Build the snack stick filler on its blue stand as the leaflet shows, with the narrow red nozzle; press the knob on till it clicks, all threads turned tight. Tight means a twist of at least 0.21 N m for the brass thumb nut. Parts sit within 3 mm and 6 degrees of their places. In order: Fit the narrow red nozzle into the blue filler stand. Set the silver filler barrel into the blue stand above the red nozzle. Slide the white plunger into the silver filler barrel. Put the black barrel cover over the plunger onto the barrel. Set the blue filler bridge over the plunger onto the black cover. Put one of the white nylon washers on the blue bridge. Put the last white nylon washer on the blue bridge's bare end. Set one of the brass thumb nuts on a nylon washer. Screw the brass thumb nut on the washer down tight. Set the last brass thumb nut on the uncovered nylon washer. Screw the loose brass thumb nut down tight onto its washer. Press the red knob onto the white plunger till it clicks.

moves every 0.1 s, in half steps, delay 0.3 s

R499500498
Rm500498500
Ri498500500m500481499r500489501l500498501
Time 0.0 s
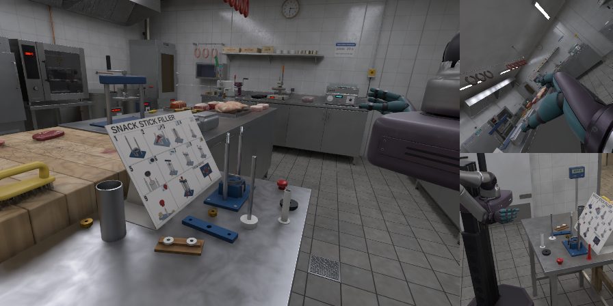C517 R603512439420485558560468574096t515488623i521606624m504606625r487607622l472604602e676459392

Ri496500500m500456485r500458494l502476507
Ri495500500m502444462r502436467l506446496
Rm502458456r503449447l507439468
Ri498500500m502482468r502476456l504462454
Rl502488463
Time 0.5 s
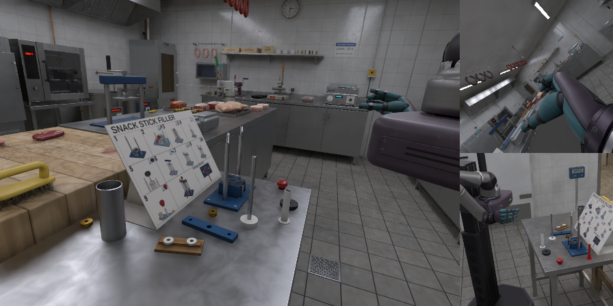C517 R603512439420485558560468574086t515488623i518605624m504573618r487578620l473590608e676459392

Rm500499494l500500483
Rt500501500i500499500m500500496r500501495l501500494
R496498501498498497500t500511501i500489501
R490498503493492491500t500514501i500488501
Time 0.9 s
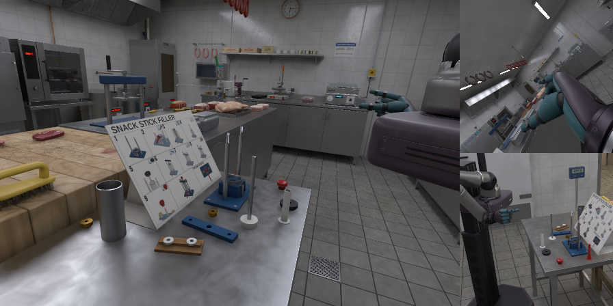C517 R603512439420485558560468574072t515488623i516605624m506544578r490539570l479539562e676459392

R482498506489488483500t500515501i500485501r500500499
R475500510484482477500t500513500i500486500
R467502513481480472500t500513500i500487500
R461502515480476468500t500503500i500499500
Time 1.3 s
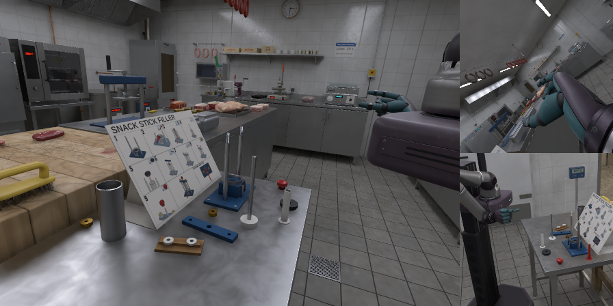C517 R602512439418488556557468576055t515499624i516594625m506544575r490540566l479539559e675457393

R457504516480476465500t500514499i500488499m500500498r500500498l500500499
R454504519480476465500t500503500i500496500m500500499r500500499l500500501
R443510522482476464500t500503500r501500500l500500501
R433516527483476462500t500508499i500491499r501500500l500501500
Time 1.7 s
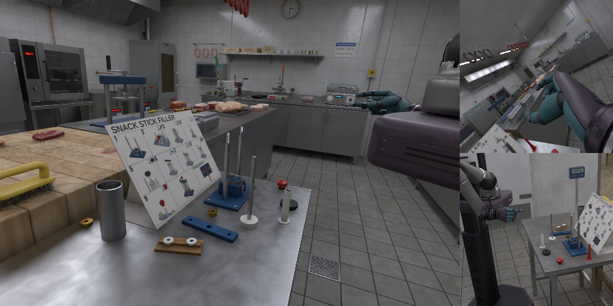C517 R597513441412508546542469585038t515511624i516583625m506544575r490540566l479539559e666442394

R417528534486476460500t500501500i500501500m500500501r500500501l500501500
R403542538488478459500t500499500
R394552537491480459500
R392560534492482458500l500499500
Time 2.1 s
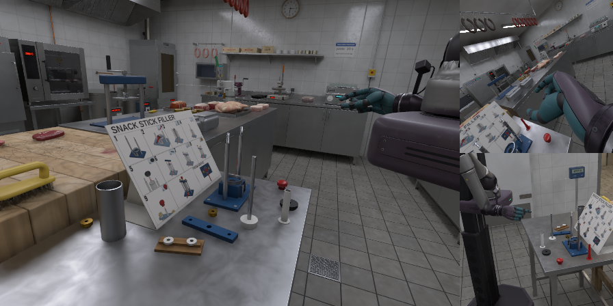C517 R585517446410534529520472594022t515521624i516572625m506544574r491540566l479540559e649426397

R397562527494484457500
R402562524494484454500
R411558519495484455500i499500500
R417552514497486457500
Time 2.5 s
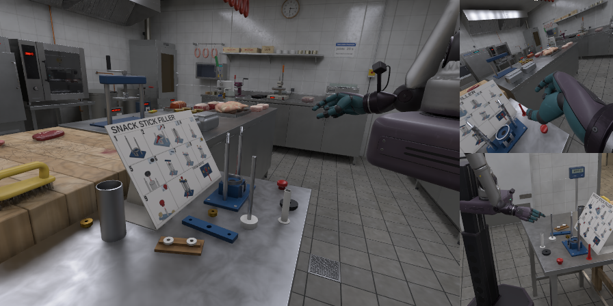C517 R567527452419556516502475597030t515516624i516577625m506544574r490540566l478539560e635425407

R427546511498488461500
R439540510499490463500
R451534508499492470500
R461526505500492477500
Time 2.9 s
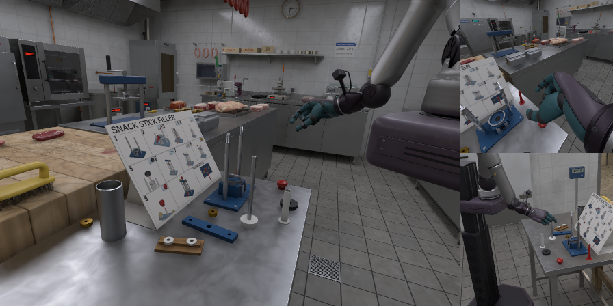C517 R555537455432573509489479597030t515516624i515578625m506544574r490540566l478539560e623424413

R476516501500496484500
R489508499
R497502500500500497500
hold
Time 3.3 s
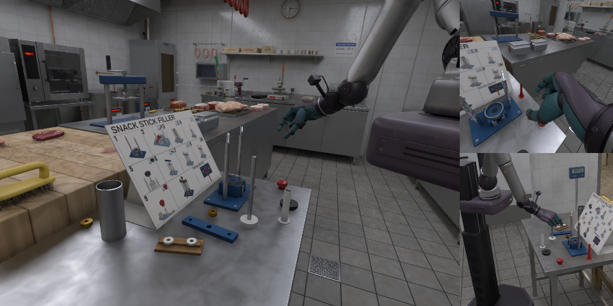C517 R547543457445584505481482596030t515516624i515578625m506544574r490540566l478539560e610424416

hold
R502498499
hold
hold
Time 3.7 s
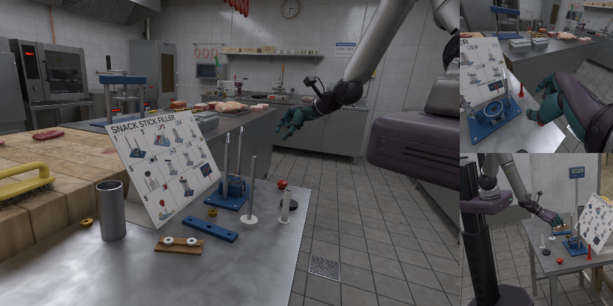C517 R546544457447585504480483596030t515516624i515578625m506544574r490540566l478539560e607424416

hold
hold
R502498496
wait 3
R494508515497502502500
R483520531494506505500
R474542548490510510500
R469560557487512513500
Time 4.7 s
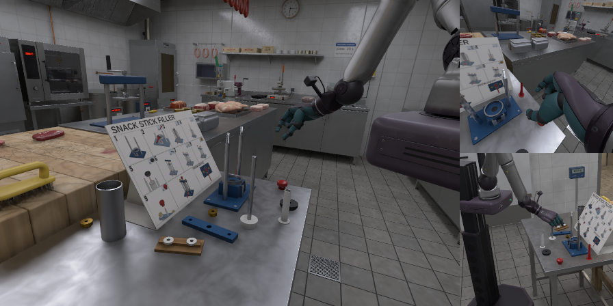C517 R546544457447585504480483596030t515516624i515578625m506544574r490540566l478539560e607423416

R466580567485514514500
R463590572487516515500
R461596574487516515500
R461596574488518517500
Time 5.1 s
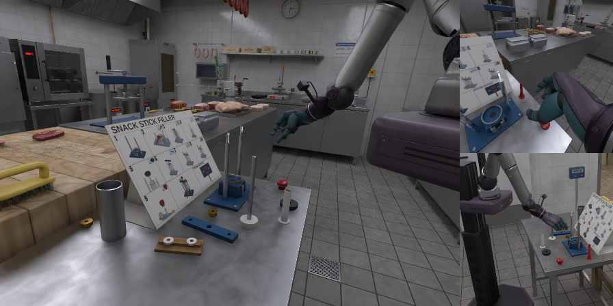C517 R542550463444583503485487598030t515516624i515578625m506544574r490540566l478539560e607431422

R461594571488516517500
R461590564490514516500
R459580552493512513500
R460570536495510509500
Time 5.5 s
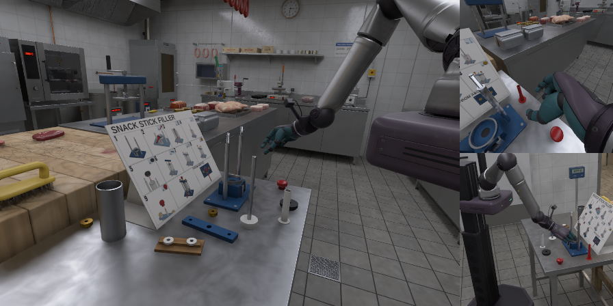C517 R535565476436577501495494600030t515516624i515578625m506544574r490540566l478539560e606449434

R463554521
R469540512
R481522505
R490510500
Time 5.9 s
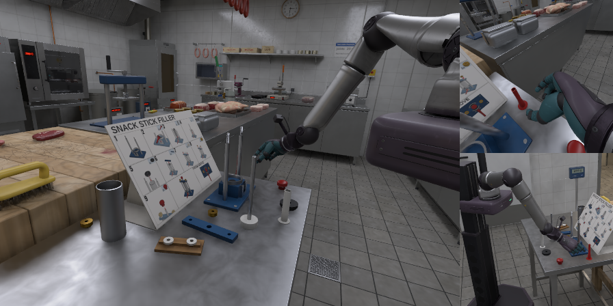C517 R528580486430571502502499600030t515516624i515578625m506544574r490540566l478539560e604468441

hold
hold
hold
hold
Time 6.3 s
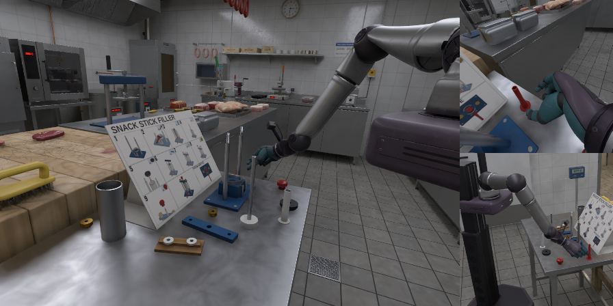C517 R524585488429571503504500600030t515516624i515578625m506544574r490540566l478539560e600474442

hold
R489514499t500505500i500495500
R474528500
R462542500i500495500
R457544500t500504500i500495500
R462538500t500504500
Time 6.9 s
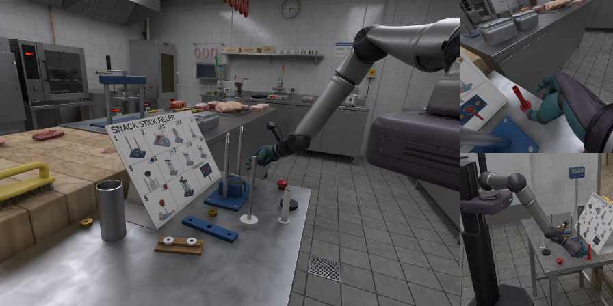C517 R524586488430571503504500600029t515517624i515577625m506544574r490540566l478539560e599474442

R470528501i500495500
R483516501t500504500i500495500
R493508498t500504500i500495500
Rt500504500i500495500
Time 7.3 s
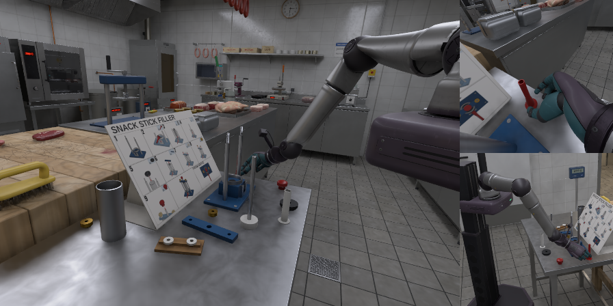C517 R516594488430571502503500600019t515523624i515570625m506544574r490540566l478539560e592483442

Rt500504500i500495500
Rt499504500i500495500
Rt499504500i500495500
Rt500504500i501495500
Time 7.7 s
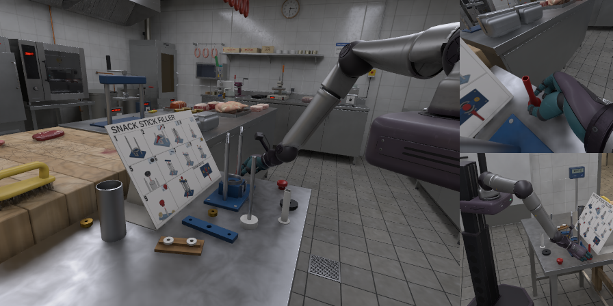C517 R514596489430571503504500600013t515527624i515565625m506544574r490540566l478539560e591484442

Rt501503499i501496499r500500499
Rt501509497i501491496m500500497r500500497l501501498
Rt501514496i502486495
Rt501514496m500500497r500500497l501501497
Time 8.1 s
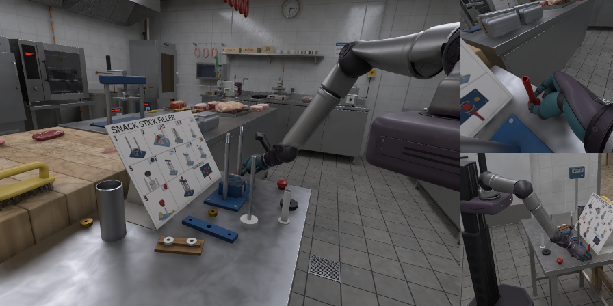C517 R514595489430571503504500600008t515530625i515561626m506544574r490540566l478539560e591484442

Rt501514496m500500497r500500497
Rm500500497r500500497l500500498
Rm500500497r500500497l500500498
hold
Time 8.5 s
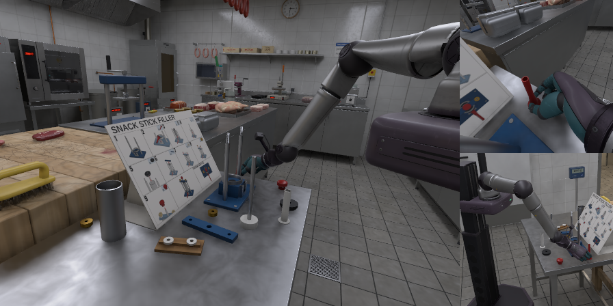C517 R514596489430571503504500600007t515530624i516560625m506544572r490540563l479540557e591484442

Rm500500497r500500497l500501498
hold
Rt502514496m500500497r500501497l500501498
Re531516504
Rm500500497l500501498
Rr499501499
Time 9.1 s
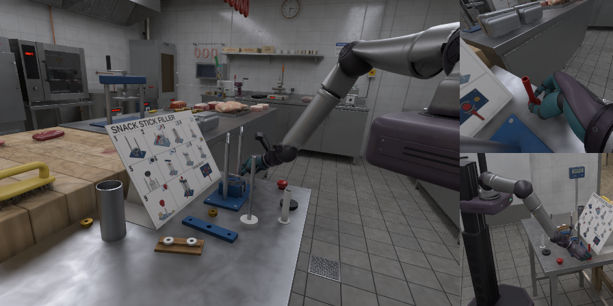C517 R514596489430571503504500600007t515531624i516560625m506544567r490540558l478541553e591484442

Re578554502
Re598570499
R503496500m500501499r500502499e605580494
R503484500e563544493
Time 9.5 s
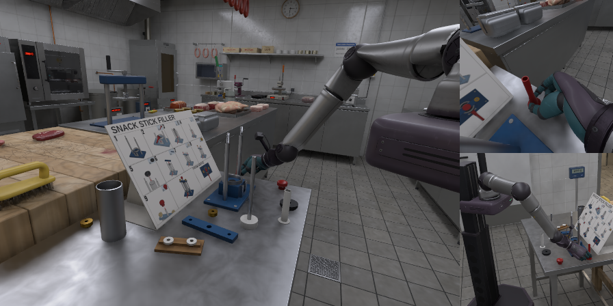C517 R514595489430571503504500600007t515531624i516560625m506544564r490541556l478542551e595486443

R500466500501498502500
R502444496500494500500
R503424495500488497500
R508412491499480493500
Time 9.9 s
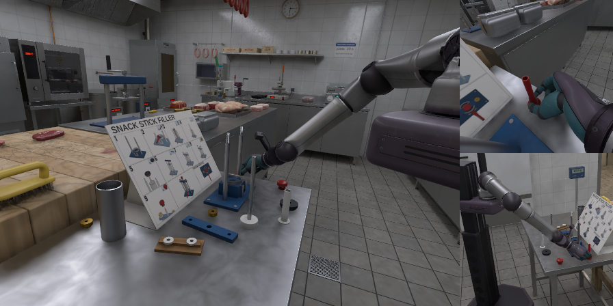C517 R514595489430571503504500600007t516531624i516560625m506545563r490543556l478542551e610496442

R513406490501472489500
R513408487502464486500
R515414486502458483500
R515424483504456482500
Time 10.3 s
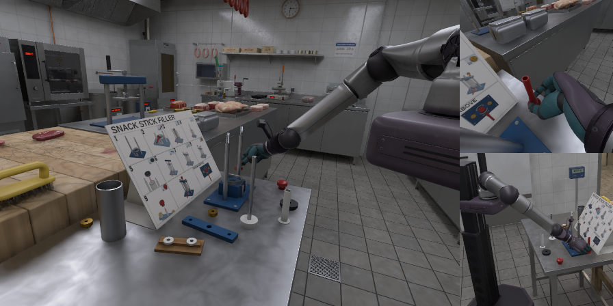C517 R515582488431573498496500600007t516531624i516560625m506545563r490543556l478542551e613487442

R516434482505454481500
R516442482506456482500
R515446483508456484500
R515452483508456484500
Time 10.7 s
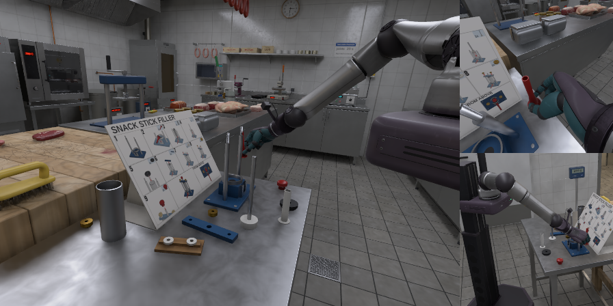C517 R518569485441579484473500596007t516531624i516560625m506545563r490543556l478542551e615470440

R514454482510456484500
R514458479510456484500
R514458479512456486500
R514462479513456485500
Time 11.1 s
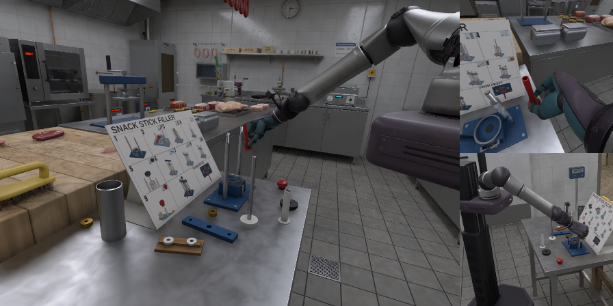C517 R521559481457586473446500584007t516531624i516560625m506545563r490543556l478542551e620462437

R513464477515456486500
R513464477517456486500
R513466475516458488500
R513468475519458488500
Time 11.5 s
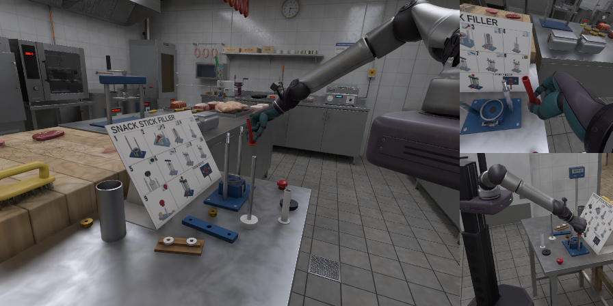C517 R523554478471591471428500570007t516531624i516560625m506545563r490543556l478542551e622459436

R512470473520458490500
R512472473523458490500
R512472470523458490500
R512474470524460492500
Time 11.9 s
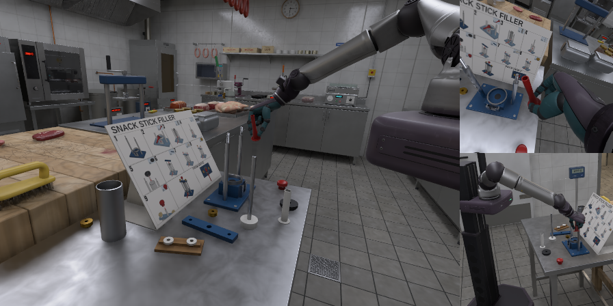C517 R526548474485596475413500550007t516531624i516560625m506545563r490543556l478542551e623456435

R511476469525462493500
R510482467528462493500
R508488465529462495500
R506492465530462497500
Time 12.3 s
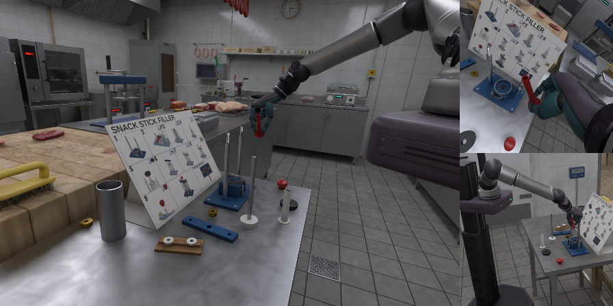C517 R529544470497599488403500525007t516531624i516560625m506545563r490543556l478542551e625452432

R506498465530464499500
R503504465528464501500
R500510464530462502500
R498514466528462503500
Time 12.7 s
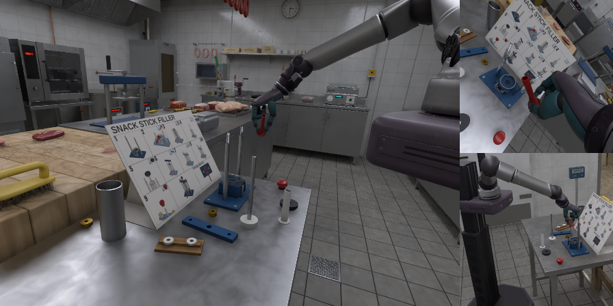C517 R530542465500600503400500505007t516531624i516560625m506545563r490543556l478542551e627449430

R497518467528462506500
R497524467526462507500
R495528468525460509500
R494530469526460510500
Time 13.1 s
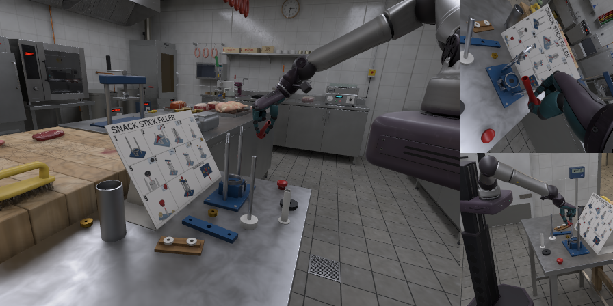C517 R529544460497598520401500483007t516531624i516560625m506545563r490543556l478542551e629449430

R495530471524460511500
R495532471523460513500
R495534471520458512500e539594510
R493538472518458514500e539604508
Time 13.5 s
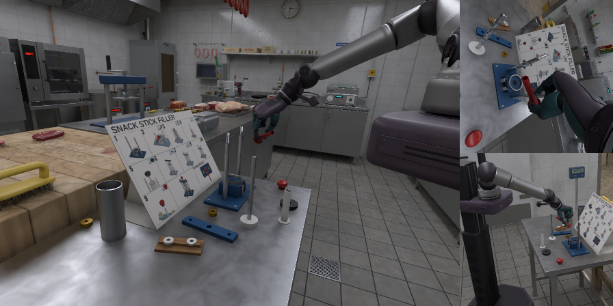C517 R528549456486593533408500461007t516531624i516560625m506545563r490543556l478542551e633455431

R492540473518458514500e536614504
R493542475518458516500
R493544475516458518500
R493548475514458517500
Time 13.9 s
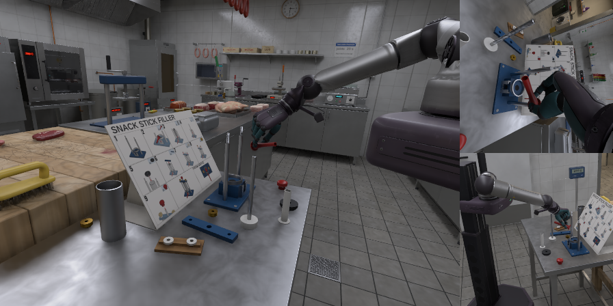C517 R526555452470587539420500440007t516531624i516560625m506545563r490543556l478542551e639469432

R492552476514460517500
R491554479512462516500
R492556481510464515500
R495556484507470512500
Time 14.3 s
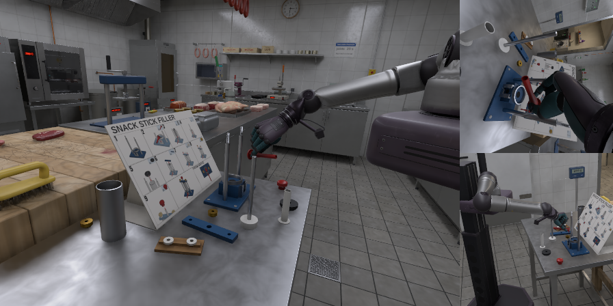C517 R524562448453580537438500422007t516531624i516560625m506545563r490543556l478542551e645490431

R495556487506474511500
R497552490505482509500
R497544492502488506500
R499530496
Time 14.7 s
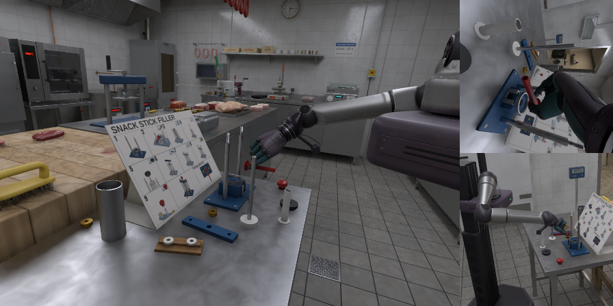C517 R522572444439573531455500411007t516531624i516560625m506545563r490543556l478542551e645508428

R500516497e494504502
hold
hold
hold
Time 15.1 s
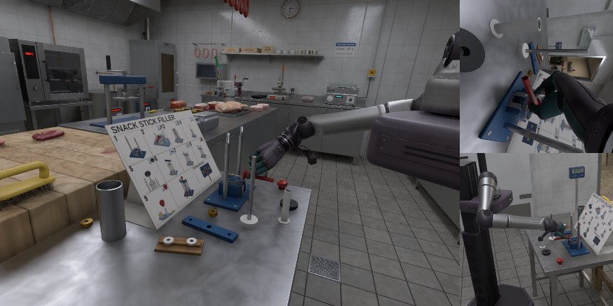C517 R521579443435571528461500408007t516531624i516560625m506545563r490543556l478542551e643516426

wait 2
R498504501501498502500
R498508504
R498514504
R498514501500498500500
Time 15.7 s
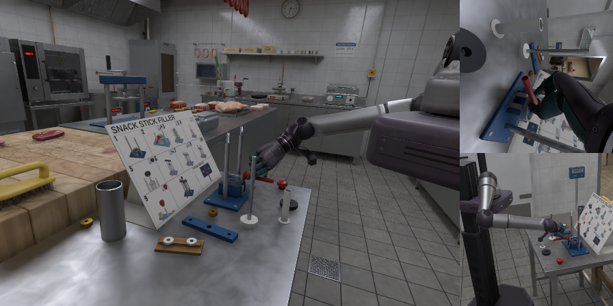C517 R521579443435571528461500408007t516531624i516560625m506545563r490543556l478542551e643516427

R499512498
R499510498
R499508498
R499508498
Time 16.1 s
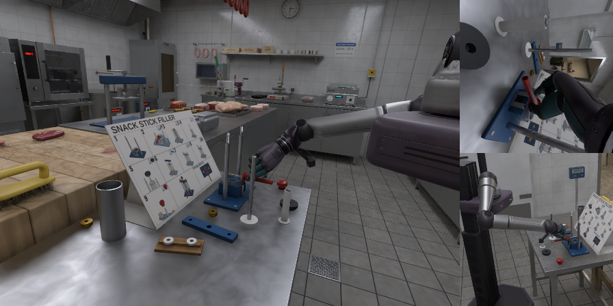C517 R521581444434570527462500408007t516531624i516560625m506545563r490543556l478542551e642517427

R499508498
R500508500
R500506500
hold
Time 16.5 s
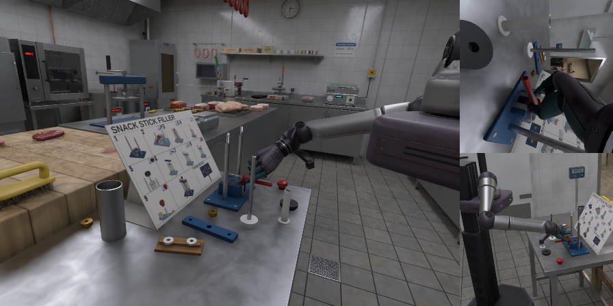C517 R521583444434570527462500407007t516531624i516560625m506545563r490543556l478542551e641518427

hold
hold
hold
R500504497
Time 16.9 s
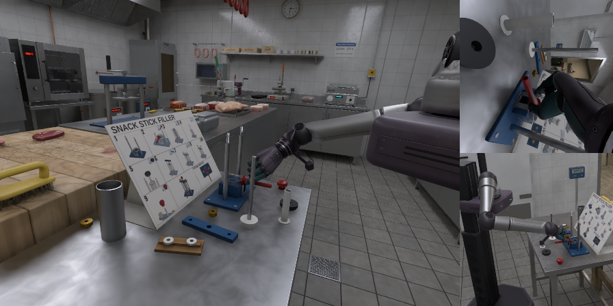C517 R520584444434570527462500407007t516531624i516560625m506545563r490543556l478542551e641519427

R500510497e498494504
R500518497e493492508
R499520498e492492509
R500522500e491496507
R499522498e491498505
R499520498e491496505
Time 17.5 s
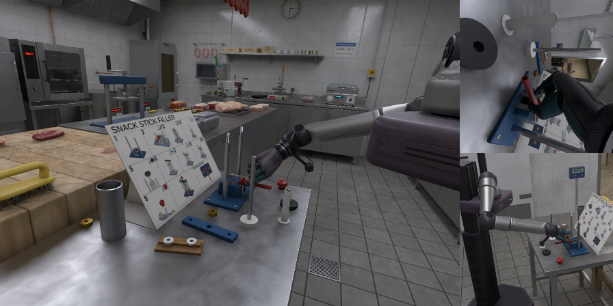C517 R520586444434570527462500407007t516531624i516560625m506545563r490543556l478542551e640519427

R499518498e491496505
R502514499
R500510500
hold
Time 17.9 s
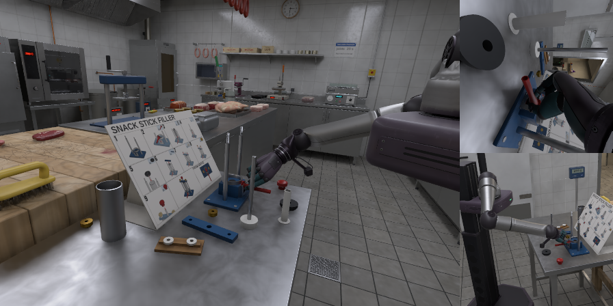C517 R520590444434570527462500407007t516531624i516560625m506545563r490543556l478542551e638518428

R500504497
hold
hold
hold
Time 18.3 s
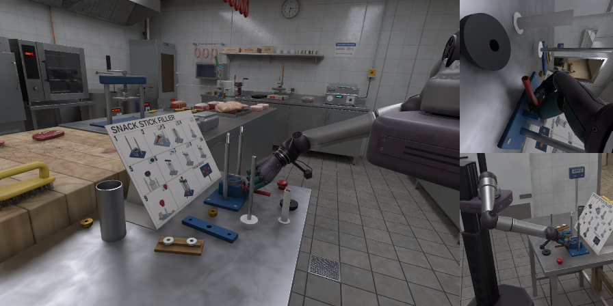C517 R520592444434570527462500407007t516531624i516560625m506545563r490543556l478542551e638518428

R499498498t501507498i501493498
Rt501500500i500499500
Rt500498500i500502500
R500498500t500496500i500504500
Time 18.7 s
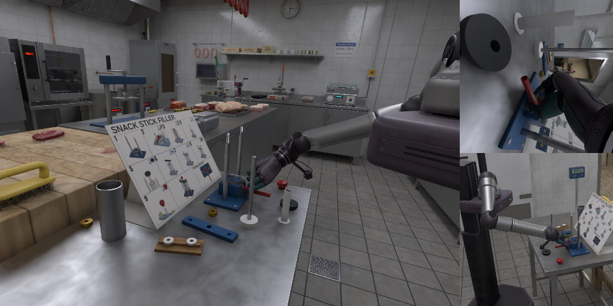C517 R520592444434570527462500407007t516531624i516560625m506545563r490543556l478542551e638518428

Rt500492500i500510500m500500502r500499502l500499501
Ri499509500m500498507r500496503l501498505
Rt499497500i499506500m500499505r500499505l500499503
R503494498t499497500i499505500m500500506r500499504l501498504
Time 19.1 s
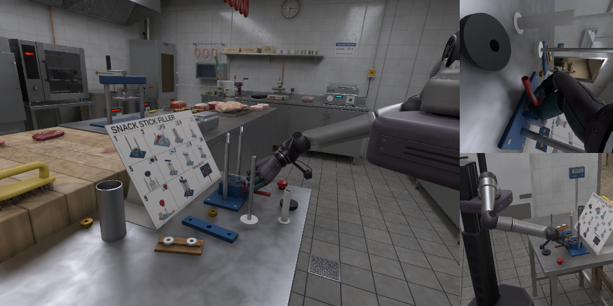C517 R520592444434570527462500407011t516528624i516562626m506545563r490543556l478542551e638518429

R511476494t500486500i500515500m500500502r500500506l501498503
R520450490t500474500i500526500m500500502r500499505
R526422487m500499504r500500504l500500502
R525400486502502499500r500500502
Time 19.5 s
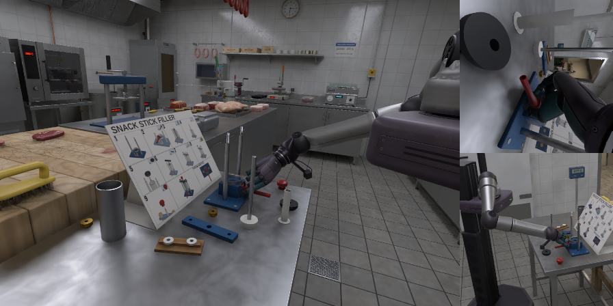C517 R520592444434570527462500407021t515522624i515572626m506544568r490541560l478540555e638518429

R510382484500510497500l500500501
R494372479498520494500l500500501
R479374473495530491500
R470384468494538489500
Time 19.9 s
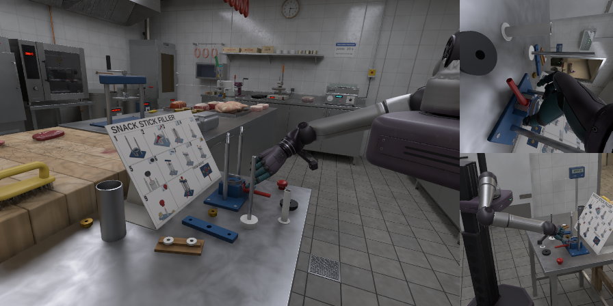C517 R524581443434570527462500407058t515497625i515597626m506543573r490540565l478539558e643510429

R466400466493544488500
R464414464493546488500
R463428466493546488500
R462436464491546489500
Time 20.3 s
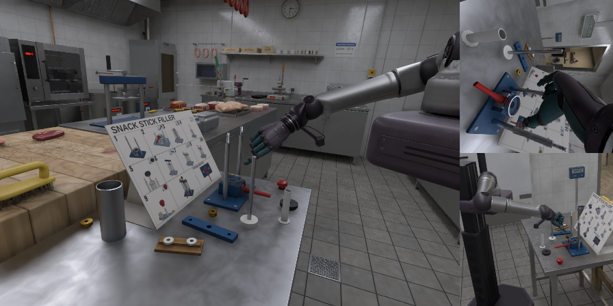C517 R522560440443574535448501414060t515496624i515597626m506543574r490540566l478539559e644486432

R460444465491546489500
R461448467490546490500
R463452468490546490500
R463454468488548491500
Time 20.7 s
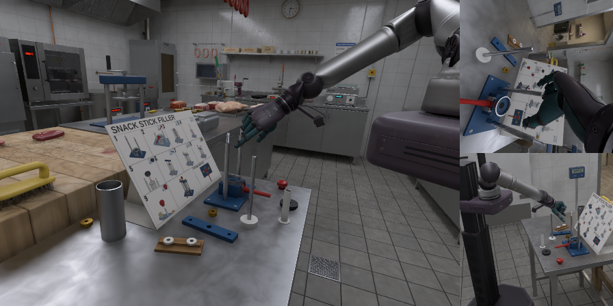C517 R515546434462580545425502434060t515496624i515597626m506543574r490540566l478539559e620444429

R461458470489548493500
R458460469489548493500
R458462469488546494500
R458464469486546495500
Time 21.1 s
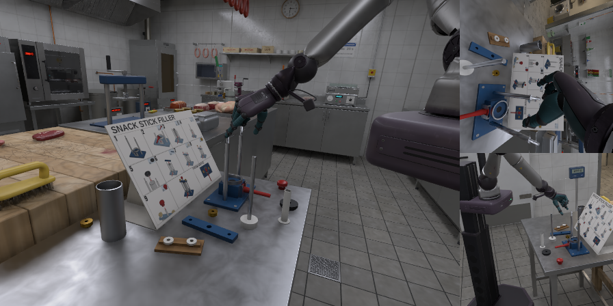C517 R510539430477585548412503453060t515496624i515597626m506543574r490540566l478539559e602425418

R459468471486544495500
R461470472488542497500
R459474474489540499500
R462476474487536500500
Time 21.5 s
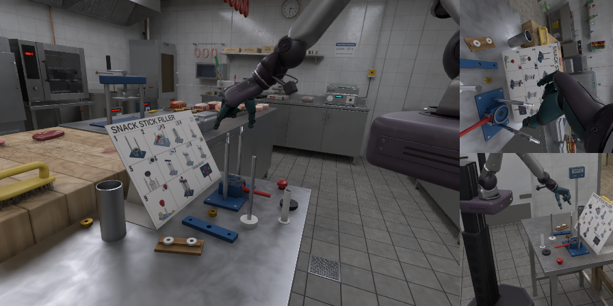C517 R503533425494589545402504479060t515496624i515597626m506543574r490540566l478539559e582413398

R462480474487536500500
R460482475487536500500
R459484474488538501500
R456484473487540503500
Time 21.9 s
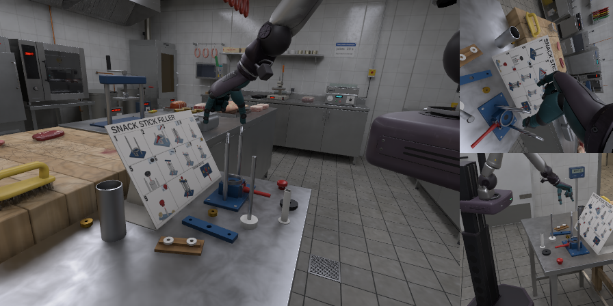C517 R496529420505592538400504503060t515496624i515597626m506543574r490540566l478539559e569409379

R452486471488542504500
R449488471487544505500
R448492469487544505500e436562380
R449496471486544508500e442568390
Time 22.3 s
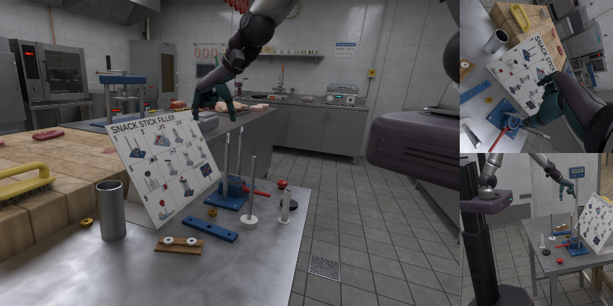C517 R488527415512596527404505528060t515496624i515597626m506543574r490540566l478539559e555412355

R449500471487544510500e448572401
R452504471487546510500e453574415
R454506470487546510500e458574424
R457510470489546511500
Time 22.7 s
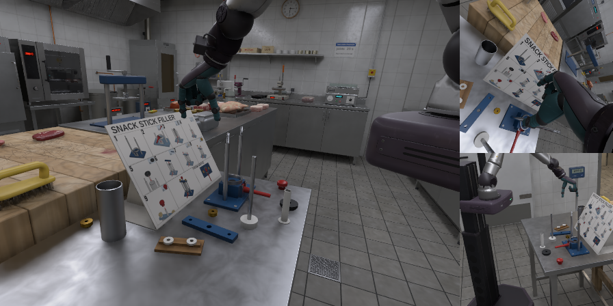C517 R480526410514598517413505548060t515496624i515597626m506543574r490540566l478539559e547420340

R458512472490546513500
R461514472491546515500
R462514474491546515500
R463516473491546515500
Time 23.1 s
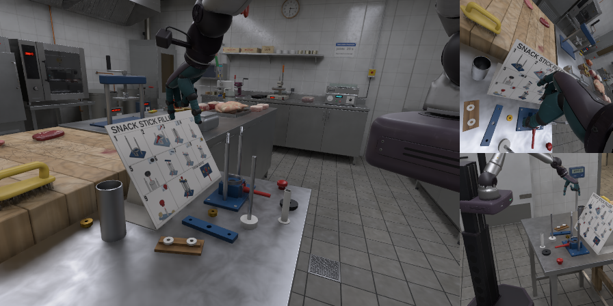C517 R471527405511599506428504570060t515496624i515597626m506543574r490540566l478539559e539432327

R466516473492544516500
R469518473492546516500
R469518473495546517500
R469520473495546517500
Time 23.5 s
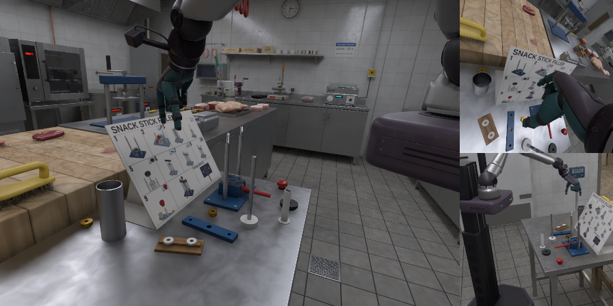C517 R463530400503600498449503586060t515496624i515597626m506543574r490540566l478539559e534445318

R471520472498544517500e490578467
R472522474498544517500e491580472
R473522473501546517500
R472522474501546517500
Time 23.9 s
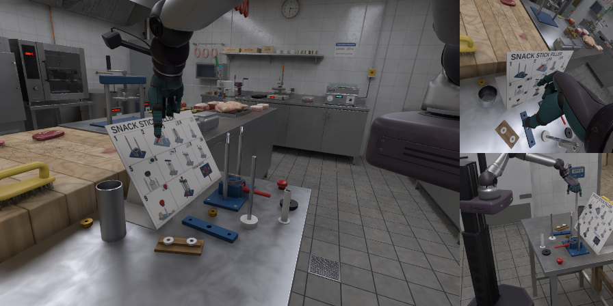C517 R457533396492600496474502597060t515496624i515597626m506543574r490540566l478539559e532456312

R473524473501546517500
R473524475502546519500
R473528475504546518500
R472528474505546516500
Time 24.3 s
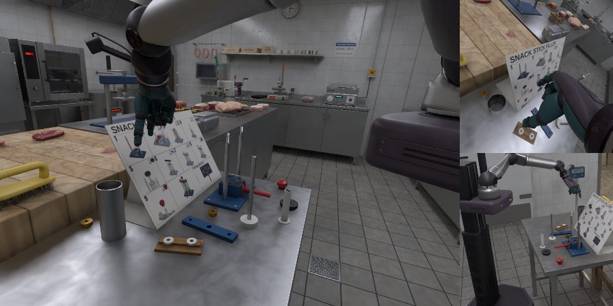C517 R451537391482598499500501600060t515496624i515597626m506543574r490540566l478539559e530470308

R472532474505546516500
R472532477507544515500
R471536479507542515500
R471538482507538512500
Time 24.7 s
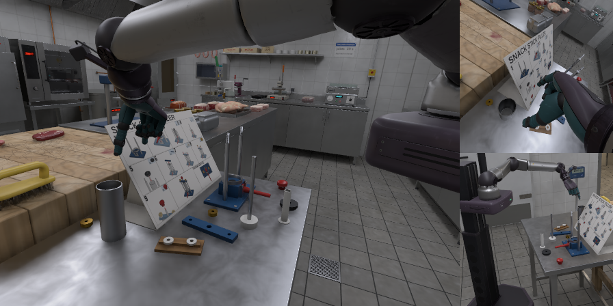C517 R446542387472596507527501596060t515496624i515597626m506543574r490540566l478539559e528481308

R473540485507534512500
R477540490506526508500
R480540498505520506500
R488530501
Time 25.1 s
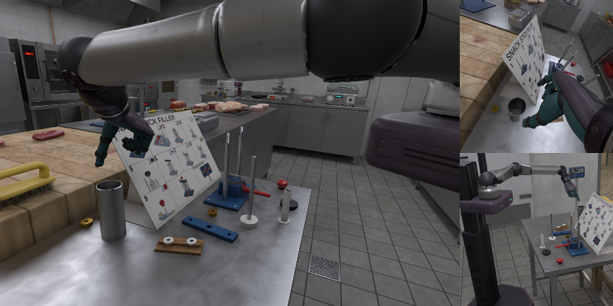C517 R440548384468593519550500586060t515496624i515597626m506543574r490540566l478539559e525490313

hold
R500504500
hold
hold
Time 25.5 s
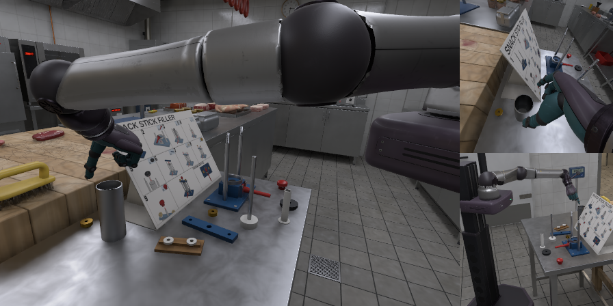C517 R436555383467591526562499579060t515496624i515597626m506543574r490540566l478539559e522496321

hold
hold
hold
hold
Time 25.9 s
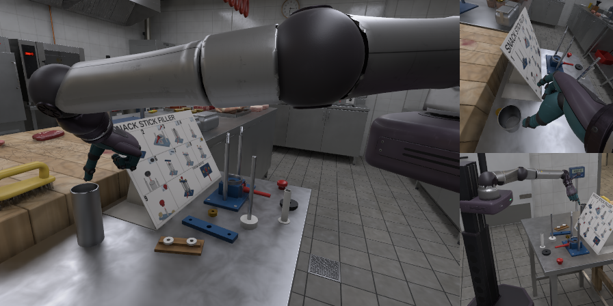C517 R435555383467591526562500579060t515496624i515597626m506543574r490540566l478539559e521496321

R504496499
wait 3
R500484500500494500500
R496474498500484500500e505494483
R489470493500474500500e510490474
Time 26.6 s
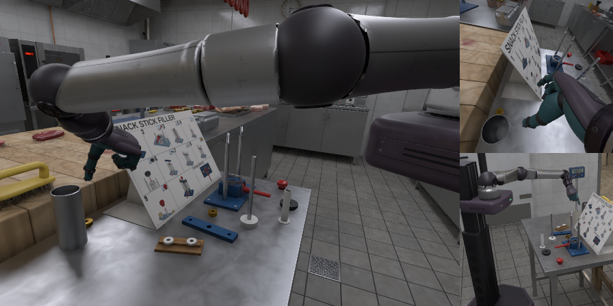C517 R435555383467591526562500579060t515496624i515597626m506543574r490540566l478539559e522496321

R484476490502466499500e515494470
R477482487500460500500
R470488488500456500500
R466490489498454501500
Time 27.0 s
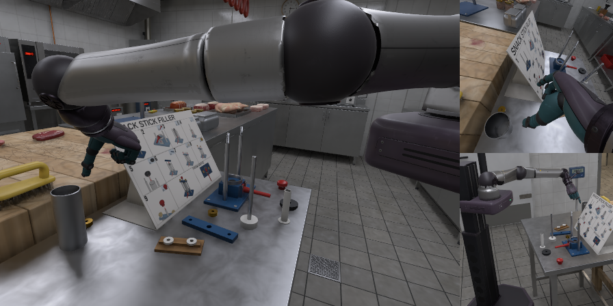C517 R434552383465591523554500584060t515496624i515597626m506543574r490540566l478539559e522495319

R463492491498454501500
R467492493498454501500
R471492495498454501500
R478496497501454502500
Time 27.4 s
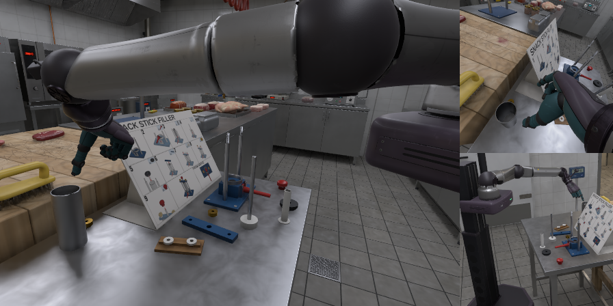C517 R428550380461591513530500595060t515496624i515597626m506543574r490540566l478539559e524493314

R480500498501456502500e500480497
R482508499501462502500e498486504
R482516499500468503500e495494509
R482526499500478503500
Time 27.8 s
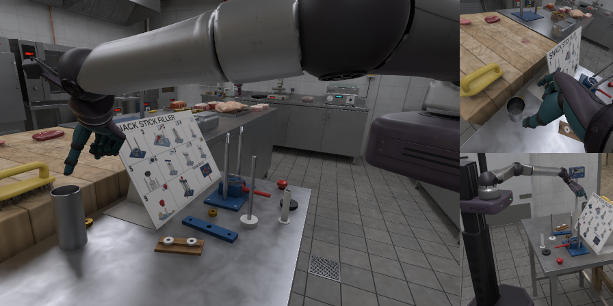C517 R422549379459591501503500600060t515496624i515597626m506543574r490540566l478539559e525488313

R482530496500484503500
R489524496
hold
hold
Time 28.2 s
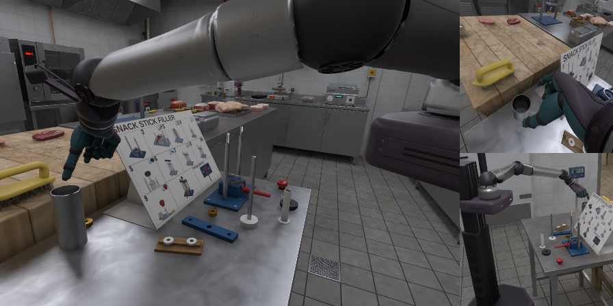C517 R419553379458591494486500599060t515496624i515597626m506543574r490540566l478539559e524486315

R504498499500500500500
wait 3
R494516499t500505500i500496500
R486536498
R479552499t500505500
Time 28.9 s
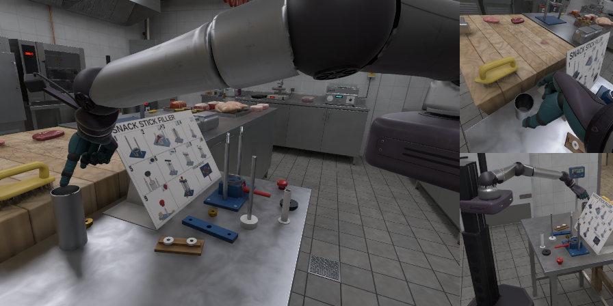C517 R418555378458591493483500599060t515496624i515597626m506543574r490540566l478539559e523488316

R475554497t500505500i500497500
R480548498t500505500i500497500
R485538497t500505500i500497500
R493522498t500505500i500497500
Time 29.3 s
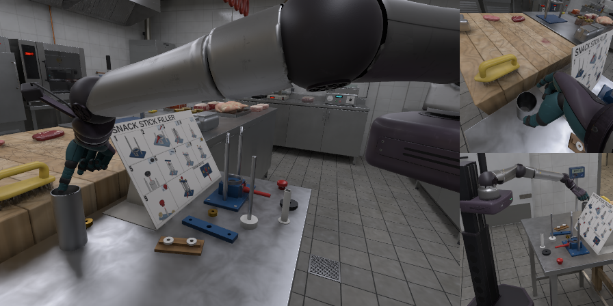C517 R415562378459591493483500599052t515501624i515593626m506543574r490540566l478539559e522494320

Rt500505500i500497500
Rt500504500i500497500
Rt500504500i500497500
Rt500504500i500497500
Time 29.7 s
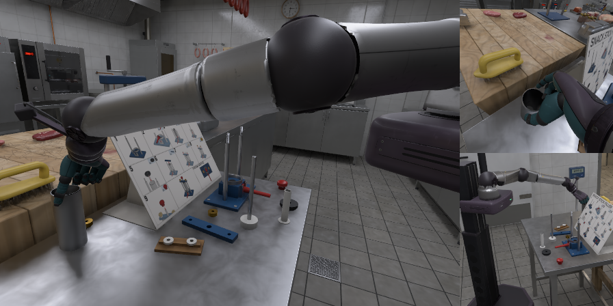C517 R412568378458591493483500599045t515507624i515590626m506543574r490540566l478539559e521498324

Rt500504500i500497500
Rt500499500i500496500
Rt500498500
Ri500496500
Ri500496500
Ri500496500
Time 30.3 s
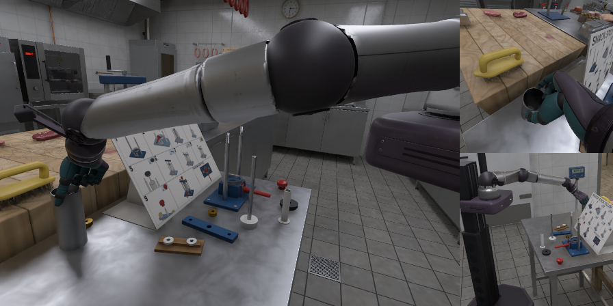C517 R412568378458591493483500599038t515510624i515583626m506543574r490540566l478539559e521499324

Rt500502500i500498500
Rt500509500i500492499m500500499r500500499l501501499
Rt500516499i501486498m500500497r500500497l501501497
Rt501518498i502483497
Rt501518498i502482497m500500497r500500497
Ri502482497m500500497r500500497l500500498
Rm500500497l500501498
R504490499m500500497r500500497l500501498
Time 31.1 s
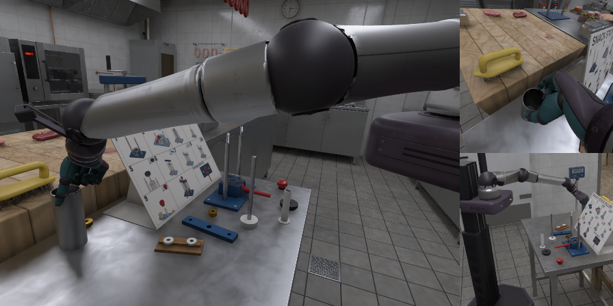C517 R412568378458591493483500599034t515512625i515579625m506543571r490540563l479540556e521499324

R504472499
R504448499m500500497r500501497l500501498
R504422502
R509400505500502500500t502518497m500500497r500501498l500501498
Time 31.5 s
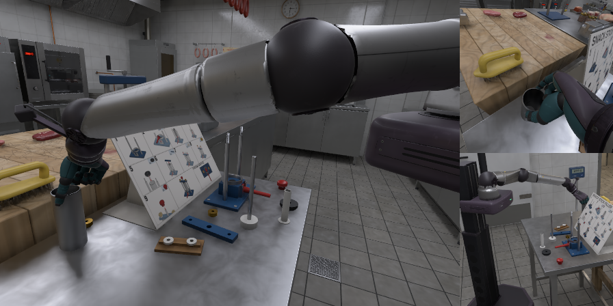C517 R412568378458591492483500599034t515512625i515579625m506543567r490540560l479541554e521498324

R513384507e507440479
R520372512500504500500m500501498r499501498
R526366517500506500500
R535364526500510500500
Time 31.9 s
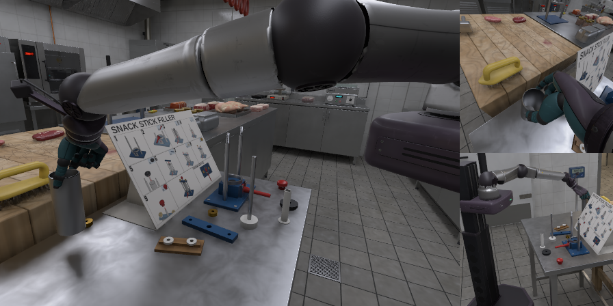C517 R412553378458591493484500599034t514512624i515579625m506543564r490541557l478542552e521488321

R546366533500512500500
R556374542500516500500
R565382551500518500500e519442485
R575394560502522499500e519450488
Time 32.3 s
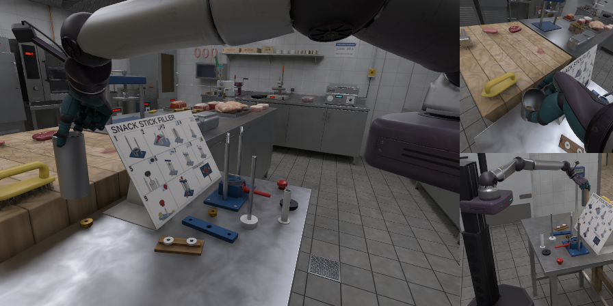C517 R416534382458591494488500599035t514512624i515579625m506544563r490542556l478542551e523479318

R585410570502526499500
R592426578500530500500t503518498i501482497m500501500r500501500
R595440586500532500500
R597454592500534500500
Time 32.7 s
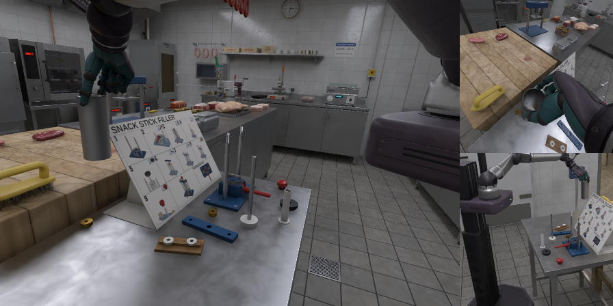C517 R427515391458591499499500600035t514512624i515579625m506544563r490542556l478542551e526467315

R598466596500536500500e497492510
R596476600502538499500
R594484604500538500500
R593494605500540500500
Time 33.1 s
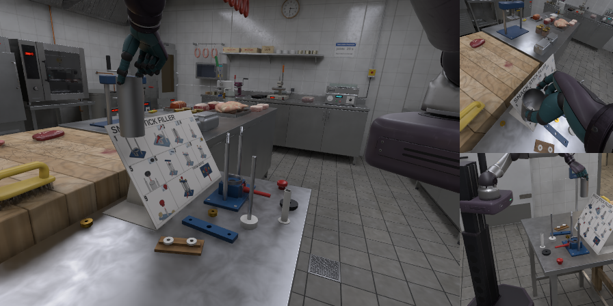C517 R443505405458591507517500598035t516512624i514579625m506545563r490543556l478542551e529460315

R593502605500540500500
R593510605502542499500e470524543
R593518603502544499500e469532547
R595526596500546500500e469538547
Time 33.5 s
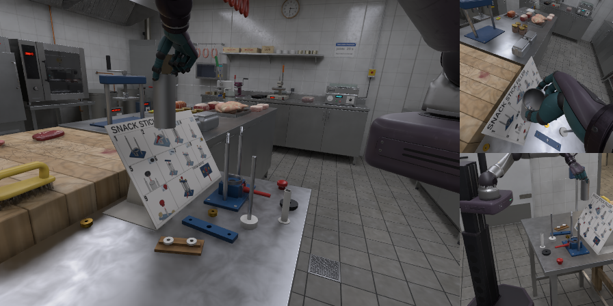C517 R459503423461591516539501592035t516512624i514579625m506545563r490543556l478542551e527460318

R602534585500548500500
R608542573500548500500t500518498
R614552555502546499500
R614564535500544500500
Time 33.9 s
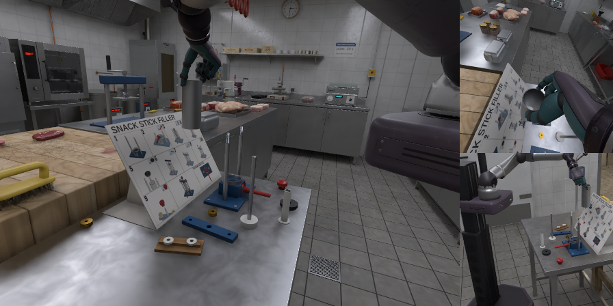C517 R475507441467591526562500579035t516512624i514579625m506545563r490543556l478542551e522464326

R606578519500538500500e490552503
R591590505500532500500
R568596500502524499500
R548594496500516500500
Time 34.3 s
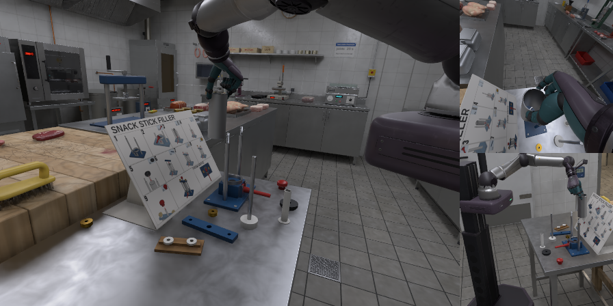C517 R496519450475591534582500557035t514512624i514579625m506545563r490543556l478542551e519472331

R529584495
R518570496500504500500
R510554497500502500500e499538498
R506538498e498532501
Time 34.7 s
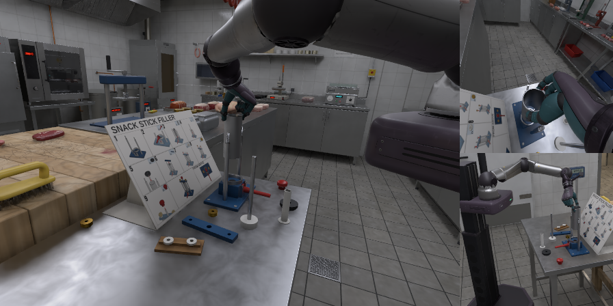C517 R505536450480591537588500548035t514512624i514579625m506545563r490543556l478542551e518481331

R504520499e500518500
Re498508501
hold
hold
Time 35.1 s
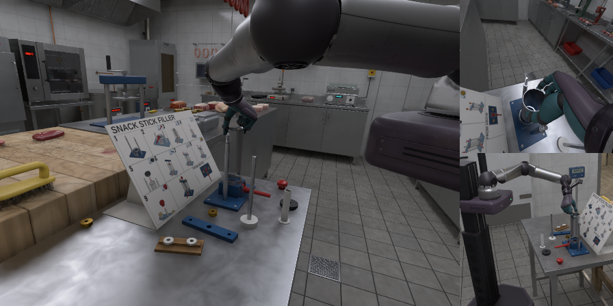C517 R506543450480591537588500547035t514512624i514579625m506545563r490543556l478542551e518486331

hold
hold
hold
R503502498
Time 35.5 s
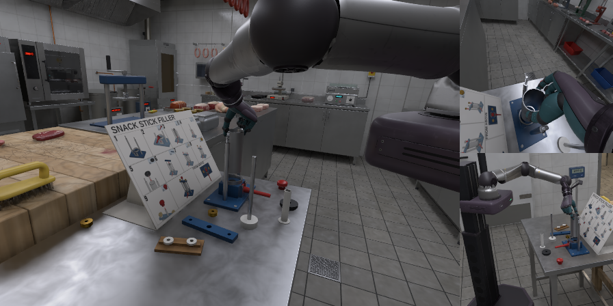C517 R506544450480591537588500547035t514512624i514579625m506545563r490543556l478542551e517487331

R503508500
R503514500
R503514500
R503514500
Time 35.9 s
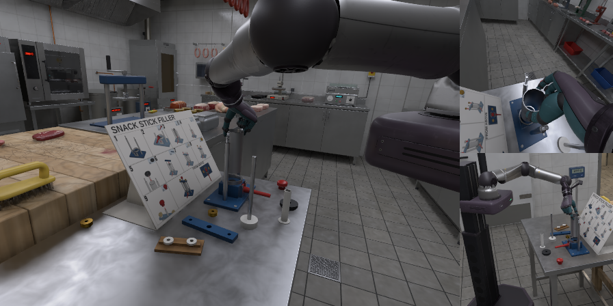C517 R506545450480591537588500547035t514512624i514579625m506545563r490543556l478542551e517487331

R504516499
R504522499
R504526499
R502524499
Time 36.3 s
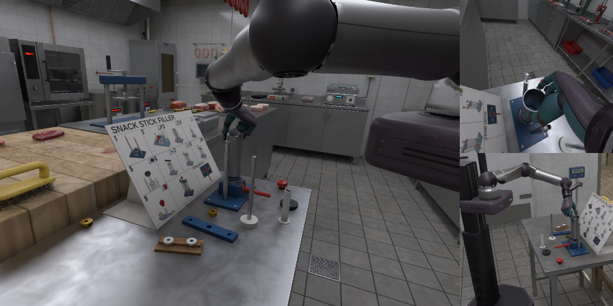C517 R506548450480591537588500547035t514512624i514579625m506545563r490543556l478542551e517488331

R502520499
hold
hold
hold
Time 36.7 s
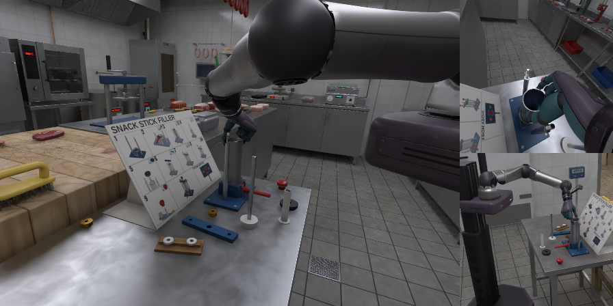C517 R506552450480591537588500547035t514512624i514579625m506545563r490543556l478542551e517490332

hold
hold
R503498500t501509499i501491499
Rt501500500i500499500
Rt500498500i500502500
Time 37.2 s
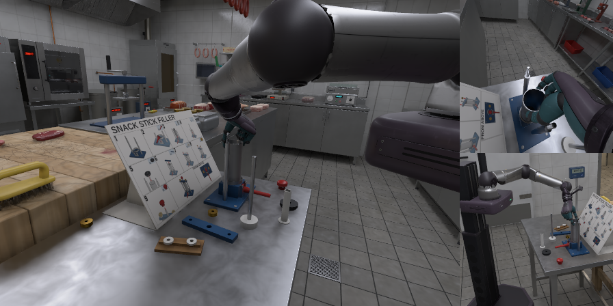C517 R506554450480591537588500547036t514512624i514579625m506545563r490543556l478542551e517491332

R503496498t500496500i500504500
Rt500492500i500509500m500499503r500499502l500499501
Rt501494500i501508500m500499506r500499504l500500503
Rt501497500i501505500l501498505
Rm500500506r500499506l500499503
Rm500500505r500499505l501498504
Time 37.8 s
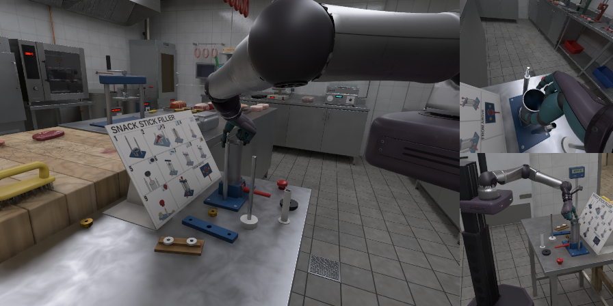C517 R506553450480591537588500547045t514506624i514586625m506545564r490542557l478541552e517491332

R503500500m500499505r500499505
Rr500500502l501499503
Rr500500501
Rr500500501
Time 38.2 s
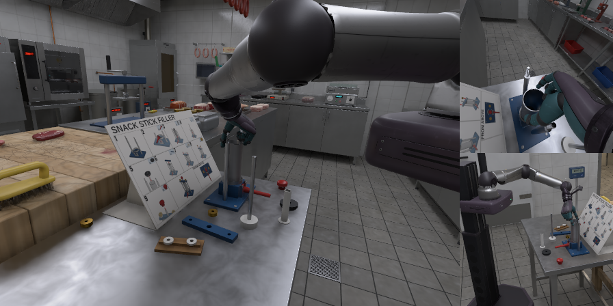C517 R506553450480591537588500547048t515504624i515589625m506544572r490540564l478539557e517491332

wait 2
R504476499t500512500i500488500
R504450499
R503422500t500511500i500489500
R505408496500498500500t500499500i500499500
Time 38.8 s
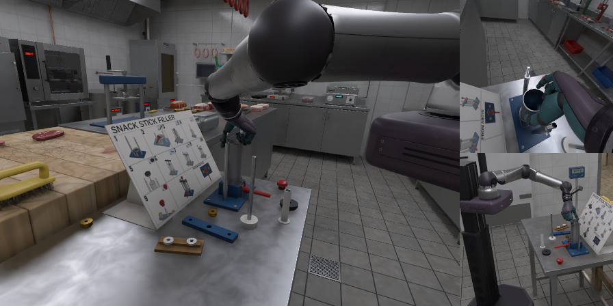C517 R506553450480591537588500547044t515506624i515587626m506543574r490540566l479539559e517491332

R513404485498490501500t500505499i500493499m500500499r500500499l500500499e510444474
R525410470498478501500t500502500i500497500m500501500r501500500l500500501e521432453
R535434454497468502500t500504500r500499500e532426437
R543462441496460501500i500499500m500500501r500500501l500500501e541420432
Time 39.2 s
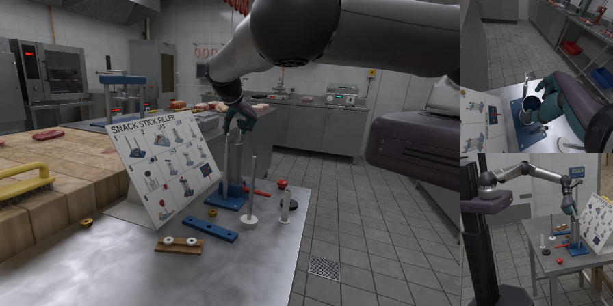C517 R506541450480591537588500548032t515514625i515578625m506543574r490540566l479539559e517485331

R545486431497458500500t501509499i501491499m500500499r500500498l500501498e549424429
R545500421499456498500t500503500i500497500m500499500r500501500l500500499e557424427
R545508411500456497500t500501500i500502500l501500500e566426425
R546516403500456497500m500500501r500500501e576424428
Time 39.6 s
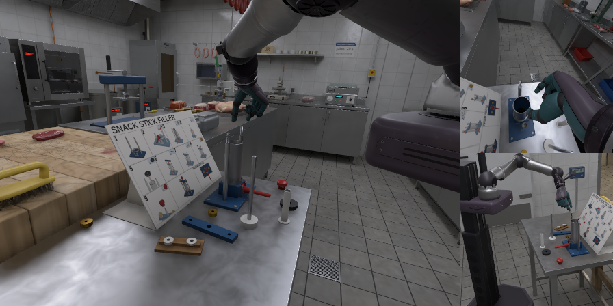C517 R511531442472591531577502563026t515518624i515573625m506544574r490540566l478539560e522472322

R545522399503456498500t500498500
R544526400503456500500
R541528407503458500500
R539530416501460502500
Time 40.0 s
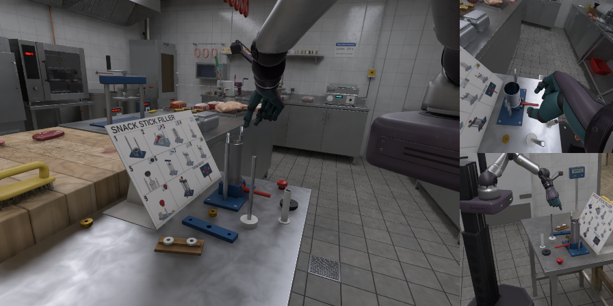C517 R518532426467592522558501581023t515521624i515573625m506543574r490540566l479539559e532459310

R533536431501466502500
R522540444501472502500
R506538465501480502500
R493534478500486503500
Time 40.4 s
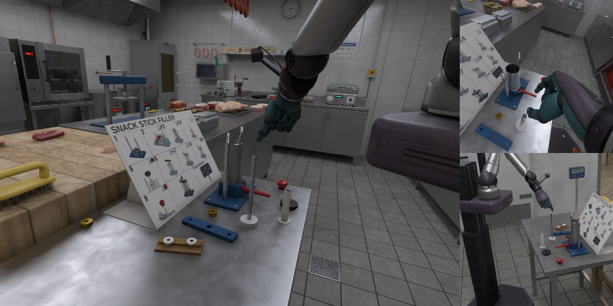C517 R524537410462591515536500593024t515520624i515574625m506543574r490540566l479539559e547439307

R491524489
hold
hold
hold
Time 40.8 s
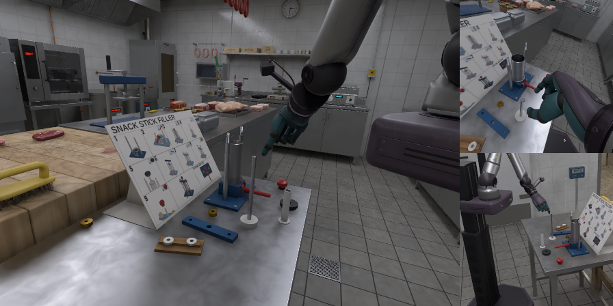C517 R525544404460591511525500597024t515520624i515574625m506543574r490540566l479539559e550422327

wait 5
R502500503
hold
hold
hold
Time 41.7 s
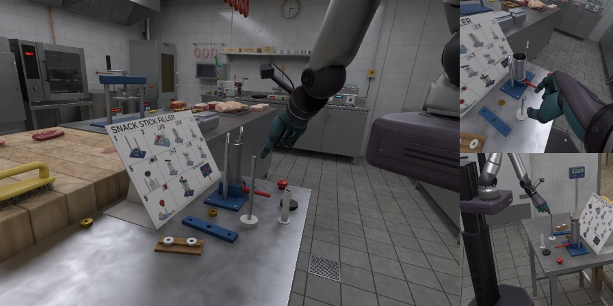C517 R524545403459591510525500597024t515520624i515574625m506543574r490540566l479539559e549422330

hold
R494516505t500505500i500496500
R486536508
R477552510t500505500i500496500
R476556508t500504500i500496500
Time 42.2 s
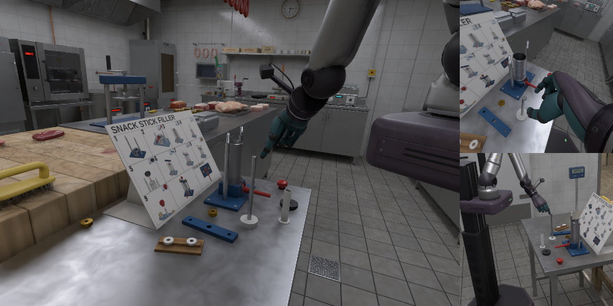C517 R524545404459591510525500597024t515520624i515574625m506543574r490540566l479539559e549422330

R479550506t500504500i500496500
R487540505i500496500
R492524503t500504500i500496500
Rt500504500i500496500
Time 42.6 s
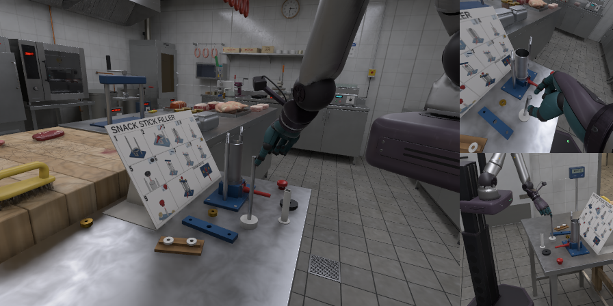C517 R521552405459591510525500597016t515525624i515569625m506543574r490540566l479539559e541428334

Ri500496500
Rt500504500i500496500
Rt499504500i500496500
Ri500496500
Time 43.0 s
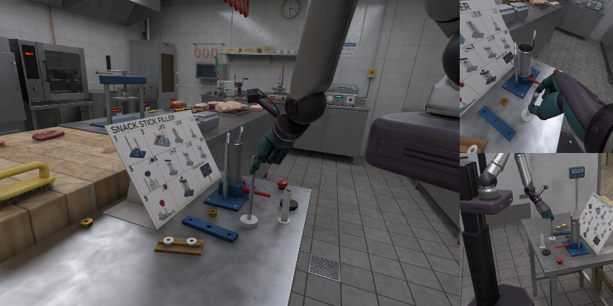C517 R519558406459591510525500597009t516530624i516565625m506543574r490540566l479539559e536432337

Rt499504500i500495500
Rt500504500i500495500
Rt500501500i500499500
Rt501506498i501495498m500500499r500500499l500500499
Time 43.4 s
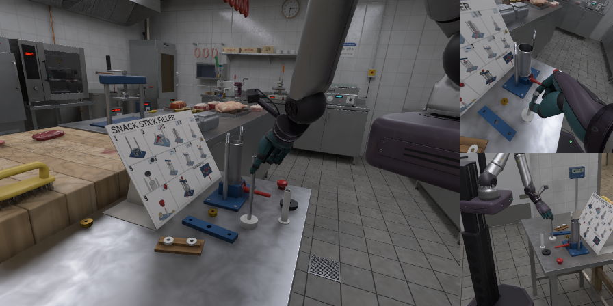C517 R519558406459591510525500597003t515534624i516560625m506543574r490540566l479539559e536432337

Rt501510496i501491496m500500497r500500497l500500497
Rt501511496
Rt501511497i502490497m500500497r500500497l501500497
Rm500500497r500500497l501501497
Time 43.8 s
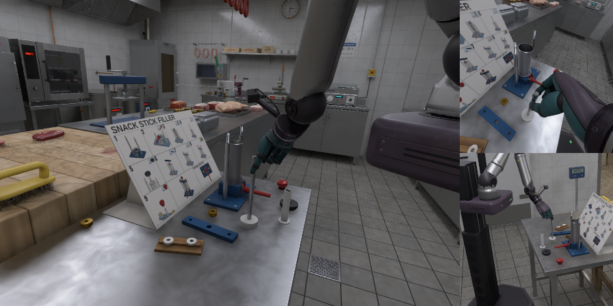C517 R519558406459591510525500597001t515535625i516558625m506544574r490540566l479539559e536432337

Rt501510497m500500497
Rm500500497r500500497l500500498
Rm500500497r500500497l500500498
hold
R503492500m500500497r499501498l500501498
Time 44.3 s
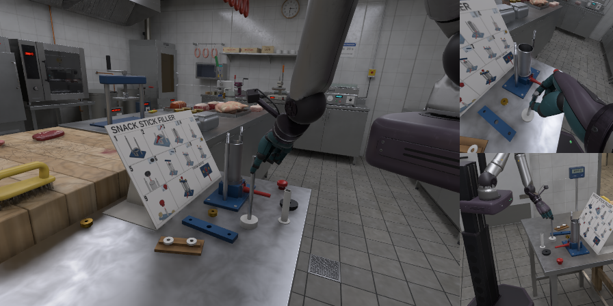C517 R519558406459591510525500597000t515536624i516558626m507544569r491540561l479540554e536432337

R503476500
R503458500m500500497r500501498
R502440503
R502426509t502510497m500501498r500501499l500501499
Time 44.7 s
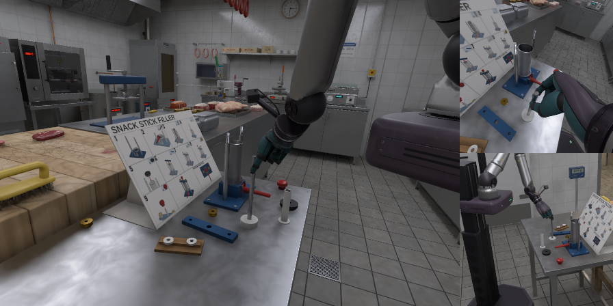C517 R519558406459591510525500597000t515536624i516558626m507544566r490540558l479540552e536432337

R501416514500502500500
R500408523
R497402532500504500500r499502499
R495394545501504502500e525546392
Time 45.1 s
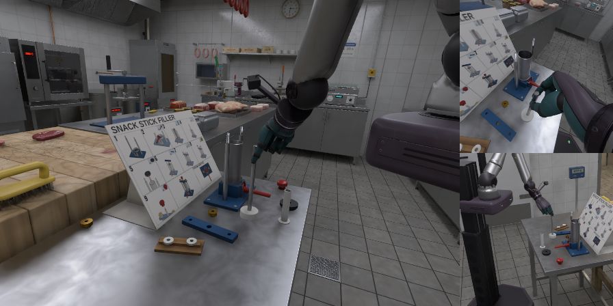C517 R519549407459591510525500597000t515536624i516558626m507544563r490541557l479541551e543426332

R491388560501506502500e506550419
R488386575501508502500e490534465
R486392590501510502500e476522501
R484402596501510502500e465512527
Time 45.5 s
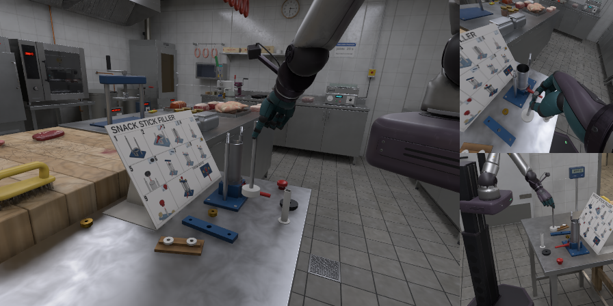C517 R518533412460591511527500596001t515536624i516558626m507545563r490543556l478542551e550428316

R481412596500508500500e459506545
R477422594500506500500e456506555
R474432587502506499500e458508553
R472444578503506500500e461510551
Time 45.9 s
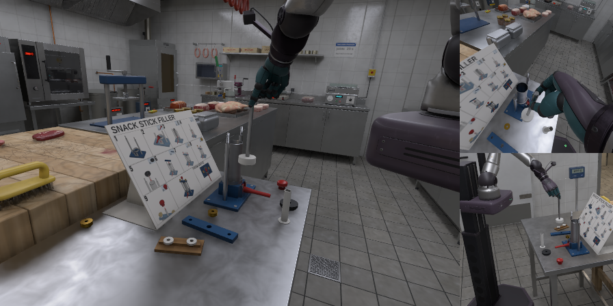C517 R516515425460591513531500595001t515536624i516558626m507545563r489543556l478542551e548432313

R473454569501506502500e463512550
R476472560501506502500e466514547
R481496548e468516540
R487516533
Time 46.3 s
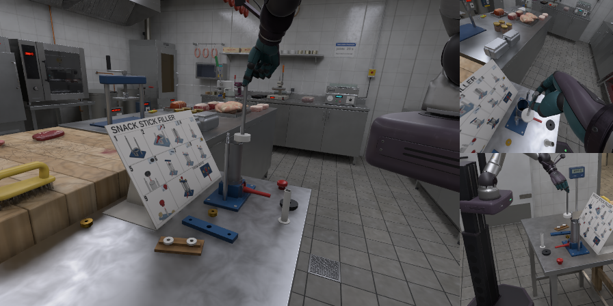C517 R511503441461591515535500594001t515536624i517558626m507545563r489543556l478542551e541433323

R495524519
R501522507
R504514502
R504506499
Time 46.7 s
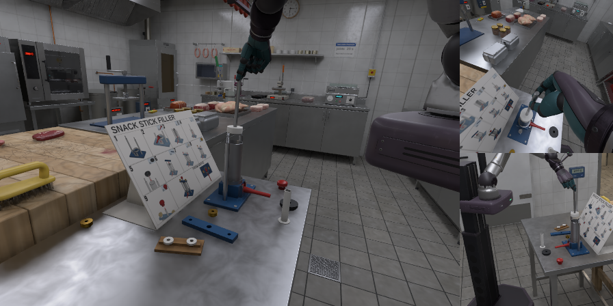C517 R507501450461591516537500593001t515536624i517558626m507545563r489543556l478542551e535435330

hold
hold
hold
Rt503510497
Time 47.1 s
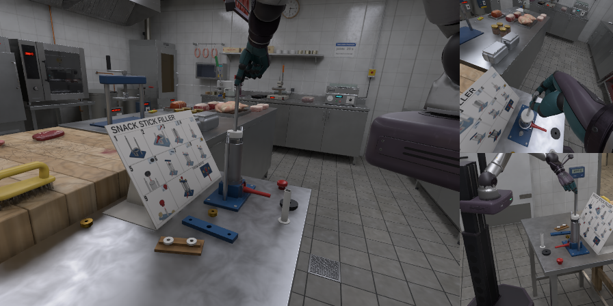C517 R507505451461591516537500593001t515536624i517558626m507545563r489543556l478542551e534436332

hold
hold
hold
hold
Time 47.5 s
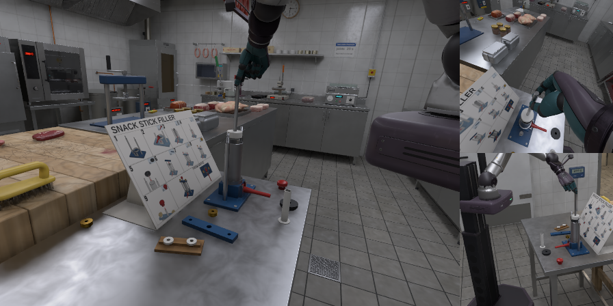C517 R507505451461591516537500593001t515536624i517558626m507545563r489543556l478542551e534436332

R503496498
hold
hold
hold
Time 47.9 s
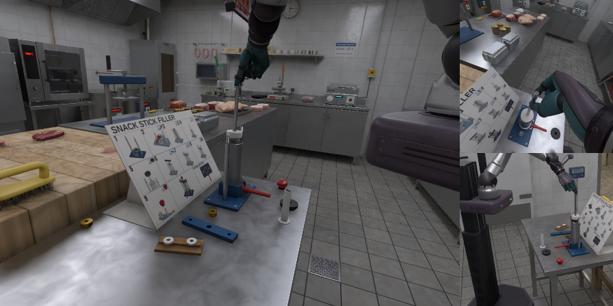C517 R507505451461591516537500593001t516536624i517558626m507545563r489543556l478542551e534436332

R504504499
R506508498
R509514498
R509514498
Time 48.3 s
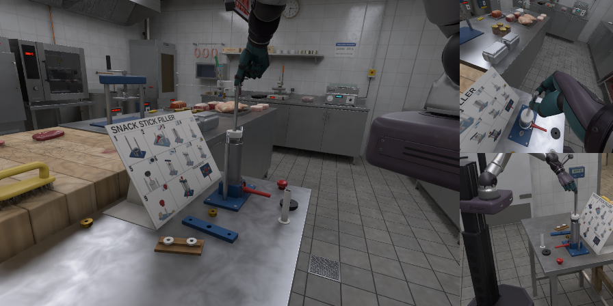C517 R507504451461591516537500593001t516536624i517558626m507545563r489543556l478542551e534436331

R506516498
R504514499
R504514499
R504514499
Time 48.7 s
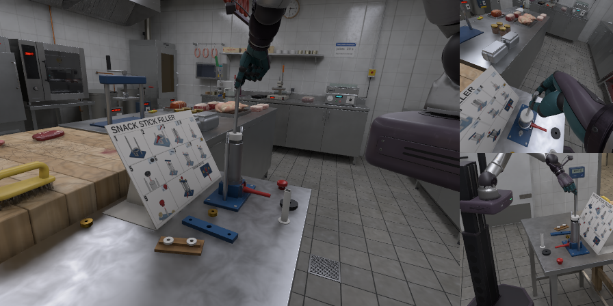C517 R507507450461591516537500593001t516536624i517558626m507545563r489543556l478542551e534436332

R504510499
hold
hold
hold
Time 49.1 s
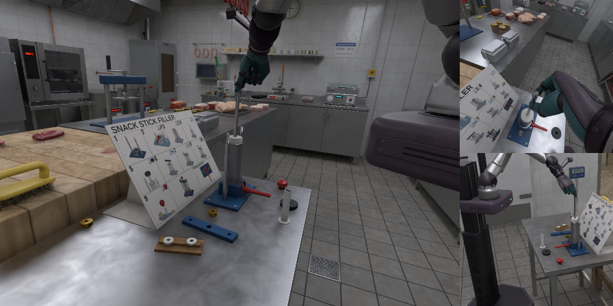C517 R507510450461591516537500593001t516536624i517558626m507545563r489543556l478542551e534436333

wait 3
R503510500
R503524500
R504540499
R503550498
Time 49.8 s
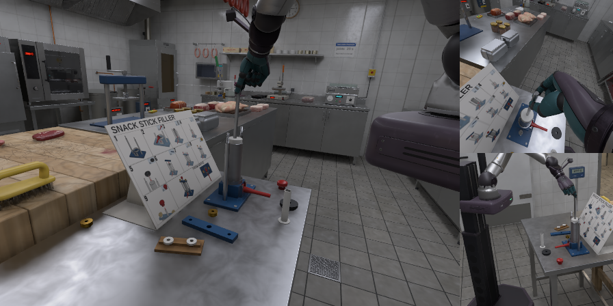C517 R507510450461591516537500593001t516536624i517558626m507545563r489543556l478542551e534436333

R503560498
R502568499
R503572500e480520526
R503574500e479520529
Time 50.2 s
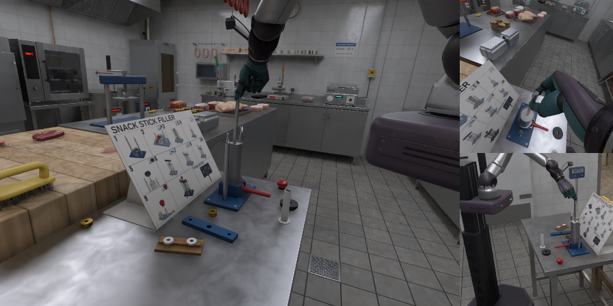C517 R507516450461591516537500593001t516536624i517558626m507545563r489543556l478542551e532437335

R504572499e482516532
R504566499e487508538
R503558498e491504537
R503550498e494502538
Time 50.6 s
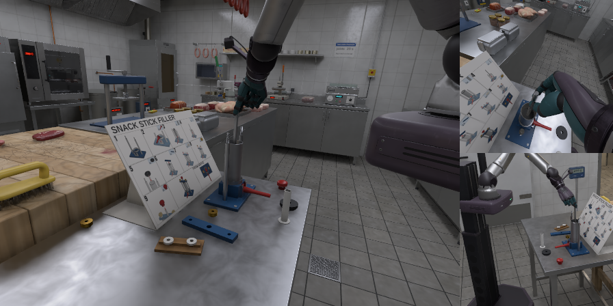C517 R507529450461591516537500593001t516536624i517558626m507545563r489543556l478542551e529440339

R502540499e495502532
R503528500e497500525
R503516500e498502517
R504506499e499502508
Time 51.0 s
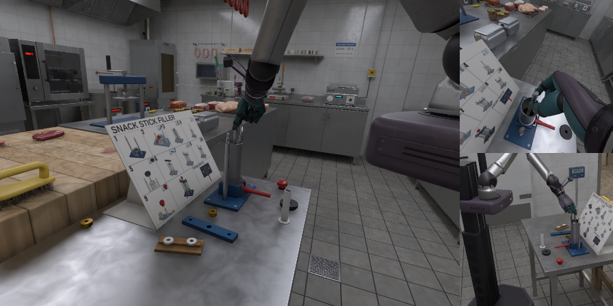C517 R507540450461591516537500593001t516536624i517558626m507545563r489543556l478542551e528440346

Re500502500
Re499502498
Re499504498
Re499504498
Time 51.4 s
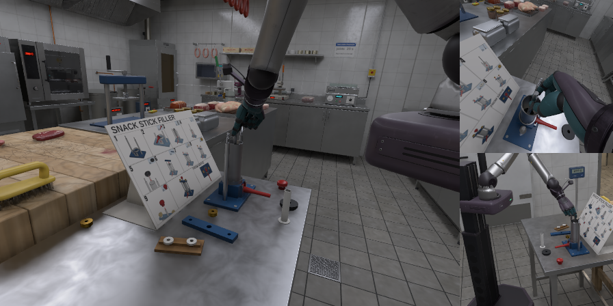C517 R507544450461591516537500593001t516535624i517557626m507545563r489543556l478542551e528440350

Re499504498
Rt501507498i501492497
Rt500502499i500497499
R503498500t500499500i500501500
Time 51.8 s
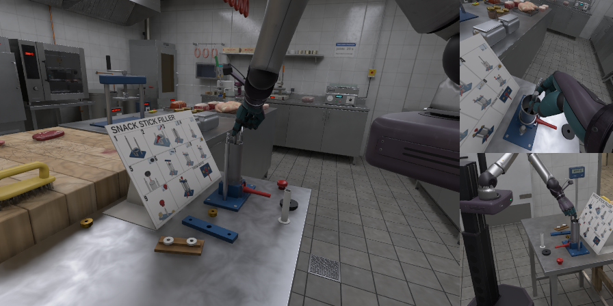C517 R507544450461591516537500593001t516535624i517557626m507545563r489543556l478542551e528440350

Rt500497500i500504500
Rt500496500i499506500
Rt500490500i499511500m500499505r500498504l500499504
R504498499t500493500i499508500m500499504r500499503l500499503
Rt499496500m500499508r500498507l501498506
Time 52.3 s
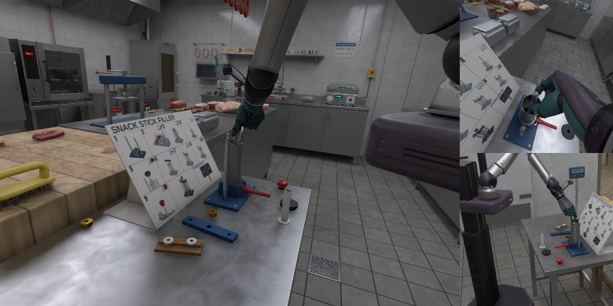C517 R507544450461591516537500593006t516532624i516561625m507545563r489543556l478542551e528440349

Rm500500506r500499504l500500503
Rm500500506r500500504l500500503
Rm500500502r500500502l500500502
Rm499500502r500500502
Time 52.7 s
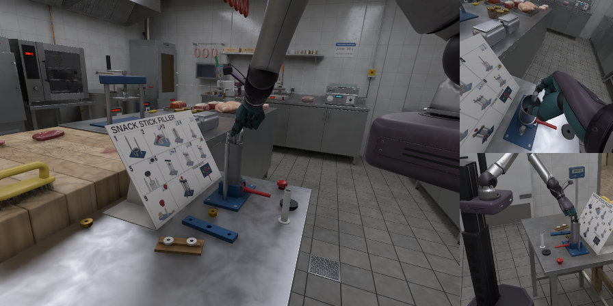C517 R507544450461591516537500593016t515525624i515569625m507543569r490541561l478540555e528440349

hold
Rr500500502l501500501
Rm500500501
Rr500499501
R503494500t500494500i499505500l500499501
R503476500t500482500i499517500
R504452499t500471500i500528500
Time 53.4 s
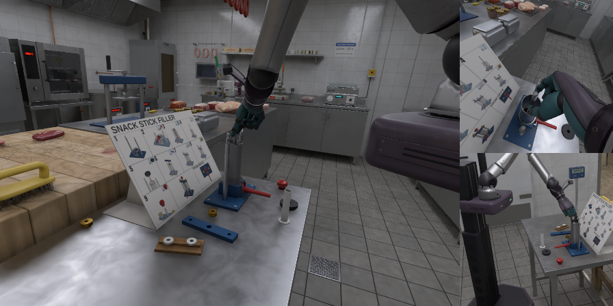C517 R507544450461591516537500593016t515525624i516569625m506543574r490541566l479540559e528440349

R512428499500502500500
R525422496503506500500
R558450493504514499500
R589492491507520499500
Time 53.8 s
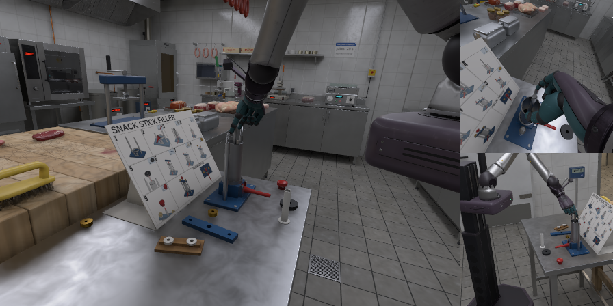C517 R507539450461591516537500593048t515504625i515591626m506543574r490540566l478539560e528441346

R609532491506524498500
R615556491506524498500
R613568492502522496500
R611574489499520496500
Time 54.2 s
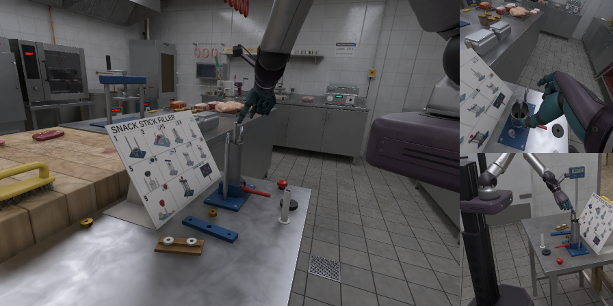C517 R517532449463590522545497589060t515496624i515598626m506543574r490540566l478539560e529440338

R606578486496518498500
R598582479494518499500
R588586467495518504500
R579590456498518507500
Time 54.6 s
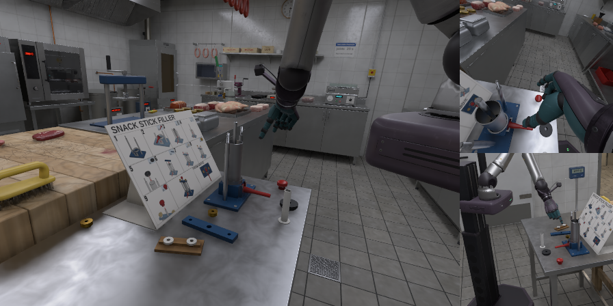C517 R536544448468591527556495583060t515496624i515598626m506543574r490540566l478539560e534431353

R572592443501520512500
R565594434507520515500
R554592430510520515500e444608549
R541590430512520516500
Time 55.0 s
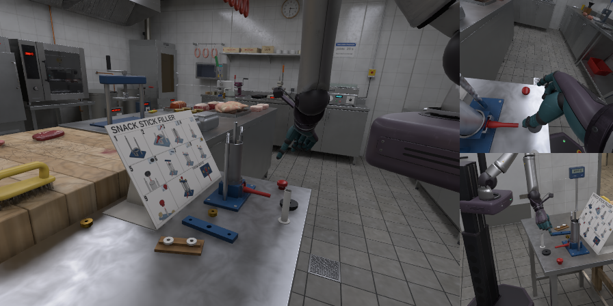C517 R551559442469590529564498576060t515496624i515598626m506543574r490540566l478539560e537431374

R528582442511516514500
R517576456511514511500
R507562477508510507500
R500550490504506505500
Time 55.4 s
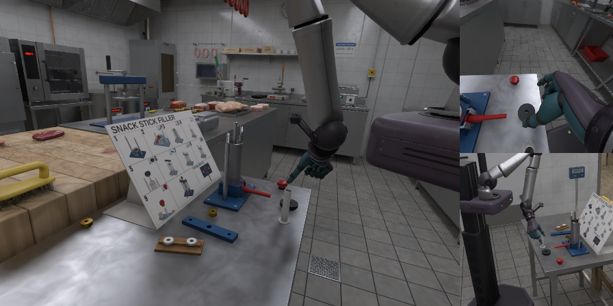C517 R558574431465586538573500568060t515496624i515598626m506543574r490540566l478539560e529447384

R499530498
R500514500501500502500
hold
hold
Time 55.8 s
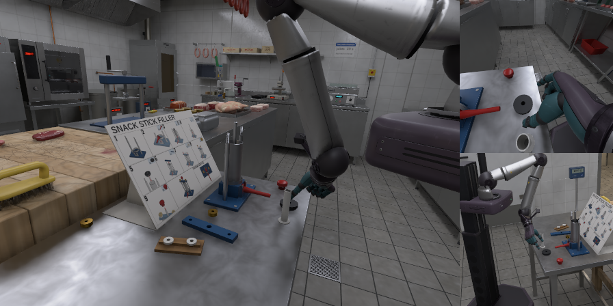C517 R559585427463582544577500564060t515496624i515598626m506543574r490540566l478539560e522465386

hold
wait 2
R495516509t500505500i500495500
R488532520
R481548528
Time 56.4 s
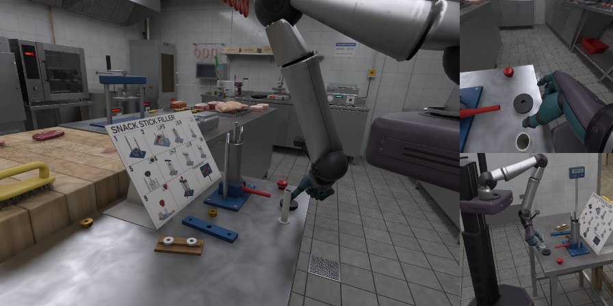C517 R559586427463582544577500564060t515496624i515598626m506543574r490540566l478539560e522466386

R479550532t500504500i500496500
R483544526t500504500i500496500
R486534521t500504500i500496500
R493520511t500504500i500496500
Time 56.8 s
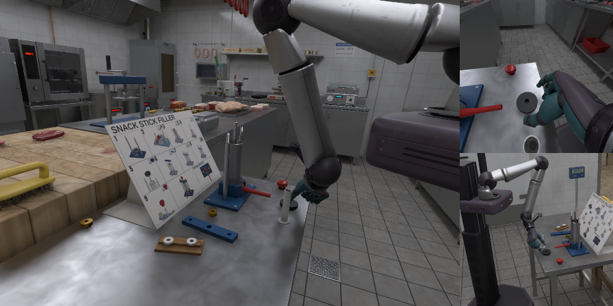C517 R556591430463582544577500564053t515501625i515593626m506543574r490540566l478539560e522470387

Rt500504500i500496500
Rt500504500i500496500
Rt500504500i500496500
Rt500504500i500496500
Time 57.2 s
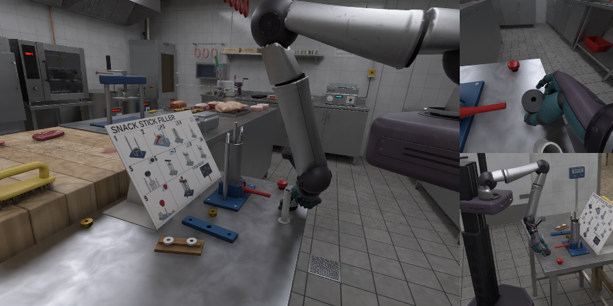C517 R554597433463582544577500564045t515505625i515587626m506543574r490540566l478539560e522475389

Ri500496500
Rt500503500i499495500
Rt500499500i499500500
Rt500504500i500496500m500500499l501500499
Rt500510499i501491499m500500497r500500497l501501498
Rt501515498i502486498l501501497
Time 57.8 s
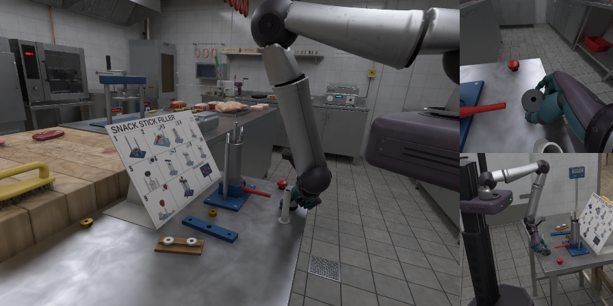C517 R554597433463582544577500564037t515510625i515581626m506543574r490540566l478539560e522475389

Rt501514499m500500497r500500497
Rt501516498i501485498m500500497r500500497l501500498
Rm500500497r500500497l500500498
Rm500500497l500500498
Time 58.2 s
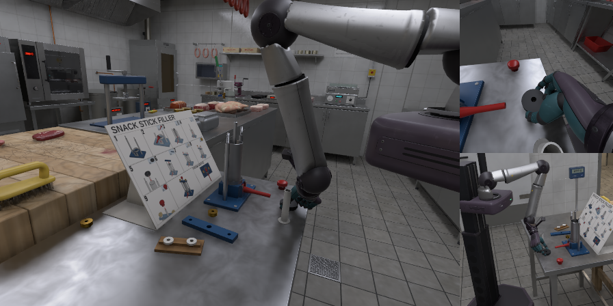C517 R554597433463582544577500564035t515512624i515580625m506543572r490540563l479540557e522475389

Rm500500497r500500497l500500498
hold
R500496500m500500497r500501497l500501498
R500482500e498480491
R498464501500502500500m500500497r500501498l500501498e501458489
R492442503e505438481
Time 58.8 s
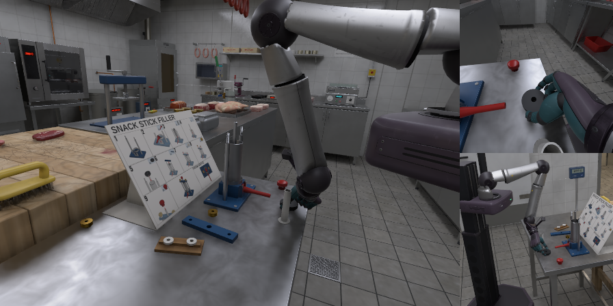C517 R554597433463582544577500564035t515512624i515580625m506544567r490540559l479540554e522475389

R482428506500502500500
R469416509500504500500t500515498i502485498m500502499r500501499l500501499
R457408513500506500500
R447400516500508500500
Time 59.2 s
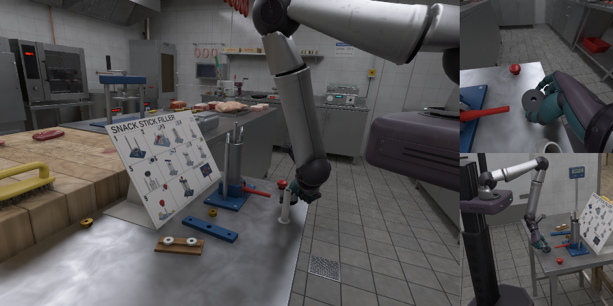C517 R552589434464582544577500564035t515512624i515580625m506544563r490541557l478541552e522466386

R436394519500508500500r500502499
R432392523500508500500
R427392524501508502500
R427392524501508502500
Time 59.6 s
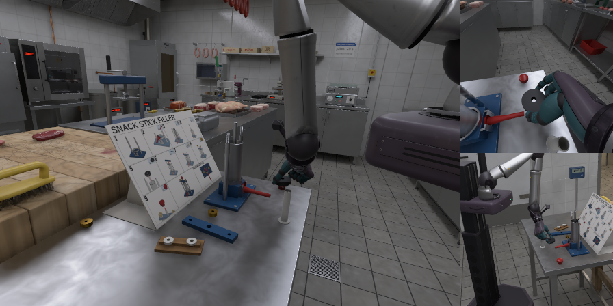C517 R545575436466582546579499561036t514512624i516580625m506545563r490542556l478542551e526452382

R429392523500508500500
R429392523500510500500
R429392523500510500500
R429396523500508500500
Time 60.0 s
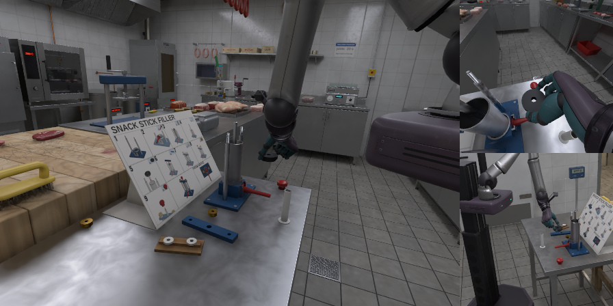C517 R533557441468582548582499557036t514512624i516580625m506545563r490543555l478542551e535434376

R432400523500508500500
R436410522500508500500
R442422520500508500500
R447448516500506500500
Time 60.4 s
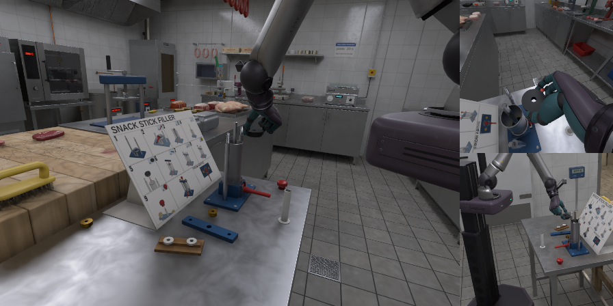C517 R521539445471582549585499552036t514512624i516580625m506545563r490543555l478542551e546422376

R454472516501506502500
R467500510
R484514505
R497516502
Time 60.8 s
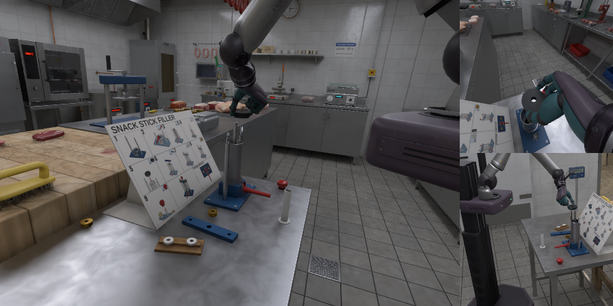C517 R509527449473582550588499548036t514512624i516580625m506545563r490543555l478542551e550420378

R503508500
hold
Rt502516498i501485498
hold
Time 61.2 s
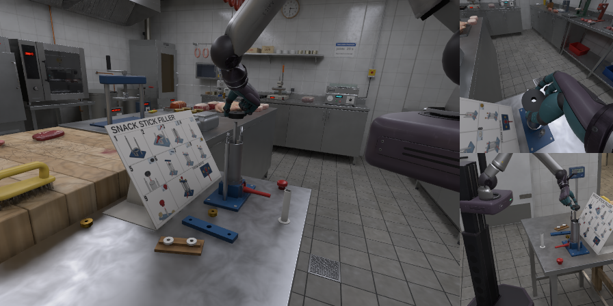C517 R507529450473582551588500547036t514512624i516580625m506545563r490543555l478542551e547422379

hold
hold
R504502499499500498500
R504506499
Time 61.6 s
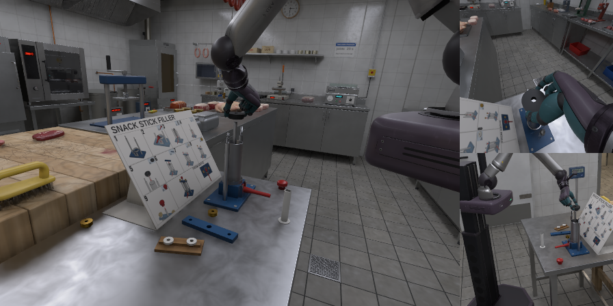C517 R507529450473582551588500547036t515512624i515580625m506545563r490543555l478542551e547422379

R504514499
R504522499
R504532499e477520500
R503544498e472528499
R502556499
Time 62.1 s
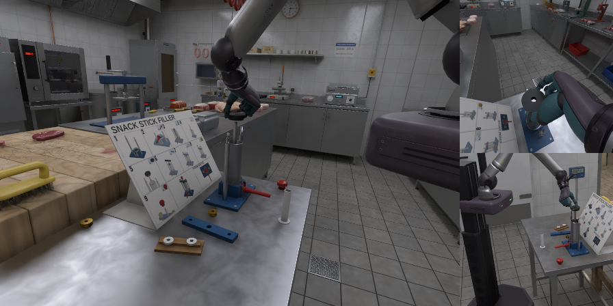C517 R507530450474582551588499547036t515512624i515580625m506545563r490543555l478542551e547423379

R502562499
R503562500
R504556499
R504546499
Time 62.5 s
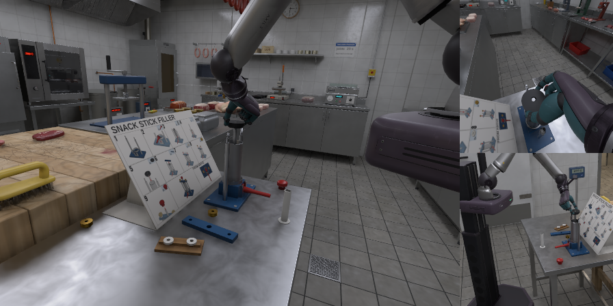C517 R507537450474582551588499547036t515512624i515580625m506545563r490543555l478542551e543427379

R504534499t500515498
hold
R503508500
hold
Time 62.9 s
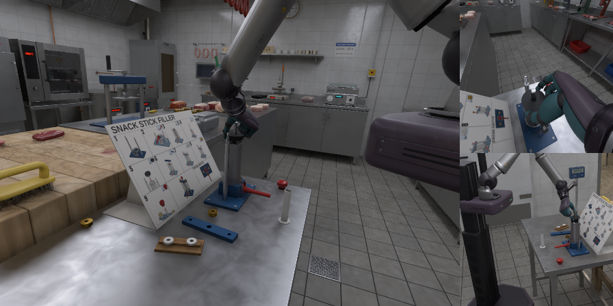C517 R507548450474582551588499547036t515512624i515580625m506545563r490543555l478542551e537434381

hold
hold
Rt500512499i501489499
R503496498t500504500i500496500
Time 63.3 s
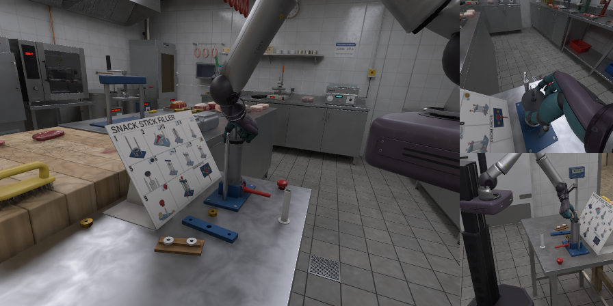C517 R507550450474582551588499547036t515512624i515580625m506545563r490543555l478542551e536435382

Rt500499500i500501500
Rt500497500i500503500
Rt500495500i500505500
R503498500t500493500i500508500m500499505r500498504l501498504
Rt500495500i500506500m500498507l500499503
Rt500498500m500498507r500498507l501498506
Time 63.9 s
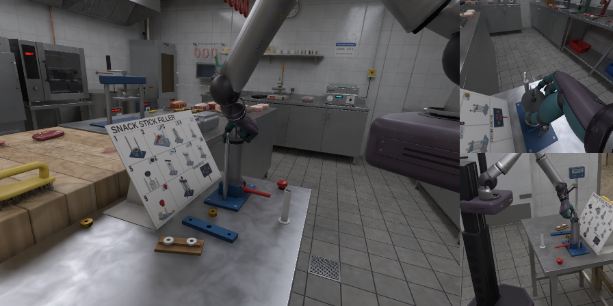C517 R507550450474582551588499547039t515510624i515582625m506545563r490543555l478542551e536435382

Rm500500506
Rm500500505r500500502l500500503
Rr500500502l500500502
Rr500500502l500500502
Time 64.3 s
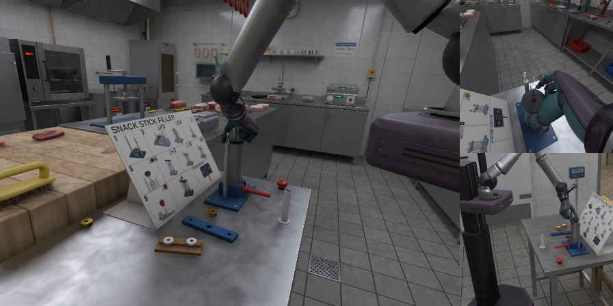C517 R507550450474582551588499547047t515504624i515589625m506543569r490541560l478540554e536435382

hold
Rr500500502
R503494500t500505500i500495500r500499502
R503474500r500499501
R504450499i500496500
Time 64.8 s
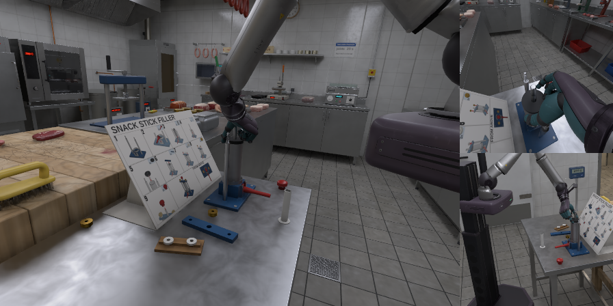C517 R507550450474582551588499547047t515504624i515589625m506543574r490541565l478539559e536435382

R503424498t500505500i500495500
R502410493t500501500i499500500e544444481
R503414468496494498500i500501500
R499432437492488496500
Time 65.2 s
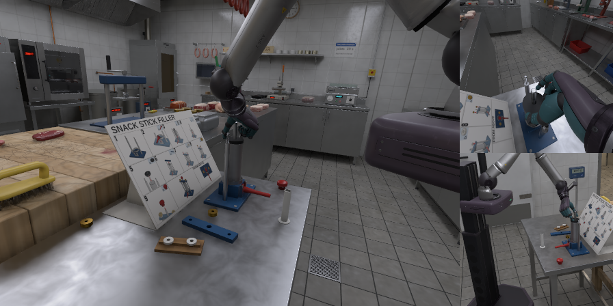C517 R507545450474582551588499547040t515509624i515584625m506543574r490540566l478539559e538433381

R497472406488482491500
R493508391486480488500
R491544391483476485500
R487564396479476483500
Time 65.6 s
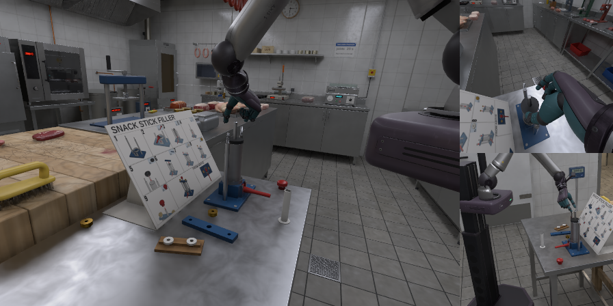C517 R507532443473584547586500551039t515510624i515584625m506543574r490540566l478539559e546423377

R484580406479474483500
R482586412481472482500
R480592416483470485500e449548487
R480594416486468485500
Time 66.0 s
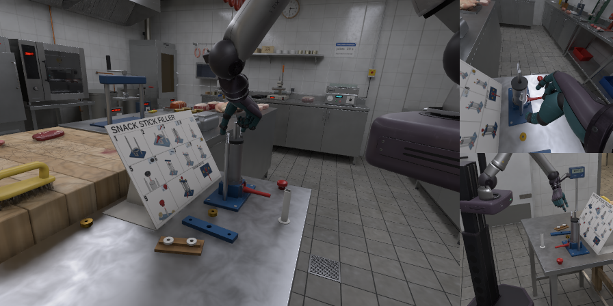C517 R504539425475590534578498562039t515510624i515584625m506543574r490540566l478539559e546421373

R480596419489468489500
R480596422490468490500
R479596430491472495500
R478594443493476495500
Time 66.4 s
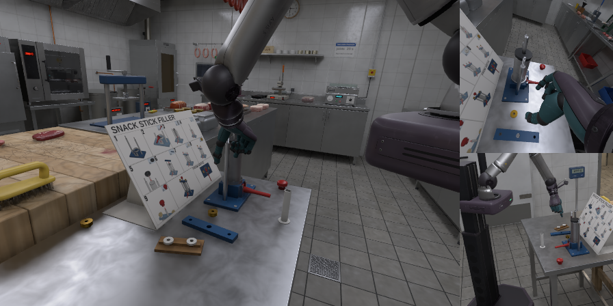C517 R500555410479595522566498575039t515510624i515584625m506543574r490540566l478539559e538429372

R482588458495480497500e453570476
R485580471496486498500
R489564483497490500500
R491550492
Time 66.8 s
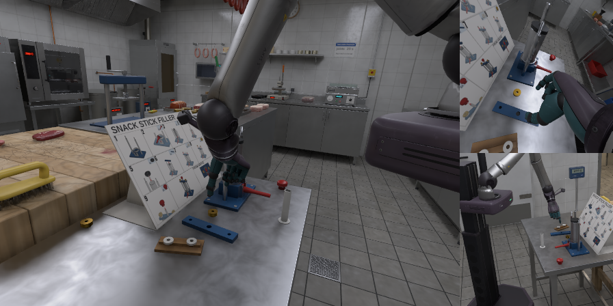C517 R496572398480597514553499585039t515510624i515584625m506543574r490540566l478539559e529440369

R496530498500498500500
hold
hold
hold
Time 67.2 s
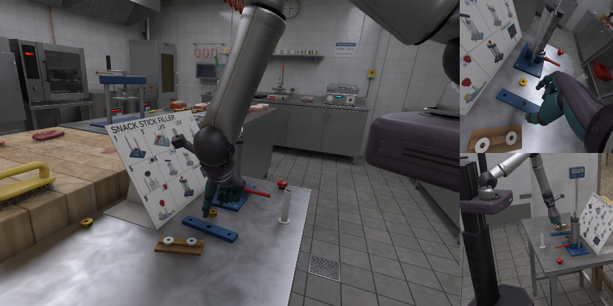C517 R494583395480597511548500588039t515510624i515584625m506543574r490540566l478539559e523450366

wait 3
R500518503t500505500i500495500
R497538505
R492556506i500495500
R492560506t500504500i500495500
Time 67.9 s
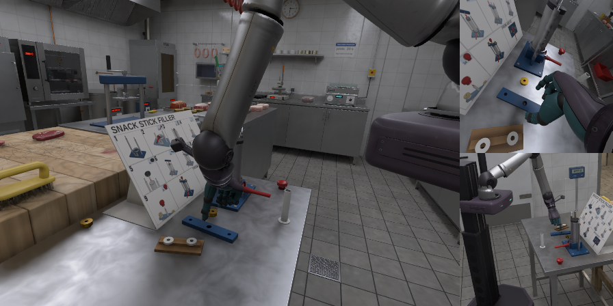C517 R493584395480597511548500588039t515510624i515584625m506543574r490540566l478539559e522452366

R494552505i500495500
R495540504t500503500i500495500
R498524501t501504500i500495500
Ri500495500
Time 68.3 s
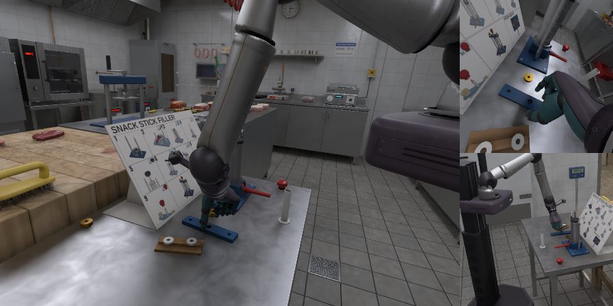C517 R492593397481597511548500588030t515515624i515577625m506543574r490540566l478539559e519459367

R503502500t500504500i500495500
Rt500504500i500495500
Rt500504500i500495500
Rt500504500i500495500
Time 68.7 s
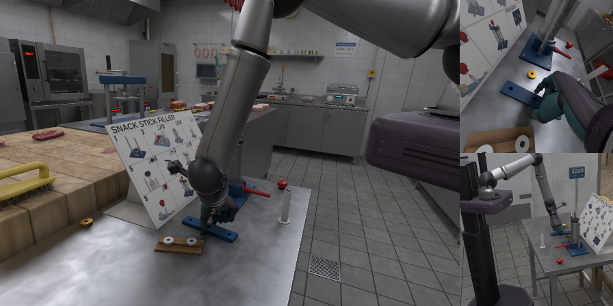C517 R491598397480597511548500588023t515519624i515572625m506543574r490540566l478539559e518464367

Rt500504500i500499500
Rt500501500i500498499
Rt500506499i500492498m500500499r500500499
Rt501511498i502487497m500500497r500500497l501500497
Rt501514497i502485496
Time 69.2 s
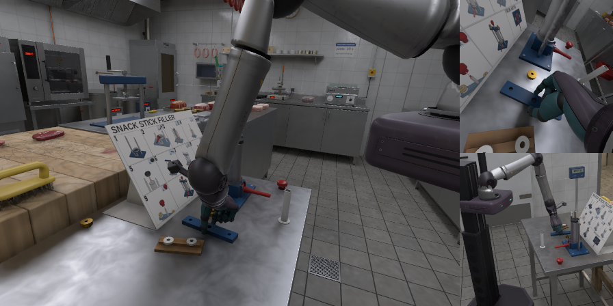C517 R491598397480597511548500588018t515523625i515568625m506543574r490540566l478539559e518464367

Rm500500497r500500497
Rt501515496i502485496m500500497r500500497l500500498
Rm500500497l500500498
Rm500500497r500500497l500501498
hold
Rm500500497r500501497l500501498
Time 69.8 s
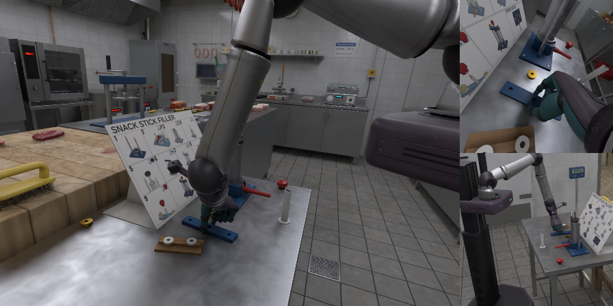C517 R491598397480597511548500588016t515524624i515566625m506544570r490540562l479539556e518464367

R502494499
R503478500500498500500m500500497l500501498
R502458503500496500500m500501498r499501498l500501498e510462497
R505434506500490500500e519440495
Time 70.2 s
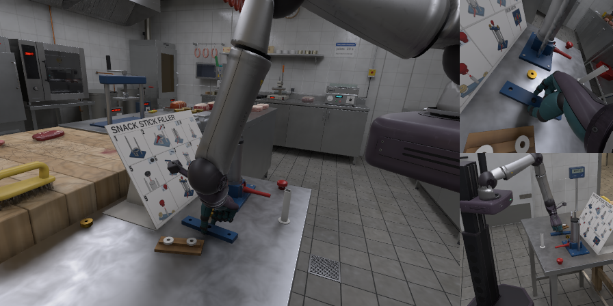C517 R491598397480597511548500588016t515524624i516566625m506544566r491540558l479541553e518464367

R509418511500482500500
R512404519500472500500m500501499r500502499
R513398526500464500500
R513398530500458500500
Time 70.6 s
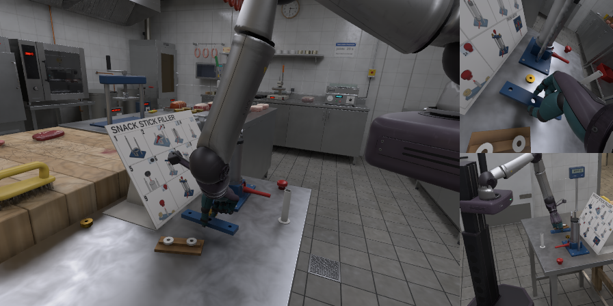C517 R491589398480597510544500590016t515524624i516566626m506545564r490541556l478542551e520456366

R516402533500454500500
R516406536500452500500e560412499
R517410538500452500500e562418502
R517414538501452502500
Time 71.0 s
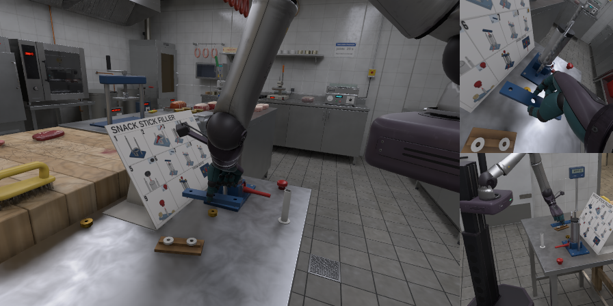C517 R493574402478597506525500597017t515524624i516566626m506545563r490543556l478542551e527443367

R518416539501452502500
R519414544500452500500
R517410548500452500500
R520404558500452500500
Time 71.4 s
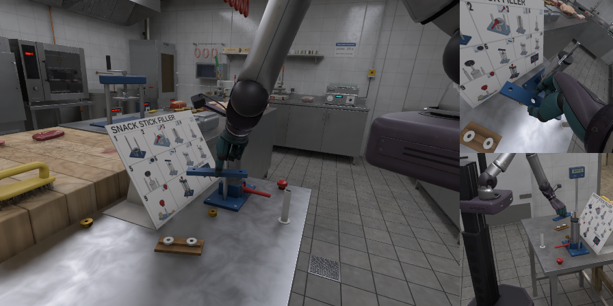C517 R495559408477597499497500600016t515524624i516566626m506545563r490543556l478542551e537428367

R522398567498452501500
R522398580498452501500
R522406587500452500500
R521424585500454500500
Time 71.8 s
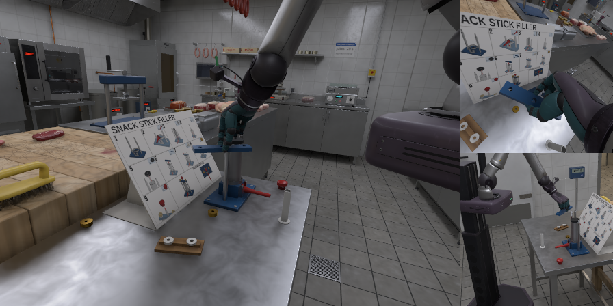C517 R498544416479597493469500595016t515524624i516566626m506545563r490543556l478542551e551417372

R518442578501454502500
R516456569501454502500
R515466565501454502500
R512472561498454501500
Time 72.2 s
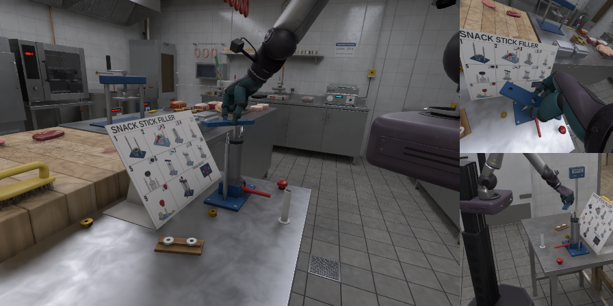C517 R501529430482597487444501583016t515524624i516566626m506545563r490543556l478542551e570409382

R513480559498454501500
R512490554500456503500
R511500547500460503500
R510512538500464503500
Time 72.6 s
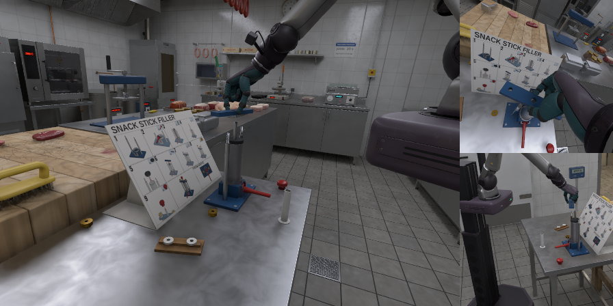C517 R504524441486598482423501564016t515524624i516566626m506545563r490543556l478542551e585412397

R506520531498470501500
R504528522500478500500t502514497
R503532513500488500500
R504524505
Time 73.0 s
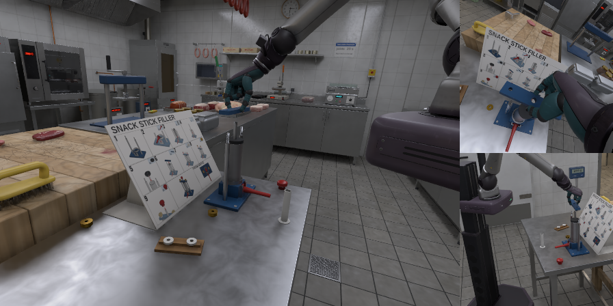C517 R505525449490597480410500544016t515524624i516566626m506545563r490543556l478542551e594419410

R503514500
hold
hold
hold
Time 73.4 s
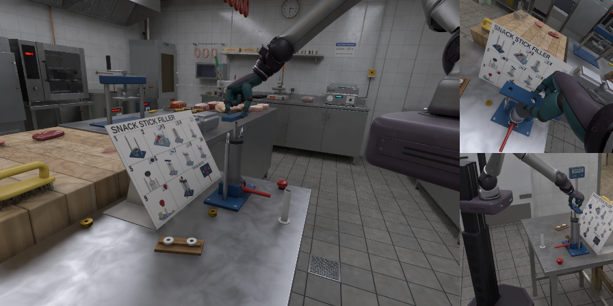C517 R506530451492597479407500538017t516524624i516566626m506545563r490543556l478542551e595424416

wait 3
R502498499500498500500
R503500498
R503506498
R504510499501500502500
R503514500
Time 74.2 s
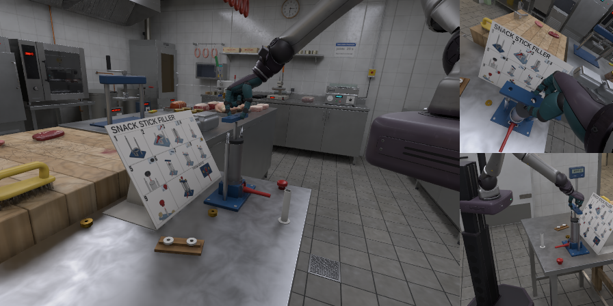C517 R506530451492597479407500537017t516524624i516566626m506545563r490543556l478542551e595425417

R502514499
hold
hold
hold
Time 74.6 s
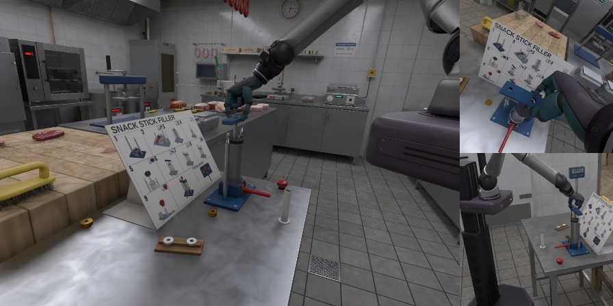C517 R506532451491597479407500537017t516524624i516566626m506545563r490543556l478542551e595426418

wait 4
R503504500
R503510500498500501500
R503516500
R503518500497500500500
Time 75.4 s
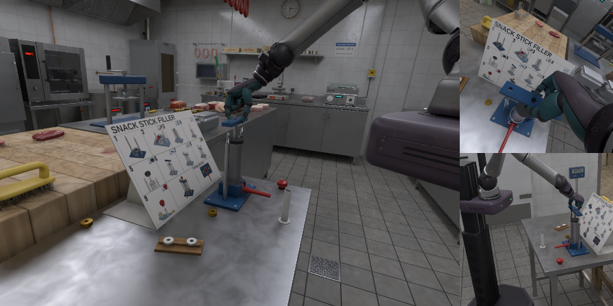C517 R506533451491597479407500537017t516524624i516566626m506545563r490543556l478542551e595427419

R504516499
R503514500
R502512499
R502512499
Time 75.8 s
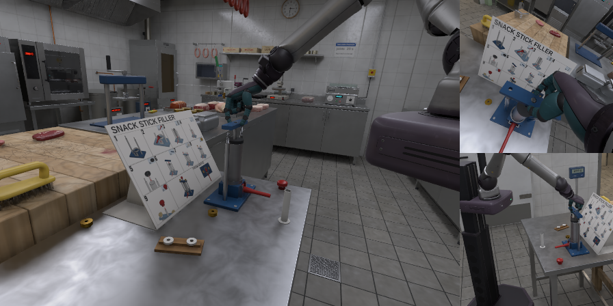C517 R506537451491597478407500537017t516524624i516566626m506545563r490543556l478542551e595429421

R502508499
hold
hold
hold
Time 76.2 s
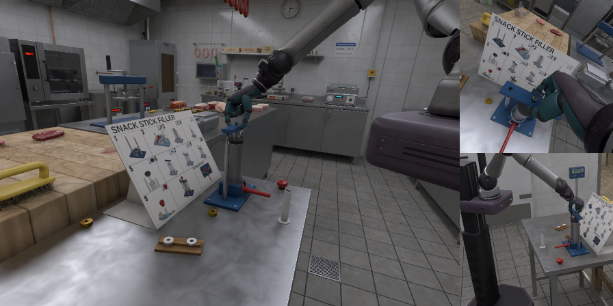C517 R506539451492597478407500537017t516524624i516566626m506545563r490543556l478542551e595431422

hold
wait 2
R502508499
R502520499
R502528499
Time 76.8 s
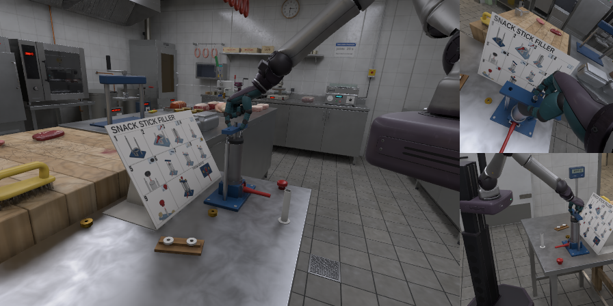C517 R506539451492597478407500537017t516524624i516566626m506545563r490543556l478542551e595431422

R502530499
R502526499
R502522499
R503514498
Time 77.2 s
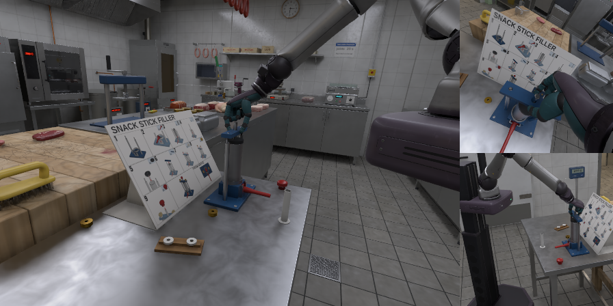C517 R506543451492597478407501537017t516524624i516566626m506545563r490543556l478542551e595434425

hold
hold
hold
Rt501508498i501493498
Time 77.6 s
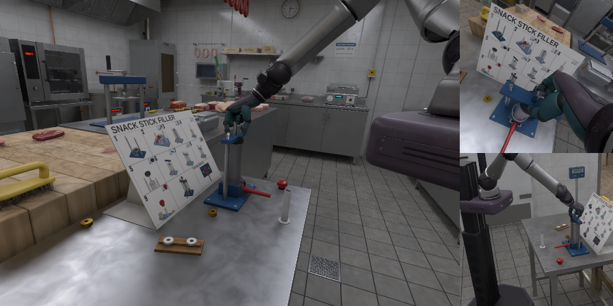C517 R506546451491597478407500537017t516524624i516566626m506545563r490543556l478542551e595436426

Rt500499500i500499500
R502498499t500498500i500502500
Rt500496500i500504500
Rt500492500i500510500m500499503r500499502l500499501
Rm500499506r500497503l501497503
Rt499497500i499506500r500498506l501498505
Ri499501500m500500506r500499504
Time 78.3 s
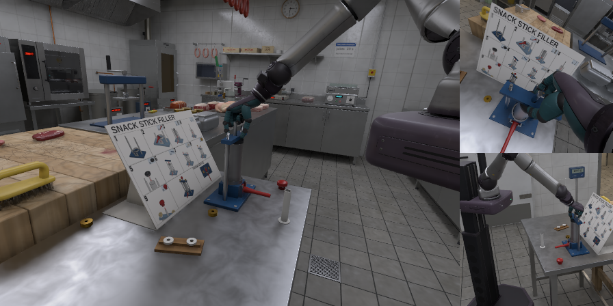C517 R506546451492597478407500537022t516521624i516569626m506545563r490543556l478542551e595436426

Rm500500505r500500503l500500502
Rt500501500m500499505r500500502l500500502
Rr500500502
Rr500500502l500500502
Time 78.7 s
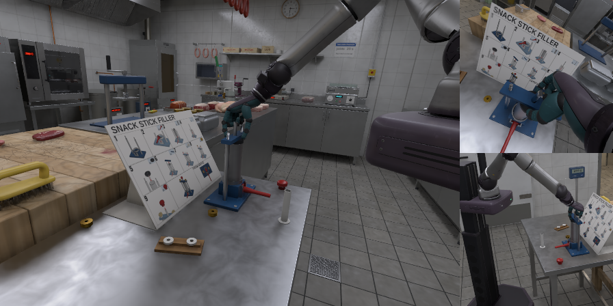C517 R506546451492597478407500537029t515516624i515577626m506544570r490540561l479539556e594436426

Rr500500502l500500502
Rr500500502
Rr500500502l501500502
hold
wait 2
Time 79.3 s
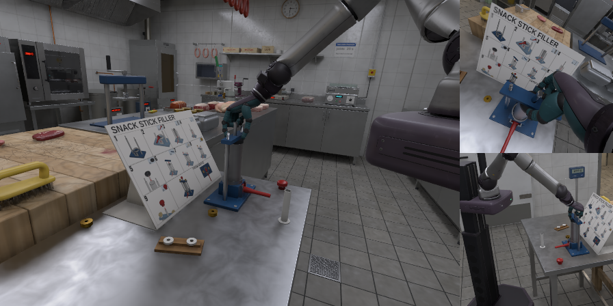C517 R506546451492597478407500537028t515517624i515577626m506543574r490540565l479539559e594436426

R502474499t500496500i500504500
R502448499
R500418497t500497500
R499408488501504502500
R488422456503514500500
R479450418504528502500
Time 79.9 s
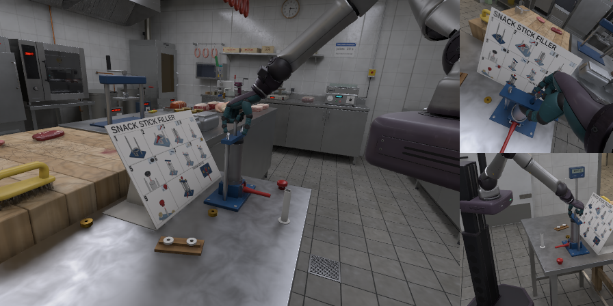C517 R506541451491597478407500537033t515514624i515580626m506543574r490540566l479539560e595433425

R467488386505538503500
R465516375504542505500
R465536375501542504500
R468546381497542502500
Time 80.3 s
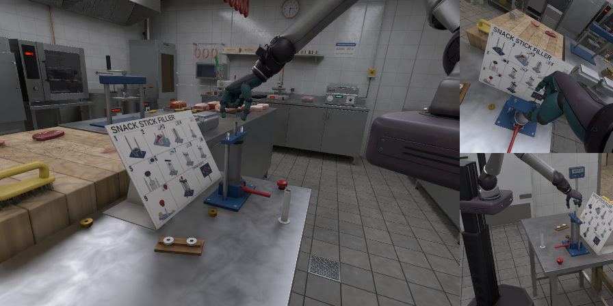C517 R502530441488597481413498549033t515514624i515580626m506543574r490540566l479539560e592420411

R468556385495542504500
R469564389492540503500e406524480
R469572395492540506500
R470578399491542507500
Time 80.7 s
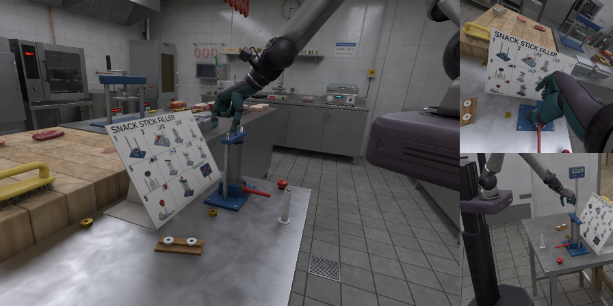C517 R496536423482597484426497567033t515514624i515580626m506543574r490540566l479539560e582416404

R468584401491542507500
R468586403492544509500
R463590407493544511500
R464592412495544509500
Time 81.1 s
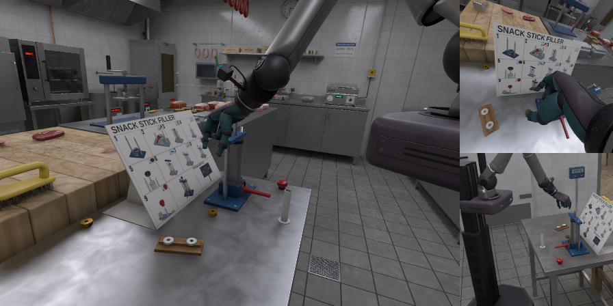C517 R490548405474595484444498583033t515514624i515580626m506543574r490540566l479539560e566422402

R463592420495540509500
R465590429496536508500
R468582443498528507500
R473574455499522506500
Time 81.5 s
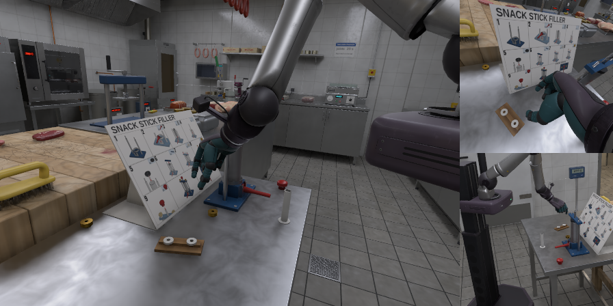C517 R482564390465593488467500594033t515514624i515580626m506543574r490540566l479539560e546438403

R478560472500514503500
R481548482
R489528493501504502500
hold
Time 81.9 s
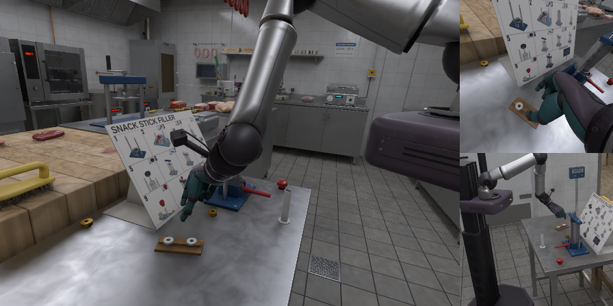C517 R476578380460592493483500599033t515514624i515580626m506543574r490540566l479539560e531456397

hold
R502498499
hold
hold
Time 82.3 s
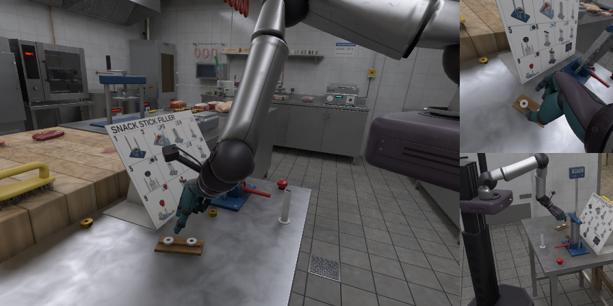C517 R474583379460591495486500599033t515514624i515580626m506543574r490540566l479539560e527463394

hold
R496516498t500506500i500494500
R488536497
R479552496
R476556496t500504500i500493500
R480548498t500504500i500493500e488554497
R486538498i500493500e492544499
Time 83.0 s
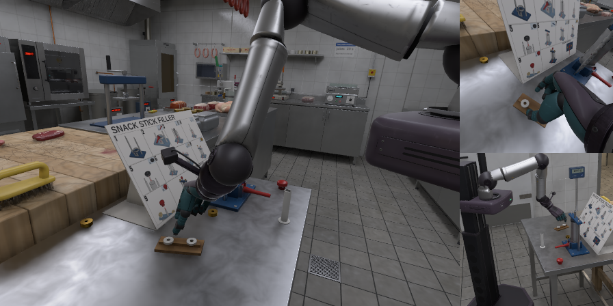C517 R473585379460591494486500599027t515517624i515576626m506543574r490540566l479539560e526465394

R492522499t500504500i500493499e495524497
Rt500504500i500493500e496510495
Rt500504500i501494500
Rt500504500i501495500
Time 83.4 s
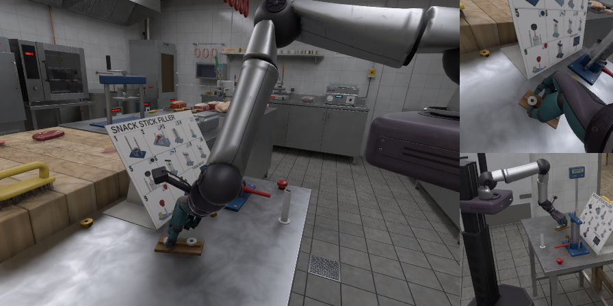C517 R469594378460591494486500599019t515522624i515569626m506543574r490540566l479539560e524474393

Rt500505500i501493500
R503498500t500501500i500498500
Rt500505499i500494498m500500499r500500499l500500499
R503496500t501509497i501490496m500500497r500500497l500500497
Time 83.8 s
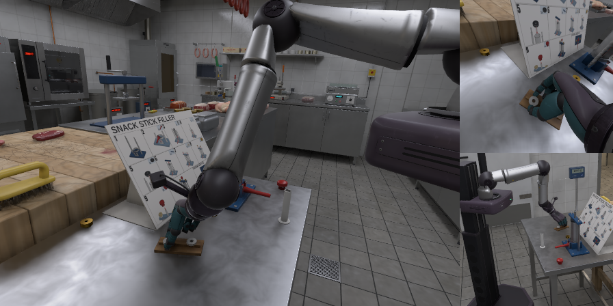C517 R468595378460591494486500599012t515526624i516562626m506543574r490540566l479539560e523475392

R504480502500502500500i501491497
R507460505500506500500t501511497i502490497m500500497r500500497l501500497
R511442514500514500500m500500497r500500497l501501497
R517432522500522500500t501510498m500500497
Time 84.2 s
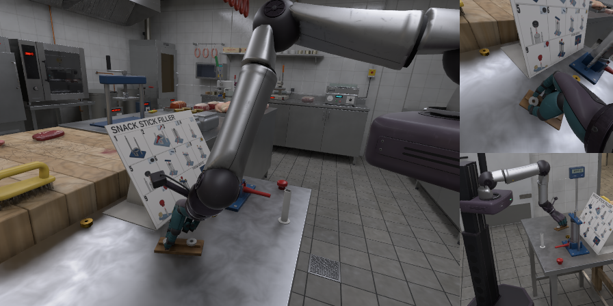C517 R468595378460591495486500599010t515527624i516560626m506543573r490540565l479539559e523475392

R522430531500530500500m500500497r500500497l500500498
R525430539500538500500m500500497r500500497l500500498
R527434545500544500500
R529438546500546500500m500500497r500501498l500501498
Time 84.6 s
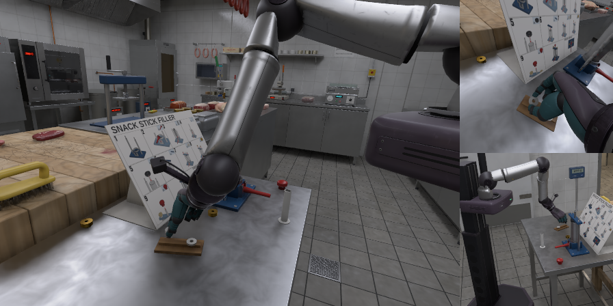C517 R470588380459591497493500600010t515527624i516560626m507544569r490540561l479540555e525469394

R530442548500548500500
R530444548500548500500
R528444549500548500500m500501498r499501499l500501499
R531446549500548500500
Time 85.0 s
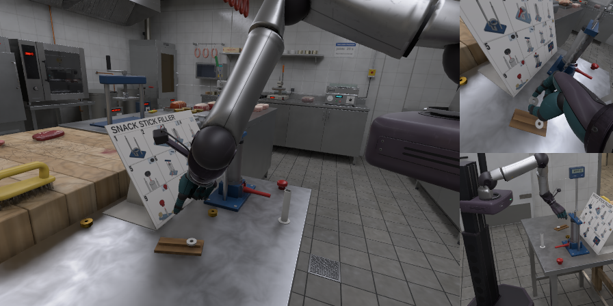C517 R475575389460591508520500598010t515527624i516560626m507544565r491541558l479540552e530459397

R529446551500548500500
R531448549500548500500t502510498r500501499
R528446549500548500500
R528446549500548500500
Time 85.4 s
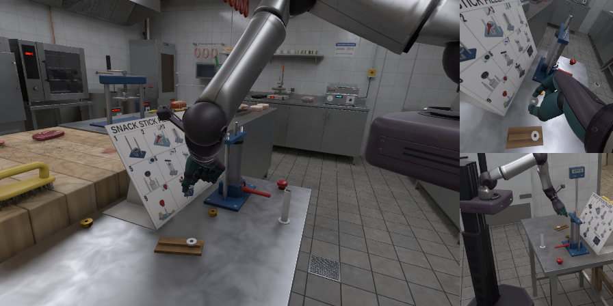C517 R480566398464591519546500589010t515527624i516560626m507545563r490542557l478541551e534454400

R528446549500548500500
R528446549500548500500
R529448551502548499500
R529446551502548499500
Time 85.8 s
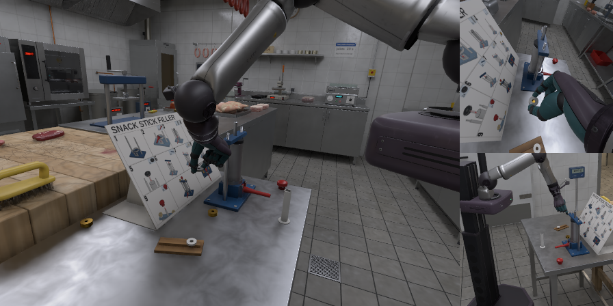C517 R484558405469591527567500574010t515527624i516560626m507545563r490542556l478542551e537451402

R529448551500548500500
R529448551500548500500
R528448552500548500500
R528448552500548500500
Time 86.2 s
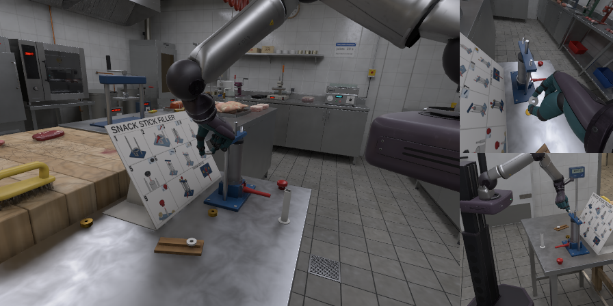C517 R489549414478591535585500552010t515527624i516560626m507545563r490542556l478542551e541448405

R527452550500546500500
R527458547500544500500
R526468546500542500500
R524478540500538500500
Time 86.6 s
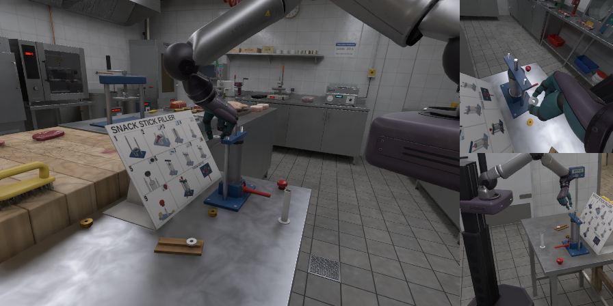C517 R494540423489591540596500526010t515527624i516560626m507545563r490542556l478542551e545445408

R520492535500532500500
R518504529500526500500
R513518520500518500500
R510524513500512500500
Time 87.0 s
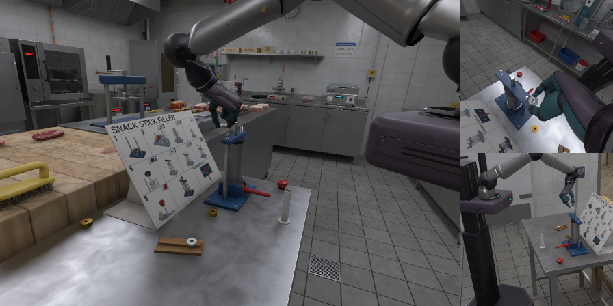C517 R498534431499591541600500501010t515527624i516560626m507545563r490542556l478542551e547445410

R507520505
hold
hold
hold
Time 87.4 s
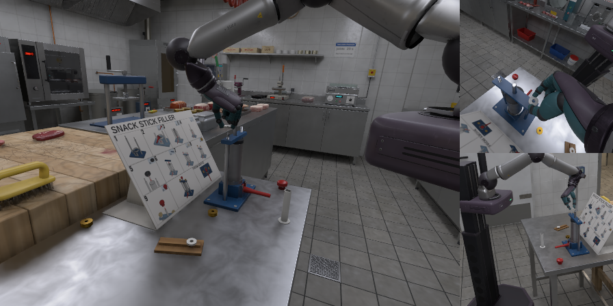C517 R501536435505591541599500489010t515527624i516560626m507545563r490542556l478542551e547448412

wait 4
R506500498
R506504498
R504508499
R503510500
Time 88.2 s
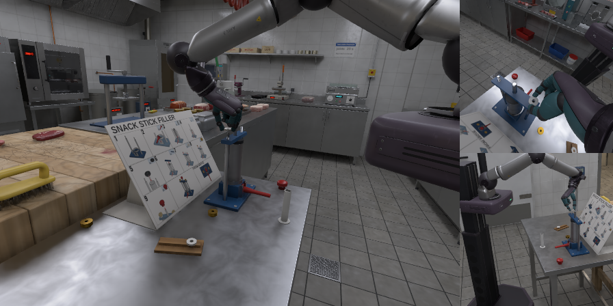C517 R501538435505591541599500488010t515527624i516560626m507545563r490542556l478542551e547449413

R503510500
hold
R504504499
hold
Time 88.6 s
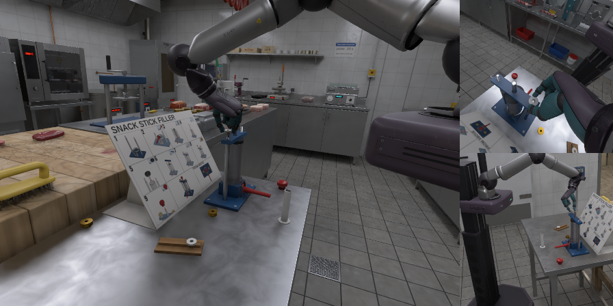C517 R501539435505591541599500488010t515527624i516560626m507545563r490542556l478542551e547450413

hold
hold
hold
hold
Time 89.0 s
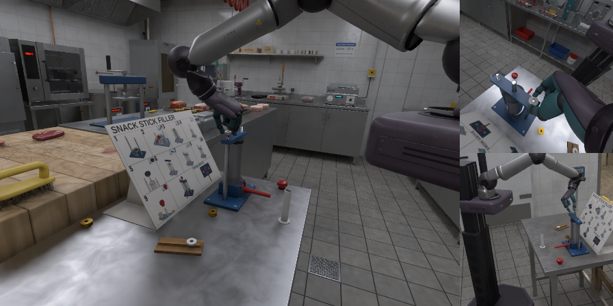C517 R501540435505591541599500488010t515527624i516560626m507545563r490542556l478542551e547450413

hold
hold
hold
R504498499
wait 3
R503504500
R503512500
R503518500
R504516499
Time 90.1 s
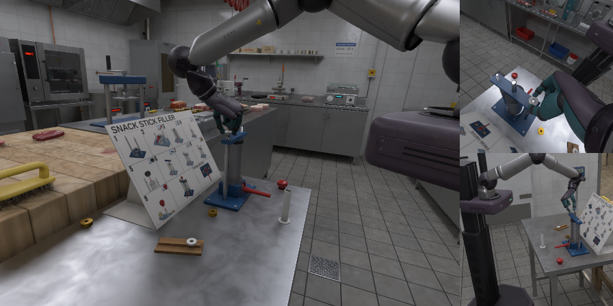C517 R502540435505591541599500488010t515527624i516560626m507545563r490542556l478542551e547450413

R504510499
hold
hold
hold
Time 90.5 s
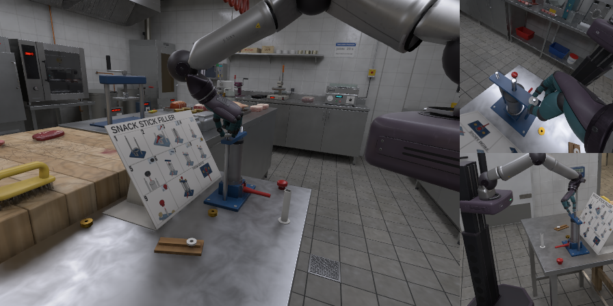C517 R502543435505591541599500488010t515527624i516560626m507545563r490542556l478542551e546452413

Rt502507499i501493498
Rt500502500i500498500
R502496499t500499500i500501500
Rt500497500i500503500
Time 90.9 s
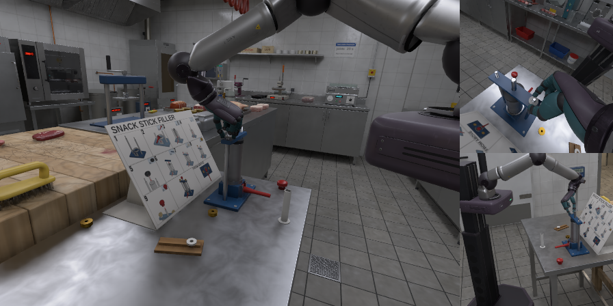C517 R502544435505591541599500488010t515527624i516560626m507545563r490542556l478542551e546452414

Rt500495499i500505499
Rt499492499i499512499m500501503r500500503l500499501
Rt499496500i499509500m500499504r500499504l500498505
Rt500500501m500500506r500500505l500499504
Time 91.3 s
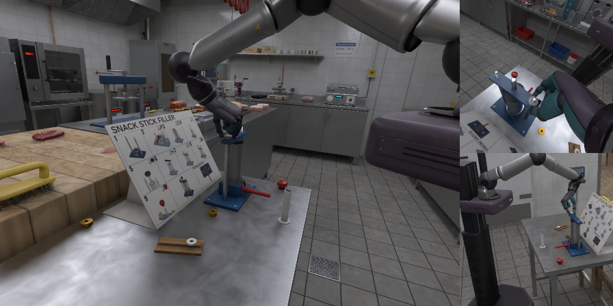C517 R502543435505591541599500488014t516525625i516562626m507545563r490542556l478542551e546452413

Rm500500506r500500504l500499503
Rt500502500m500500506r500500504l500500502
Rm500499505r500500502
Rm500500502r500500502l501500502
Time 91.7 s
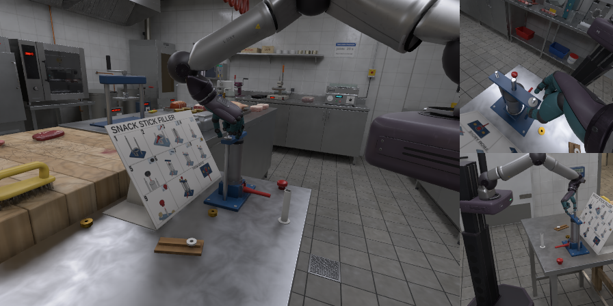C517 R501543435505591541599500488023t515520625i515572626m507544568r490542561l478540555e546452413

Rm500500502
Rl500500502
R503494500t500494500i500505500r500499501l500500502
R503474500t500491500i500508500
R503452498500498500500r500499501
R505446486502488499500t500496500r500499501e515468493
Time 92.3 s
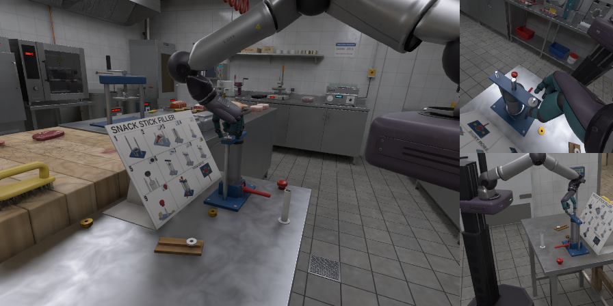C517 R502543435505591541599500488022t515522624i515572626m507544574r490542564l479540558e546452413

R506460475503474498500
R504482464503462498500
R504502459505456496500
R503516452505454496500
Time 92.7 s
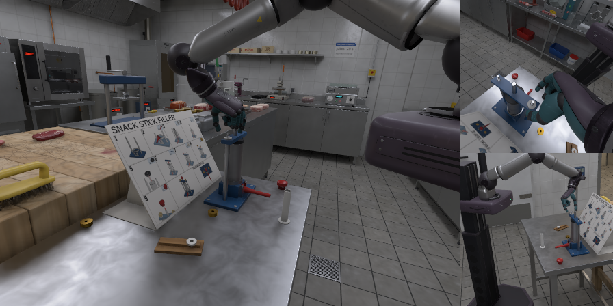C517 R501537435505591541599500489034t515514624i515580626m507544575r490541565l478540559e548448413

R503526449503452498500
R502532448504452499500
R502536445503452500500
R502540440503452500500
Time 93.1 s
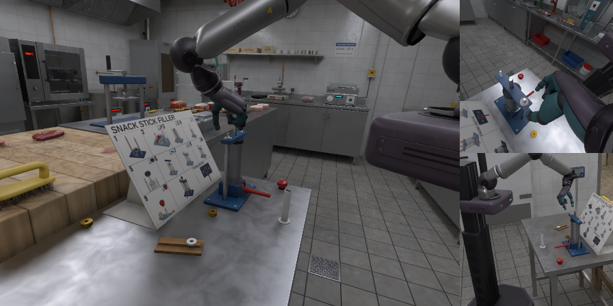C517 R501537427495590543599497517034t515513624i515580626m507544575r490540566l478540560e548443409

R499544434501452502500
R499550427501454502500
R497556421500454503500
R494562418500452503500
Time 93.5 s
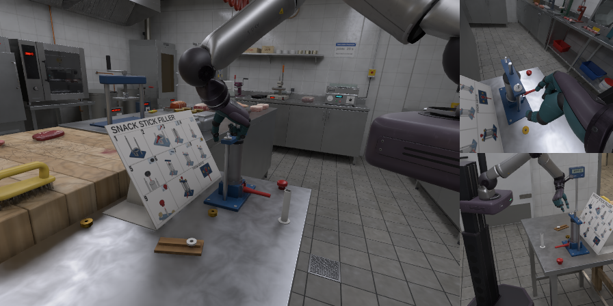C517 R500543419485589542591497541034t515513624i515580626m507544575r490540566l478540560e547442407

R494564418498452504500
R495564422498452504500
R496560427498452504500
R497556434499452506500
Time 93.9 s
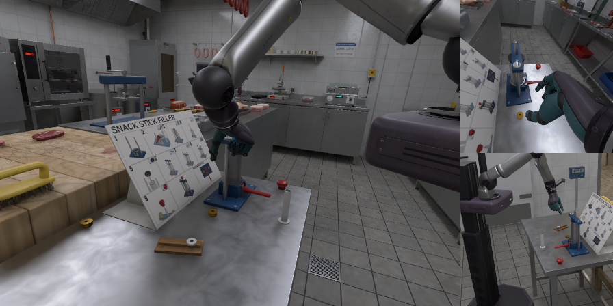C517 R499552406472589537577497564034t515513624i515580626m507544575r490540566l478540560e542444403

R498552438501452507500
R497550444502454509500e469534476
R496550450502454509500e470540478
R494550454502456506500e471542479
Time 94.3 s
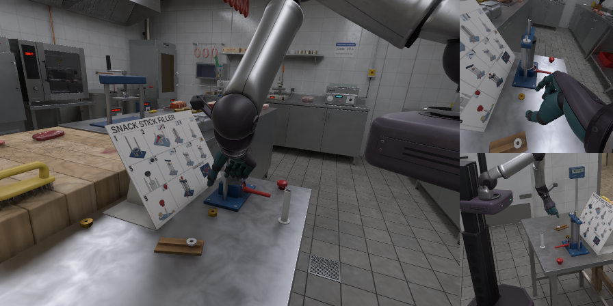C517 R496563393461588527555499583034t515513624i515580626m507544575r490540566l478540560e535450398

R494550459502456506500
R490550465501460507500
R488548471501466507500
R484546480499476506500
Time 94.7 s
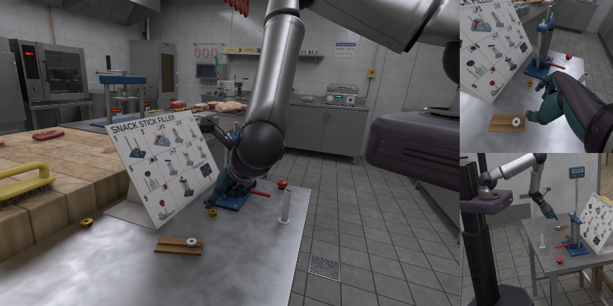C517 R495572384452586516531500595034t515513624i515580626m507544575r490540566l478540560e530456394

R485540487501484504500
R488526494
hold
hold
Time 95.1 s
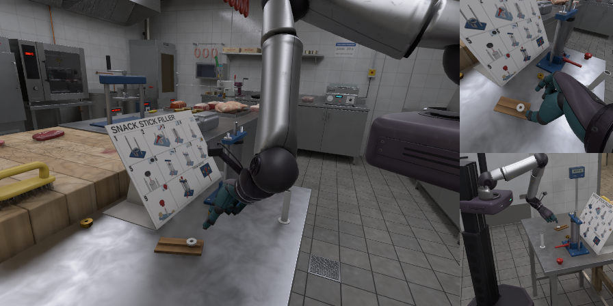C517 R492580378447584505510500599034t515513624i515580626m507544575r490540566l478540560e526463392

hold
hold
hold
hold
R492516499t500506500i500495500
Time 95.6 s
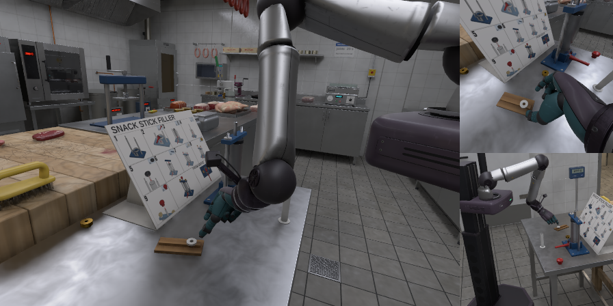C517 R490584378445584504507500600034t515513624i515580626m507544575r490540566l478540560e524466391

R482534499
R472550499t500506500i500495500
R468552502t500504500i500494500
R473544501t500504500i500494500
R478534502t500504500i500494500
R488520501t500504500i500494500
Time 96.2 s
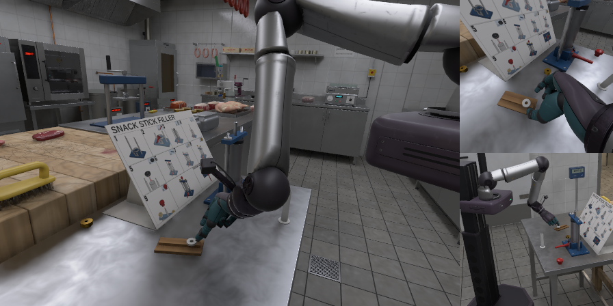C517 R486590378445584504507500600026t515519624i515575626m507544575r490540566l478540560e522473389

Rt500504500i500494500
Rt500504500i500494500
Rt500505500i500494500
Rt500505500i501493500
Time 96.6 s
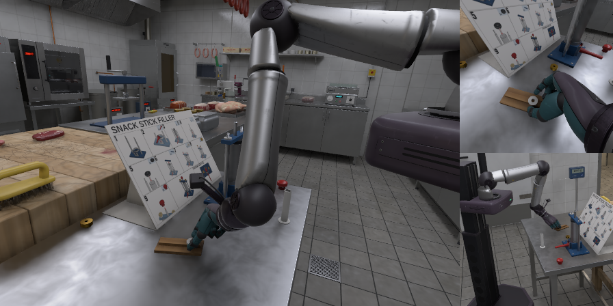C517 R483595378445584504507500600018t515523624i515568626m507544575r490540566l478540560e521477389

Rt500501499i500497499
Rt500505499i501493498m500500498r500500499l501500499
R502496499t500509497i501491496m500500497r500500497l501500497
R503480500
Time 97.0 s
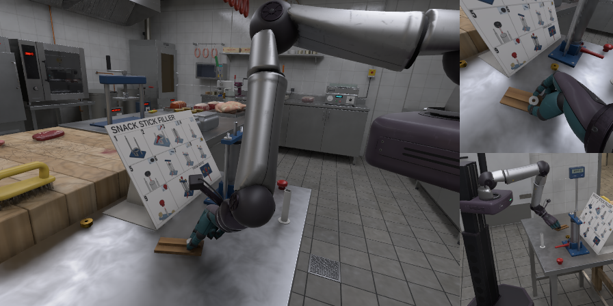C517 R483596378445584504507500600012t515527625i516562627m507544575r490540566l478540560e521477389

R504460502500502500500t501511498i501491498m500500497r500500497
R509436508500508500500t501509498i501493498m500500497r500500497l500500498
R512422516500516500500t501506499i501495499m500500497l500500498
R518408529500526500500t501504499m500500497r500501498l500500498
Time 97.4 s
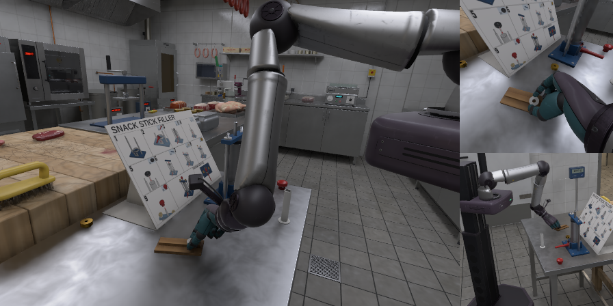C517 R482595378445584504507500600011t515527624i516561625m507544572r490540564l479540557e521476389

R524402540500534500500l500501499
R527402547500540500500t500506499
R532408554500546500500t500507498i501493498m500500499r499501499l500501499
R532416557500548500500t500508498m500500498r499501498
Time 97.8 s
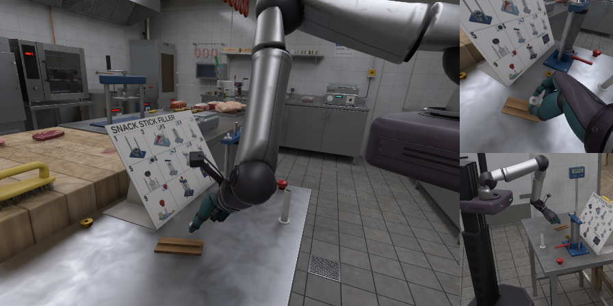C517 R484583381446584508515500599011t515527624i516562626m507544569r490540561l479540555e524466391

R531420559500548500500t500509498i501492498l500500498
R532424561500548500500t501509498i501491497m500500497r500501498l500500498e543456532
R533426565500550500500r500501498e545456531
R533428568500550500500m500501498r500501498l500501499e545458528
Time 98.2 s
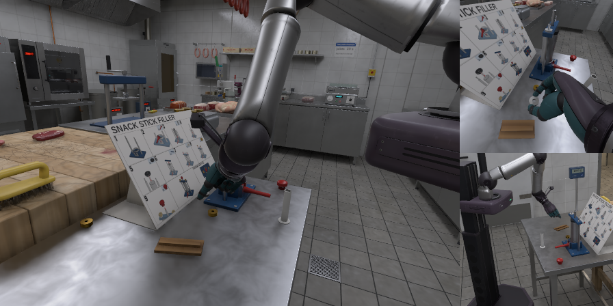C517 R489567390450584521539500592011t515527624i516561626m507544567r490541559l478541554e531453395

R533428571500548500500l500501499e547456524
R535426577502548499500e550456525
R535422584500548500500t500508498i501493498e555458525
R537420593500548500500t500505499i500496499m500499501r500500501l501499501
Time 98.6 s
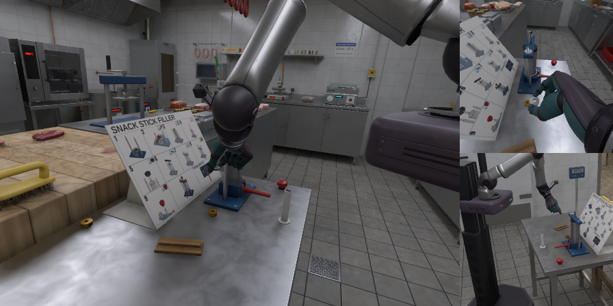C517 R495555401458584534564500577010t515528624i516561625m507545564r490542557l478541552e539445400

R536422601500548500500m499499502r500499502l501499502
R534428608500546500500m499499503
R533436614502546499500i501495499r500499502l501499502
R528448617502546499500
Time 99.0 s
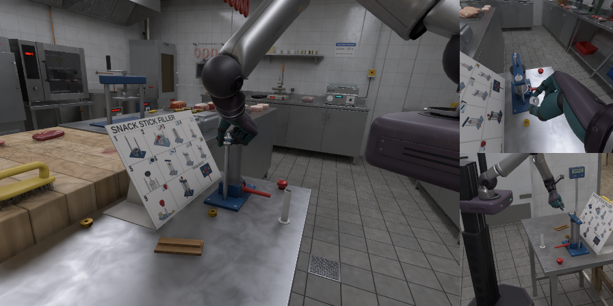C517 R501542416469584545583500556011t515527624i515561625m507545564r490543557l478542551e549437404

R526460617503548500500
R520476614501548502500m500500502r500500501l500500501
R517490606501546502500
R517506596500542500500
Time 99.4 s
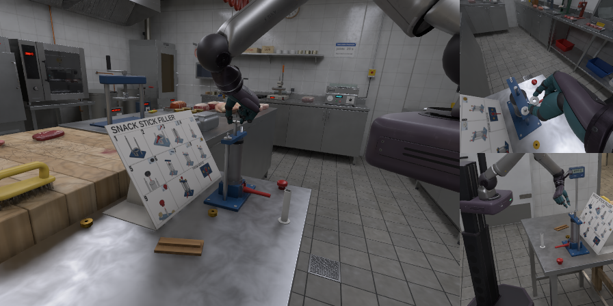C517 R507531435483584552595500532011t515528624i516562626m506544566r490541559l479540554e557433408

R513518584500538500500
R511534565500530500500
R507544548501522502500
R507546528503514500500
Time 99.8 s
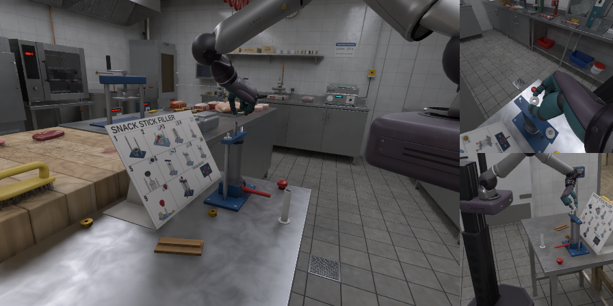C517 R511528453498584554600500504011t515527624i516562626m506544568r490541560l478540555e558439414

R504538515
R504524505
hold
hold
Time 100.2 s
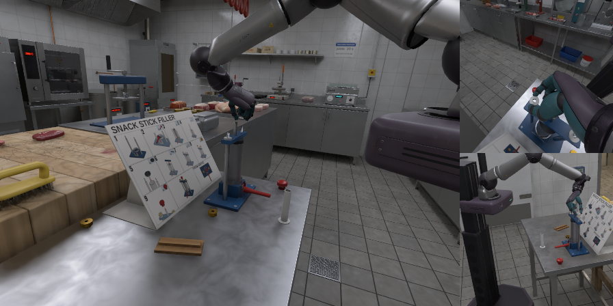C517 R513535463506584554599500489011t515527624i516562626m506544568r490541560l478540555e554448418

hold
hold
hold
hold
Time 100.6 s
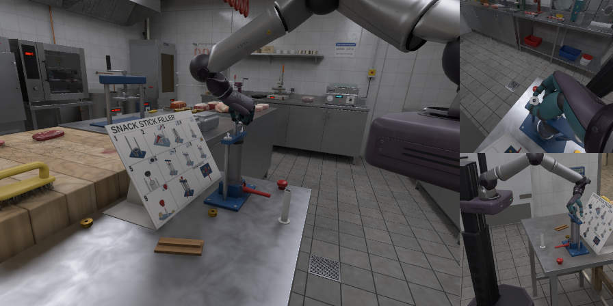C517 R513538464507583555599500488011t515527624i516562626m506544568r490541560l478540555e553450418

R503498500498500501500
R502500503
R502504503
R503508500
R503510500
R502510499
hold
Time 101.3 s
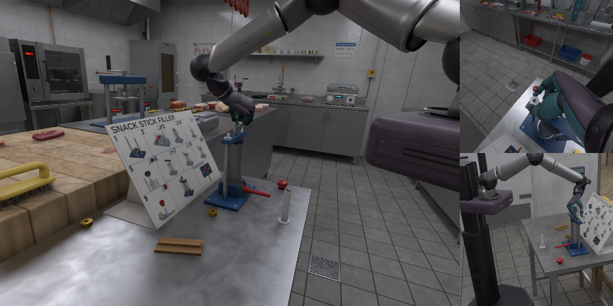C517 R513539464506584554599500488011t515527624i516562626m506544568r490541560l478540555e554450419

hold
R504500499t501504500
hold
hold
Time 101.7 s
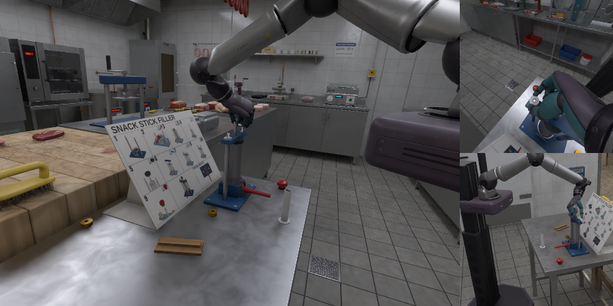C517 R512540464507584554599500488011t515528624i516562626m506544568r490541560l478540555e553451419

hold
hold
R502506499
R502512499
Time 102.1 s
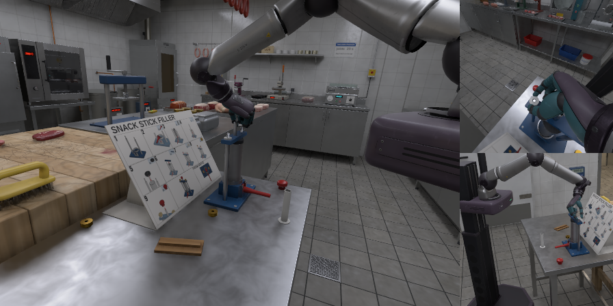C517 R513540464506584554599500488011t516527625i516562626m506544568r490541560l478540555e553451419

R502518499
R503516500
hold
hold
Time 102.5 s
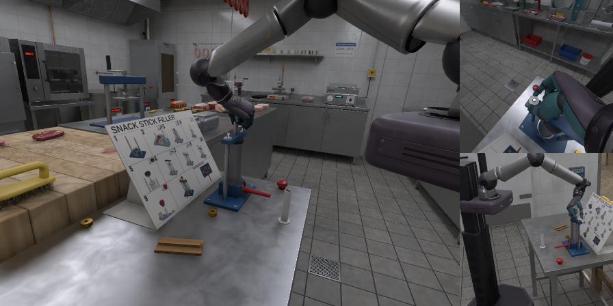C517 R513542464507584554599500488011t516527625i516562626m506544568r490541560l478540555e553452419

hold
hold
Rt500502499i500497499
Rt500501500i500500501
Rt500498500i500502500
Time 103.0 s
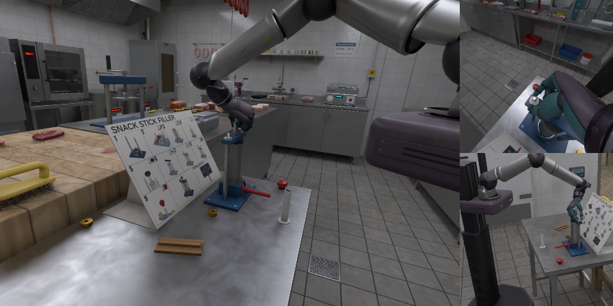C517 R513544464506584554599500488011t516528625i516562626m506544568r490541560l478540555e552453419

Rt500496500i500504500
Rt500491500i500510499m500500502r500500501l500500501
Rt500495500r500500502l500499502
Rt499498500i499505500m500500502r500500503l501499503
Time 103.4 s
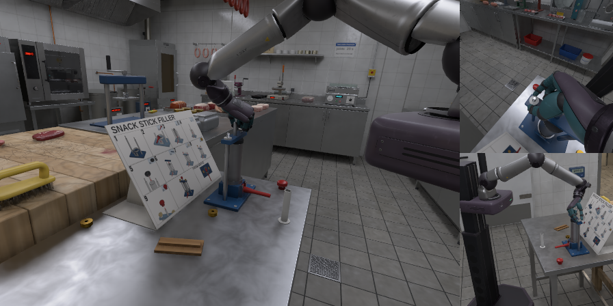C517 R513544464506584554599500488013t516526625i516564626m506544568r490541560l478540555e552453420

Ri499501500m500500502l501499503
Rm500499503r500500502
Rt500501500m500499503r500500502l500500502
Rm500500502
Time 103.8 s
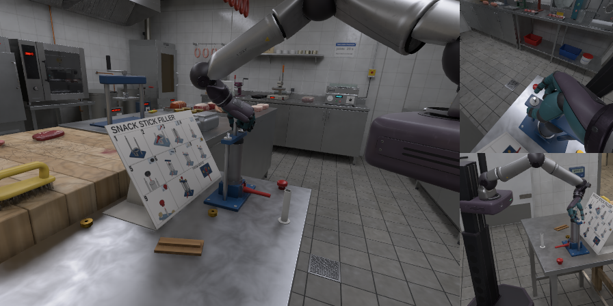C517 R513544464506584554599500488023t515521625i515573626m506544570r490541563l478539557e552453420

Rm500501502
Ri500499500r500499501
hold
R503484498t500489500i500510500
R503460498
R498436491496494498500
R489424476489484499500
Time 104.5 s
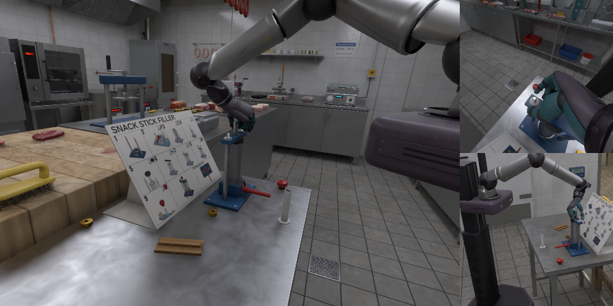C517 R513544464506584554599500488022t515522625i515573626m506544574r490540566l478539559e552453420

R479430460483474498500
R472442448480464498500
R468456443479460496500
R466466443479456496500
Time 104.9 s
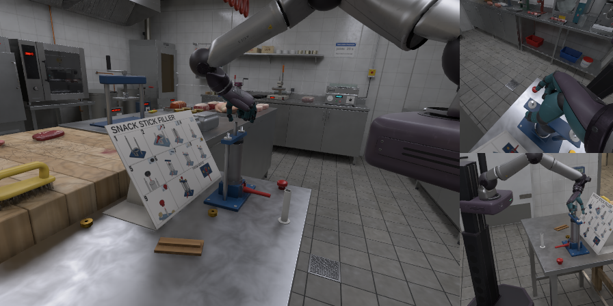C517 R511534462504586551600499493037t515511625i515582626m506544574r490540566l478539559e554448418

R467474445479456496500
R467480445481456495500
R470486445482456494500
R470490445484456492500
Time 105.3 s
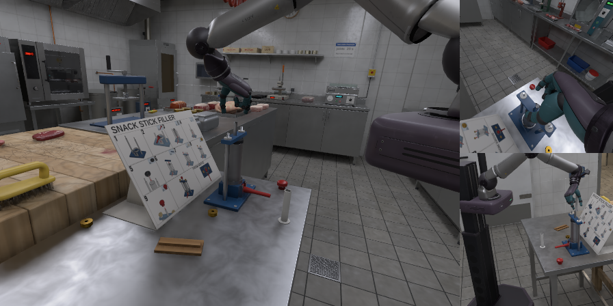C517 R504526451494592539598498520038t515511625i515583626m506544574r490540566l478539559e558439414

R469494448484454492500
R471496449484454492500
R472500451487454493500
R475502451488454494500
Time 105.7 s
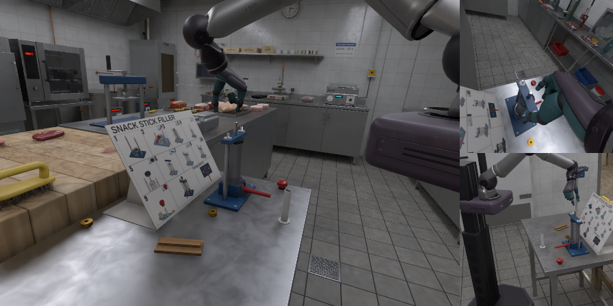C517 R498524443489595528591498542038t515511625i515583626m506544574r490540566l478539559e558436412

R475504451489452493500
R476508453489452493500
R475510456489452493500
R475514456491452495500
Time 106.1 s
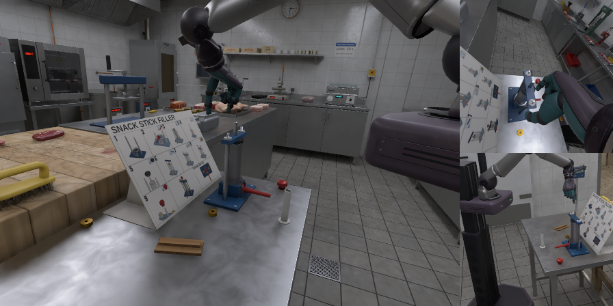C517 R493525434487598517576498565038t515511625i515583626m506544574r490540566l478539559e558435411

R477516457492452493500
R480518458492452493500
R481520459494452492500
R482522461495452494500e499510508
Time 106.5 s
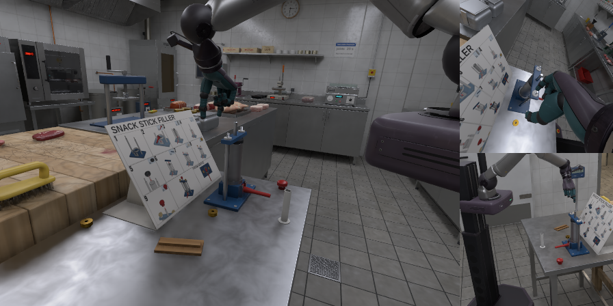C517 R488527426488599507554500584038t515511625i515583626m506544574r490540566l478539559e558434410

R482524464495452494500
R483526465495452494500
R485528468496452495500
R488530469496452495500
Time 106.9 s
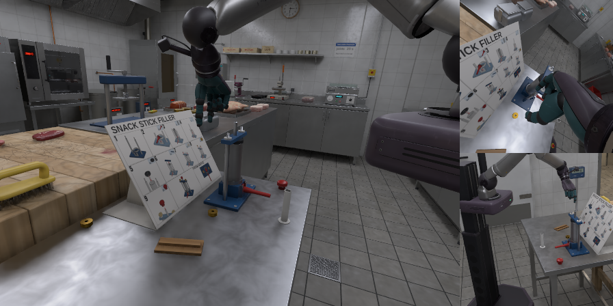C517 R484531419492600501528502596038t515511625i515583626m506544574r490540566l478539559e558435410

R492534471496452495500
R495536474498452494500
R497540477499452496500
R498542481500452497500
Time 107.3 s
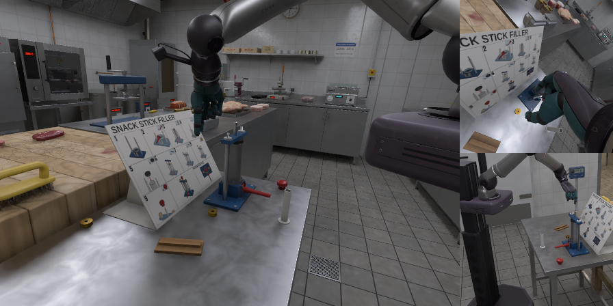C517 R481536413496600496500504600038t515511625i515583626m506544574r490540566l478539559e557437412

R503546485500452497500
R507550489500452497500
R512556493502450499500
R517560499502450499500
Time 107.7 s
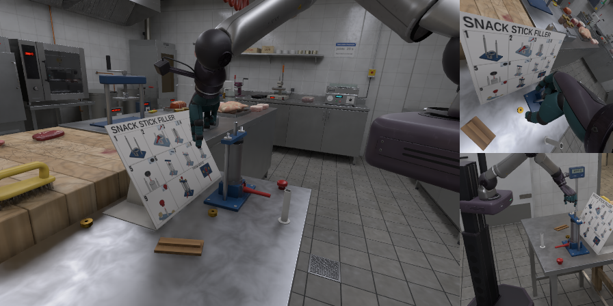C517 R480543410500600495472505596038t515511625i515583626m506544574r490540566l478539559e558439414

R525568506503452500500
R530574512504452502500e518540539
R535582518502452503500
R540592522501454504500
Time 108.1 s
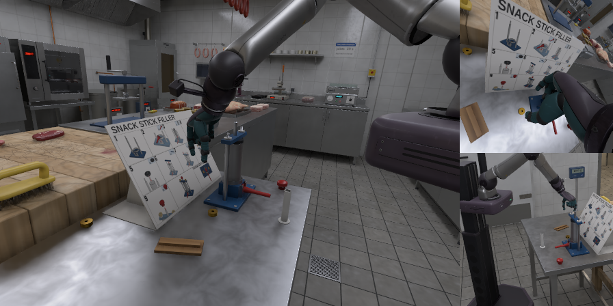C517 R482553409503600496445505584038t515511625i515583626m506544574r490540566l478539559e559442417

R541594526502458506500
R540590525502466506500e531576552
R532578521501476504500e527574545
R521564514500486503500
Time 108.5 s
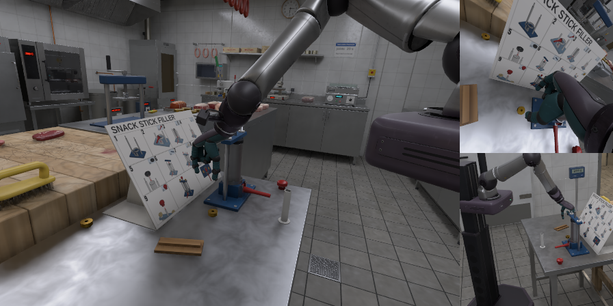C517 R487568412503600499424503565038t515511625i515583626m506544574r490540566l478539559e562449424

R512546509500492503500
hold
R503508500
hold
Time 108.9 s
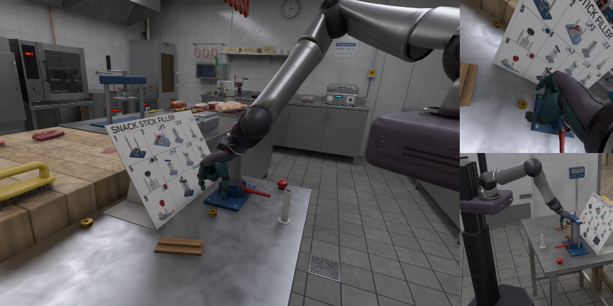C517 R492581416501600500416501554038t515511625i515583626m506544574r490540566l478539559e567461431

hold
hold
hold
hold
R503518500t500506500i500496500
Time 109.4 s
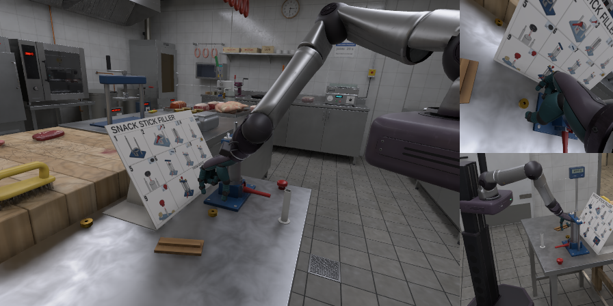C517 R492583416500600500415500553038t515511625i515583626m506544574r490540566l478539559e567465433

R501538502
R501558502
R500562500t500504500i500494500
R503554500t500504500i500494500
R503542498t500504500i500494500e497546505
R504524499t500504500i500493500e501530504
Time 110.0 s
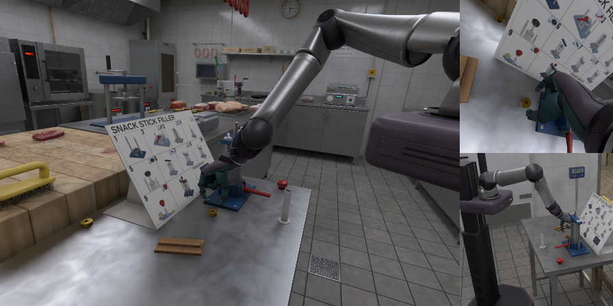C517 R492588416500600499415500553031t515516625i515579626m506544574r490540566l478539559e566469434

Rt500504500i500493500e502518503
R503502500t500505500i500493500
Rt500505500i500493500
Rt500505500i501493500
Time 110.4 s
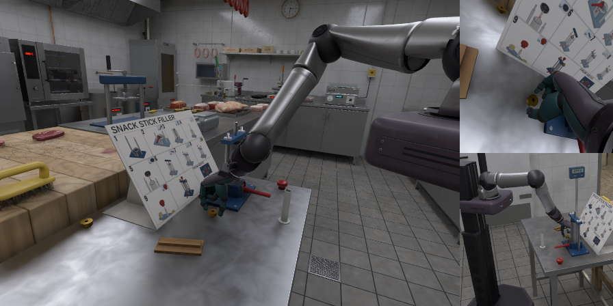C517 R492597416500600499415500553023t515520625i515572626m506544574r490540566l478539559e565477434

Rt500505499i500498499
Ri501494498
R502496499t500509498i501490497m500500498r500500498l501500498
R500478500t501512497i502485496m500500497r500500497
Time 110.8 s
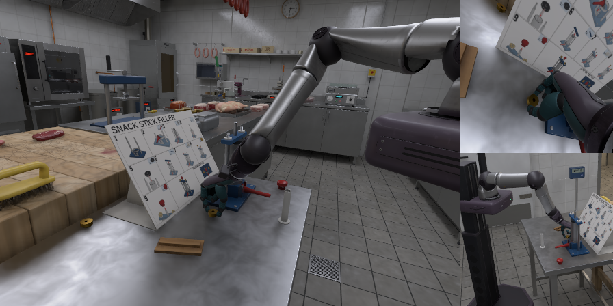C517 R492597416500600500415500553015t515525625i515565626m506544574r490540566l478539559e566478435

R500458500m500500497l501500497
R503436500t502513497m500500497r500500497
R504420499t501513497m500500497r500500497l501500497e509428488
R503402500m500500497e515410483
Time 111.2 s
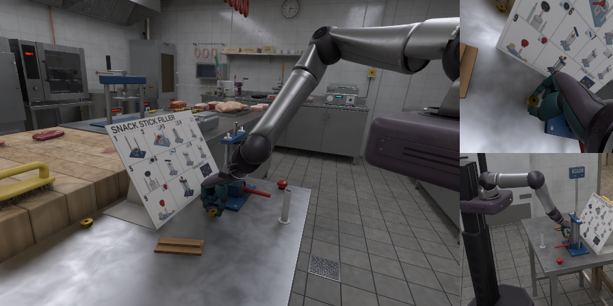C517 R492597416500600500415500553014t515525625i515563626m506544573r490540564l479539558e566477435

R504390502500502500500m500500497r500500497l500500498e519394475
R504378502m500500497l500500498e523380464
R505370503e527372453
R508366507500502500500t502513497i502488497m500500497r500501498l500501498e534368443
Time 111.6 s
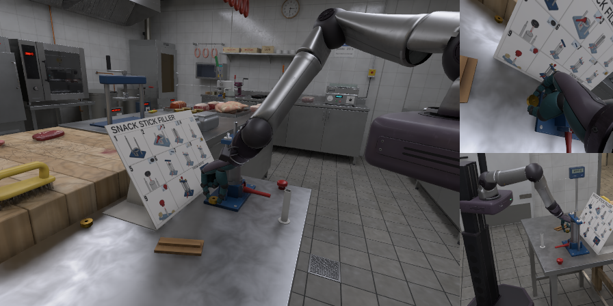C517 R492582416500600500415500553014t515525625i515563626m506544569r490540561l479539555e568461432

R507364509e536368429
R511364514500506500500e538372419
R514368522500508500500m500501498r500501499l500501499e543382413
R523384543500512500500e547402420
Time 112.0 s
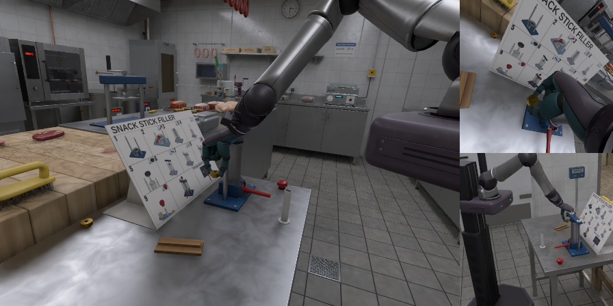C517 R492563417500600500416500554014t515525625i516563626m506544566r490540559l479539553e572445426

R529404563499514498500e549426436
R532424577499516498500i501487496m500500499r499501499l500501499
R528442577498516501500
R524476563498514501500
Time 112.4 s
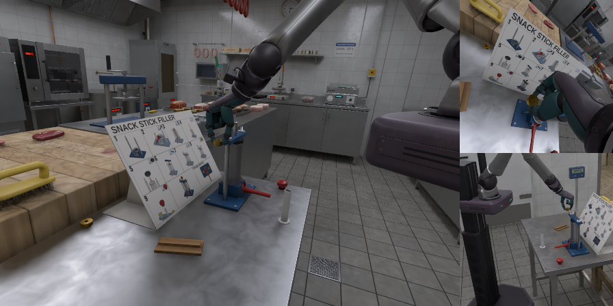C517 R494541421499600500418499558014t515526625i516563626m507545563r490541557l478541551e579424412

R517506545500510500500
R510526525500506500500
R506530511
R504522502
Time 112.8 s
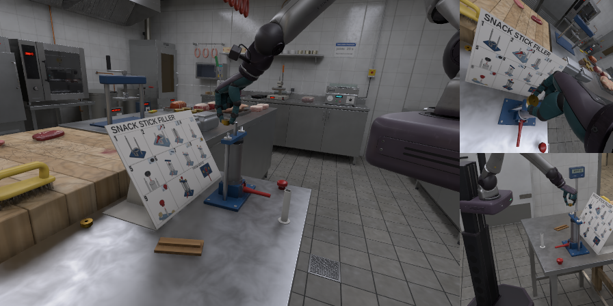C517 R499530433499600499424500565014t516526625i515563626m507545563r490542556l478542551e586418406

hold
hold
hold
hold
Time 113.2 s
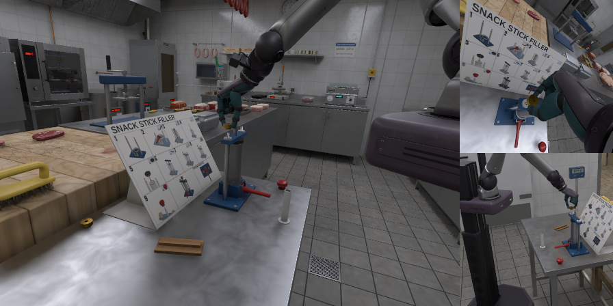C517 R500535436500600499426500567014t516526625i515563626m507545563r490542556l478542551e584420409

R502498499
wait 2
R503500500
R503502500
R504506502
R503508500
R503510500
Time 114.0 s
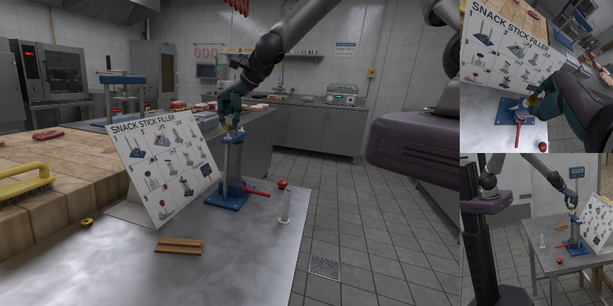C517 R500535436499600499426500567014t516526625i515563626m507545563r490542556l478542551e584420409

R502508499
hold
R503502498
hold
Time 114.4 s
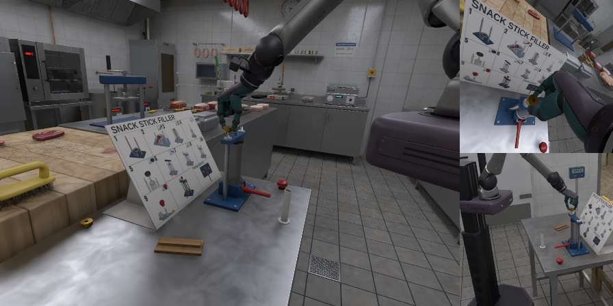C517 R500537437499600499426500567014t516526625i515563626m507545563r490542556l478542551e584421410

hold
hold
hold
hold
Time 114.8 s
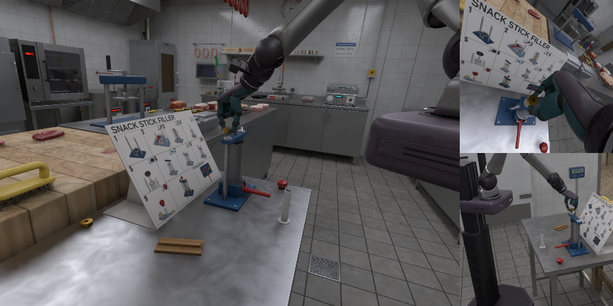C517 R500538437499600499426500567014t516526625i515563626m507545563r490542556l478542551e583422411

R503502500
R503506500
R503510500
R502510499
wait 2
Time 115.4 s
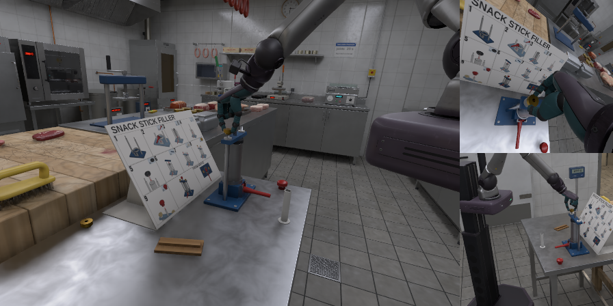C517 R500539437500600499426500567014t516526625i515563626m507545563r490542556l478542551e583422411

hold
hold
R505498496t500510498i501491497r500501500
R506500495502500499500t500503499i500497499r500501500
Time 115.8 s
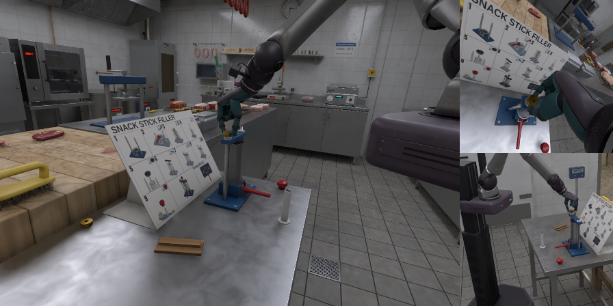C517 R500540437500600499426500567014t516525625i515563626m507545563r490542556l478542551e583423412

Rt500499500i500501500r500499500
Rt500496500i500502500r500499500
R505498496t500494500i500504500
Rt500492500i500511499m500499505r500499504l500498503
Rt500496500i500511499m500499506l500499503
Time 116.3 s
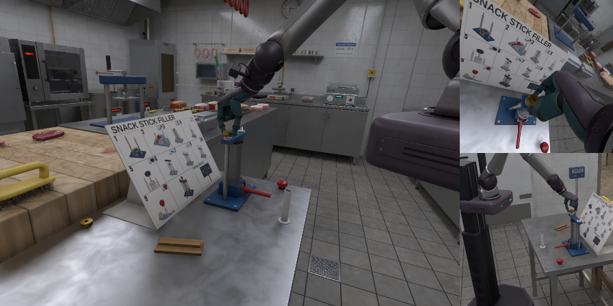C517 R501540436500600500426500567016t515525624i515566626m507545563r490542556l478542551e583423412

Rt500499500i500506499m500500506r500499507l501498506
Ri501500500m500500506l501499503
R503500498i500498500m500500505r500500504l500500502
R511500491i500498500m500499504r500500502l500500502
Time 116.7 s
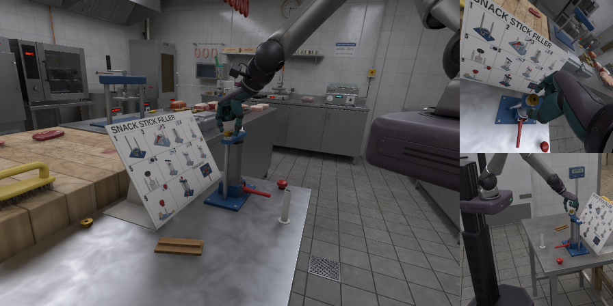C517 R501540436500600500426500567027t515518625i515576625m507544567r490541560l478540553e583423412

R522500486r500500502
R528500491
R530500502m500500501r500500501l501500502
R531500507
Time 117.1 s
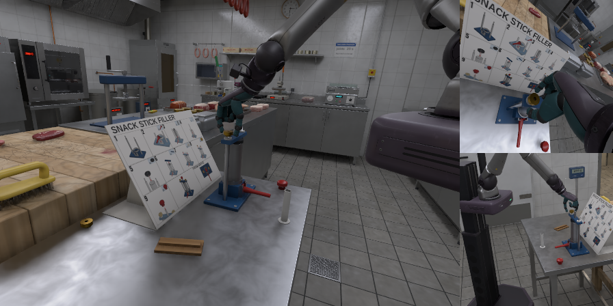C517 R501540435500600500426500567026t515519624i515575625m507544573r490540564l478540557e583423412

R531500504i500494500
R531500494i501493500
R526500485i501492500
R518500478i501491500
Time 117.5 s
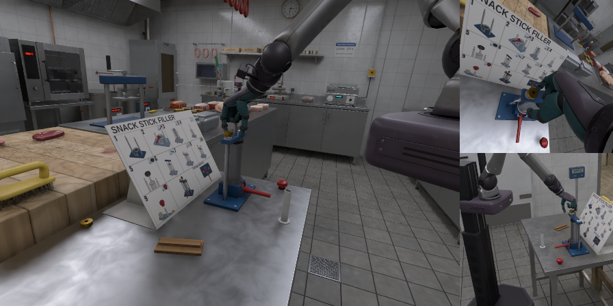C517 R506540436500600500426500567028t515519624i515579625m507544574r490540566l479539559e585422412

R512500473i501491499
R501500469i502492499
R491500466i502493499
R481500466
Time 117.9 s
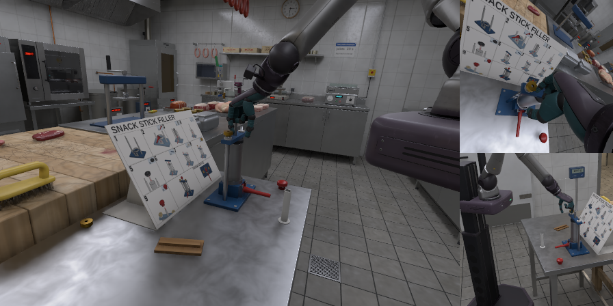C517 R510540434500600500426500567026t515519624i514576626m507544574r490540566l479539559e588421411

R476502473i501501501
R472502484i501505501
R472502494i500507501
R474500503i500508501e485512510
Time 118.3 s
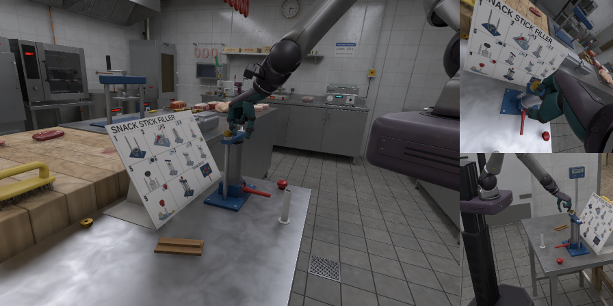C517 R508540429500600500426500567021t515519625i516566624m507543574r490540566l479539559e587420410

R479500512i499510501e489512509
R486500521i499511501
R495500526i498511501
R505500529i498509501
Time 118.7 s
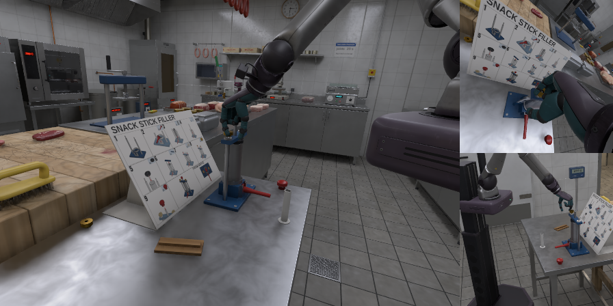C517 R504541428500600500426500567022t515519625i517568625m507544574r490540566l479539559e584421411

R512498531i498506500
R522498528i498502500
R526498523i498498500
R530500512i499496500
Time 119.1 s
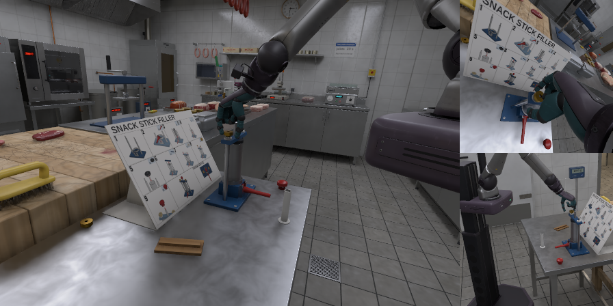C517 R502541432500600500425500566028t515519624i516580626m507544574r490540566l479539559e584422412

R529500505i500495500
R528500493i501494499
R523498487i501494499
R517498479i501494499
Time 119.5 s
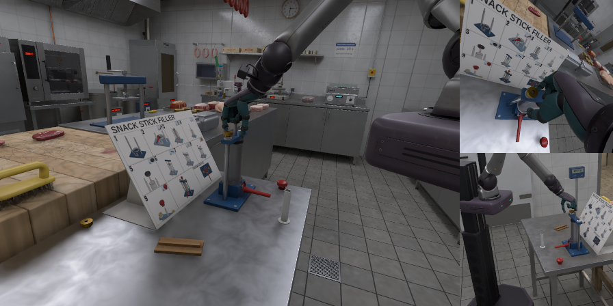C517 R506541435500600500426500567028t515519624i514580626m507544574r490540566l479539559e586422412

R510500474i502493500
R501500469i502493500
R491500466i502493500
R481500466i502494500
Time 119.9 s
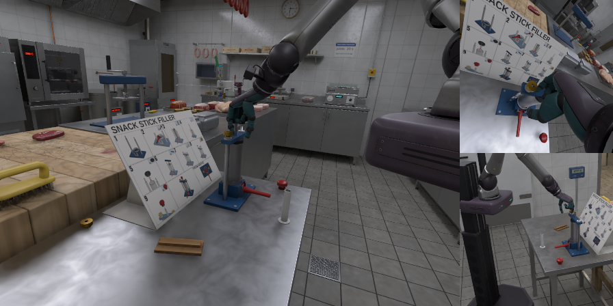C517 R510541434500600500426500567027t515519624i513578625m507544574r490540566l479539559e588421411

R472500471i502498500
R471500482i501503500e479510506
R471500492i501506501
R474500503i500508501
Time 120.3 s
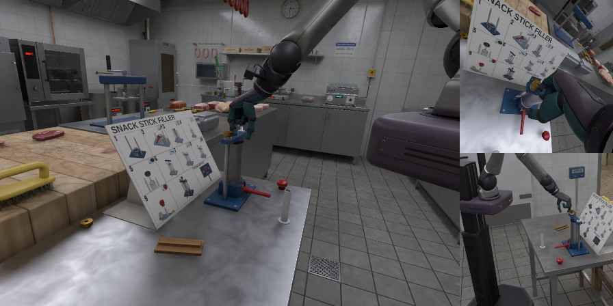C517 R508541429500600500426500567021t515519625i516566624m507543574r490540566l479539559e587421411

R477500510i500510501
R485500520i499511501
R493500526i498511501
R503498530i498509501
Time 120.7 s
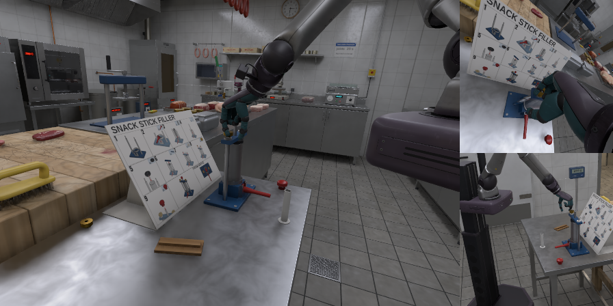C517 R504541428500600500426500567021t515519625i517567624m507544574r490540566l479539559e585422411

R512498531
R522498528i498503500
R526498523i498499500
R530498515i499496500
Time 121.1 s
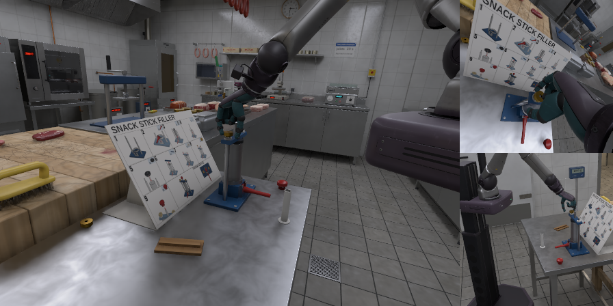C517 R502541432500600500425500566028t515519624i516580626m507544574r490540566l479539559e584423412

R529500505i500494500
R528500496i500493500
R523500487i500494500
R517498479i501494499
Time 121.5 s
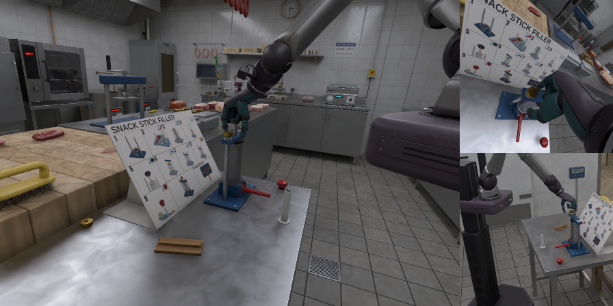C517 R506541436500600500426500567028t515519624i514580626m507544574r490540566l479539559e586422412

R511500471i501493499
R501498469i502494499
R492500471i502497500
R483500468e488506504
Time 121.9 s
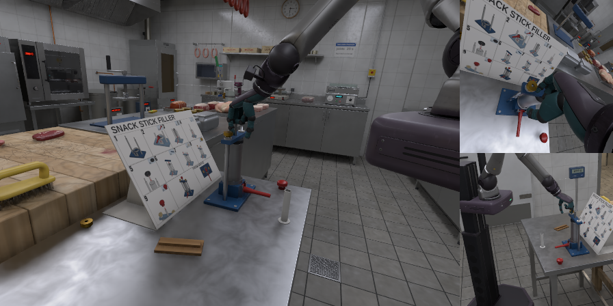C517 R510541434500600500426500567026t515519624i514575625m507543574r490540566l479539559e588421412

R472500471
R470500481i501504501
R468500492i500507501
R472500504i500509501
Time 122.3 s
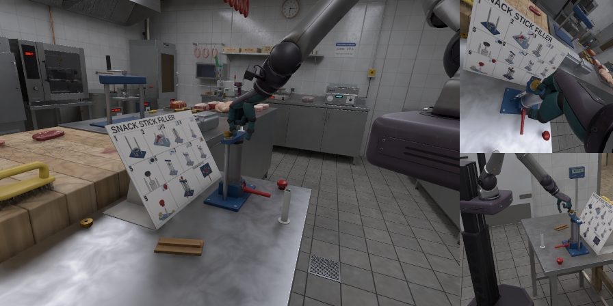C517 R509541429500600500426500567022t515519625i515568624m507543574r490540566l479539559e588421411

R477500513i499510501
R486500521i499510501
R494498528i499509501
R503498530i499507501
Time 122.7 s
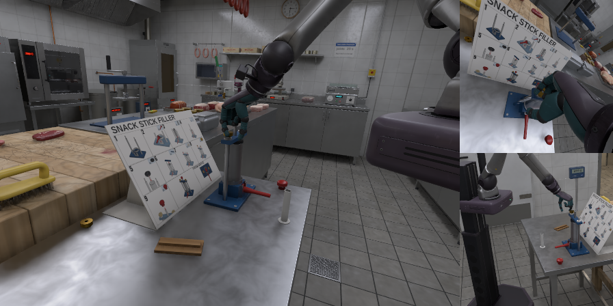C517 R504541428500600500425500567022t515519625i516569625m507544574r490540566l479539559e584422412

R513498533i498505500
R522498528i498501500
R526498523
R528498513i499495500
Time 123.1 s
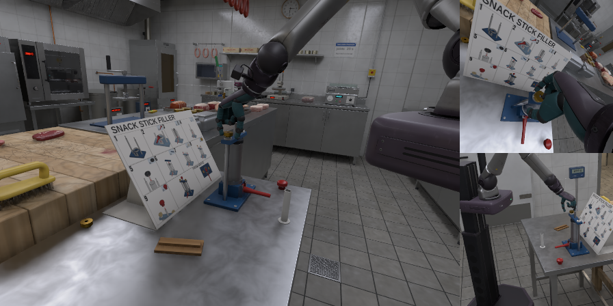C517 R502541431500600500425500566027t515519624i516579626m507544574r490540566l479539559e583423412

R529498505i500494499
R529500495i500493499
R523500487i501494499
R517500479i501494500
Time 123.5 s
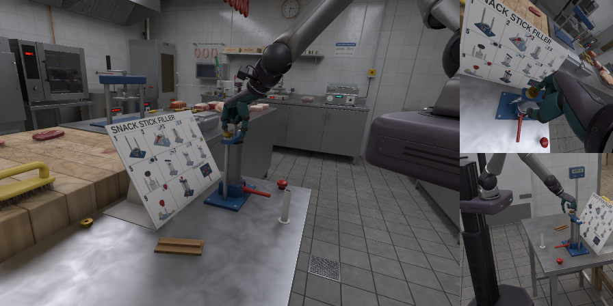C517 R506541435500600500426500567028t515519624i514580626m507544574r490540566l479539559e586422413

R509498473i502494500e508500501
R501498469i502495500
R493500468
R481500466
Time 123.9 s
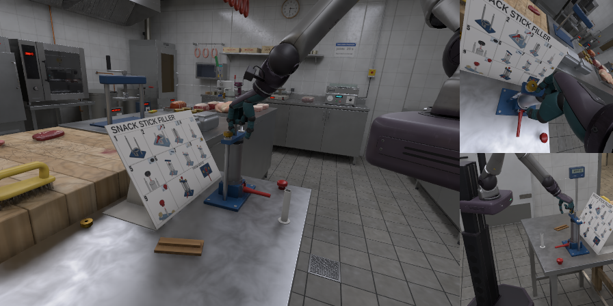C517 R510541434500600500426500567025t515519624i514575625m507544574r490540566l479539559e588421412

R471500469
R468500482i501503501
R469500493i501506501
R475500504i500508501
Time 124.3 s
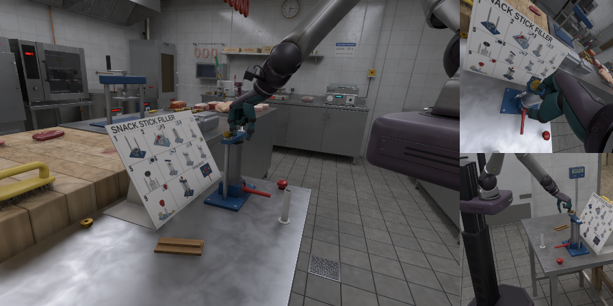C517 R508541429500600500426500567021t515519625i515567624m507543574r490540566l479539559e587422412

R480500513i500509501
R486500521i499509501
R493500526i499509501
Ri498508501
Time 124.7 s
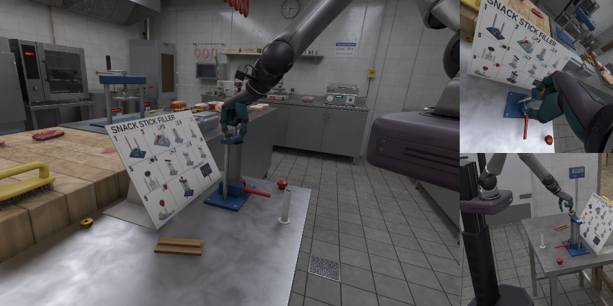C517 R504541428500600500425500567022t515519625i517568625m507544574r490540566l479539559e585422412

R504498515i498506500
Ri498503500
Ri498501500
Ri498499500
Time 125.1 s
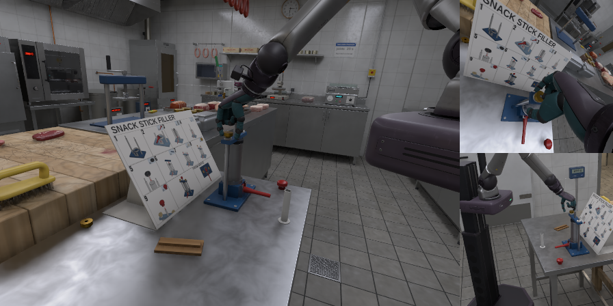C517 R502542431500600500425500566027t515519624i516578626m507544574r490540566l479539559e583423413

Ri498497500
R505498506i499496499
R510498513i499495499
R510498523i500494499
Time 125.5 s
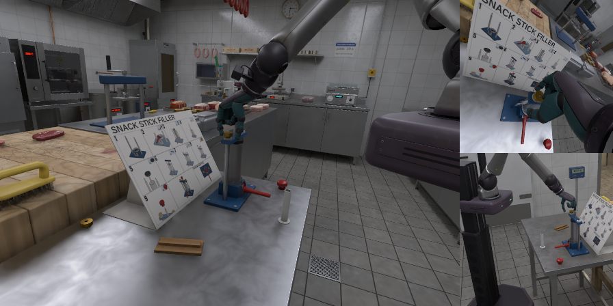C517 R502541431500600500425500567028t515519624i515580626m507544574r490540566l479539559e583423413

R501498527i500493499
R491498525i500492499
Ri500493499
Ri500496500
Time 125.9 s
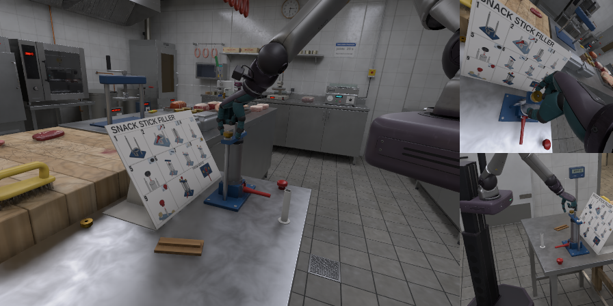C517 R502541433500600500425500567027t515519624i514579625m507544574r490540566l479539559e584423413

Ri500501501
hold
Ri501502500
hold
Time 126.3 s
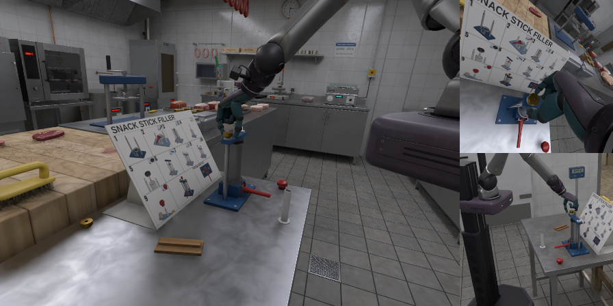C517 R501541436500600500426500567024t515519625i515573625m507544574r490540566l479539559e583424413

Ri500501500
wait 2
R511498491
R520498487
R528498491e520496502
R528498501
R531500507i500496500
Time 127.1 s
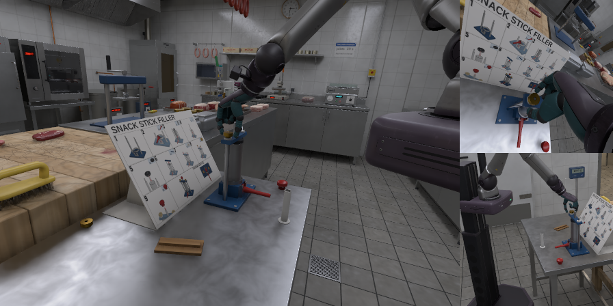C517 R502541435500600500426500567025t515519625i515575625m507544574r490540566l479539559e583423413

R530498502i501494500
R528498496i501493499
R526500487i501491499
R518500481i501491499
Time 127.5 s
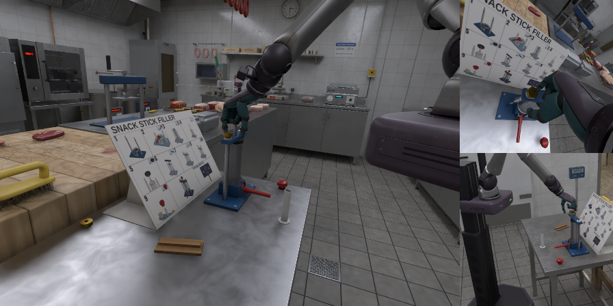C517 R506541435500600500426500567028t515519624i514579626m507544574r490540566l479539559e586423413

R513500475i501491499
R505500471
R497500467
R487500467i502496500
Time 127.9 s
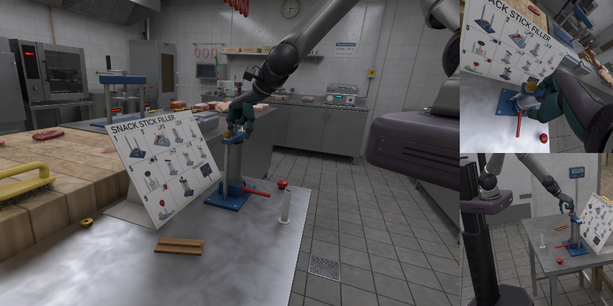C517 R509541434500600500426500567026t515519624i514576625m507544574r490540566l479539559e589422413

R479500470i502500500
R474500480i501503501
R472500487i501506501
R475500497i500508502
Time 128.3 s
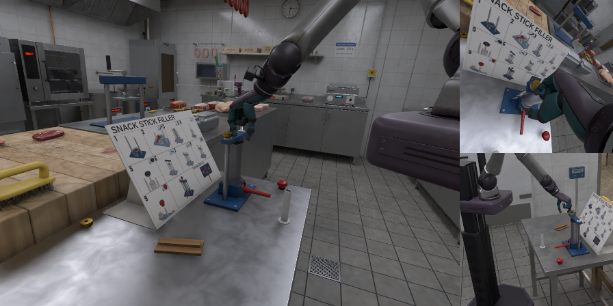C517 R509541430500600500426500567021t515519625i515567624m507543574r490540566l479539559e588422412

R478500504i500509502
R483500514i499510501
R486500521i498510501e495510509
R495500526i498509500
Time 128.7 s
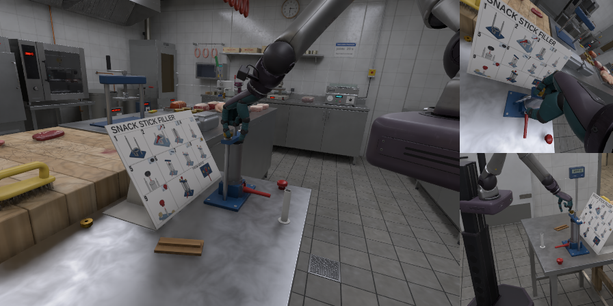C517 R504541427500600500426500567022t515519625i517568625m507544574r490540566l479539559e585422412

R502498529i498507500
R513498530i498505500
R521498527i498501500
R527498522i498498500
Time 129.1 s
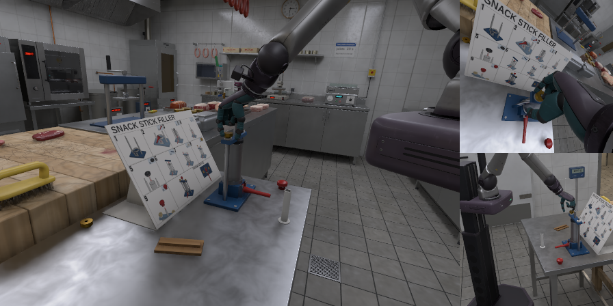C517 R502542430500600500425500567026t515519624i516576626m507544574r490540566l479539559e584424413

R528498513i499496500
R527500505i500494499
R526500497i501493499
R523500490i501494499
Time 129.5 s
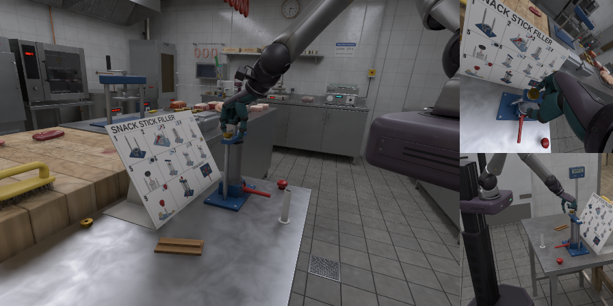C517 R505541435500600500426500567029t515519624i514581626m507544574r490540566l479539559e586423413

R519498482i501494500
R513498475i501493500
R507498469i502492500
R495500468
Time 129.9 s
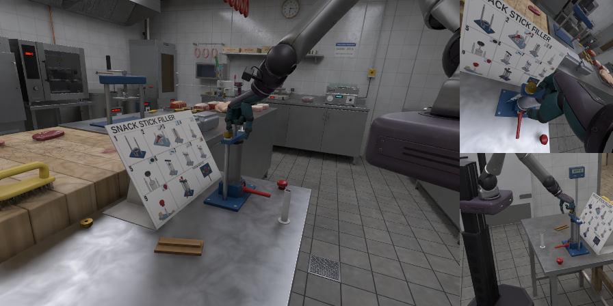C517 R509542435500600500426500567027t515519624i514578625m507544574r490540566l479539559e588422413

R487500467i502494500
R478500472i502498500
R476502476i501502500
R483502475i501505501e488508504
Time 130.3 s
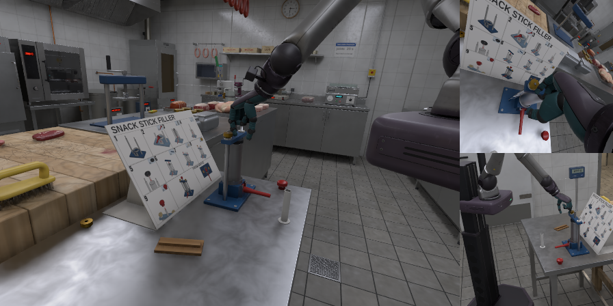C517 R510541431500600500426500568023t515519624i514570625m507543574r490540566l479539559e589422413

R497502477i500507501
R521498488i500507501
R536498507i499503500
R539498530
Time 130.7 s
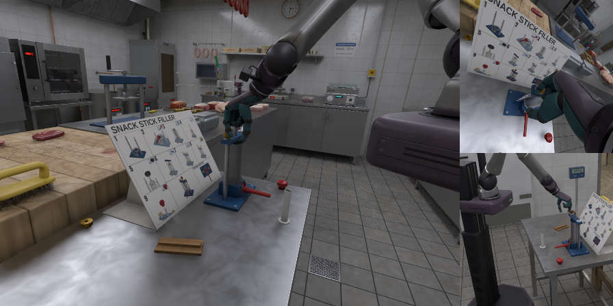C517 R506542427500600500426500567023t515519625i516570625m507544574r490540566l479539559e586422412

R527500545
R508498552
R488498550
R470498539e479510509
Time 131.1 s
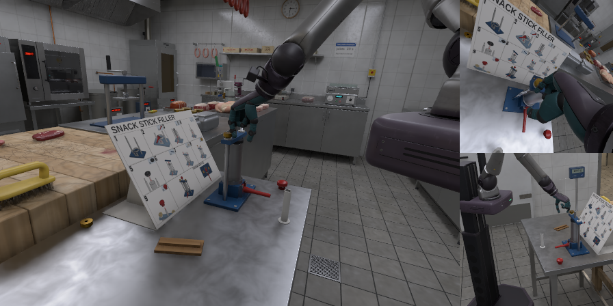C517 R512542430500600500426500567025t515519624i515574625m507544574r490540566l479539559e590422412

R457498526
R448498505
R451498490
R466498486
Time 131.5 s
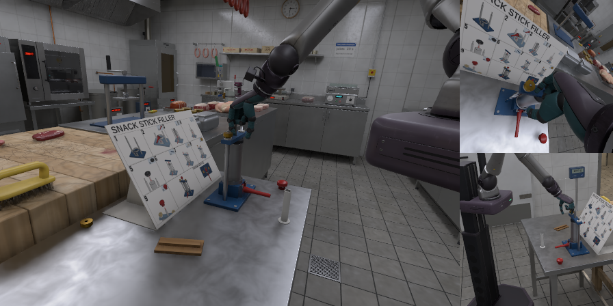C517 R509542437500600500426500567025t515519624i515574625m507544574r490540566l479539559e589422413

R484498490
hold
hold
R504498499500502500500t500506500i500495500
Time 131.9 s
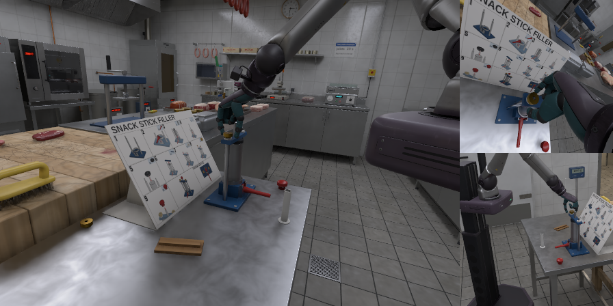C517 R501542436500600500426500567025t515519624i515574625m507544574r490540566l479539559e583424413

R504498499500504500500
R503498498500506500500i500495500
R502498499500508500500t500505500i500495500
R502498499500508500500t500504500i500499500
R502498499500510500500t500504500
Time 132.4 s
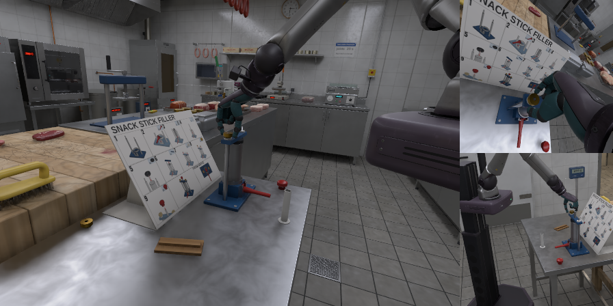C517 R501542436500600500426500568019t515523625i515571625m507544574r490540566l479539559e582424413

R503498498501514502500t500501499i500497499
R502498499501524502500t500509497i501488497m500500498r500500499l500500499
R503498500500550500500t502518494i503479494m500500497r500500497l500500497
R503498500500578500500t503524492i504474491m500500497e453512491
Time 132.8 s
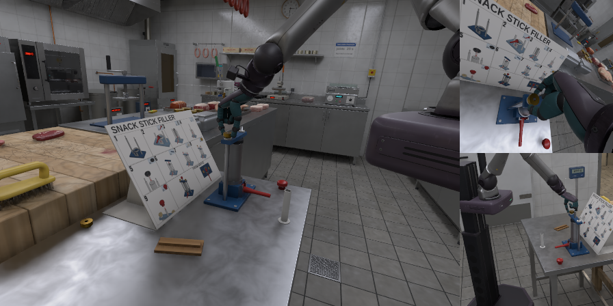C517 R501542436500600500430500571015t515527625i515570626m507544574r490540566l479539559e582424413

R503498500500598500500i503476492m500500497r500500497
R503498498500600500500m500500497r500500497l501501498
R502498496500572500500t506523492m500500497l501501498
Rt507524492i503479493m500500497r500500497l501501498
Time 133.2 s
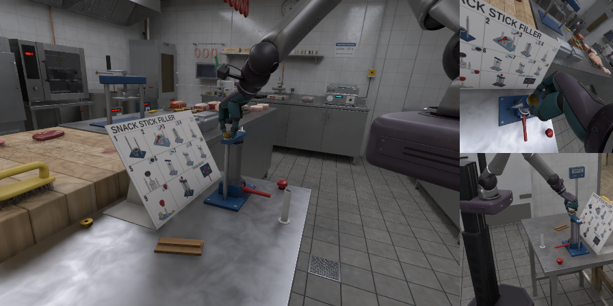C517 R501542436500600500456500590012t513528624i516566625m507544571r490540563l479539557e575425412

R503498498500514500500m500500497l500500498
Rt508523493m500500497r500501497l500500498
hold
R504498499499504498500m500500497r500501498l500501498
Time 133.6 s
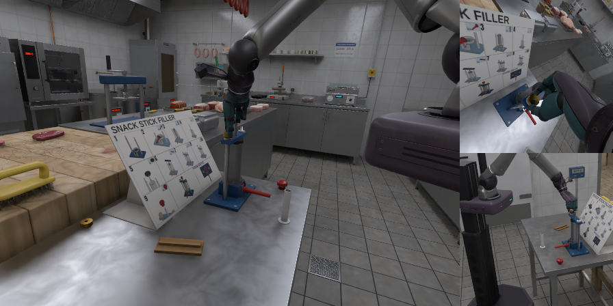C517 R501542436500600500493500600011t512529624i515566625m507544568r490540561l479540555e569427411

R503498500500518500500
R502498499500538500500t508522492m500501498r500501498
R502498499500552500500
R502498499500558500500
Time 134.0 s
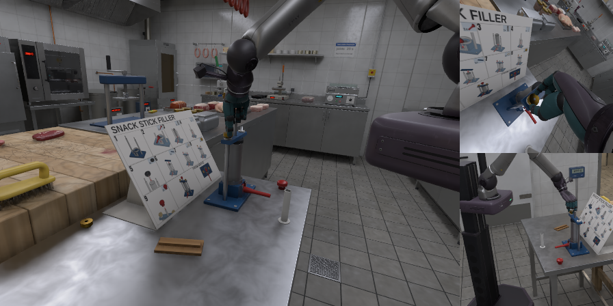C517 R501542436500600500495500600011t513529624i515566625m507544564r490541557l479541552e568428411

R503498500500558500500
R503498500500556500500
R504498499500540500500
hold
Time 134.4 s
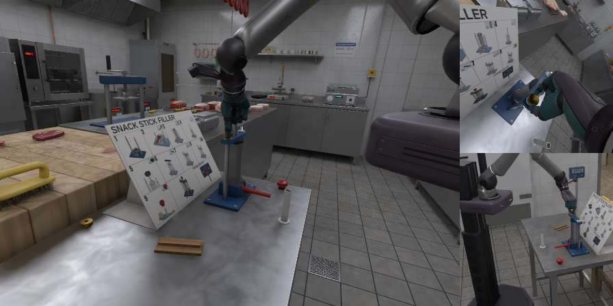C517 R501542436500600500520500598011t513529624i515566625m507545563r490542556l478541551e564430410

hold
Rt509523492r499501500
hold
R502498499t507517495i502484495r500501500
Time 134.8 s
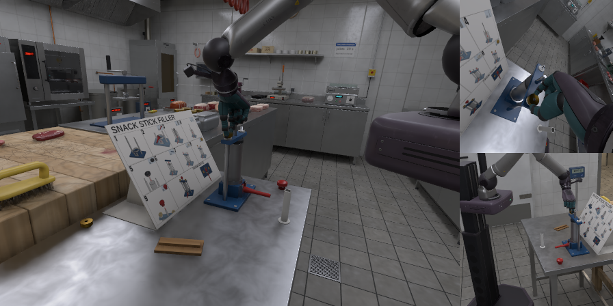C517 R501542436500600500544500590011t512529624i515566625m507545563r490542556l478541551e560433410

Rt503506499i501494499r501500500
R502498499500500500500t500499500i500501500
R502498499500498500500t500497500i500503500r500499500
Rt500495500i500505500
R504498499500498500500t502493500i500506500m500499505r500498504l500499501
Rt502495500i500504500m500498507r500499504l500498505
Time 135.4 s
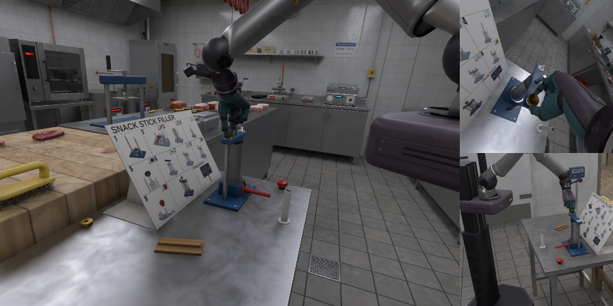C517 R501541436500600500544500590014t512528624i515567625m507545563r491543556l478541551e560433410

Ri500501500m499499509l500499504
Rt501500500r499500506l500499503
Rm500501504l500500502
Rt501504501i500495500m500501503r500499505l501499504
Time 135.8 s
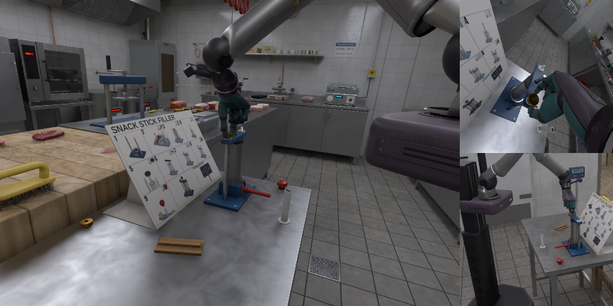C517 R501541436500600500543500590022t514521624i515573625m507543568r491541560l478540554e560433410

R501498502r500500502
Rt501504500i500495500m500500501
Rt500505500i500495500
R502500499t500505500i500495500
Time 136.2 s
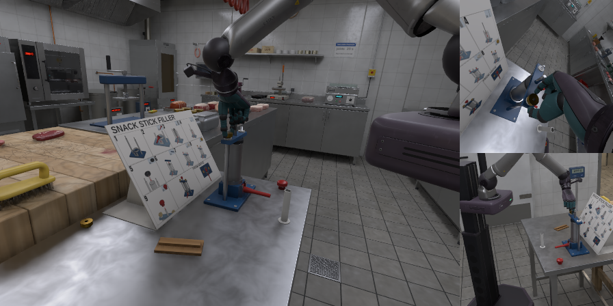C517 R501541436500600500543500590019t515523624i515571625m506544574r490540566l479539558e560433410

Rt500501500i500497500
Rt501508498i501491498m500500499r500500499
Rt502516495i503482494m500500497r500500497l500500498
Rt503523492i504476491l501500497
Rm500500497r500500497
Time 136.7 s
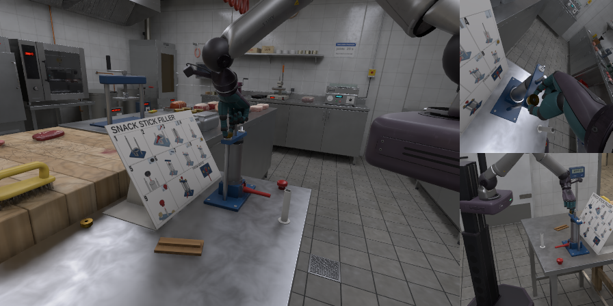C517 R501541436500600500543500590013t515527624i515566626m506544574r490540566l479539559e560433410

R502498499500512500500t503524492i504476491m500500497r500500497l501501497
R502498499500534500500i503476491m500500497r500500497
R503498500498556501500m500500497r500500497l500500498
R503498500498568501500m500500497r500500497l500500498
R503498498500558500500
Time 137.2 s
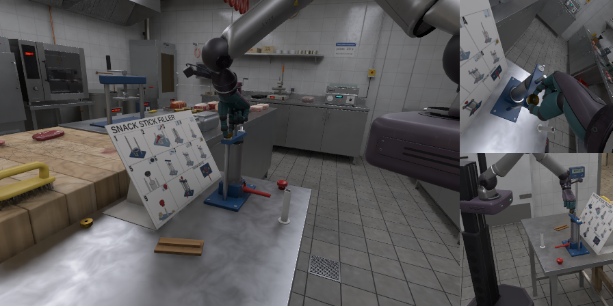C517 R501542436500600500546500589011t515528624i517565625m507544570r490540562l479539555e559433411

R505498496500536500500t509524492m500500497r500501497l500501498
hold
hold
Rt512524492m500501498r500501499l500501499
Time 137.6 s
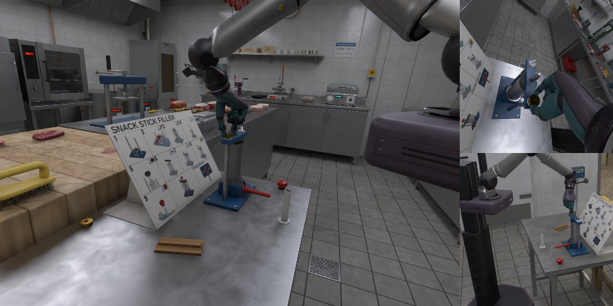C517 R500542436500600501573500569011t509528624i515565625m507544566r490540559l479540553e555438411

R505498496499502498500
hold
Rr499501499
hold
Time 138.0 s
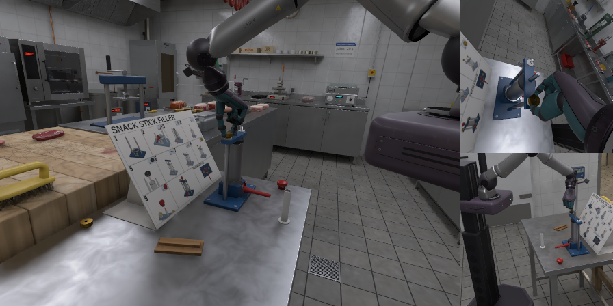C517 R500542436500600501575500566012t510528624i515565625m507544564r490541557l478541551e554439411

R505498496500514500500
R505498496500538500500t512524492i504477492r500501500l500501500
R505498496500546500500
R503498498500536500500
R503498498t513525492
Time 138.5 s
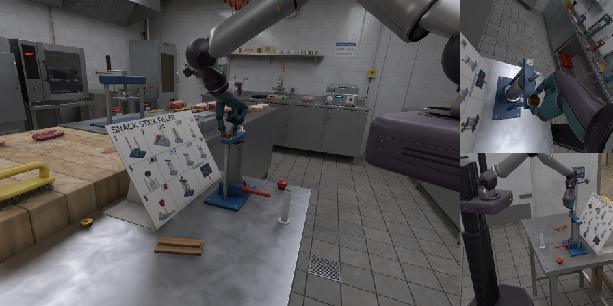C517 R500542436500600500576500565012t511528624i515565625m507545563r490542556l478541551e554439411

hold
hold
R503498498498500501500t511519494i501482494
Rt504506499i500494499
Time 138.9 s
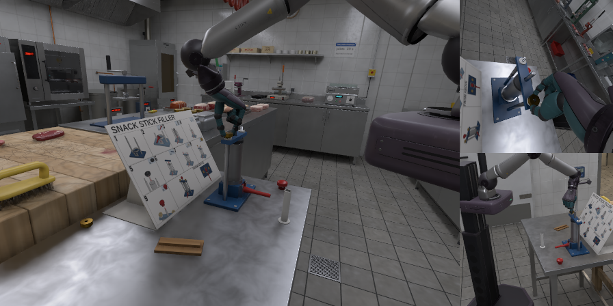C517 R501542436500600501588499548012t510528624i517565625m507545563r490543556l478542551e552442412

R503498498498498501500t500499500i500501500
Rt500497500i500503500
Rt501495500i500505500
Rt503493500i499505499m500499505r500499502l501498503
Rt504495500i498505499m500498507r500498506l500499503
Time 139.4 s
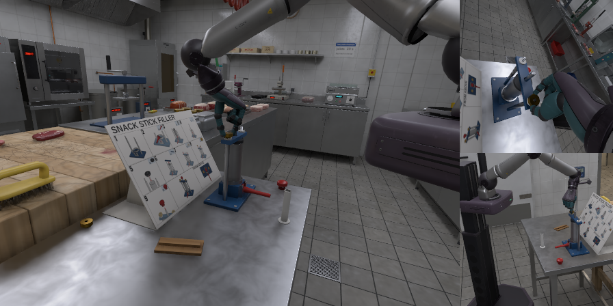C517 R501541436500600500587500549013t509528624i517567626m507545563r490543556l478542551e552442412

Ri498502500m500498508r500499505l500499504
Rt503500500i499500500m500500506r500499503l500499502
R504496499t502493500i500506500r500500502l501498504
R504482499t501490501i500509500m500501502r500500502
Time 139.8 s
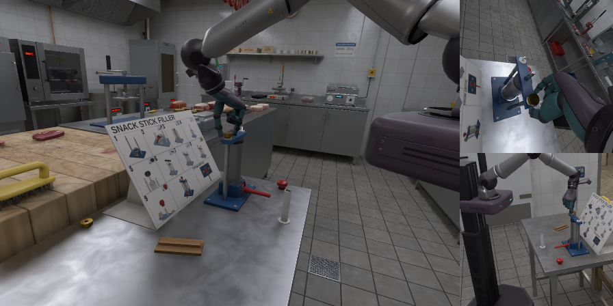C517 R500541436500600500587500549022t512521624i516573625m507543567r490542559l478541553e552442412

R504466499r500500502l501499503
R503452500t500495500m500500501r500500502
R503448500r500500502l500500502
R502462499l500500501
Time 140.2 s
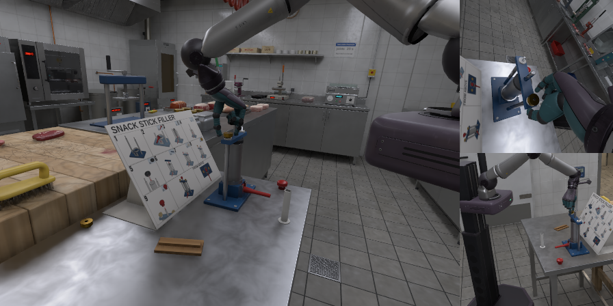C517 R501541436500600500587500549031t515516624i515578625m507543573r490541563l479539557e552442412

R502478499r500499501
Rr500499501
hold
hold
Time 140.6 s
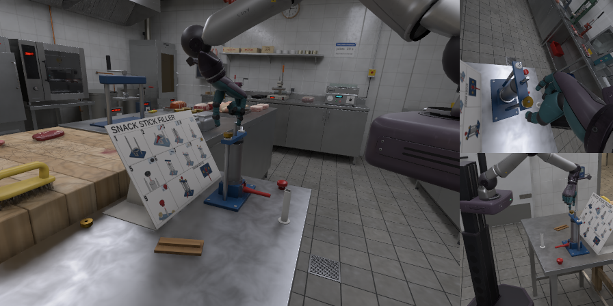C517 R501533436500600500587500549037t515511624i515582625m507543574r490541565l479539560e554438411

R504498499 B501500500
B507504500
B518512500
B530520500
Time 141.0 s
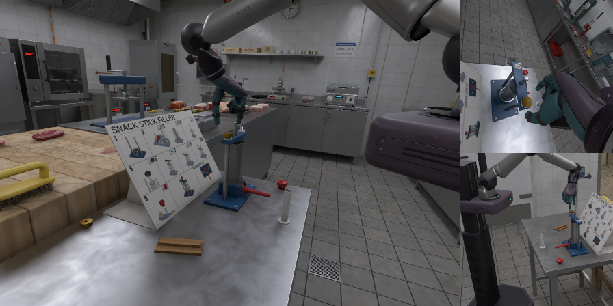C517 R500532436500600500587500549037t515511624i515582625m507543574r490540566l479539560e554438410

B541527500
B549532501
B552534501
B551533500
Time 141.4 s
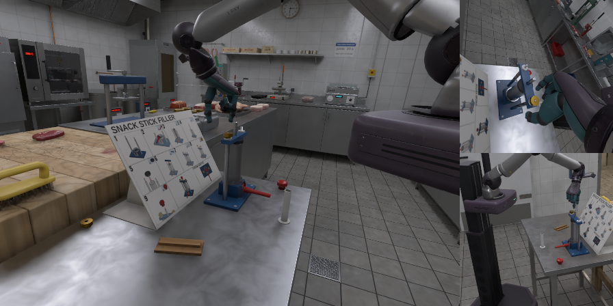C517 R492532440500600500587500549037t515511624i515582625m507543574r490540566l479539560e547438414

B546530500
B539525500
B528518500
B515509500
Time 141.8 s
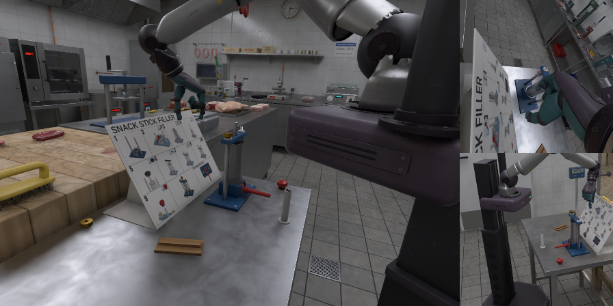C517 R468533450500600500587500549037t515511624i515582625m507543574r490540566l479539560e525438423

hold
hold
hold
hold
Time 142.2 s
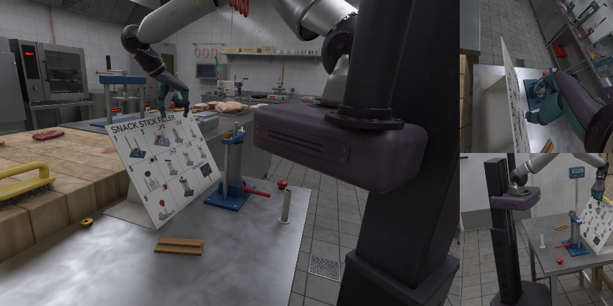C517 R457533455500600500587500549037t515511624i515582625m507543574r490540566l479539560e512437429

hold
hold
hold
R504498495
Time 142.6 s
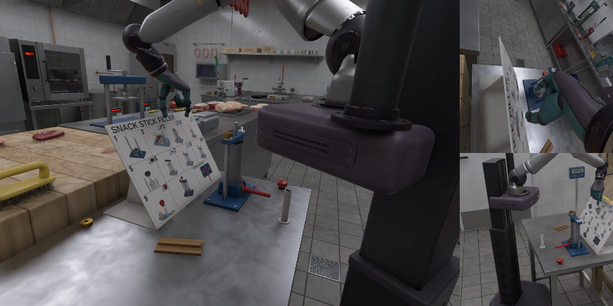C517 R458532454500600500587500549037t515511624i515582625m507543574r490540566l479539560e512438429

R503496475501500507500
R501494449502500516500
R500490422504500522500
R497492401507498525500
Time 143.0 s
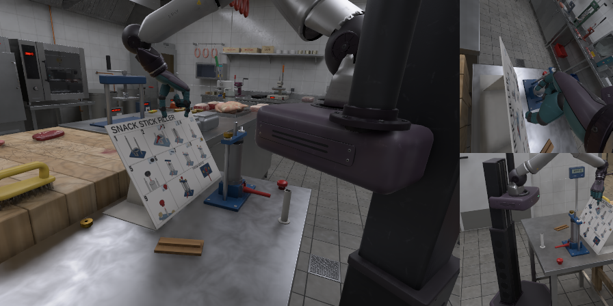C517 R457532454500600500587500549037t515511624i515582625m507543574r490540566l479539560e511438429

R487494386511498524500
R478498375514496522500
R468504371519496518500
R460512371521496514500
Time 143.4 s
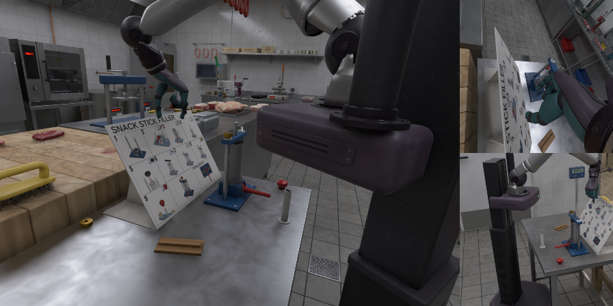C517 R456531441487599503586509550037t515511624i515582625m507543574r490540566l479539560e514432426

R456522375525496509500
R454532379525494506500
R451542381525494506500
R450552387525492506500
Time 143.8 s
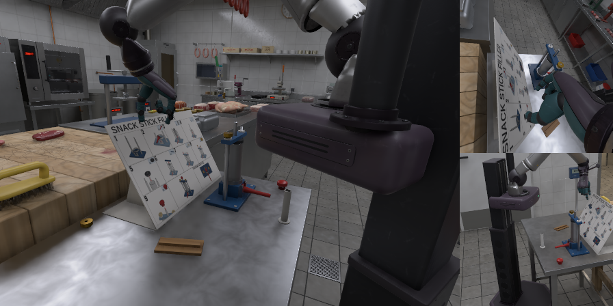C517 R448533418477596516584511553037t515511624i515582625m507543574r490540566l479539560e505430414

R449562393522492506500
R448572401522492506500
R448584414519492508500
R446594428516492508500
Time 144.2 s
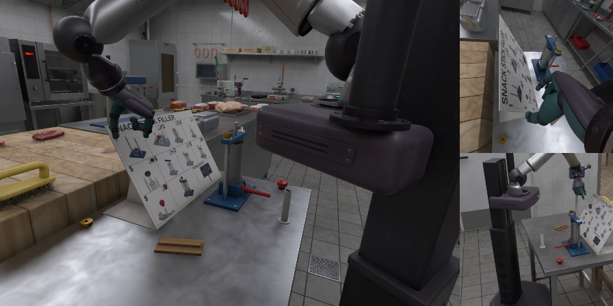C517 R439540401474593528582506557037t515511624i515582625m507543574r490540566l479539560e494436404

R447604448513494507500
R447612468512494506500
R450612491509496505500
R454608506505496504500
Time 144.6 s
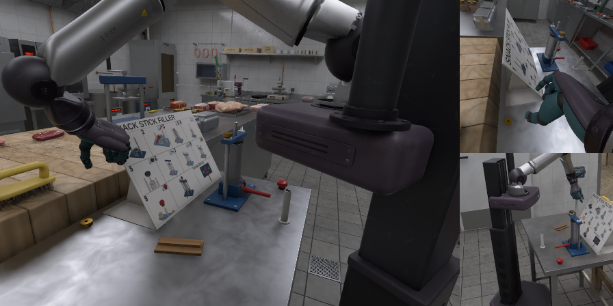C517 R429554387470588537579501561037t515511624i515582625m507543574r490540566l479539560e480451390

R461596518502496503500
R467582523
R476564524
R482548522
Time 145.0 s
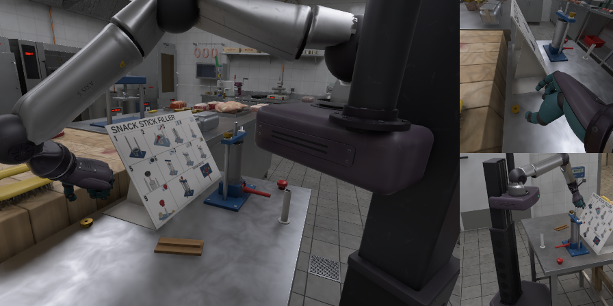C517 R420573385467585541578500563037t515511624i515582625m507543574r490540566l479539560e473471381

R489528516
R496512508
hold
hold
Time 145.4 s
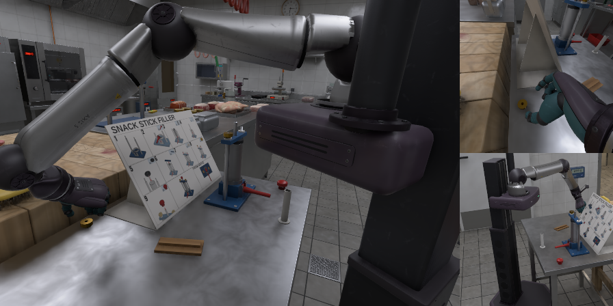C517 R415585390467585541577500564037t515511624i515582625m507543574r490540566l479539560e471485379

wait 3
R496516508t500505500i500495500
R489532516
R484548522t500505500i500495500
R481550525501500502500t500504500i500495500
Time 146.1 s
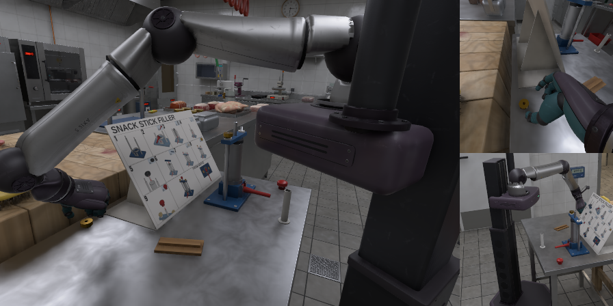C517 R415586390466585540577500564037t515511624i515582625m507543574r490540566l479539560e471485379

R485544519t500504500i500495500
R489534516i500495500
R495520509t500504500i500495500
Rt500504500i500495500
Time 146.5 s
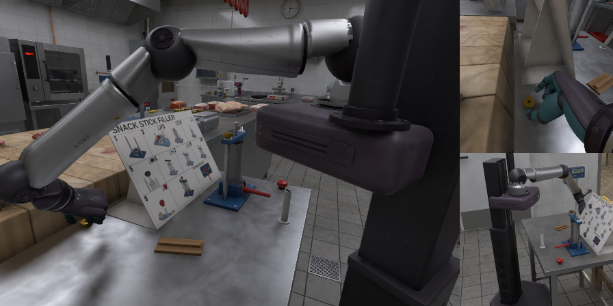C517 R412594394466585541577500564028t515517624i515575625m507543574r490540566l479539560e471493379

Rt500504500i500495500
Rt500504500i500495500
Rt500504500i500495500
Rt500504500i500495500
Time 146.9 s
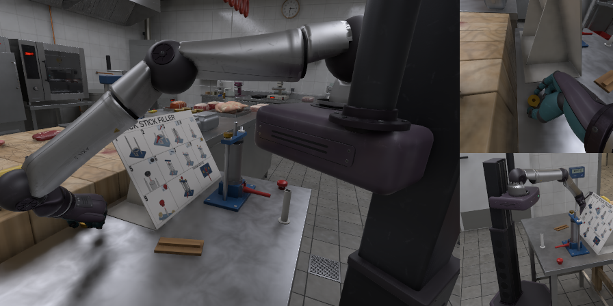C517 R411597395466585541577500564020t515522624i515569625m507543574r490540566l479539560e472499378

Rt500504500i500495500
Rt500502500i500496499
Rt500507499i501493498m500500498r500500498l500501498
Rt501511497i502489496m500500497r500500497l501500497
Rt501512497m500500497l501501497
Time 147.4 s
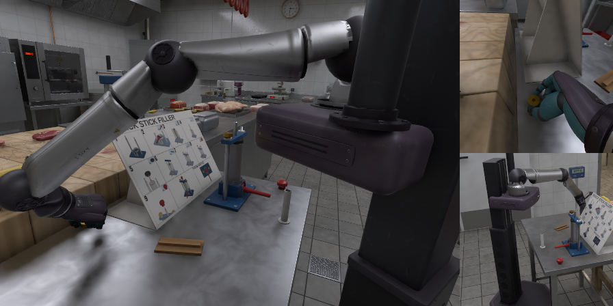C517 R411597395466585541577500564015t515524625i515565626m507543574r490540566l479539560e472499378

Rt501513497i502488497m500500497r500500497l501501497
Rm500500497r500500497
Rm500500497l500500498
Rm500500497r500500497l500500498
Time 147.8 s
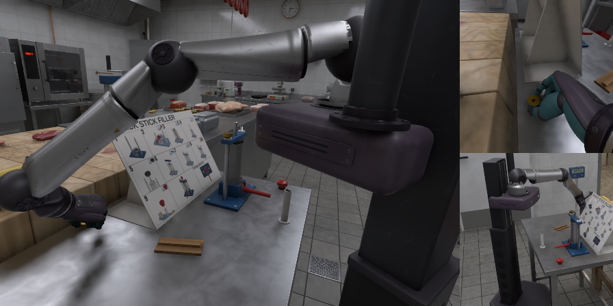C517 R411597395466585541577500564013t515525624i515563625m507544571r490540563l479539557e472499378

hold
Rm500500497r500501497l500501498
R503494500
R502478499m500500497r500501498l500501498
R503456500
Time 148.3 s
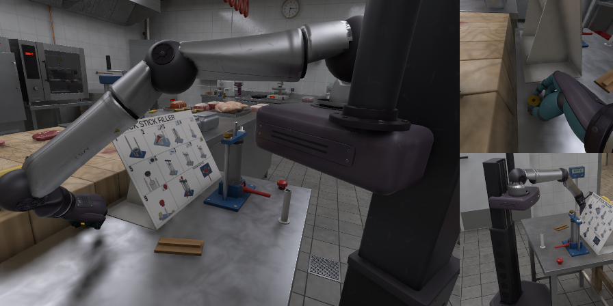C517 R411597395466585541577500564013t515526624i516564626m507544566r490540559l479540553e472499378

R504430499
R506412501t502512497m500501499r499501499
R507394499e501406517
R508380501e506396518
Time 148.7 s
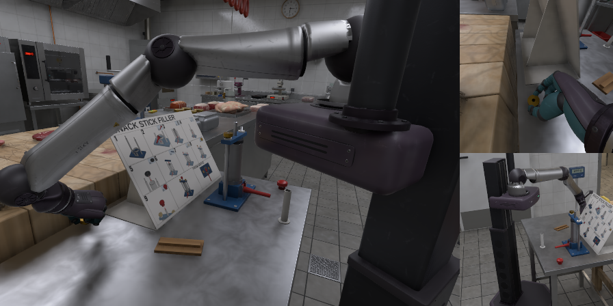C517 R411593395466585541577500564013t515526624i516564626m507544564r490541557l478541551e472496378

R514368502500502500500r500502499
R518362504
R524360504
R529360508
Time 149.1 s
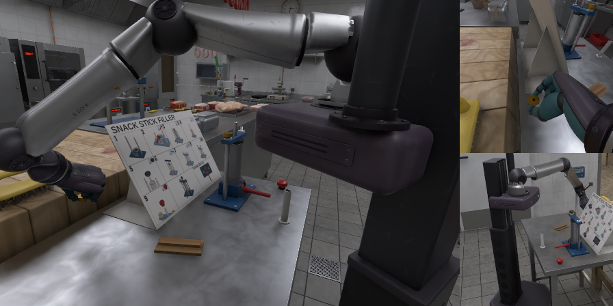C517 R411576395466585541577500564014t515526624i516564626m507545563r490542556l478541551e472480382

R540362509500502500500
R550366512500504500500
R564376516
R577386524502506499500
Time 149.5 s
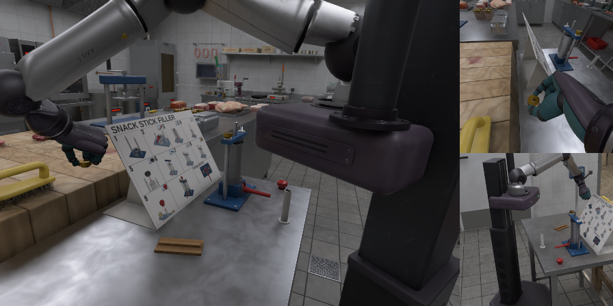C517 R415552396466585541577501564014t515526624i516564626m507545563r490543556l478541551e476461387

R595406535
R610426544500506500500
R619450555500506500500
R622468562500506500500e583424529
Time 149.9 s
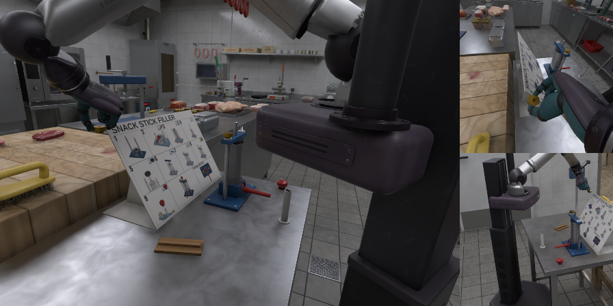C517 R426531399467585542578501562014t515526624i516564626m507545563r490543556l478541551e485442392

R621482571499506498500
R620492579499506498500
R616500584499506498500
R613506589502506499500
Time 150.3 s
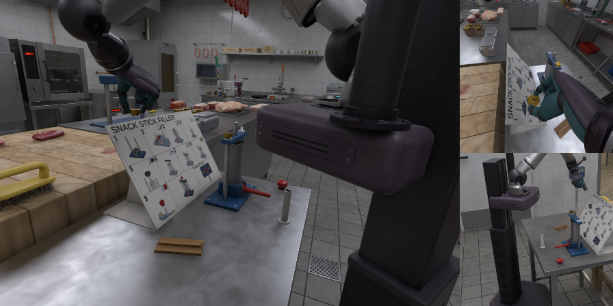C517 R445523408467584543580501560014t515526624i516564626m507545563r490543556l478541551e500426398

R609508590502506499500
R607510592500506500500
R608510593500506500500
R608510593500506500500
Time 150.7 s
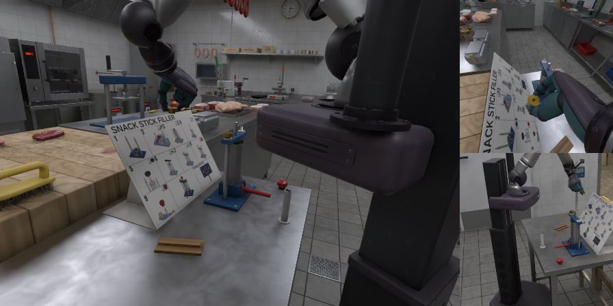C517 R465523422469585543582501557014t515526624i516564626m507545563r490543556l478541551e514417402

R608508593500508500500
R605506593500508500500
R605506593500508500500
R603510590500508500500
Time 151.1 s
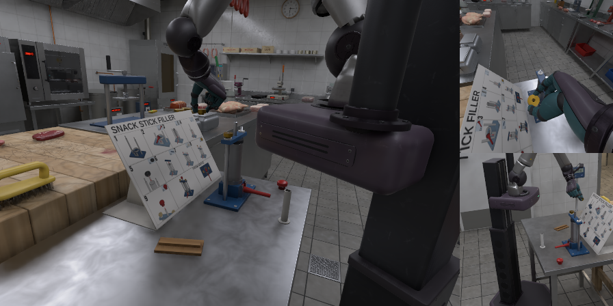C517 R483525438470585544584501555014t515526624i516564626m507545563r490543556l478541551e525412404

R596514580500508500500
R585520570500508500500
R569528556
R553536542502506499500
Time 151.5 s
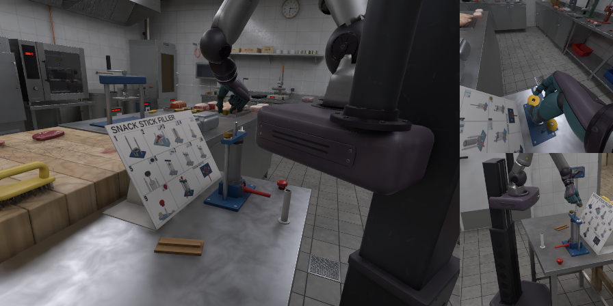C517 R501527454472585545586501551014t515526624i516564626m507545563r490543556l478541551e535409406

R534538527
R520536512
R508522504
R504510499
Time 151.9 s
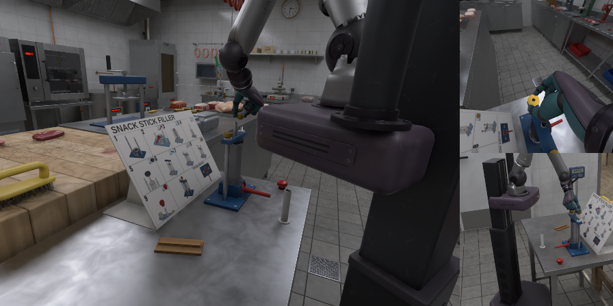C517 R512532463474585546588501548014t515526624i516564626m507545563r490543556l478541551e537410410

hold
hold
hold
hold
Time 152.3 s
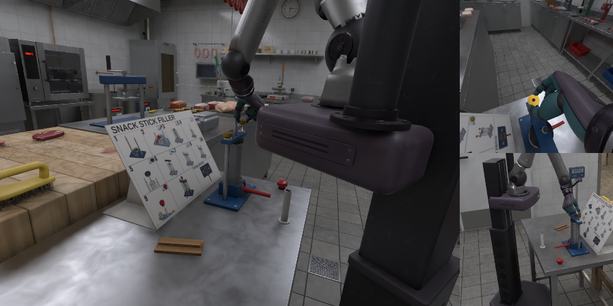C517 R514536464475585547588500547014t515526624i516564626m507545563r490543556l478541551e535413414

hold
R502500499498500501500
R500500500497500500500
R500504500
R502506499
R502510499
R502510499
hold
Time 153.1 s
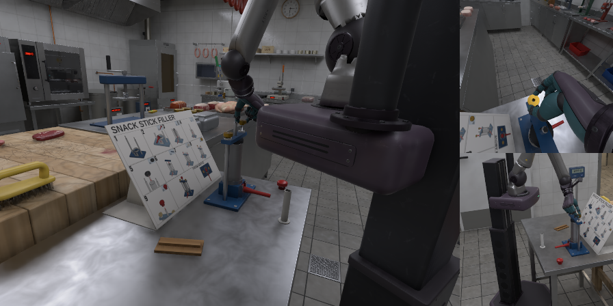C517 R513536464475585546588501547014t515526624i516564626m507545563r490543556l478541551e535413415

hold
hold
hold
hold
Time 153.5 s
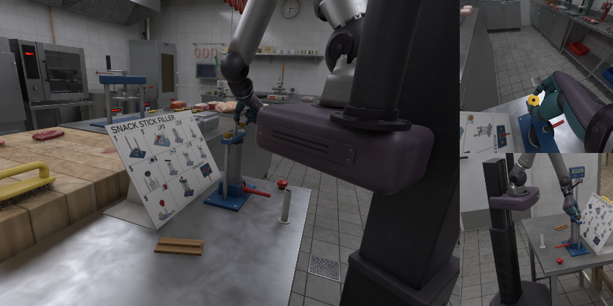C517 R513538464475585546588501547014t515526624i516564626m507545563r490543556l478541551e534414416

hold
hold
R504504499t503512498
R503508498
R503510498
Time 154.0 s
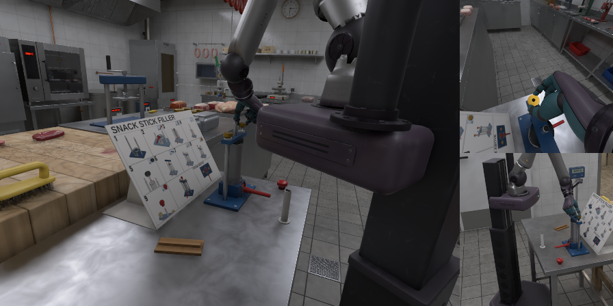C517 R513538464475585546588501547014t515526624i516564626m507545563r490543556l478541551e534414416

R502510499
hold
hold
hold
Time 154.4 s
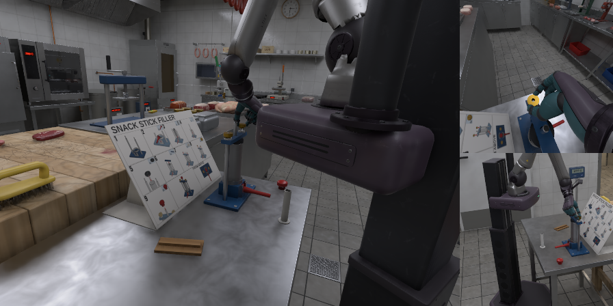C517 R513539464475585546588501547014t517526625i516564626m507545563r490543556l478541551e533415417

Rt501509498i501490497
Rt500503499i500497499
Rt500499500i500501500
Rt500497500i500503500
Rt500495500i500505500
Rt500491500i500511500m500499505r500498504l500500503
Rt500496500i500509500m500498507r500499503l500499503
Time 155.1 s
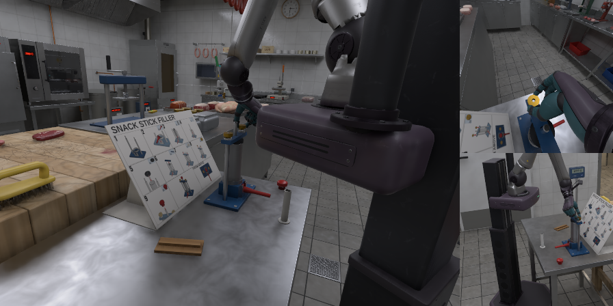C517 R513540464475585546588500547015t516525625i515565626m507545563r490543556l478541551e532416418

Rt499499500i500505500m499498508r500498507l501498506
Rm499500506r500499504
Ri500499500m499501504r500500504l500500503
Rr500500502l500500502
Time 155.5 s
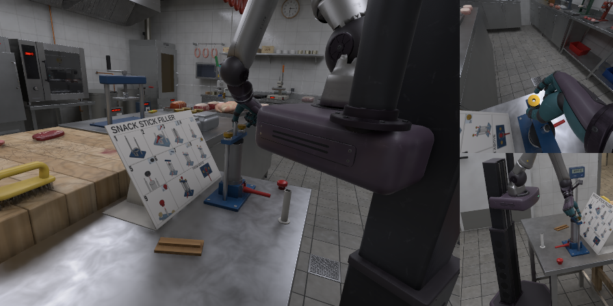C517 R513540464475585546588501547027t516517625i515574626m507543567r490542559l478541553e532416418

Rr500500502l500500502
Rm500500501
Rr500500501
Rr500499501
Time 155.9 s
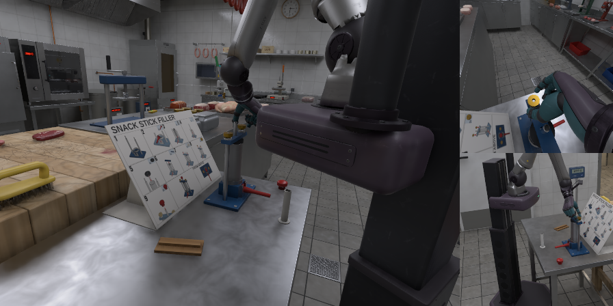C517 R513540464475585546588501547026t515519625i515575626m506543573r490541564l478539558e532416418

hold
R503500500497500500500r500499501
R501498502489500496500
R500496503479500489500
R498496504472500484500
R496496505467500480500
R496496505467500480500
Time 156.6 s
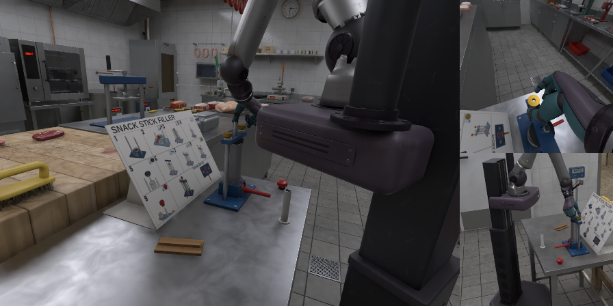C517 R513540464476587543588501547025t515519625i515575626m506543574r490540566l478539559e533415418

R496496505465500481500
R498498504465500481500
R496498505465500481500
R498498504468500482500
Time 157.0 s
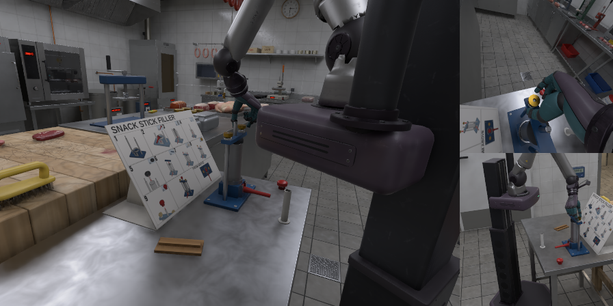C517 R513540465488596523589500546025t515519625i515575626m506543574r490540566l478539559e536415419

R497498502473498485500
R500498500481500489500
hold
hold
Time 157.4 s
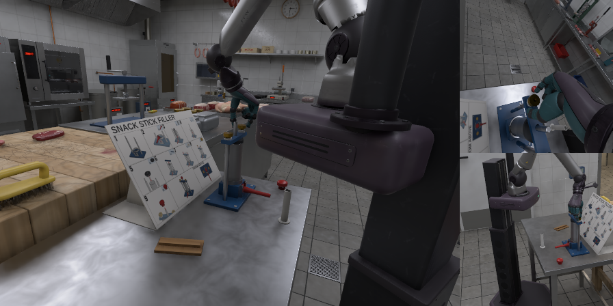C517 R512540465497600506589500546025t515519625i515575626m506543574r490540566l478539559e537417423

hold
hold
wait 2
R492502493
R483504485
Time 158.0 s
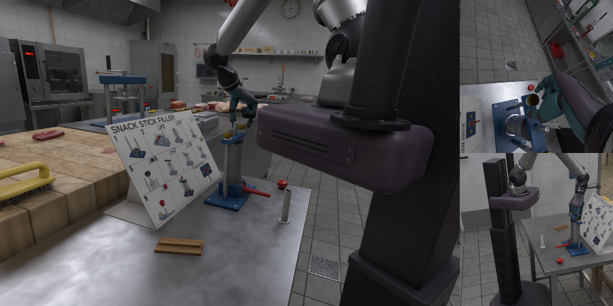C517 R512540465500600500589500546025t515519625i515575626m506543574r490540566l478539559e537419425

R486504478
R495502474
R499500470i500497499
R497498470i500495499
R489498473i500493499
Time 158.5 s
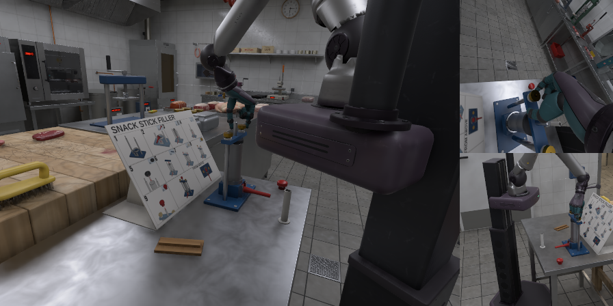C517 R510541463500600500589500546027t515519625i515578626m506543574r490540566l478539559e536419425

R482498481i500492499
R477500490i501491499
R473500501
R473500511i502491500
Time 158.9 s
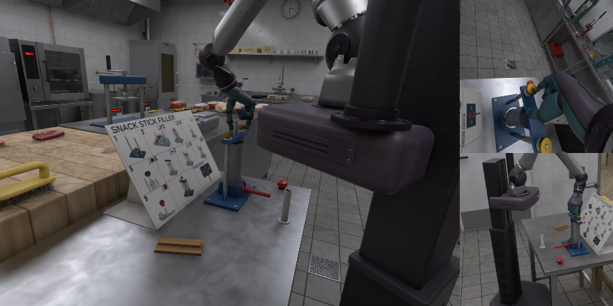C517 R509541458500600500589500546027t515519625i514579625m506543574r490540566l478539559e535419424

R473498521
R476498531i502491500
R482500539i502496500
R499502534i501502500
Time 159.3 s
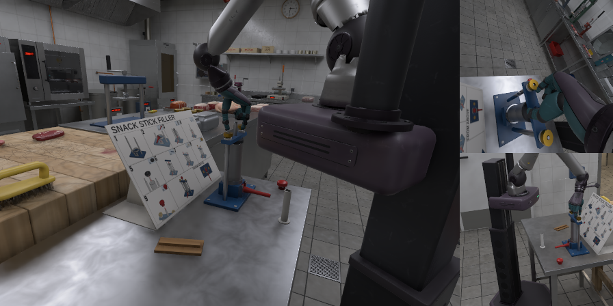C517 R505541457501600500589500545024t515519625i514571625m506543574r490540566l478539559e533420425

R511500530i501505500
R519500521i500506500
R524500514i499507501
R528500506i499509501
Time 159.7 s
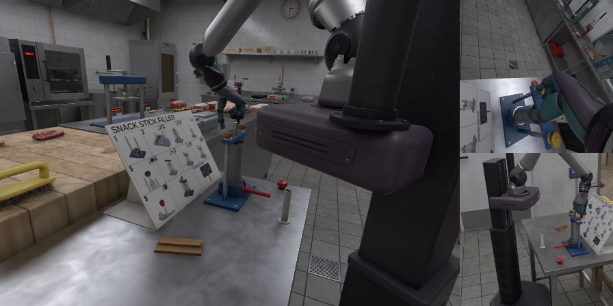C517 R503541463500600500589500546021t515519625i516567625m506543574r490540566l478539559e532422426

R532500498i498511502
R531500488i498510501
R530500479500500500500i497510501
R523500472
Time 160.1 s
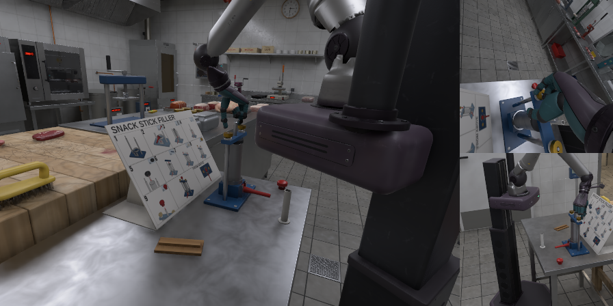C517 R506541466500600500588500547023t515519625i517570625m506543574r490540566l478539559e534421427

R515500468i498500500
R505498471i499497500
R496498472i500495500
R490500477i501494500
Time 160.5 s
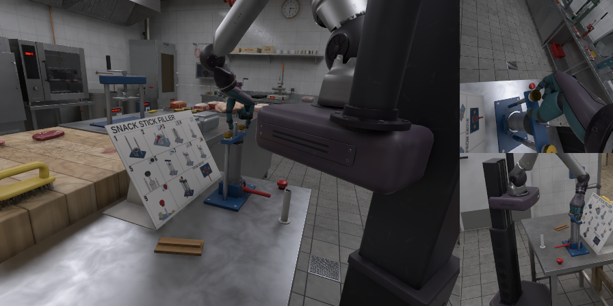C517 R510541463500600500588500547028t515519625i514581626m506543574r490540566l478539559e536420425

R484500482i501494499
R478500492i501493499
R474500500i501492499
R473498511i502491499
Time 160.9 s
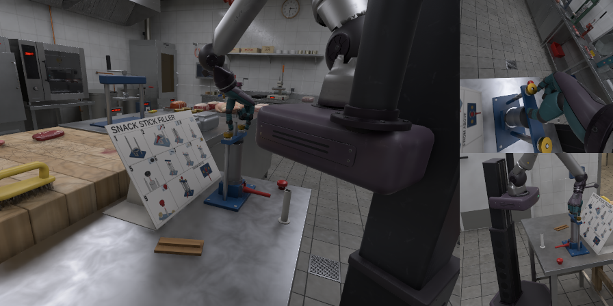C517 R509541458500600500589500547028t515519625i514580626m506543574r490540566l478539559e535419424

R472498519
R475498532i503490499
R479500542
R498502540
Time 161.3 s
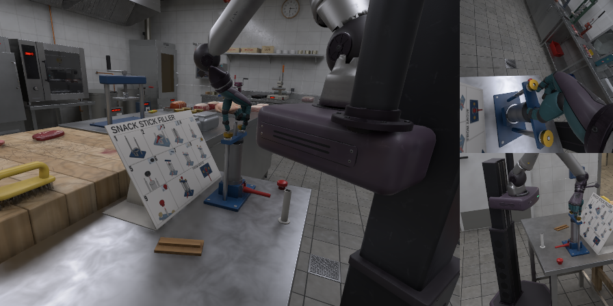C517 R506541457501600500589499545027t515519625i513578625m506543574r490540566l478539559e533420424

R509502531i500504501
R518500524i500506502
R524500514i499507502
R528500506i499508502
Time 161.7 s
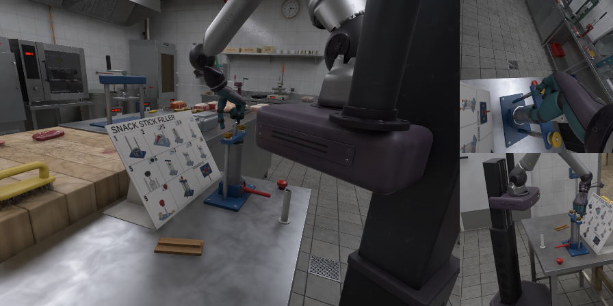C517 R502541463500600500589500546021t515519625i516566624m506543574r490540566l478539559e532422426

R532500498i499508501
R531500488i498508500
R530500479i498508500
R525500470i498505500
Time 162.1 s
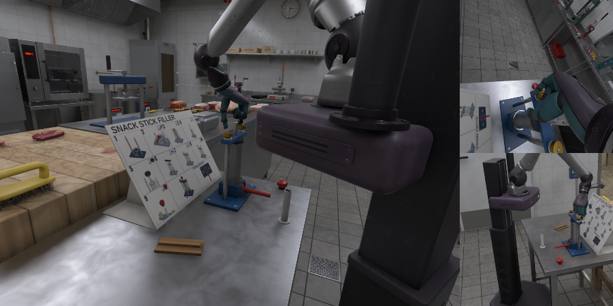C517 R505541466500600500588500547023t515519625i517570626m506543574r490540566l478539559e534422427

R515498468i498500500
R505500468i498497500
R496500472i499496500
R490500477i500495499
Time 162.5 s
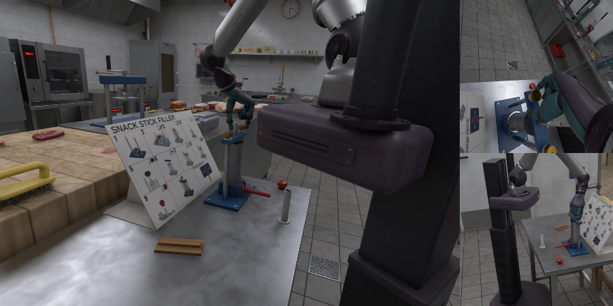C517 R510541463500600500588500547028t515519625i515580626m506543574r490540566l478539559e536420425

R483498485i500494499
R478498492i501494499
R474500500i501493500
R472500509
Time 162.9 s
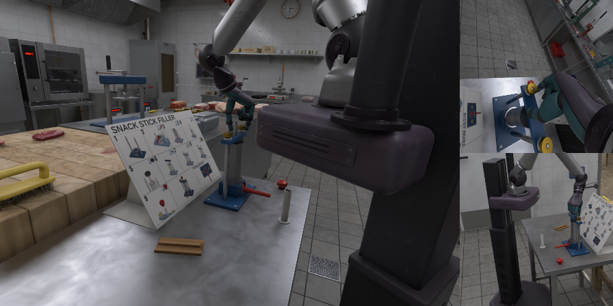C517 R509541458500600500588500547027t515519625i514579626m506543574r490540566l478539559e535419424

R473498521i502491500
R476498531i503490499
R479500542i503491499
R493502543
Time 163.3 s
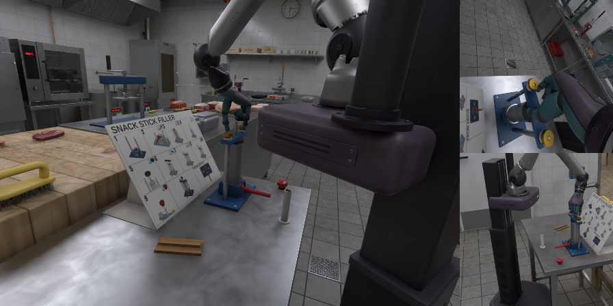C517 R506541457501600500589499545027t515519625i513579626m506543574r490540566l478539559e533420425

R509502534i500503501
R518500524i500506501
R523500513i499506501
R526500505i499507501
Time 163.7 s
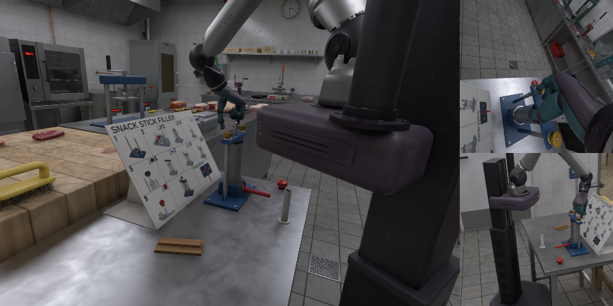C517 R502541463500600500589500546021t515519625i516567624m506543574r490540566l478539559e532422426

R532500498i499509501
R533500490i498509501
R532500480i498509501
R528500471i497507500
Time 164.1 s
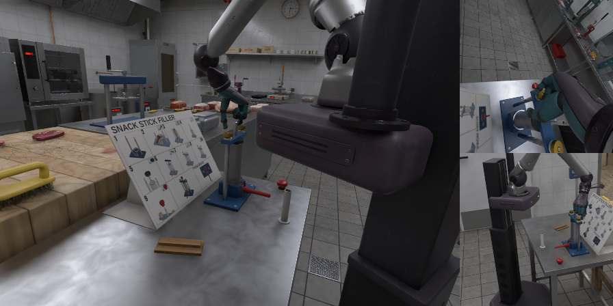C517 R505541466500600500588500547022t515519625i517569625m506543574r490540566l478539559e534422427

R517500466
R505500468i498498499
R496500472i499497500
R488498479i500495500
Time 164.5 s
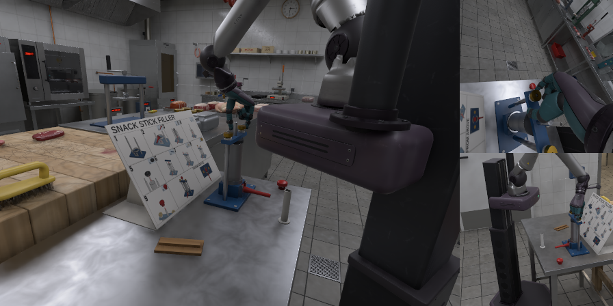C517 R510541463500600500588500547028t515519625i515580626m506543574r490540566l478539559e536420426

R483498485i500495500
R478498492i501494500
R474500500i501493500
R473500508i502491500
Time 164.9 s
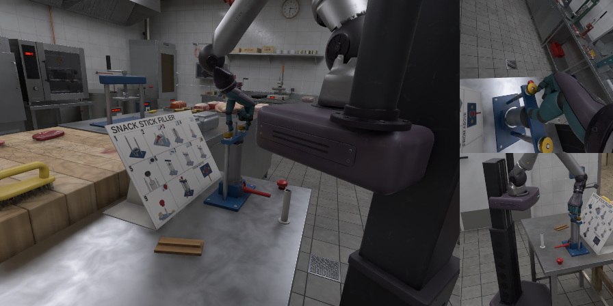C517 R509541458500600500588500547028t515519625i513579625m506543574r490540566l478539559e535419424

R474500518i502490499
R475500530i503488499
R476500541i503488499
R485500549i503492499
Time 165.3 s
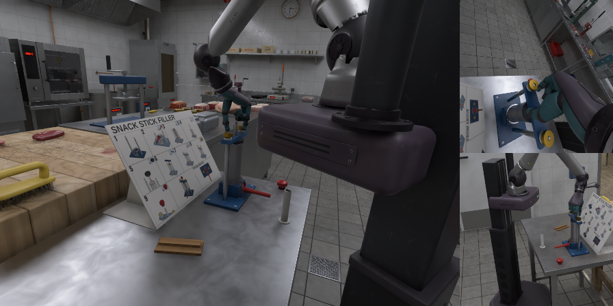C517 R506541457501600500589499545028t515519625i513580626m506543574r490540566l478539559e533421425

R507504538i501501500
R518500524i500505501
R523498513i499506501
R526498505i499507501
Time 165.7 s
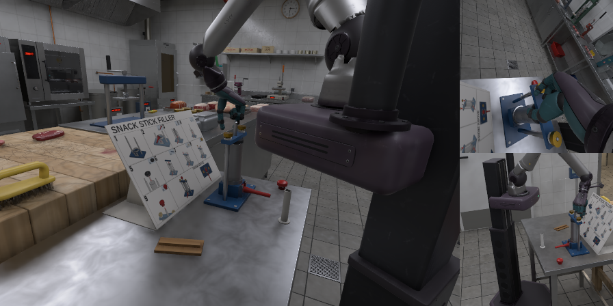C517 R502542463500600500589500546021t515519625i516566624m506543574r490540566l478539559e532422427

R530500499i498509501
R525500496i498509501
Ri497509501
R512500493i497509501
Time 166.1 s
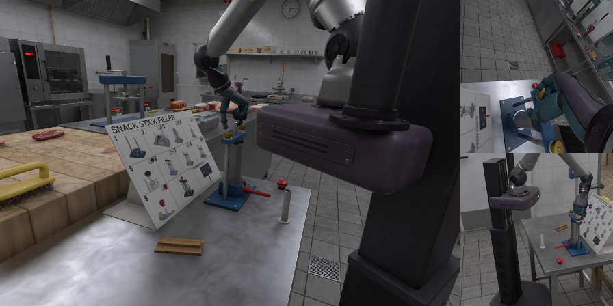C517 R505542466500600500588500547022t515519625i517568625m506543574r490540566l478539559e534422427

hold
Ri498501500
Ri499498500
R505500496i499496500
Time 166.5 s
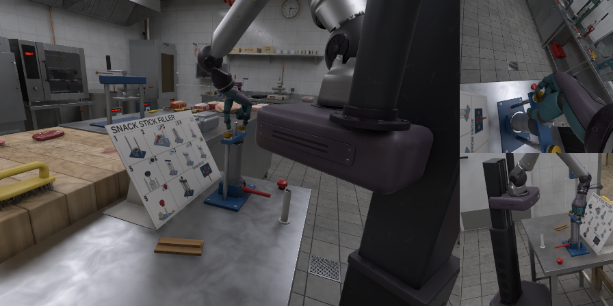C517 R508542465500600500588500547027t515519625i515579626m506543574r490540566l478539559e535421427

R511498489i499495500
R519498485i500494499
R525498493i500493499
R525500503i501493499
R521500507
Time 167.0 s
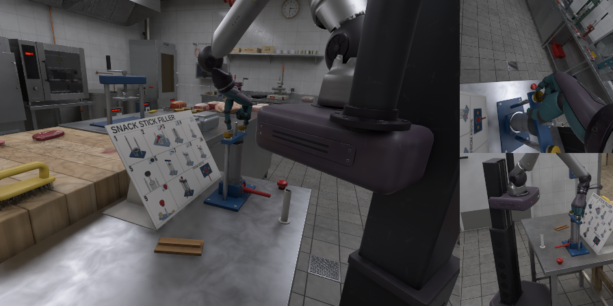C517 R508542465500600500588500547028t515519625i514580626m506543574r490540566l478539559e535421427

Ri500498500
Ri500501500
hold
hold
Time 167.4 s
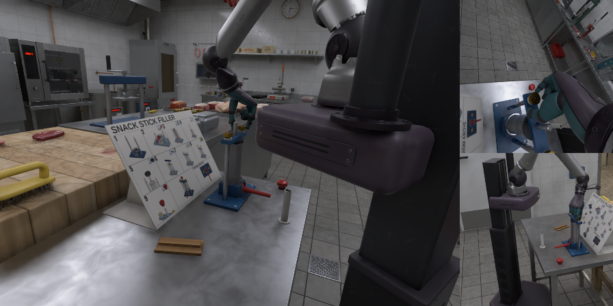C517 R512542464500600500588500547025t515519625i515573625m506543574r490540566l478539559e537420426

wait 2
R492498493
R482496486
R484496477
R495498474
R499500470
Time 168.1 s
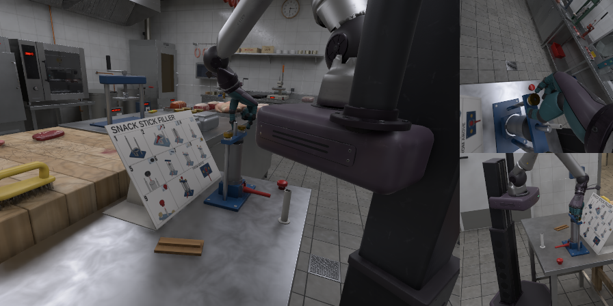C517 R512542464500600500588500547025t515519625i515574625m506543574r490540566l478539559e537420426

R497500470i500494500
R487500474
R482498481i501492500
R477500490i501491500
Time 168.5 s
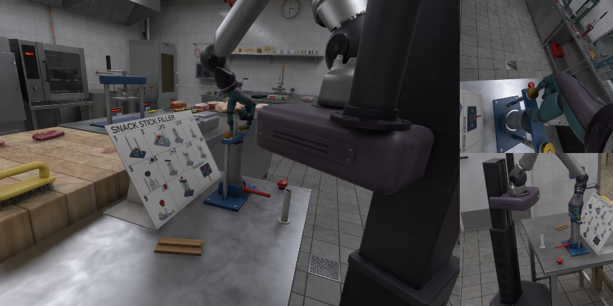C517 R510541460500600500589500547028t515519625i514579625m506543574r490540566l478539559e536419425

R474500500
R473500511i502490499
R473498521i503490499
R476500531i503490499
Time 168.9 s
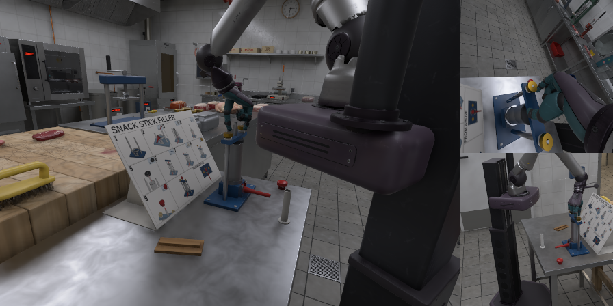C517 R508541457500600500589500546027t515519625i513578626m506543574r490540566l478539559e534419424

R481500540
R497502535i501502500
R508500529i500505501
R519500521i500506501
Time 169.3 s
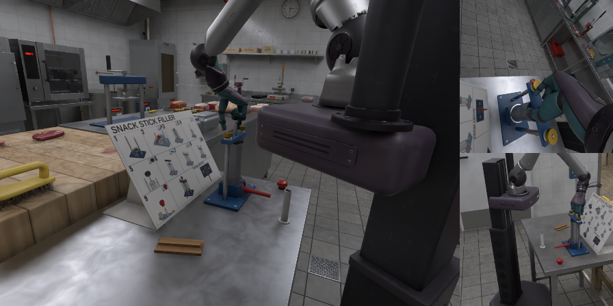C517 R503541460500600500589500546021t515519625i516566624m506543574r490540566l478539559e533421426

R523498513i499506501
R528500506i499508501
R532500498i498509501
R533500490i498510501
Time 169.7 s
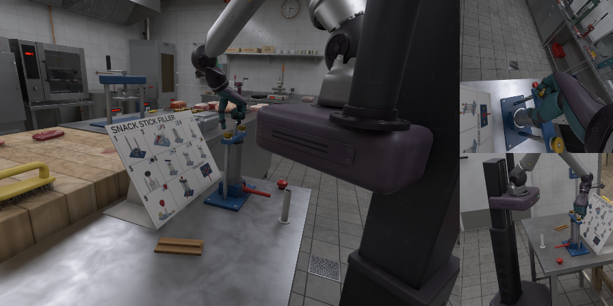C517 R504542465500600500588500547021t515519625i517567625m506543574r490540566l478539559e533422427

R532500483i497509500
R535500486i497507500
R532498498i498501499
R522500506i499498500
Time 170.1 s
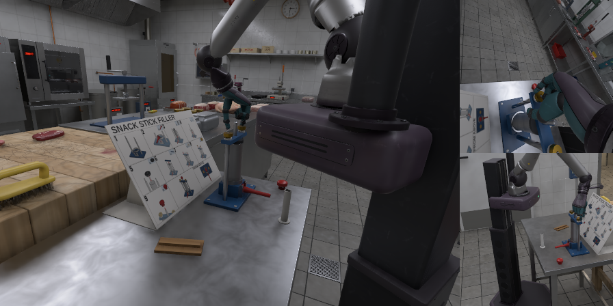C517 R508542465500600500588500547026t515519625i517576626m506543574r490540566l478539559e535421427

R512500506i500496500
Ri501495500
hold
hold
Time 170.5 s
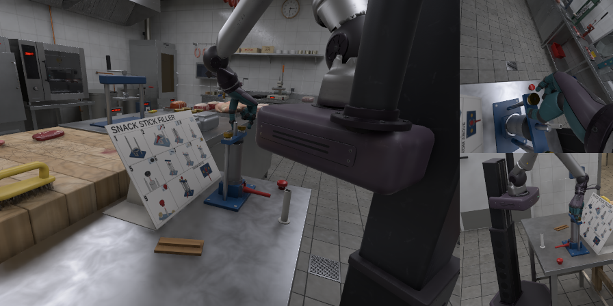C517 R512542465500600500588500547027t515519625i514579625m506543574r490540566l478539559e537420426

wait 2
R492498493
R485498487
R486498478
R495500474
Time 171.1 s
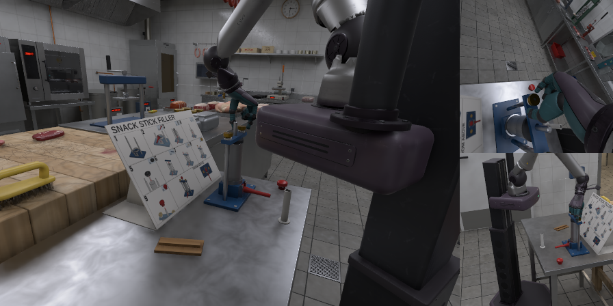C517 R512542465500600500588500547025t515519625i515575625m506543574r490540566l478539559e537420426

R499500473
R498500471i500495500
R490498475i500494500
R484498480i500492500
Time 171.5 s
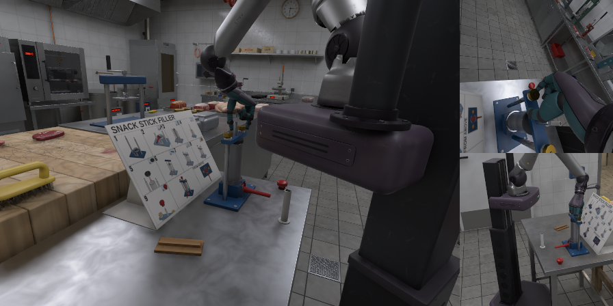C517 R510542461500600500589500547028t515519625i515579626m506543574r490540566l478539559e536419425

R477498487
R475500494i501491499
R474500505i502491499
R475500514i502490499
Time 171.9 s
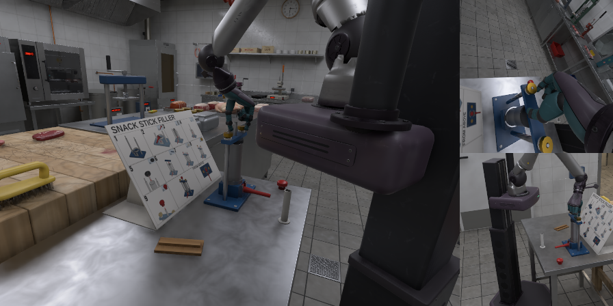C517 R509542458500600500589500546027t515519625i514578626m506543574r490540566l478539559e535419425

R476498524i502491499
R480500533i502495499
R493502533
R502502532i501504501
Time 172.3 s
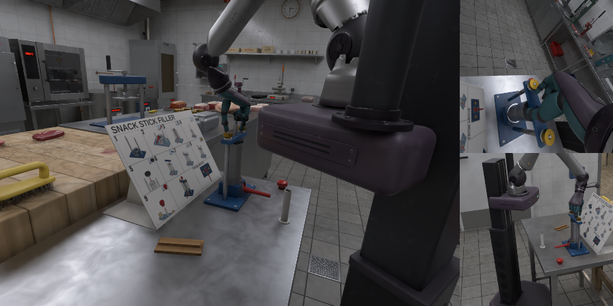C517 R505542457500600500589500546023t515519625i514570625m506543574r490540566l478539559e533421425

R510500525i500507502
R516500521i500509502
R524500514i499509501
R526500508i499508501
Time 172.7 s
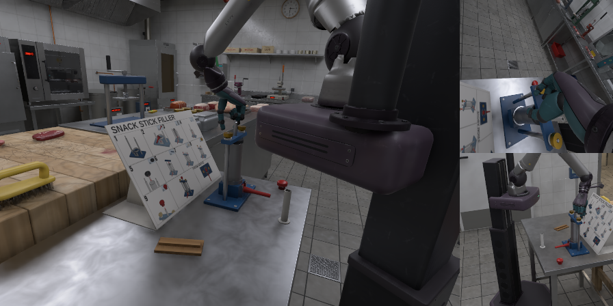C517 R503542463500600500589500546021t515519625i516566624m506543574r490540566l478539559e532422427

R530500499i498508501
R531500491i498508501
R531500481i498507500
R526500475
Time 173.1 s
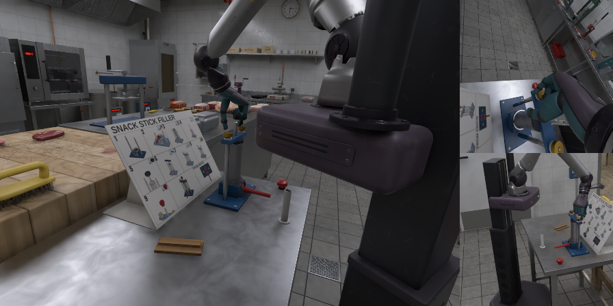C517 R505542466500600500588500547024t515519625i517571625m506543574r490540566l478539559e534422428

R518498471i498499499
R509500473i499497499
R502500473i499496500
R494500477i500494500
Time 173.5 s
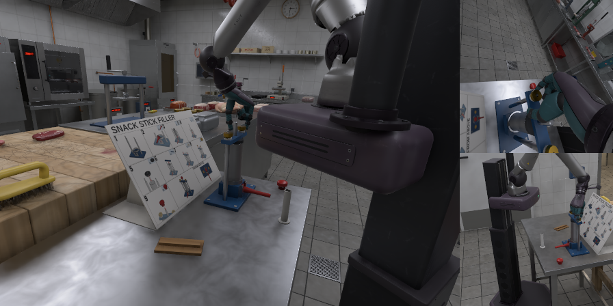C517 R510542463500600500588500547028t515519625i515581626m506543574r490540566l478539559e536420426

R487498480i500494500
R483498485i501494500
R486498483
R492500481i502492499
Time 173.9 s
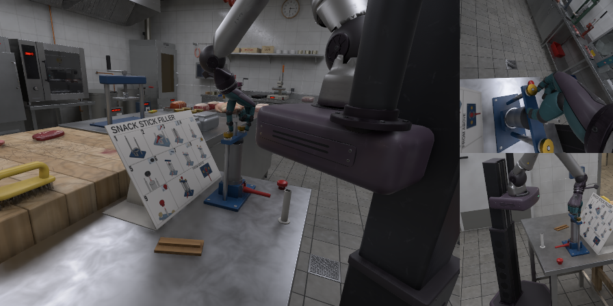C517 R510542459500600500589500547027t515519625i514578626m506543574r490540566l478539559e536419425

R513500490i502493499
R529500505i501497500
R538498523i500502501
R533498535
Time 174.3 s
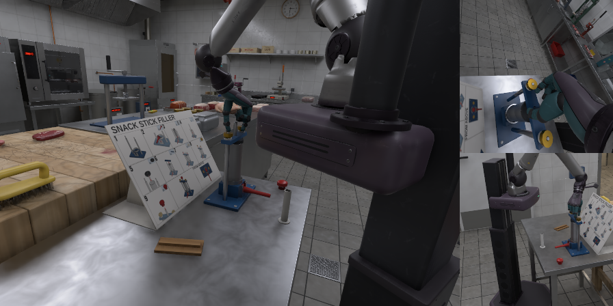C517 R507542456500600500589500547024t515519625i515573625m506543574r490540566l478539559e534420424

R518498542
R504500545
R499500531
hold
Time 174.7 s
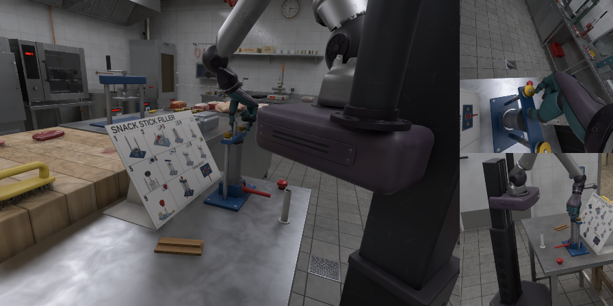C517 R512542460500600500588500547025t515519625i515574626m506543574r490540566l478539559e537419424

R502498503
hold
hold
R502498499500502500500t500506500i499494500
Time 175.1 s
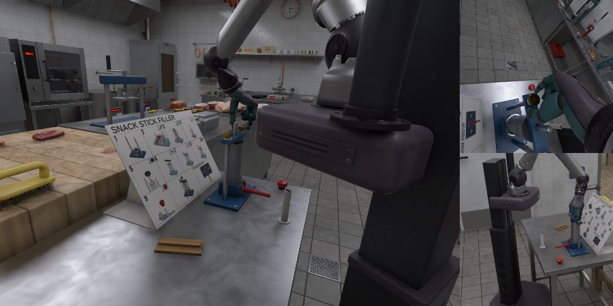C517 R512542465500600500588500547025t515519625i515574626m506543574r490540566l478539559e537420426

R502496499500504500500
R502496499500506500500t500506500i500493500
R502498499500508500500t500506500i500492500
R502498499500508500500t500505500i501492500
R502500499500510500500t500505499i500498499
R502500499500514500500t500506498i501491497
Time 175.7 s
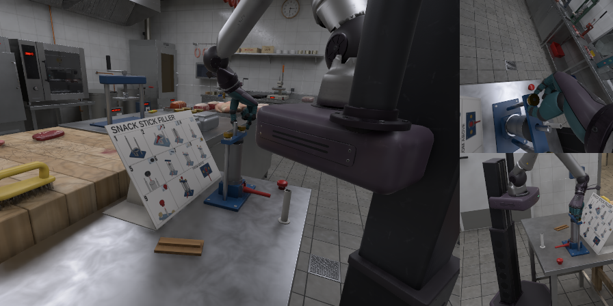C517 R512542465500600500589500545017t515524625i515569626m506543574r490540566l478539559e537420426

R502500499500524500500t502515495i503482494m500500497r500501498l501500498
R502498499500550500500t503523493i504474491r500500497
R502498499501578502500t503524492i504473490m500500497l501500497
R502498499501598502500i504474490m500500497r500500497
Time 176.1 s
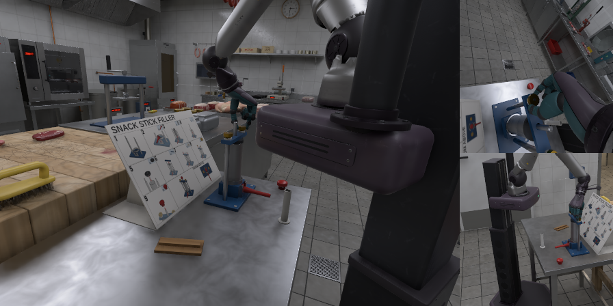C517 R512542465500600500592500540013t515527625i515567626m506543574r490540566l478539559e537421427

R502498499498600501500t504524492m500500497r500500497l500500498
R502498499498572501500m500500497r500500497l500500498
Rm500500497r500500497l500500498
R500498497500512500500
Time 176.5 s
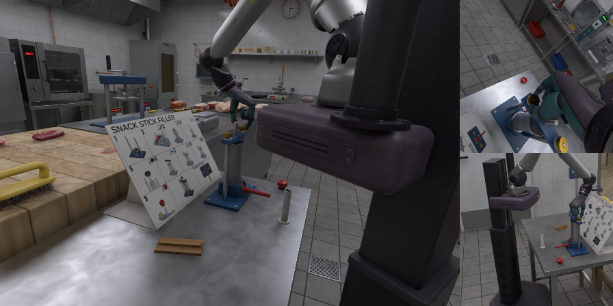C517 R513542465500600501600500502011t514528624i515565626m506544571r490540563l479539556e536424431

Rt507524492m500500497r500501497l500501498
hold
R502498499500508500500i503475491m500500497l500501498
R502498499501544502500
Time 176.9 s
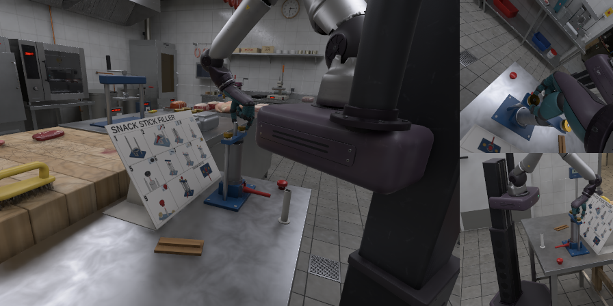C517 R513542465500600500596500471011t512528624i516564626m506544567r490540559l479540554e536427434

R500500500501586502500m500501498r499501499l500501499e539532543
R500500500500618503500e580550567
R500498500498622501500e609560575
R500498500498590501500r500502499
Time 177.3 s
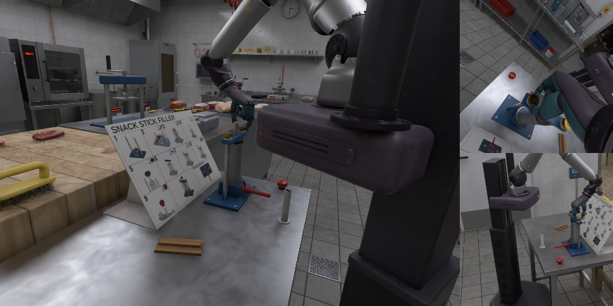C517 R513542465500600501594500465011t514528624i515564626m506544564r490541557l478541552e536428435

Re552526528
R499498498t511524492
hold
hold
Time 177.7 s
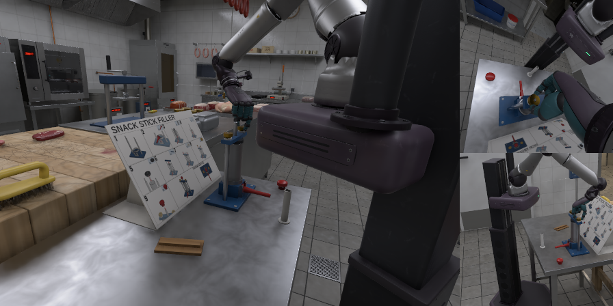C517 R513542465501600500554500416011t510529624i515565626m506545563r490542556l478542551e550436445

R500498497500500500500
Rt512524492
hold
hold
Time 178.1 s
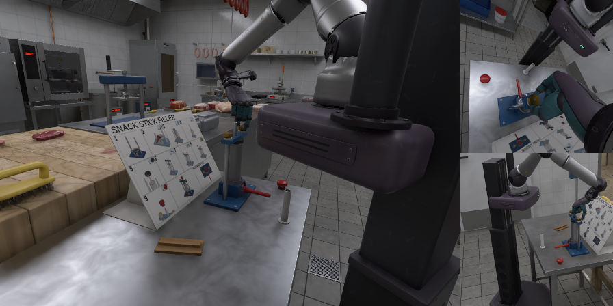C517 R513542465501600500548500412012t510528624i515565626m506545563r490543556l478542551e552437446

Rt512525492i504476491
hold
Rt513525491
hold
Rt512524492i504477492
Rt506512497i502489497
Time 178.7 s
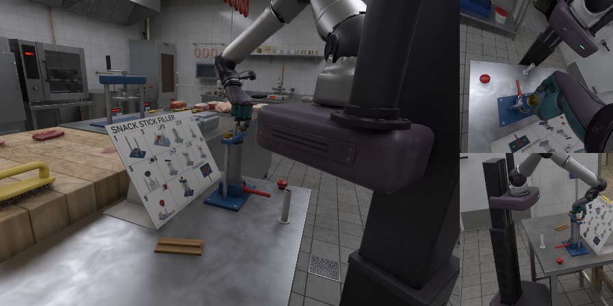C517 R513542464501600500548499412012t511528624i515565626m506545563r490543556l478542551e552437446

R500498500501500502500t499500500i500501500e509506505
Rt499498500i499502500e515510509
Rt500495500i499504500
R502500499500500500500t502492500i500507499m500499503r500498502l500499501e511510507
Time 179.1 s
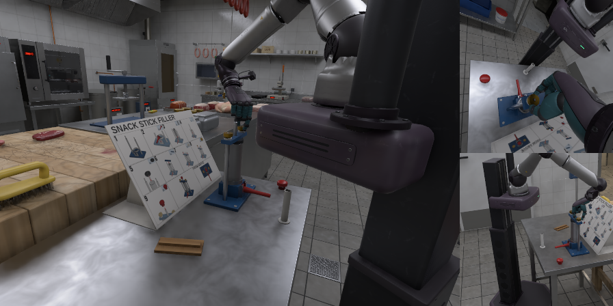C517 R512542464501600500549500413012t512528624i516565626m506545563r490543556l478542551e552437446

Rt503494500m500499506r500497504l501497503e506508505
Rt502498500i500503499r500498506l501498505
Rt502500500m500500506
Rt501501500i500499500m500500506r500500503l500500502
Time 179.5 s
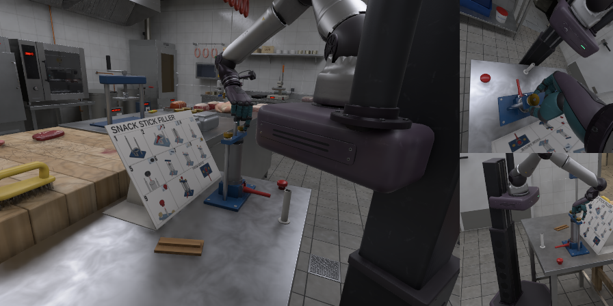C517 R512542465500600500549500413019t512523624i515570626m506544563r490543556l478541551e554438447

Rr500500502l500500502
R502498499r500500502
Rm500500501r500500502
R500498497m500500501r500500502l500500502
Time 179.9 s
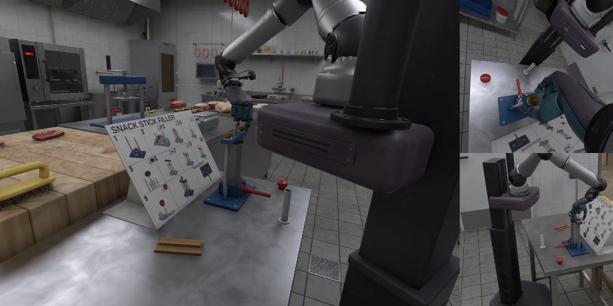C517 R512542465500600500549500413023t514521624i515573625m506543571r490541562l479539556e555439447

Rr500500502
hold
Rl501500501
hold
hold
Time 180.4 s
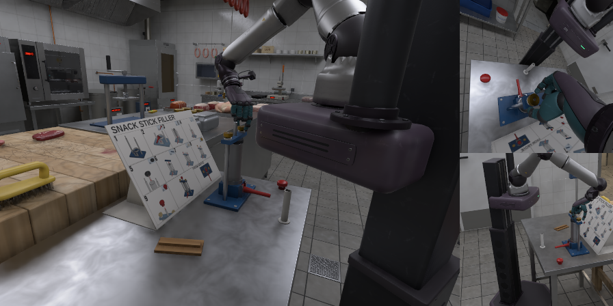C517 R512542465500600500549500413022t514521624i515573625m506543574r490540566l478539559e555439447

Rt501505500i500496500
R501500502e508510507
Ri500496500e511512507
Rt500504500i500496500
Ri500496500
Rt500504500i500501500
Rt500503499i500496499
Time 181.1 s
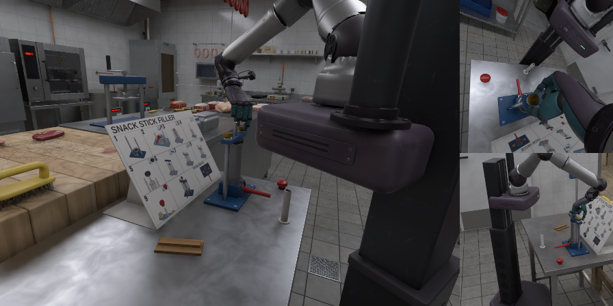C517 R512542465500600500549500413016t515526624i515570625m506543574r490540566l479539560e556440448

R502498499500502500500t501512497i502486497m500500498r500500498l500500498
R503498498500522500500t502519494i503478494m500500497r500500497e525512509
R503498498500546500500m500500497l501500497e551526516
R502498499501564502500t503521493i503479493m500500497r500500497e574536521
R502498499500566503500t505524492i503477492m500500497r500500497l501501497e579538517
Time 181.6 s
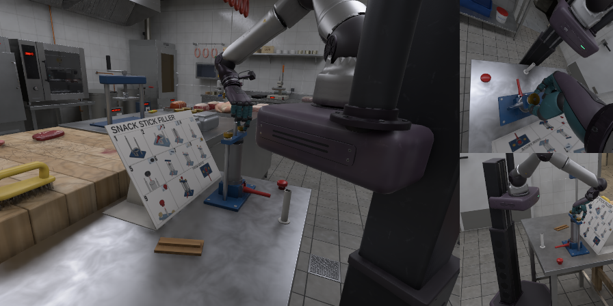C517 R512542465500600500549500413013t515528624i515568625m506543574r490540566l479539559e556440448

R499498498500548503500t507524492m500500497
Rt509524492m500500497r500500497l500500498
Rt507522492m500500497l500500498
R495498497500502500500
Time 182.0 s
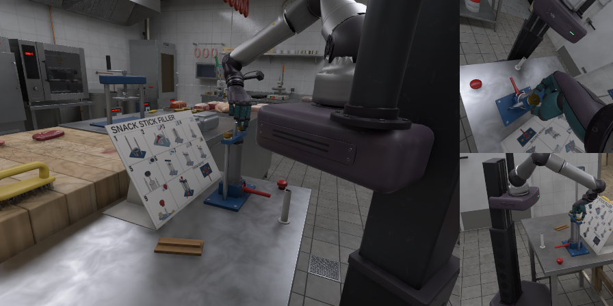C517 R513542465501600500516500401011t511529624i518566626m506543569r490540561l479540556e569446451

Rm500500497r500501497l500501498
hold
R495498497501504502500e507506502
R495500497501524502500t506522492m500501499r499501499l500501499e535522506
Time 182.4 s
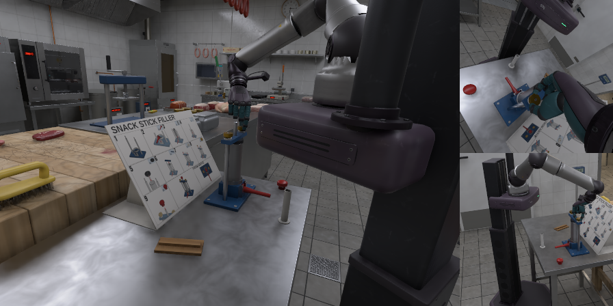C517 R513542465500600500510500400010t514530624i519566626m506543566r490540559l479540553e570446451

R495498497501544502500e562534505
R496498498500542500500
Rt508522492m500501499r500502499
hold
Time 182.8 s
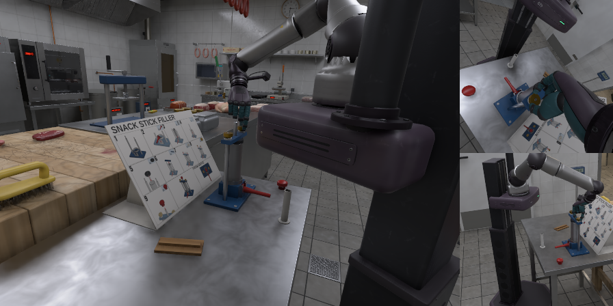C517 R513542465501600500499500400010t514530624i519566626m506544563r490542557l478541552e575449451

hold
R500500497501502502500
hold
hold
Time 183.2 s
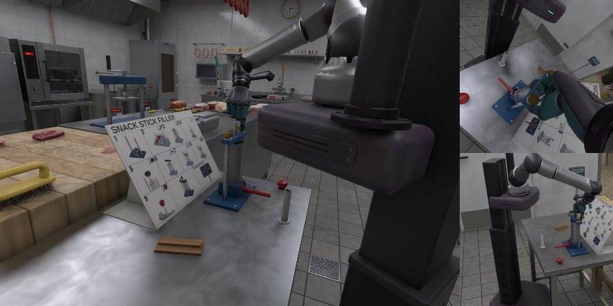C517 R512542465501600500488500401011t515530624i518566626m506545563r490543556l478541551e578451451

R500500497500524500500e538526500
R500498497500546500500e567542498
R502498499500544500500
Rt509523492
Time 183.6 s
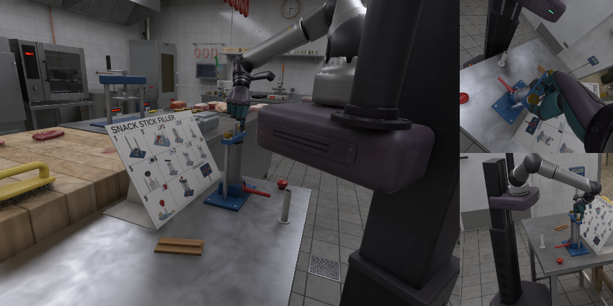C517 R512542465500600500487500401011t515530624i518566626m506545562r490543556l478541551e579451451

R499498498501510502500
R499498498t512522492
hold
Rt513523492i500477491
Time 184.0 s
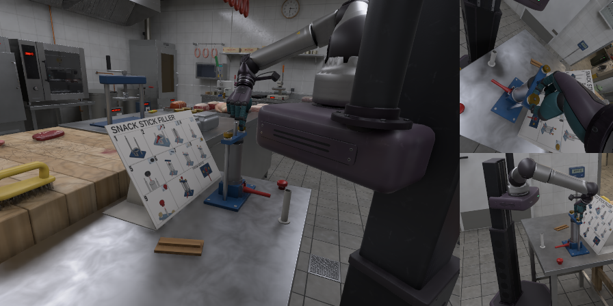C517 R513542465501600500467500405011t512530624i518566626m506545562r490543556l478541551e587456451

Rt510517495i500481494
R502498499500500500500t503506499i500494499e505514504
Rt499499500i501501500e508518504
R502500499500498500500t499497500i501503500e509524505
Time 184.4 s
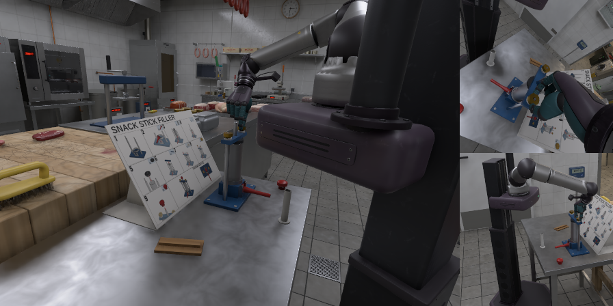C517 R512542465500600500467500406011t514530624i517566625m506545562r490543556l478541551e588456451

Rt500495500i501505500e508520504
R500500497500498500500t502492500i500505500m500499505r500498503l500499502
Rt502495500i498504500m500498507r500496505l500498505
Ri497500499m500499508r500499505l500499504
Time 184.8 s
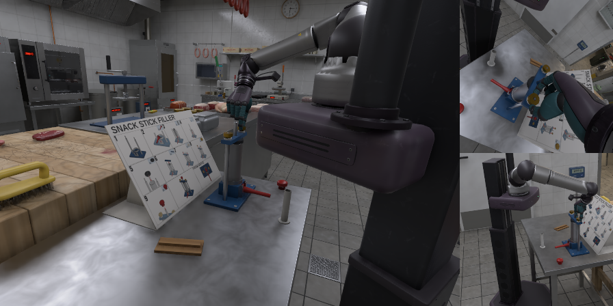C517 R512542465500600500467500405015t513527624i518569626m506545562r490543556l478541551e589458451

Rm500500506r500499503
Ri499499500m500500505r500500502l501500502
Rr500500502
Rr500500502
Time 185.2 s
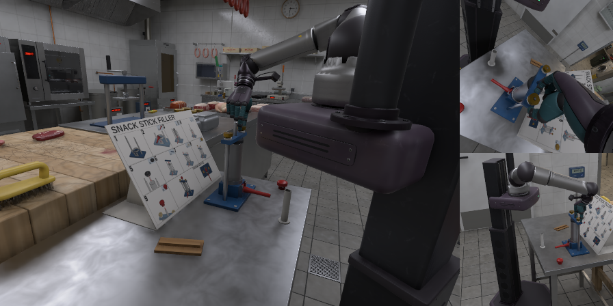C517 R512542465500600500468500405022t514522624i516573625m506543570r490541561l478540555e589460451

Rr500500502l500500502
R499498496r500500502
Rr500500502
Rr500500502l500500501
hold
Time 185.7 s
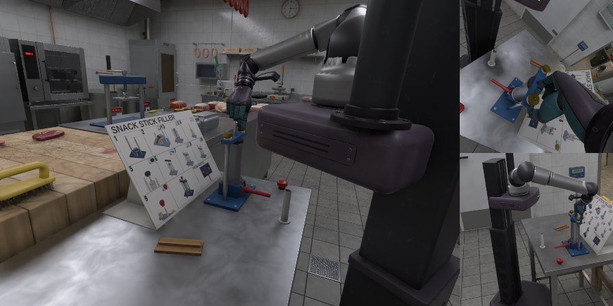C517 R512542465500600500468500405022t515521624i515573626m506543574r490540564l478540558e589460451

hold
R502500499t501504501i500495500
Rl501499500
Rt501504500i500494500
Rt500506500i500494500
Rt500506500i500499500
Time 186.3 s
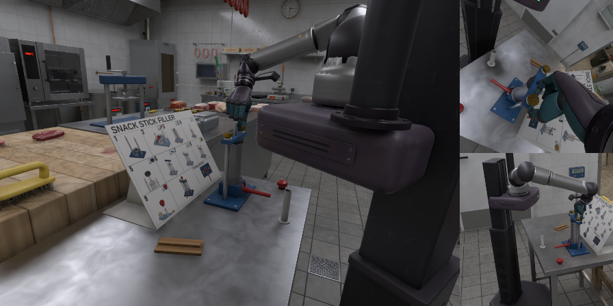C517 R512542465500600500468500405021t515522624i515572626m506543574r490540566l478540559e589460451

Rt500502500
Rt500508498i501489497m500500499r500500499
Rt501516495i502479494m500500497r500500497l500500498
Rl501500497
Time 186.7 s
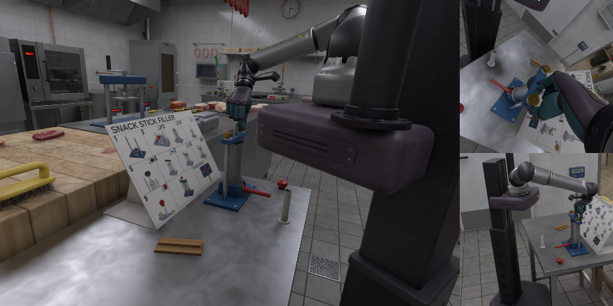C517 R512542465500600500468500405014t515527625i515568626m506543574r490540566l479539559e589460451

Rt502517495i503480494m500500497r500500497
Rt503520494i504479493m500500497r500500497l501501497
Rt503522493i504477492m500500497r500500497
Rt503524492i504474491m500500497r500500497l500500498
Rm500500497r500500497l500500498
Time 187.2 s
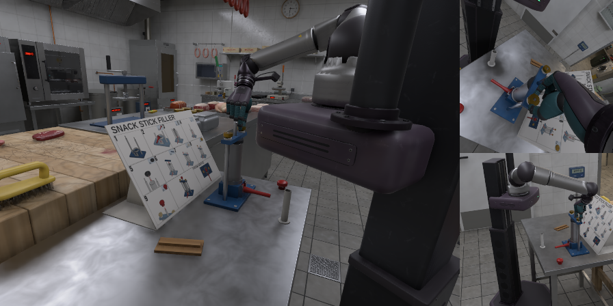C517 R512542465500600500468500405012t514528624i515566626m507543571r490540563l479539557e589460451

Rm500500497l500500498
Rm500500497r500501497l500501498
R500498500500514500500
R500498500500536500500t504524492m500501498l500501499e533500487
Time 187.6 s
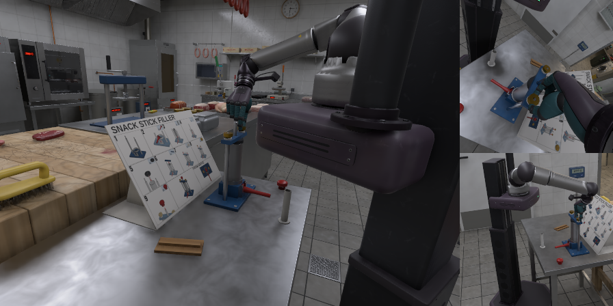C517 R512542465500600500468500405012t515528624i516566626m507544567r490540559l479539554e589460451

R502498499500556500500e554510481
R502498499500568500500r499501499l500501499
R500498500501558502500e552502475
R500498500501538502500t510524491m500501499r499502499
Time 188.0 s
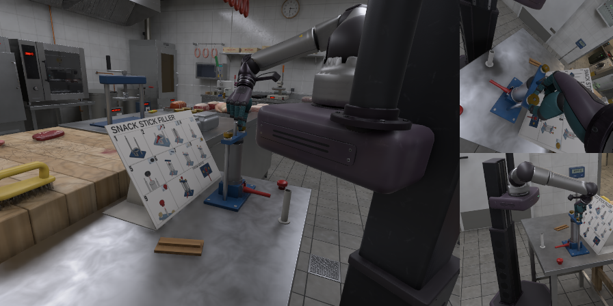C517 R512542465500600500462500408012t514528624i516566626m507544564r490541557l479540552e591460451

hold
R503498498
hold
Rt511524492i503476491
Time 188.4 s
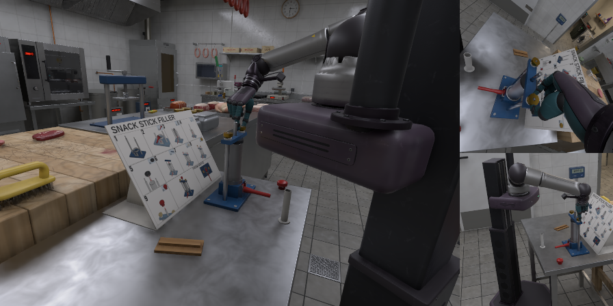C517 R512542465500600500434500425011t510529624i516565626m507545563r490542556l478541551e599460447

R502498496500512500500e514506495
R504498495500534500500e533510484
R505498496500542500500
R505498496500532500500
Rt512524491
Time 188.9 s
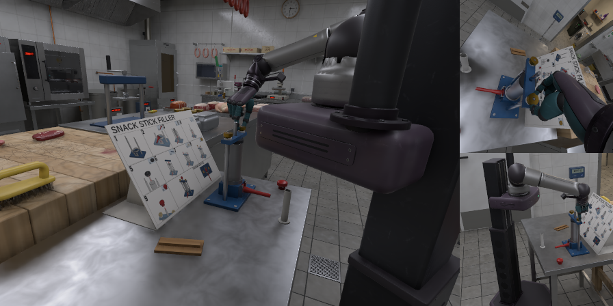C517 R512542465500600500430500428012t512529624i515565626m507545562r490543556l478541551e602461446

hold
hold
R503498498500524500500
R503498498500542500500
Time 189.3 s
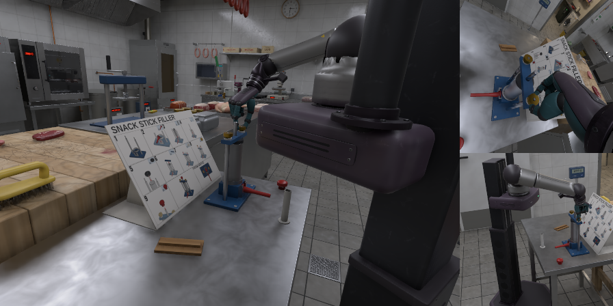C517 R512542465500600500420500441012t513529624i515565626m507545562r490543556l478541551e605461444

R503498498500542500500
hold
hold
hold
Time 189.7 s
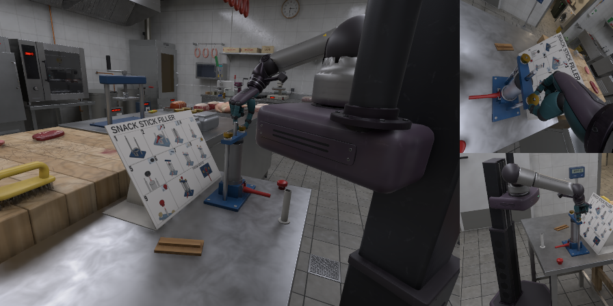C517 R512542465500600500414500449012t515529624i515565626m507545562r490543556l478541551e606459442

hold
R502498499502524499500
R502498499502544499500
R502498499500542500500e510468477
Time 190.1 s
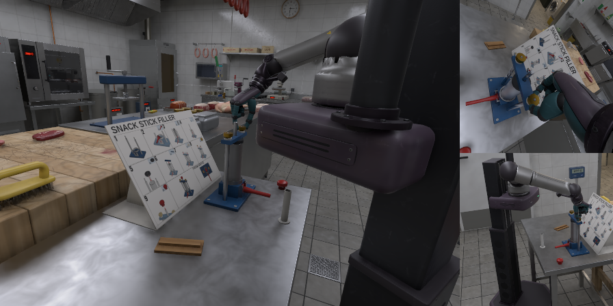C517 R512542464500600499409500458012t513528624i516565626m507545562r490543556l478541551e608457440

R502498499500526500500
Rt513525492
hold
hold
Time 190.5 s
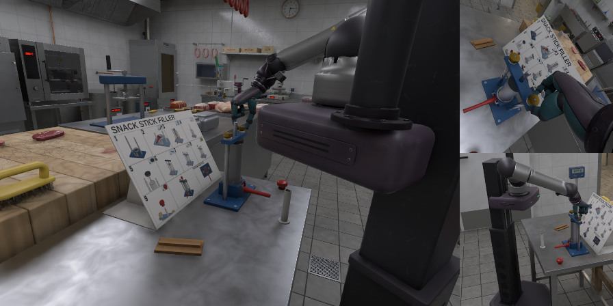C517 R512542464500600499403500476012t512528624i516565626m507545562r490543556l478541551e609453437

Rt511519494i502482494
R502498499501500502500t504507499i500494499
Rt500499500i500501500
R500498500500498500500t500497500i500503500
Rt500495500i500504500
Rt502493500i500506499m500499505r500498504l500500503
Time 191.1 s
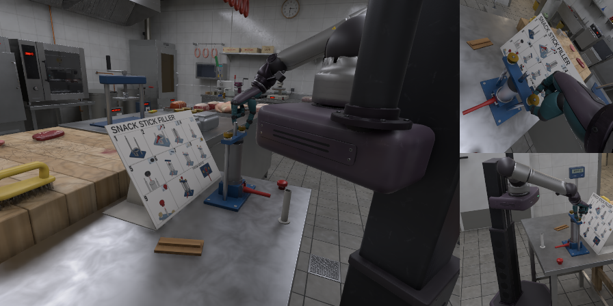C517 R512542464500600499403500476013t512528624i516566626m507545562r490543556l478541551e609453437

Rt502495500i499505499m500498507r500499504l500499503
R502500496t503498500i499502499m500499508r500498507l501498506
Rm500499507l500499503
Ri500499500r500500503l500500503
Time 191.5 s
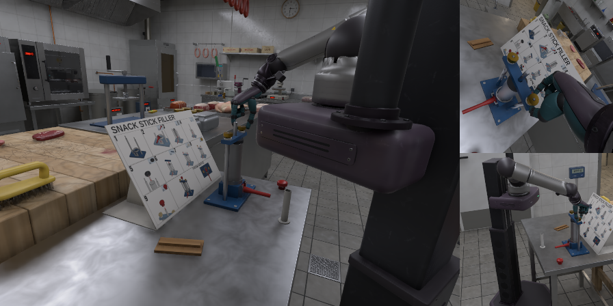C517 R512542465500600499403500476020t512523624i516571626m507545563r490542557l478541551e609453437

Rr500500502l500500502
R500484497t500487500i500513500r500500502
R500460497t501484500i500516500m500500501e513500490
R503438498500496500500r500500502l501500501e519502485
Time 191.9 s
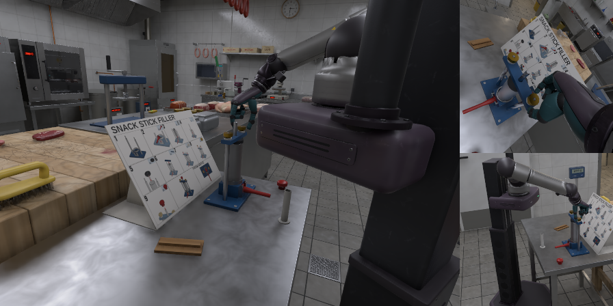C517 R512542465500600499403500476022t515521624i515573625m507543573r490541563l478540557e609453437

R506430498500488500500t500494500e519504488
R513440500499476498500i500501500
R517458499497464500500l500499501
R520480500496456498500
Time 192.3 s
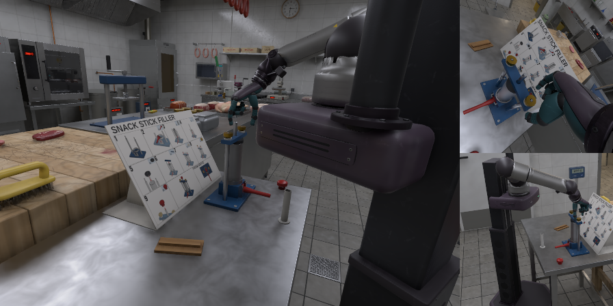C517 R513535465500600499403500475044t515506624i515588625m507543574r490540566l478540559e611453435

R522492498494454499500
R522500498495452496500
R523502497495452496500
R523506497496452495500
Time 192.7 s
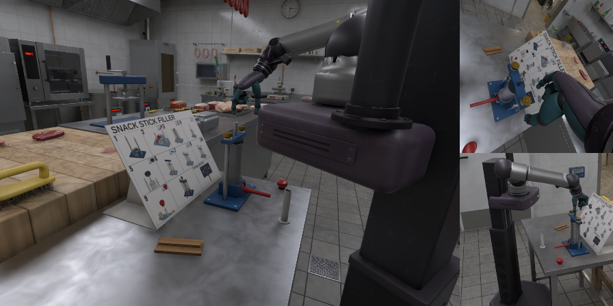C517 R515529465501600498409500458045t515505624i515588625m507543574r490540566l478539560e611455436

R523506497496452495500
R522508496496454495500
R522510496496454495500
R522512496496454495500
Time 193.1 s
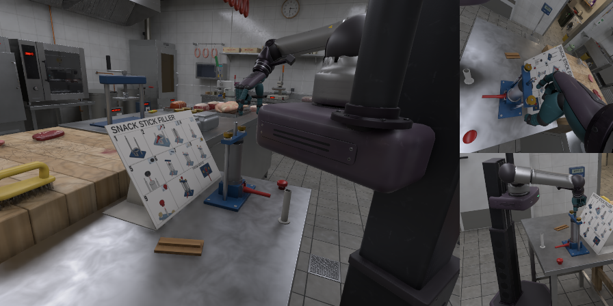C517 R519529465503600496424499435045t515505624i515588625m507543574r490540566l478539560e608460441

R522512496497452492500
R522512496498452491500
R521512494499452493500
R522514493499452493500
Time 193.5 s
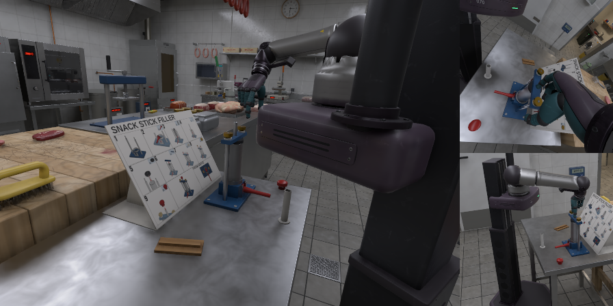C517 R523531464506600495445499416045t515505624i515588625m507543574r490540566l478539560e604462445

R524514492499452493500
R525516493499454493500
R522516493499454493500
R524518492501454492500
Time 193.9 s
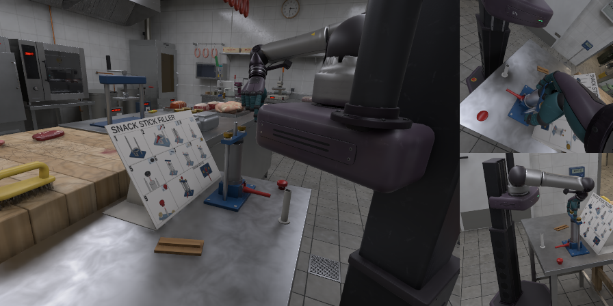C517 R527533464511599497471500404045t515505624i515588625m507543574r490540566l478539560e599463448

R524518492501452492500
R524520492502452493500
R524522492502452493500e468476505
R523524490504452492500e462456500
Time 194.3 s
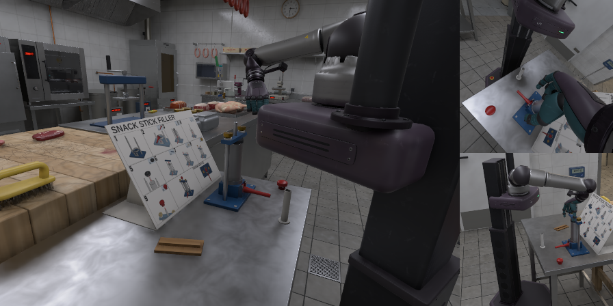C517 R532537463517599501502501400045t515505624i515588625m507543574r490540566l478539560e593463451

R524524489505454491500e463456498
R524526489505454491500e473474501
R524528489505454491500
R525530490505454491500
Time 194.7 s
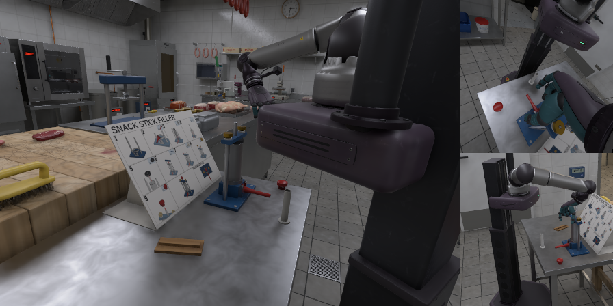C517 R536541462520598507530501405045t515505624i515588625m507543574r490540566l478539560e588458451

R525532490507454492500
R525534490507454492500
R524536489507454492500
R524538489508454491500
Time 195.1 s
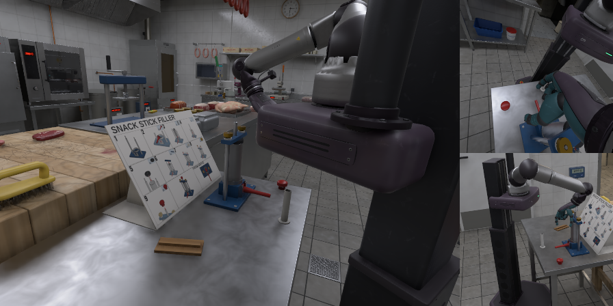C517 R539545461522597515552502414045t515505624i515588625m507543574r490540566l478539560e586457452

R524540489509454493500e489508506
R525544490512454493500e491512507
R525546490512454493500
R525548490512454493500
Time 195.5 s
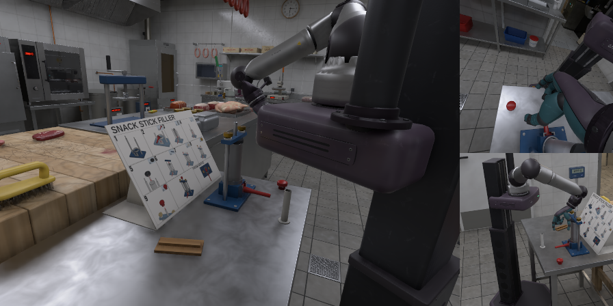C517 R544552460521594526575501434045t515505624i515588625m507543574r490540566l478539560e583457453

R525550490511454494500
R525552490511454494500
R525554493513456495500
R525556496515456496500e483534514
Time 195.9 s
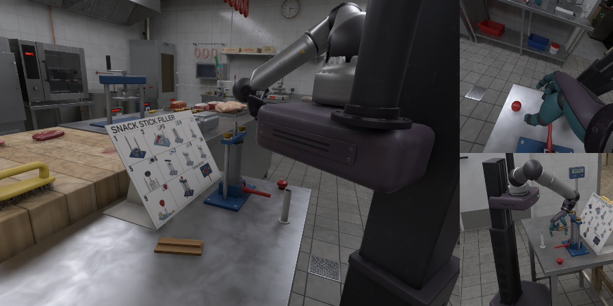C517 R548560459516591537590502457045t515505624i515588625m507543574r490540566l478539560e581459454

R526558498515458496500
R523558500513460497500
R520558502512466499500
R515554506510472500500
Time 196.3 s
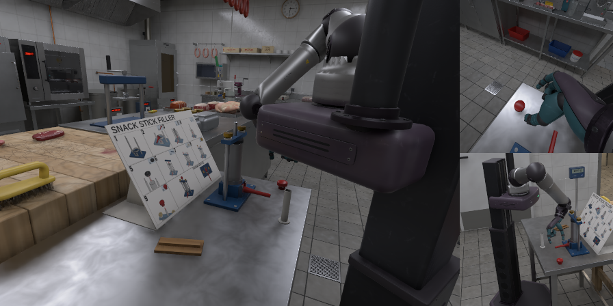C517 R552570459507588547598501483045t515505624i515588625m507543574r490540566l478539560e578464456

R511548511507480499500
R506536511
R503520508
R501508502500498500500
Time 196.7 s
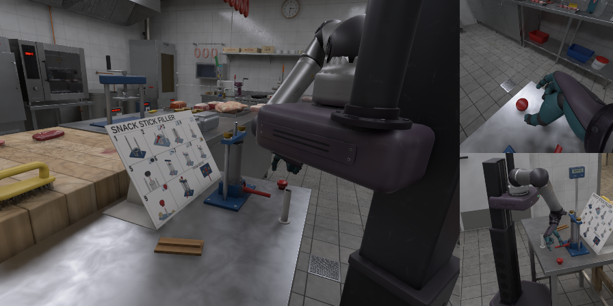C517 R555578459499585553600500501045t515505624i515588625m507543574r490540566l478539560e575470458

hold
hold
hold
hold
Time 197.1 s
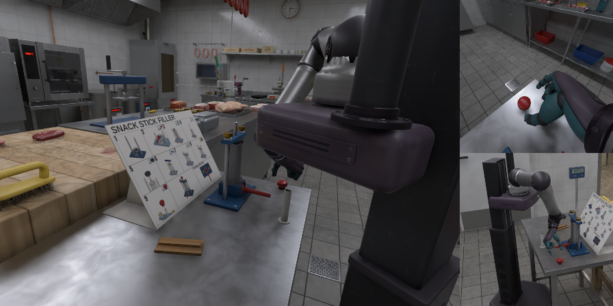C517 R555583461497584554600500506045t515505624i515588625m507543574r490540566l478539560e574473459

hold
R502514509t500505500i500494500
R502532522e502524503
R501546530i500494500e501536504
R500550533t500504500i500494500
R499544528t500504500i500495500
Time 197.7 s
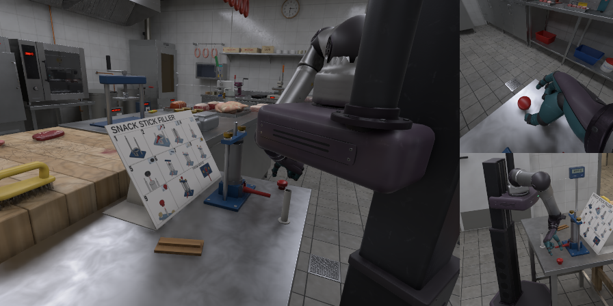C517 R555584462497584554600500506042t515508624i515585625m507543574r490540566l478539560e574474459

R499534521t500504500i500495500
R499520511t500504500i500495500
Rt500504500i500496500
Rt500504500i500495500
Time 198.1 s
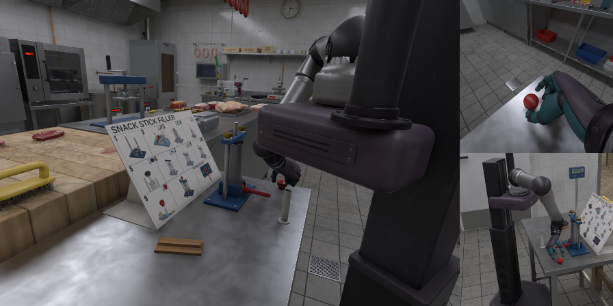C517 R555592468497584554600500506033t515513624i515578625m507543574r490540566l478539560e574480460

Rt500504500i500496500
Rt500504500i500496500
Rt500504500i500496500
Rt500504500i500496500
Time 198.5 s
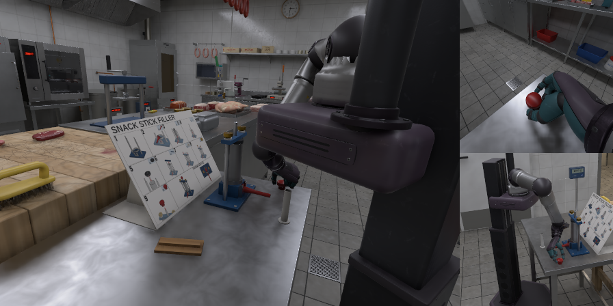C517 R555594469497584554600500507026t515517624i515573625m507543574r490540566l478539560e573481460

Rt500501500i500499500
Rt501507499i501493499m500500499r500500499l501501499
Rt501515497i502485496m500500497r500500497l501500497
R502500499t502520495i503480494
Rm500500497r500500497l501500497
Rt501521495i502480494m500500497r500500497l501501497
Rm500500497
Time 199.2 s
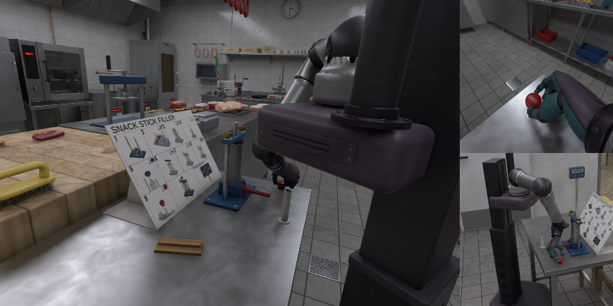C517 R555594469497584554600500507020t515521624i515569625m507543573r490541565l479539559e573481460

Rm500500497r500500497l500500498
Rt502520495m500500497r500500497l500500498
hold
R499496498m500500497r500501497l500501498
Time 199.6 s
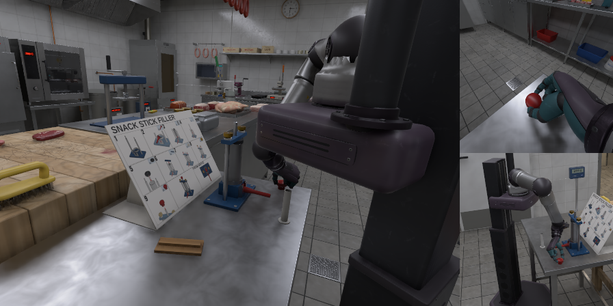C517 R555594469497584554600500507019t515522624i515568625m507543569r490540561l479540555e573481460

R498482497
R495464496500498500500
R491442495501496502500m500501498r500501499l500501499
R483428491500492500500
R471416485500488500500e497430490
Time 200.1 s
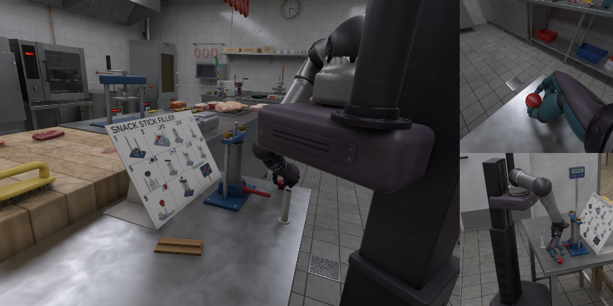C517 R555594469497584554600500507019t515522624i515568625m507543565r490541558l479540552e573481460

R457408480500484500500t501521495m500501499r500501499e492428486
R445400475500480500500e486424483
R438396472500478500500e478418479
R433394469500474500500e476416476
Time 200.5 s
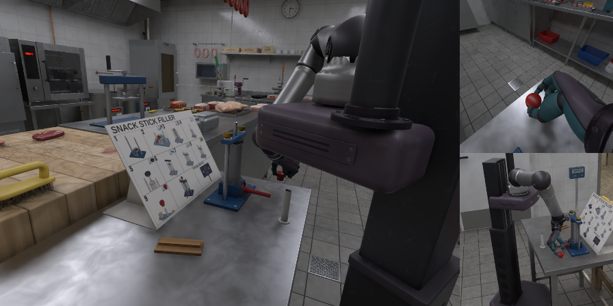C517 R552583467494584554599500510020t515522624i515568625m507544563r490542557l478541551e573471459

R430394469503474500500e473414472
R430394469501472502500e477416464
R430394469500472500500e482414458
R430394469500472500500e489416453
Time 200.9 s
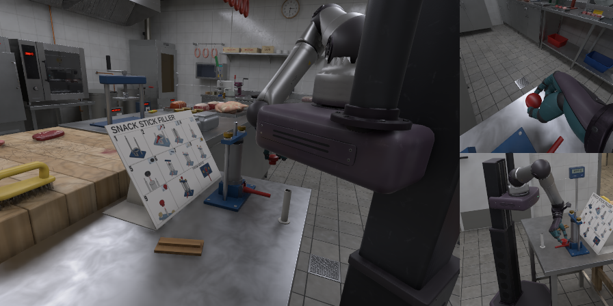C517 R542565463488584553597500523020t514522624i515568625m507545562r490542556l478541551e570457456

R430396469500474500500
R431398470501474502500
R432402472501474502500
R435412472500476500500
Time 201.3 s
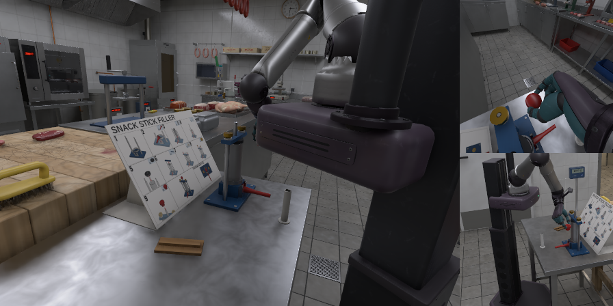C517 R529547458479584550592500538020t514522624i515568625m507545562r490542556l478541551e567442449

R441426473500476500500e502452458
R446450476500480500500e494474477
R454474480500482500500e488492494
R469500486500488500500
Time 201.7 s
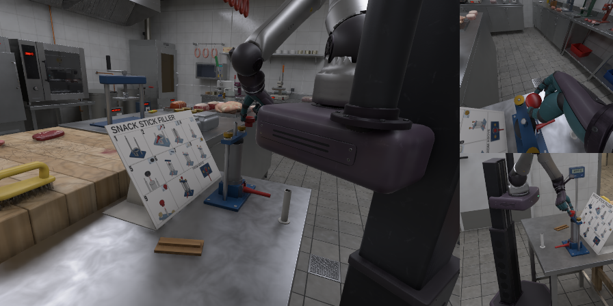C517 R515529453471584546585500553020t514522624i515568625m507545562r490542556l478541551e566427437

R484516492
R496518495501496502500
hold
hold
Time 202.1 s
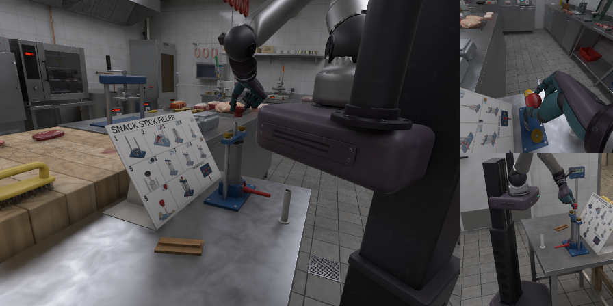C517 R508525450467584543580500560020t514522624i515568625m507545562r490542556l478541551e564426437

hold
hold
hold
hold
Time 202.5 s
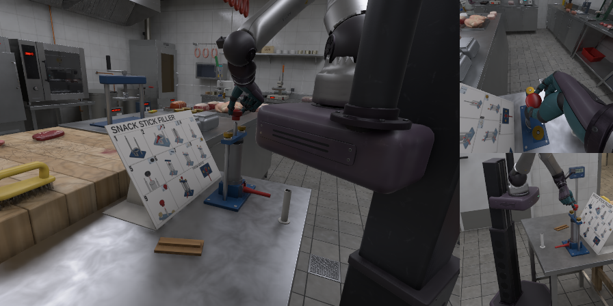C517 R507527450466584543579500562020t514522624i515568625m507545562r490542556l478541551e562427438

hold
hold
R503500500
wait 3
R504500499
R504504499
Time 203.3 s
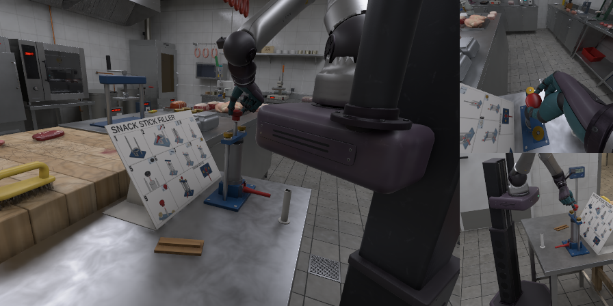C517 R507527450466584543579500562020t514522624i515568625m507545562r490542556l478541551e562428439

R504510499
R503514498
R502516499
R502516499
R502518499
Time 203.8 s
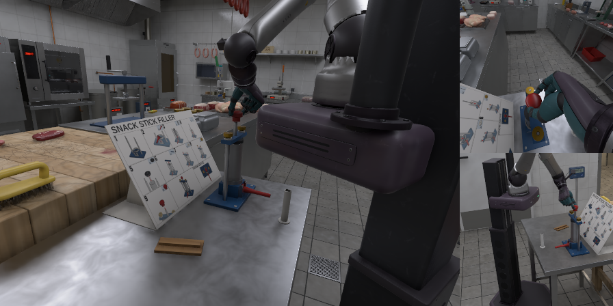C517 R508528450466584543579500562020t514522624i515568625m507545562r490542556l478541551e562428439

R503518498
R503516498
R503518498499500498500
hold
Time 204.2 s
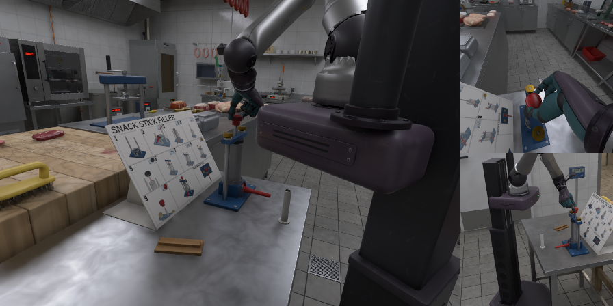C517 R507531450466584543579500562020t515522624i515568625m507545562r490542556l478541551e560430441

R503516500t498521495i503481495
R503514500t500521495
hold
hold
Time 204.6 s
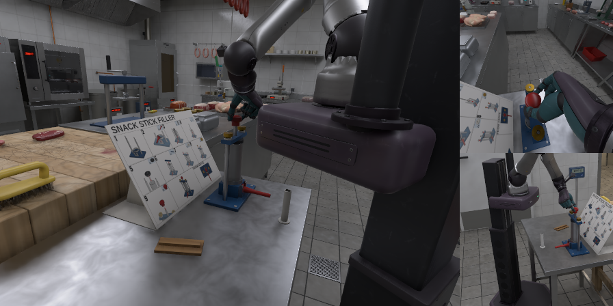C517 R507532450466583543579500562021t517521624i515568625m507545562r490542556l478541551e559431442

hold
R501504502
R501498502
R501490502
R502486499
R502488499
hold
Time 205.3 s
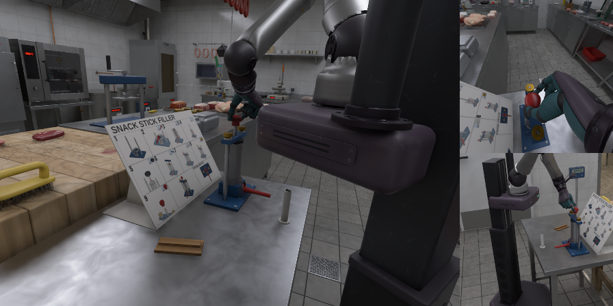C517 R508532450466584543579500562021t518521624i516568625m507545562r490542556l478541551e559431442

hold
Rt503520495i503480494
hold
hold
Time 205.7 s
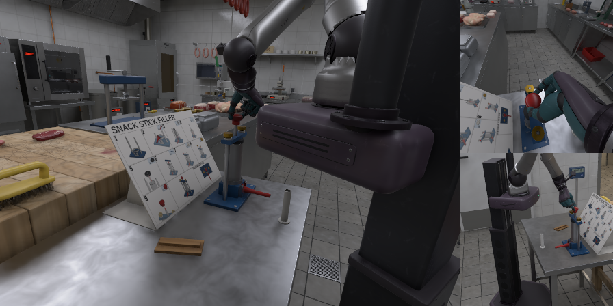C517 R508531450467584543579500562020t515522624i515569625m507545562r490542556l478541551e560430440

hold
hold
R502500499
R502502499
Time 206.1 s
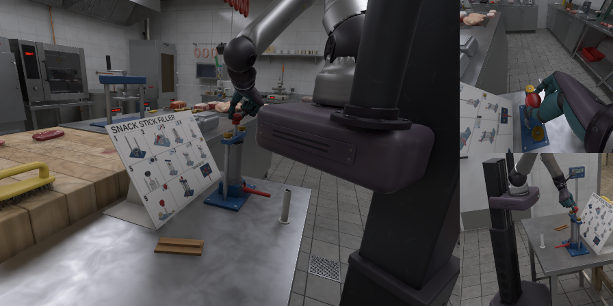C517 R508530450467584543579500562020t516522624i515568625m507545562r490542556l478541551e560429440

R502504499
R503504498
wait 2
R502500499t504520495
hold
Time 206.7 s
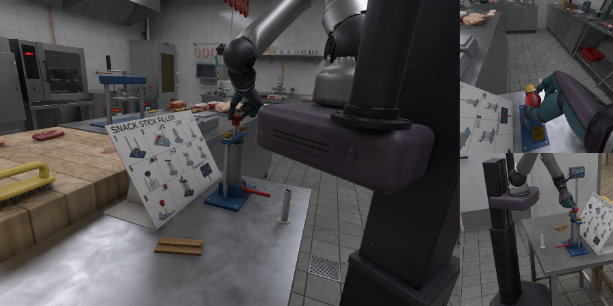C517 R508531450467584543579500562020t516522624i515568625m507545562r490542556l478541551e560430441

hold
hold
Rt501513498i501488497
R502496499t500502500i500498500
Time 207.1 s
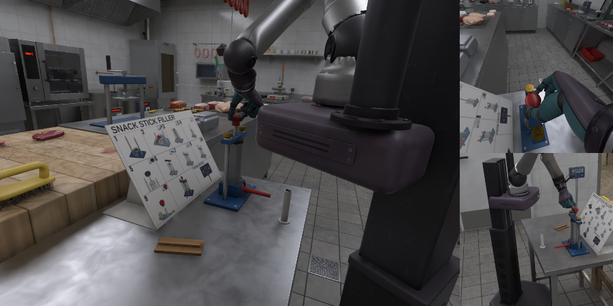C517 R508532450467584543579500562020t517521624i515568625m507545562r490542556l478541551e559430441

Rt500498500i500502500
Rt500497500i500504500
Rt500493500i500509500m500499502r500499501l500499501
Rt499491500i500510500m500499506r500497503l501498503
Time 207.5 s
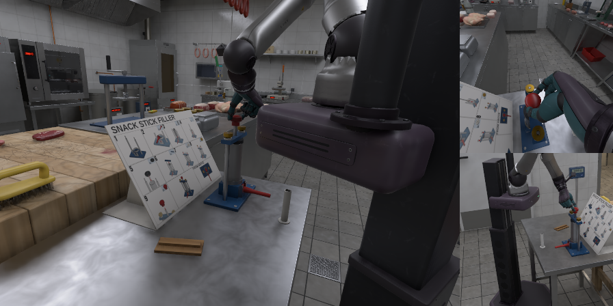C517 R508531450467584543579500562022t517520625i515569626m507545562r490542556l478541551e559430441

Rt499494500m499500507r500498506l501498505
Rt499499500m499500506l500499503
Rm500500506r500500503l500500502
Rr500500502l500500502
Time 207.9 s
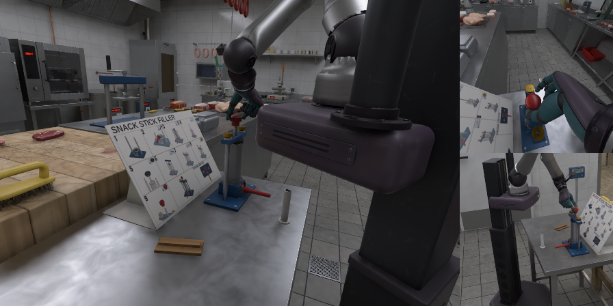C517 R507531450467584543579500562035t516512625i515580625m507544567r490540559l479539554e560430441

Rr500500502
Rm500500502r500500502
Rr500500502l500500502
Rr500500502
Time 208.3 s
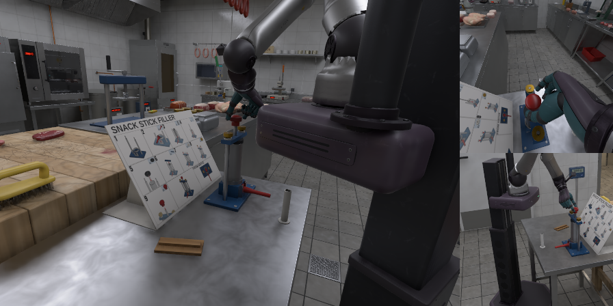C517 R508531450467584543579500562035t516513625i515581625m507544573r490540563l478539557e560430441

hold
Rl501500501
R503492498t499490500i500510500e506500501
R504476495t499484500i500516500e516488488
R507454492e529470469
R510436487e542452452
R517424476e550444438
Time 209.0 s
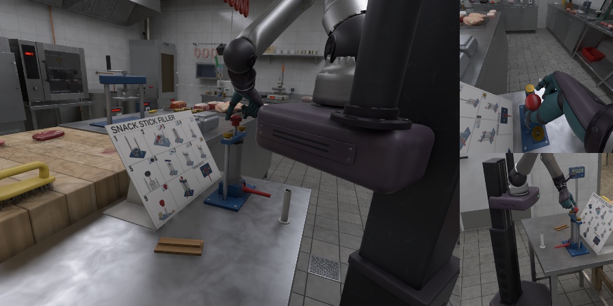C517 R508531450467584543579500562042t515508625i515586626m506544575r490540566l479539559e560430441

R526420465e560444428
R534424453e565448424
R541430442e569462429
R545440437
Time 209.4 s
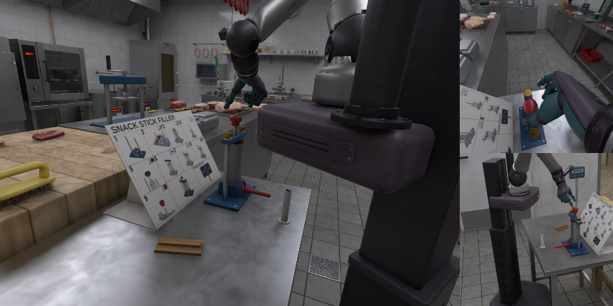C517 R510518447466584543579500562058t515497625i515596625m506544575r490540566l479539559e569421431

R545452437
R543464444
R536474452
R527482463
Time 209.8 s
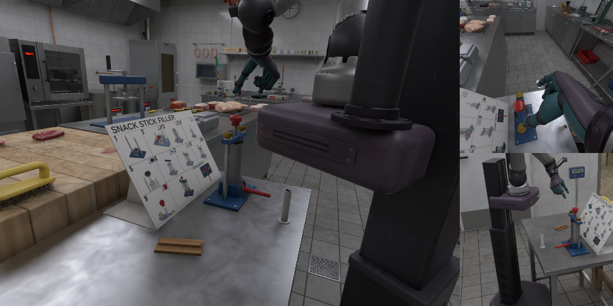C517 R516508438466584543579500562058t515497625i515596625m506544575r490540566l479539559e577416422

R516490478
hold
hold
R502500499
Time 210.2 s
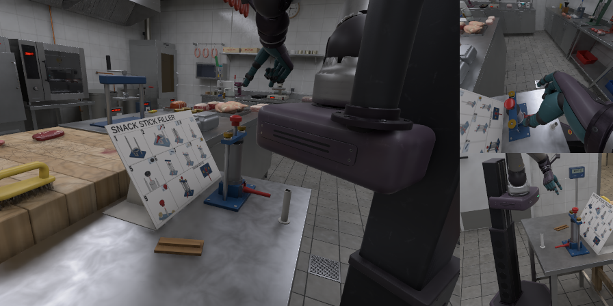C517 R521504430466584543579500562058t515497625i515596625m506544575r490540566l479539559e585417419

hold
hold
hold
hold
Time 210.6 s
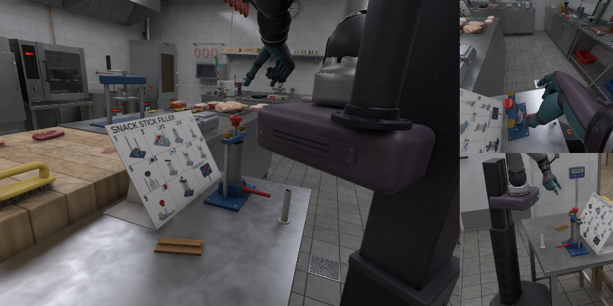C517 R521504429466584543579500562058t515497625i515596625m506544575r490540566l479539559e586417420

hold
hold
hold
hold
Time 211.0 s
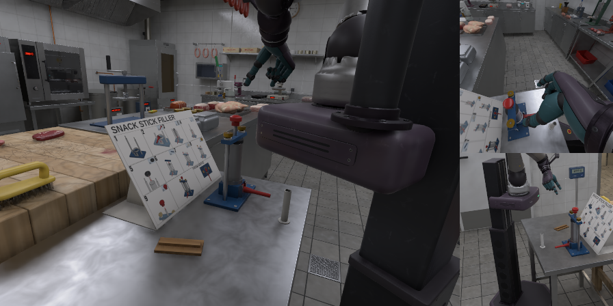C517 R522504429466584543579500562058t515497625i515596625m506544575r490540566l479539559e586417420

done
